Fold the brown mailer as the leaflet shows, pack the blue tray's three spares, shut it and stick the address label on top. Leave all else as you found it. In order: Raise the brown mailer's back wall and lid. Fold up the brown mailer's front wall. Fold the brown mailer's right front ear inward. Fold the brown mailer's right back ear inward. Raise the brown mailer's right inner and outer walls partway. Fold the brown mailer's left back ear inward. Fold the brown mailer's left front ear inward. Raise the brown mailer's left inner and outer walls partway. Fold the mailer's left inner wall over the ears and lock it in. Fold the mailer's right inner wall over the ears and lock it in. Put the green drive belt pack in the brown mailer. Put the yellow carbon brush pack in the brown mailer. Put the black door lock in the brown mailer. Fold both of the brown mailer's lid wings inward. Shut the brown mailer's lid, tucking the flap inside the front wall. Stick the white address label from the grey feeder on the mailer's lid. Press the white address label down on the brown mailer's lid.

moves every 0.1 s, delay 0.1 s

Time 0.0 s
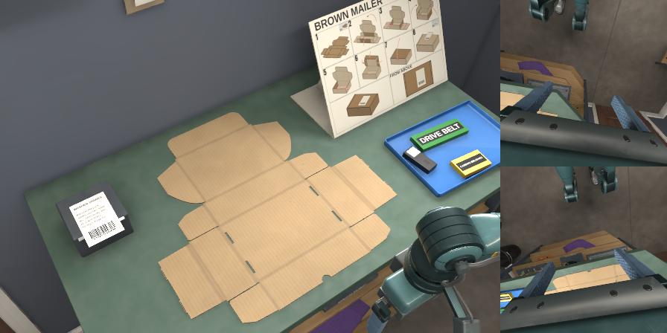C551 R559679323500600499414500449110e633637329 L486684280500600500415500448110e465642209

hold
R500498500 L500498500
R500493500e500493500 L500493500e500493500
R500486500e500485500 L500486500e500485500
R500479500e500480500 L500479500e500480500
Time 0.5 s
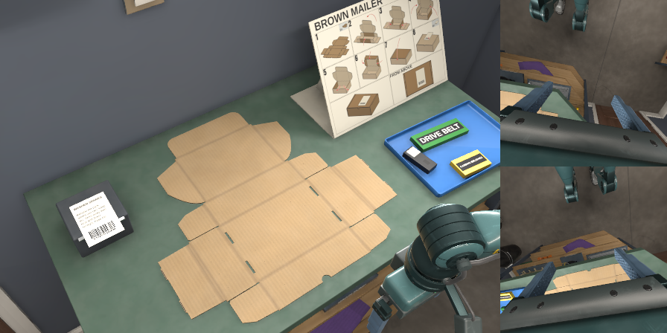C551 R559677323500600499414500449110e632636329 L486681280500600500415500448110e465641209

R500475500e499478499 L500475500e501478501
R500475500e499478499 L500475500e501478501
R500478500e500479500 L500478500e500479500
R500479500e500479500 L500479500e500479500
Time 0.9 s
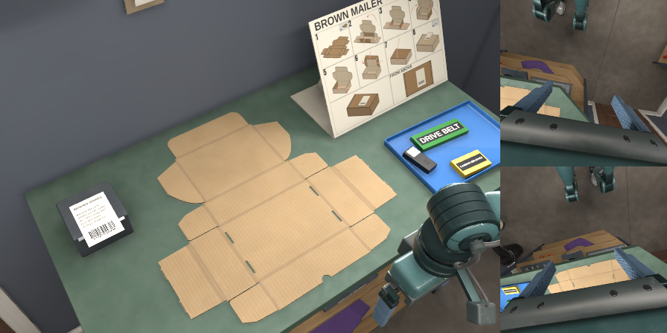C551 R559666323500600499414500449110e632627328 L486671280500600500415500448110e465632209

R500480500e500479500 L500480500e500480500
R500481500e500480500 L500481500e500480500
R500482500e500481500 L500482500e500481500
R500481500e500481500 L500481500e500481500
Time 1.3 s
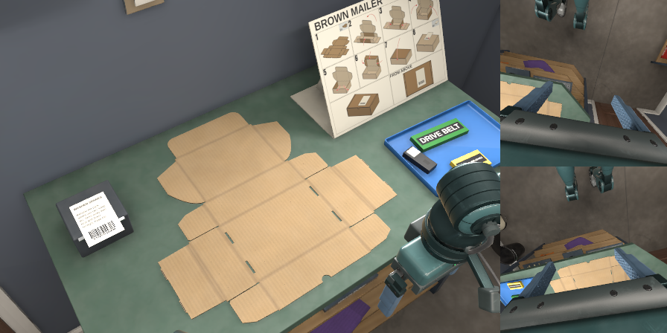C551 R559657323500600499414500449110e632617328 L486662280500600500415500448110e465623209

R500481500e500481500 L500481500e500481500
R500481500e500481500 L500481500e500481500
R500483500e500482501 L500483500e499482500
R500488500e501483502 L500488500e499483499
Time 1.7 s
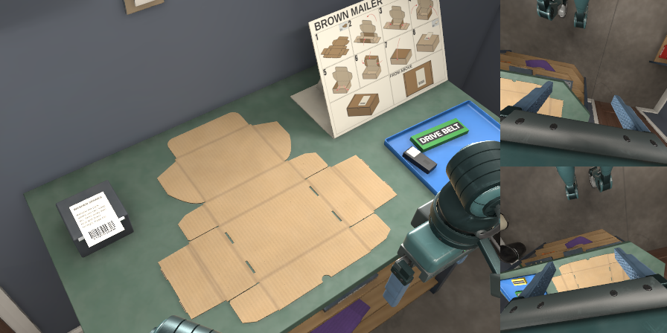C551 R559648323500600499414500449110e632607329 L486653280500600500415500448110e465612209

R500495500 L500495500
hold
hold
hold
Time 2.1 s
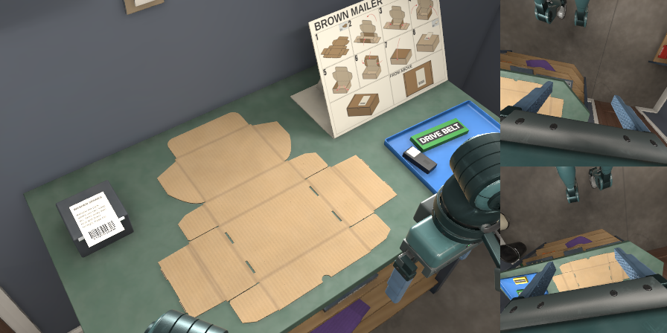C551 R559647323500600499414500449110e633605329 L486652280500600500415500448110e465610209

hold
hold
B505497500
B514492501
B526485502
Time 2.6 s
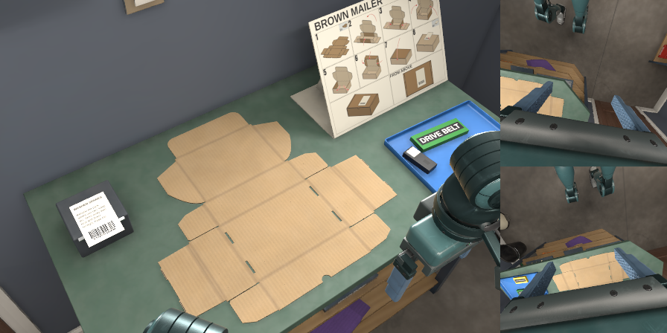C551 R559647324500600500414500449110e633605330 L486651281500600500415500448110e465610210

B536479502
B544475503
B549472504
B553470504
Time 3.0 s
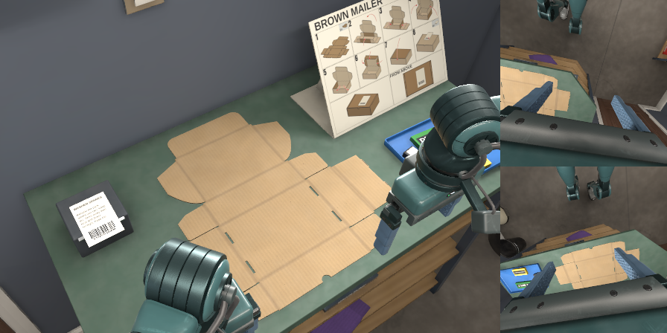C551 R557647343500600500414500448110e631605347 L485652299499600500415500447110e464610226

B554469503
B553469503
B550471504
B544475503
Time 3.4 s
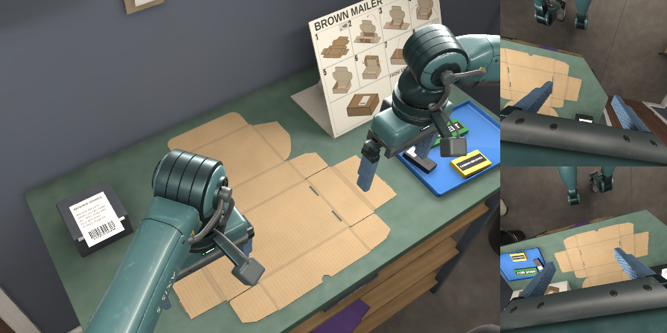C551 R555647370500600499415500447110e629605374 L484652326500600500416500446110e464610252

B536479502
B526484502
B516491502
hold
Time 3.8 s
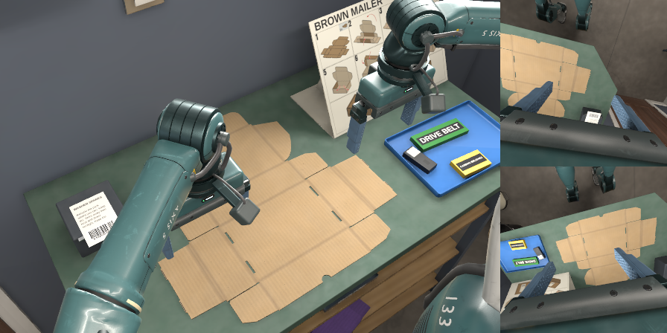C551 R554647387500600499415499447110e628605394 L483652342500600500416499446110e463610270

hold
hold
hold
hold
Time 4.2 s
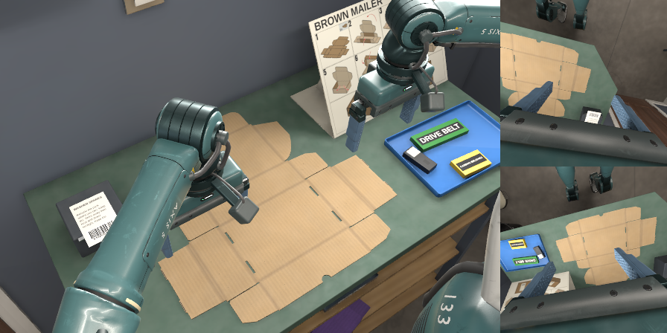C551 R554647387500600499415500447110e627605395 L482652342500600500416500445110e463610271

hold
hold
R489521512504500503500 L494510516503483499500
R478543524509500506500 L487521533507465498500
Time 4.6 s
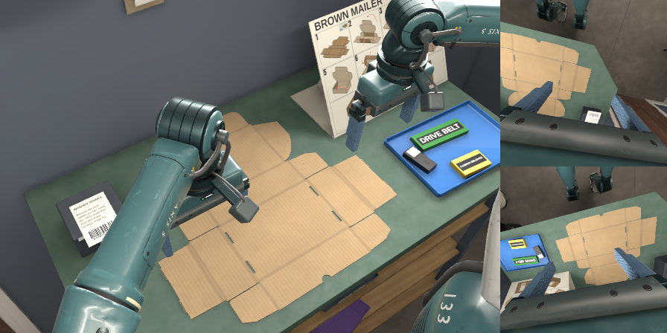C551 R553648388499600500415500447110e627605395 L482652343500600501418500443110e463610271

R473552529511500507500 L483526540508459498500e500502517
R473550528511500507500 L484524539508459498500e502500518
R474550527511500507500 L484523538508458499500
R473550529511500508500e485518506 L483524539508458499497
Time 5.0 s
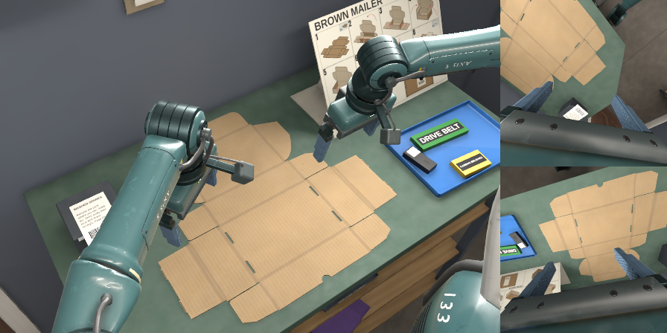C551 R542670400490598516415500447110e623612399 L475663360499599512466511407110e463611278

R473549529511500508500 L483524539509459498500
R474550529511500508500 L483524538509458498496
R474550528511500507500 L483524537509458498500
R474549528511500507500 L484525538509459498500e509504531
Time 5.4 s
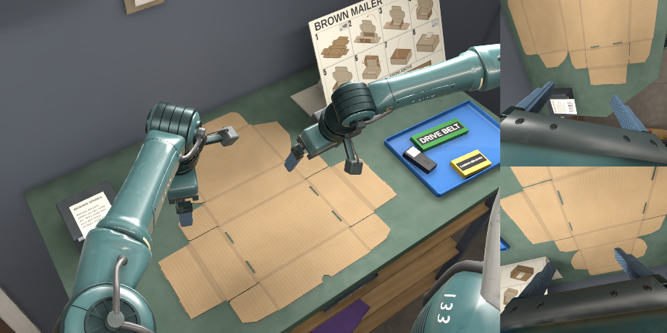C551 R531692412480593532415500447110e616622402 L468673376491597521528522407106e465613289

R473549526510500507500 L486529540510460494500e509509532
R472549524509500507500 L489533541513461490500e507517530
R469550518506500505500 L490535542514462488500
R469547511 L490534542514462488500
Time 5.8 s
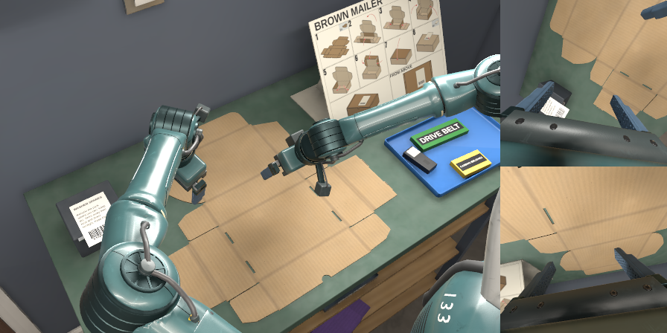C551 R519714423472586544416500446110e605634403 L462686394487595529578528444106e468617303

R480533505 L490534541514462488500
R493520502 L490535541514462488500
R499513502 L490535542515462488500
R499512502 L490533541514463488500
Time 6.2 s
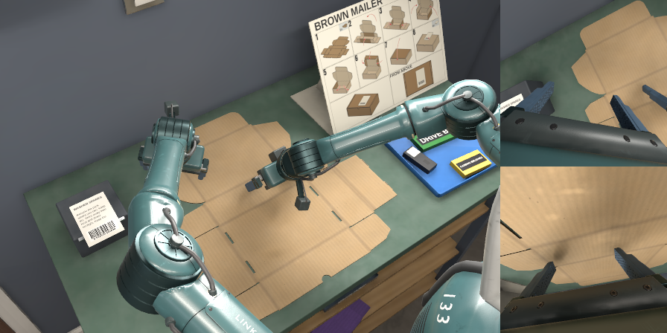C551 R512727425472585545416500446110e596646400 L458701412484590540598517500106e473630316

R497507503 L492527533511470490500
R496507505 L494521526509477493500
R495507507 L493518522507481495500
R496507508 L493518521506482495500
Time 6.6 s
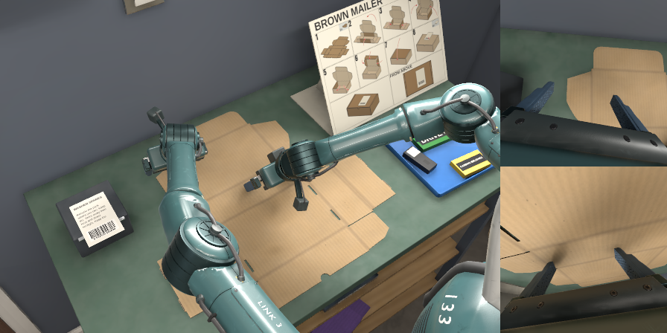C551 R511727426471584545416500446110e595647400 L455712424478586546591501542106e483644328

R496507509 L496523515505488496500
R494507512 L499526506
R494507511 L499518501
R497507507 L500507501
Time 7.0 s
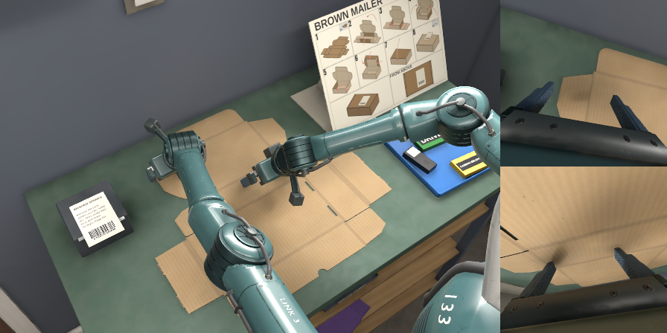C551 R509727430471585545416500446110e592649398 L454721429475585547584494554106e497660336

L500502501
hold
hold
R500507502
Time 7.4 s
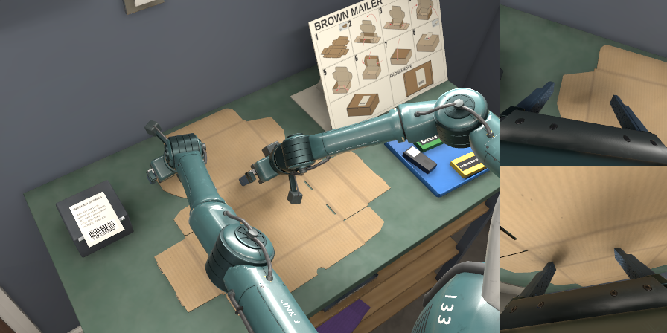C551 R509727430471584545416500446110e592649398 L454721429475584547584494554106e496659335

R501507501 L501501499 B502500500
R503507498 L503501497 B504501500
R505507497 L504501495 B507501500
R506507495 L505501494 B509501500
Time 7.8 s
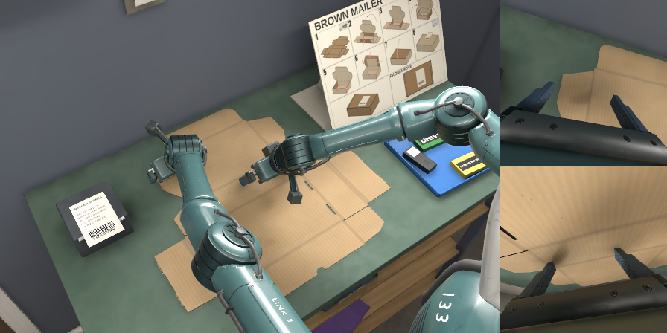C551 R509727430471584545416500446110e592649399 L454721429475584547584495554106e491656334

R506507494 L505501493 B510501500
R506507494 L506501492 B510501500
R506507495 L505501493 B509501500
R505507495 L505501494 B508501500
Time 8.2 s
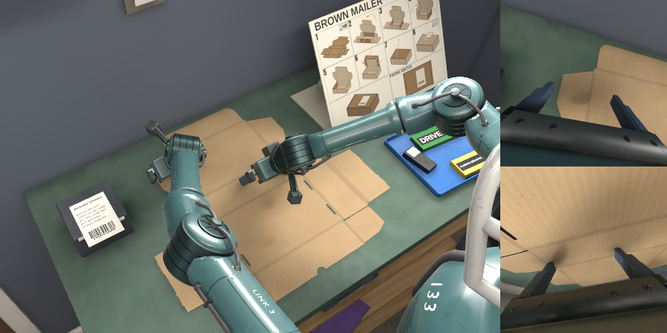C551 R509727430471584545416500446110e592647404 L454721429475584548584495554106e482649334

R504507497 L504501496 B507500500
R503507499 L502501498 B505500500
R501507501 L501502499
hold
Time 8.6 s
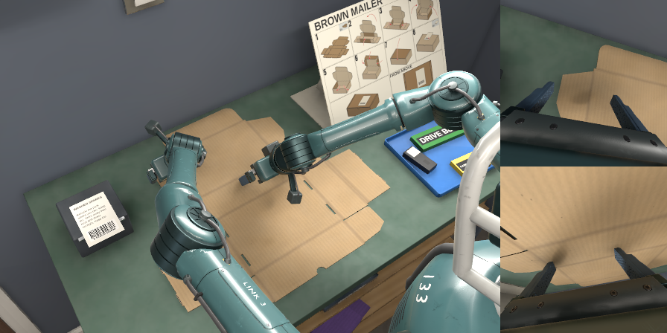C551 R509727430471585545416500446110e591646407 L454721429475584547584494554106e478646335

hold
hold
hold
R499504501500499500500 L499507501
R498506501 L499513500499499500500
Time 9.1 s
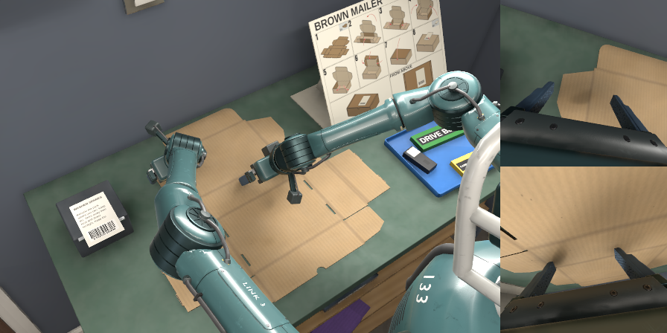C551 R509727430471584545416500446110e591646407 L454721429475584547584494554106e478646335

R498507501 L499516500e502515501
L499516500500499500500e500518499
L498512500
hold
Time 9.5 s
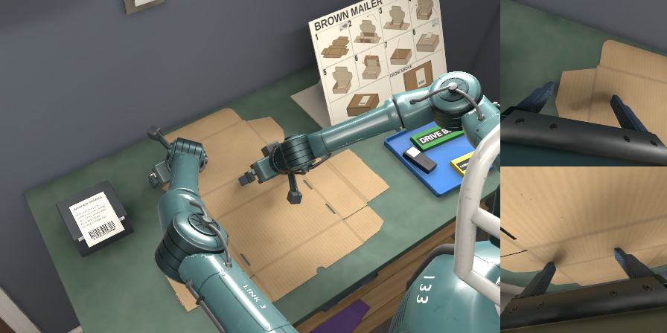C551 R508727431470584546416500446110e591647407 L454726429473584547583496556105e479651335

hold
L501507504
L503503507
L505502509
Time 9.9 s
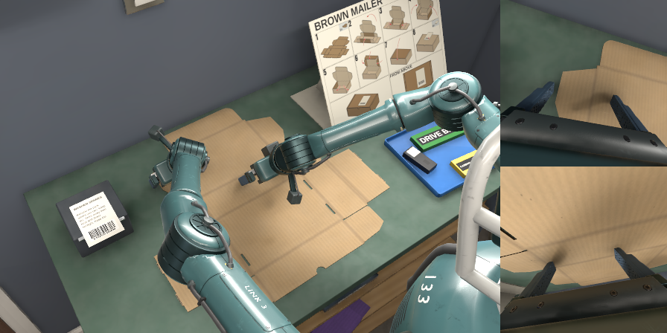C551 R508727431470584546416500446110e591647407 L454726429472585545583497556106e480652336

L506502508
L504502505
L504501504
L504498504502501497500
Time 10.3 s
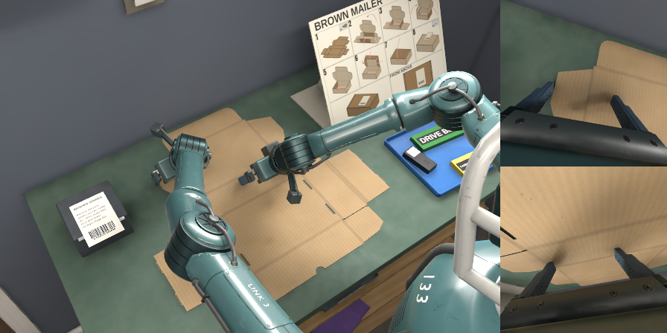C551 R508727431471584545416500446110e591647407 L455726431473585546583496556107e482653337

L504494503503501495500
L504489503505501493500
L505485503506501491500
L505484503506501491500
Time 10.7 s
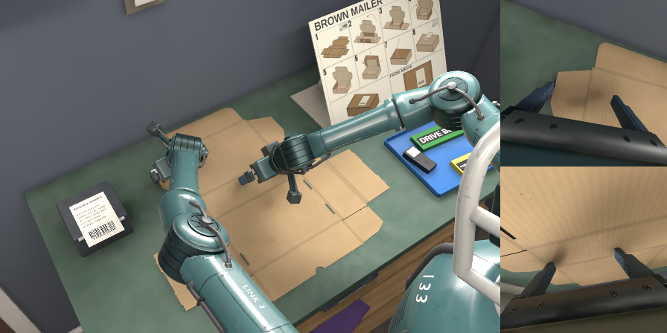C551 R508727431471584546416500446110e591646407 L455722431479584550583488555107e477650334

L505485504506500491500
L506486504506500491500
R500507499 L506486504506500491500
L507487504505501491500
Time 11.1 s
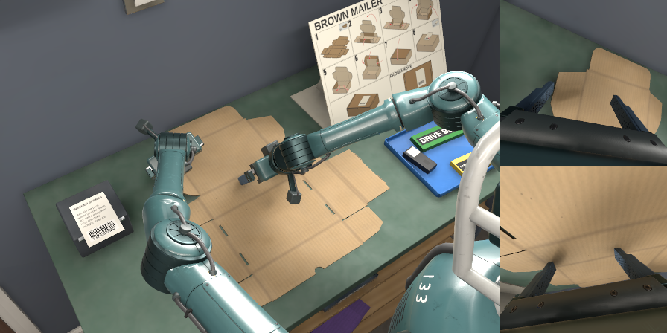C551 R508727431471584546416500446110e591646407 L455717431487582556581476554107e473649331

L506489504505501492500
L501497501505500493500
L492505496504499494500
L490512494502500496500
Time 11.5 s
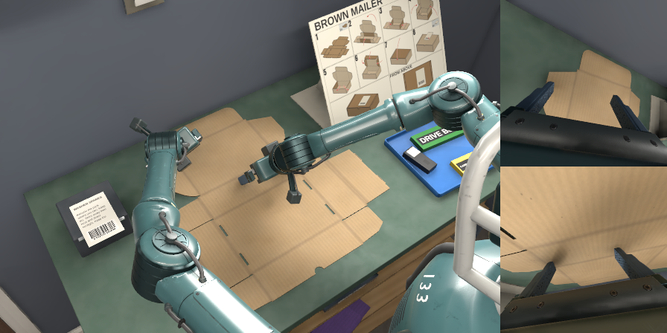C551 R508727431470584546416500446110e591647407 L457713432497579562578463551106e470649327

L490515494
L492514495
L494511497
L497507499
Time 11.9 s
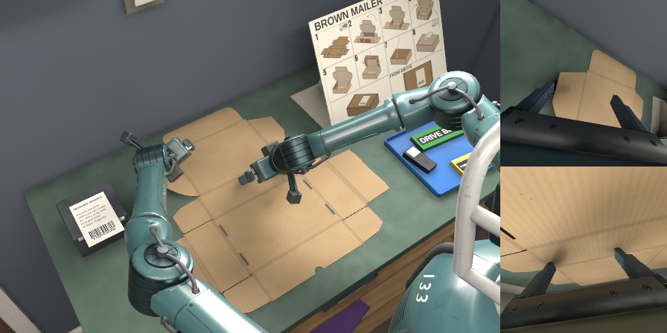C551 R508727431470584546416500446110e591646407 L453719429499578563576460551106e468655325

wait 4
L499501501
hold
L499502501
hold
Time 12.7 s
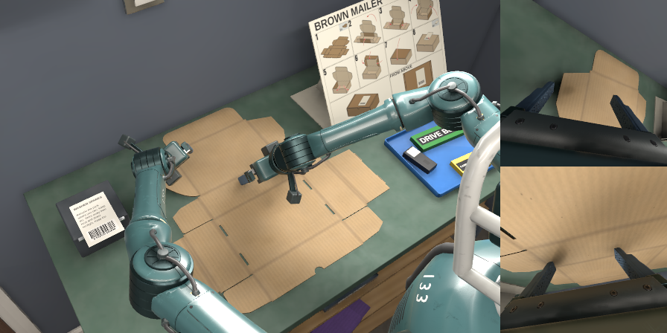C551 R508727431470584546416500446110e591647407 L452720429499578563576460551106e469655325

hold
hold
R503491488500500500500
R506477476501500501500
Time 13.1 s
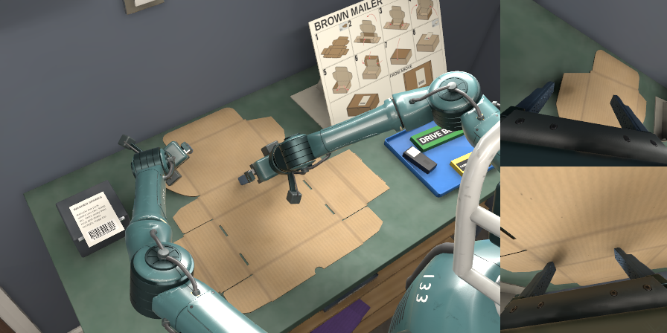C551 R508727430471584546416500446110e591647407 L452720429499578563576460551106e469655325

R507475463503500502500
R508487451505500503500
R508495447506501504500
R508498447506501504500
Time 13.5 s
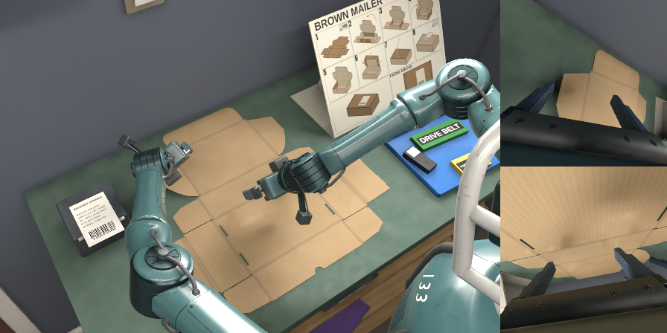C551 R511719412468580550416500446110e593640407 L452720429499578563576460551106e469655325

R508502446505500503500 L500500500
R509507446505500503500
R509510446506500503500
R508510450506500503500
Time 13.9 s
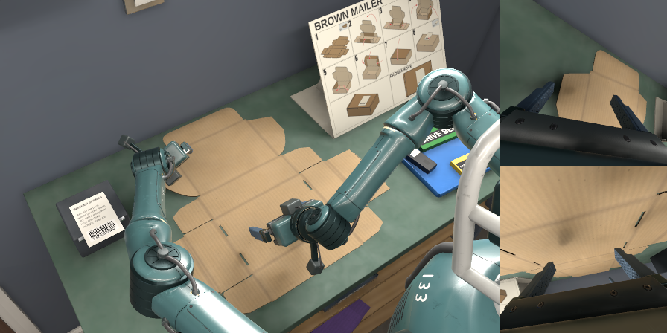C551 R515720388464574557415500447110e584642403 L452720429499578563576460551106e469655325

R504512470503500502500
R501514492 L501499501501500499500
R499514503 L504495505505501493500
R499513502 L507490508509501486500
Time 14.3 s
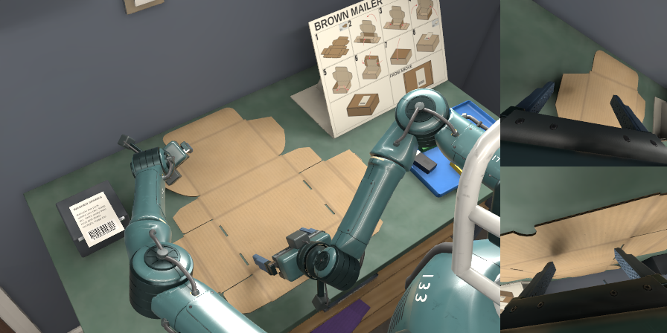C551 R516726378462570560415500447110e576648397 L452719430501577564576457550106e469655325

R499508500 L507488507511501483500
L510488506511501483500
L515493501509503486500
L522497497506505489496
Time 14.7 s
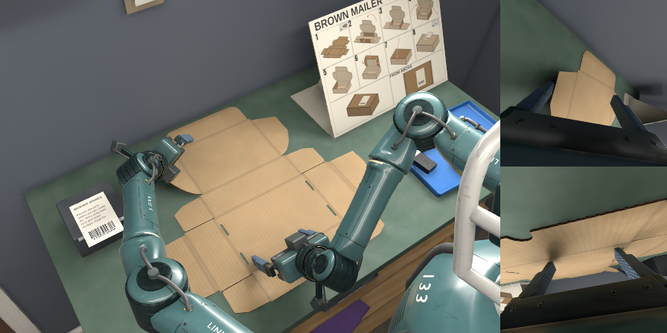C551 R516727378461569561416500446110e575649397 L456715432519564575563434540106e468662322

L525500497503506491500
L525500499502507492488
L517494494506508493500
L510488487513509495484
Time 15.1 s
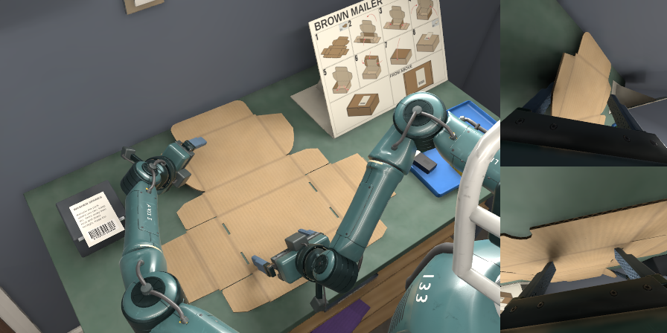C551 R516727378461569561416500446110e575649397 L466714431535556575557424530091e467666319

L506486481519510499500
L506486480523510502483
L505487480523512504500
L506488479522516506483
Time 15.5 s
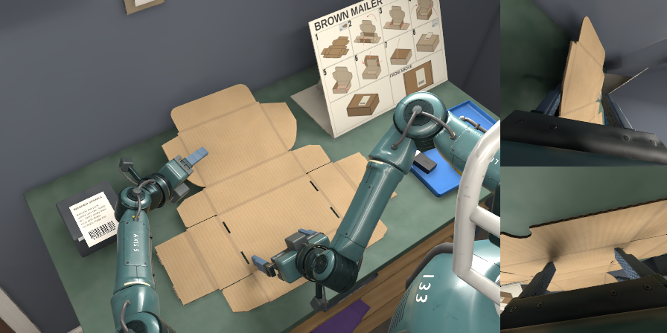C551 R516726378461569561416500446110e575649397 L469708422547533582559420498066e463675308

L507489479520518508500
L507490480518519510485
L508492481516519512500
L509493482516519513490
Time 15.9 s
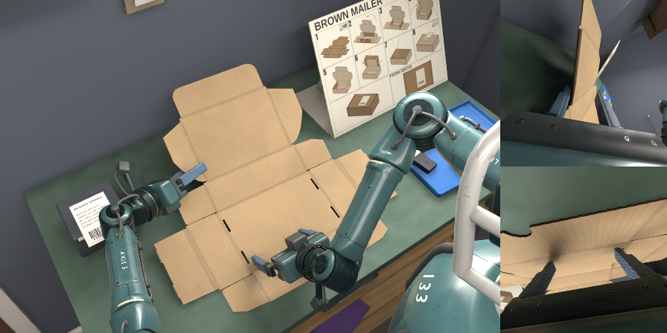C551 R516726378461569561416500446110e575649397 L472703413565517574563434460043e464681304

L510495483516518515500
L512497483517516516494
L513498482517515516500
L514500482517515516496
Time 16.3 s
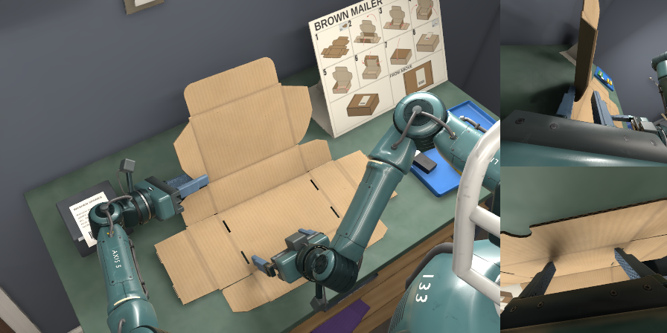C551 R516726378461569561416500446110e575649397 L475701405578516560561462431030e464680305

L514501483517514517500
L514501483518513518500
R501508501 L514503482517513519500
L514505482516512520500e492496485
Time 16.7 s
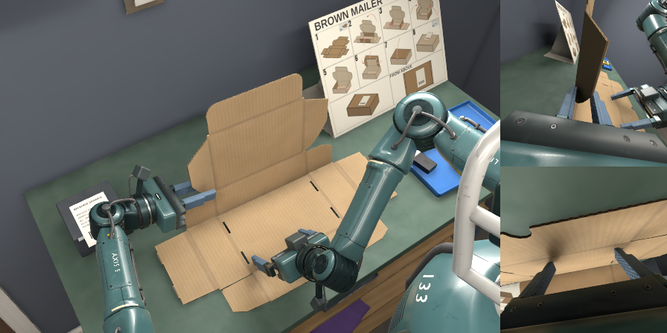C551 R516726378461569561416500446110e575649397 L480700397584522549551498414026e463681302

L513507482516511520500
L513508482517510519497
L512511483517510519497
L511514483518510519500
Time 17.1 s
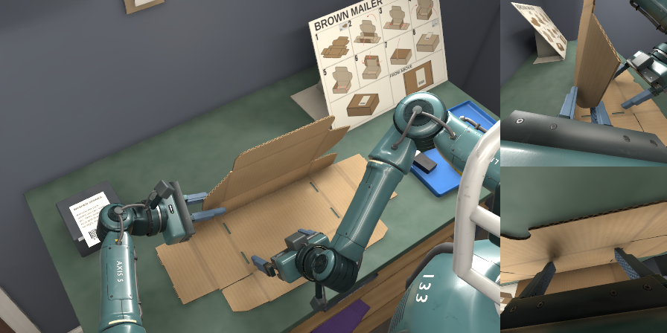C551 R515727378461569561416500446110e575649397 L485703389583535544532534412024e460680294

L510517484518509519500
L510519486517509519504
L508521488516509521500
L506521491514507521500
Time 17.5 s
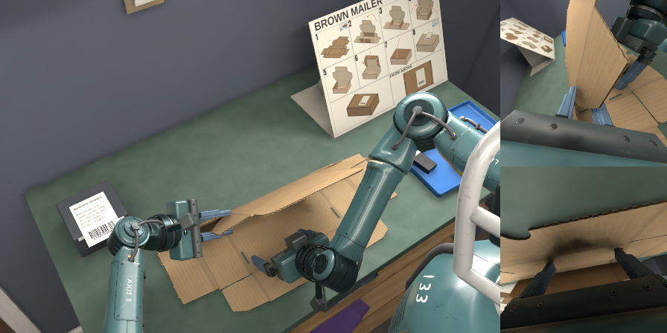C551 R515727378461569561416500446110e575649397 L490710382577546543506563422029e458681285

L503514495508504513500
hold
hold
hold
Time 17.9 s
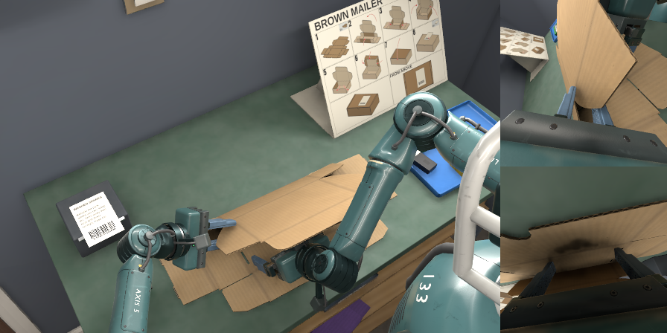C551 R515727378461569561416500446110e575649397 L491714380572553545491571430029e458682280

hold
hold
L499495507490500489507
L498488513482499478508
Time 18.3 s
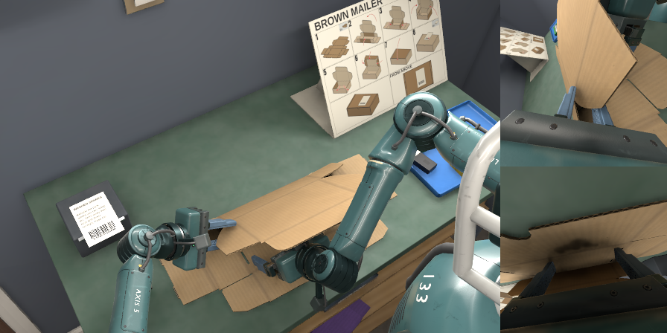C551 R516727378461569561416500446110e575649397 L491714380573552544493570429029e458682280

L495482517478495475500
L493481518478492476500
L491481520478489477500
L490484522478488477503
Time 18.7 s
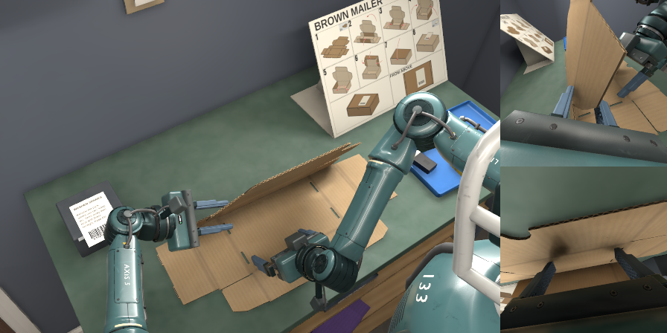C551 R515727378461569561416500446110e575649397 L488706387586536537521542411037e460682293

L489488523479487477500
L488491523480486477500
L487494523478485481500
L486497524476486485506
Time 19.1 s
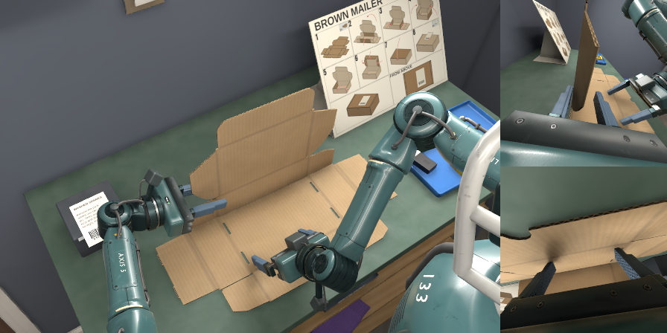C551 R516727378461569561416500446110e575649397 L484701396587520546546501411040e463682301

L485500524473488488500
R503505500498500499485 L484503521472490493504
R510491495 L479505510476495505500
R517477490497502500487 L473505498482500515504
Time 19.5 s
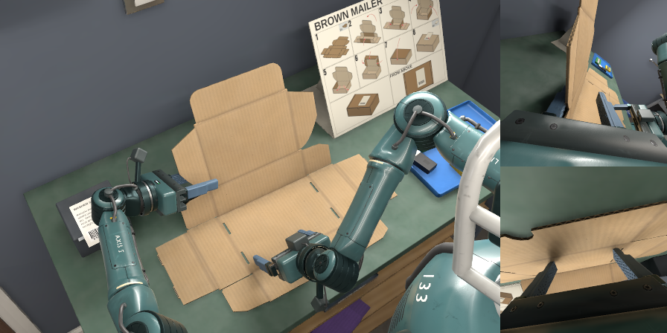C551 R517726378462570560416500446100e575649397 L477701405581529550558461428050e465677309

R519477492492511503500 L468503487492500518500
R520488496486521505497 L467503481501499519503
R519496498482525506500 L478504477509506517500
R519497497482526507497 L493503475514516514503
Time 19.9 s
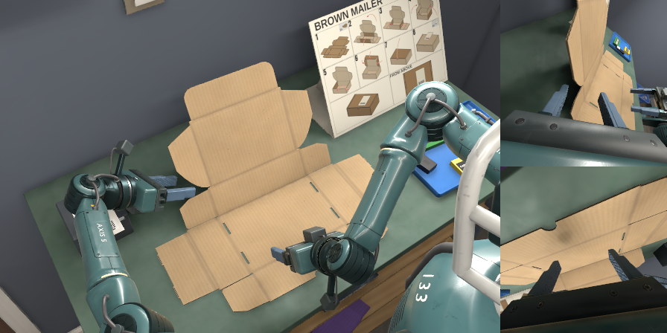C551 R525719375470577556407488466089e580647400 L464703399570553547567473431057e461668308

R519497497482527507500 L503503476514519513500e492498483
R518497497482527507496 L509504478511517513500
R517496497482526507500 L527506485503511513500
R517496496482527507500 L546511493496504512500
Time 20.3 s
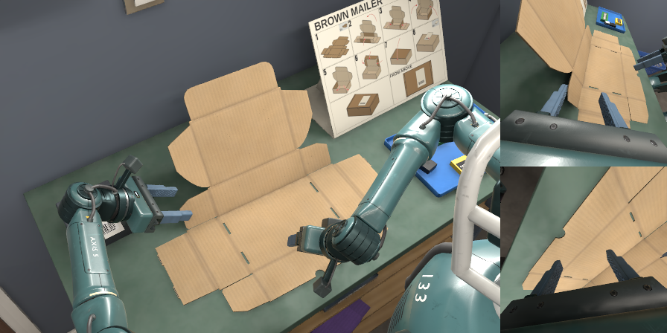C551 R533717373481588543404474512082e589653405 L466704389570560539550499413060e456667300

R516499497482527506500 L554514500495500510500
R512501498483527505500 L552517506495500508503
R506506500484528503500 L549522514496500505500
R501511502484529500497 L547525520497500504500
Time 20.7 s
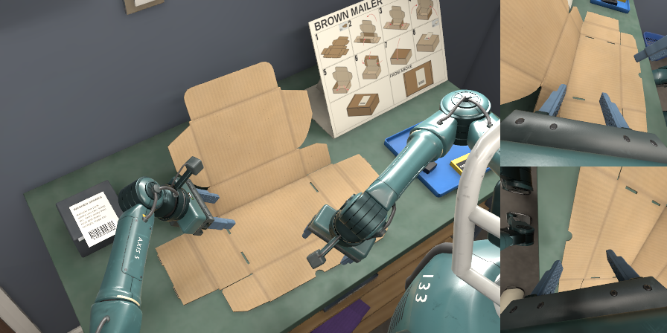C551 R539717372488596525421475556082e600659409 L489711390561572533548500412063e455667296

R498513503484529498500 L546526522498500504500
R498513503486527498500 L543525521498500504500
R499514502492516499500 L528522514
R499515501497505500500 L512519508
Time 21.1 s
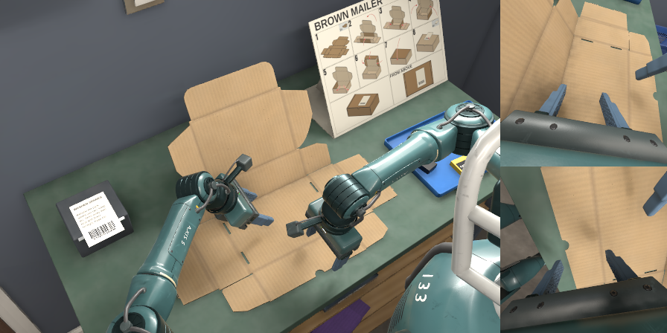C551 R539722373497600507451493587079e604666408 L508722399556577531548500412063e461671308

R499515500 L505518504
R499514500 L504516504
R500509501 L503513502
R500504502500500500500
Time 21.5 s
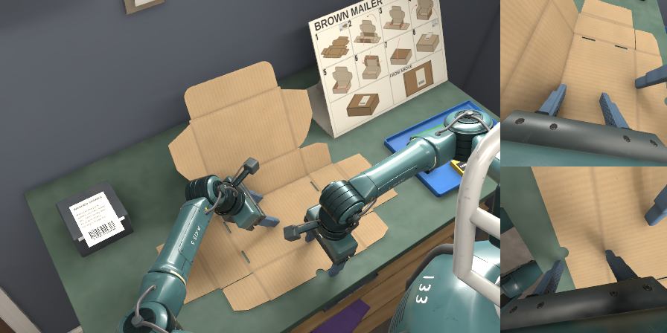C551 R538728373497600506452493588079e605670408 L510726401557576532549500413063e464674311

hold
hold
R501500504 L503514501
R501498506500499500500
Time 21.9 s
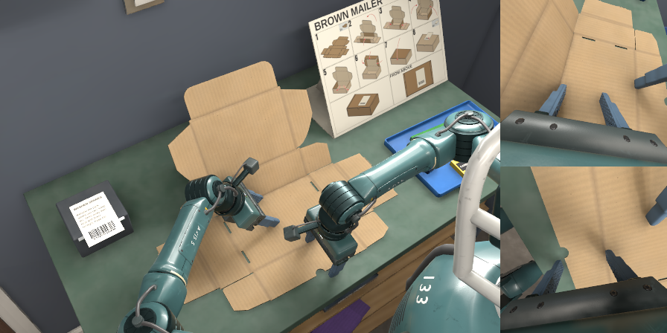C551 R538728373497600505452494588079e605670408 L510727401557576532549500413063e465674311

R499498508
R496499510
R496500508
R497499506
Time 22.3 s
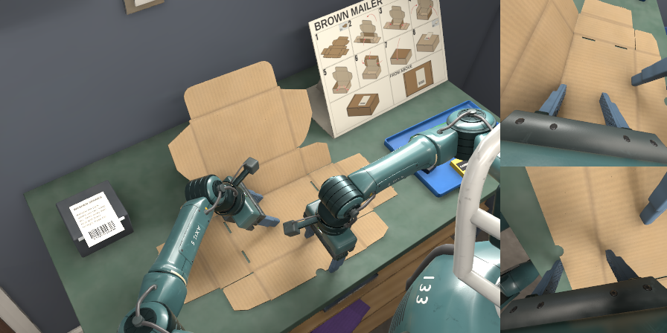C551 R538728375497600505452494587080e606669408 L510726401557576532549500413063e465674311

R498496504
R498493504
R499491502
R499489503
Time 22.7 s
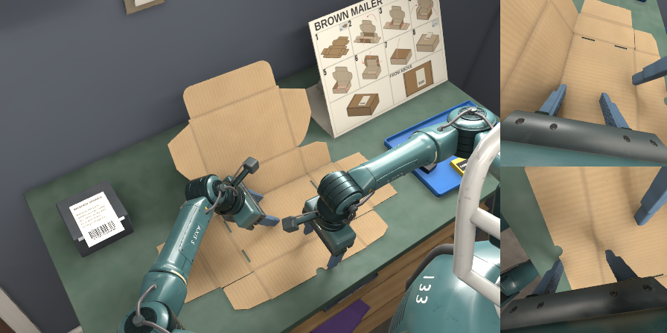C551 R538725376497600505452494587079e606668408 L510727402557576532549500413063e465674311

R498488504
R498489504
R498490504
R498490505
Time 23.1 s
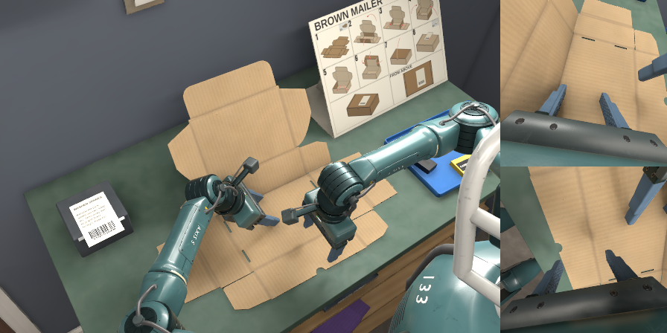C551 R537720377497600505452494587079e606666409 L510727402557576532549500413063e465674311

R497491506
R497493505501500500500
R501499499506500503500
R505505492512500507500
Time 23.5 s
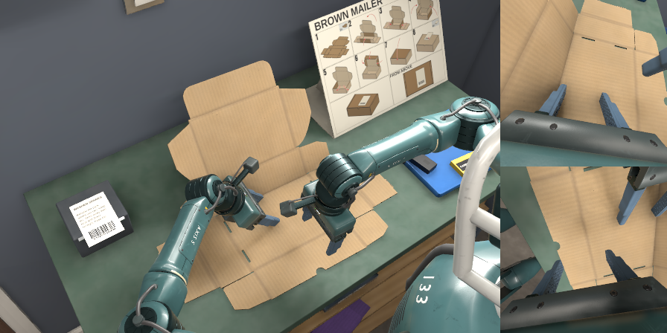C551 R536716379496600507452492587079e605663409 L510727402557576532549500413063e465674311

R507511489514500508500
R507513489514500508500
R505512491513500508500
R503509493511500507500
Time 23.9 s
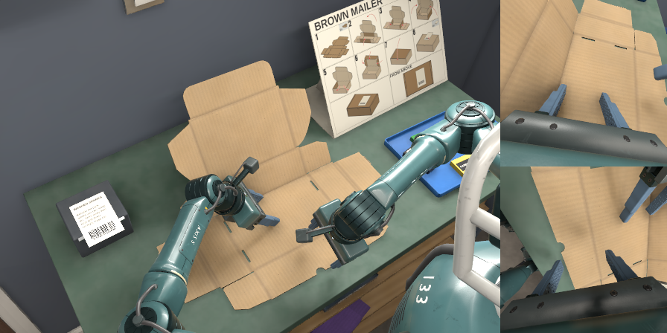C551 R539720374484595528454468583079e604665409 L510727402557576532549500413063e465674311

R502505497507500504500
hold
hold
hold
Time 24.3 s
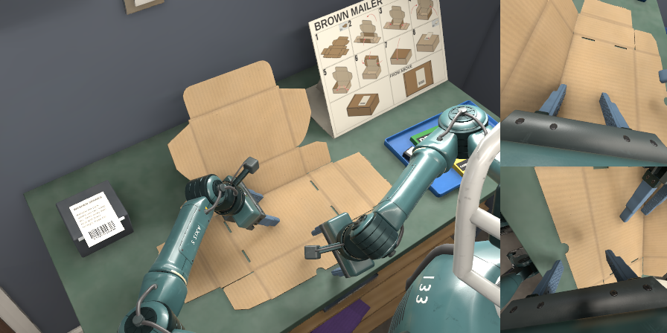C551 R540722372479591536456458580079e602667408 L510727402557576532549500413063e465674311

hold
hold
R499502502
R499502503
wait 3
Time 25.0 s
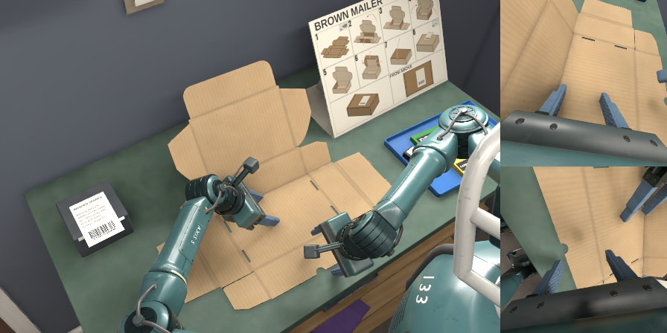C551 R540722373480591536456458580079e602667408 L510727402557576532549500413063e465674311

R497500507
R495499512
R496496511
R497491507500500500497
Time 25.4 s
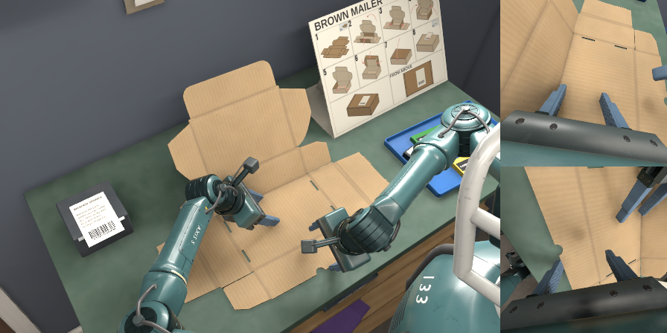C551 R539722375480591536456458580079e603666408 L510727402557576532549500413063e465674311

R497487506
R497486506499500500488
R497485507
R495486509500500499484
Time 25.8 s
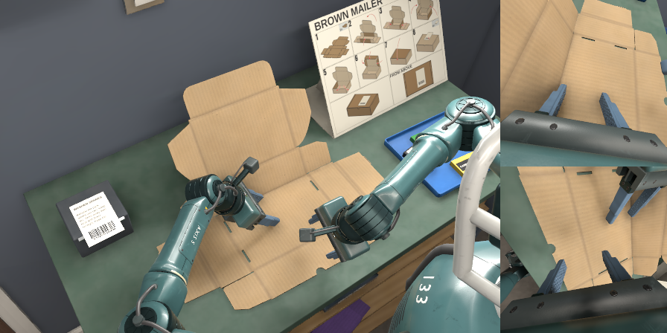C551 R537716378480591536456459580064e604663409 L510727402557576532549500413063e465674311

R495490509499500499500
R495494509498500499484
R494496512
R491497515500500500484
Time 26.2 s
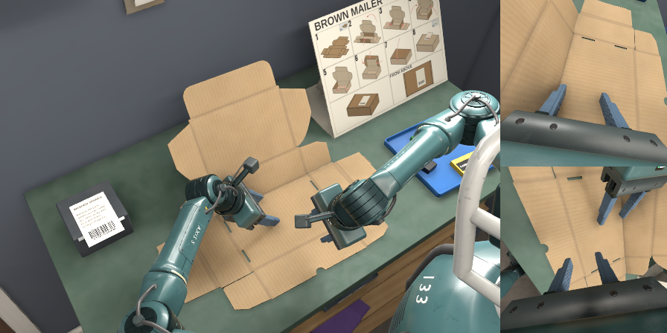C551 R535711381481592534456460580039e604660410 L510727402557576532549500413063e465674311

R490500519501500501500
R489505521502500501487
R487512523502500501500
R487516522
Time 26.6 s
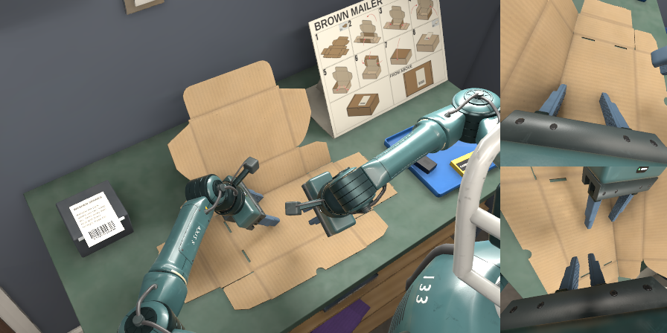C551 R531712389480591537456458580018e605659410 L510727402557576532549500413063e465674311

R493511513
R499503503500500500512
R505493492497500499500
R510486484493500497519
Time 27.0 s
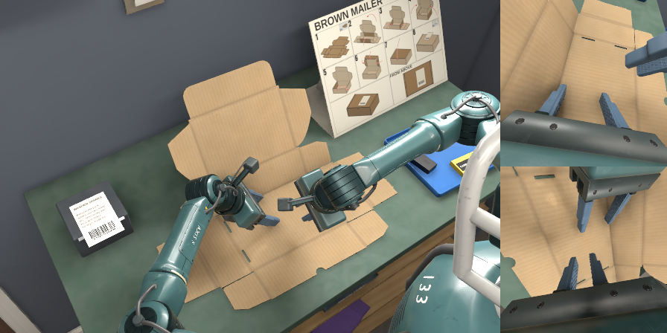C551 R529715393480591536456458580027e605660410 L510727402557576532549500413063e465674311

R512489481491500494500
R511496480489500493516
R510503481487500493500
R512507485486499493500
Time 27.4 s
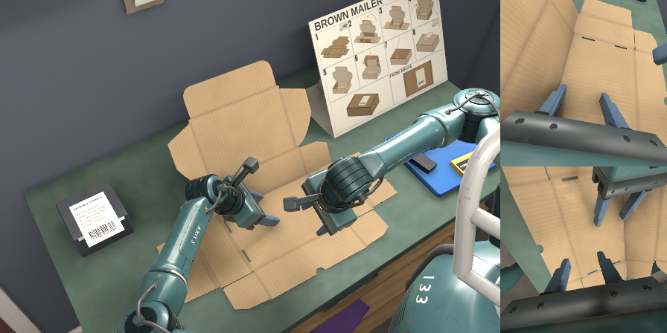C551 R534711384487597523453474584054e605659410 L510727402557576532549500413063e465674311

R522508498484499498500
R533506510483499505500
R538506516483499509500
R536505516484498511500
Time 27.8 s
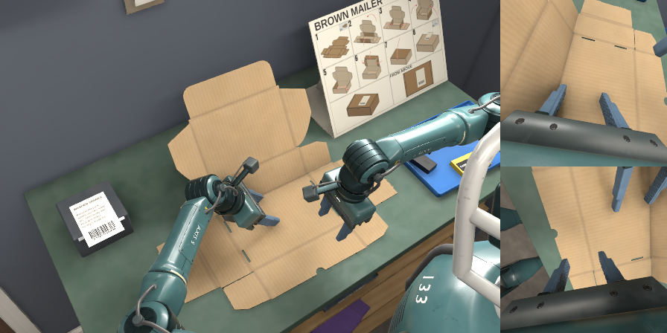C551 R545714384486599499452494587054e619662412 L510727402557576532549500413063e465674311

R532506516486499515500
R529506517488499518497
R528505518488499519500
R526504517489500518500
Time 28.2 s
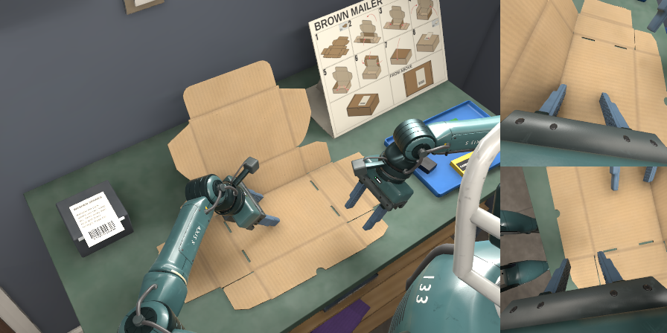C551 R559716390463591480451500587051e651664406 L510727402557576532549500413063e465674311

R516503512494500511500
hold
hold
R500501501
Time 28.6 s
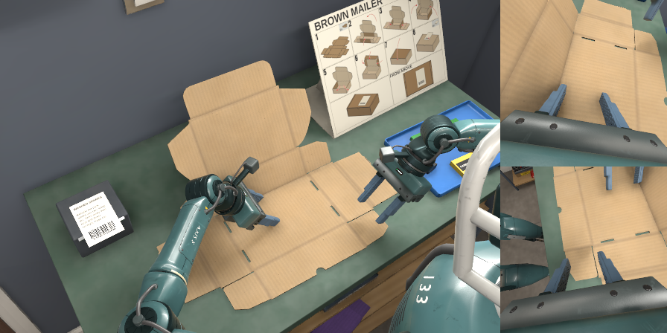C551 R565716394451583473451499587051e666662398 L510727402557576532549500413063e465674311

hold
hold
R489499489504500493510
R478496477509501486519e459505522
R474494473512501484500e443503526
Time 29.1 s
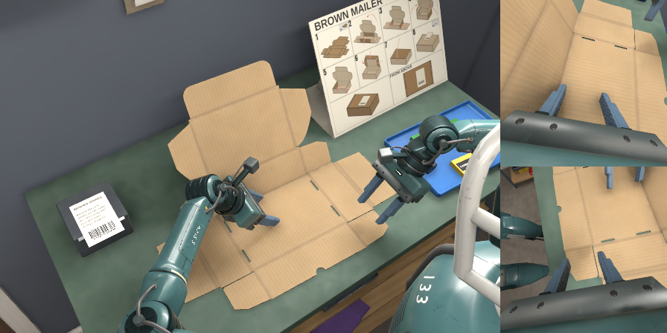C551 R564716392454585475451499587054e663663400 L510727402557576532549500413063e465674311

R475495475512501484512
R473505478511501484500
R471516481511501484505
R471520483511501484500
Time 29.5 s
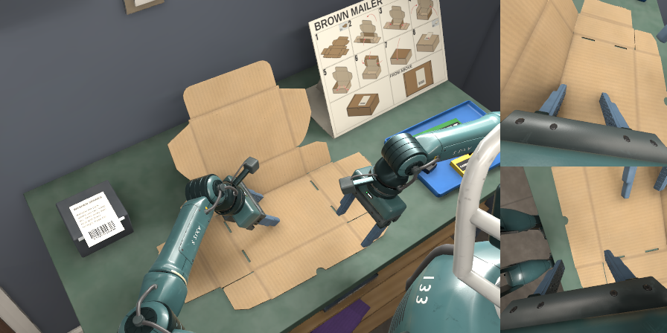C551 R552715380477597491451496587075e636665410 L510727402557576532549500413063e465675311

R473519485510501485500
R483519491506500491500
R494518498
R500518502
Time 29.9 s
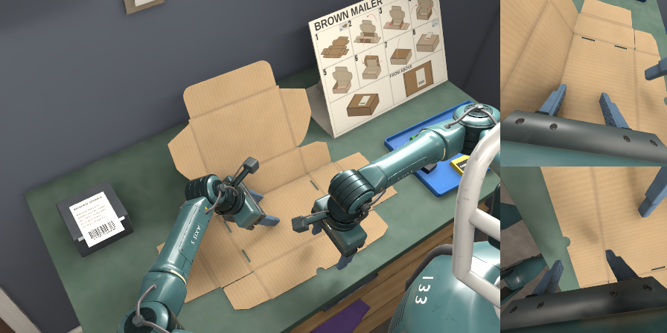C551 R541723374497600505451494587080e608668409 L510727402557576532549500413063e465675311

R500517502
R499511502
hold
hold
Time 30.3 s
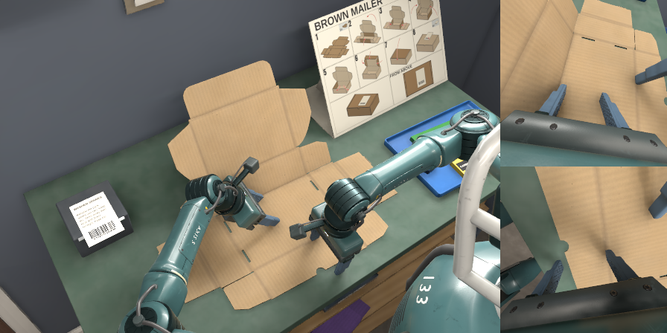C551 R541728374497600505451494587080e608670408 L510727402557576532549500413063e465675311

R497504505500501500500
R495503509
R493502513
R493502514
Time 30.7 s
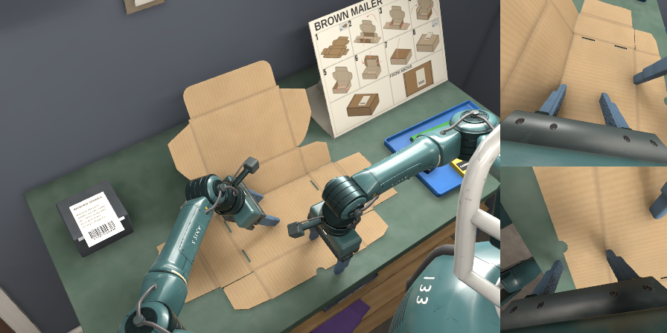C551 R541729375499600503451497587081e608670408 L510727402557576532549500413063e465675311

R495502510
R496501508
R496498508
R496494508
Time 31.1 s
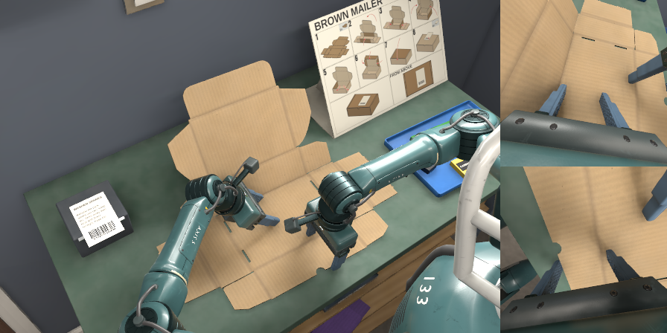C551 R540729377499600503451497587082e608670408 L510727402557576532549500413063e465675312

R495490507
R495487507
R495486507
R494486508
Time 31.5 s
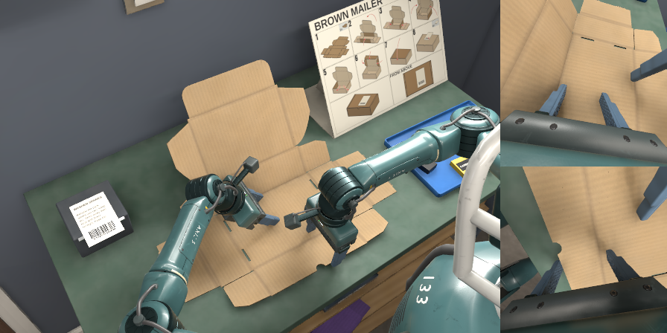C551 R539725378499600503451497587082e608668409 L510726402557576532549501413062e465675312

R494487509
R494487510
R493488510
R494491509502501502500
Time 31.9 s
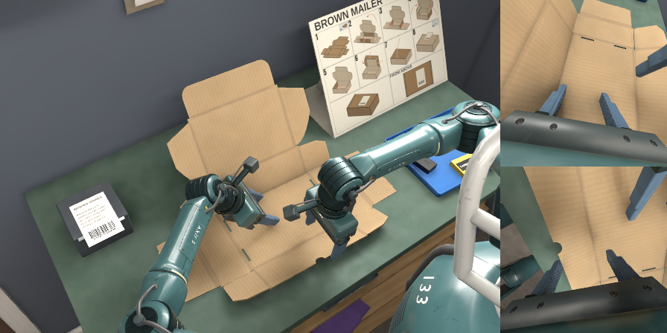C551 R539720379499600504451496587082e607665409 L510726402557576532549500413062e465675312

R498498502507500505500
R502504495513500509500
R505509491515501510500
R505511490515501509500
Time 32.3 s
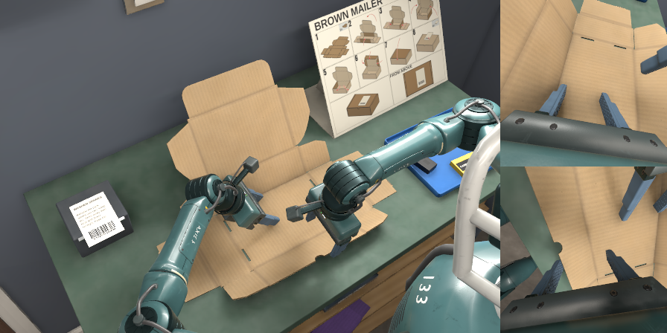C551 R539719379493599514451485586080e607665410 L510727402557576532549500413062e465675312

R505512491514500508500
R504509493511500507500
R502505496506500504500
hold
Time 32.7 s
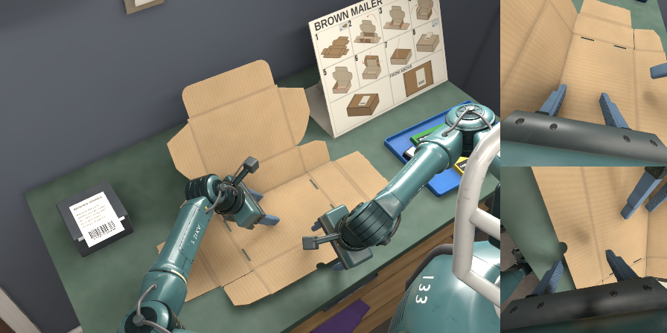C551 R541723375481592534455462581080e606668408 L510727402557576532549500413062e465675312

R500501501500500500500
hold
hold
R497501507
R494500512500499500500
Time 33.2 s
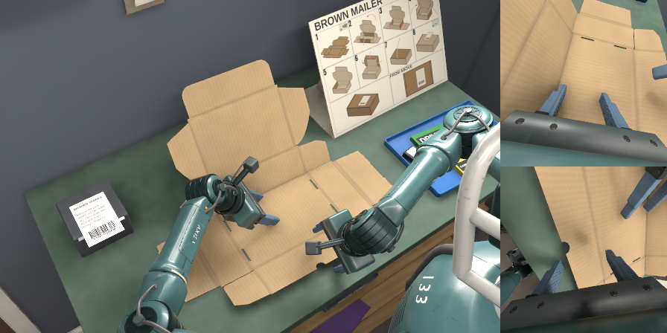C551 R541723375480591535456459580080e605668408 L510727402557576532549500413062e465675312

R495495512
R497491507500500500496
R497487506500500500500
R496485507500500500486
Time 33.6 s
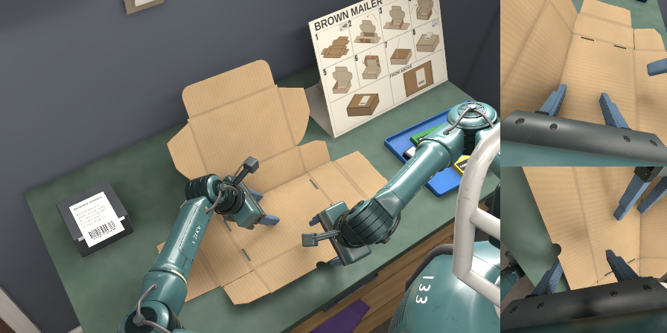C551 R539722378480592535455460580078e606666409 L510727402557576532549500413062e465675312

R495484509
R493484512500501501483
R493489512500500500500
R493494512499500500483
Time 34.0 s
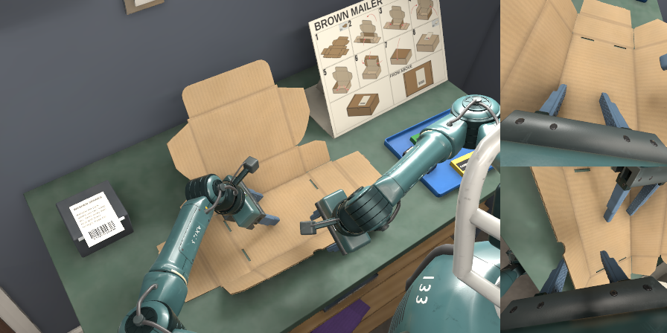C551 R538715380480592534455461580056e607662410 L510727402557576532549500413062e465675312

R492496514
R491496517501501500483
R489500521502500501500
R487504524503500502486
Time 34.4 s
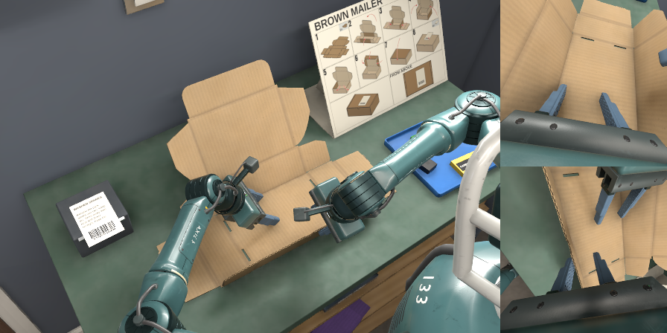C551 R535712385481592533454462580032e607660411 L510727402557576532549500413062e465675312

R487511525
R487515524502501501500
R492512515
R498505505500500500512
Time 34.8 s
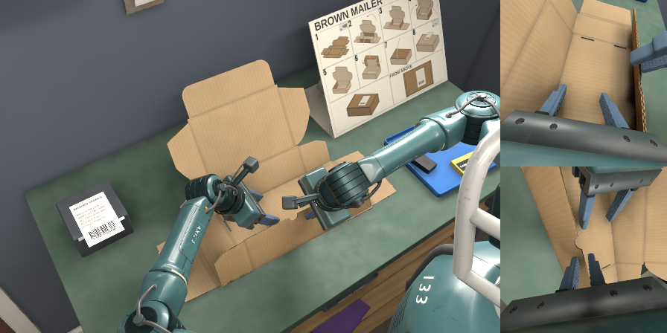C551 R530717395479591536455458579018e607661410 L510727402557576532549500413062e465675312

R505494493497500498500
R510488484494500496521
R512490480491500495500
R512495481489500493515e500495501
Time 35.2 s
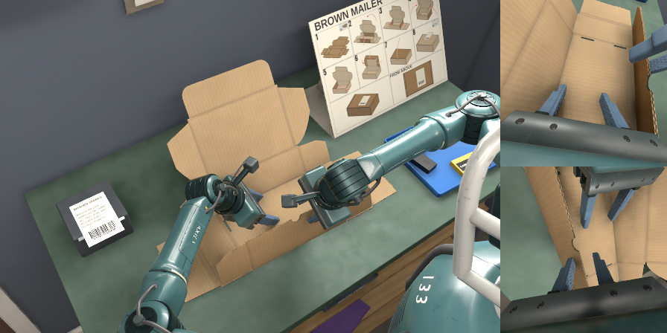C551 R532713391483594530454465582042e608660411 L510727402557576532549500413062e465675312

R511501482487500492500
R512506484486500493500
R522508496484499499500
R533507509483499505500
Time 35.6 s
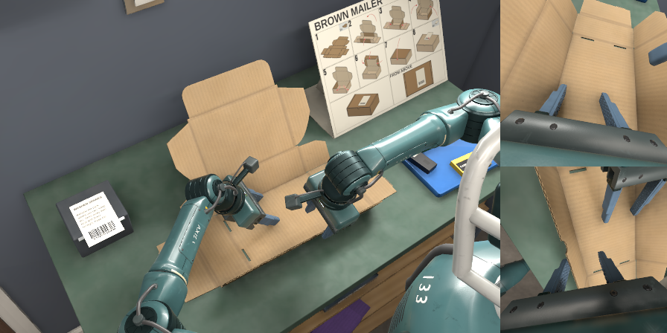C551 R537714384491599514452483586054e608660411 L510727402557576532549500413062e465675312

R538506515483499509500
R536505516484498511500
R531505516486498514500
R529505517487499517500
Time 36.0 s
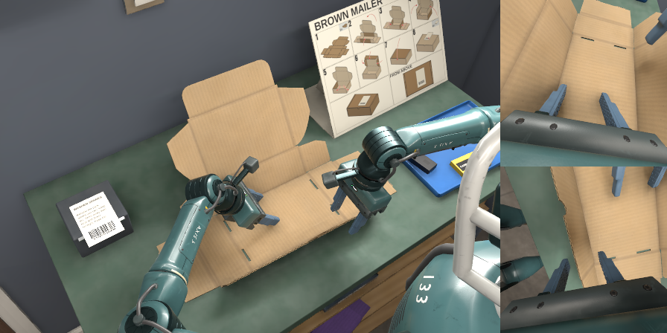C551 R554716389477596487450500587054e644664408 L510727402557576532549500413062e465675312

R529505518488500519500
R526504517490500518500
R515502511494500511500
R505501505
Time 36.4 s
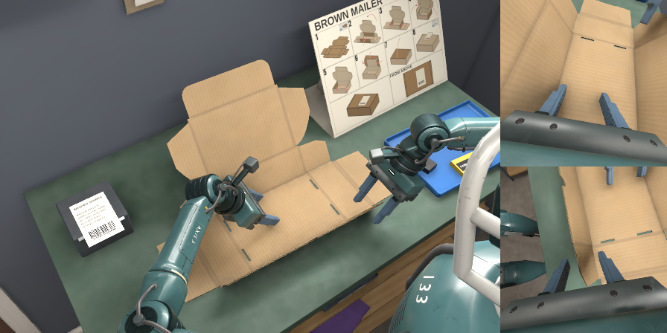C551 R565717395454585474450500587054e664663400 L510727402557576532549500413062e465675312

hold
R499502501500500500500
hold
R500501501
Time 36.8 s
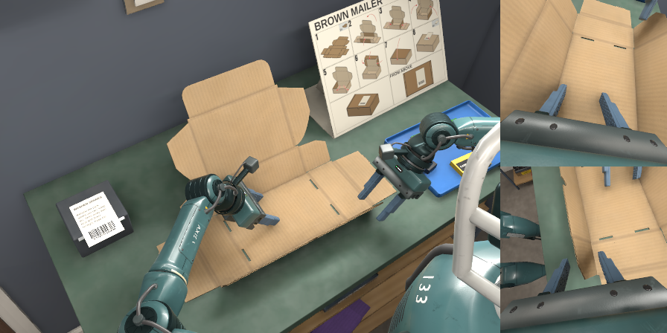C551 R566717396451583472451500587054e666662399 L510727402557576532549500413062e465675312

R501502502499500500496
R503510509496500505500
R504518517494500509500
R495513525496501507500
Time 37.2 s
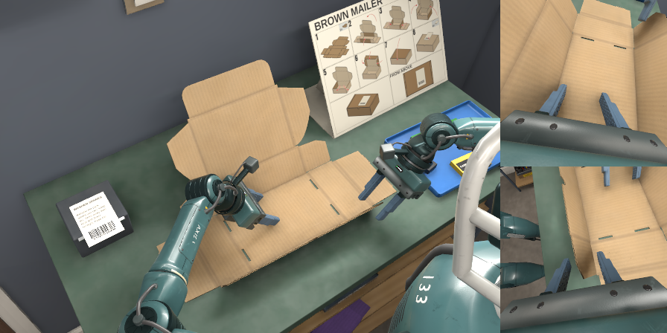C551 R566719398449581470450501587050e667663398 L510727402557576532549500413062e465675312

R481503529499501502496
R470496524
R465494515500500500493e470505515
R463495504501500499500
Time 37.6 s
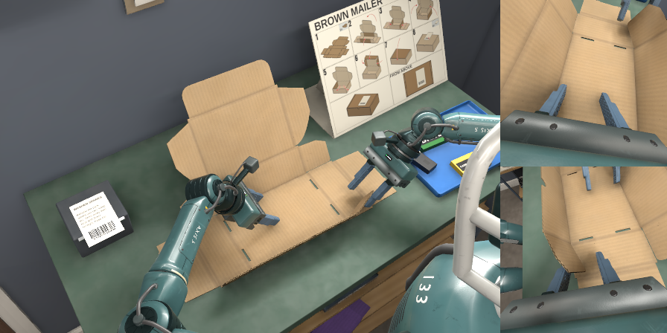C551 R558721409444576468451501587042e657667402 L510727402557576532549500413062e465675312

R463497495502500497500
R466501485503501496500
R470505479503501494505
R477510475505500492500
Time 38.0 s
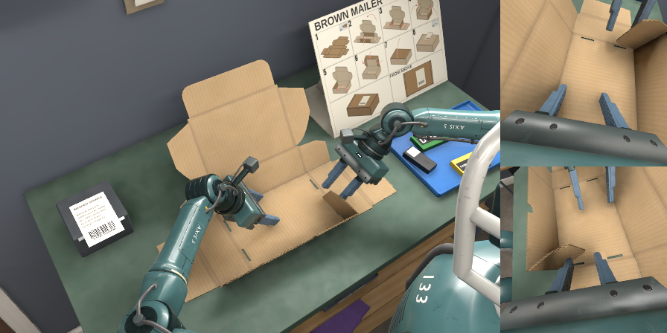C551 R545720406447579470451500587039e646668406 L510727402557576532549500413062e465675312

R484512474506500491500
R492508483
R497501497500501499487
R502488516497500504500
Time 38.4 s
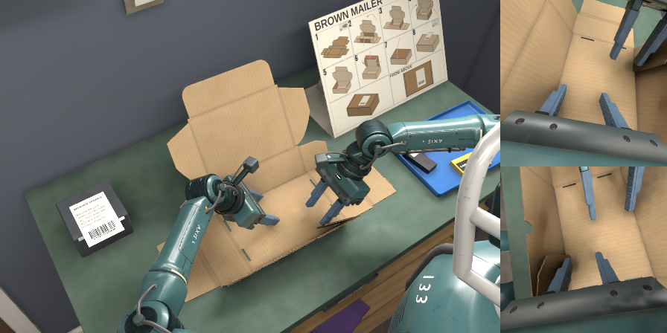C551 R537724396456586475451500587044e636669409 L510727402557576532549500413062e465675312

R504477530495500508480
R510478534494500510500
R517485530495500509494
R529492529497500506500
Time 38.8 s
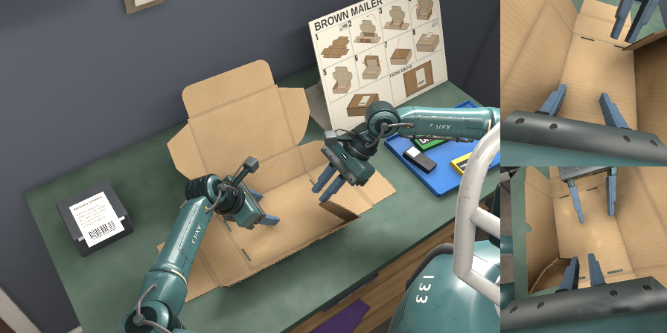C551 R539716406448580471451500587018e642668408 L510727402557576532549500413062e465675312

R539498531498500502513
R537505536
R529511539500499500524
R516512543
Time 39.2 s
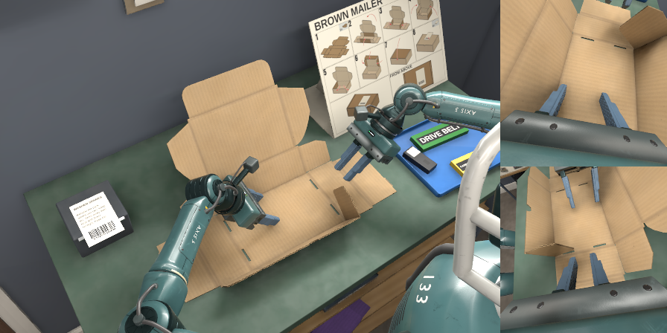C551 R554715419443576468452500587029e653666405 L510727402557576532549500413062e465675312

R503511546500500499513
R488508547
R480507545
R484505528
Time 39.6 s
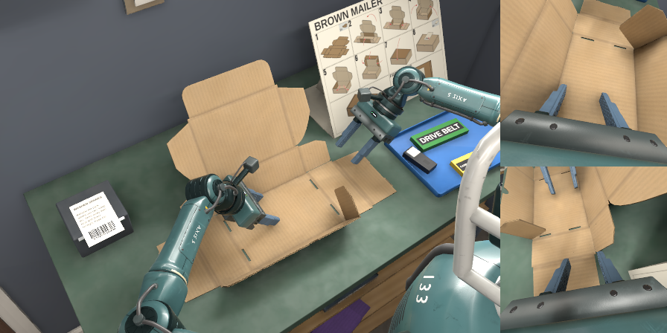C551 R557719439444576468451500587051e644668407 L510727402557576532549500413062e465675312

hold
hold
R499501501
hold
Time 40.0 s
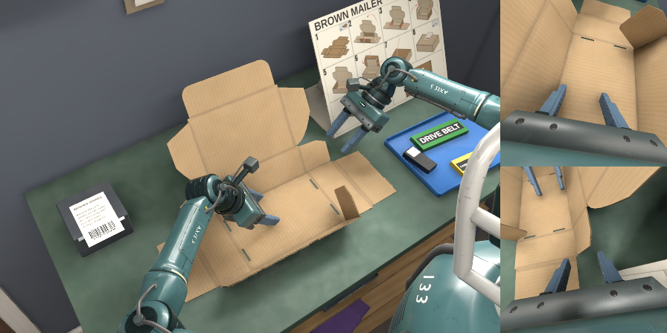C551 R553720446444577468451500587051e635669409 L510727402557576532549500413062e465675312

hold
R487509495
R477516488
R483513481e500503499
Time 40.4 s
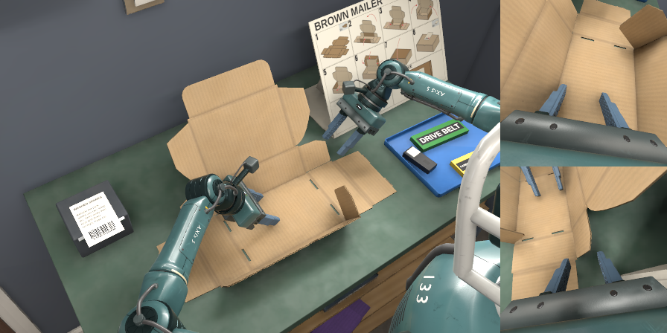C551 R550722444444577468451500587051e634669409 L510727402557576532549500413062e465675312

R495504476
R504496472
R505493468499500500493
R499490469
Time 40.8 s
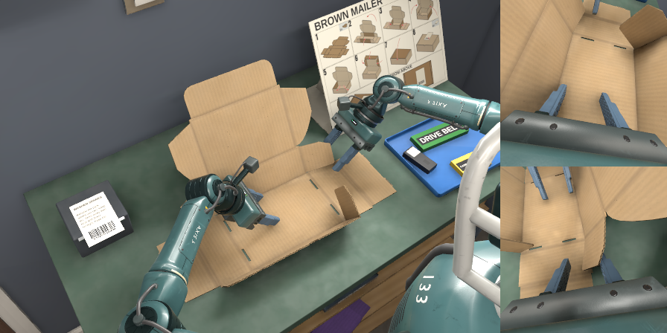C551 R548723433444577469451500587051e638670408 L510727402557576532549500413062e465675312

R490489470500500500488
R481492474501499499500
R474496479501499497500
R469502483502500495500
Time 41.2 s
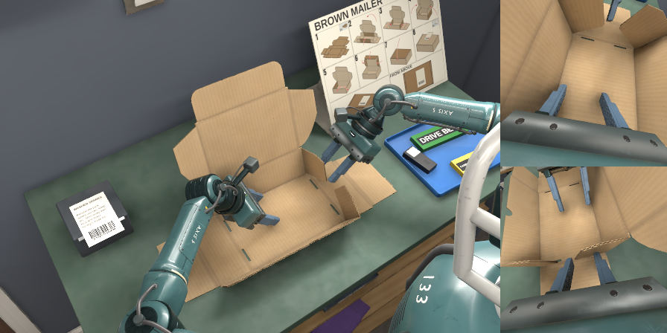C551 R542718420445578469451500587038e642668408 L510727402557576532549500413062e465675312

R469507487503500494506
R469512493504500493500
R471515499505500492500
R482511502503500494500
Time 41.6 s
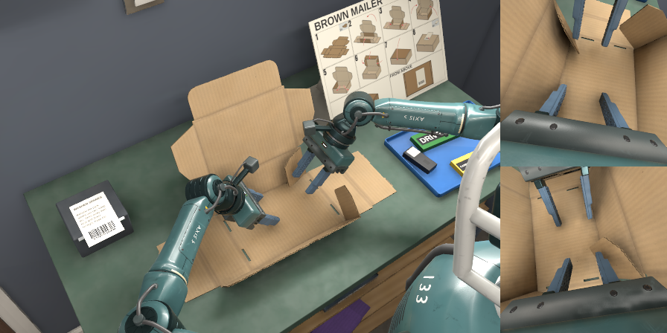C551 R529722415453584474451500587044e629668410 L510727402557576532549500413062e465675312

R497503501501500498487
R516490493498500504500
R530480486495500509474
R534480491494500510500
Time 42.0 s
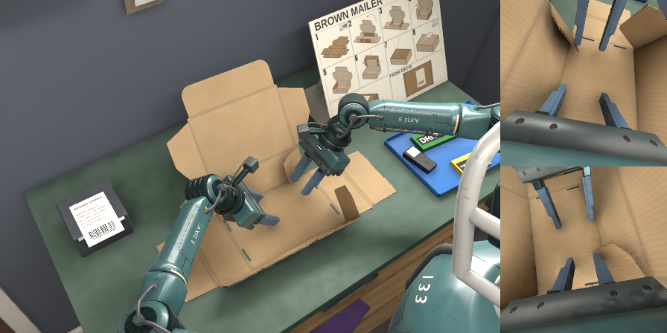C551 R530720413453584473451500587030e626668410 L510727402557576532549500413062e465675312

R534485500494500509490
R539492512496500506500
R543497520
R527500514
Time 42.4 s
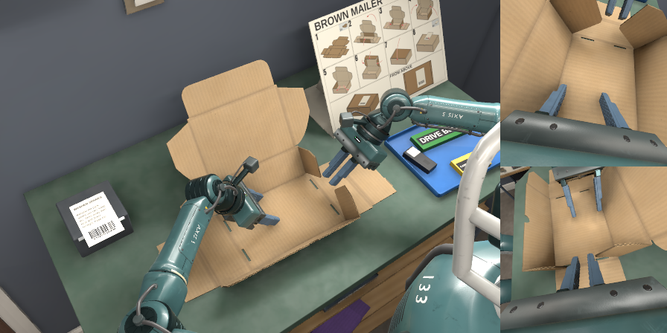C551 R549714416443576469451500587016e650666406 L510727402557576532549500413062e465675312

R509501506
hold
hold
hold
R512500506510488499514
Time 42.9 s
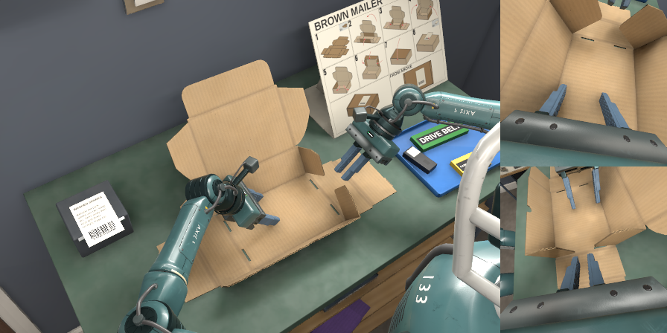C551 R552714417444576469451500587016e652666405 L510727402557576532549500413062e465675312

R524499512519476498528
R529499515523472497500e507488500
R528500515523471497524e507487500
R522503511520469497500
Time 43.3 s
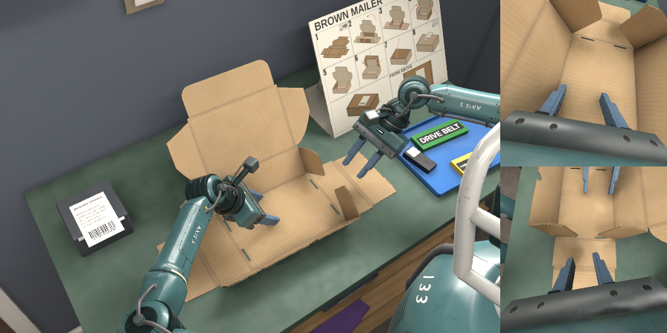C551 R562713421456586474425481563042e655662405 L510727402557576532549500413062e465674312

R515507507517468495514
R511510506515468494500
R510511506514467494507
R509510506514467494500
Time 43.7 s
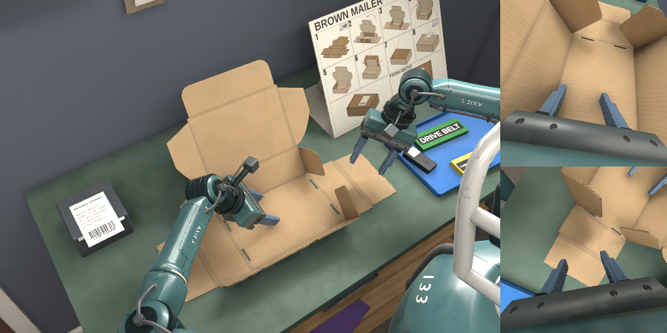C551 R568716424472594479405476521061e653661406 L510727402557576532549500413062e465675312

R509510506514467494508
R509510506514467494500
R507510506513469495500
R504515504508481496500
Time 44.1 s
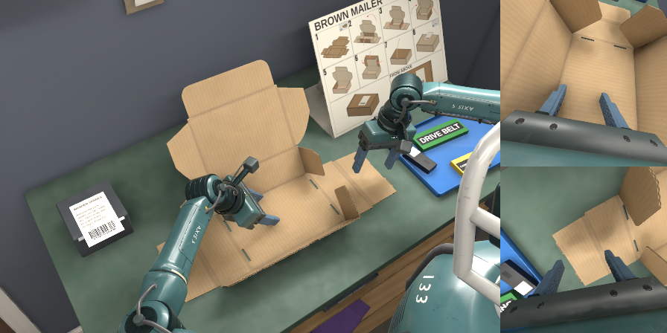C551 R572720426488599490406486468076e650661407 L510727402557576532549500413062e465675312

R501520501503494498500
R499523500501499499500
R498521500
R499513501
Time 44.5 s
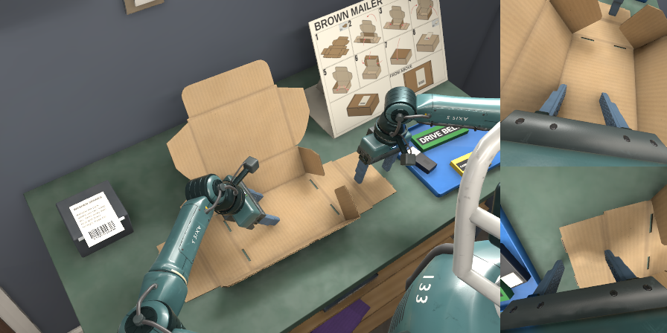C551 R574727426493600496413492451076e648663407 L510727402557576532549500413062e465675312

hold
R500508501499500500500
hold
hold
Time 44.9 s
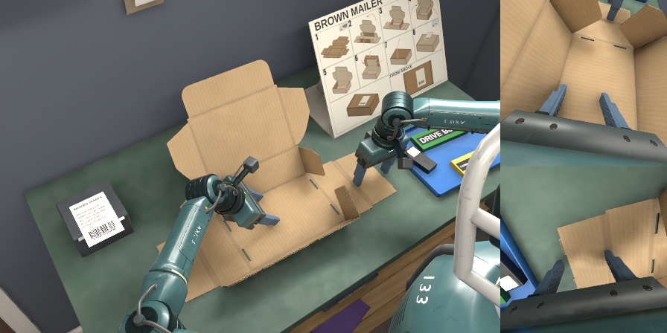C551 R573729426495600497413494451076e647663408 L510726402557576532549501413062e465675312

R496505500499500501500
R492504499500500500500
R489503497
R488502495
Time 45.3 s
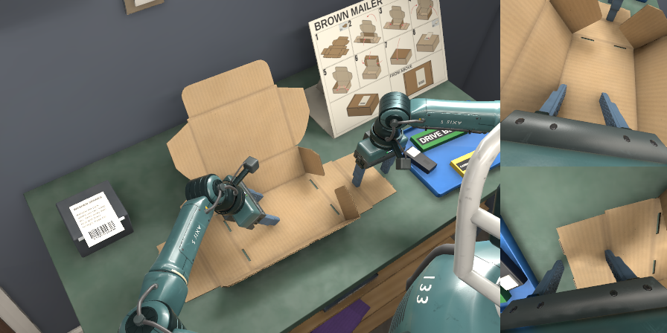C551 R573729426497600498413497451077e646664408 L510726402557576532549500413062e465675312

R492502497
R494502498
R495498498
R495494498
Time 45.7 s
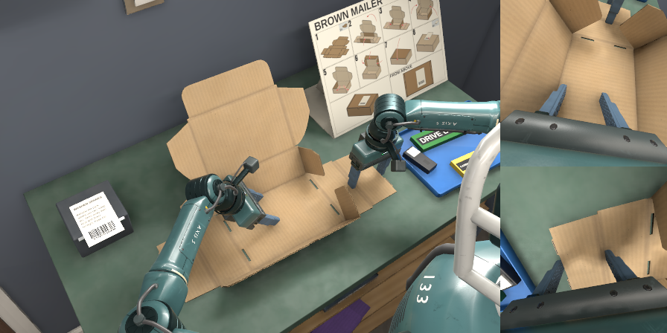C551 R570729425497600498413497451077e644664408 L510727402557576532549500413062e465675312

R494489497
R493486497e499492502
R492485496
R491486496
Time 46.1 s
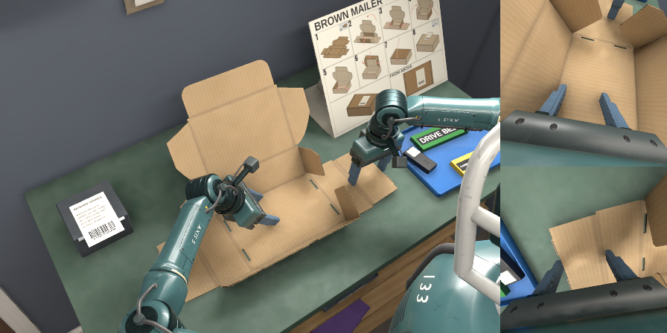C551 R570725425497600498413497451078e644662409 L510727402557576532549500413062e465674312

R490487495
R490488495
R489489494
R490492495498500503500
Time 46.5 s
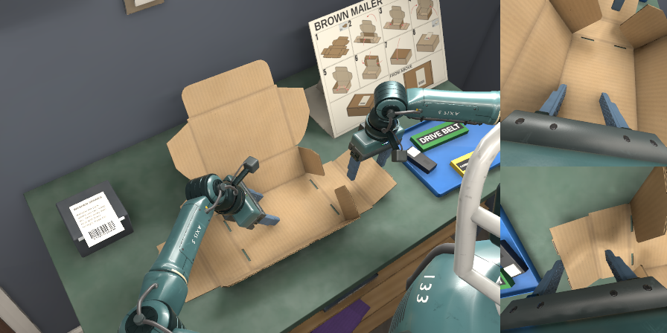C551 R568718424497600498413496451078e642659410 L510727402557576532549500413062e465674312

R497500499495500507500
R506508504492499512500
R510514507491500514500
R511516507492500514500
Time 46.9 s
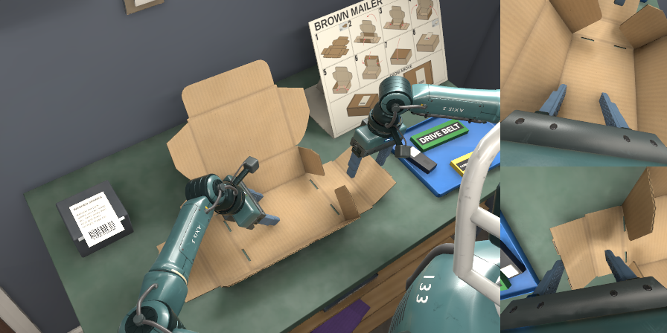C551 R569719425486599491414484451077e650661407 L510727402557576532549500413062e465674312

R509515507493500513500
R508513506494500510500
R504508504497501506500
R501504502499501502500
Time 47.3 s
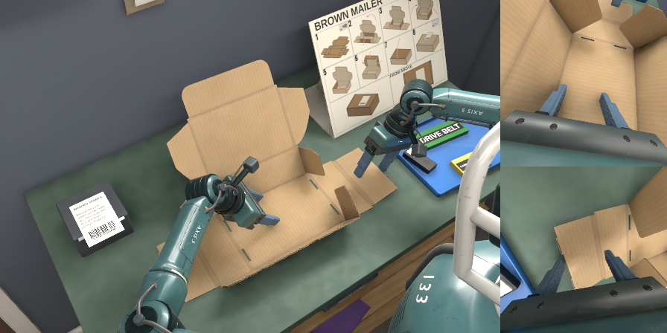C551 R573724427470594483419465454076e656663404 L510727402557576532549500413062e465674312

hold
hold
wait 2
R499501500
hold
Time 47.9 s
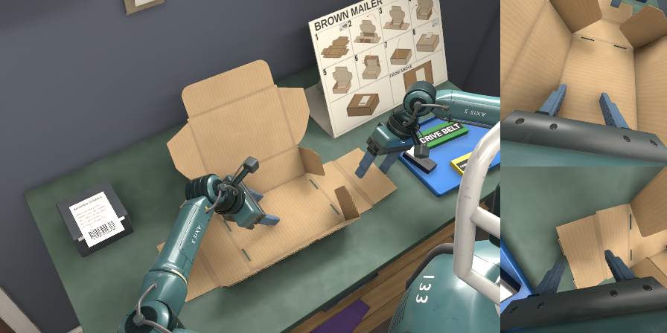C551 R573725427469593483419464454076e657663404 L510727402557576532549500413062e465674312

hold
hold
R497500499497499503500
R493498497495499507500
R493493497494500511500
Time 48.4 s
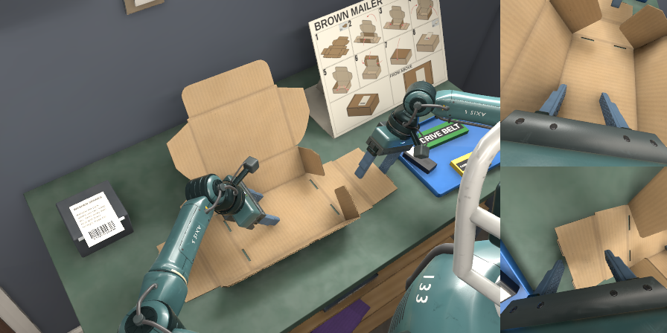C551 R572725426467593481419462454076e657663404 L510727402557576532549500413062e465674312

R496488498493501513500
R497484499492500513500
R497482499493500512492
R495481498495500508500
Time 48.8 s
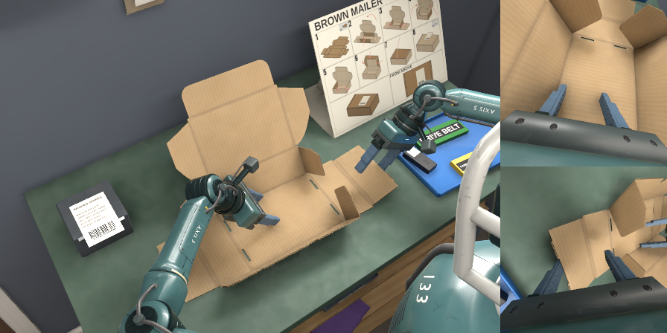C551 R570719425451583472428444459076e660664402 L510727402557576532549500413062e465674312

R494480496497499504484
R494484496500499500500
R495488497502500496483
R494489497504501492500
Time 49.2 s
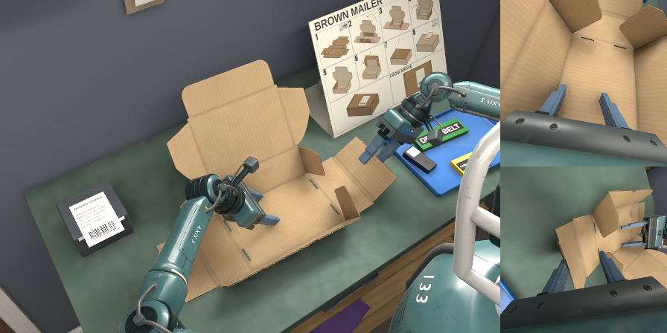C551 R568711424446578469432437461055e661663401 L510727402557576532549500413062e465674312

R490488495505500491484
R485484493505500492500
R480482490504500492500
R473483486503500494500e473492513
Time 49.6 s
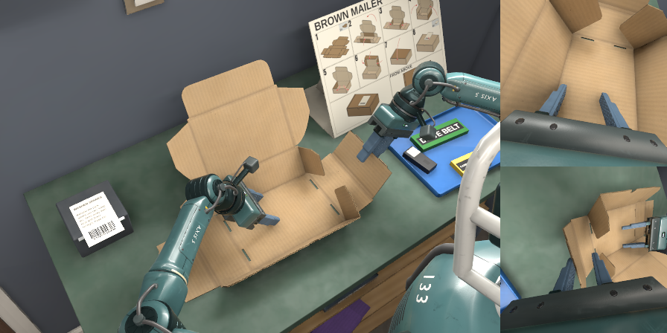C551 R564705421455586475425449458031e657660404 L510727402557576532549500413062e465674312

R467487482502500495500e469492513
R465492481503500494500
R465496480505500492493
R465502481505500491500
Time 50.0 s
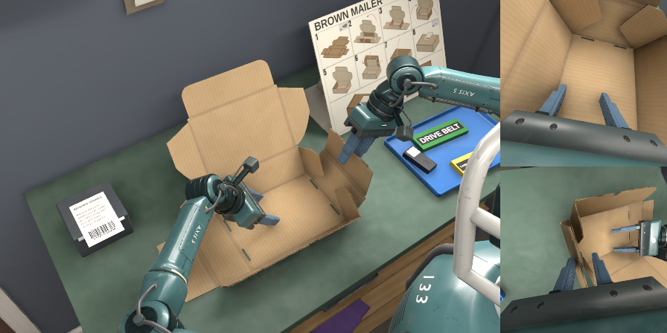C551 R551698414464591479421458456031e644657410 L510727402557576532549500413062e465675312

R467506483504500492500
R479505489503500495500
R495501499501500499506
R516491511498500503500
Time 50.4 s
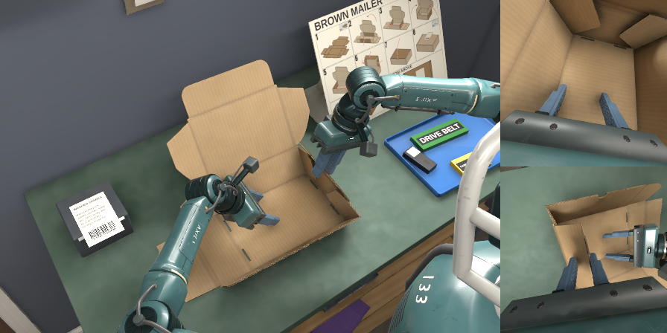C551 R538699406475596486417471453024e627655413 L510727402557576532549500413062e465675312

R531483519496500506512
R539486524496500507500
R542493525496500507510
R542496526495500507500
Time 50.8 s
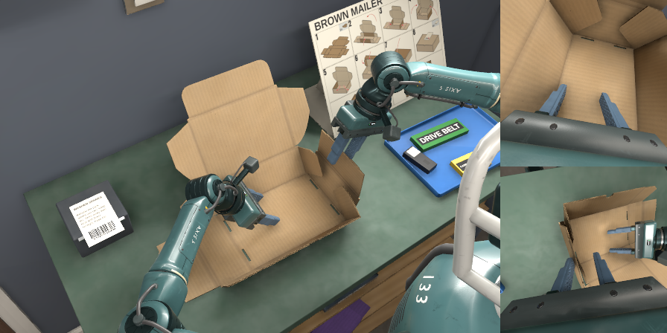C551 R549694413468593482419463454036e640655411 L510727402557576532549500413062e465675312

R535496522497500507508 L502512497499501501488
R504501502507501500500 L498500494
R469506480517501492507 L490487491
R451507469522502489500e446493517 L475481487
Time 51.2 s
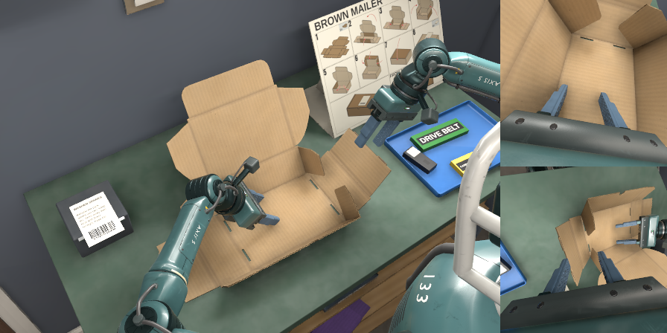C551 R562693420461591483421458455053e653655407 L510726401557576531548500412054e464674311

R451507469523503489506e434491515 L465484482
R453515472521504492500e432496509 L462490479500499500500
R455526475518504495504e435502502 L462491480
R460533479515503497500e440510495 L462491480
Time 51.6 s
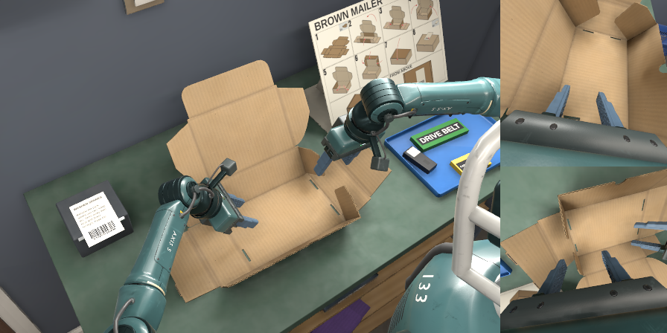C551 R541697407477596514415487449066e627653413 L496720394556576532549500413050e458670302

R467539483512503498500 L461492480500500500497
R480550489507502499500 L459498480
R492556496 L457503481499500501510
R498544500 L462505487498500502506
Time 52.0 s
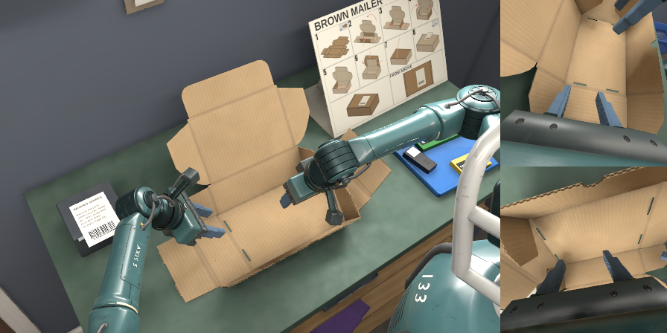C551 R526714400482593533413500451070e606659410 L479717385556576532549500413047e455668293

R500526501 L470504496498500503519
R500519501 L477503504497500505500
R500516501 L482504512497500506512
R500514502 L483505524497500506500
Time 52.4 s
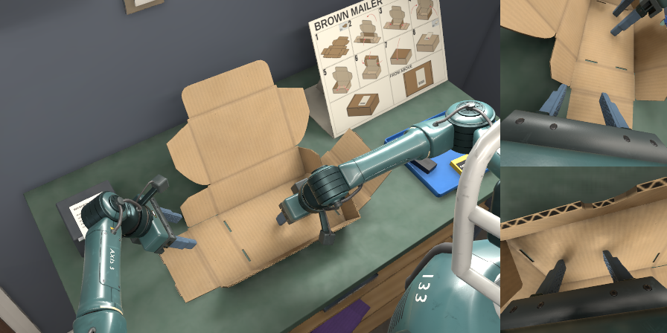C551 R526728399481593533413500451070e605666409 L465718383553580530549500413066e455667294

L483507531496500506500
L490505522
hold
L498502501
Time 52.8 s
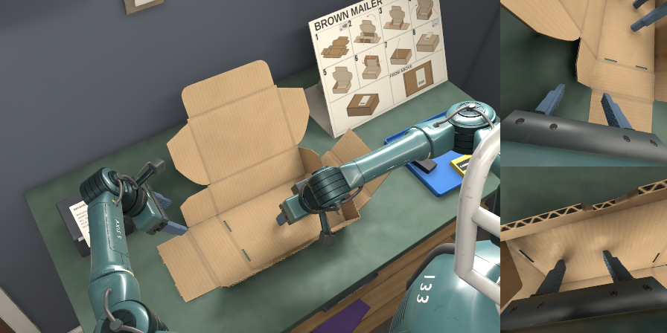C551 R526728399481592533413500451070e605666409 L459719392547584526549500413070e460665308

hold
hold
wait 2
L499502502
L498502502
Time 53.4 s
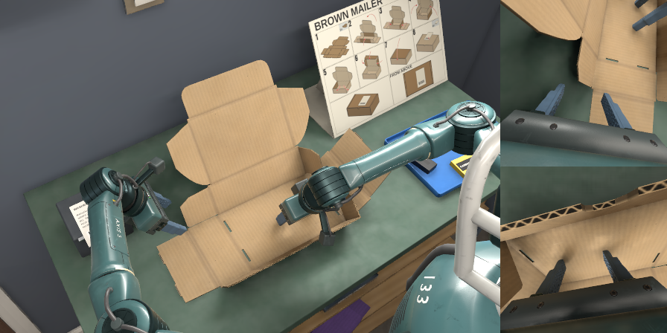C551 R526728399481592533413500451070e605666409 L459720392546585526549500413070e460665308

hold
hold
hold
L513510505501500498500
L526516506502499496493
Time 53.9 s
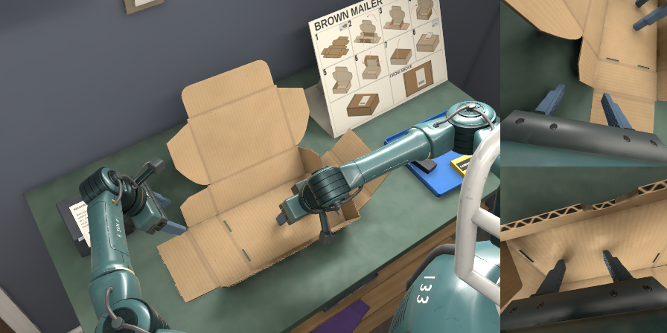C551 R526728399481592533413500451070e605666409 L459720393546584527550500413070e460666308

L529511497502499496500e494507484
L525500487502499496486
L526493483503500495500
L529490485503500494487
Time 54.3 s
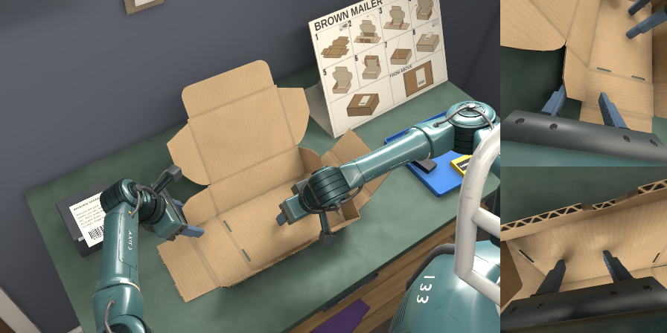C551 R526728399481592533413500451070e605666409 L470723391550581530551501414054e457668302

L530489494501500496500
L532491504500501498496
L533496513499501501500
L531501518497500504509
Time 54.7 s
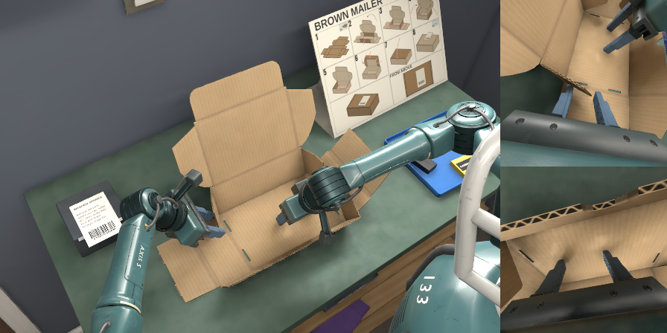C551 R526728399481592533413500451070e605666409 L484718387554578532551500414038e455668295

L526505518496500505500
L521508516497500505515
L515512517496500506500
L511514518495500507500
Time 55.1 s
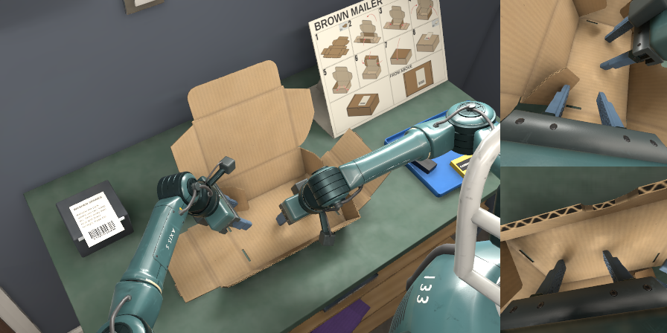C551 R526728399481592533413500451070e605666409 L496720394548583529551500414054e458667305

L506510513
L500503504500500501487
L498495492501500498500
L498489484502500495480
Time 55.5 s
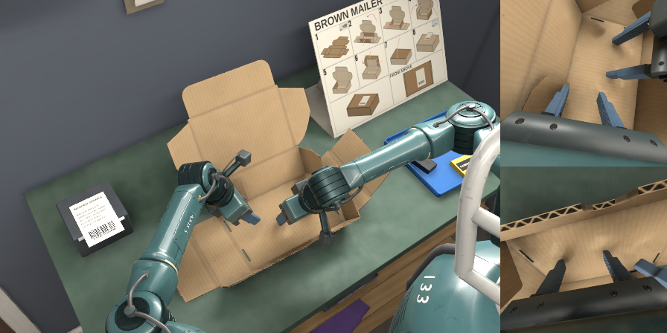C551 R526728399481592533413500451070e605666409 L499723399543587525551500414048e462667312

L497486481504500494500
L494487479504500493486
L488489478504501492500
L480491478504501493497
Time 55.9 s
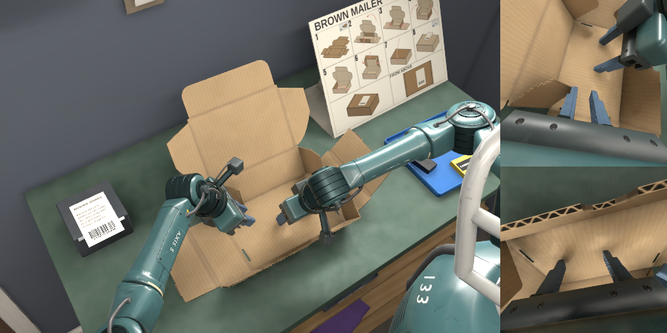C551 R526728399481592533413500451070e605666409 L498717390550582530551501414019e457667301

L470494476502500496500
L463499473500500498513
L465505470
L471511465499500500526e495494466
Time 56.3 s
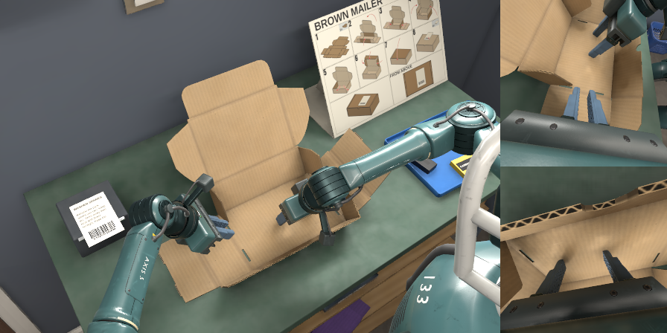C551 R526728399481592533413500451070e605666409 L486714379555577533551501414017e453666286

L483512461
L495510459500500500515
L508509457
L516508461
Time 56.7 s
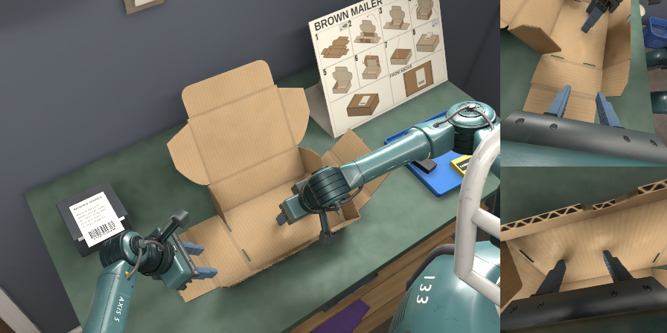C551 R526728399481592533413500451070e605666409 L478718362555577533551501414050e451664270

L512506476
L504503493
L500501501499501499500
hold
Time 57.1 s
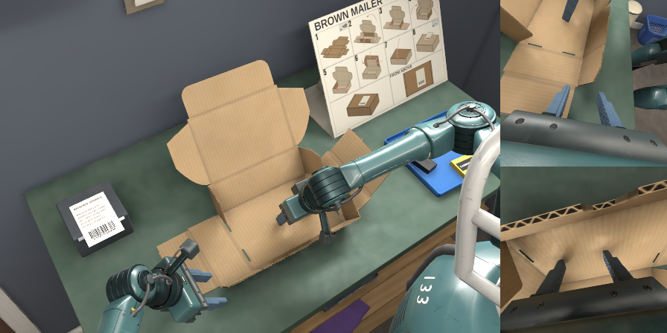C551 R526728399481592533413500451070e605666409 L483720350555577533551501414050e452662259

hold
hold
L511507509
L521511516
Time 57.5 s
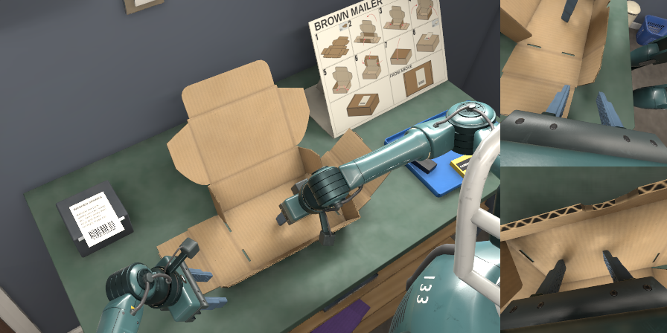C551 R526728399481592533413500451070e605666409 L483720351555577532550500414050e452663261

L516509522
L504503527
L496498532
L494496534500500500492
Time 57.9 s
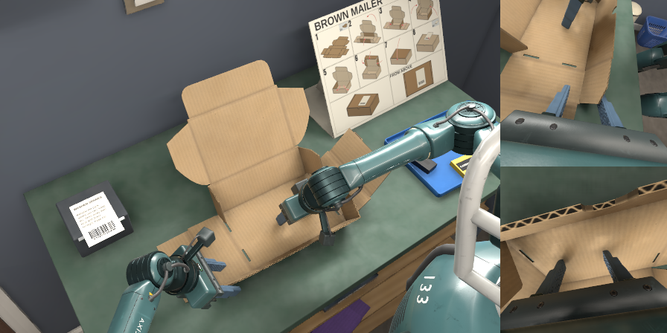C551 R526728399481592533413500451070e605666409 L489722359556577532550500413051e452666268

L501495533
L509494532500499500493e502501531
L519496529499499502500e502498529
L524499523498500504500
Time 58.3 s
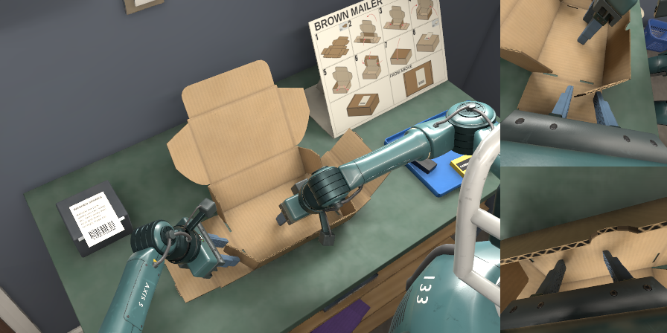C551 R526728399481592533413500451070e605666409 L490720373556577532550500413038e452668282

L528503518497500504500
L530507514497500505506
L531511506496500507500
L527513500495500508500
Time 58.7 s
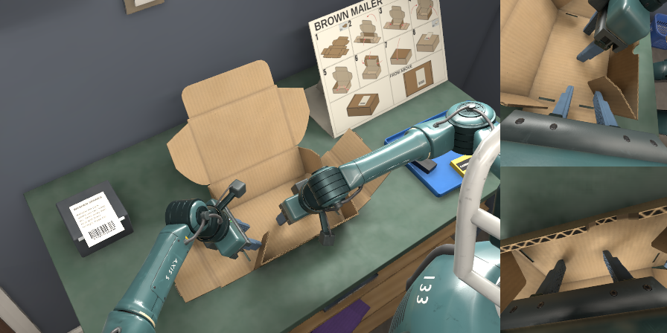C551 R526728399481592533413500451070e605666409 L502720381550582529550500413042e455668293

L516509499497499505500
L503502502499500501487
L485489508502500496500
L470478513504500492474
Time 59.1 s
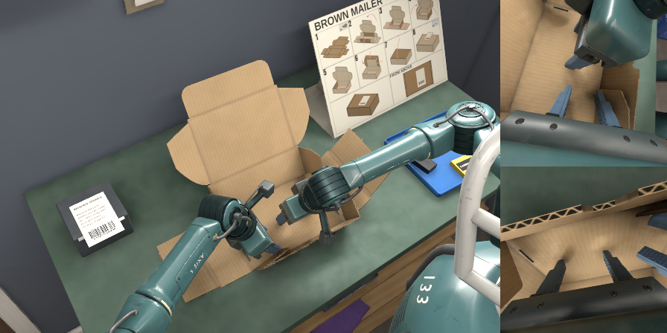C551 R526728399481592533413500451070e605666409 L510723381543586525550500413044e456667299

L465478509506500490500
L466486501506500491490
L459493490503500494500
L456498482
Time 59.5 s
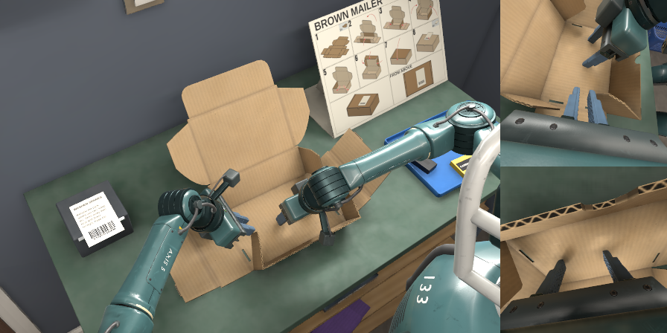C551 R526728399481592533413500451070e605666409 L497715383554578532550501413016e454667292

L472500487
L490501496
hold
L499502502
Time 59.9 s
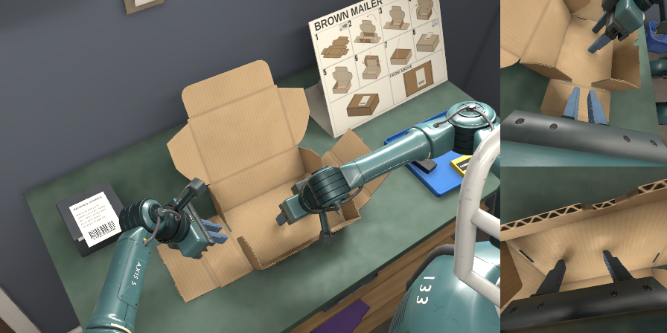C551 R526728399481592533413500451070e605666409 L485713378556577532550500413016e453666286

hold
hold
L489501494504512509514
L478500486508524518528
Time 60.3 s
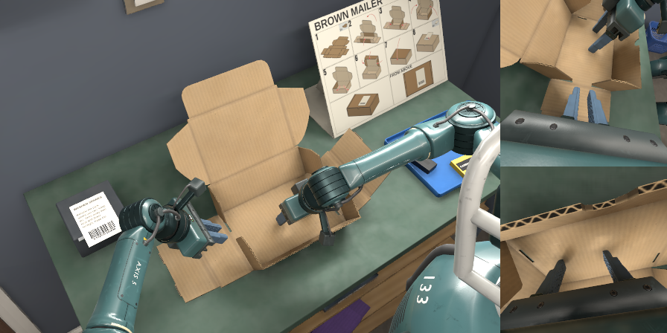C551 R526728399481592533413500451070e605666409 L484714378555577531548501412016e453666286

L473499482509528521500
L474500483509529521528
L480504487507530519500e498490499
L486507492504531517518
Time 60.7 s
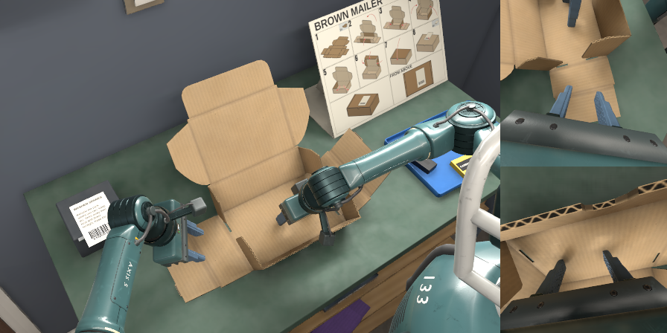C551 R526728399481592533413500451070e605666409 L473713370540589522503523403047e451663283

L490510494502532516500
L491511494502534515508
L490511495502534515500
L490510496502533515507
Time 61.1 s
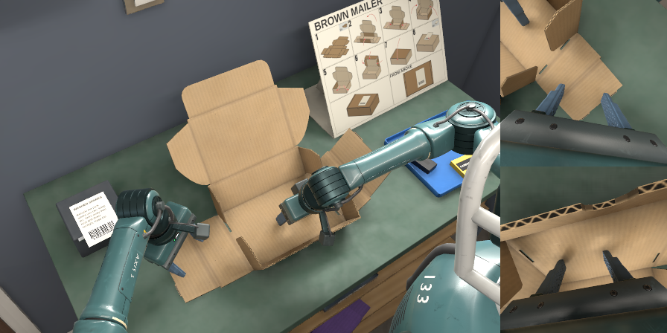C551 R526728399481592533413500451070e605666409 L468717366524597509445521419069e451660287

L491510496502533515500
L491511496502530514500
L494516498500519509500
L498521501
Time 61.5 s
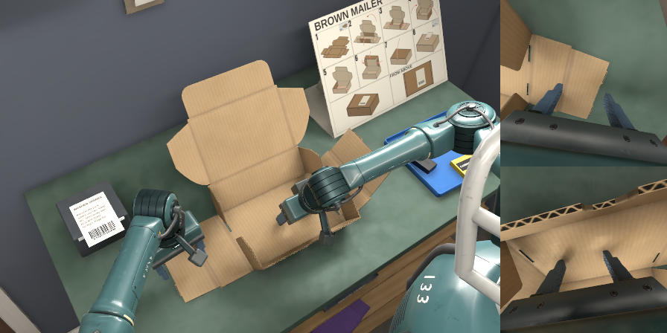C551 R526728399481592533413500451070e605666409 L465721364508600504415509448076e452660288

L500523502499501501500
L500521502
L500514501500499501500
hold
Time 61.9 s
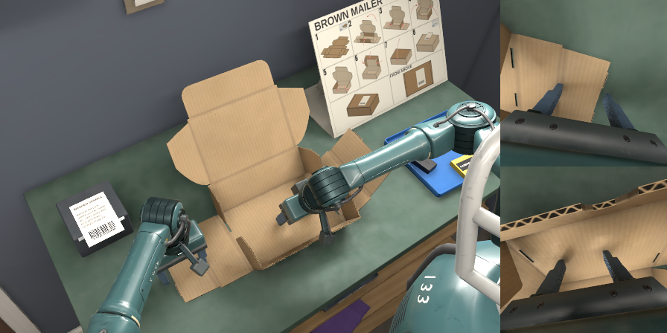C551 R526728399481592534413500451070e605666409 L465728365505600503413506450075e452663289

hold
hold
L502506504500500498500
L504503507499500499500
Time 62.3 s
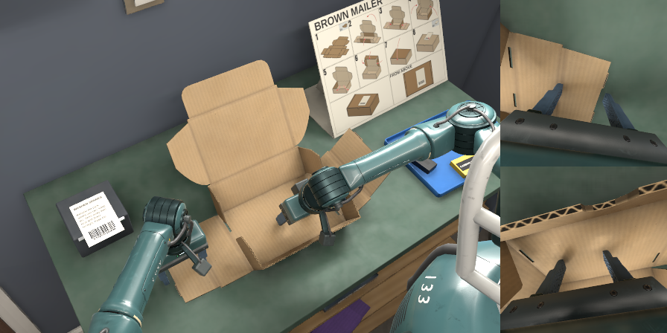C551 R526728399481592534413500451070e605666409 L465728365503600503414504450076e452663290

L507503508
R500514501 L508502508
L507502506
hold
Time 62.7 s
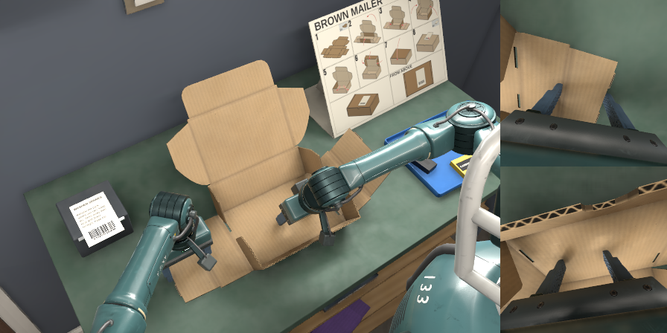C551 R526728399481592534413500451070e605666409 L467728366503600501414503449077e453663293

L504498504
L505494504
L505489505
L506486505
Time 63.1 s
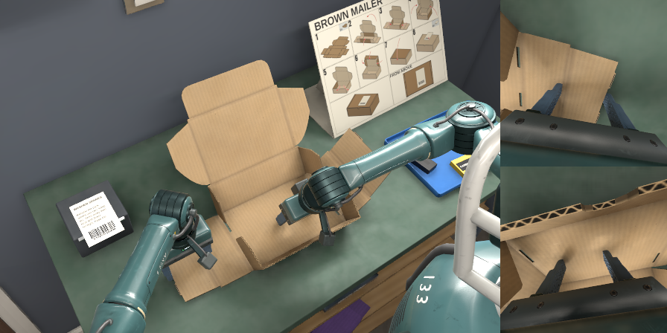C551 R526728399481592534413500451070e605666409 L467726367503600501414503449078e453662293

L507485506
L508487506
L509488507
L510488507e500494505
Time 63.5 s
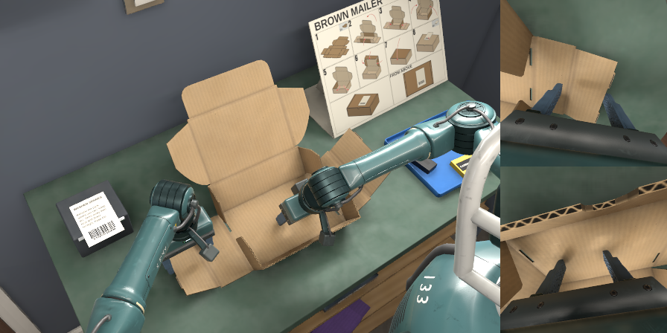C551 R526728399481592534413500451070e605666409 L469719368503600501414503449077e453660294

L510489507e500493505
L509493506502501497500
L502500502504501493500
L494508498507500488500
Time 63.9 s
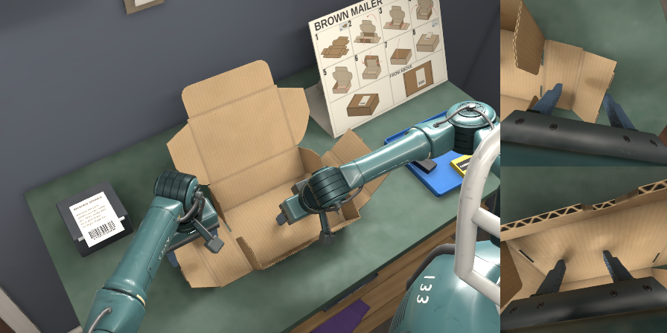C551 R526728399481592534413500451070e605666409 L471715369504600503414505450077e453657295

L489514495508500485500
L488516495508500486500
L489516496507500488500
L490514497506499490500
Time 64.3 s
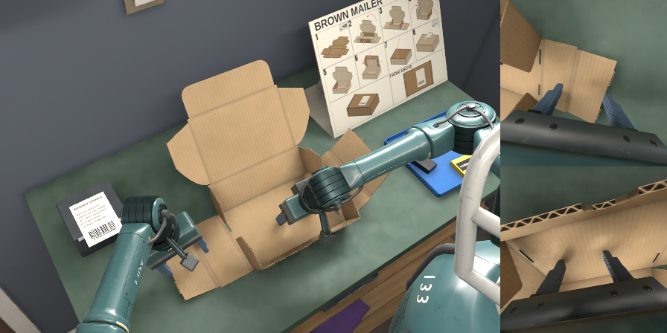C551 R526728399481592534413500451070e605666409 L467721366523596513416527452076e451661285

L494508499504499494500
L497503500
L499501501500500499500
hold
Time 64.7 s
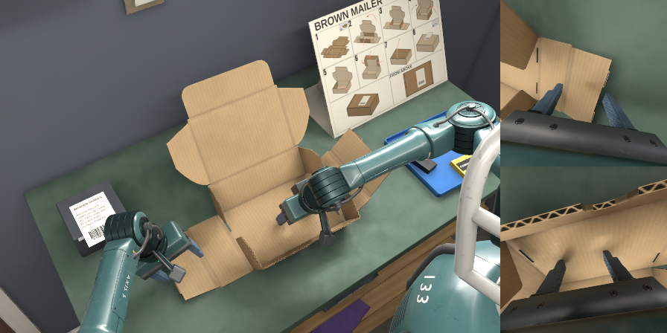C551 R526728399481592534413500451070e605666409 L465724365530594518419535453076e451663281

hold
hold
L503500503502500497500
L507498505504500493500
L506494505505500489500
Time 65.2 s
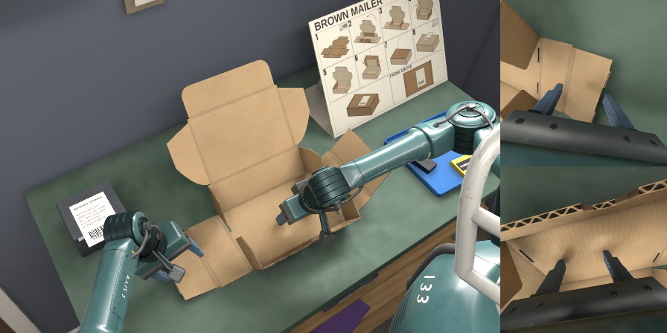C551 R526728399481592534413500451070e605666409 L466723366532593519420538453076e451664281

L503489503507500487500
L503485503508500487500
L502482503507500488493
L503480504505500491500
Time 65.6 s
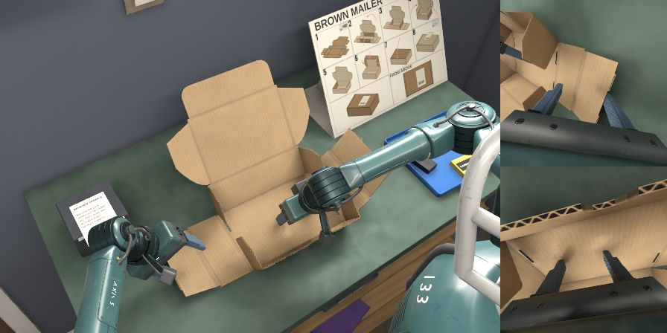C551 R526728399481592534413500451070e605666409 L468718367548583528428555458076e451665278

L505480504503500495481
L506485504499500500500
L505489503497500504482
L507489505496500507500
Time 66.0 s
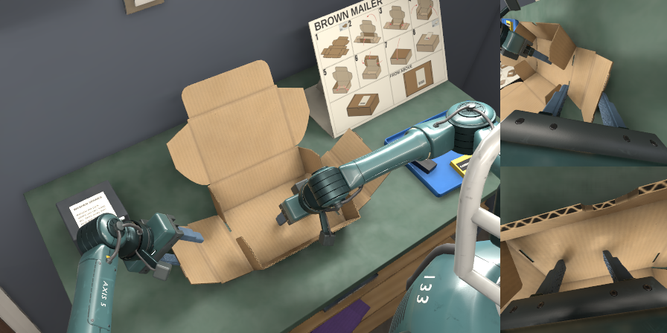C551 R526728399481592534413500451070e605666409 L470709368553579531432561460052e451663277

L509488507495500508483
L514485509494500508500
L519483513495500508500
L525484517496501506500
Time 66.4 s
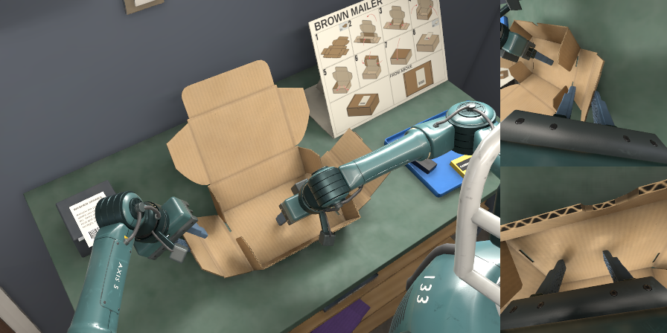C551 R526728399481592534413500451070e605666409 L474704370544586526426551457030e451660281

L531487520497501504500e503490529
L534492522496500505500
L534497522495500508494
L535503522494500509500
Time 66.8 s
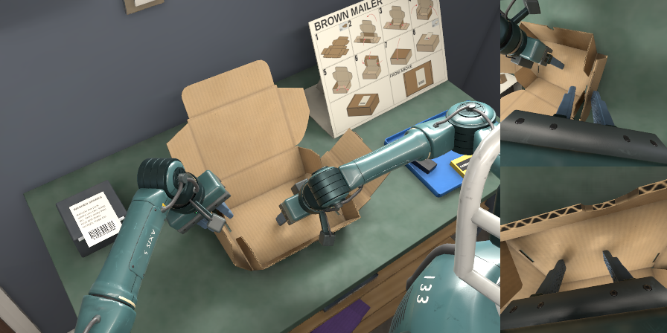C551 R526728399481592534413500451070e605666409 L487697378536591521421541454030e452656293

L531507520495500508500
L518506513497500504500
L503501504499500500506
L483491492502500497500
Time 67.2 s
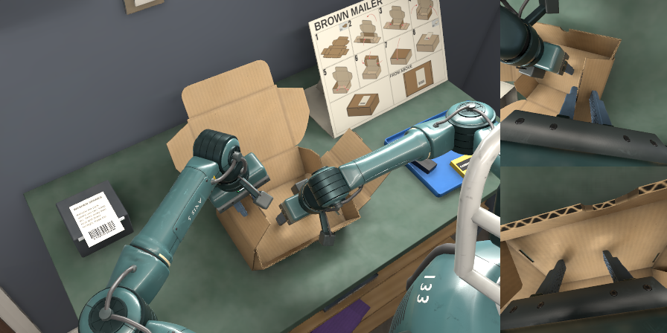C551 R526728399481592534413500451070e605666409 L500698385525596514417529452024e457654308

L468483483504500495509
L459486478504500493500
R500510501498500499508 L458493477504500493510
R502490502 L457496477504500492500
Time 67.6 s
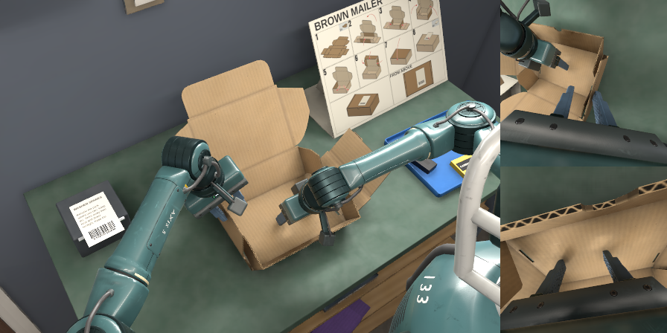C551 R526728399481592534413500451070e605666409 L489693378531593519419536453036e453653297

R504468504498501500512 L457498476504499492500
R507457506496511502500 L461509476501496493500
R511464506492522502503 L465521476497492495500
R512473508489529502500 L467528477496490495500
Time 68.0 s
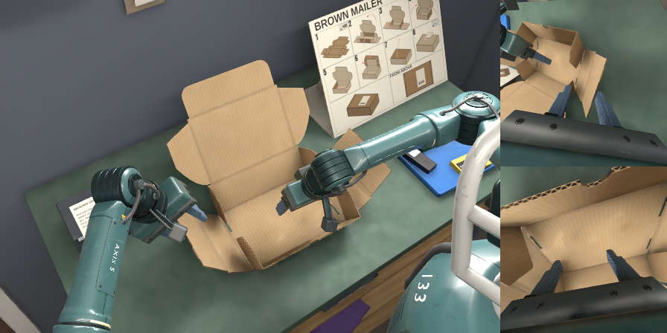C551 R528715401484594530408497461086e608659411 L469694366542588524427548452046e450656278

R513476510488533503503 L468531478496489495500e500502479
R513476509487534503500 L475537482497492496500e501505485
R512477509487534503500 L482539488499496498500
R513484511489534502500 L491527494
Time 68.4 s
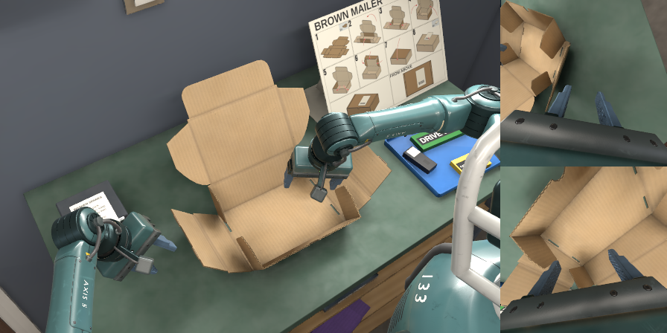C551 R533705404491598520401490505089e610658412 L457707359544586525437550441046e450658272

R515491512490534501500 L497509498
R518498512492535500500 L500501500
R520504513493536499500
R520506514493536499500
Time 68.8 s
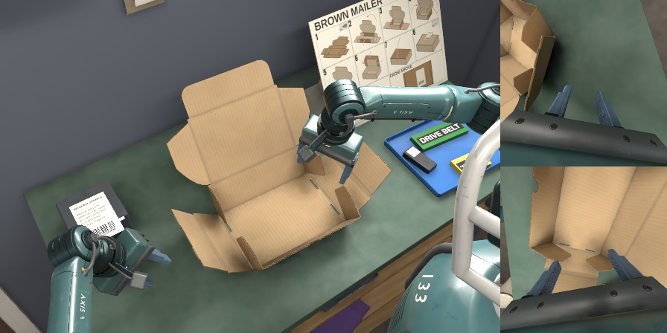C551 R540700409496600508417492556089e615657412 L455713357544586526438550440046e450660271

R518506513493533499500
R511504508496520499500
hold
hold
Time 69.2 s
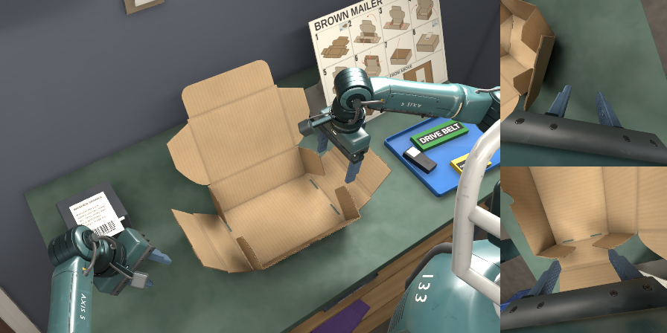C551 R547702415500600500450500587089e621660412 L455714357544586525437550440046e450660271

hold
R500500500500500500500
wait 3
R500500500
R500499499 L501499499
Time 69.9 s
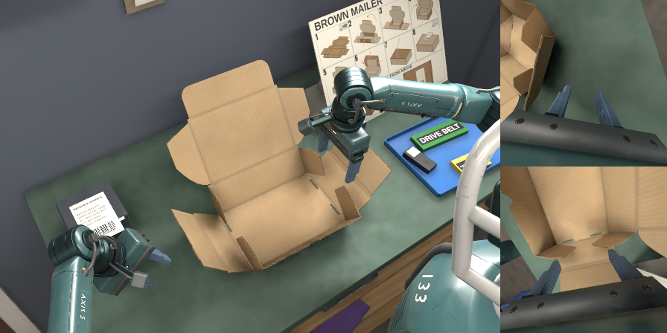C551 R547702415500600500451500587089e621660412 L455714357544586526437550440046e450660271

hold
hold
hold
R498508501502499502505 L509506503500498498500
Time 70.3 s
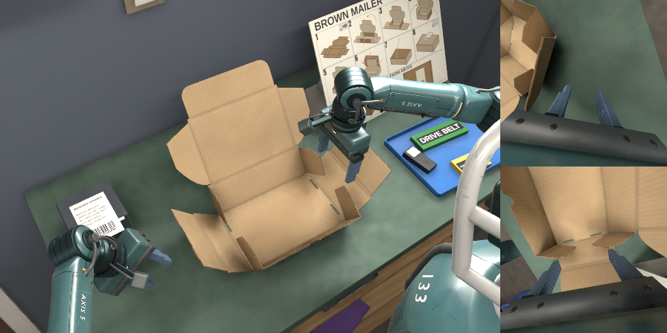C551 R547702414500600500451500587089e621659412 L455713357544586526437550440046e450660270

R497514501504498503500 L516510505500497497500
R498517500503499502500 L513508504
R499516500
R500510500
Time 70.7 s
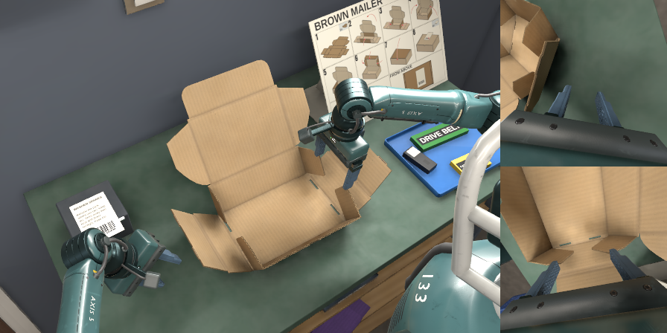C551 R546707414497600504449495586093e622662412 L460716358545585527440551438046e450661271

hold
R501507499
R501507499500500499500
R501508499500500499488
R501509498
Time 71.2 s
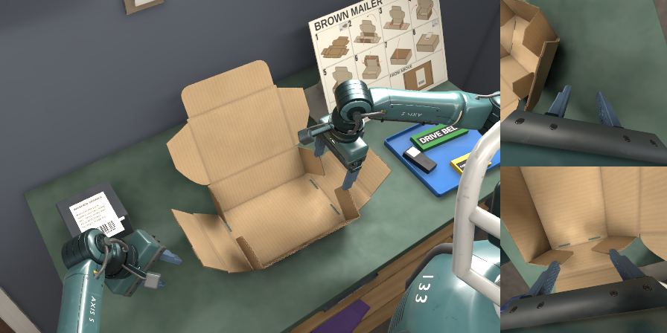C551 R546707415497600504450495586093e622662412 L460716358546585527440551438046e450661271

R501510498501500500475
R500510498
R500509498500500500484 L502498501
R500509497500500500500 L511487507500501501500
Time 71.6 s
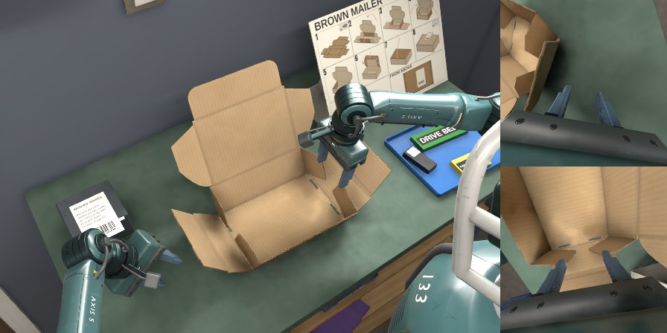C551 R546709414497600506450494586067e622663412 L460716358546585527440551438046e450661271

R500508498500500500488 L520476514500503503500
R500509497500500500500 L527473518500505505500
R500508497501500501488 L529477519500506507500
R500509497 L531482521499508508500
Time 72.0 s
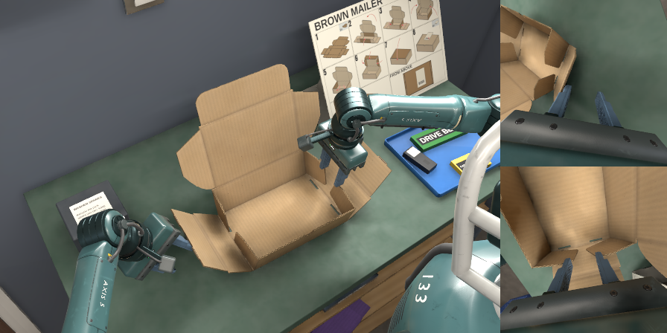C551 R545711413496600507450492586039e623664411 L469706364542587525434548442046e450658277

R500508498501500500490 L531486522499509509500
R500509498 L532490523499509510500
R500507498500500500491 L532493522499508509500
R501509497 L520497513499504505500
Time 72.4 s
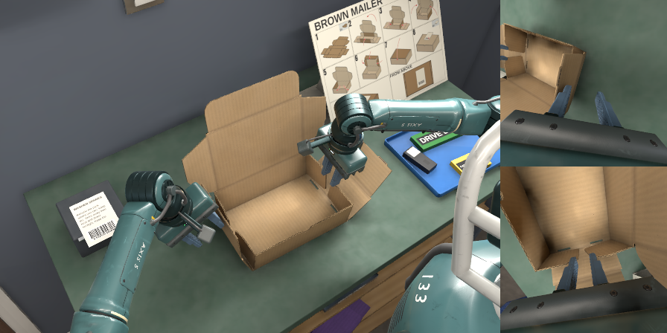C551 R545712413495600508450490586023e623664411 L481701373533592519422538450046e451657288

R500507497498500499494
R500508497497501498500 L500500500500500500500
R500507498496501497500
R500507498 L500500501
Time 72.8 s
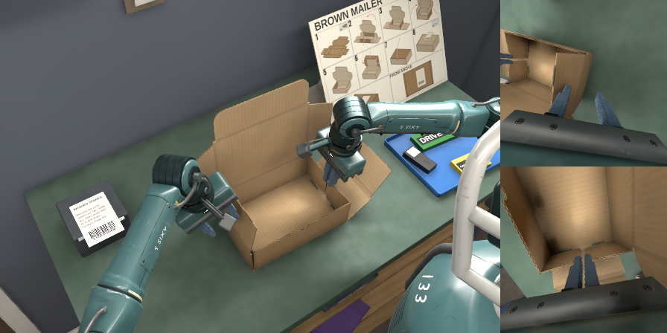C551 R545714412496600507450492586006e622665411 L486700376529594517419534452046e452656294

R500507499498500499500 Le500497501
R501506499
hold
hold
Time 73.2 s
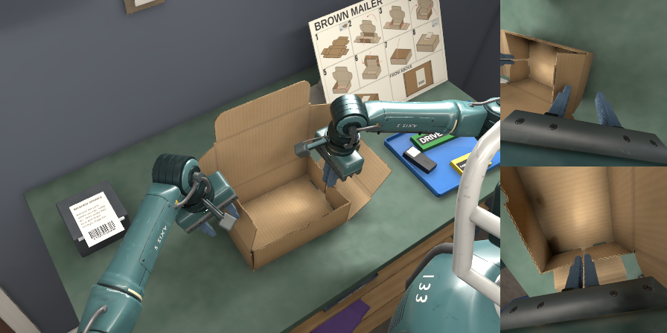C551 R545714412497600504450495587005e621665411 L486700376529594517419534452046e452655294

L508503507499500502513
L516507514497501504523
L518514515495501507500
L514520511494500511515
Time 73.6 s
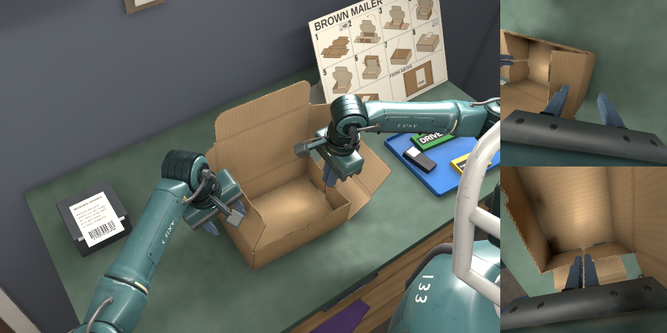C551 R545714412497600504451495587005e621665411 L490701379527595515418531452059e454656299

L510525507493500513500
L507527505492500514500
L505524506495499514500
L505519508500499512492
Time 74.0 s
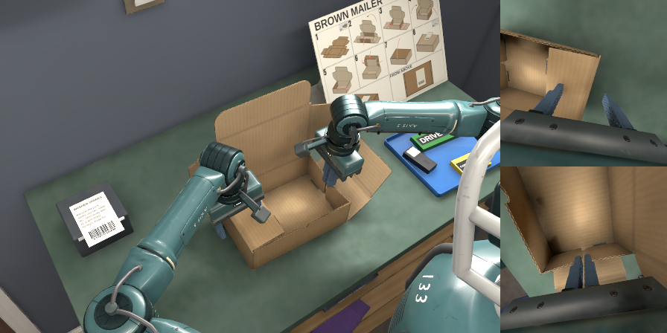C551 R545714412497600504450495587006e621665411 L494711382508600505414510450073e459656311

L503518509503500509500
L501518508505500505485
L498518507505500504500
L496518506506500504488
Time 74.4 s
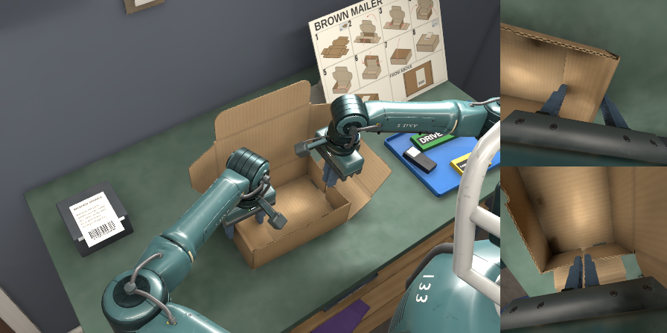C551 R545714412497600504451495587006e621665411 L496718385495600508414500450057e462658316

L494514504506500504500
L493510503506500503483
L492506501505500503500
L494503500504500502490
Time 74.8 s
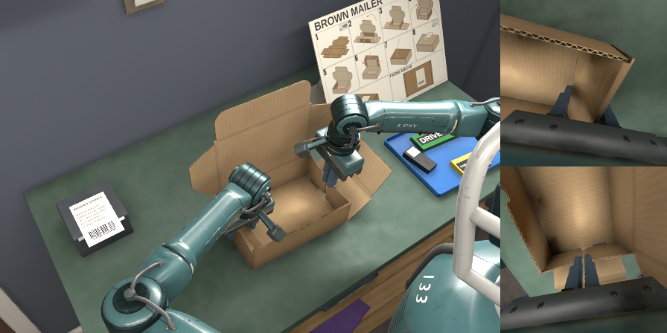C551 R545714412497600504450495587006e621665411 L493724387489598517414499450038e461660314

L495502499502500501489
L496501500501500500483
L498500500500500500500
L500500500500500500492
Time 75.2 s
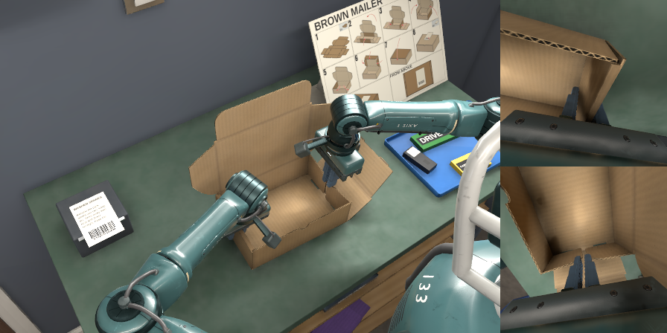C551 R545714412497600504450495587006e621665411 L491725386487597521414499450015e460661311

L499500500500500500494
L498500500500500499495
L498500500500500499495
hold
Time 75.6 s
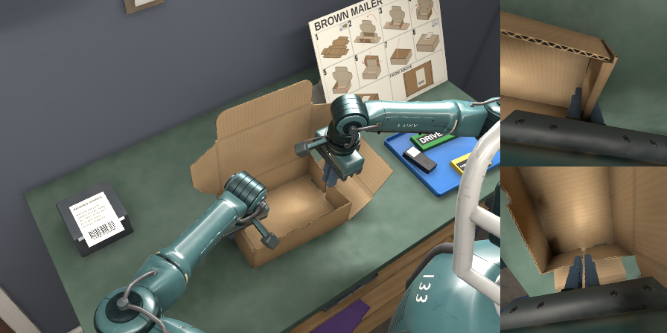C551 R545714412497600504451495587006e621665411 L490725386487597521413499450009e460660311

hold
L499500500506499504510
L499500500512498509500
L500500501515498512500
L501500501514498512500
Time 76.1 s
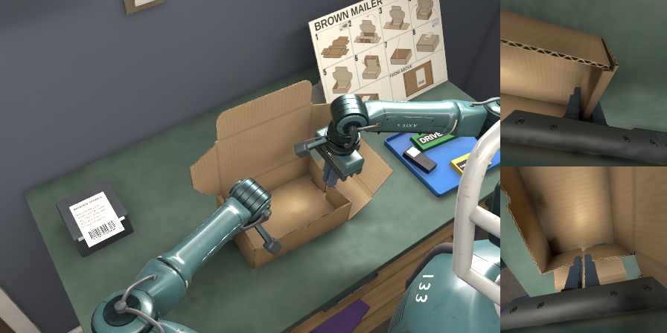C551 R545714412497600504450495587006e621665411 L490724386481594529414498449018e459661309

L501500501508499507500
L500501501503500502491
L500501501500500500500
L500501500500500500491
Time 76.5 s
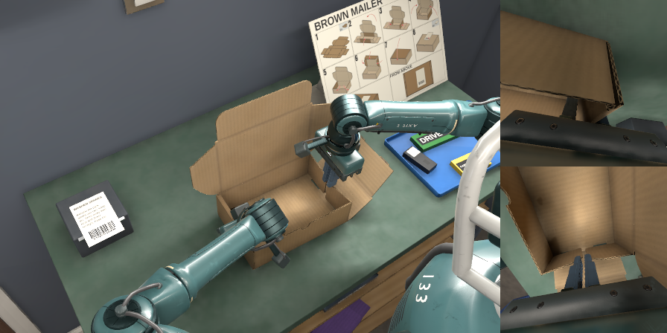C551 R545714412497600504450495587006e621665411 L491724386471586541415496448018e459662308

L502501502500500500494
L501501502499499501495
L501502501499499502495
L501502501499499502495
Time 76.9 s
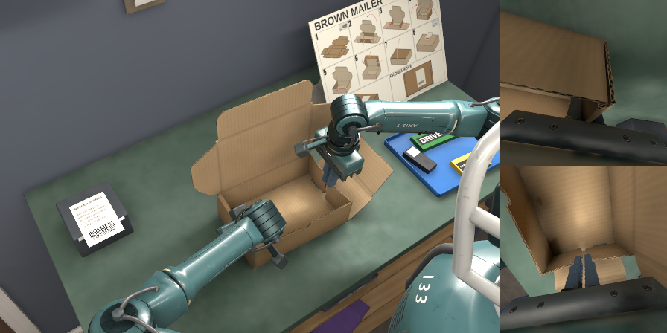C551 R545714412497600504450495587007e621665411 L490724386472587542414497449009e458662307

L500502502499498502495
L500502502
hold
L500503502498498502508
L500507502
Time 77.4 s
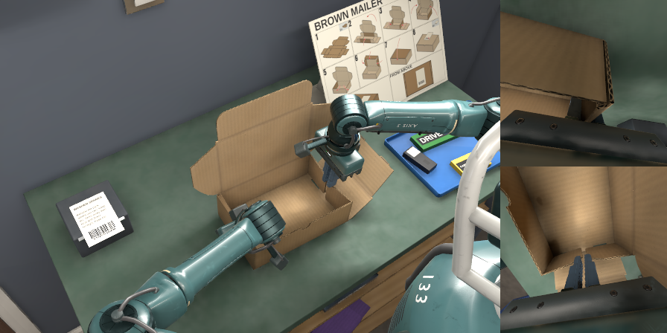C551 R545714412497600504450495587007e621665411 L491724386473586542414498449009e458662306

L499513503499499501500
L499518504500500500500
L498521504500500500500
R501507500 L498521504
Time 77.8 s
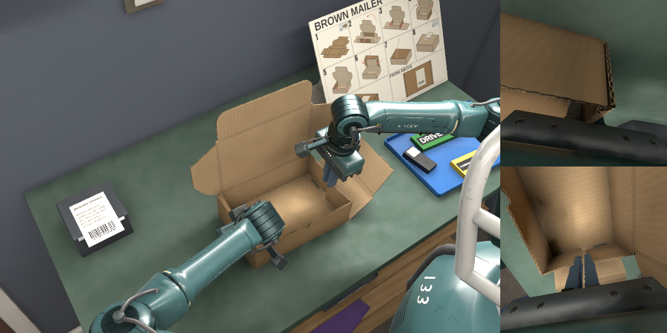C551 R545714412497600504451495587006e621665411 L491725386474587542414499449010e458663307

L497520504500500501510
L498519504500500501504
L497519504
hold
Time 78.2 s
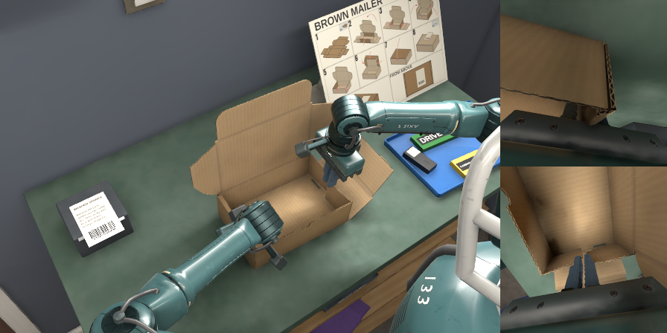C551 R545714412497600504451494587006e621665411 L491726386475588541414499450014e458663306

hold
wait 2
L497507503500497505500
L498498501499496507486
L500497501499497506500
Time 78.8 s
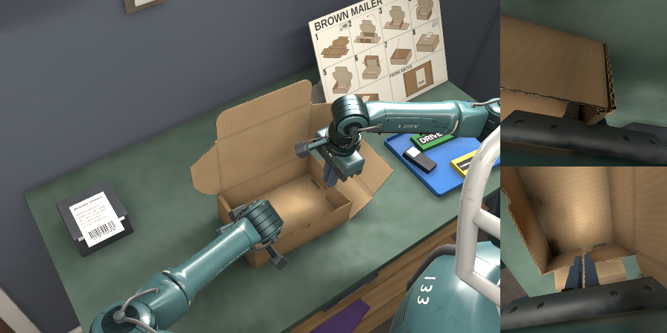C551 R545714412497600504451495587006e621665411 L491725386474588540414498449015e458663307

L501498502
hold
hold
hold
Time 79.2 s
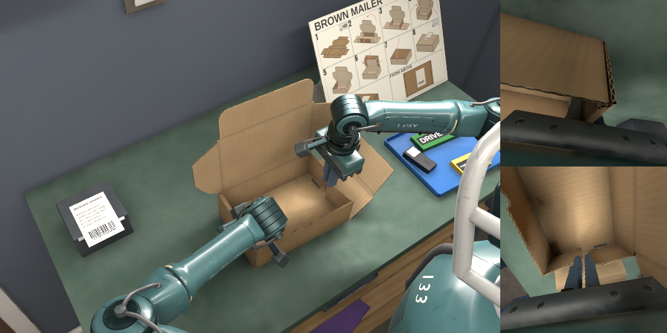C551 R545714412497600504450496587007e621665411 L491724386472588539414496449009e459662308

hold
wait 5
L498503502500497504508
L498508503501498503500
L498513504501499502500
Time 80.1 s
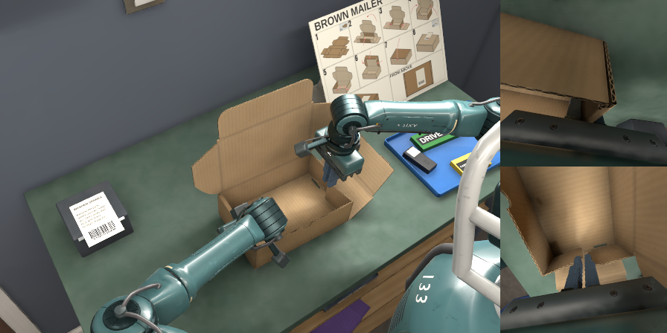C551 R545714412497600504450496587007e621665411 L491725386472587540415496448011e459662308

L498516503501500500500
L497521504501501499500
L497521503
L496520503501500501510
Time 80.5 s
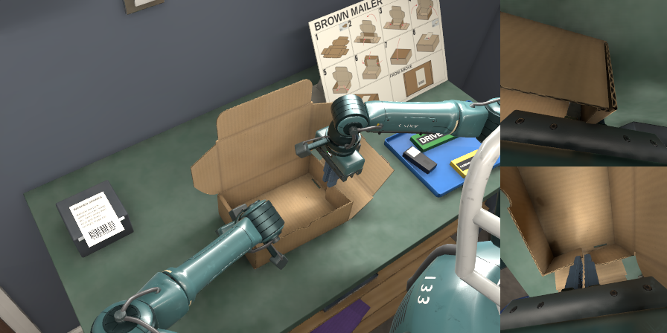C551 R545714412497600504451495587006e621665411 L491726386474587541414499449010e458663307

L497520503501500501504
hold
L496519503
hold
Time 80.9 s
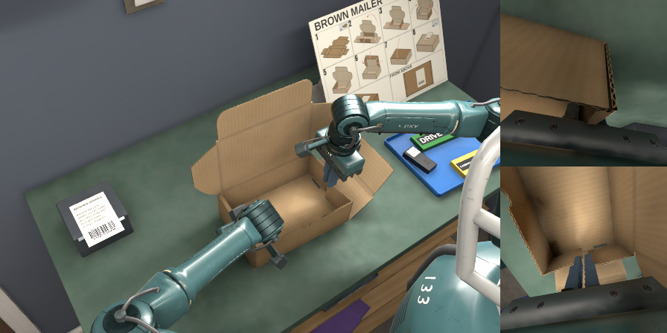C551 R545714412497600504451495587006e621665411 L491726386475588541414499449014e458663307

hold
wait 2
R502503501501500500504
R503498501504500501508
R503495501505500502500
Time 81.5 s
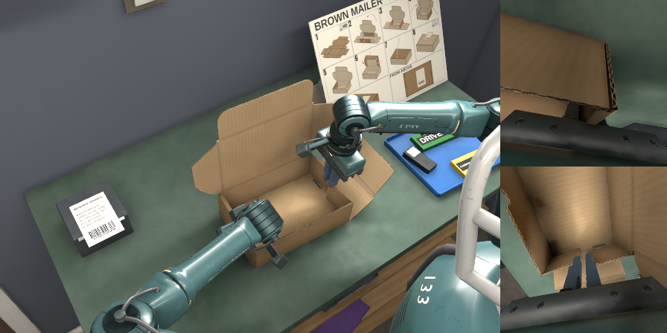C551 R545714412496600506451492587013e622665411 L491726386475588541414499450014e458663307

R502490501505501503515
R501478504505501503500
R502467504505498503514
R507467505503490503500
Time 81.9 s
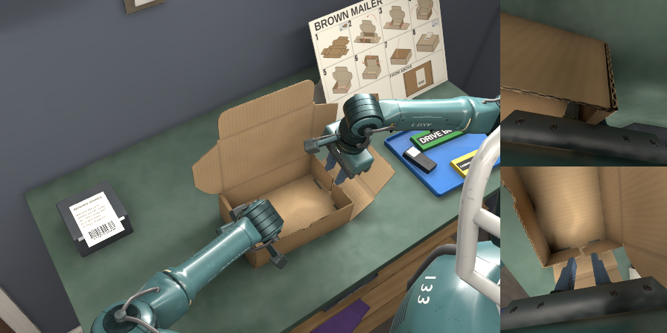C551 R547706412491599515452483586033e625663412 L491726386475588541414499450014e458663307

R513475507502481502504
R518482508500472502500
R521486509499465502504
R523488510499463503500
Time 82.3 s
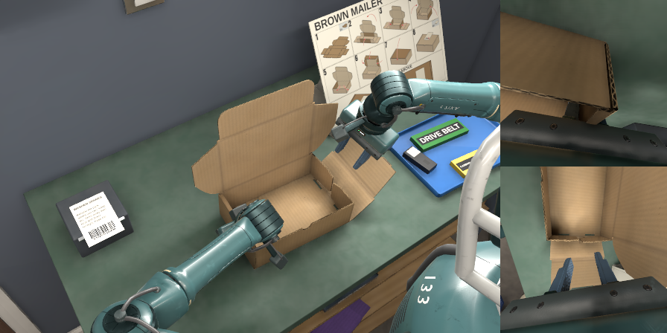C551 R554694414482598513427478565044e634657412 L491726386475588541414499450014e458663307

R524490510499462503500
R527498514499463505500
R529508518499463508500
R532515521498464511500
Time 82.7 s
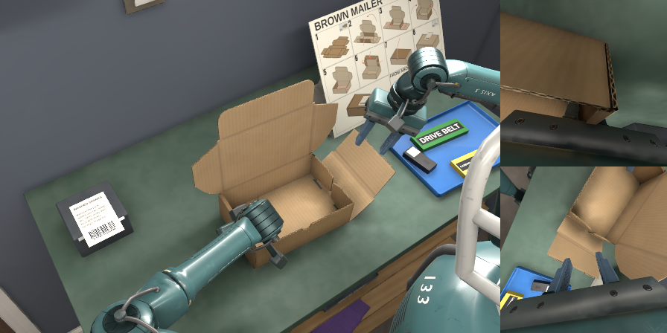C551 R566691419471596499406472517045e651655408 L491726386475588541414499450014e458663307

R533518521498465511500
R531524520498472510500
R528532518497480509500
R524543515496491507500
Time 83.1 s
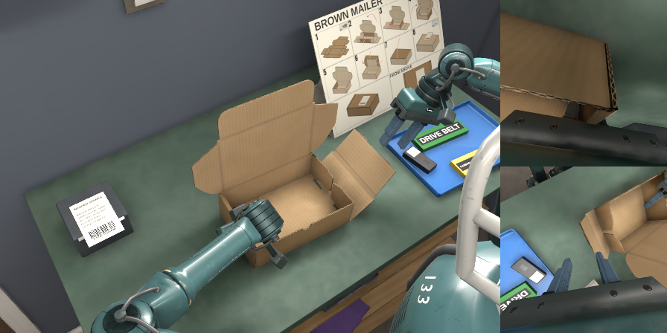C551 R580700427460589480413456476045e665657400 L491726386475588541414499450014e458663307

R519547512495501505500
R510531507
R502511503499501500500
R499502502
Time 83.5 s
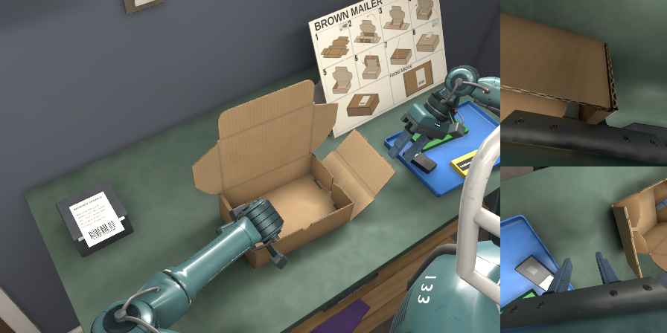C551 R587715430454585475417449477045e669661396 L491726386475588541414499450014e458663307

hold
hold
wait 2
R497502503
R496503503
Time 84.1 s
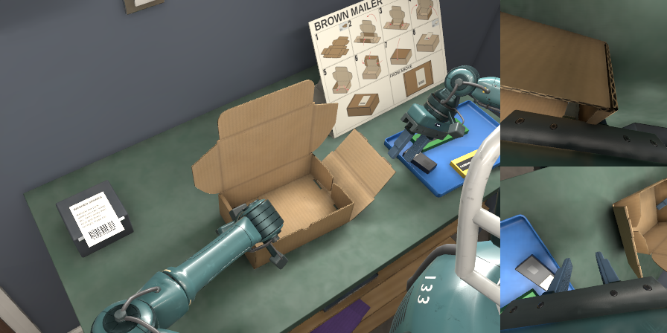C551 R588715430455586475417449477045e669661396 L491726386475588541414499450014e458663307

hold
hold
R488498494498502500500
R477492486498503500500
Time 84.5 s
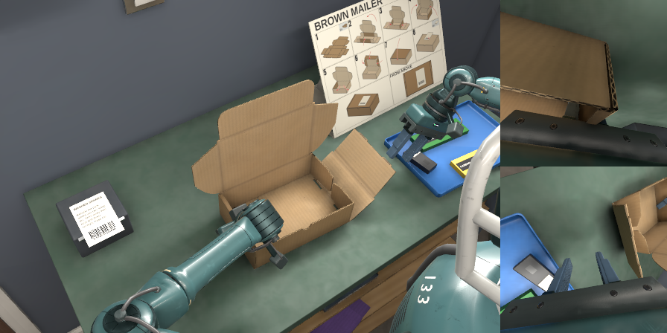C551 R587715430455586475417449477045e669661397 L491726386475588541414499450014e458663307

R473484486500500499500
R474479489503497498500
R472480488505495497500
R471484488506494496500
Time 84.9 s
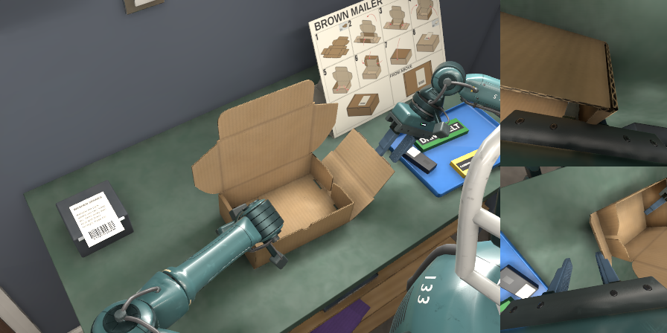C551 R575707424456587476416451475045e665661399 L491726386475588541414499450014e458663307

R468487487506493496500
R467491487507492495500e469499515
R466494487507492494500e466497515
R467496487506493494514
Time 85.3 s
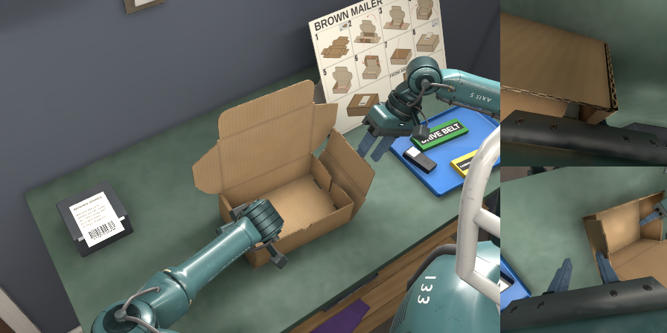C551 R562701417465592481417460461045e654661406 L491726386475588541414499450014e458663307

R470502488504496495500
R475508490503499495525
R481516492504500492500
R484522493506500489529
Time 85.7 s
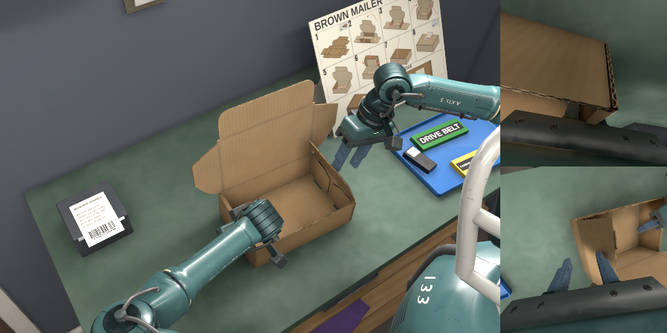C551 R550702412474596486416470455045e639661410 L491726386475588541414499450014e458663307

R489528496507500486500
R493529499508500486521
R491524500509500489500
R489520501510500493496
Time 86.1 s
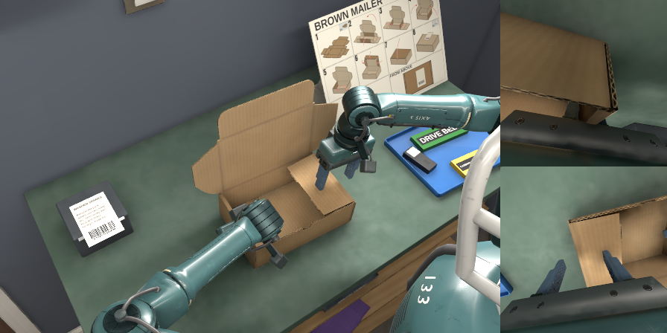C551 R546713410494600499412495452072e623663412 L491726386475588541414499450014e458663307

R490519503509500498500
R492519505506500502492
R493519506505500503500
R495519508506500503488
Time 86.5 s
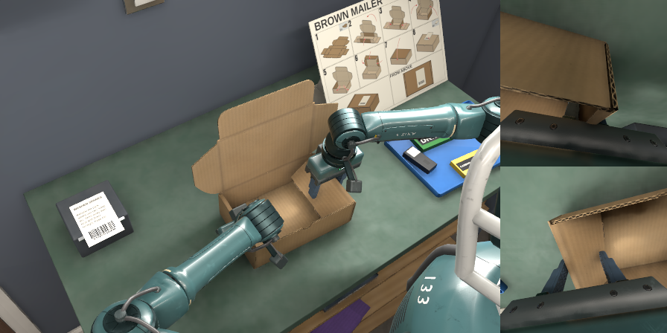C551 R542719410494599509412499452057e620665411 L491726386475588541414499450014e458663307

R498516509506500503500
R502511510506501503484
R503507509505501503500
R503503507503500502485
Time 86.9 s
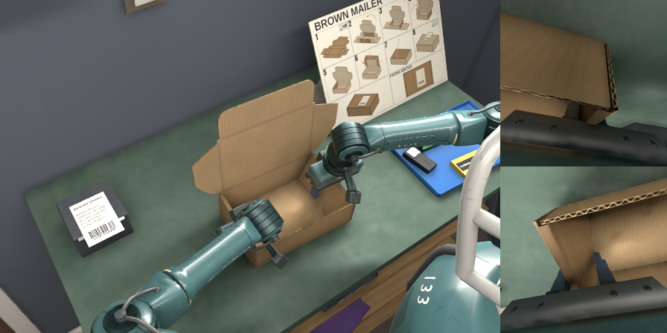C551 R543725413490598519412500452034e622667411 L491726386475588541414499450014e458663307

R503502506502500501500
R503502505501500500490
R503502506501500499490
R503503506501500498490
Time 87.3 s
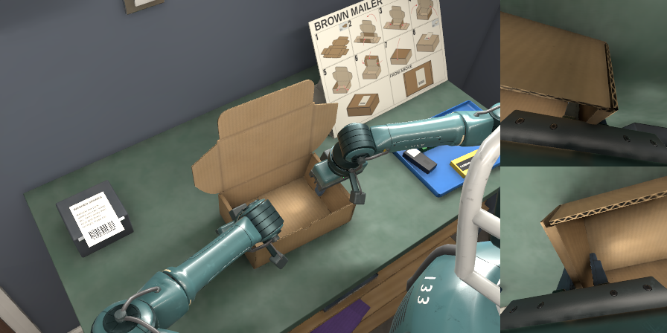C551 R544724414487597520412498452022e625667411 L491726386475588541414499450014e458663307

R503503506501500498490
R503503505501500498491
R502504505500500498492
R502504505500500498493
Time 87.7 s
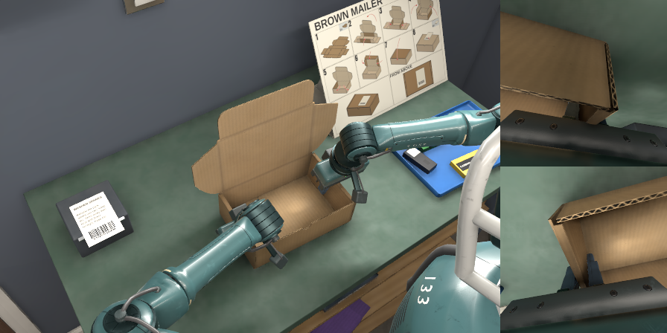C551 R545724415487597520412498452013e626667411 L491726386475588541414499450014e458663307

R500504503501500498495
R500504503501500498495
R500504503500500499495
hold
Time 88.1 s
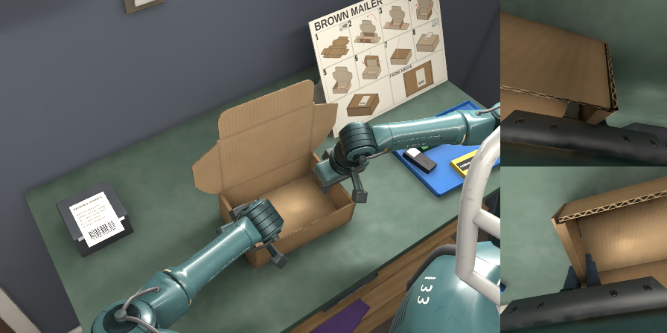C551 R545724415488597521412500452009e626667411 L491726386475588541414499450014e458663307

R500504503501500500510
R499504503507501502505
R498503502515502504500
R497501501518502505500
R497500501517502505500
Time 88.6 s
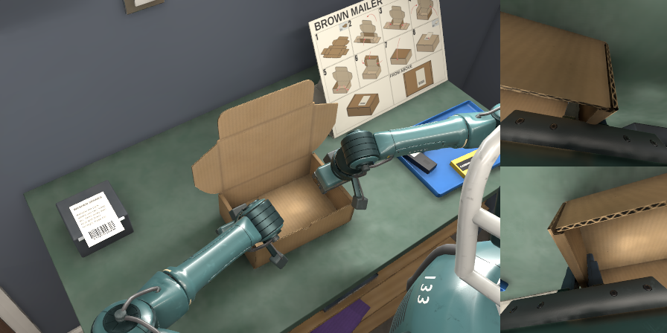C551 R545725415486594532411503454014e626667410 L491726386475588541414499450014e458663307

R498501500510501503500
hold
hold
R498502500500500499493
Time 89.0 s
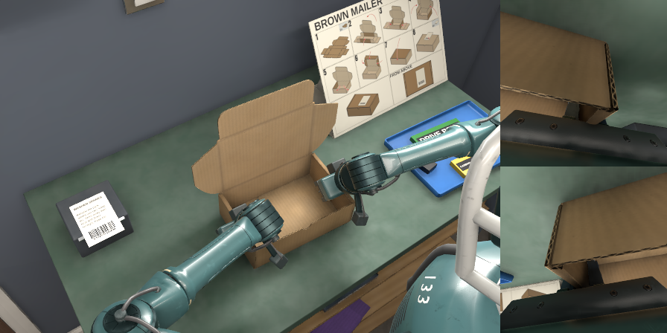C551 R545724416482586547411506456015e627669410 L491726386475588541414499450014e458663307

R498502500500500499493
R497502499500500499493
R497503500500501499494
R498503500500502498495
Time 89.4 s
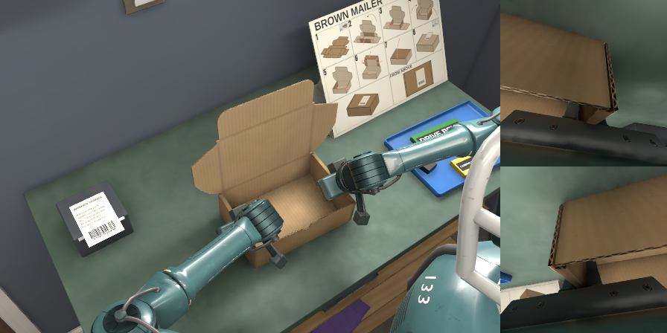C551 R545724416480586547411505454011e628668410 L491726386475588541414499450014e458663307

R498503500501503497495
R498504501501503496495
R498504501
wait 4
R498505501501503497507
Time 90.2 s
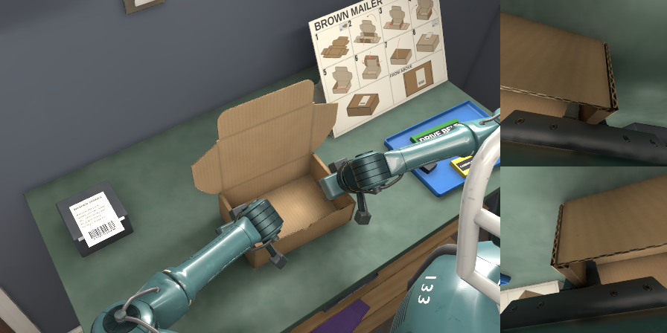C551 R545724415479586546411503454010e628668410 L491726386475588541413499450014e458663307

R497510502501502497500
R497515503500501499500
R496519504498499500500
R497522504498499500500
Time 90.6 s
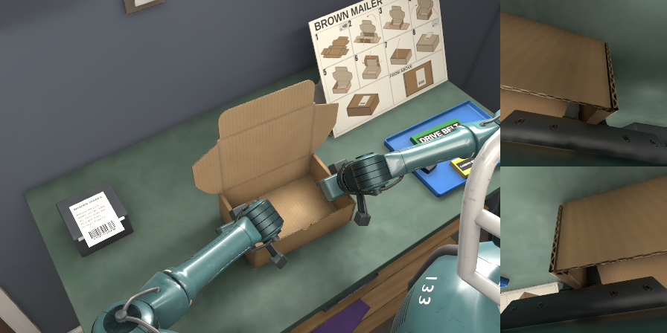C551 R545726416478586545412502453011e629669410 L491726387475588541413499450014e458663307

R497521504
R497520504501501499510
R497519505501501500504
hold
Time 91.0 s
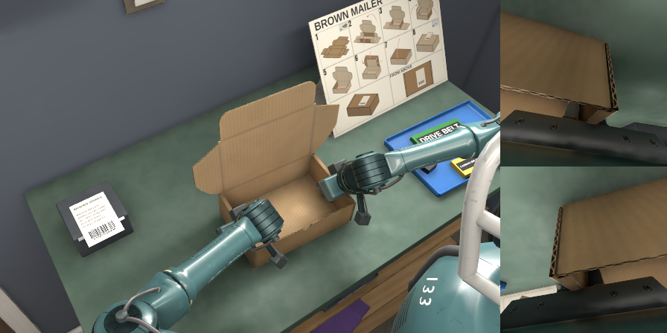C551 R545727415477587543412500453019e629669410 L491726387475588541414499450014e459663307

hold
hold
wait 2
R497518506503501499513 L496519502502499502513
hold
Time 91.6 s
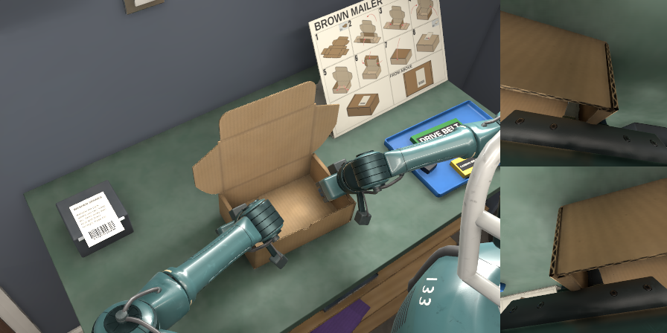C551 R545727415477588542412500452014e630669410 L491726387475588541414499450014e459663307

hold
hold
R497509505500501499500 L496510502499500501500
R498494504497500498500 L498495502497501499500
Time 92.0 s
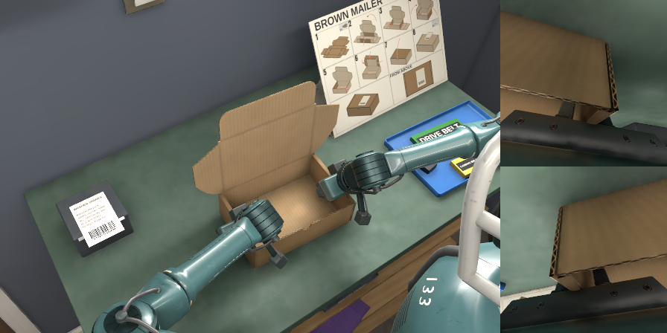C551 R545727415477588542412500452027e630669410 L491726386475588541414499450027e458663307

R498477504495500497500 L498478504496501497500
R500464500492500496500 L500465504493501495500
R501462498489500494500 L501463501489501493500
R500466500485500491500 L501465501486501492500
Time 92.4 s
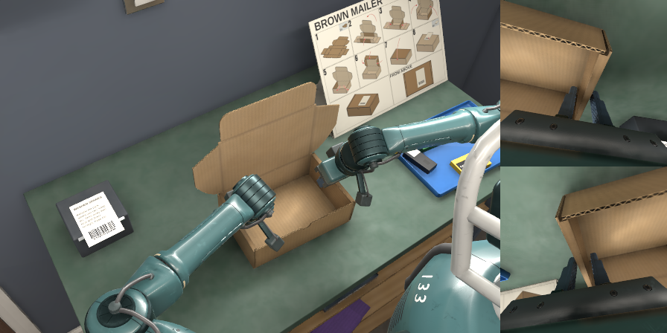C551 R545714416483594529412500452027e628662412 L491713387483594529413500451027e458655309

R505469498485500491511 L500469494486496491511
R515474492489500494500 L499474483490486492500
R523477489492500495518 L498477476493479493516
R526478489492500495500 L498477474493477494500
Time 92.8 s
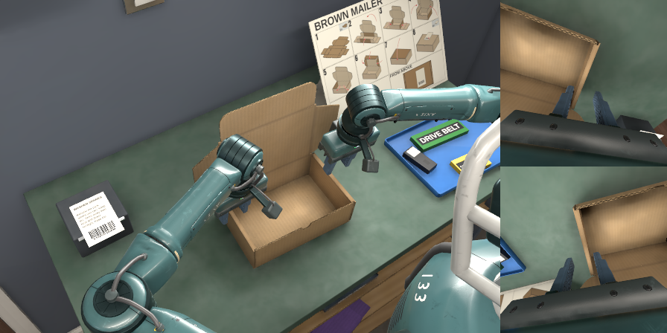C551 R549703414493599513412500452042e627657413 L490702383492599513420501439042e458650311

R524478489492500496513 L498479474493478494514
R525478489492500496500 L498478474493477494500e493489487
R520483491494500496500e509495499 L498483479494482495500e495490489
R509493496e504497500 L499492491
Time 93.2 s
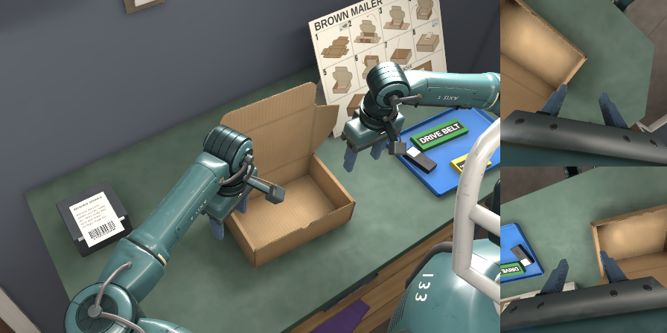C551 R560692409498600502412499452060e633652413 L490692371498600501445500416060e456646305

R501501500499500499500
hold
R500500500 L500500500500500500500
hold
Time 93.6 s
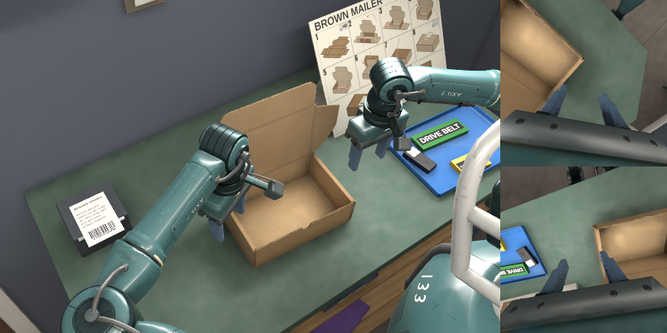C551 R561692409500600500412500452060e634651413 L489691370500600500448500415060e455645304

hold
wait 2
R501500499
hold
R501500499
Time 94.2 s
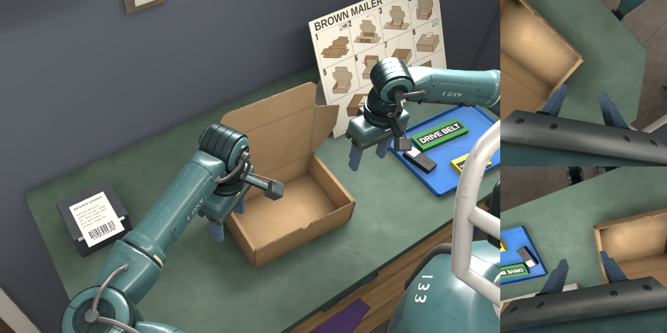C551 R561692408500600500412500452060e635651413 L489691370500600500448500414060e455645304

hold
hold
R523492505500504500510 L493498494500488498496
R546483510500508500520 L486495488500477496493
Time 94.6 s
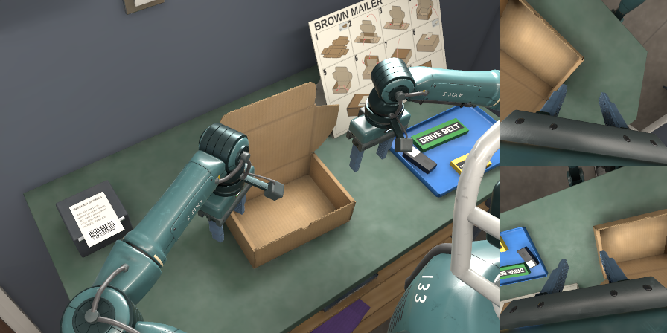C551 R561692408500600500412500452060e635651412 L489691370500600500448500414060e455645304

R555478512500509500500 L483492485500473495500
R554479512499508500519 L483492486500472495497
R553480512499508499500 L483494487499473495500e494495476
R554480512500509499512 L483494487499473495497e495497478
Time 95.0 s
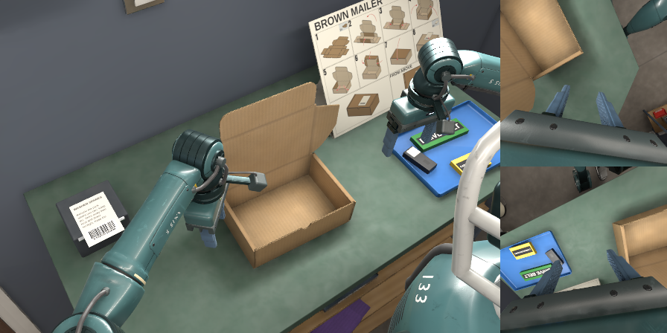C551 R586682413499600500406499465090e660647404 L482688364507600502490502401050e451644292

R554479511500509500500 L482492486500473496500e496498477
R554479511500509500511 L482493486500473496497
R554479512500509499500 L483493487500473495500
R551480512500508499500 L484493488500474495500
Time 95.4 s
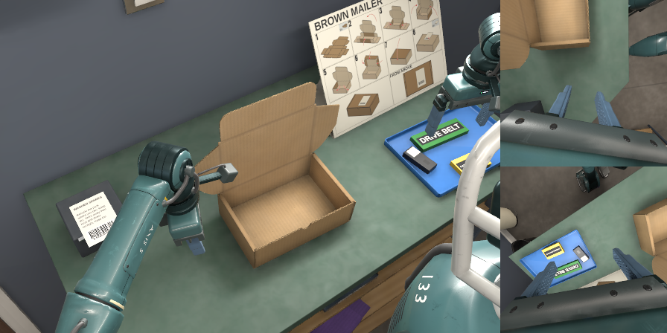C551 R606674417499600500403499476109e673645395 L475685359512599505525502403045e450644284

R530489506499505499500 L490496492500485497500
R510497502 L496499498500495499500
L499501501
hold
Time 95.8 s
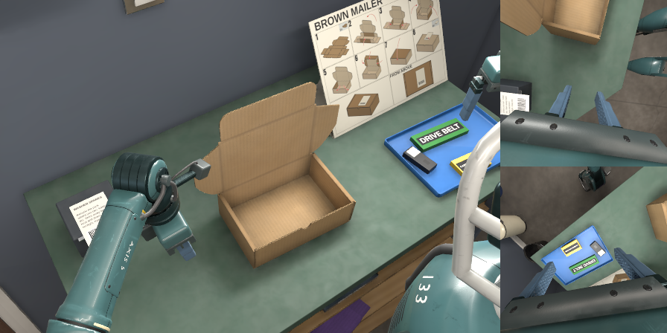C551 R620668420500600499401500484110e681644388 L470683355515598509549500413044e449644278

R500500500
hold
R500503503501502500492
R500517515500514500500
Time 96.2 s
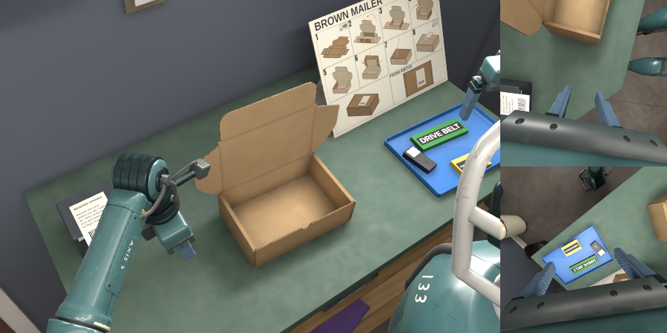C551 R620668420500600499401500484110e680644388 L470683355515598508549500413044e449644278

R501532529500527501487
R502539536500532500500
R502539537500534500490
R501539536500534500500
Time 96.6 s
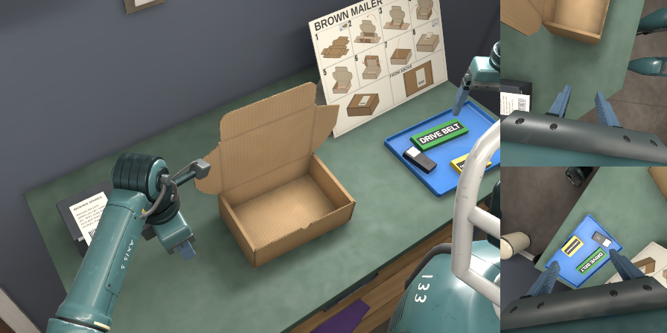C551 R621682433500600499403500523088e679647390 L470683355515598508548500413044e449644278

R501540536501534500491
R501540537501534500500e488506511
R501540537501534500491
R501539536501533500500
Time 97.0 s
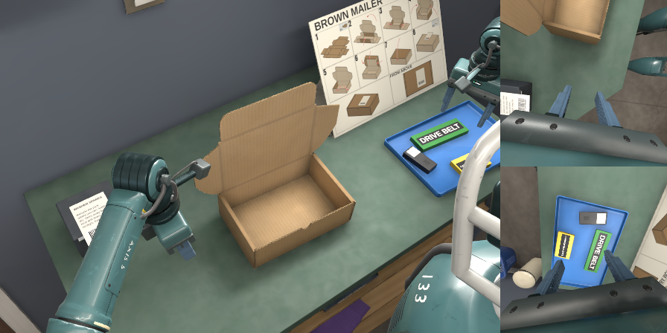C551 R622698447500600499423501564075e674649394 L470683355515598509548500413044e449644278

R501538534500531500500
R500522521501519501500
R500507508501507501500
R500500501501501500500
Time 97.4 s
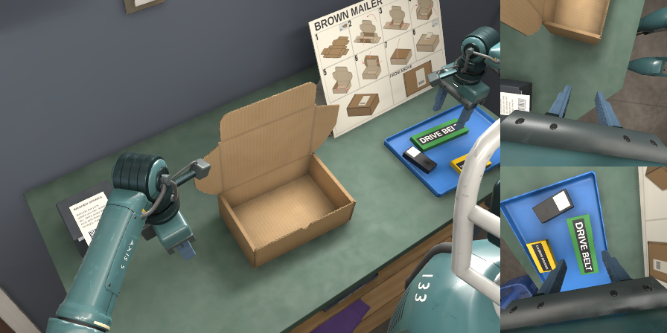C551 R623712460500600499455501589066e667653399 L470683355515598508548500413044e449644278

hold
hold
hold
hold
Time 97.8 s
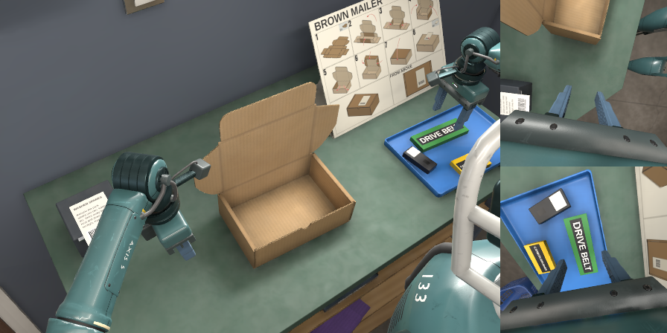C551 R623712460500600500456500590066e667653399 L470683355515598508548500413044e449644278

hold
R500499500
hold
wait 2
R500522498500500500503
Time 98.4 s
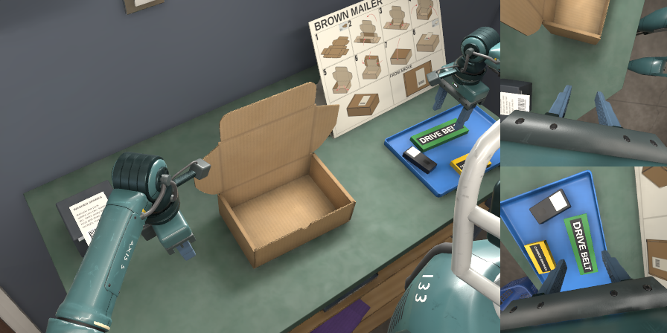C551 R623712460500600500456500590066e667653399 L470683355515598508548500413044e449644278

R500542496
R501537497
R500519499
R500511500
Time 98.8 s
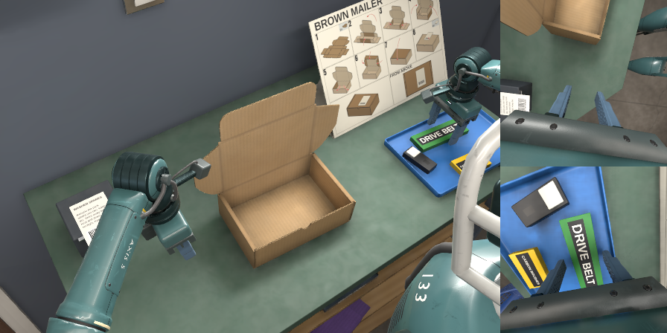C551 R623725459500600499456501590069e667657399 L470683355515598508548500413044e449644278

R500510500
R500507500
hold
hold
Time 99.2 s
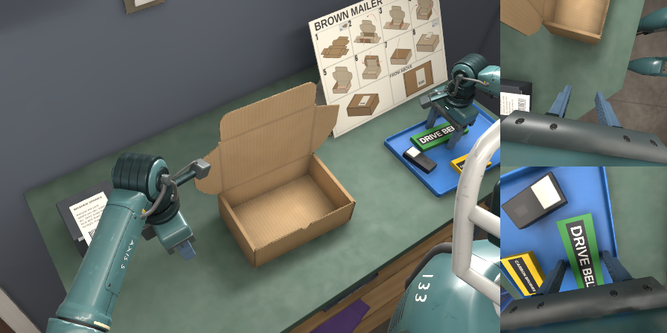C551 R623728459500600500456500590069e666658399 L470683355515598508548500413044e449644278

R500500500500501500467
hold
hold
hold
hold
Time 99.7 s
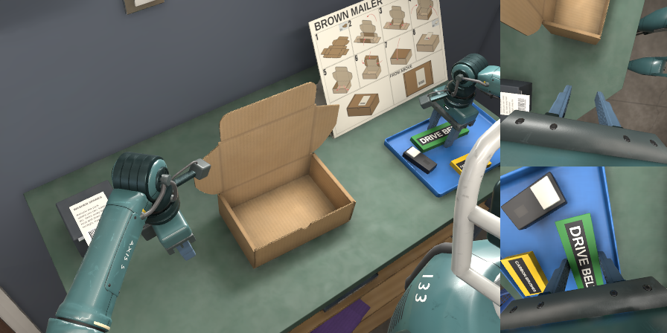C551 R623728459500600500456500590050e666658399 L470683355515598508548500413044e449644278

hold
hold
hold
R497474498
R492448494
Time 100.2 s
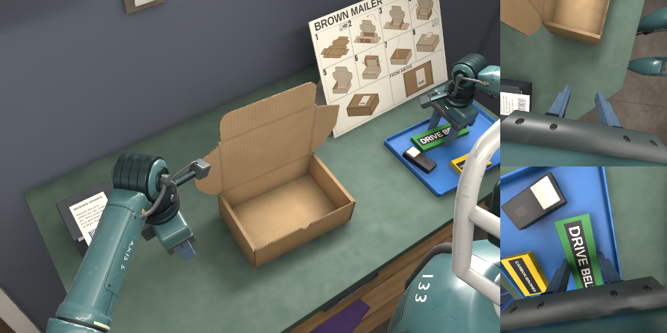C551 R623727458501600499456501590048e666658399 L470683355515598508548500413044e449644278

R482444487
R470455479500499500500
R459474471
R450489465499499500500e486499509
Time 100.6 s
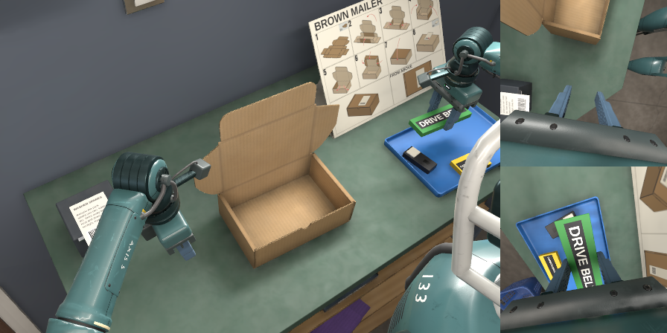C551 R613706452500600501456500590048e667653399 L470683355515598508548500413044e449644278

R447496462e480500512
R447496462500499500500
R447497463
R448497463499499501500
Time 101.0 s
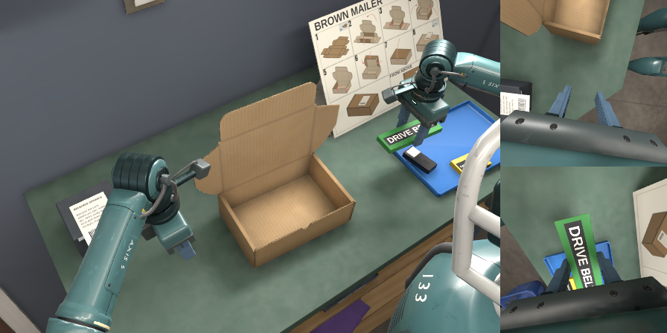C551 R589703436501600500455500589048e659653404 L470683355515598508548500413044e449644278

R448497463
R447496463500499500500
R447496463
R447497462500499500500
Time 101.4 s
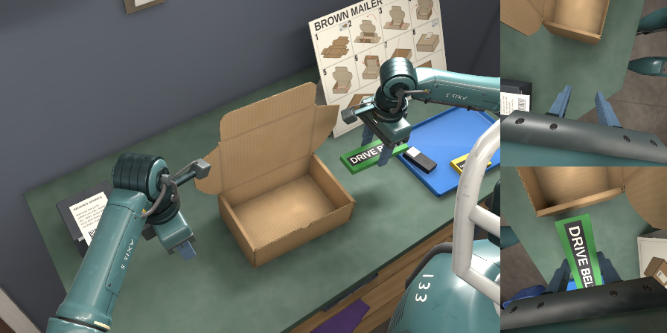C551 R566702419501600500454501589048e642656410 L470683355515598508548500413044e449644278

R447499462e447501504
R447501463e446501500
R447503463e446501496
R447503463
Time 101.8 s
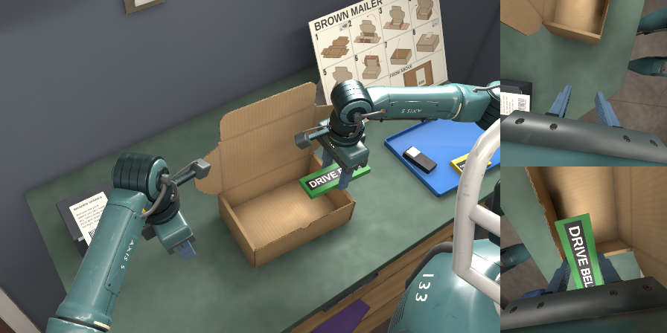C551 R539702401501600500453501588048e613657412 L470684355515598508548500413044e449644278

R447502462
R451502465
R470502479
R490501493
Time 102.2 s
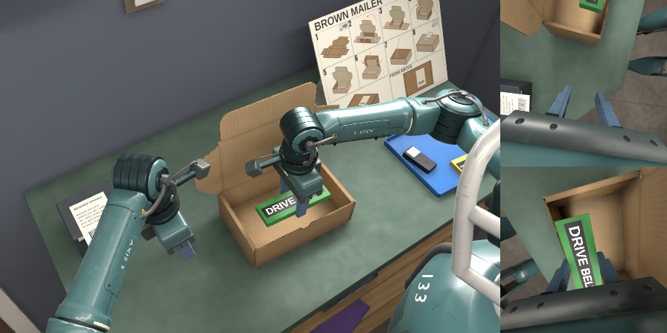C551 R520703388501600500453501588048e594657407 L470683355515598508548500413044e449644278

hold
hold
hold
hold
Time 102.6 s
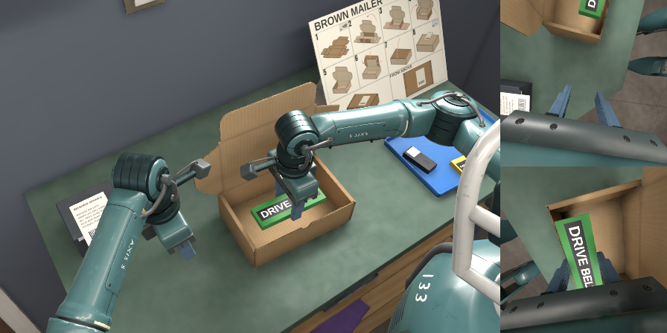C551 R520703388500600500453500588048e592657406 L470683355515598508548500413044e449644278

R497519506
R494538511
R495546508
R498545503
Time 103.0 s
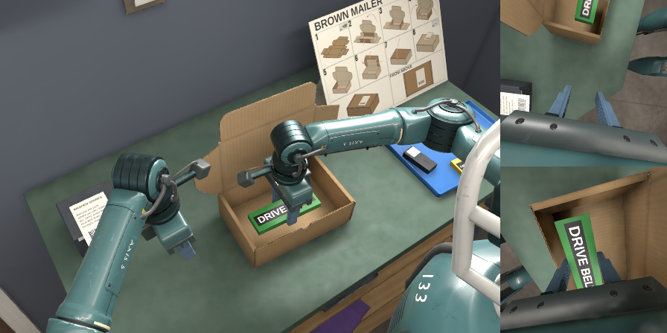C551 R518714390501600499453501588048e591660405 L470683355515598508548500413044e449644278

R500536500
R500525500500501501510
R500512500500501501509
R501504500500500500500
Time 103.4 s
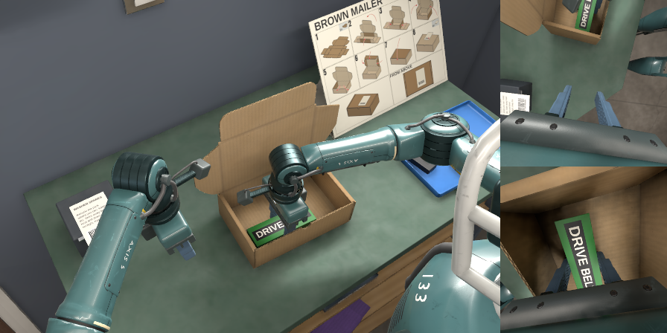C551 R518728390500600499454501589053e592668404 L470683355515598508548500413044e449644278

hold
hold
R500500500
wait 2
R500472500
R502446500500500500503
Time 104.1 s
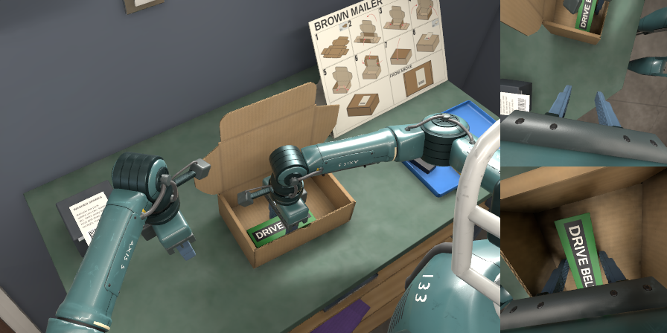C551 R518728390500600500453500588057e592668403 L470683355515598508548500413044e449644278

R511443497
R522454496500500500518
R529471503
R533486510500500500521
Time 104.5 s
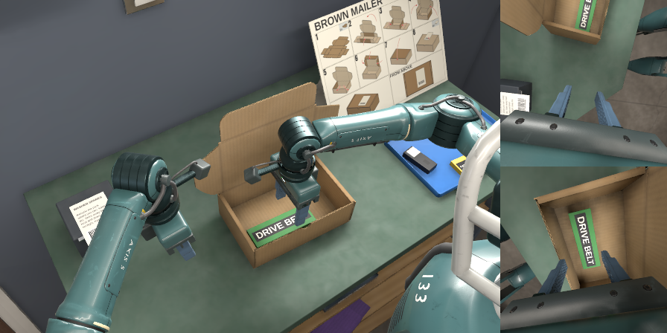C551 R523706390500600500453500588069e596658407 L470683355515598508548500413044e449644278

R534494513
R533495514500500499520
R534495514500501499500
R537495515499504499500
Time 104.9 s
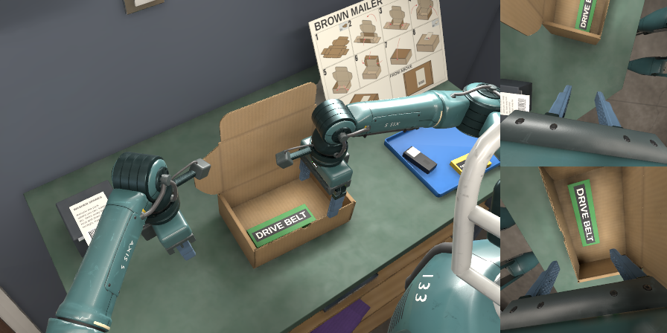C551 R537702395500600500453500589099e610656412 L470683355515598508548500413044e449644278

R546498520498517497500
R555500524498530495500
R560501526498535494500
R560501527498536493500
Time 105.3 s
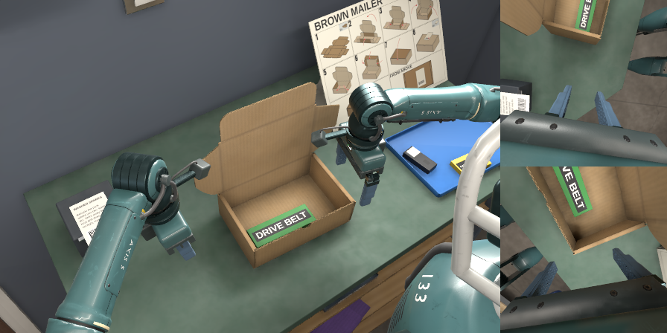C551 R557701403503600498477503597104e629656413 L470683355515598508548500413044e449644278

R559501526498536493500
R560500526498536494500
R560500526498535494500
R559501525498535494500
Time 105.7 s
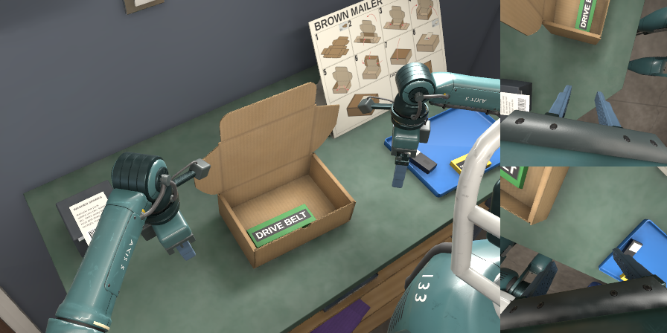C551 R584701414509599491531506595104e653654407 L470683355515598508548500413044e449644278

R559501526498536493500
R558501526498535494500
R557504525498532494500
R555509524499526495500
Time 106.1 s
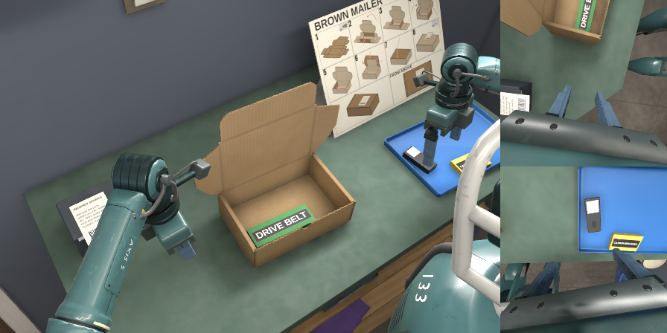C551 R610701425511598482576503564104e669652398 L470683355515598509548500413044e449644278

R553520523499515497500
R547528520
R529520512
R510507504
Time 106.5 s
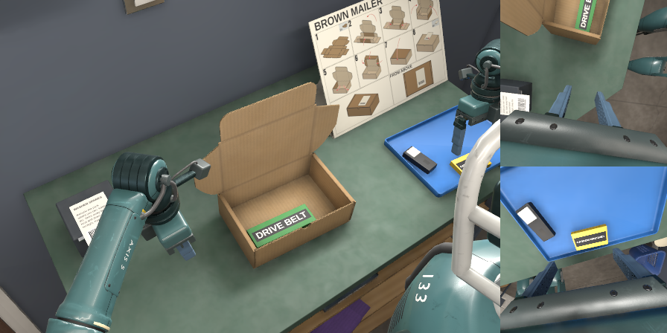C551 R633709435510597477590501543104e677651391 L470683355515598509548500413044e449644278

hold
hold
hold
R499522498
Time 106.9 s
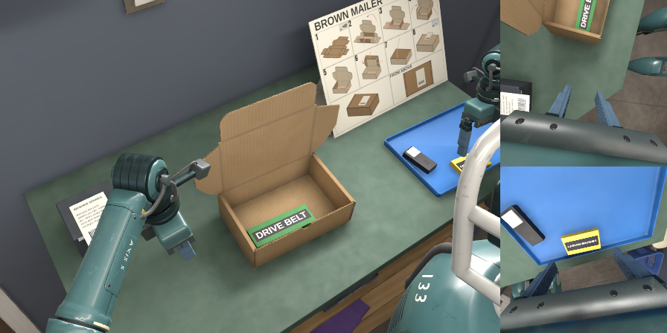C551 R636711436511597477590500544104e678651390 L470683355515598508548500413044e449644278

R499542495
R500536496500499500500
R500519499
R500511500
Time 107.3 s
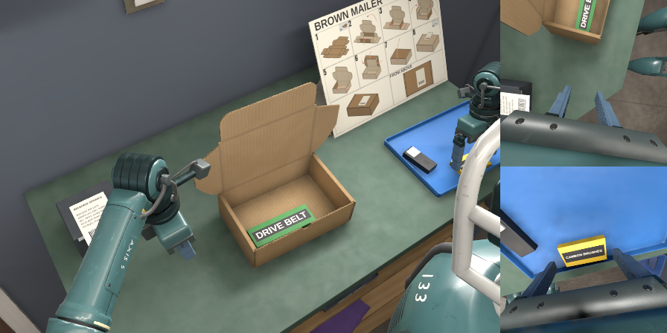C551 R636723434511597477590500544104e677653391 L470683355515598508548500413044e449644278

R500510500
R500507500
hold
R500500501501500500467
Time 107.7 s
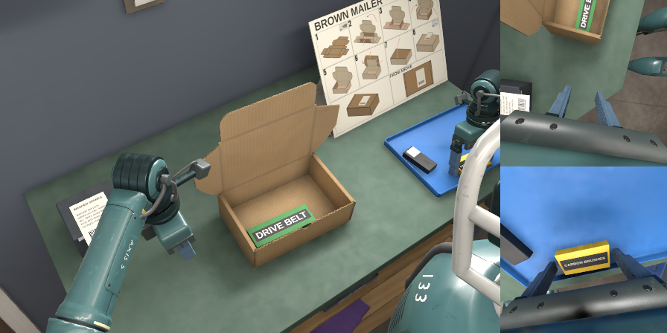C551 R636727434511597477590500544104e677654391 L470683355515598508548500413044e449644278

hold
R500500500
hold
hold
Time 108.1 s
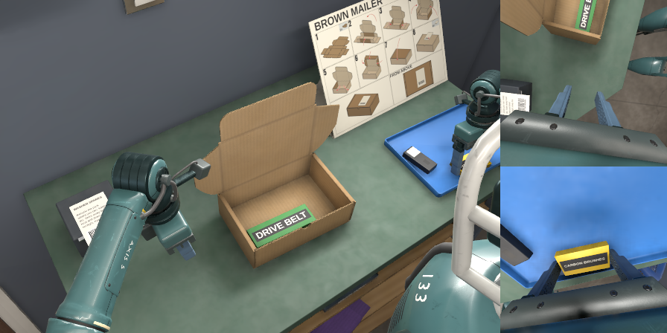C551 R636727434511597478590500544085e677654391 L470683355515598508548500413044e449644278

hold
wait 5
Re500506499
hold
R499489499
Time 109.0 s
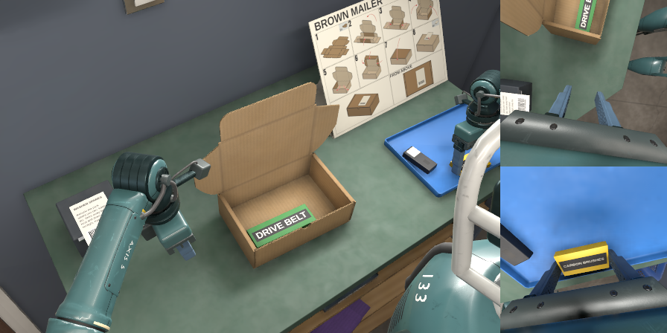C551 R636727434511597479590500544084e677655391 L470683355515598508548500413044e449644278

R495464499
R489448497500501500500
R480449493499504500500
R473462491499512500500
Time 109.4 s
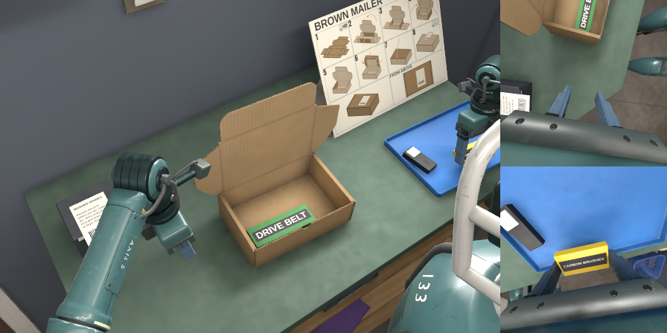C551 R633714434511597479590500544084e678653390 L470683355515598508548500413044e449644278

R470481491499525500500
R470494491499534500500
R471499492500536500500
R469499492500537500500
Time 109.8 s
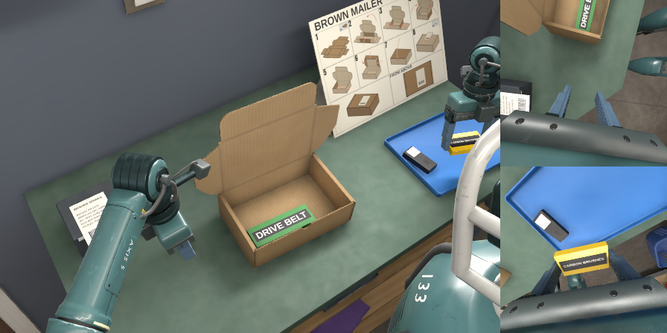C551 R621704430503597475599500512084e675653393 L470683355515598508548500413044e449644278

R470498492500537501500
R471498493500536501500
R471499493500537500500
R470499493500537500500
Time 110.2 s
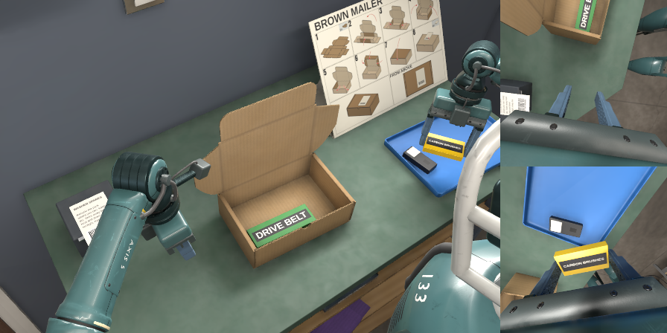C551 R608703427490597478590500457084e674654394 L470683355515598508548500413044e449644278

R470498494500537500500
R471498494499537500500
R471498494499538501500
R471498494500537501500
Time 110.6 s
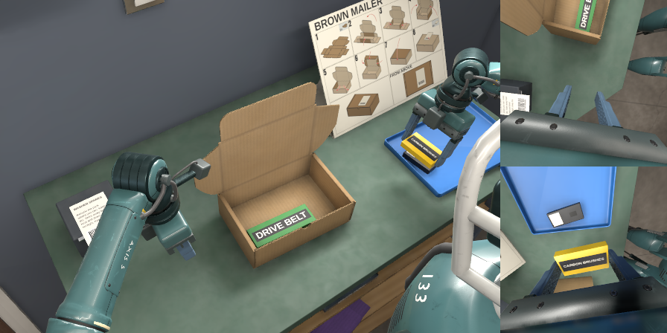C551 R593703424479597488548499412084e671656396 L470683355515598508548500413044e449644278

R472498494500537500500
R477499495500531500500
R486499497500519500500
R493499499500509500500e495508502
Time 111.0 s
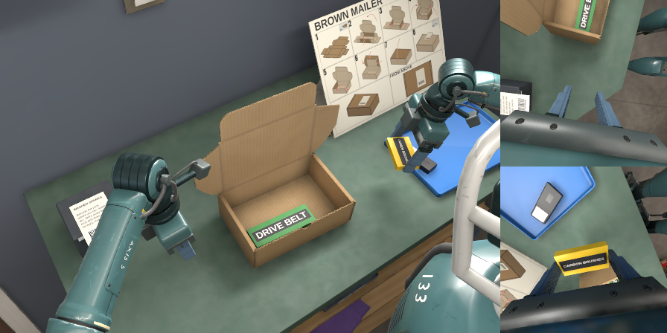C551 R583702422476597499504500400084e667658399 L470683355515598508548500413044e449644278

R492498498501504500500e488522502
R493499498500504500500e483543498
R495500500500505500500e474556494
R495500501501506500500e466562489
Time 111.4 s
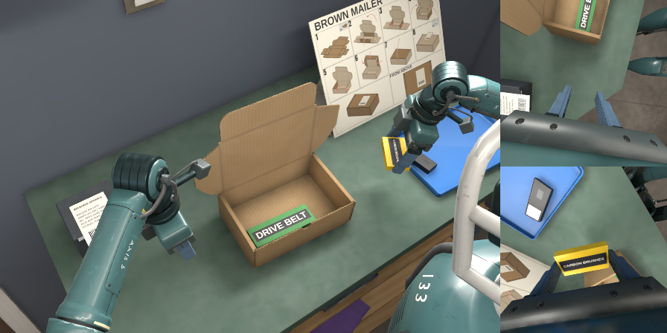C551 R579701421476597502494500400084e662668399 L470683355515598508548500413044e449644278

R498500500500508500500e460560484
R500502500499508500500e470540487
R499502500500507500500e481520493
R498500500500504499500
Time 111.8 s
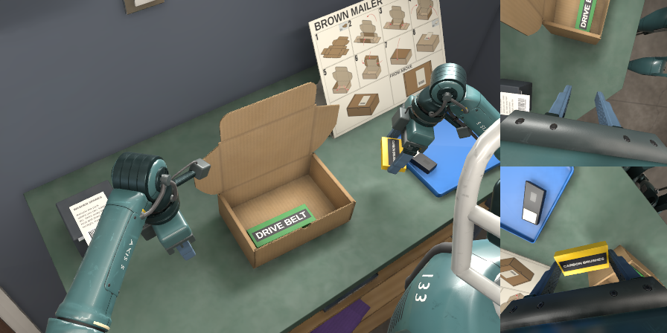C551 R578702421475597503483499401084e648691394 L470683355515598508548500413044e449644278

R498500500
R499500500500500500500
hold
hold
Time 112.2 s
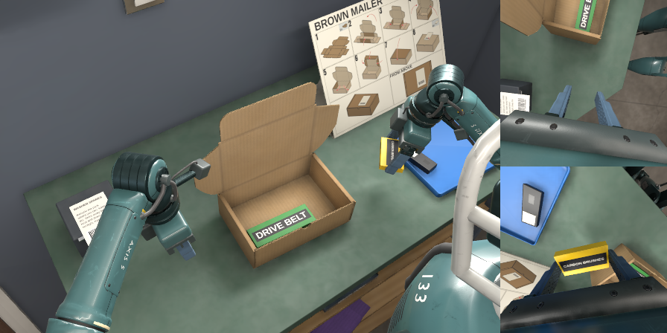C551 R577702421476597504479499402084e645693394 L470683355515598508548500413044e449644278

R500500500501497500500
R499499498501479497500e511480510
R499499496502460495500e520460519
R501499496502452494500e519453521
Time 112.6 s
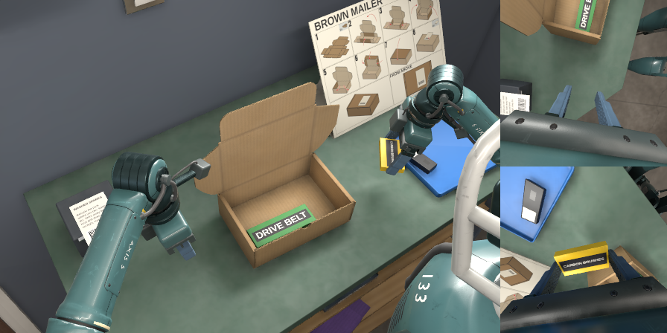C551 R577702421477597502493501400084e647690395 L470683355515598508548500413044e449644278

R501500495502450494500e511455519
R501499496502450494500e504459516
R501499497503450495500e497470512
R500500497504451497500e496480508
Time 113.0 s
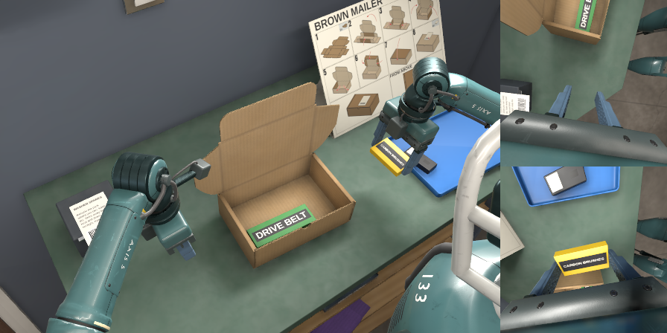C551 R578702419491599492570501428084e652668405 L470683355515598508548500413044e449644278

R499500497506451498500
R499499498507450499500
R498499498506450499500
R496499498505450499500
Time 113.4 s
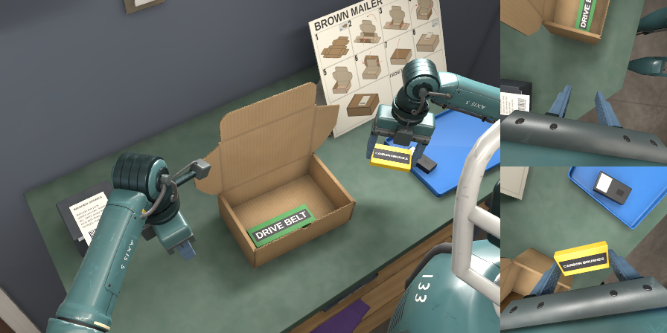C551 R577702418498600495599502486084e650665406 L470683355515598508548500413044e449644278

R493500497505450499500
R491500496504450499500
R489500496504450499500e494496503
R488500495503450500500e493495503
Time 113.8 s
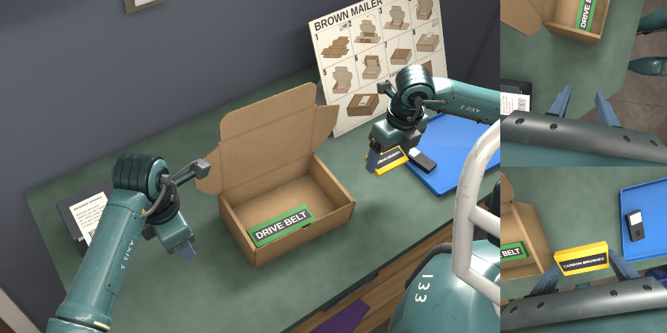C551 R574702416500600502576498565084e646664408 L470683355515598508548500413044e449644278

R487500495503450500500
R482499495503450499500
R477500494504450498500
R472500493505450497500
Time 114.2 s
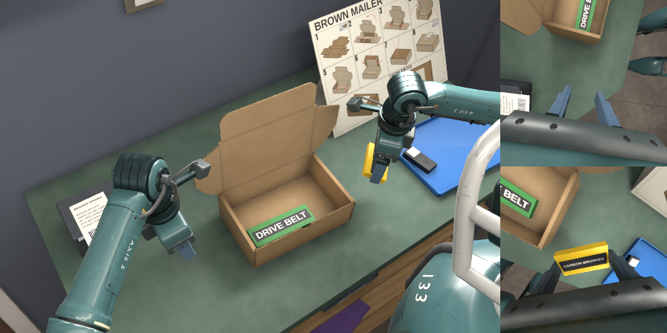C551 R568702414498600506519495598084e643663409 L470683355515598508548500413044e449644278

R470499493506451497500
R469499492506451498500
R468500492506451498500
R469500494505457496500
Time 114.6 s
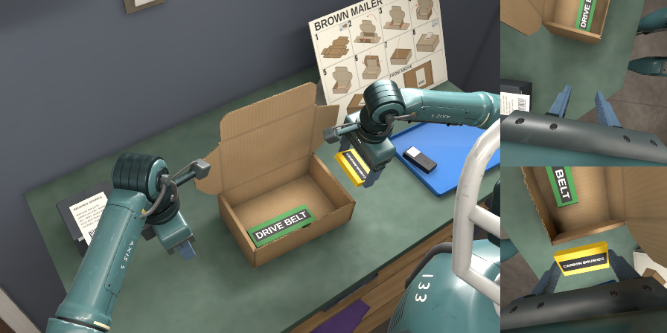C551 R555702411495599511446488584084e631662411 L470683355515598508548500413044e449644278

R471500495505465496500
R471501495505469496500
R471501495505469496500
R471500496505469496500
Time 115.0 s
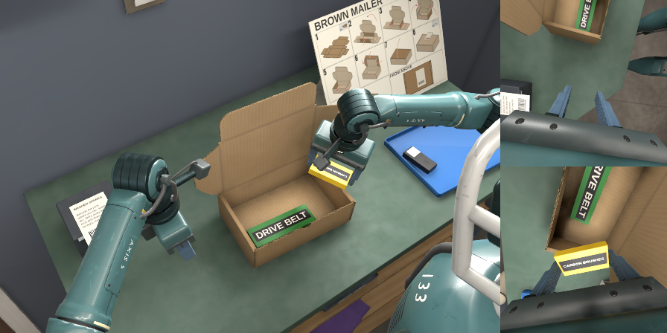C551 R542702409494599515409488539084e619660412 L470683355515598508548500413044e449644278

R471500496505469496500
R471500495506469496500
R471500495506469496500
R471500495505469496500
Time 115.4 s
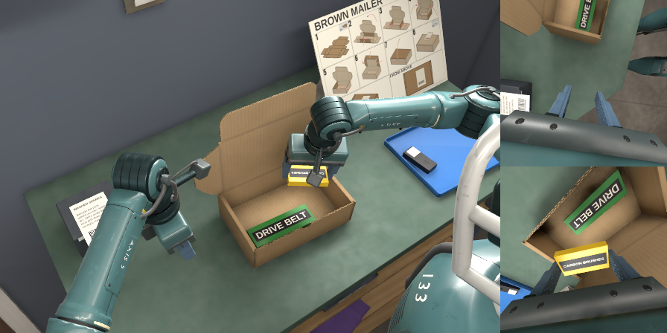C551 R529702407492598520401493492084e607657411 L470683355515598508548500413044e449644278

R473501495504471496500
R483500497503482498500
hold
R500500500500499500500
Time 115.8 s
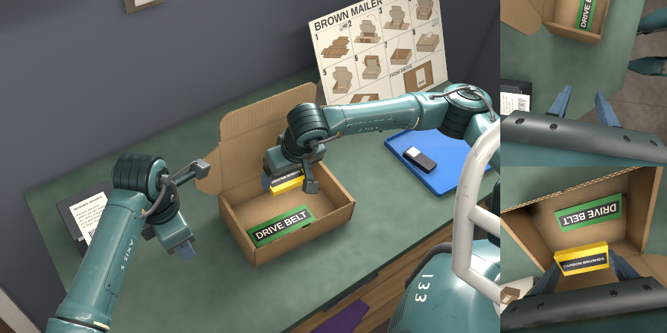C551 R518702405489597522411500454084e598655409 L470683355515598508548500413044e449644278

hold
hold
hold
R497519506500499500500
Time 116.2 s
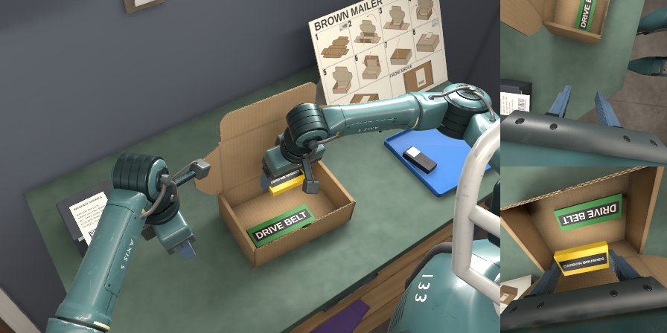C551 R518703405489597522412500453084e598655409 L470683355515598508548500413044e449644278

R494539511
R496549508500499500500
R498548503
R499537500
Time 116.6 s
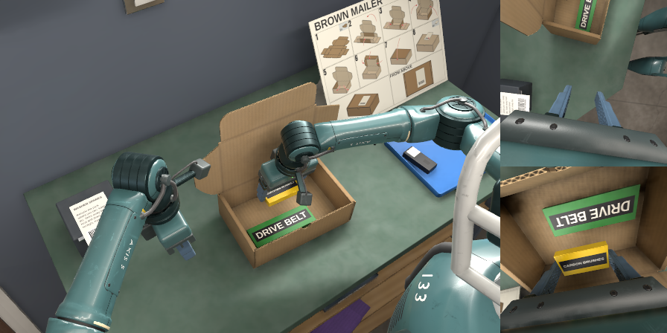C551 R517719408489597521412500452084e597661408 L470683355515598508548500413044e449644278

R500525500500500500510
R500512500500500500509
R500504500
hold
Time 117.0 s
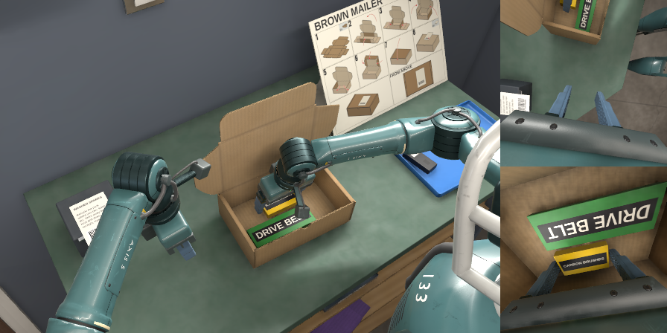C551 R517728408488597522412500452093e597666406 L470683355515598509548500413044e449644278

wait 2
R501475499
R503450499
R511442497
R524452496
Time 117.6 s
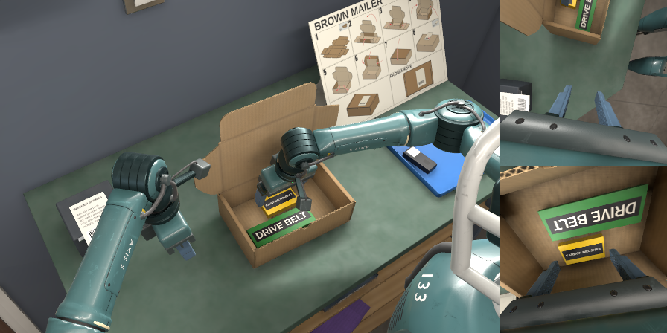C551 R518714408488597521412500452093e599658409 L470683355515598508548500413044e449644278

R539469506e537488512
R551484517e551497511
R555491522499504500500
R554493522498511500500
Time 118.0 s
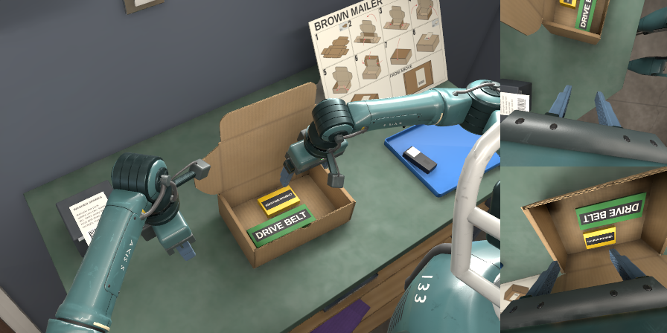C551 R536702412488597521412500453093e619655413 L470683355515598508548500413044e449644278

R550497520496521500500
R546500519494531501500
R544502519492536501500
R543502519492536501500
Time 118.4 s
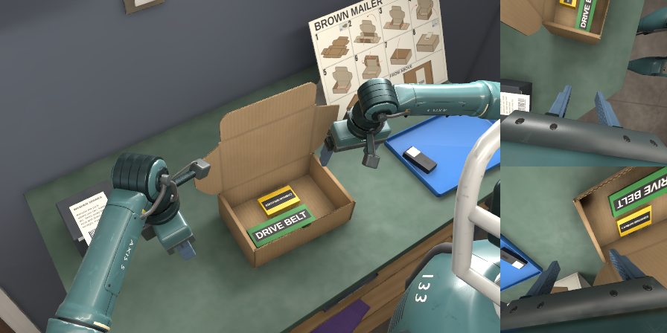C551 R555701419493598519402497480093e633655412 L470683355515598509548500413044e449644278

R543501519493536501500
R543501518493536501500
R542501518493536501500
R541502518493534501500
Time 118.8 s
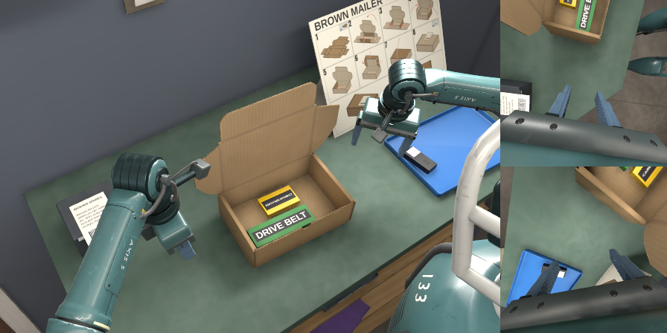C551 R576701428499600509409496542093e651655408 L470683355515598508548500413044e449644278

R543505518494531501500
R544511518495525500500
R544521518497514500500
R542527518
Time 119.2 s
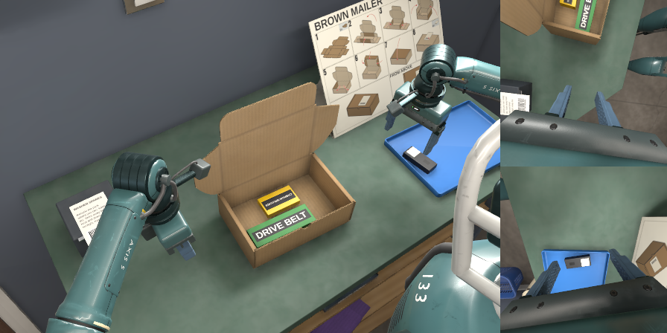C551 R593704435500600500433500574093e661655403 L470683355515598509548500413044e449644278

R528519511
R510507503
hold
hold
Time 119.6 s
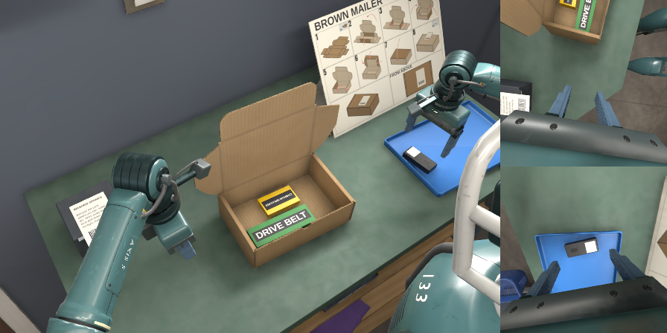C551 R605712440500600500436500577093e668655399 L470683355515598508548500413044e449644278

hold
R502522499500500500503
R503541497
R503536497500499500500
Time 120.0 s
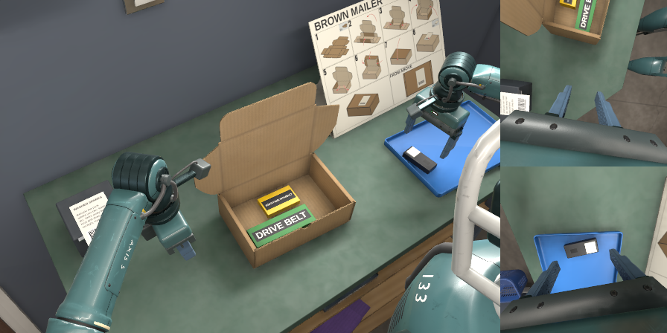C551 R605715439500600500436500577093e668656398 L470683355515598509548500413044e449644278

R501519499
R500512500
R499510500
R499507500
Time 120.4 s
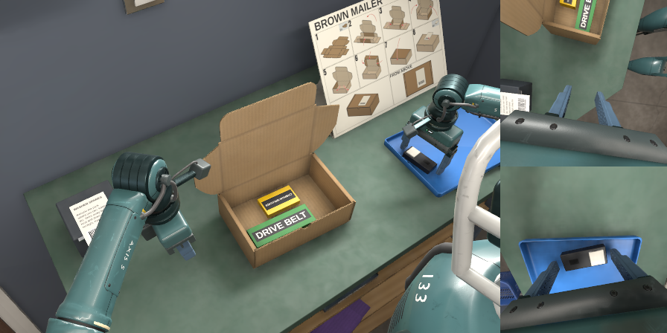C551 R606727439500600500435500576096e668659398 L470683355515598508548500413044e449644278

hold
hold
R500501500500500500467
hold
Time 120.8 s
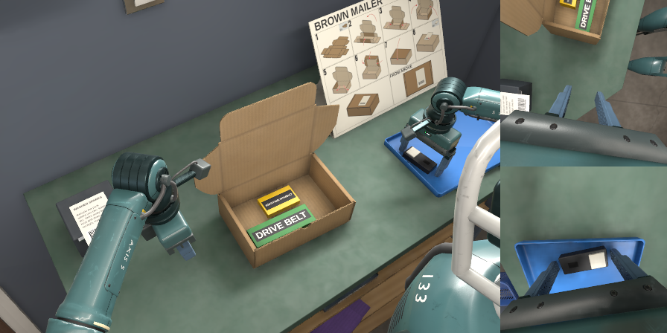C551 R606728438500600500435500576096e668659398 L470683355515598509548500413044e449644278

hold
hold
hold
hold
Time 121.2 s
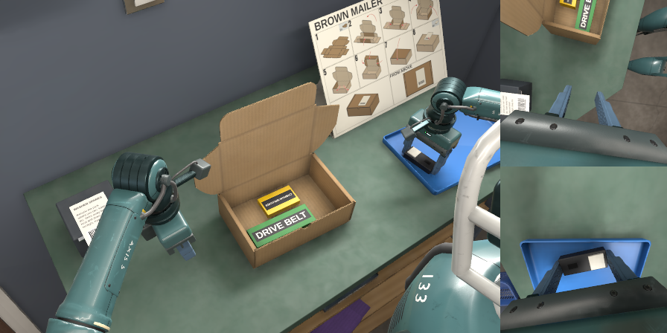C551 R606728438500600500435501576077e667659398 L470683355515598508548500413044e449644278

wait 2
R498475500
R495450498e504484500
R487444492500501500500
R477454487500503500500
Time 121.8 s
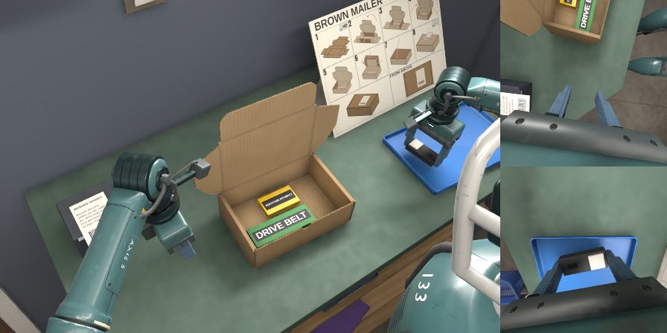C551 R605718438500600500435500576077e668656398 L470683355515598508548500413044e449644278

R462471481500506500500
R451486475500509500500
R447493473500511500500
R445494472500511500500
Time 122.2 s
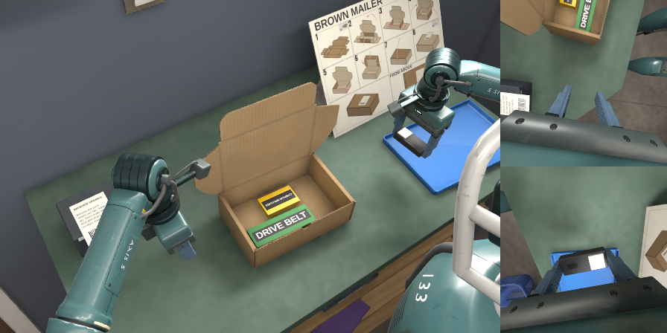C551 R589704430500600500442500581077e659655404 L470683355515598508548500413044e449644278

R446496472500507500500e453502516
R446499472500504500500
R446502472
R446504472
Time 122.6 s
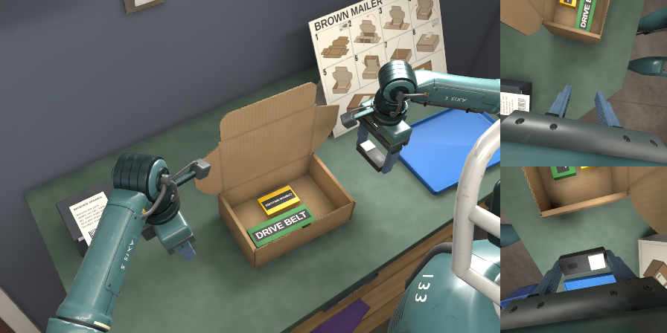C551 R562702417501600501452500588077e633657412 L470683355515598508548500413044e449644278

R445503472500500501500
R449502475
R469502484
R490501495
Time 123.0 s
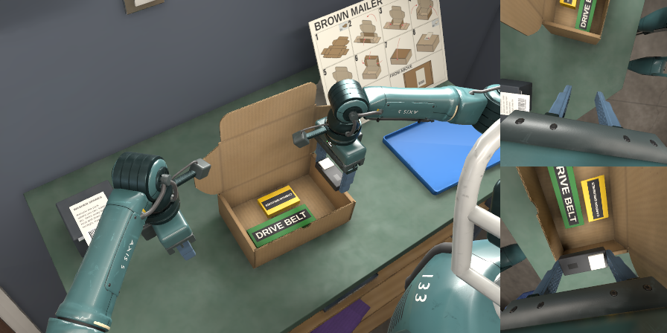C551 R540704406501600500452500588077e613659412 L470683355515598508548500413044e449644278

R500500500
hold
hold
R498517507
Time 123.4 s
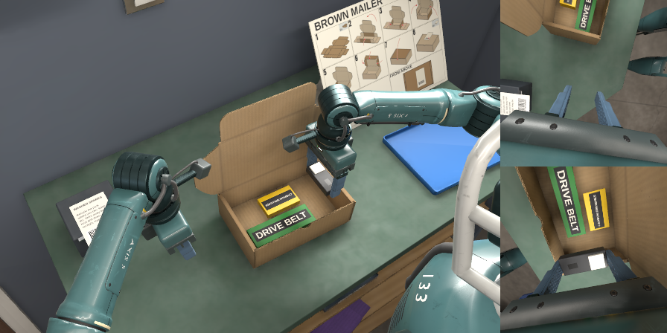C551 R539704405500600500452500588077e613659412 L470683355515598508548500413044e449644278

R496535513
R497545510
R499545504
R500536500
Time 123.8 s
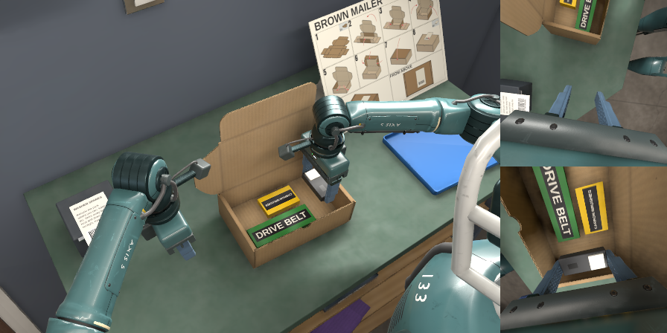C551 R538716409501600500452500588077e613664411 L470683355515598508548500413044e449644278

R500525500500500501510
R500513500500500500509
R501504500500500500500
hold
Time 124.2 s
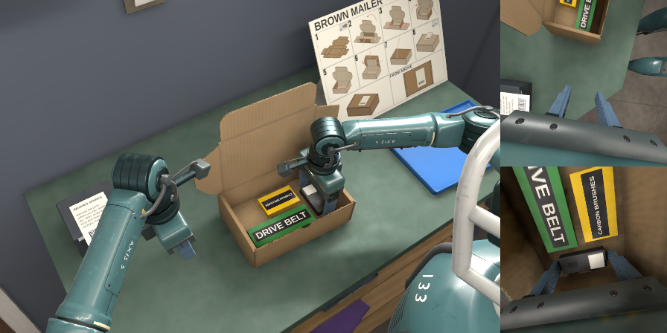C551 R538728409500600500452500588086e613669409 L470683355515598508548500413044e449644278

hold
hold
R500480500
R500461499
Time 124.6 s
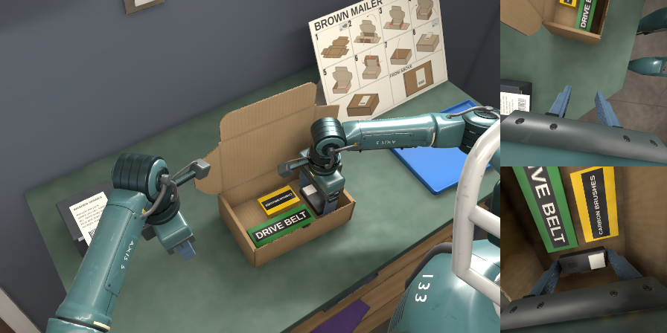C551 R538727409500600500452500588086e613669409 L470683355515598508548500413044e449644278

R501455498
R503456496
R505458492
R506462489
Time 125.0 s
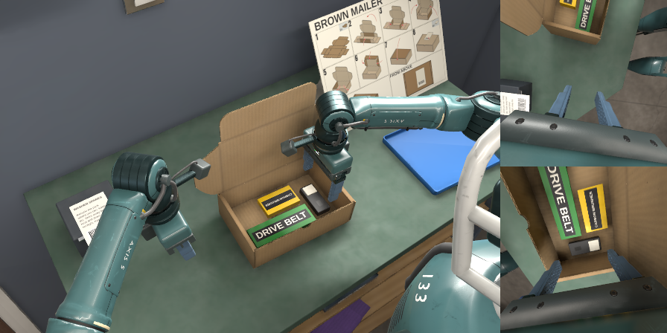C551 R539708407500600500452500588086e614661411 L470683355515598508548500413044e449644278

R504477492
R502492497
hold
hold
B499500499
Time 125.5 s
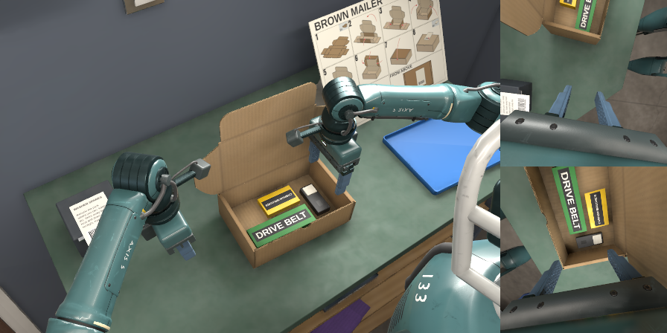C551 R540699405500600500452500588086e614657412 L470683355515598508548500413044e449644278

B490500493
B477501483
B468502476
B470502477
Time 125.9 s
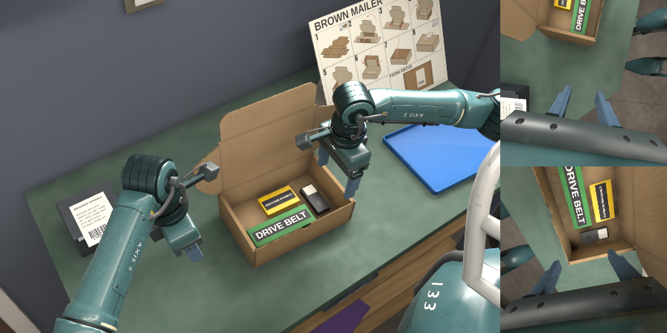C551 R547700401500600500455500589086e619657408 L475684354516598508545500411044e451644277

B483501487
hold
hold
hold
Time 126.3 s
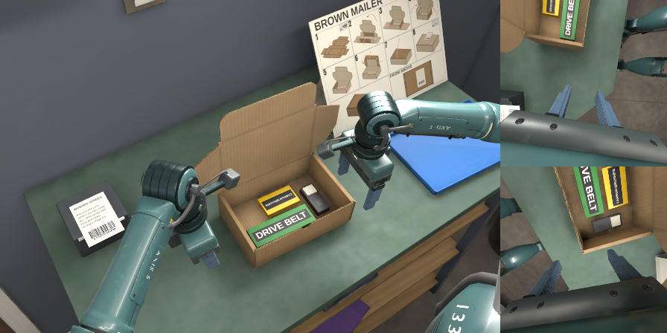C551 R554699396500600500458500591086e628657398 L481683351516598507542500409044e455644276

hold
hold
hold
R502480508499499501485e503485502 L507485520498498501500
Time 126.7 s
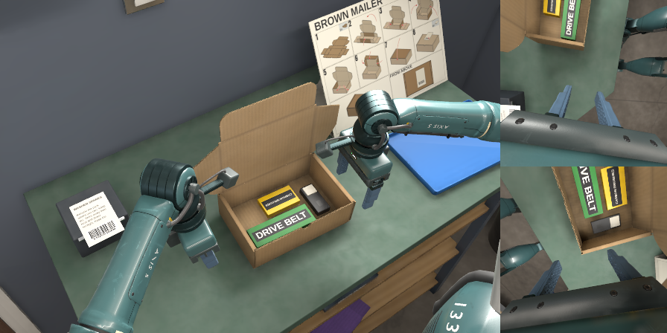C551 R554699396500600500458500591086e628657399 L480683352516598507543500410044e454644276

R503460515498498502470e506471503 L513471540497497502500
R504452519497498503500e506465503 L510470551496497503500
R503454518496498503470 L501478553497497503500
R500458521497497502500e499469499 L491486554
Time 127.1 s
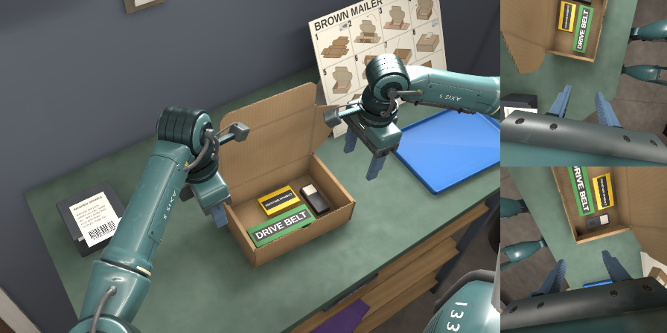C551 R555683403497600497456501590063e630647400 L484673369513599503546497411044e459639293

R496466526498497502500e496467497 L483493554499498501500
R492478529499499502500 L483497547
R489491529499500501500 L486499536
R487496529 L487498532
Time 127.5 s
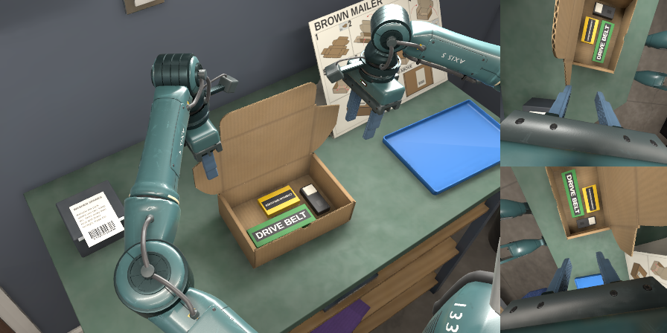C551 R553671414494600493453503588046e627635399 L479670390512599501548495413044e471634314

R487498529500499500500 L488499528
R487498530500499501500 L493500518
R486498531
R485498530500500501500
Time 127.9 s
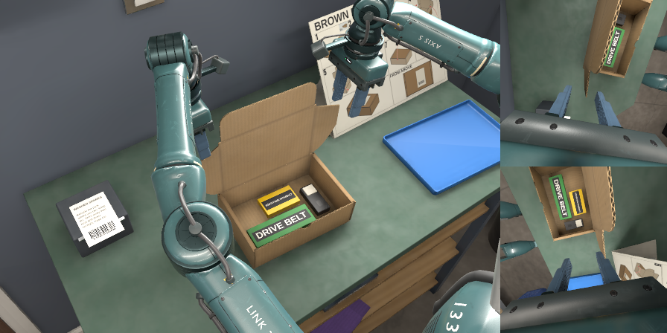C551 R548669428493599492452504588046e617634397 L475669399512599502548496413044e484632326

R487498525
R494499514 L499500500
hold
hold
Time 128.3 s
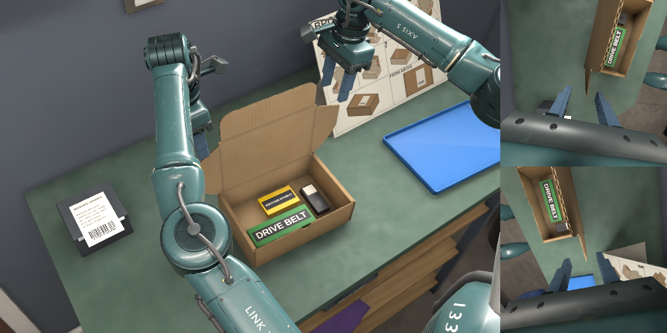C551 R544669436493599492452504588046e603631393 L475669399511599502548496412044e484632326

R499501500
R499501500500500500500
hold
R500503499 L501503499500497500500
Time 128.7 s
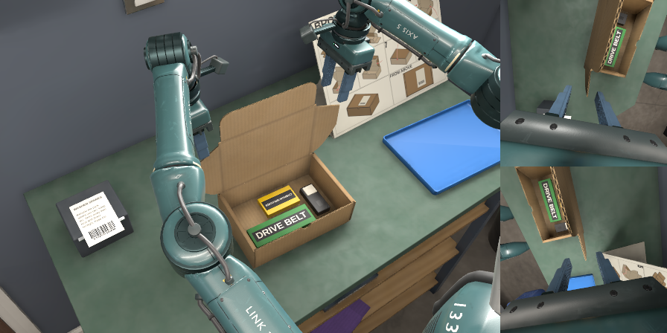C551 R544669436493599492452503588046e604631393 L475669399511599502548497413044e484632326

R499512498500502500500 L503511496500492501500
R498520498501503500496 L504518494500489501500
R499523498501502500500 L504520495500489500500
R499523498500502501488 L504521497500491500490
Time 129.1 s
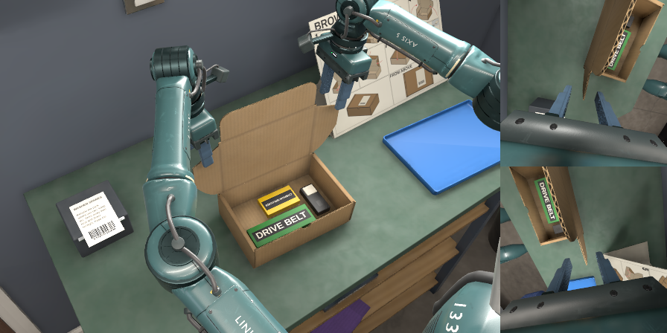C551 R543675435492599493455503589042e606634394 L476675397510599504559497419044e479635323

R498522498 L504522499
R498519499500500500500 L503519500
R499510500 L501510500
hold
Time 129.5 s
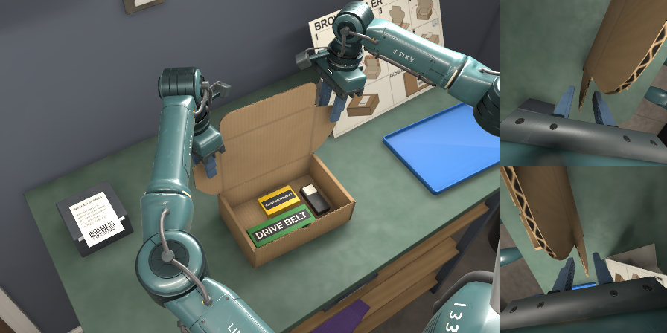C551 R543684435492599493456503590034e608639396 L477683397509599504563497423034e476639320

hold
R500499500500500500466 L500500500500500500466
R500500500
hold
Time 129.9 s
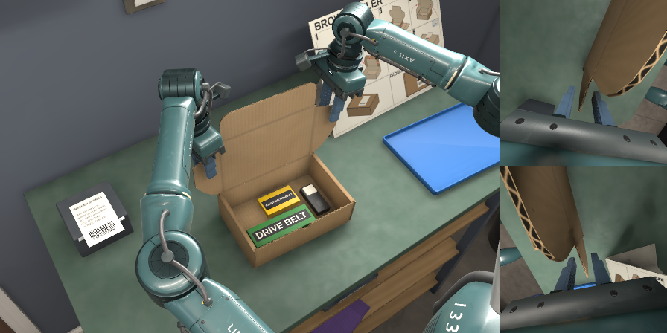C551 R543684435492599493456502590024e608639396 L477683397509599504563497423028e476640320

hold
hold
hold
L500500500
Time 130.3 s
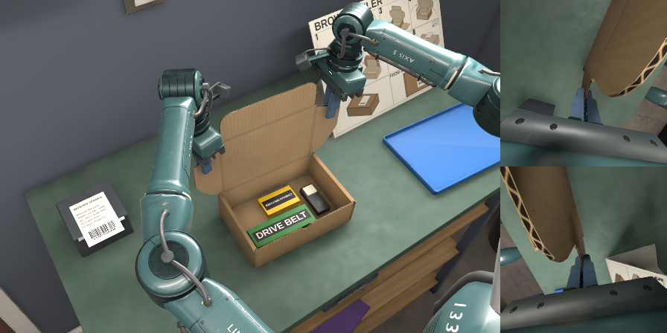C551 R543684434492599493456503590002e608639396 L477683397509599504563498423003e476640320

hold
hold
R500500500
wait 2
R502500495502512501500 L504500495502487501500
R504500490503525502500 L508500490504475502500
R504500488503530502500 L511501489505470502500
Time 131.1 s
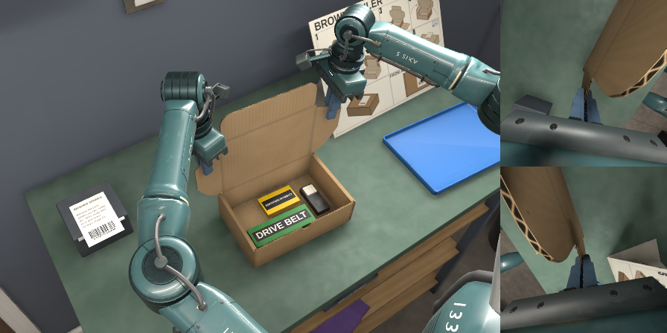C551 R543684433490599496467501594002e610640396 L478683396507599508573500432002e474640319

R503501489502530502500 L511501491504470500500
R502501489502530502500 L511501493504470499500
R502501488502530503500 L511501495504469499500
R501501488502529503500 L511501495505469499500
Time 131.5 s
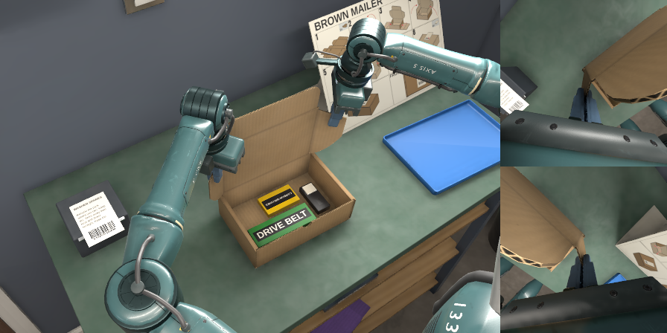C551 R544684428487599506511496599002e620640399 L483684392500599516595505471002e468640311

R499502489502529503500 L510502496505470499500
R498502490501529504500 L510502497505470498500
R498502490501529504500 L510502498505470498500
R497502490501530504500 L510502498507469498500
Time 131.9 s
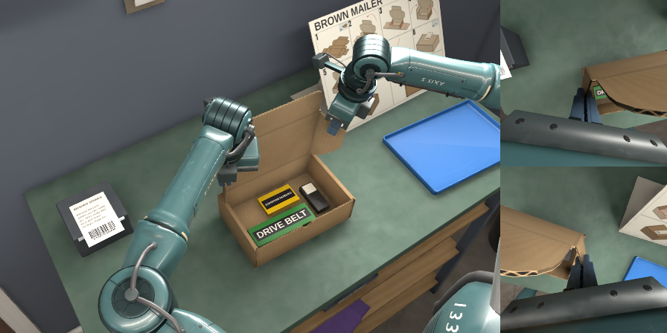C551 R544685423485598515552495585002e624641399 L488684390492597521599505516002e466640309

R497502491501530505500 L511503497509470498500
R497503491501530506500 L511506495513473500500e495501492
R499504490502529507500 L512510491517478503500
R501507488506526509500 L511516485522486507500
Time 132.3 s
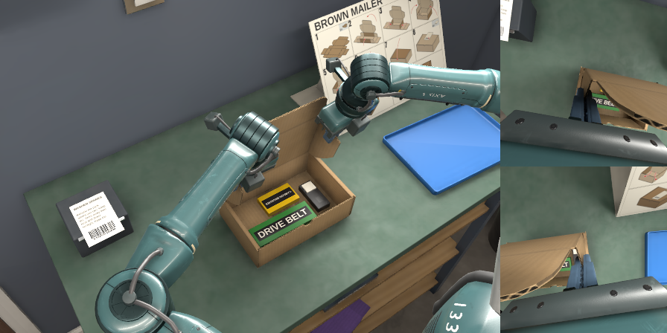C551 R542686418484595527586500551003e625641399 L493686388479592534582497558002e465641306

R504510487511521512500 L509522481525494511500
R508515486517513514500 L508527480524501514500
R512519486522506513500 L507528482520504514500
R514523487524501510500 L504520488511503508500
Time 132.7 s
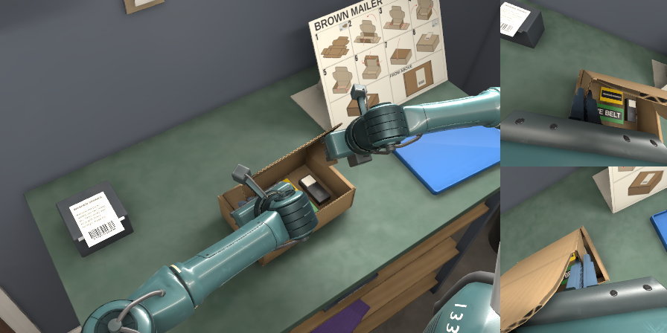C551 R543690411473582550593508536003e630644400 L497693382463569562582493557003e461646300

R512522490522498508500 L501510494
R507514495515499505500 L499504498499500498500
hold
hold
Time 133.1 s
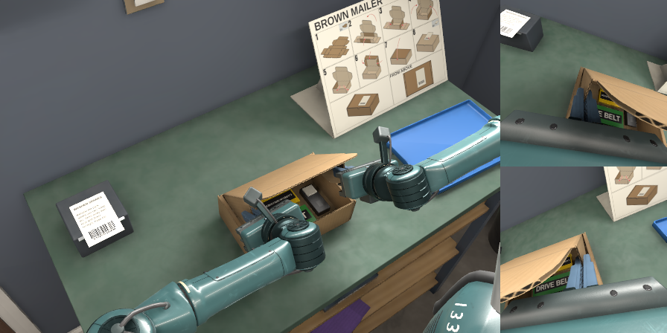C551 R547697406464564568591508541003e635651400 L498697380460562568583494555003e461651298

hold
L498502498499500498520
L498501496499500498524
L503494488
L510488481500502498517e496491491
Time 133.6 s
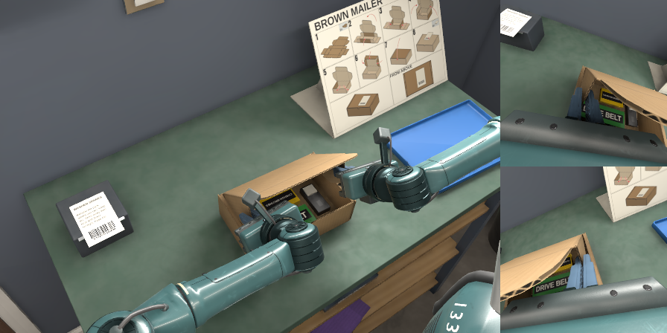C551 R547697407464564568591508541002e634651400 L497697379460563567583493555013e460651297

L507491480503507494500
L499497482506513488506
L481501482507515486500
L467502482507516487494
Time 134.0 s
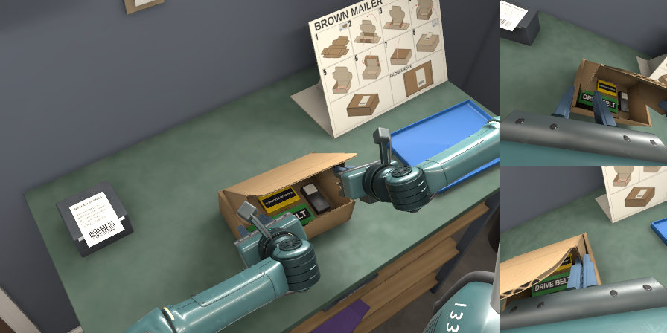C551 R547697407465564569591507540002e634651400 L500694371474563573587483546036e456650284

L472494487498515494500
L485484495487514502500
L493478501480514506493
L494475501475516508500
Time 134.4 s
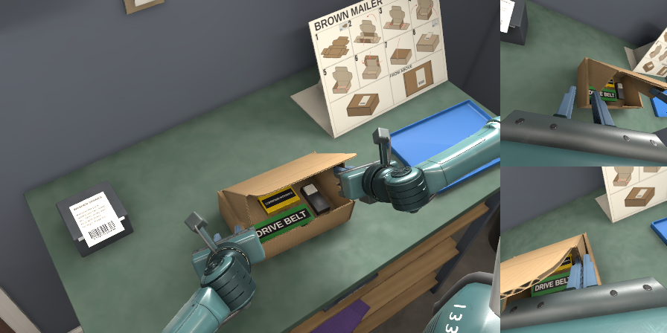C551 R547697407465564569591507540002e634651400 L489691366496568574593475527030e454646260

L497471502473518508489e503467538
L502467508473519508500
L508465514473518508493
L518470520476516508500
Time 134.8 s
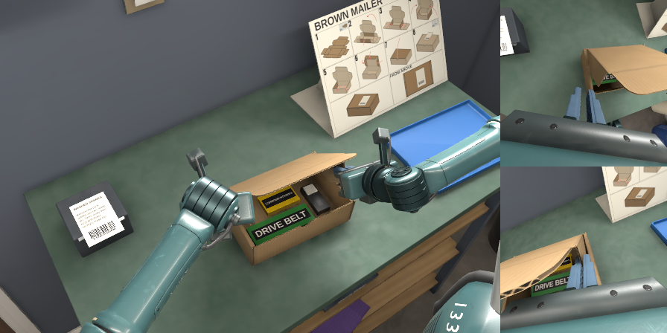C551 R547697407465564569591507540002e634651400 L487678367502590543600494508012e455632275

L528477525480513506495
L537485528485510505500
L544492529490507504500
L548498528494504502500e537490547
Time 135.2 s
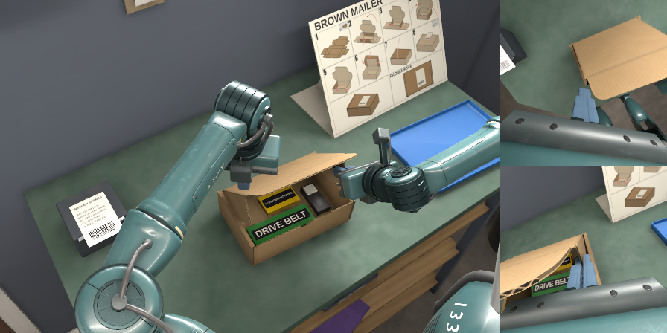C551 R547697407465564569591507540002e634651400 L499667377499599513599503488000e467621303

L549504526496502501500e536494539
L550512521
L545516514500501500500
L526514504
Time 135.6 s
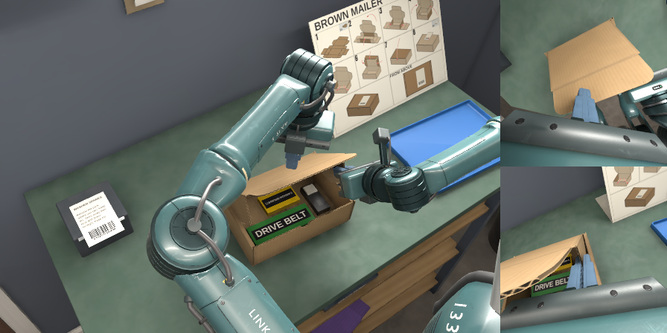C551 R547697407465564569591507540002e634651400 L521668388496600506598504483000e483619321

R500501501500500500520 L510509497
R501501501 L502505496
R503499498500500501521
R508492488
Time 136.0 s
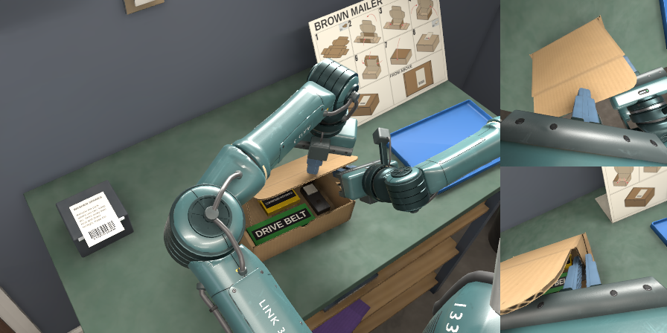C551 R547698407465564569591507540014e634651400 L528673389497600506598505483000e486620324

R512488482499498502508e510492500
R513491485496492507500
R517498495493486511505
R527502511492484513500
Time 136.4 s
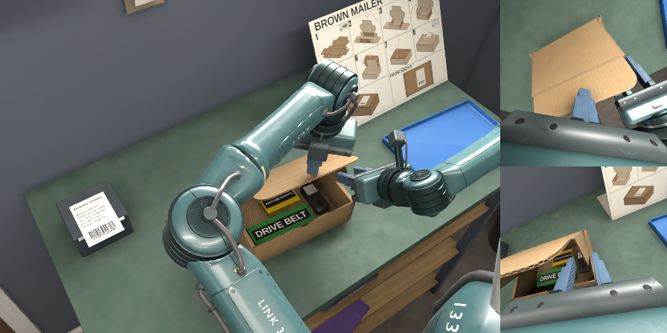C551 R551694401458563565588513545031e641650399 L528673388497600507598504483000e486620324

R534503521491488512510 L501502499
R529502522485503508500 L505509492
R518501519478518503511e511491495 L508517486
R511502516475524500500e494491504 L508520484
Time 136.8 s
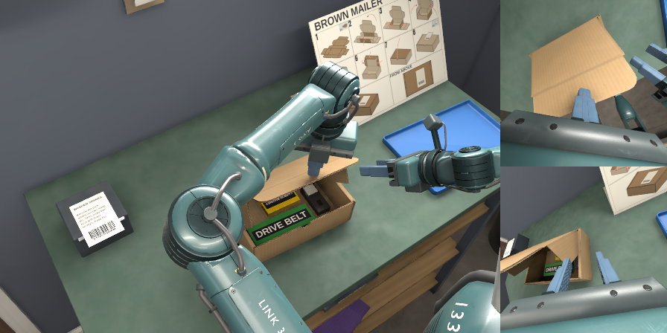C551 R564695408440564549579535551046e671650389 L529674387497600506598505482000e485620324

R507503515475525499511e487492507 L508521485e496503498
R502505514474525499500e481494510 L509522486e496506499
R496506512474525499512e477497511 L508522487499500500500
R493507511475525499500e475499511 L506523489
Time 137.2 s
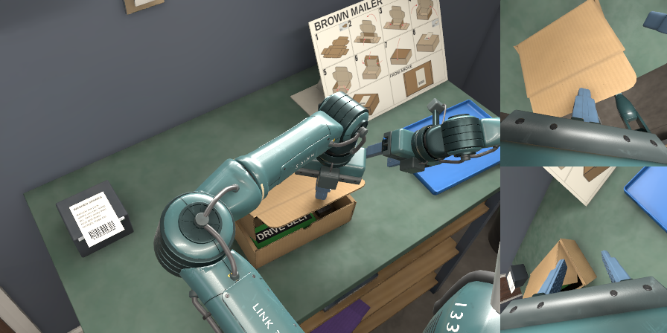C551 R567696414457581540589546502065e666647392 L533683380496600507598505483000e483623323

R492507510475524500513e475499510 L505524490
R489507506475524500500 L505525491
R485508502475524500515 L505525491
R481510498475524499500 L504525493
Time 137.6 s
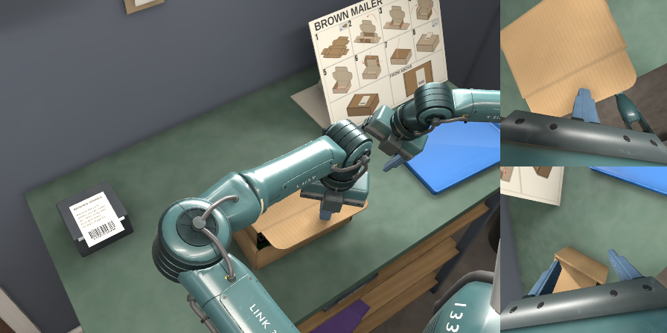C551 R563699419469593520580537453087e655646396 L535694376496600506598505483000e482627323

R477511495476524499514 L503524495
R472516490477523500500 L502514496
R472518488481519500500
R483511492489510500500 L500500500
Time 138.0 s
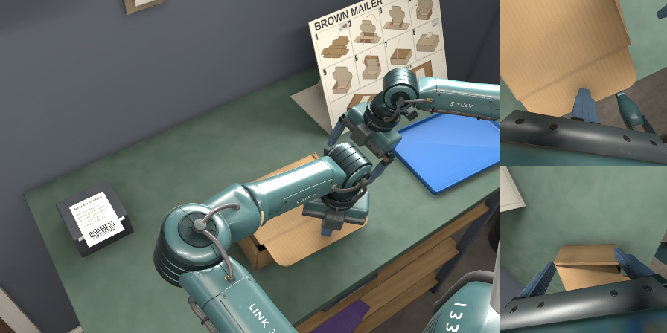C551 R553705416472596495556512418110e641650399 L537703374497600506598504482000e482631324

hold
hold
hold
R500500501500500500500
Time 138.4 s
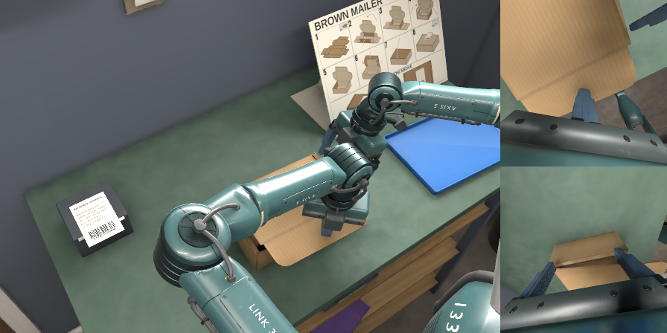C551 R549707414472595488549503413110e636653399 L537703374496600506598505482000e482631324

hold
hold
R498504496
R497508494500499500500 L501502499
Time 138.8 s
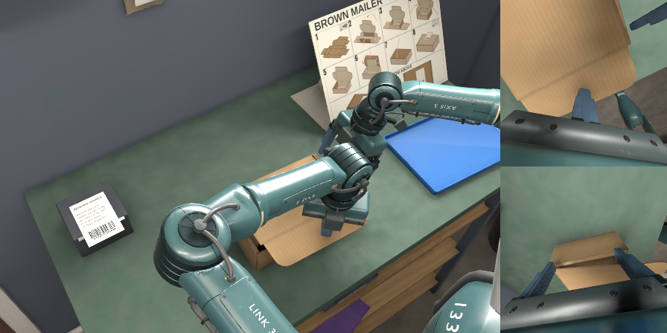C551 R549707415472595488549503413110e636653399 L537703374496600506598505482000e482631324

R498511495 L502512493
R500512498 L504523486
R501514500 L505525487
R501518500 L505524490
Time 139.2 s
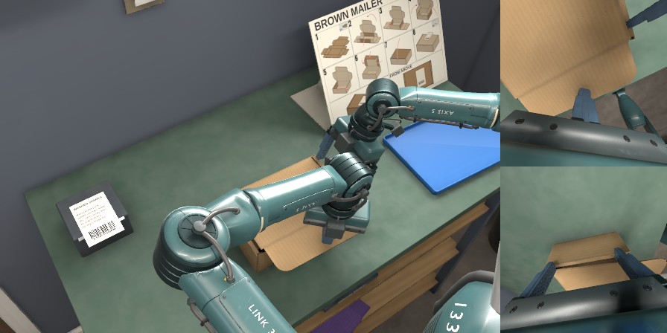C551 R548710413471595487549503413109e636654399 L538708371496600506598505482000e481633325

R501519500 L504523494
L503525495
L501524497
L501522499
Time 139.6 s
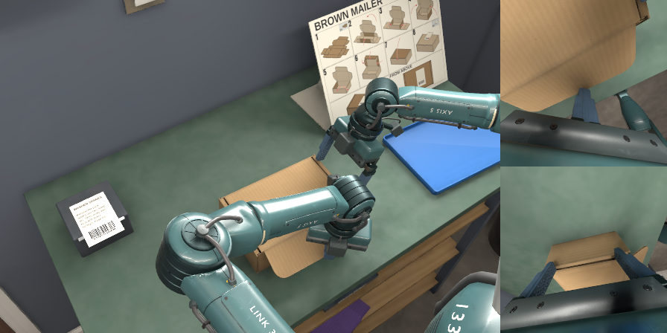C551 R548711413471594484550500413109e635655399 L539718368496600507598505483000e482639326

L500517500
L498509504
L496500507503499501500
L495494509506499503500
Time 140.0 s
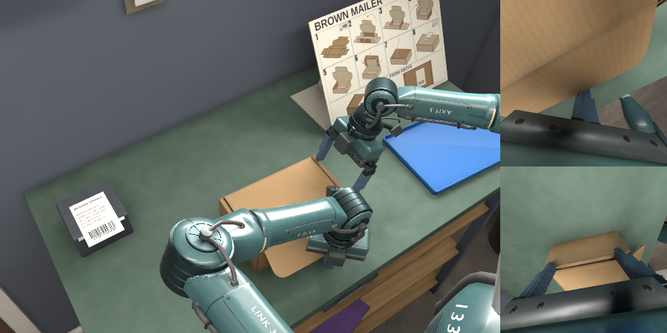C551 R548711413471594483549500413109e635655399 L539723367496600506598505482000e482642327

L493487513503500502500
L492482515499500499500
L492480516497500497500e498490497
L492478516496500497500e500488498
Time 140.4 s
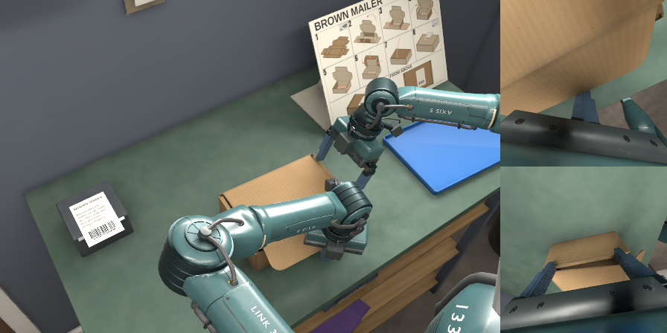C551 R548711413471594484549500413109e635655399 L537719370495600509598507483000e482639326

L492477515495500497500e500492499
L493478514494500497500e501495500
L492484516495500497500e503497502
L490490519497500497500
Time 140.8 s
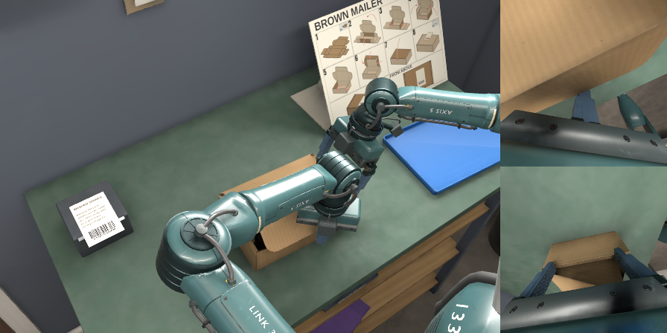C551 R548711413471594484549500413109e635655399 L535710374499600500599501483000e482636326

L489495521498500498500
L490499519
L493500512
hold
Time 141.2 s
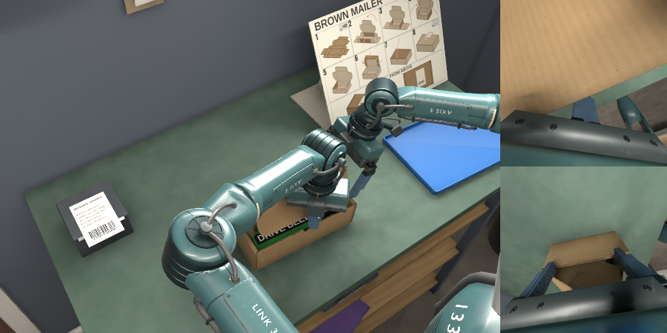C551 R548711413471594484549500413109e635655399 L531707381502600496599497483000e483637327

L498500504
hold
hold
hold
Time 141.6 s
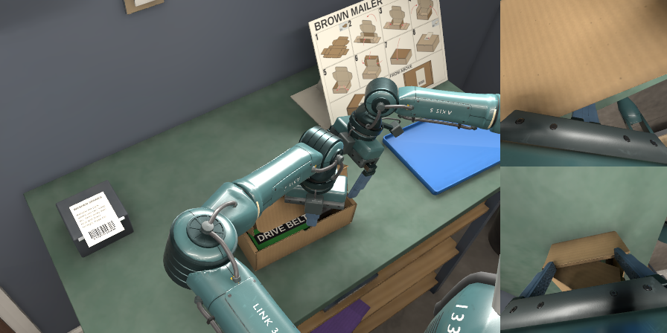C551 R548711413471594484549500413109e635655399 L531707382502600497598498483000e483637327

L499500507510501490500
L500500509521502480500
L498500506525502477500
L498500503525502477500
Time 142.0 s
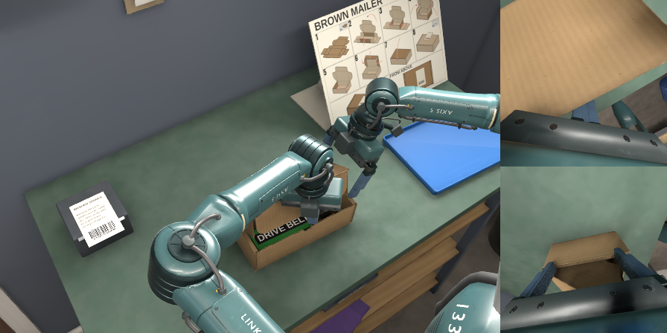C551 R548711413471594484549500413109e635655399 L531707384516598511597487480000e476640321

L499499501522502477500
L498499499518502478500
L499500496509501484500
L502501492499500490500
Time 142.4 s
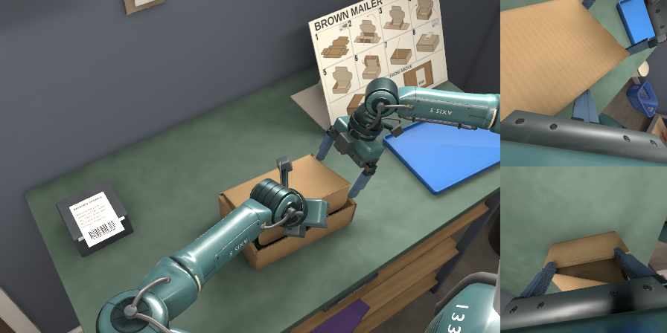C551 R548711413471594484549500413109e635655399 L532707382546580538588464469000e463651302

L505502489493500493500
L507505488492500494500
L505512492495500496500e500504499
L502519497497500498500
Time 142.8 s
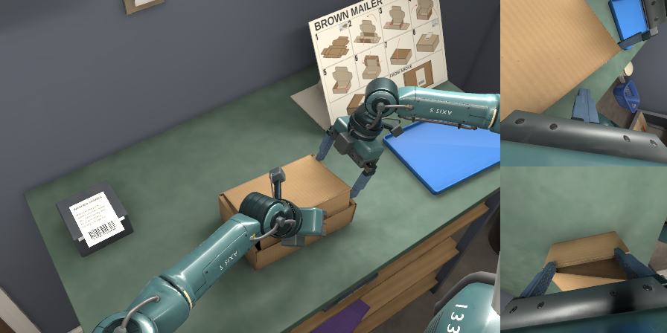C551 R548711413471594484549500413109e635655399 L535708377555577533583452472000e461655299

L500523501
L499523502
L499520502
L499516502
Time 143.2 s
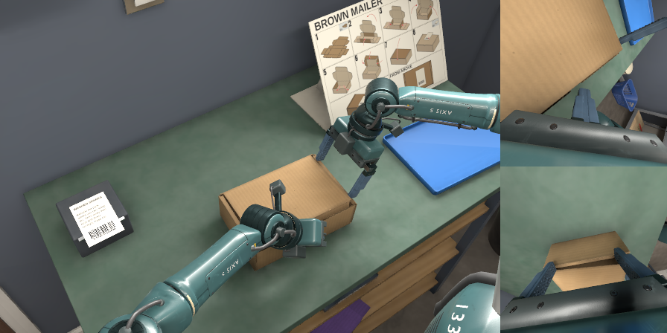C551 R548711413471594484549500413109e635655399 L535717376556577532583451473000e462658299

L499511502
hold
hold
hold
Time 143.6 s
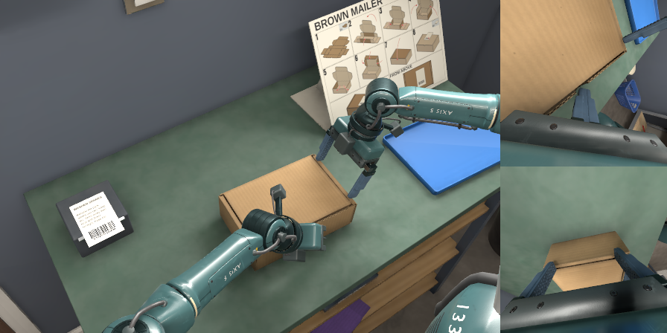C551 R548711413471594484549500413109e635655399 L535719376554578533584453473000e462659300

hold
R501505503 L491488495501503499510
R501492506504501500490 L480470488504504503509
R499484509503501502500 L467462484509505507500
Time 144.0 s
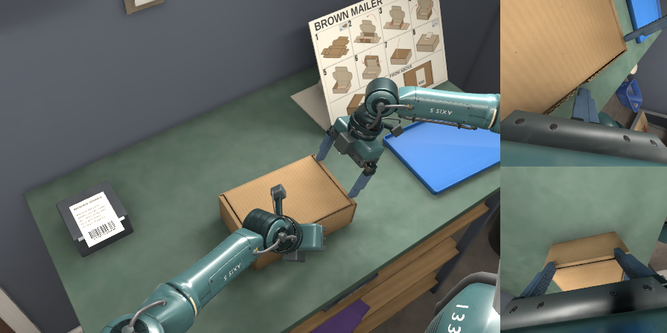C551 R548711413472595484549500413109e635655399 L533718375553579532585455472002e461657299

R498480507500500505479 L456467482511507512506
R497483507497500505500 L448474483512508515500e488482455
R496486508496500505483 L446481486513508516508e492484457
R496486506496500506500 L442489491515508518500
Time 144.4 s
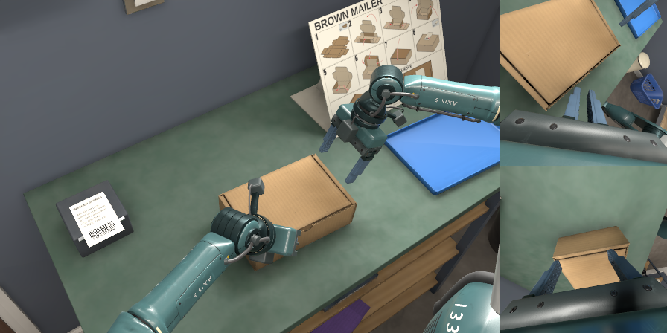C551 R547704416467593484548502412086e636652399 L515703368543581540587474459014e455649281

R497486505496500506482 L439497495515508520506
R497486506495500506500 L437501497516508521500
R496488506495500505460 L437501498516509521506
R498493504498500503460 L436500498517509521500
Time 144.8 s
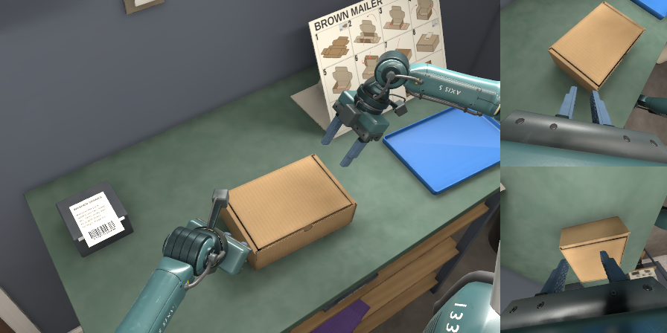C551 R546697419459588478548501412060e636652399 L489700365525580555584511446026e454647264

R499497501500500501460 L437499498517509521506
R500500501500500500468 L438498497517509521500
L438498498516509521506
R500501500 L443498498515507520500
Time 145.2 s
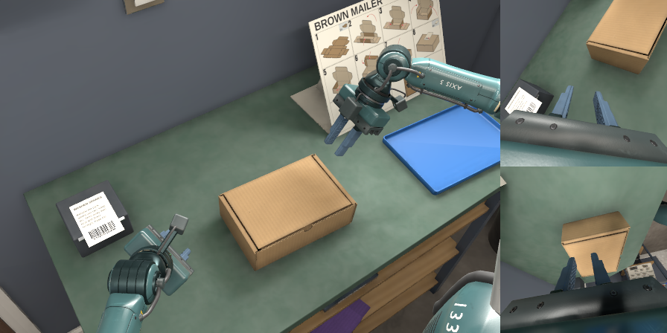C551 R545695420456587476548500412024e636652399 L461700365511569572566549443038e455649251

L449498497514507518500
L453498497513507516506
L453499497512506516500e502514499
L454498498512506516500e502519501
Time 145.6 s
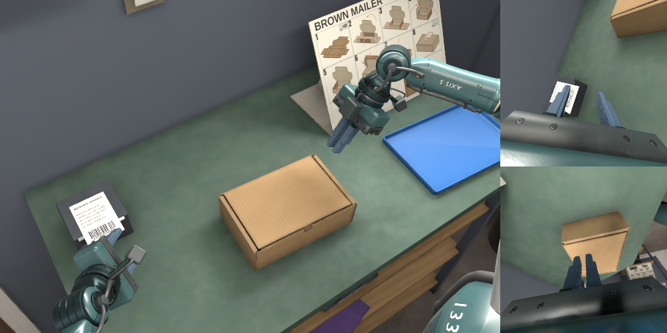C551 R545695420456587476548500412010e636652399 L438699363503554584544575450050e456651247

L469499498509505512500e501516503
L488499499e501508501
hold
hold
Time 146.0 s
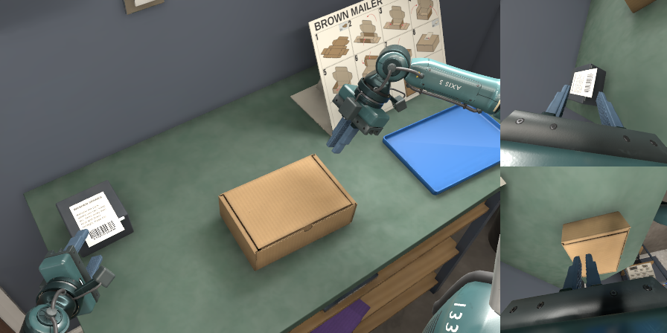C551 R545695420456587476548500412010e636652399 L425698363502543590528586458050e457657248

hold
hold
L502509507505500504496
L503517514511500507492
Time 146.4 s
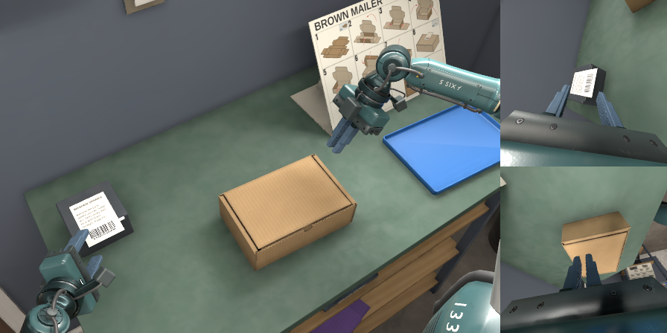C551 R545695420456587476548500412010e636652399 L425698363501542591527587459050e457657248

L503522516512500508500
L502519514511499508496
L501513513508499505500e510535509
L499508514504500503496e508526512
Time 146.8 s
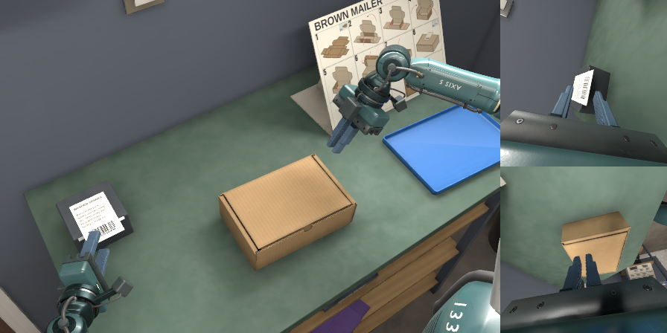C551 R545695420456587476548500412010e636652399 L426707370497526596517595474038e459670251

L499505515502500502500e505519514
L500504514502499501500e505515512
L500503508
hold
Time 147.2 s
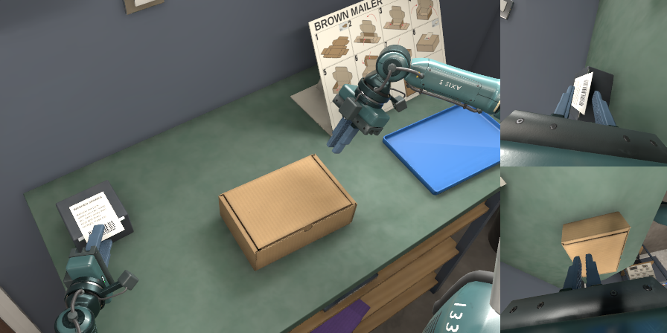C551 R545695420456587476548500412010e636652399 L426709376496523597514596478034e462680257

hold
L500500500500500500466
hold
hold
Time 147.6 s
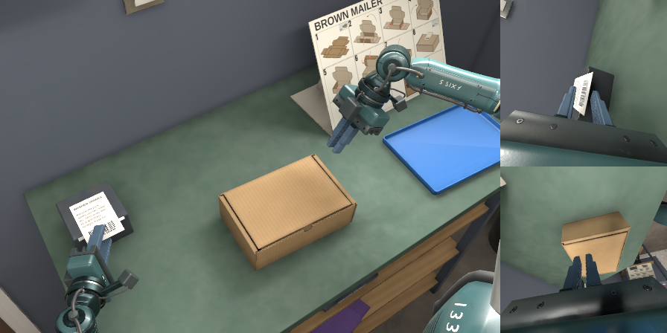C551 R545695420456587476548500412010e636652399 L426709376496523597514596478024e462681257

hold
hold
hold
L501499499
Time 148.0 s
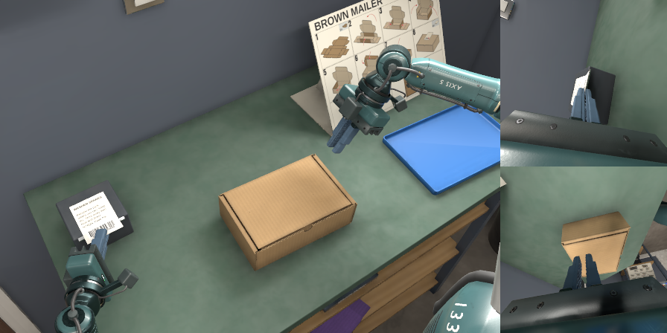C551 R545695420456587476548500412010e636652399 L426708376496522597514597479000e462681257

L501480497497501498500e493484494
L504462495495501497500
L518465497495500497500
L532481502496501497500
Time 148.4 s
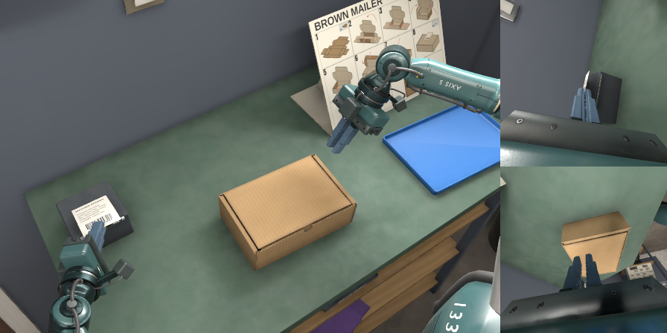C551 R545695420456587476548500412010e636652399 L429697375497528596517595473000e458669253

L535493505
L532498505499501499500
L531500506499501499500
L528499506499501499500
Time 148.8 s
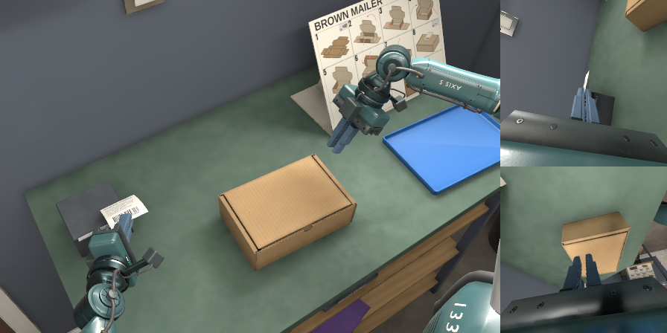C551 R545695420456587476548500412010e636652399 L442695376498530595518594471000e457663252

L524500505499501499500
L521501503
L520501503499501499500
L519501503
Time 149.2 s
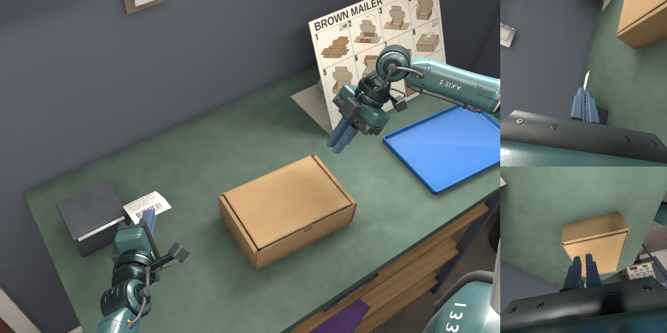C551 R545695420456587476548500412010e636652399 L452695378500531595519593470000e455652256

L522501504
Re500499500 L533500506498500499500e499480518
L546501508497501499500e499480523
L551501509497501499500e500485527
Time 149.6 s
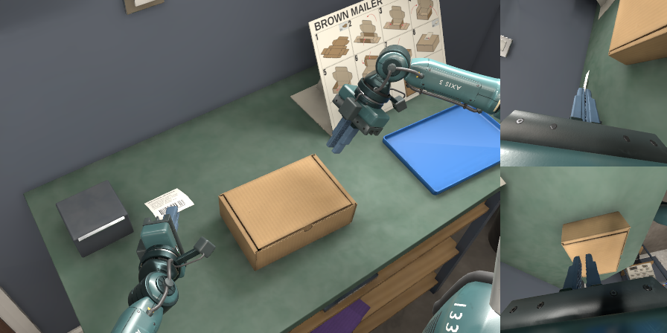C551 R545695420457587476548500412010e636652399 L465695381501532595520593468000e454643261

L552501509498501499500e502486533
L553501509498501499500e503485536
L552500509498501499500
L552500510498501499500
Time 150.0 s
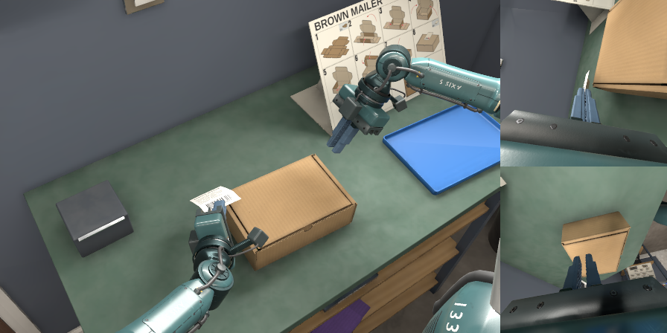C551 R545695420456587476548500412010e636652399 L488695385503535594520591465000e455637275

L552500510498501499500
L553502510498501499500
L552504509498501499500
L551505509498501498500
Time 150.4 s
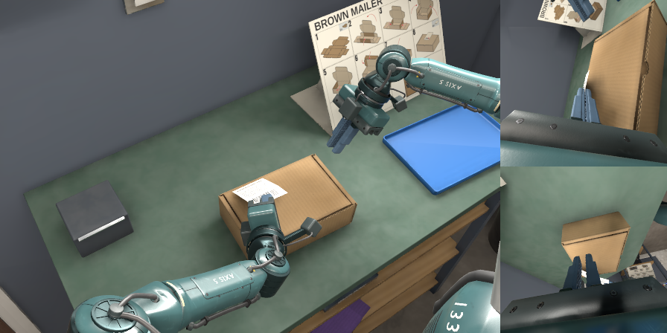C551 R545695420456587476548500412010e636652399 L514696389504538592521590462000e462633300

L548505508
L530503505500501499500
hold
L500500500500501500500
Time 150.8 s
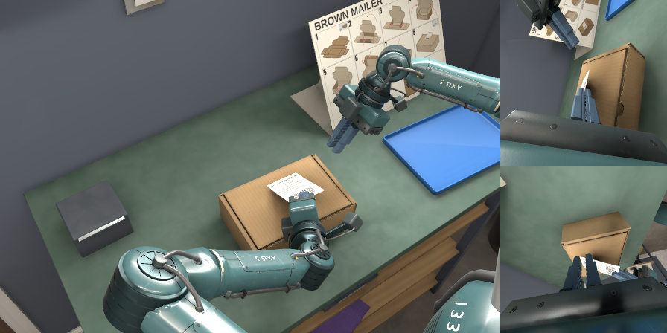C551 R545695420456587476548500412010e636652399 L527697392506539592522589461000e469635311

hold
hold
hold
hold
hold
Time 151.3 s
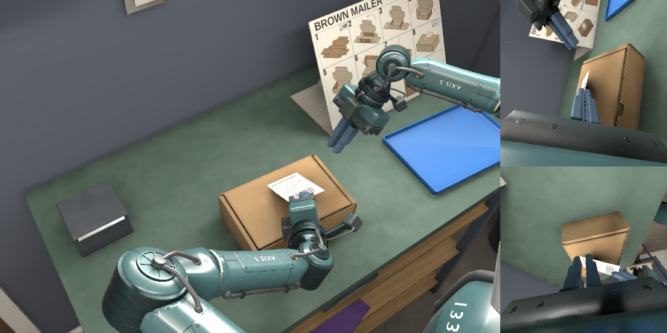C551 R545695420456587476548500412010e636652399 L527697391507539592522589460000e468635311

L499499501
hold
L500500500
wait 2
R484502492500500501500 L502512500497500499500
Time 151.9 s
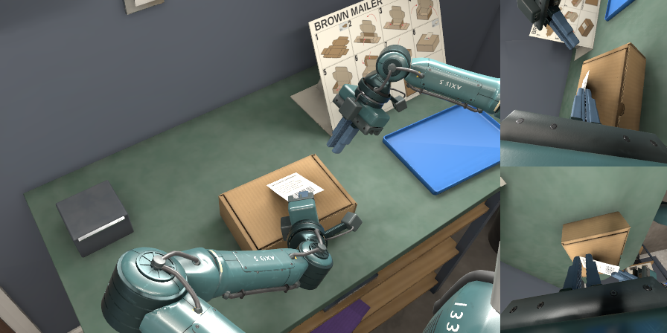C551 R545695420456587476548500412010e636652399 L527697392506539592522589460000e468634311

R468504485499500501500 L503523499495500497500
R461506482499500501500 L502522499
R461506482 L500515500
R463505481499500501500 L500508500
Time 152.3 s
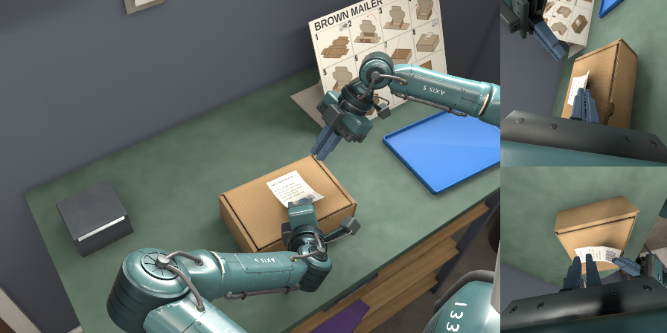C551 R532697414455586475548500412010e624653399 L528705391508543590524587456000e469639313

R465507483499500502500
R475518489
R488528495
R496524498
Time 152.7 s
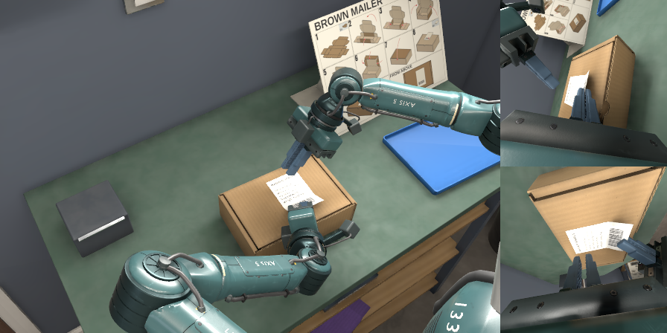C551 R519701408454585474548500412010e616655397 L528706391508543590524587457000e469640313

R498515499
R499510500
R499510500
R500508500
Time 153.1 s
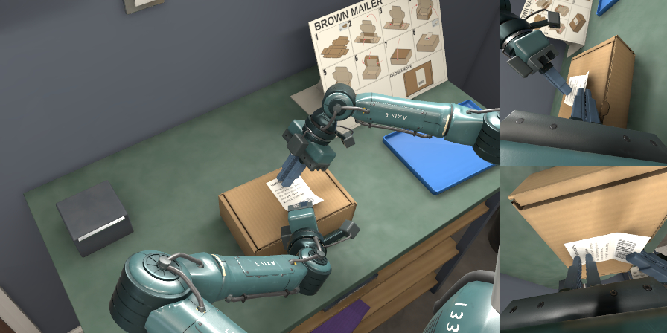C551 R518709408454585474548500412010e615659397 L528706391507543590524587456000e469640313

L500500500500500499512
L500498501
L500496500500501500515
L499493493
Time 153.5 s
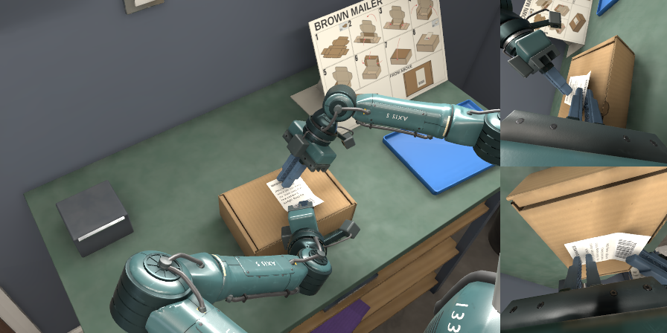C551 R518709407453584474548500412010e615659397 L528706391507543590524587456011e469640313

L499491485500500500504
L497489483
R499506501 L497491484499500500513
R500498501 L491490487
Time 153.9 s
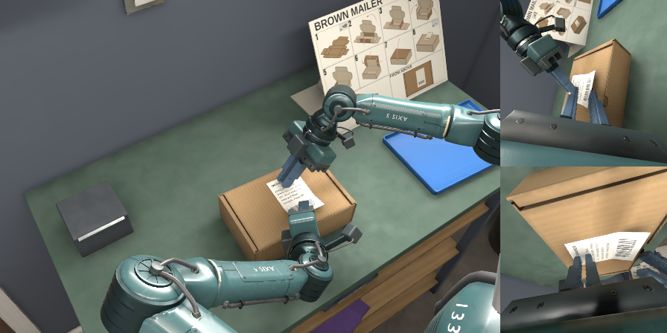C551 R518709407453584474548500412009e615660397 L527701385507543590524587456025e466636308

R501490501500500499511 L485489490500500499511
R502487497 L480489491
R506491491500500500517 L476490489
R514496478 L470490488
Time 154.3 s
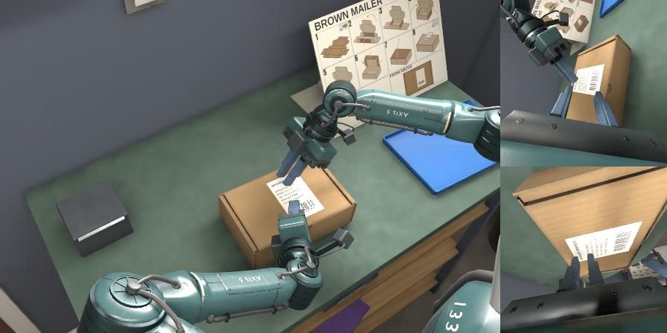C551 R519706407454585474548500412024e617658397 L520697380508543590525586456040e461632296

R519499467 L465491487
R515504473 L464491486
R507508487500500500500 L467492487
R502511496 L479496492
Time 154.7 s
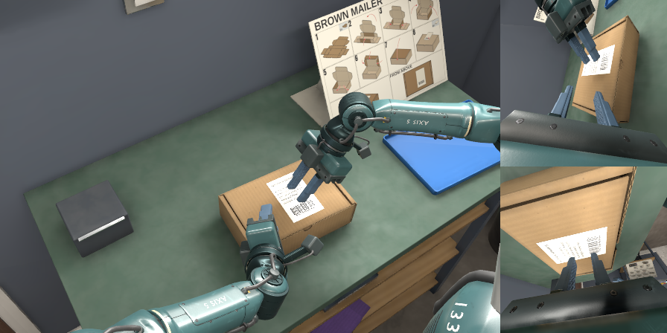C551 R525706396454585475548500412028e624658398 L507693375508543590525586456040e457630281

R499511498 L493499498
R499512499
R499512500
R499511500
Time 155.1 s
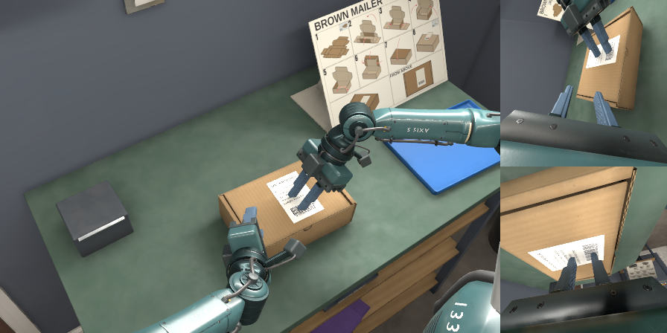C551 R525710395453585475548500412028e625660398 L502692373508543590524586456040e456630274

hold
hold
R499509500
R501502501
R502493501
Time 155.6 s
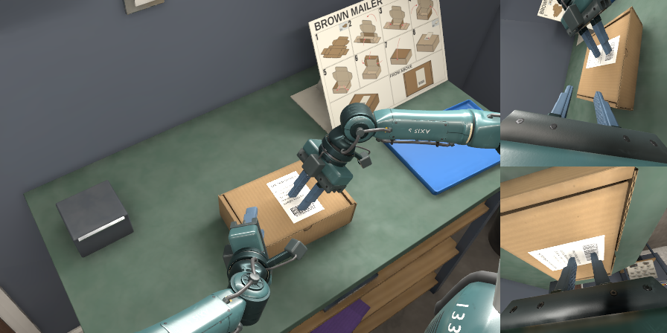C551 R525710395453584475548501412028e625660398 L502692373508543590524586456040e456630275

R501482501
R503473501500500500511
R517470507
R533469513500500500522
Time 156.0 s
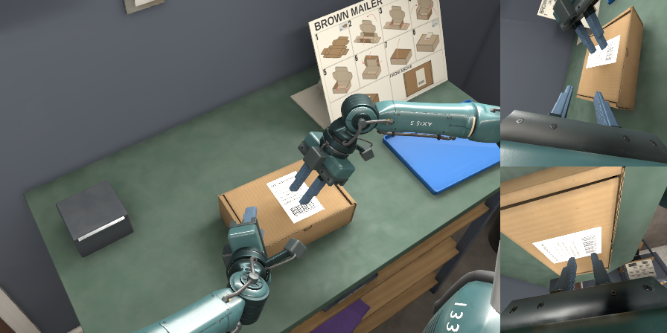C551 R526703395453585475548500412029e626657399 L502692373508543590525586456040e456630275

R541468516
R538471514
R523482509
hold
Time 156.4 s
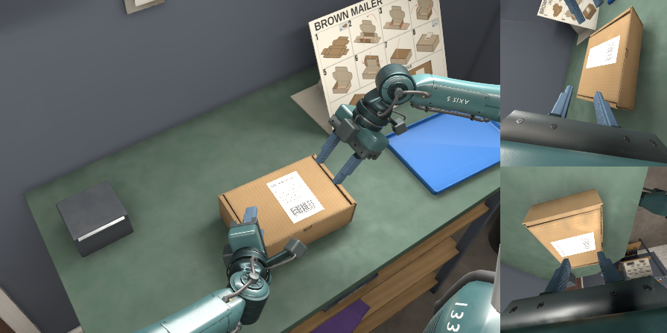C551 R541689401453585475548500412051e640651399 L502692373508543590525586456040e456630275

hold
hold
hold
hold
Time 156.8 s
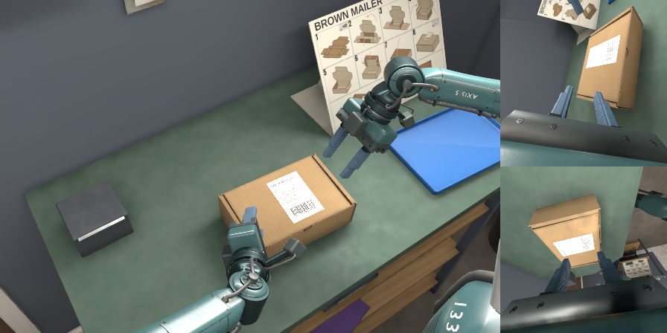C551 R543688402453585475548500412051e641650399 L502692373508543590525586456040e456630275

hold
hold
hold
hold
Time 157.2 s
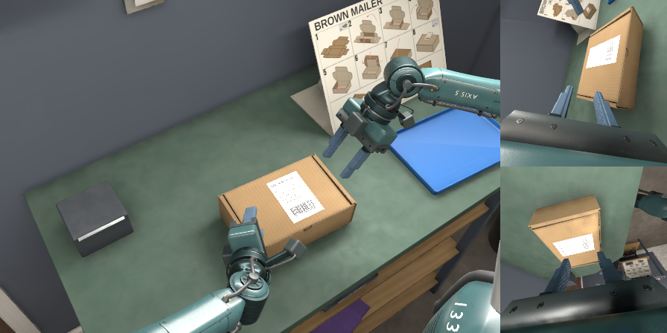C551 R543688402453585475548500412051e641650399 L502692373508543590525586456040e456630275

hold
hold
hold
hold
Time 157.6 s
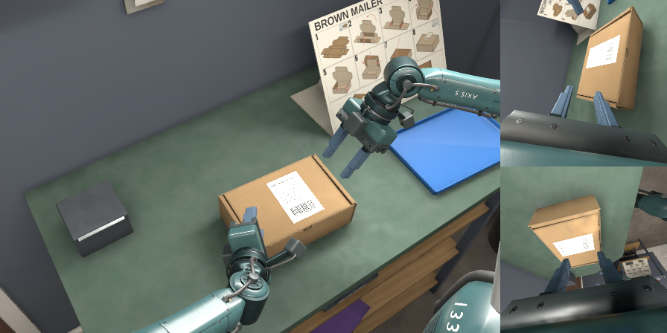C551 R543688402453585475548500412051e641650399 L502692373508543590525586456040e456630275

done
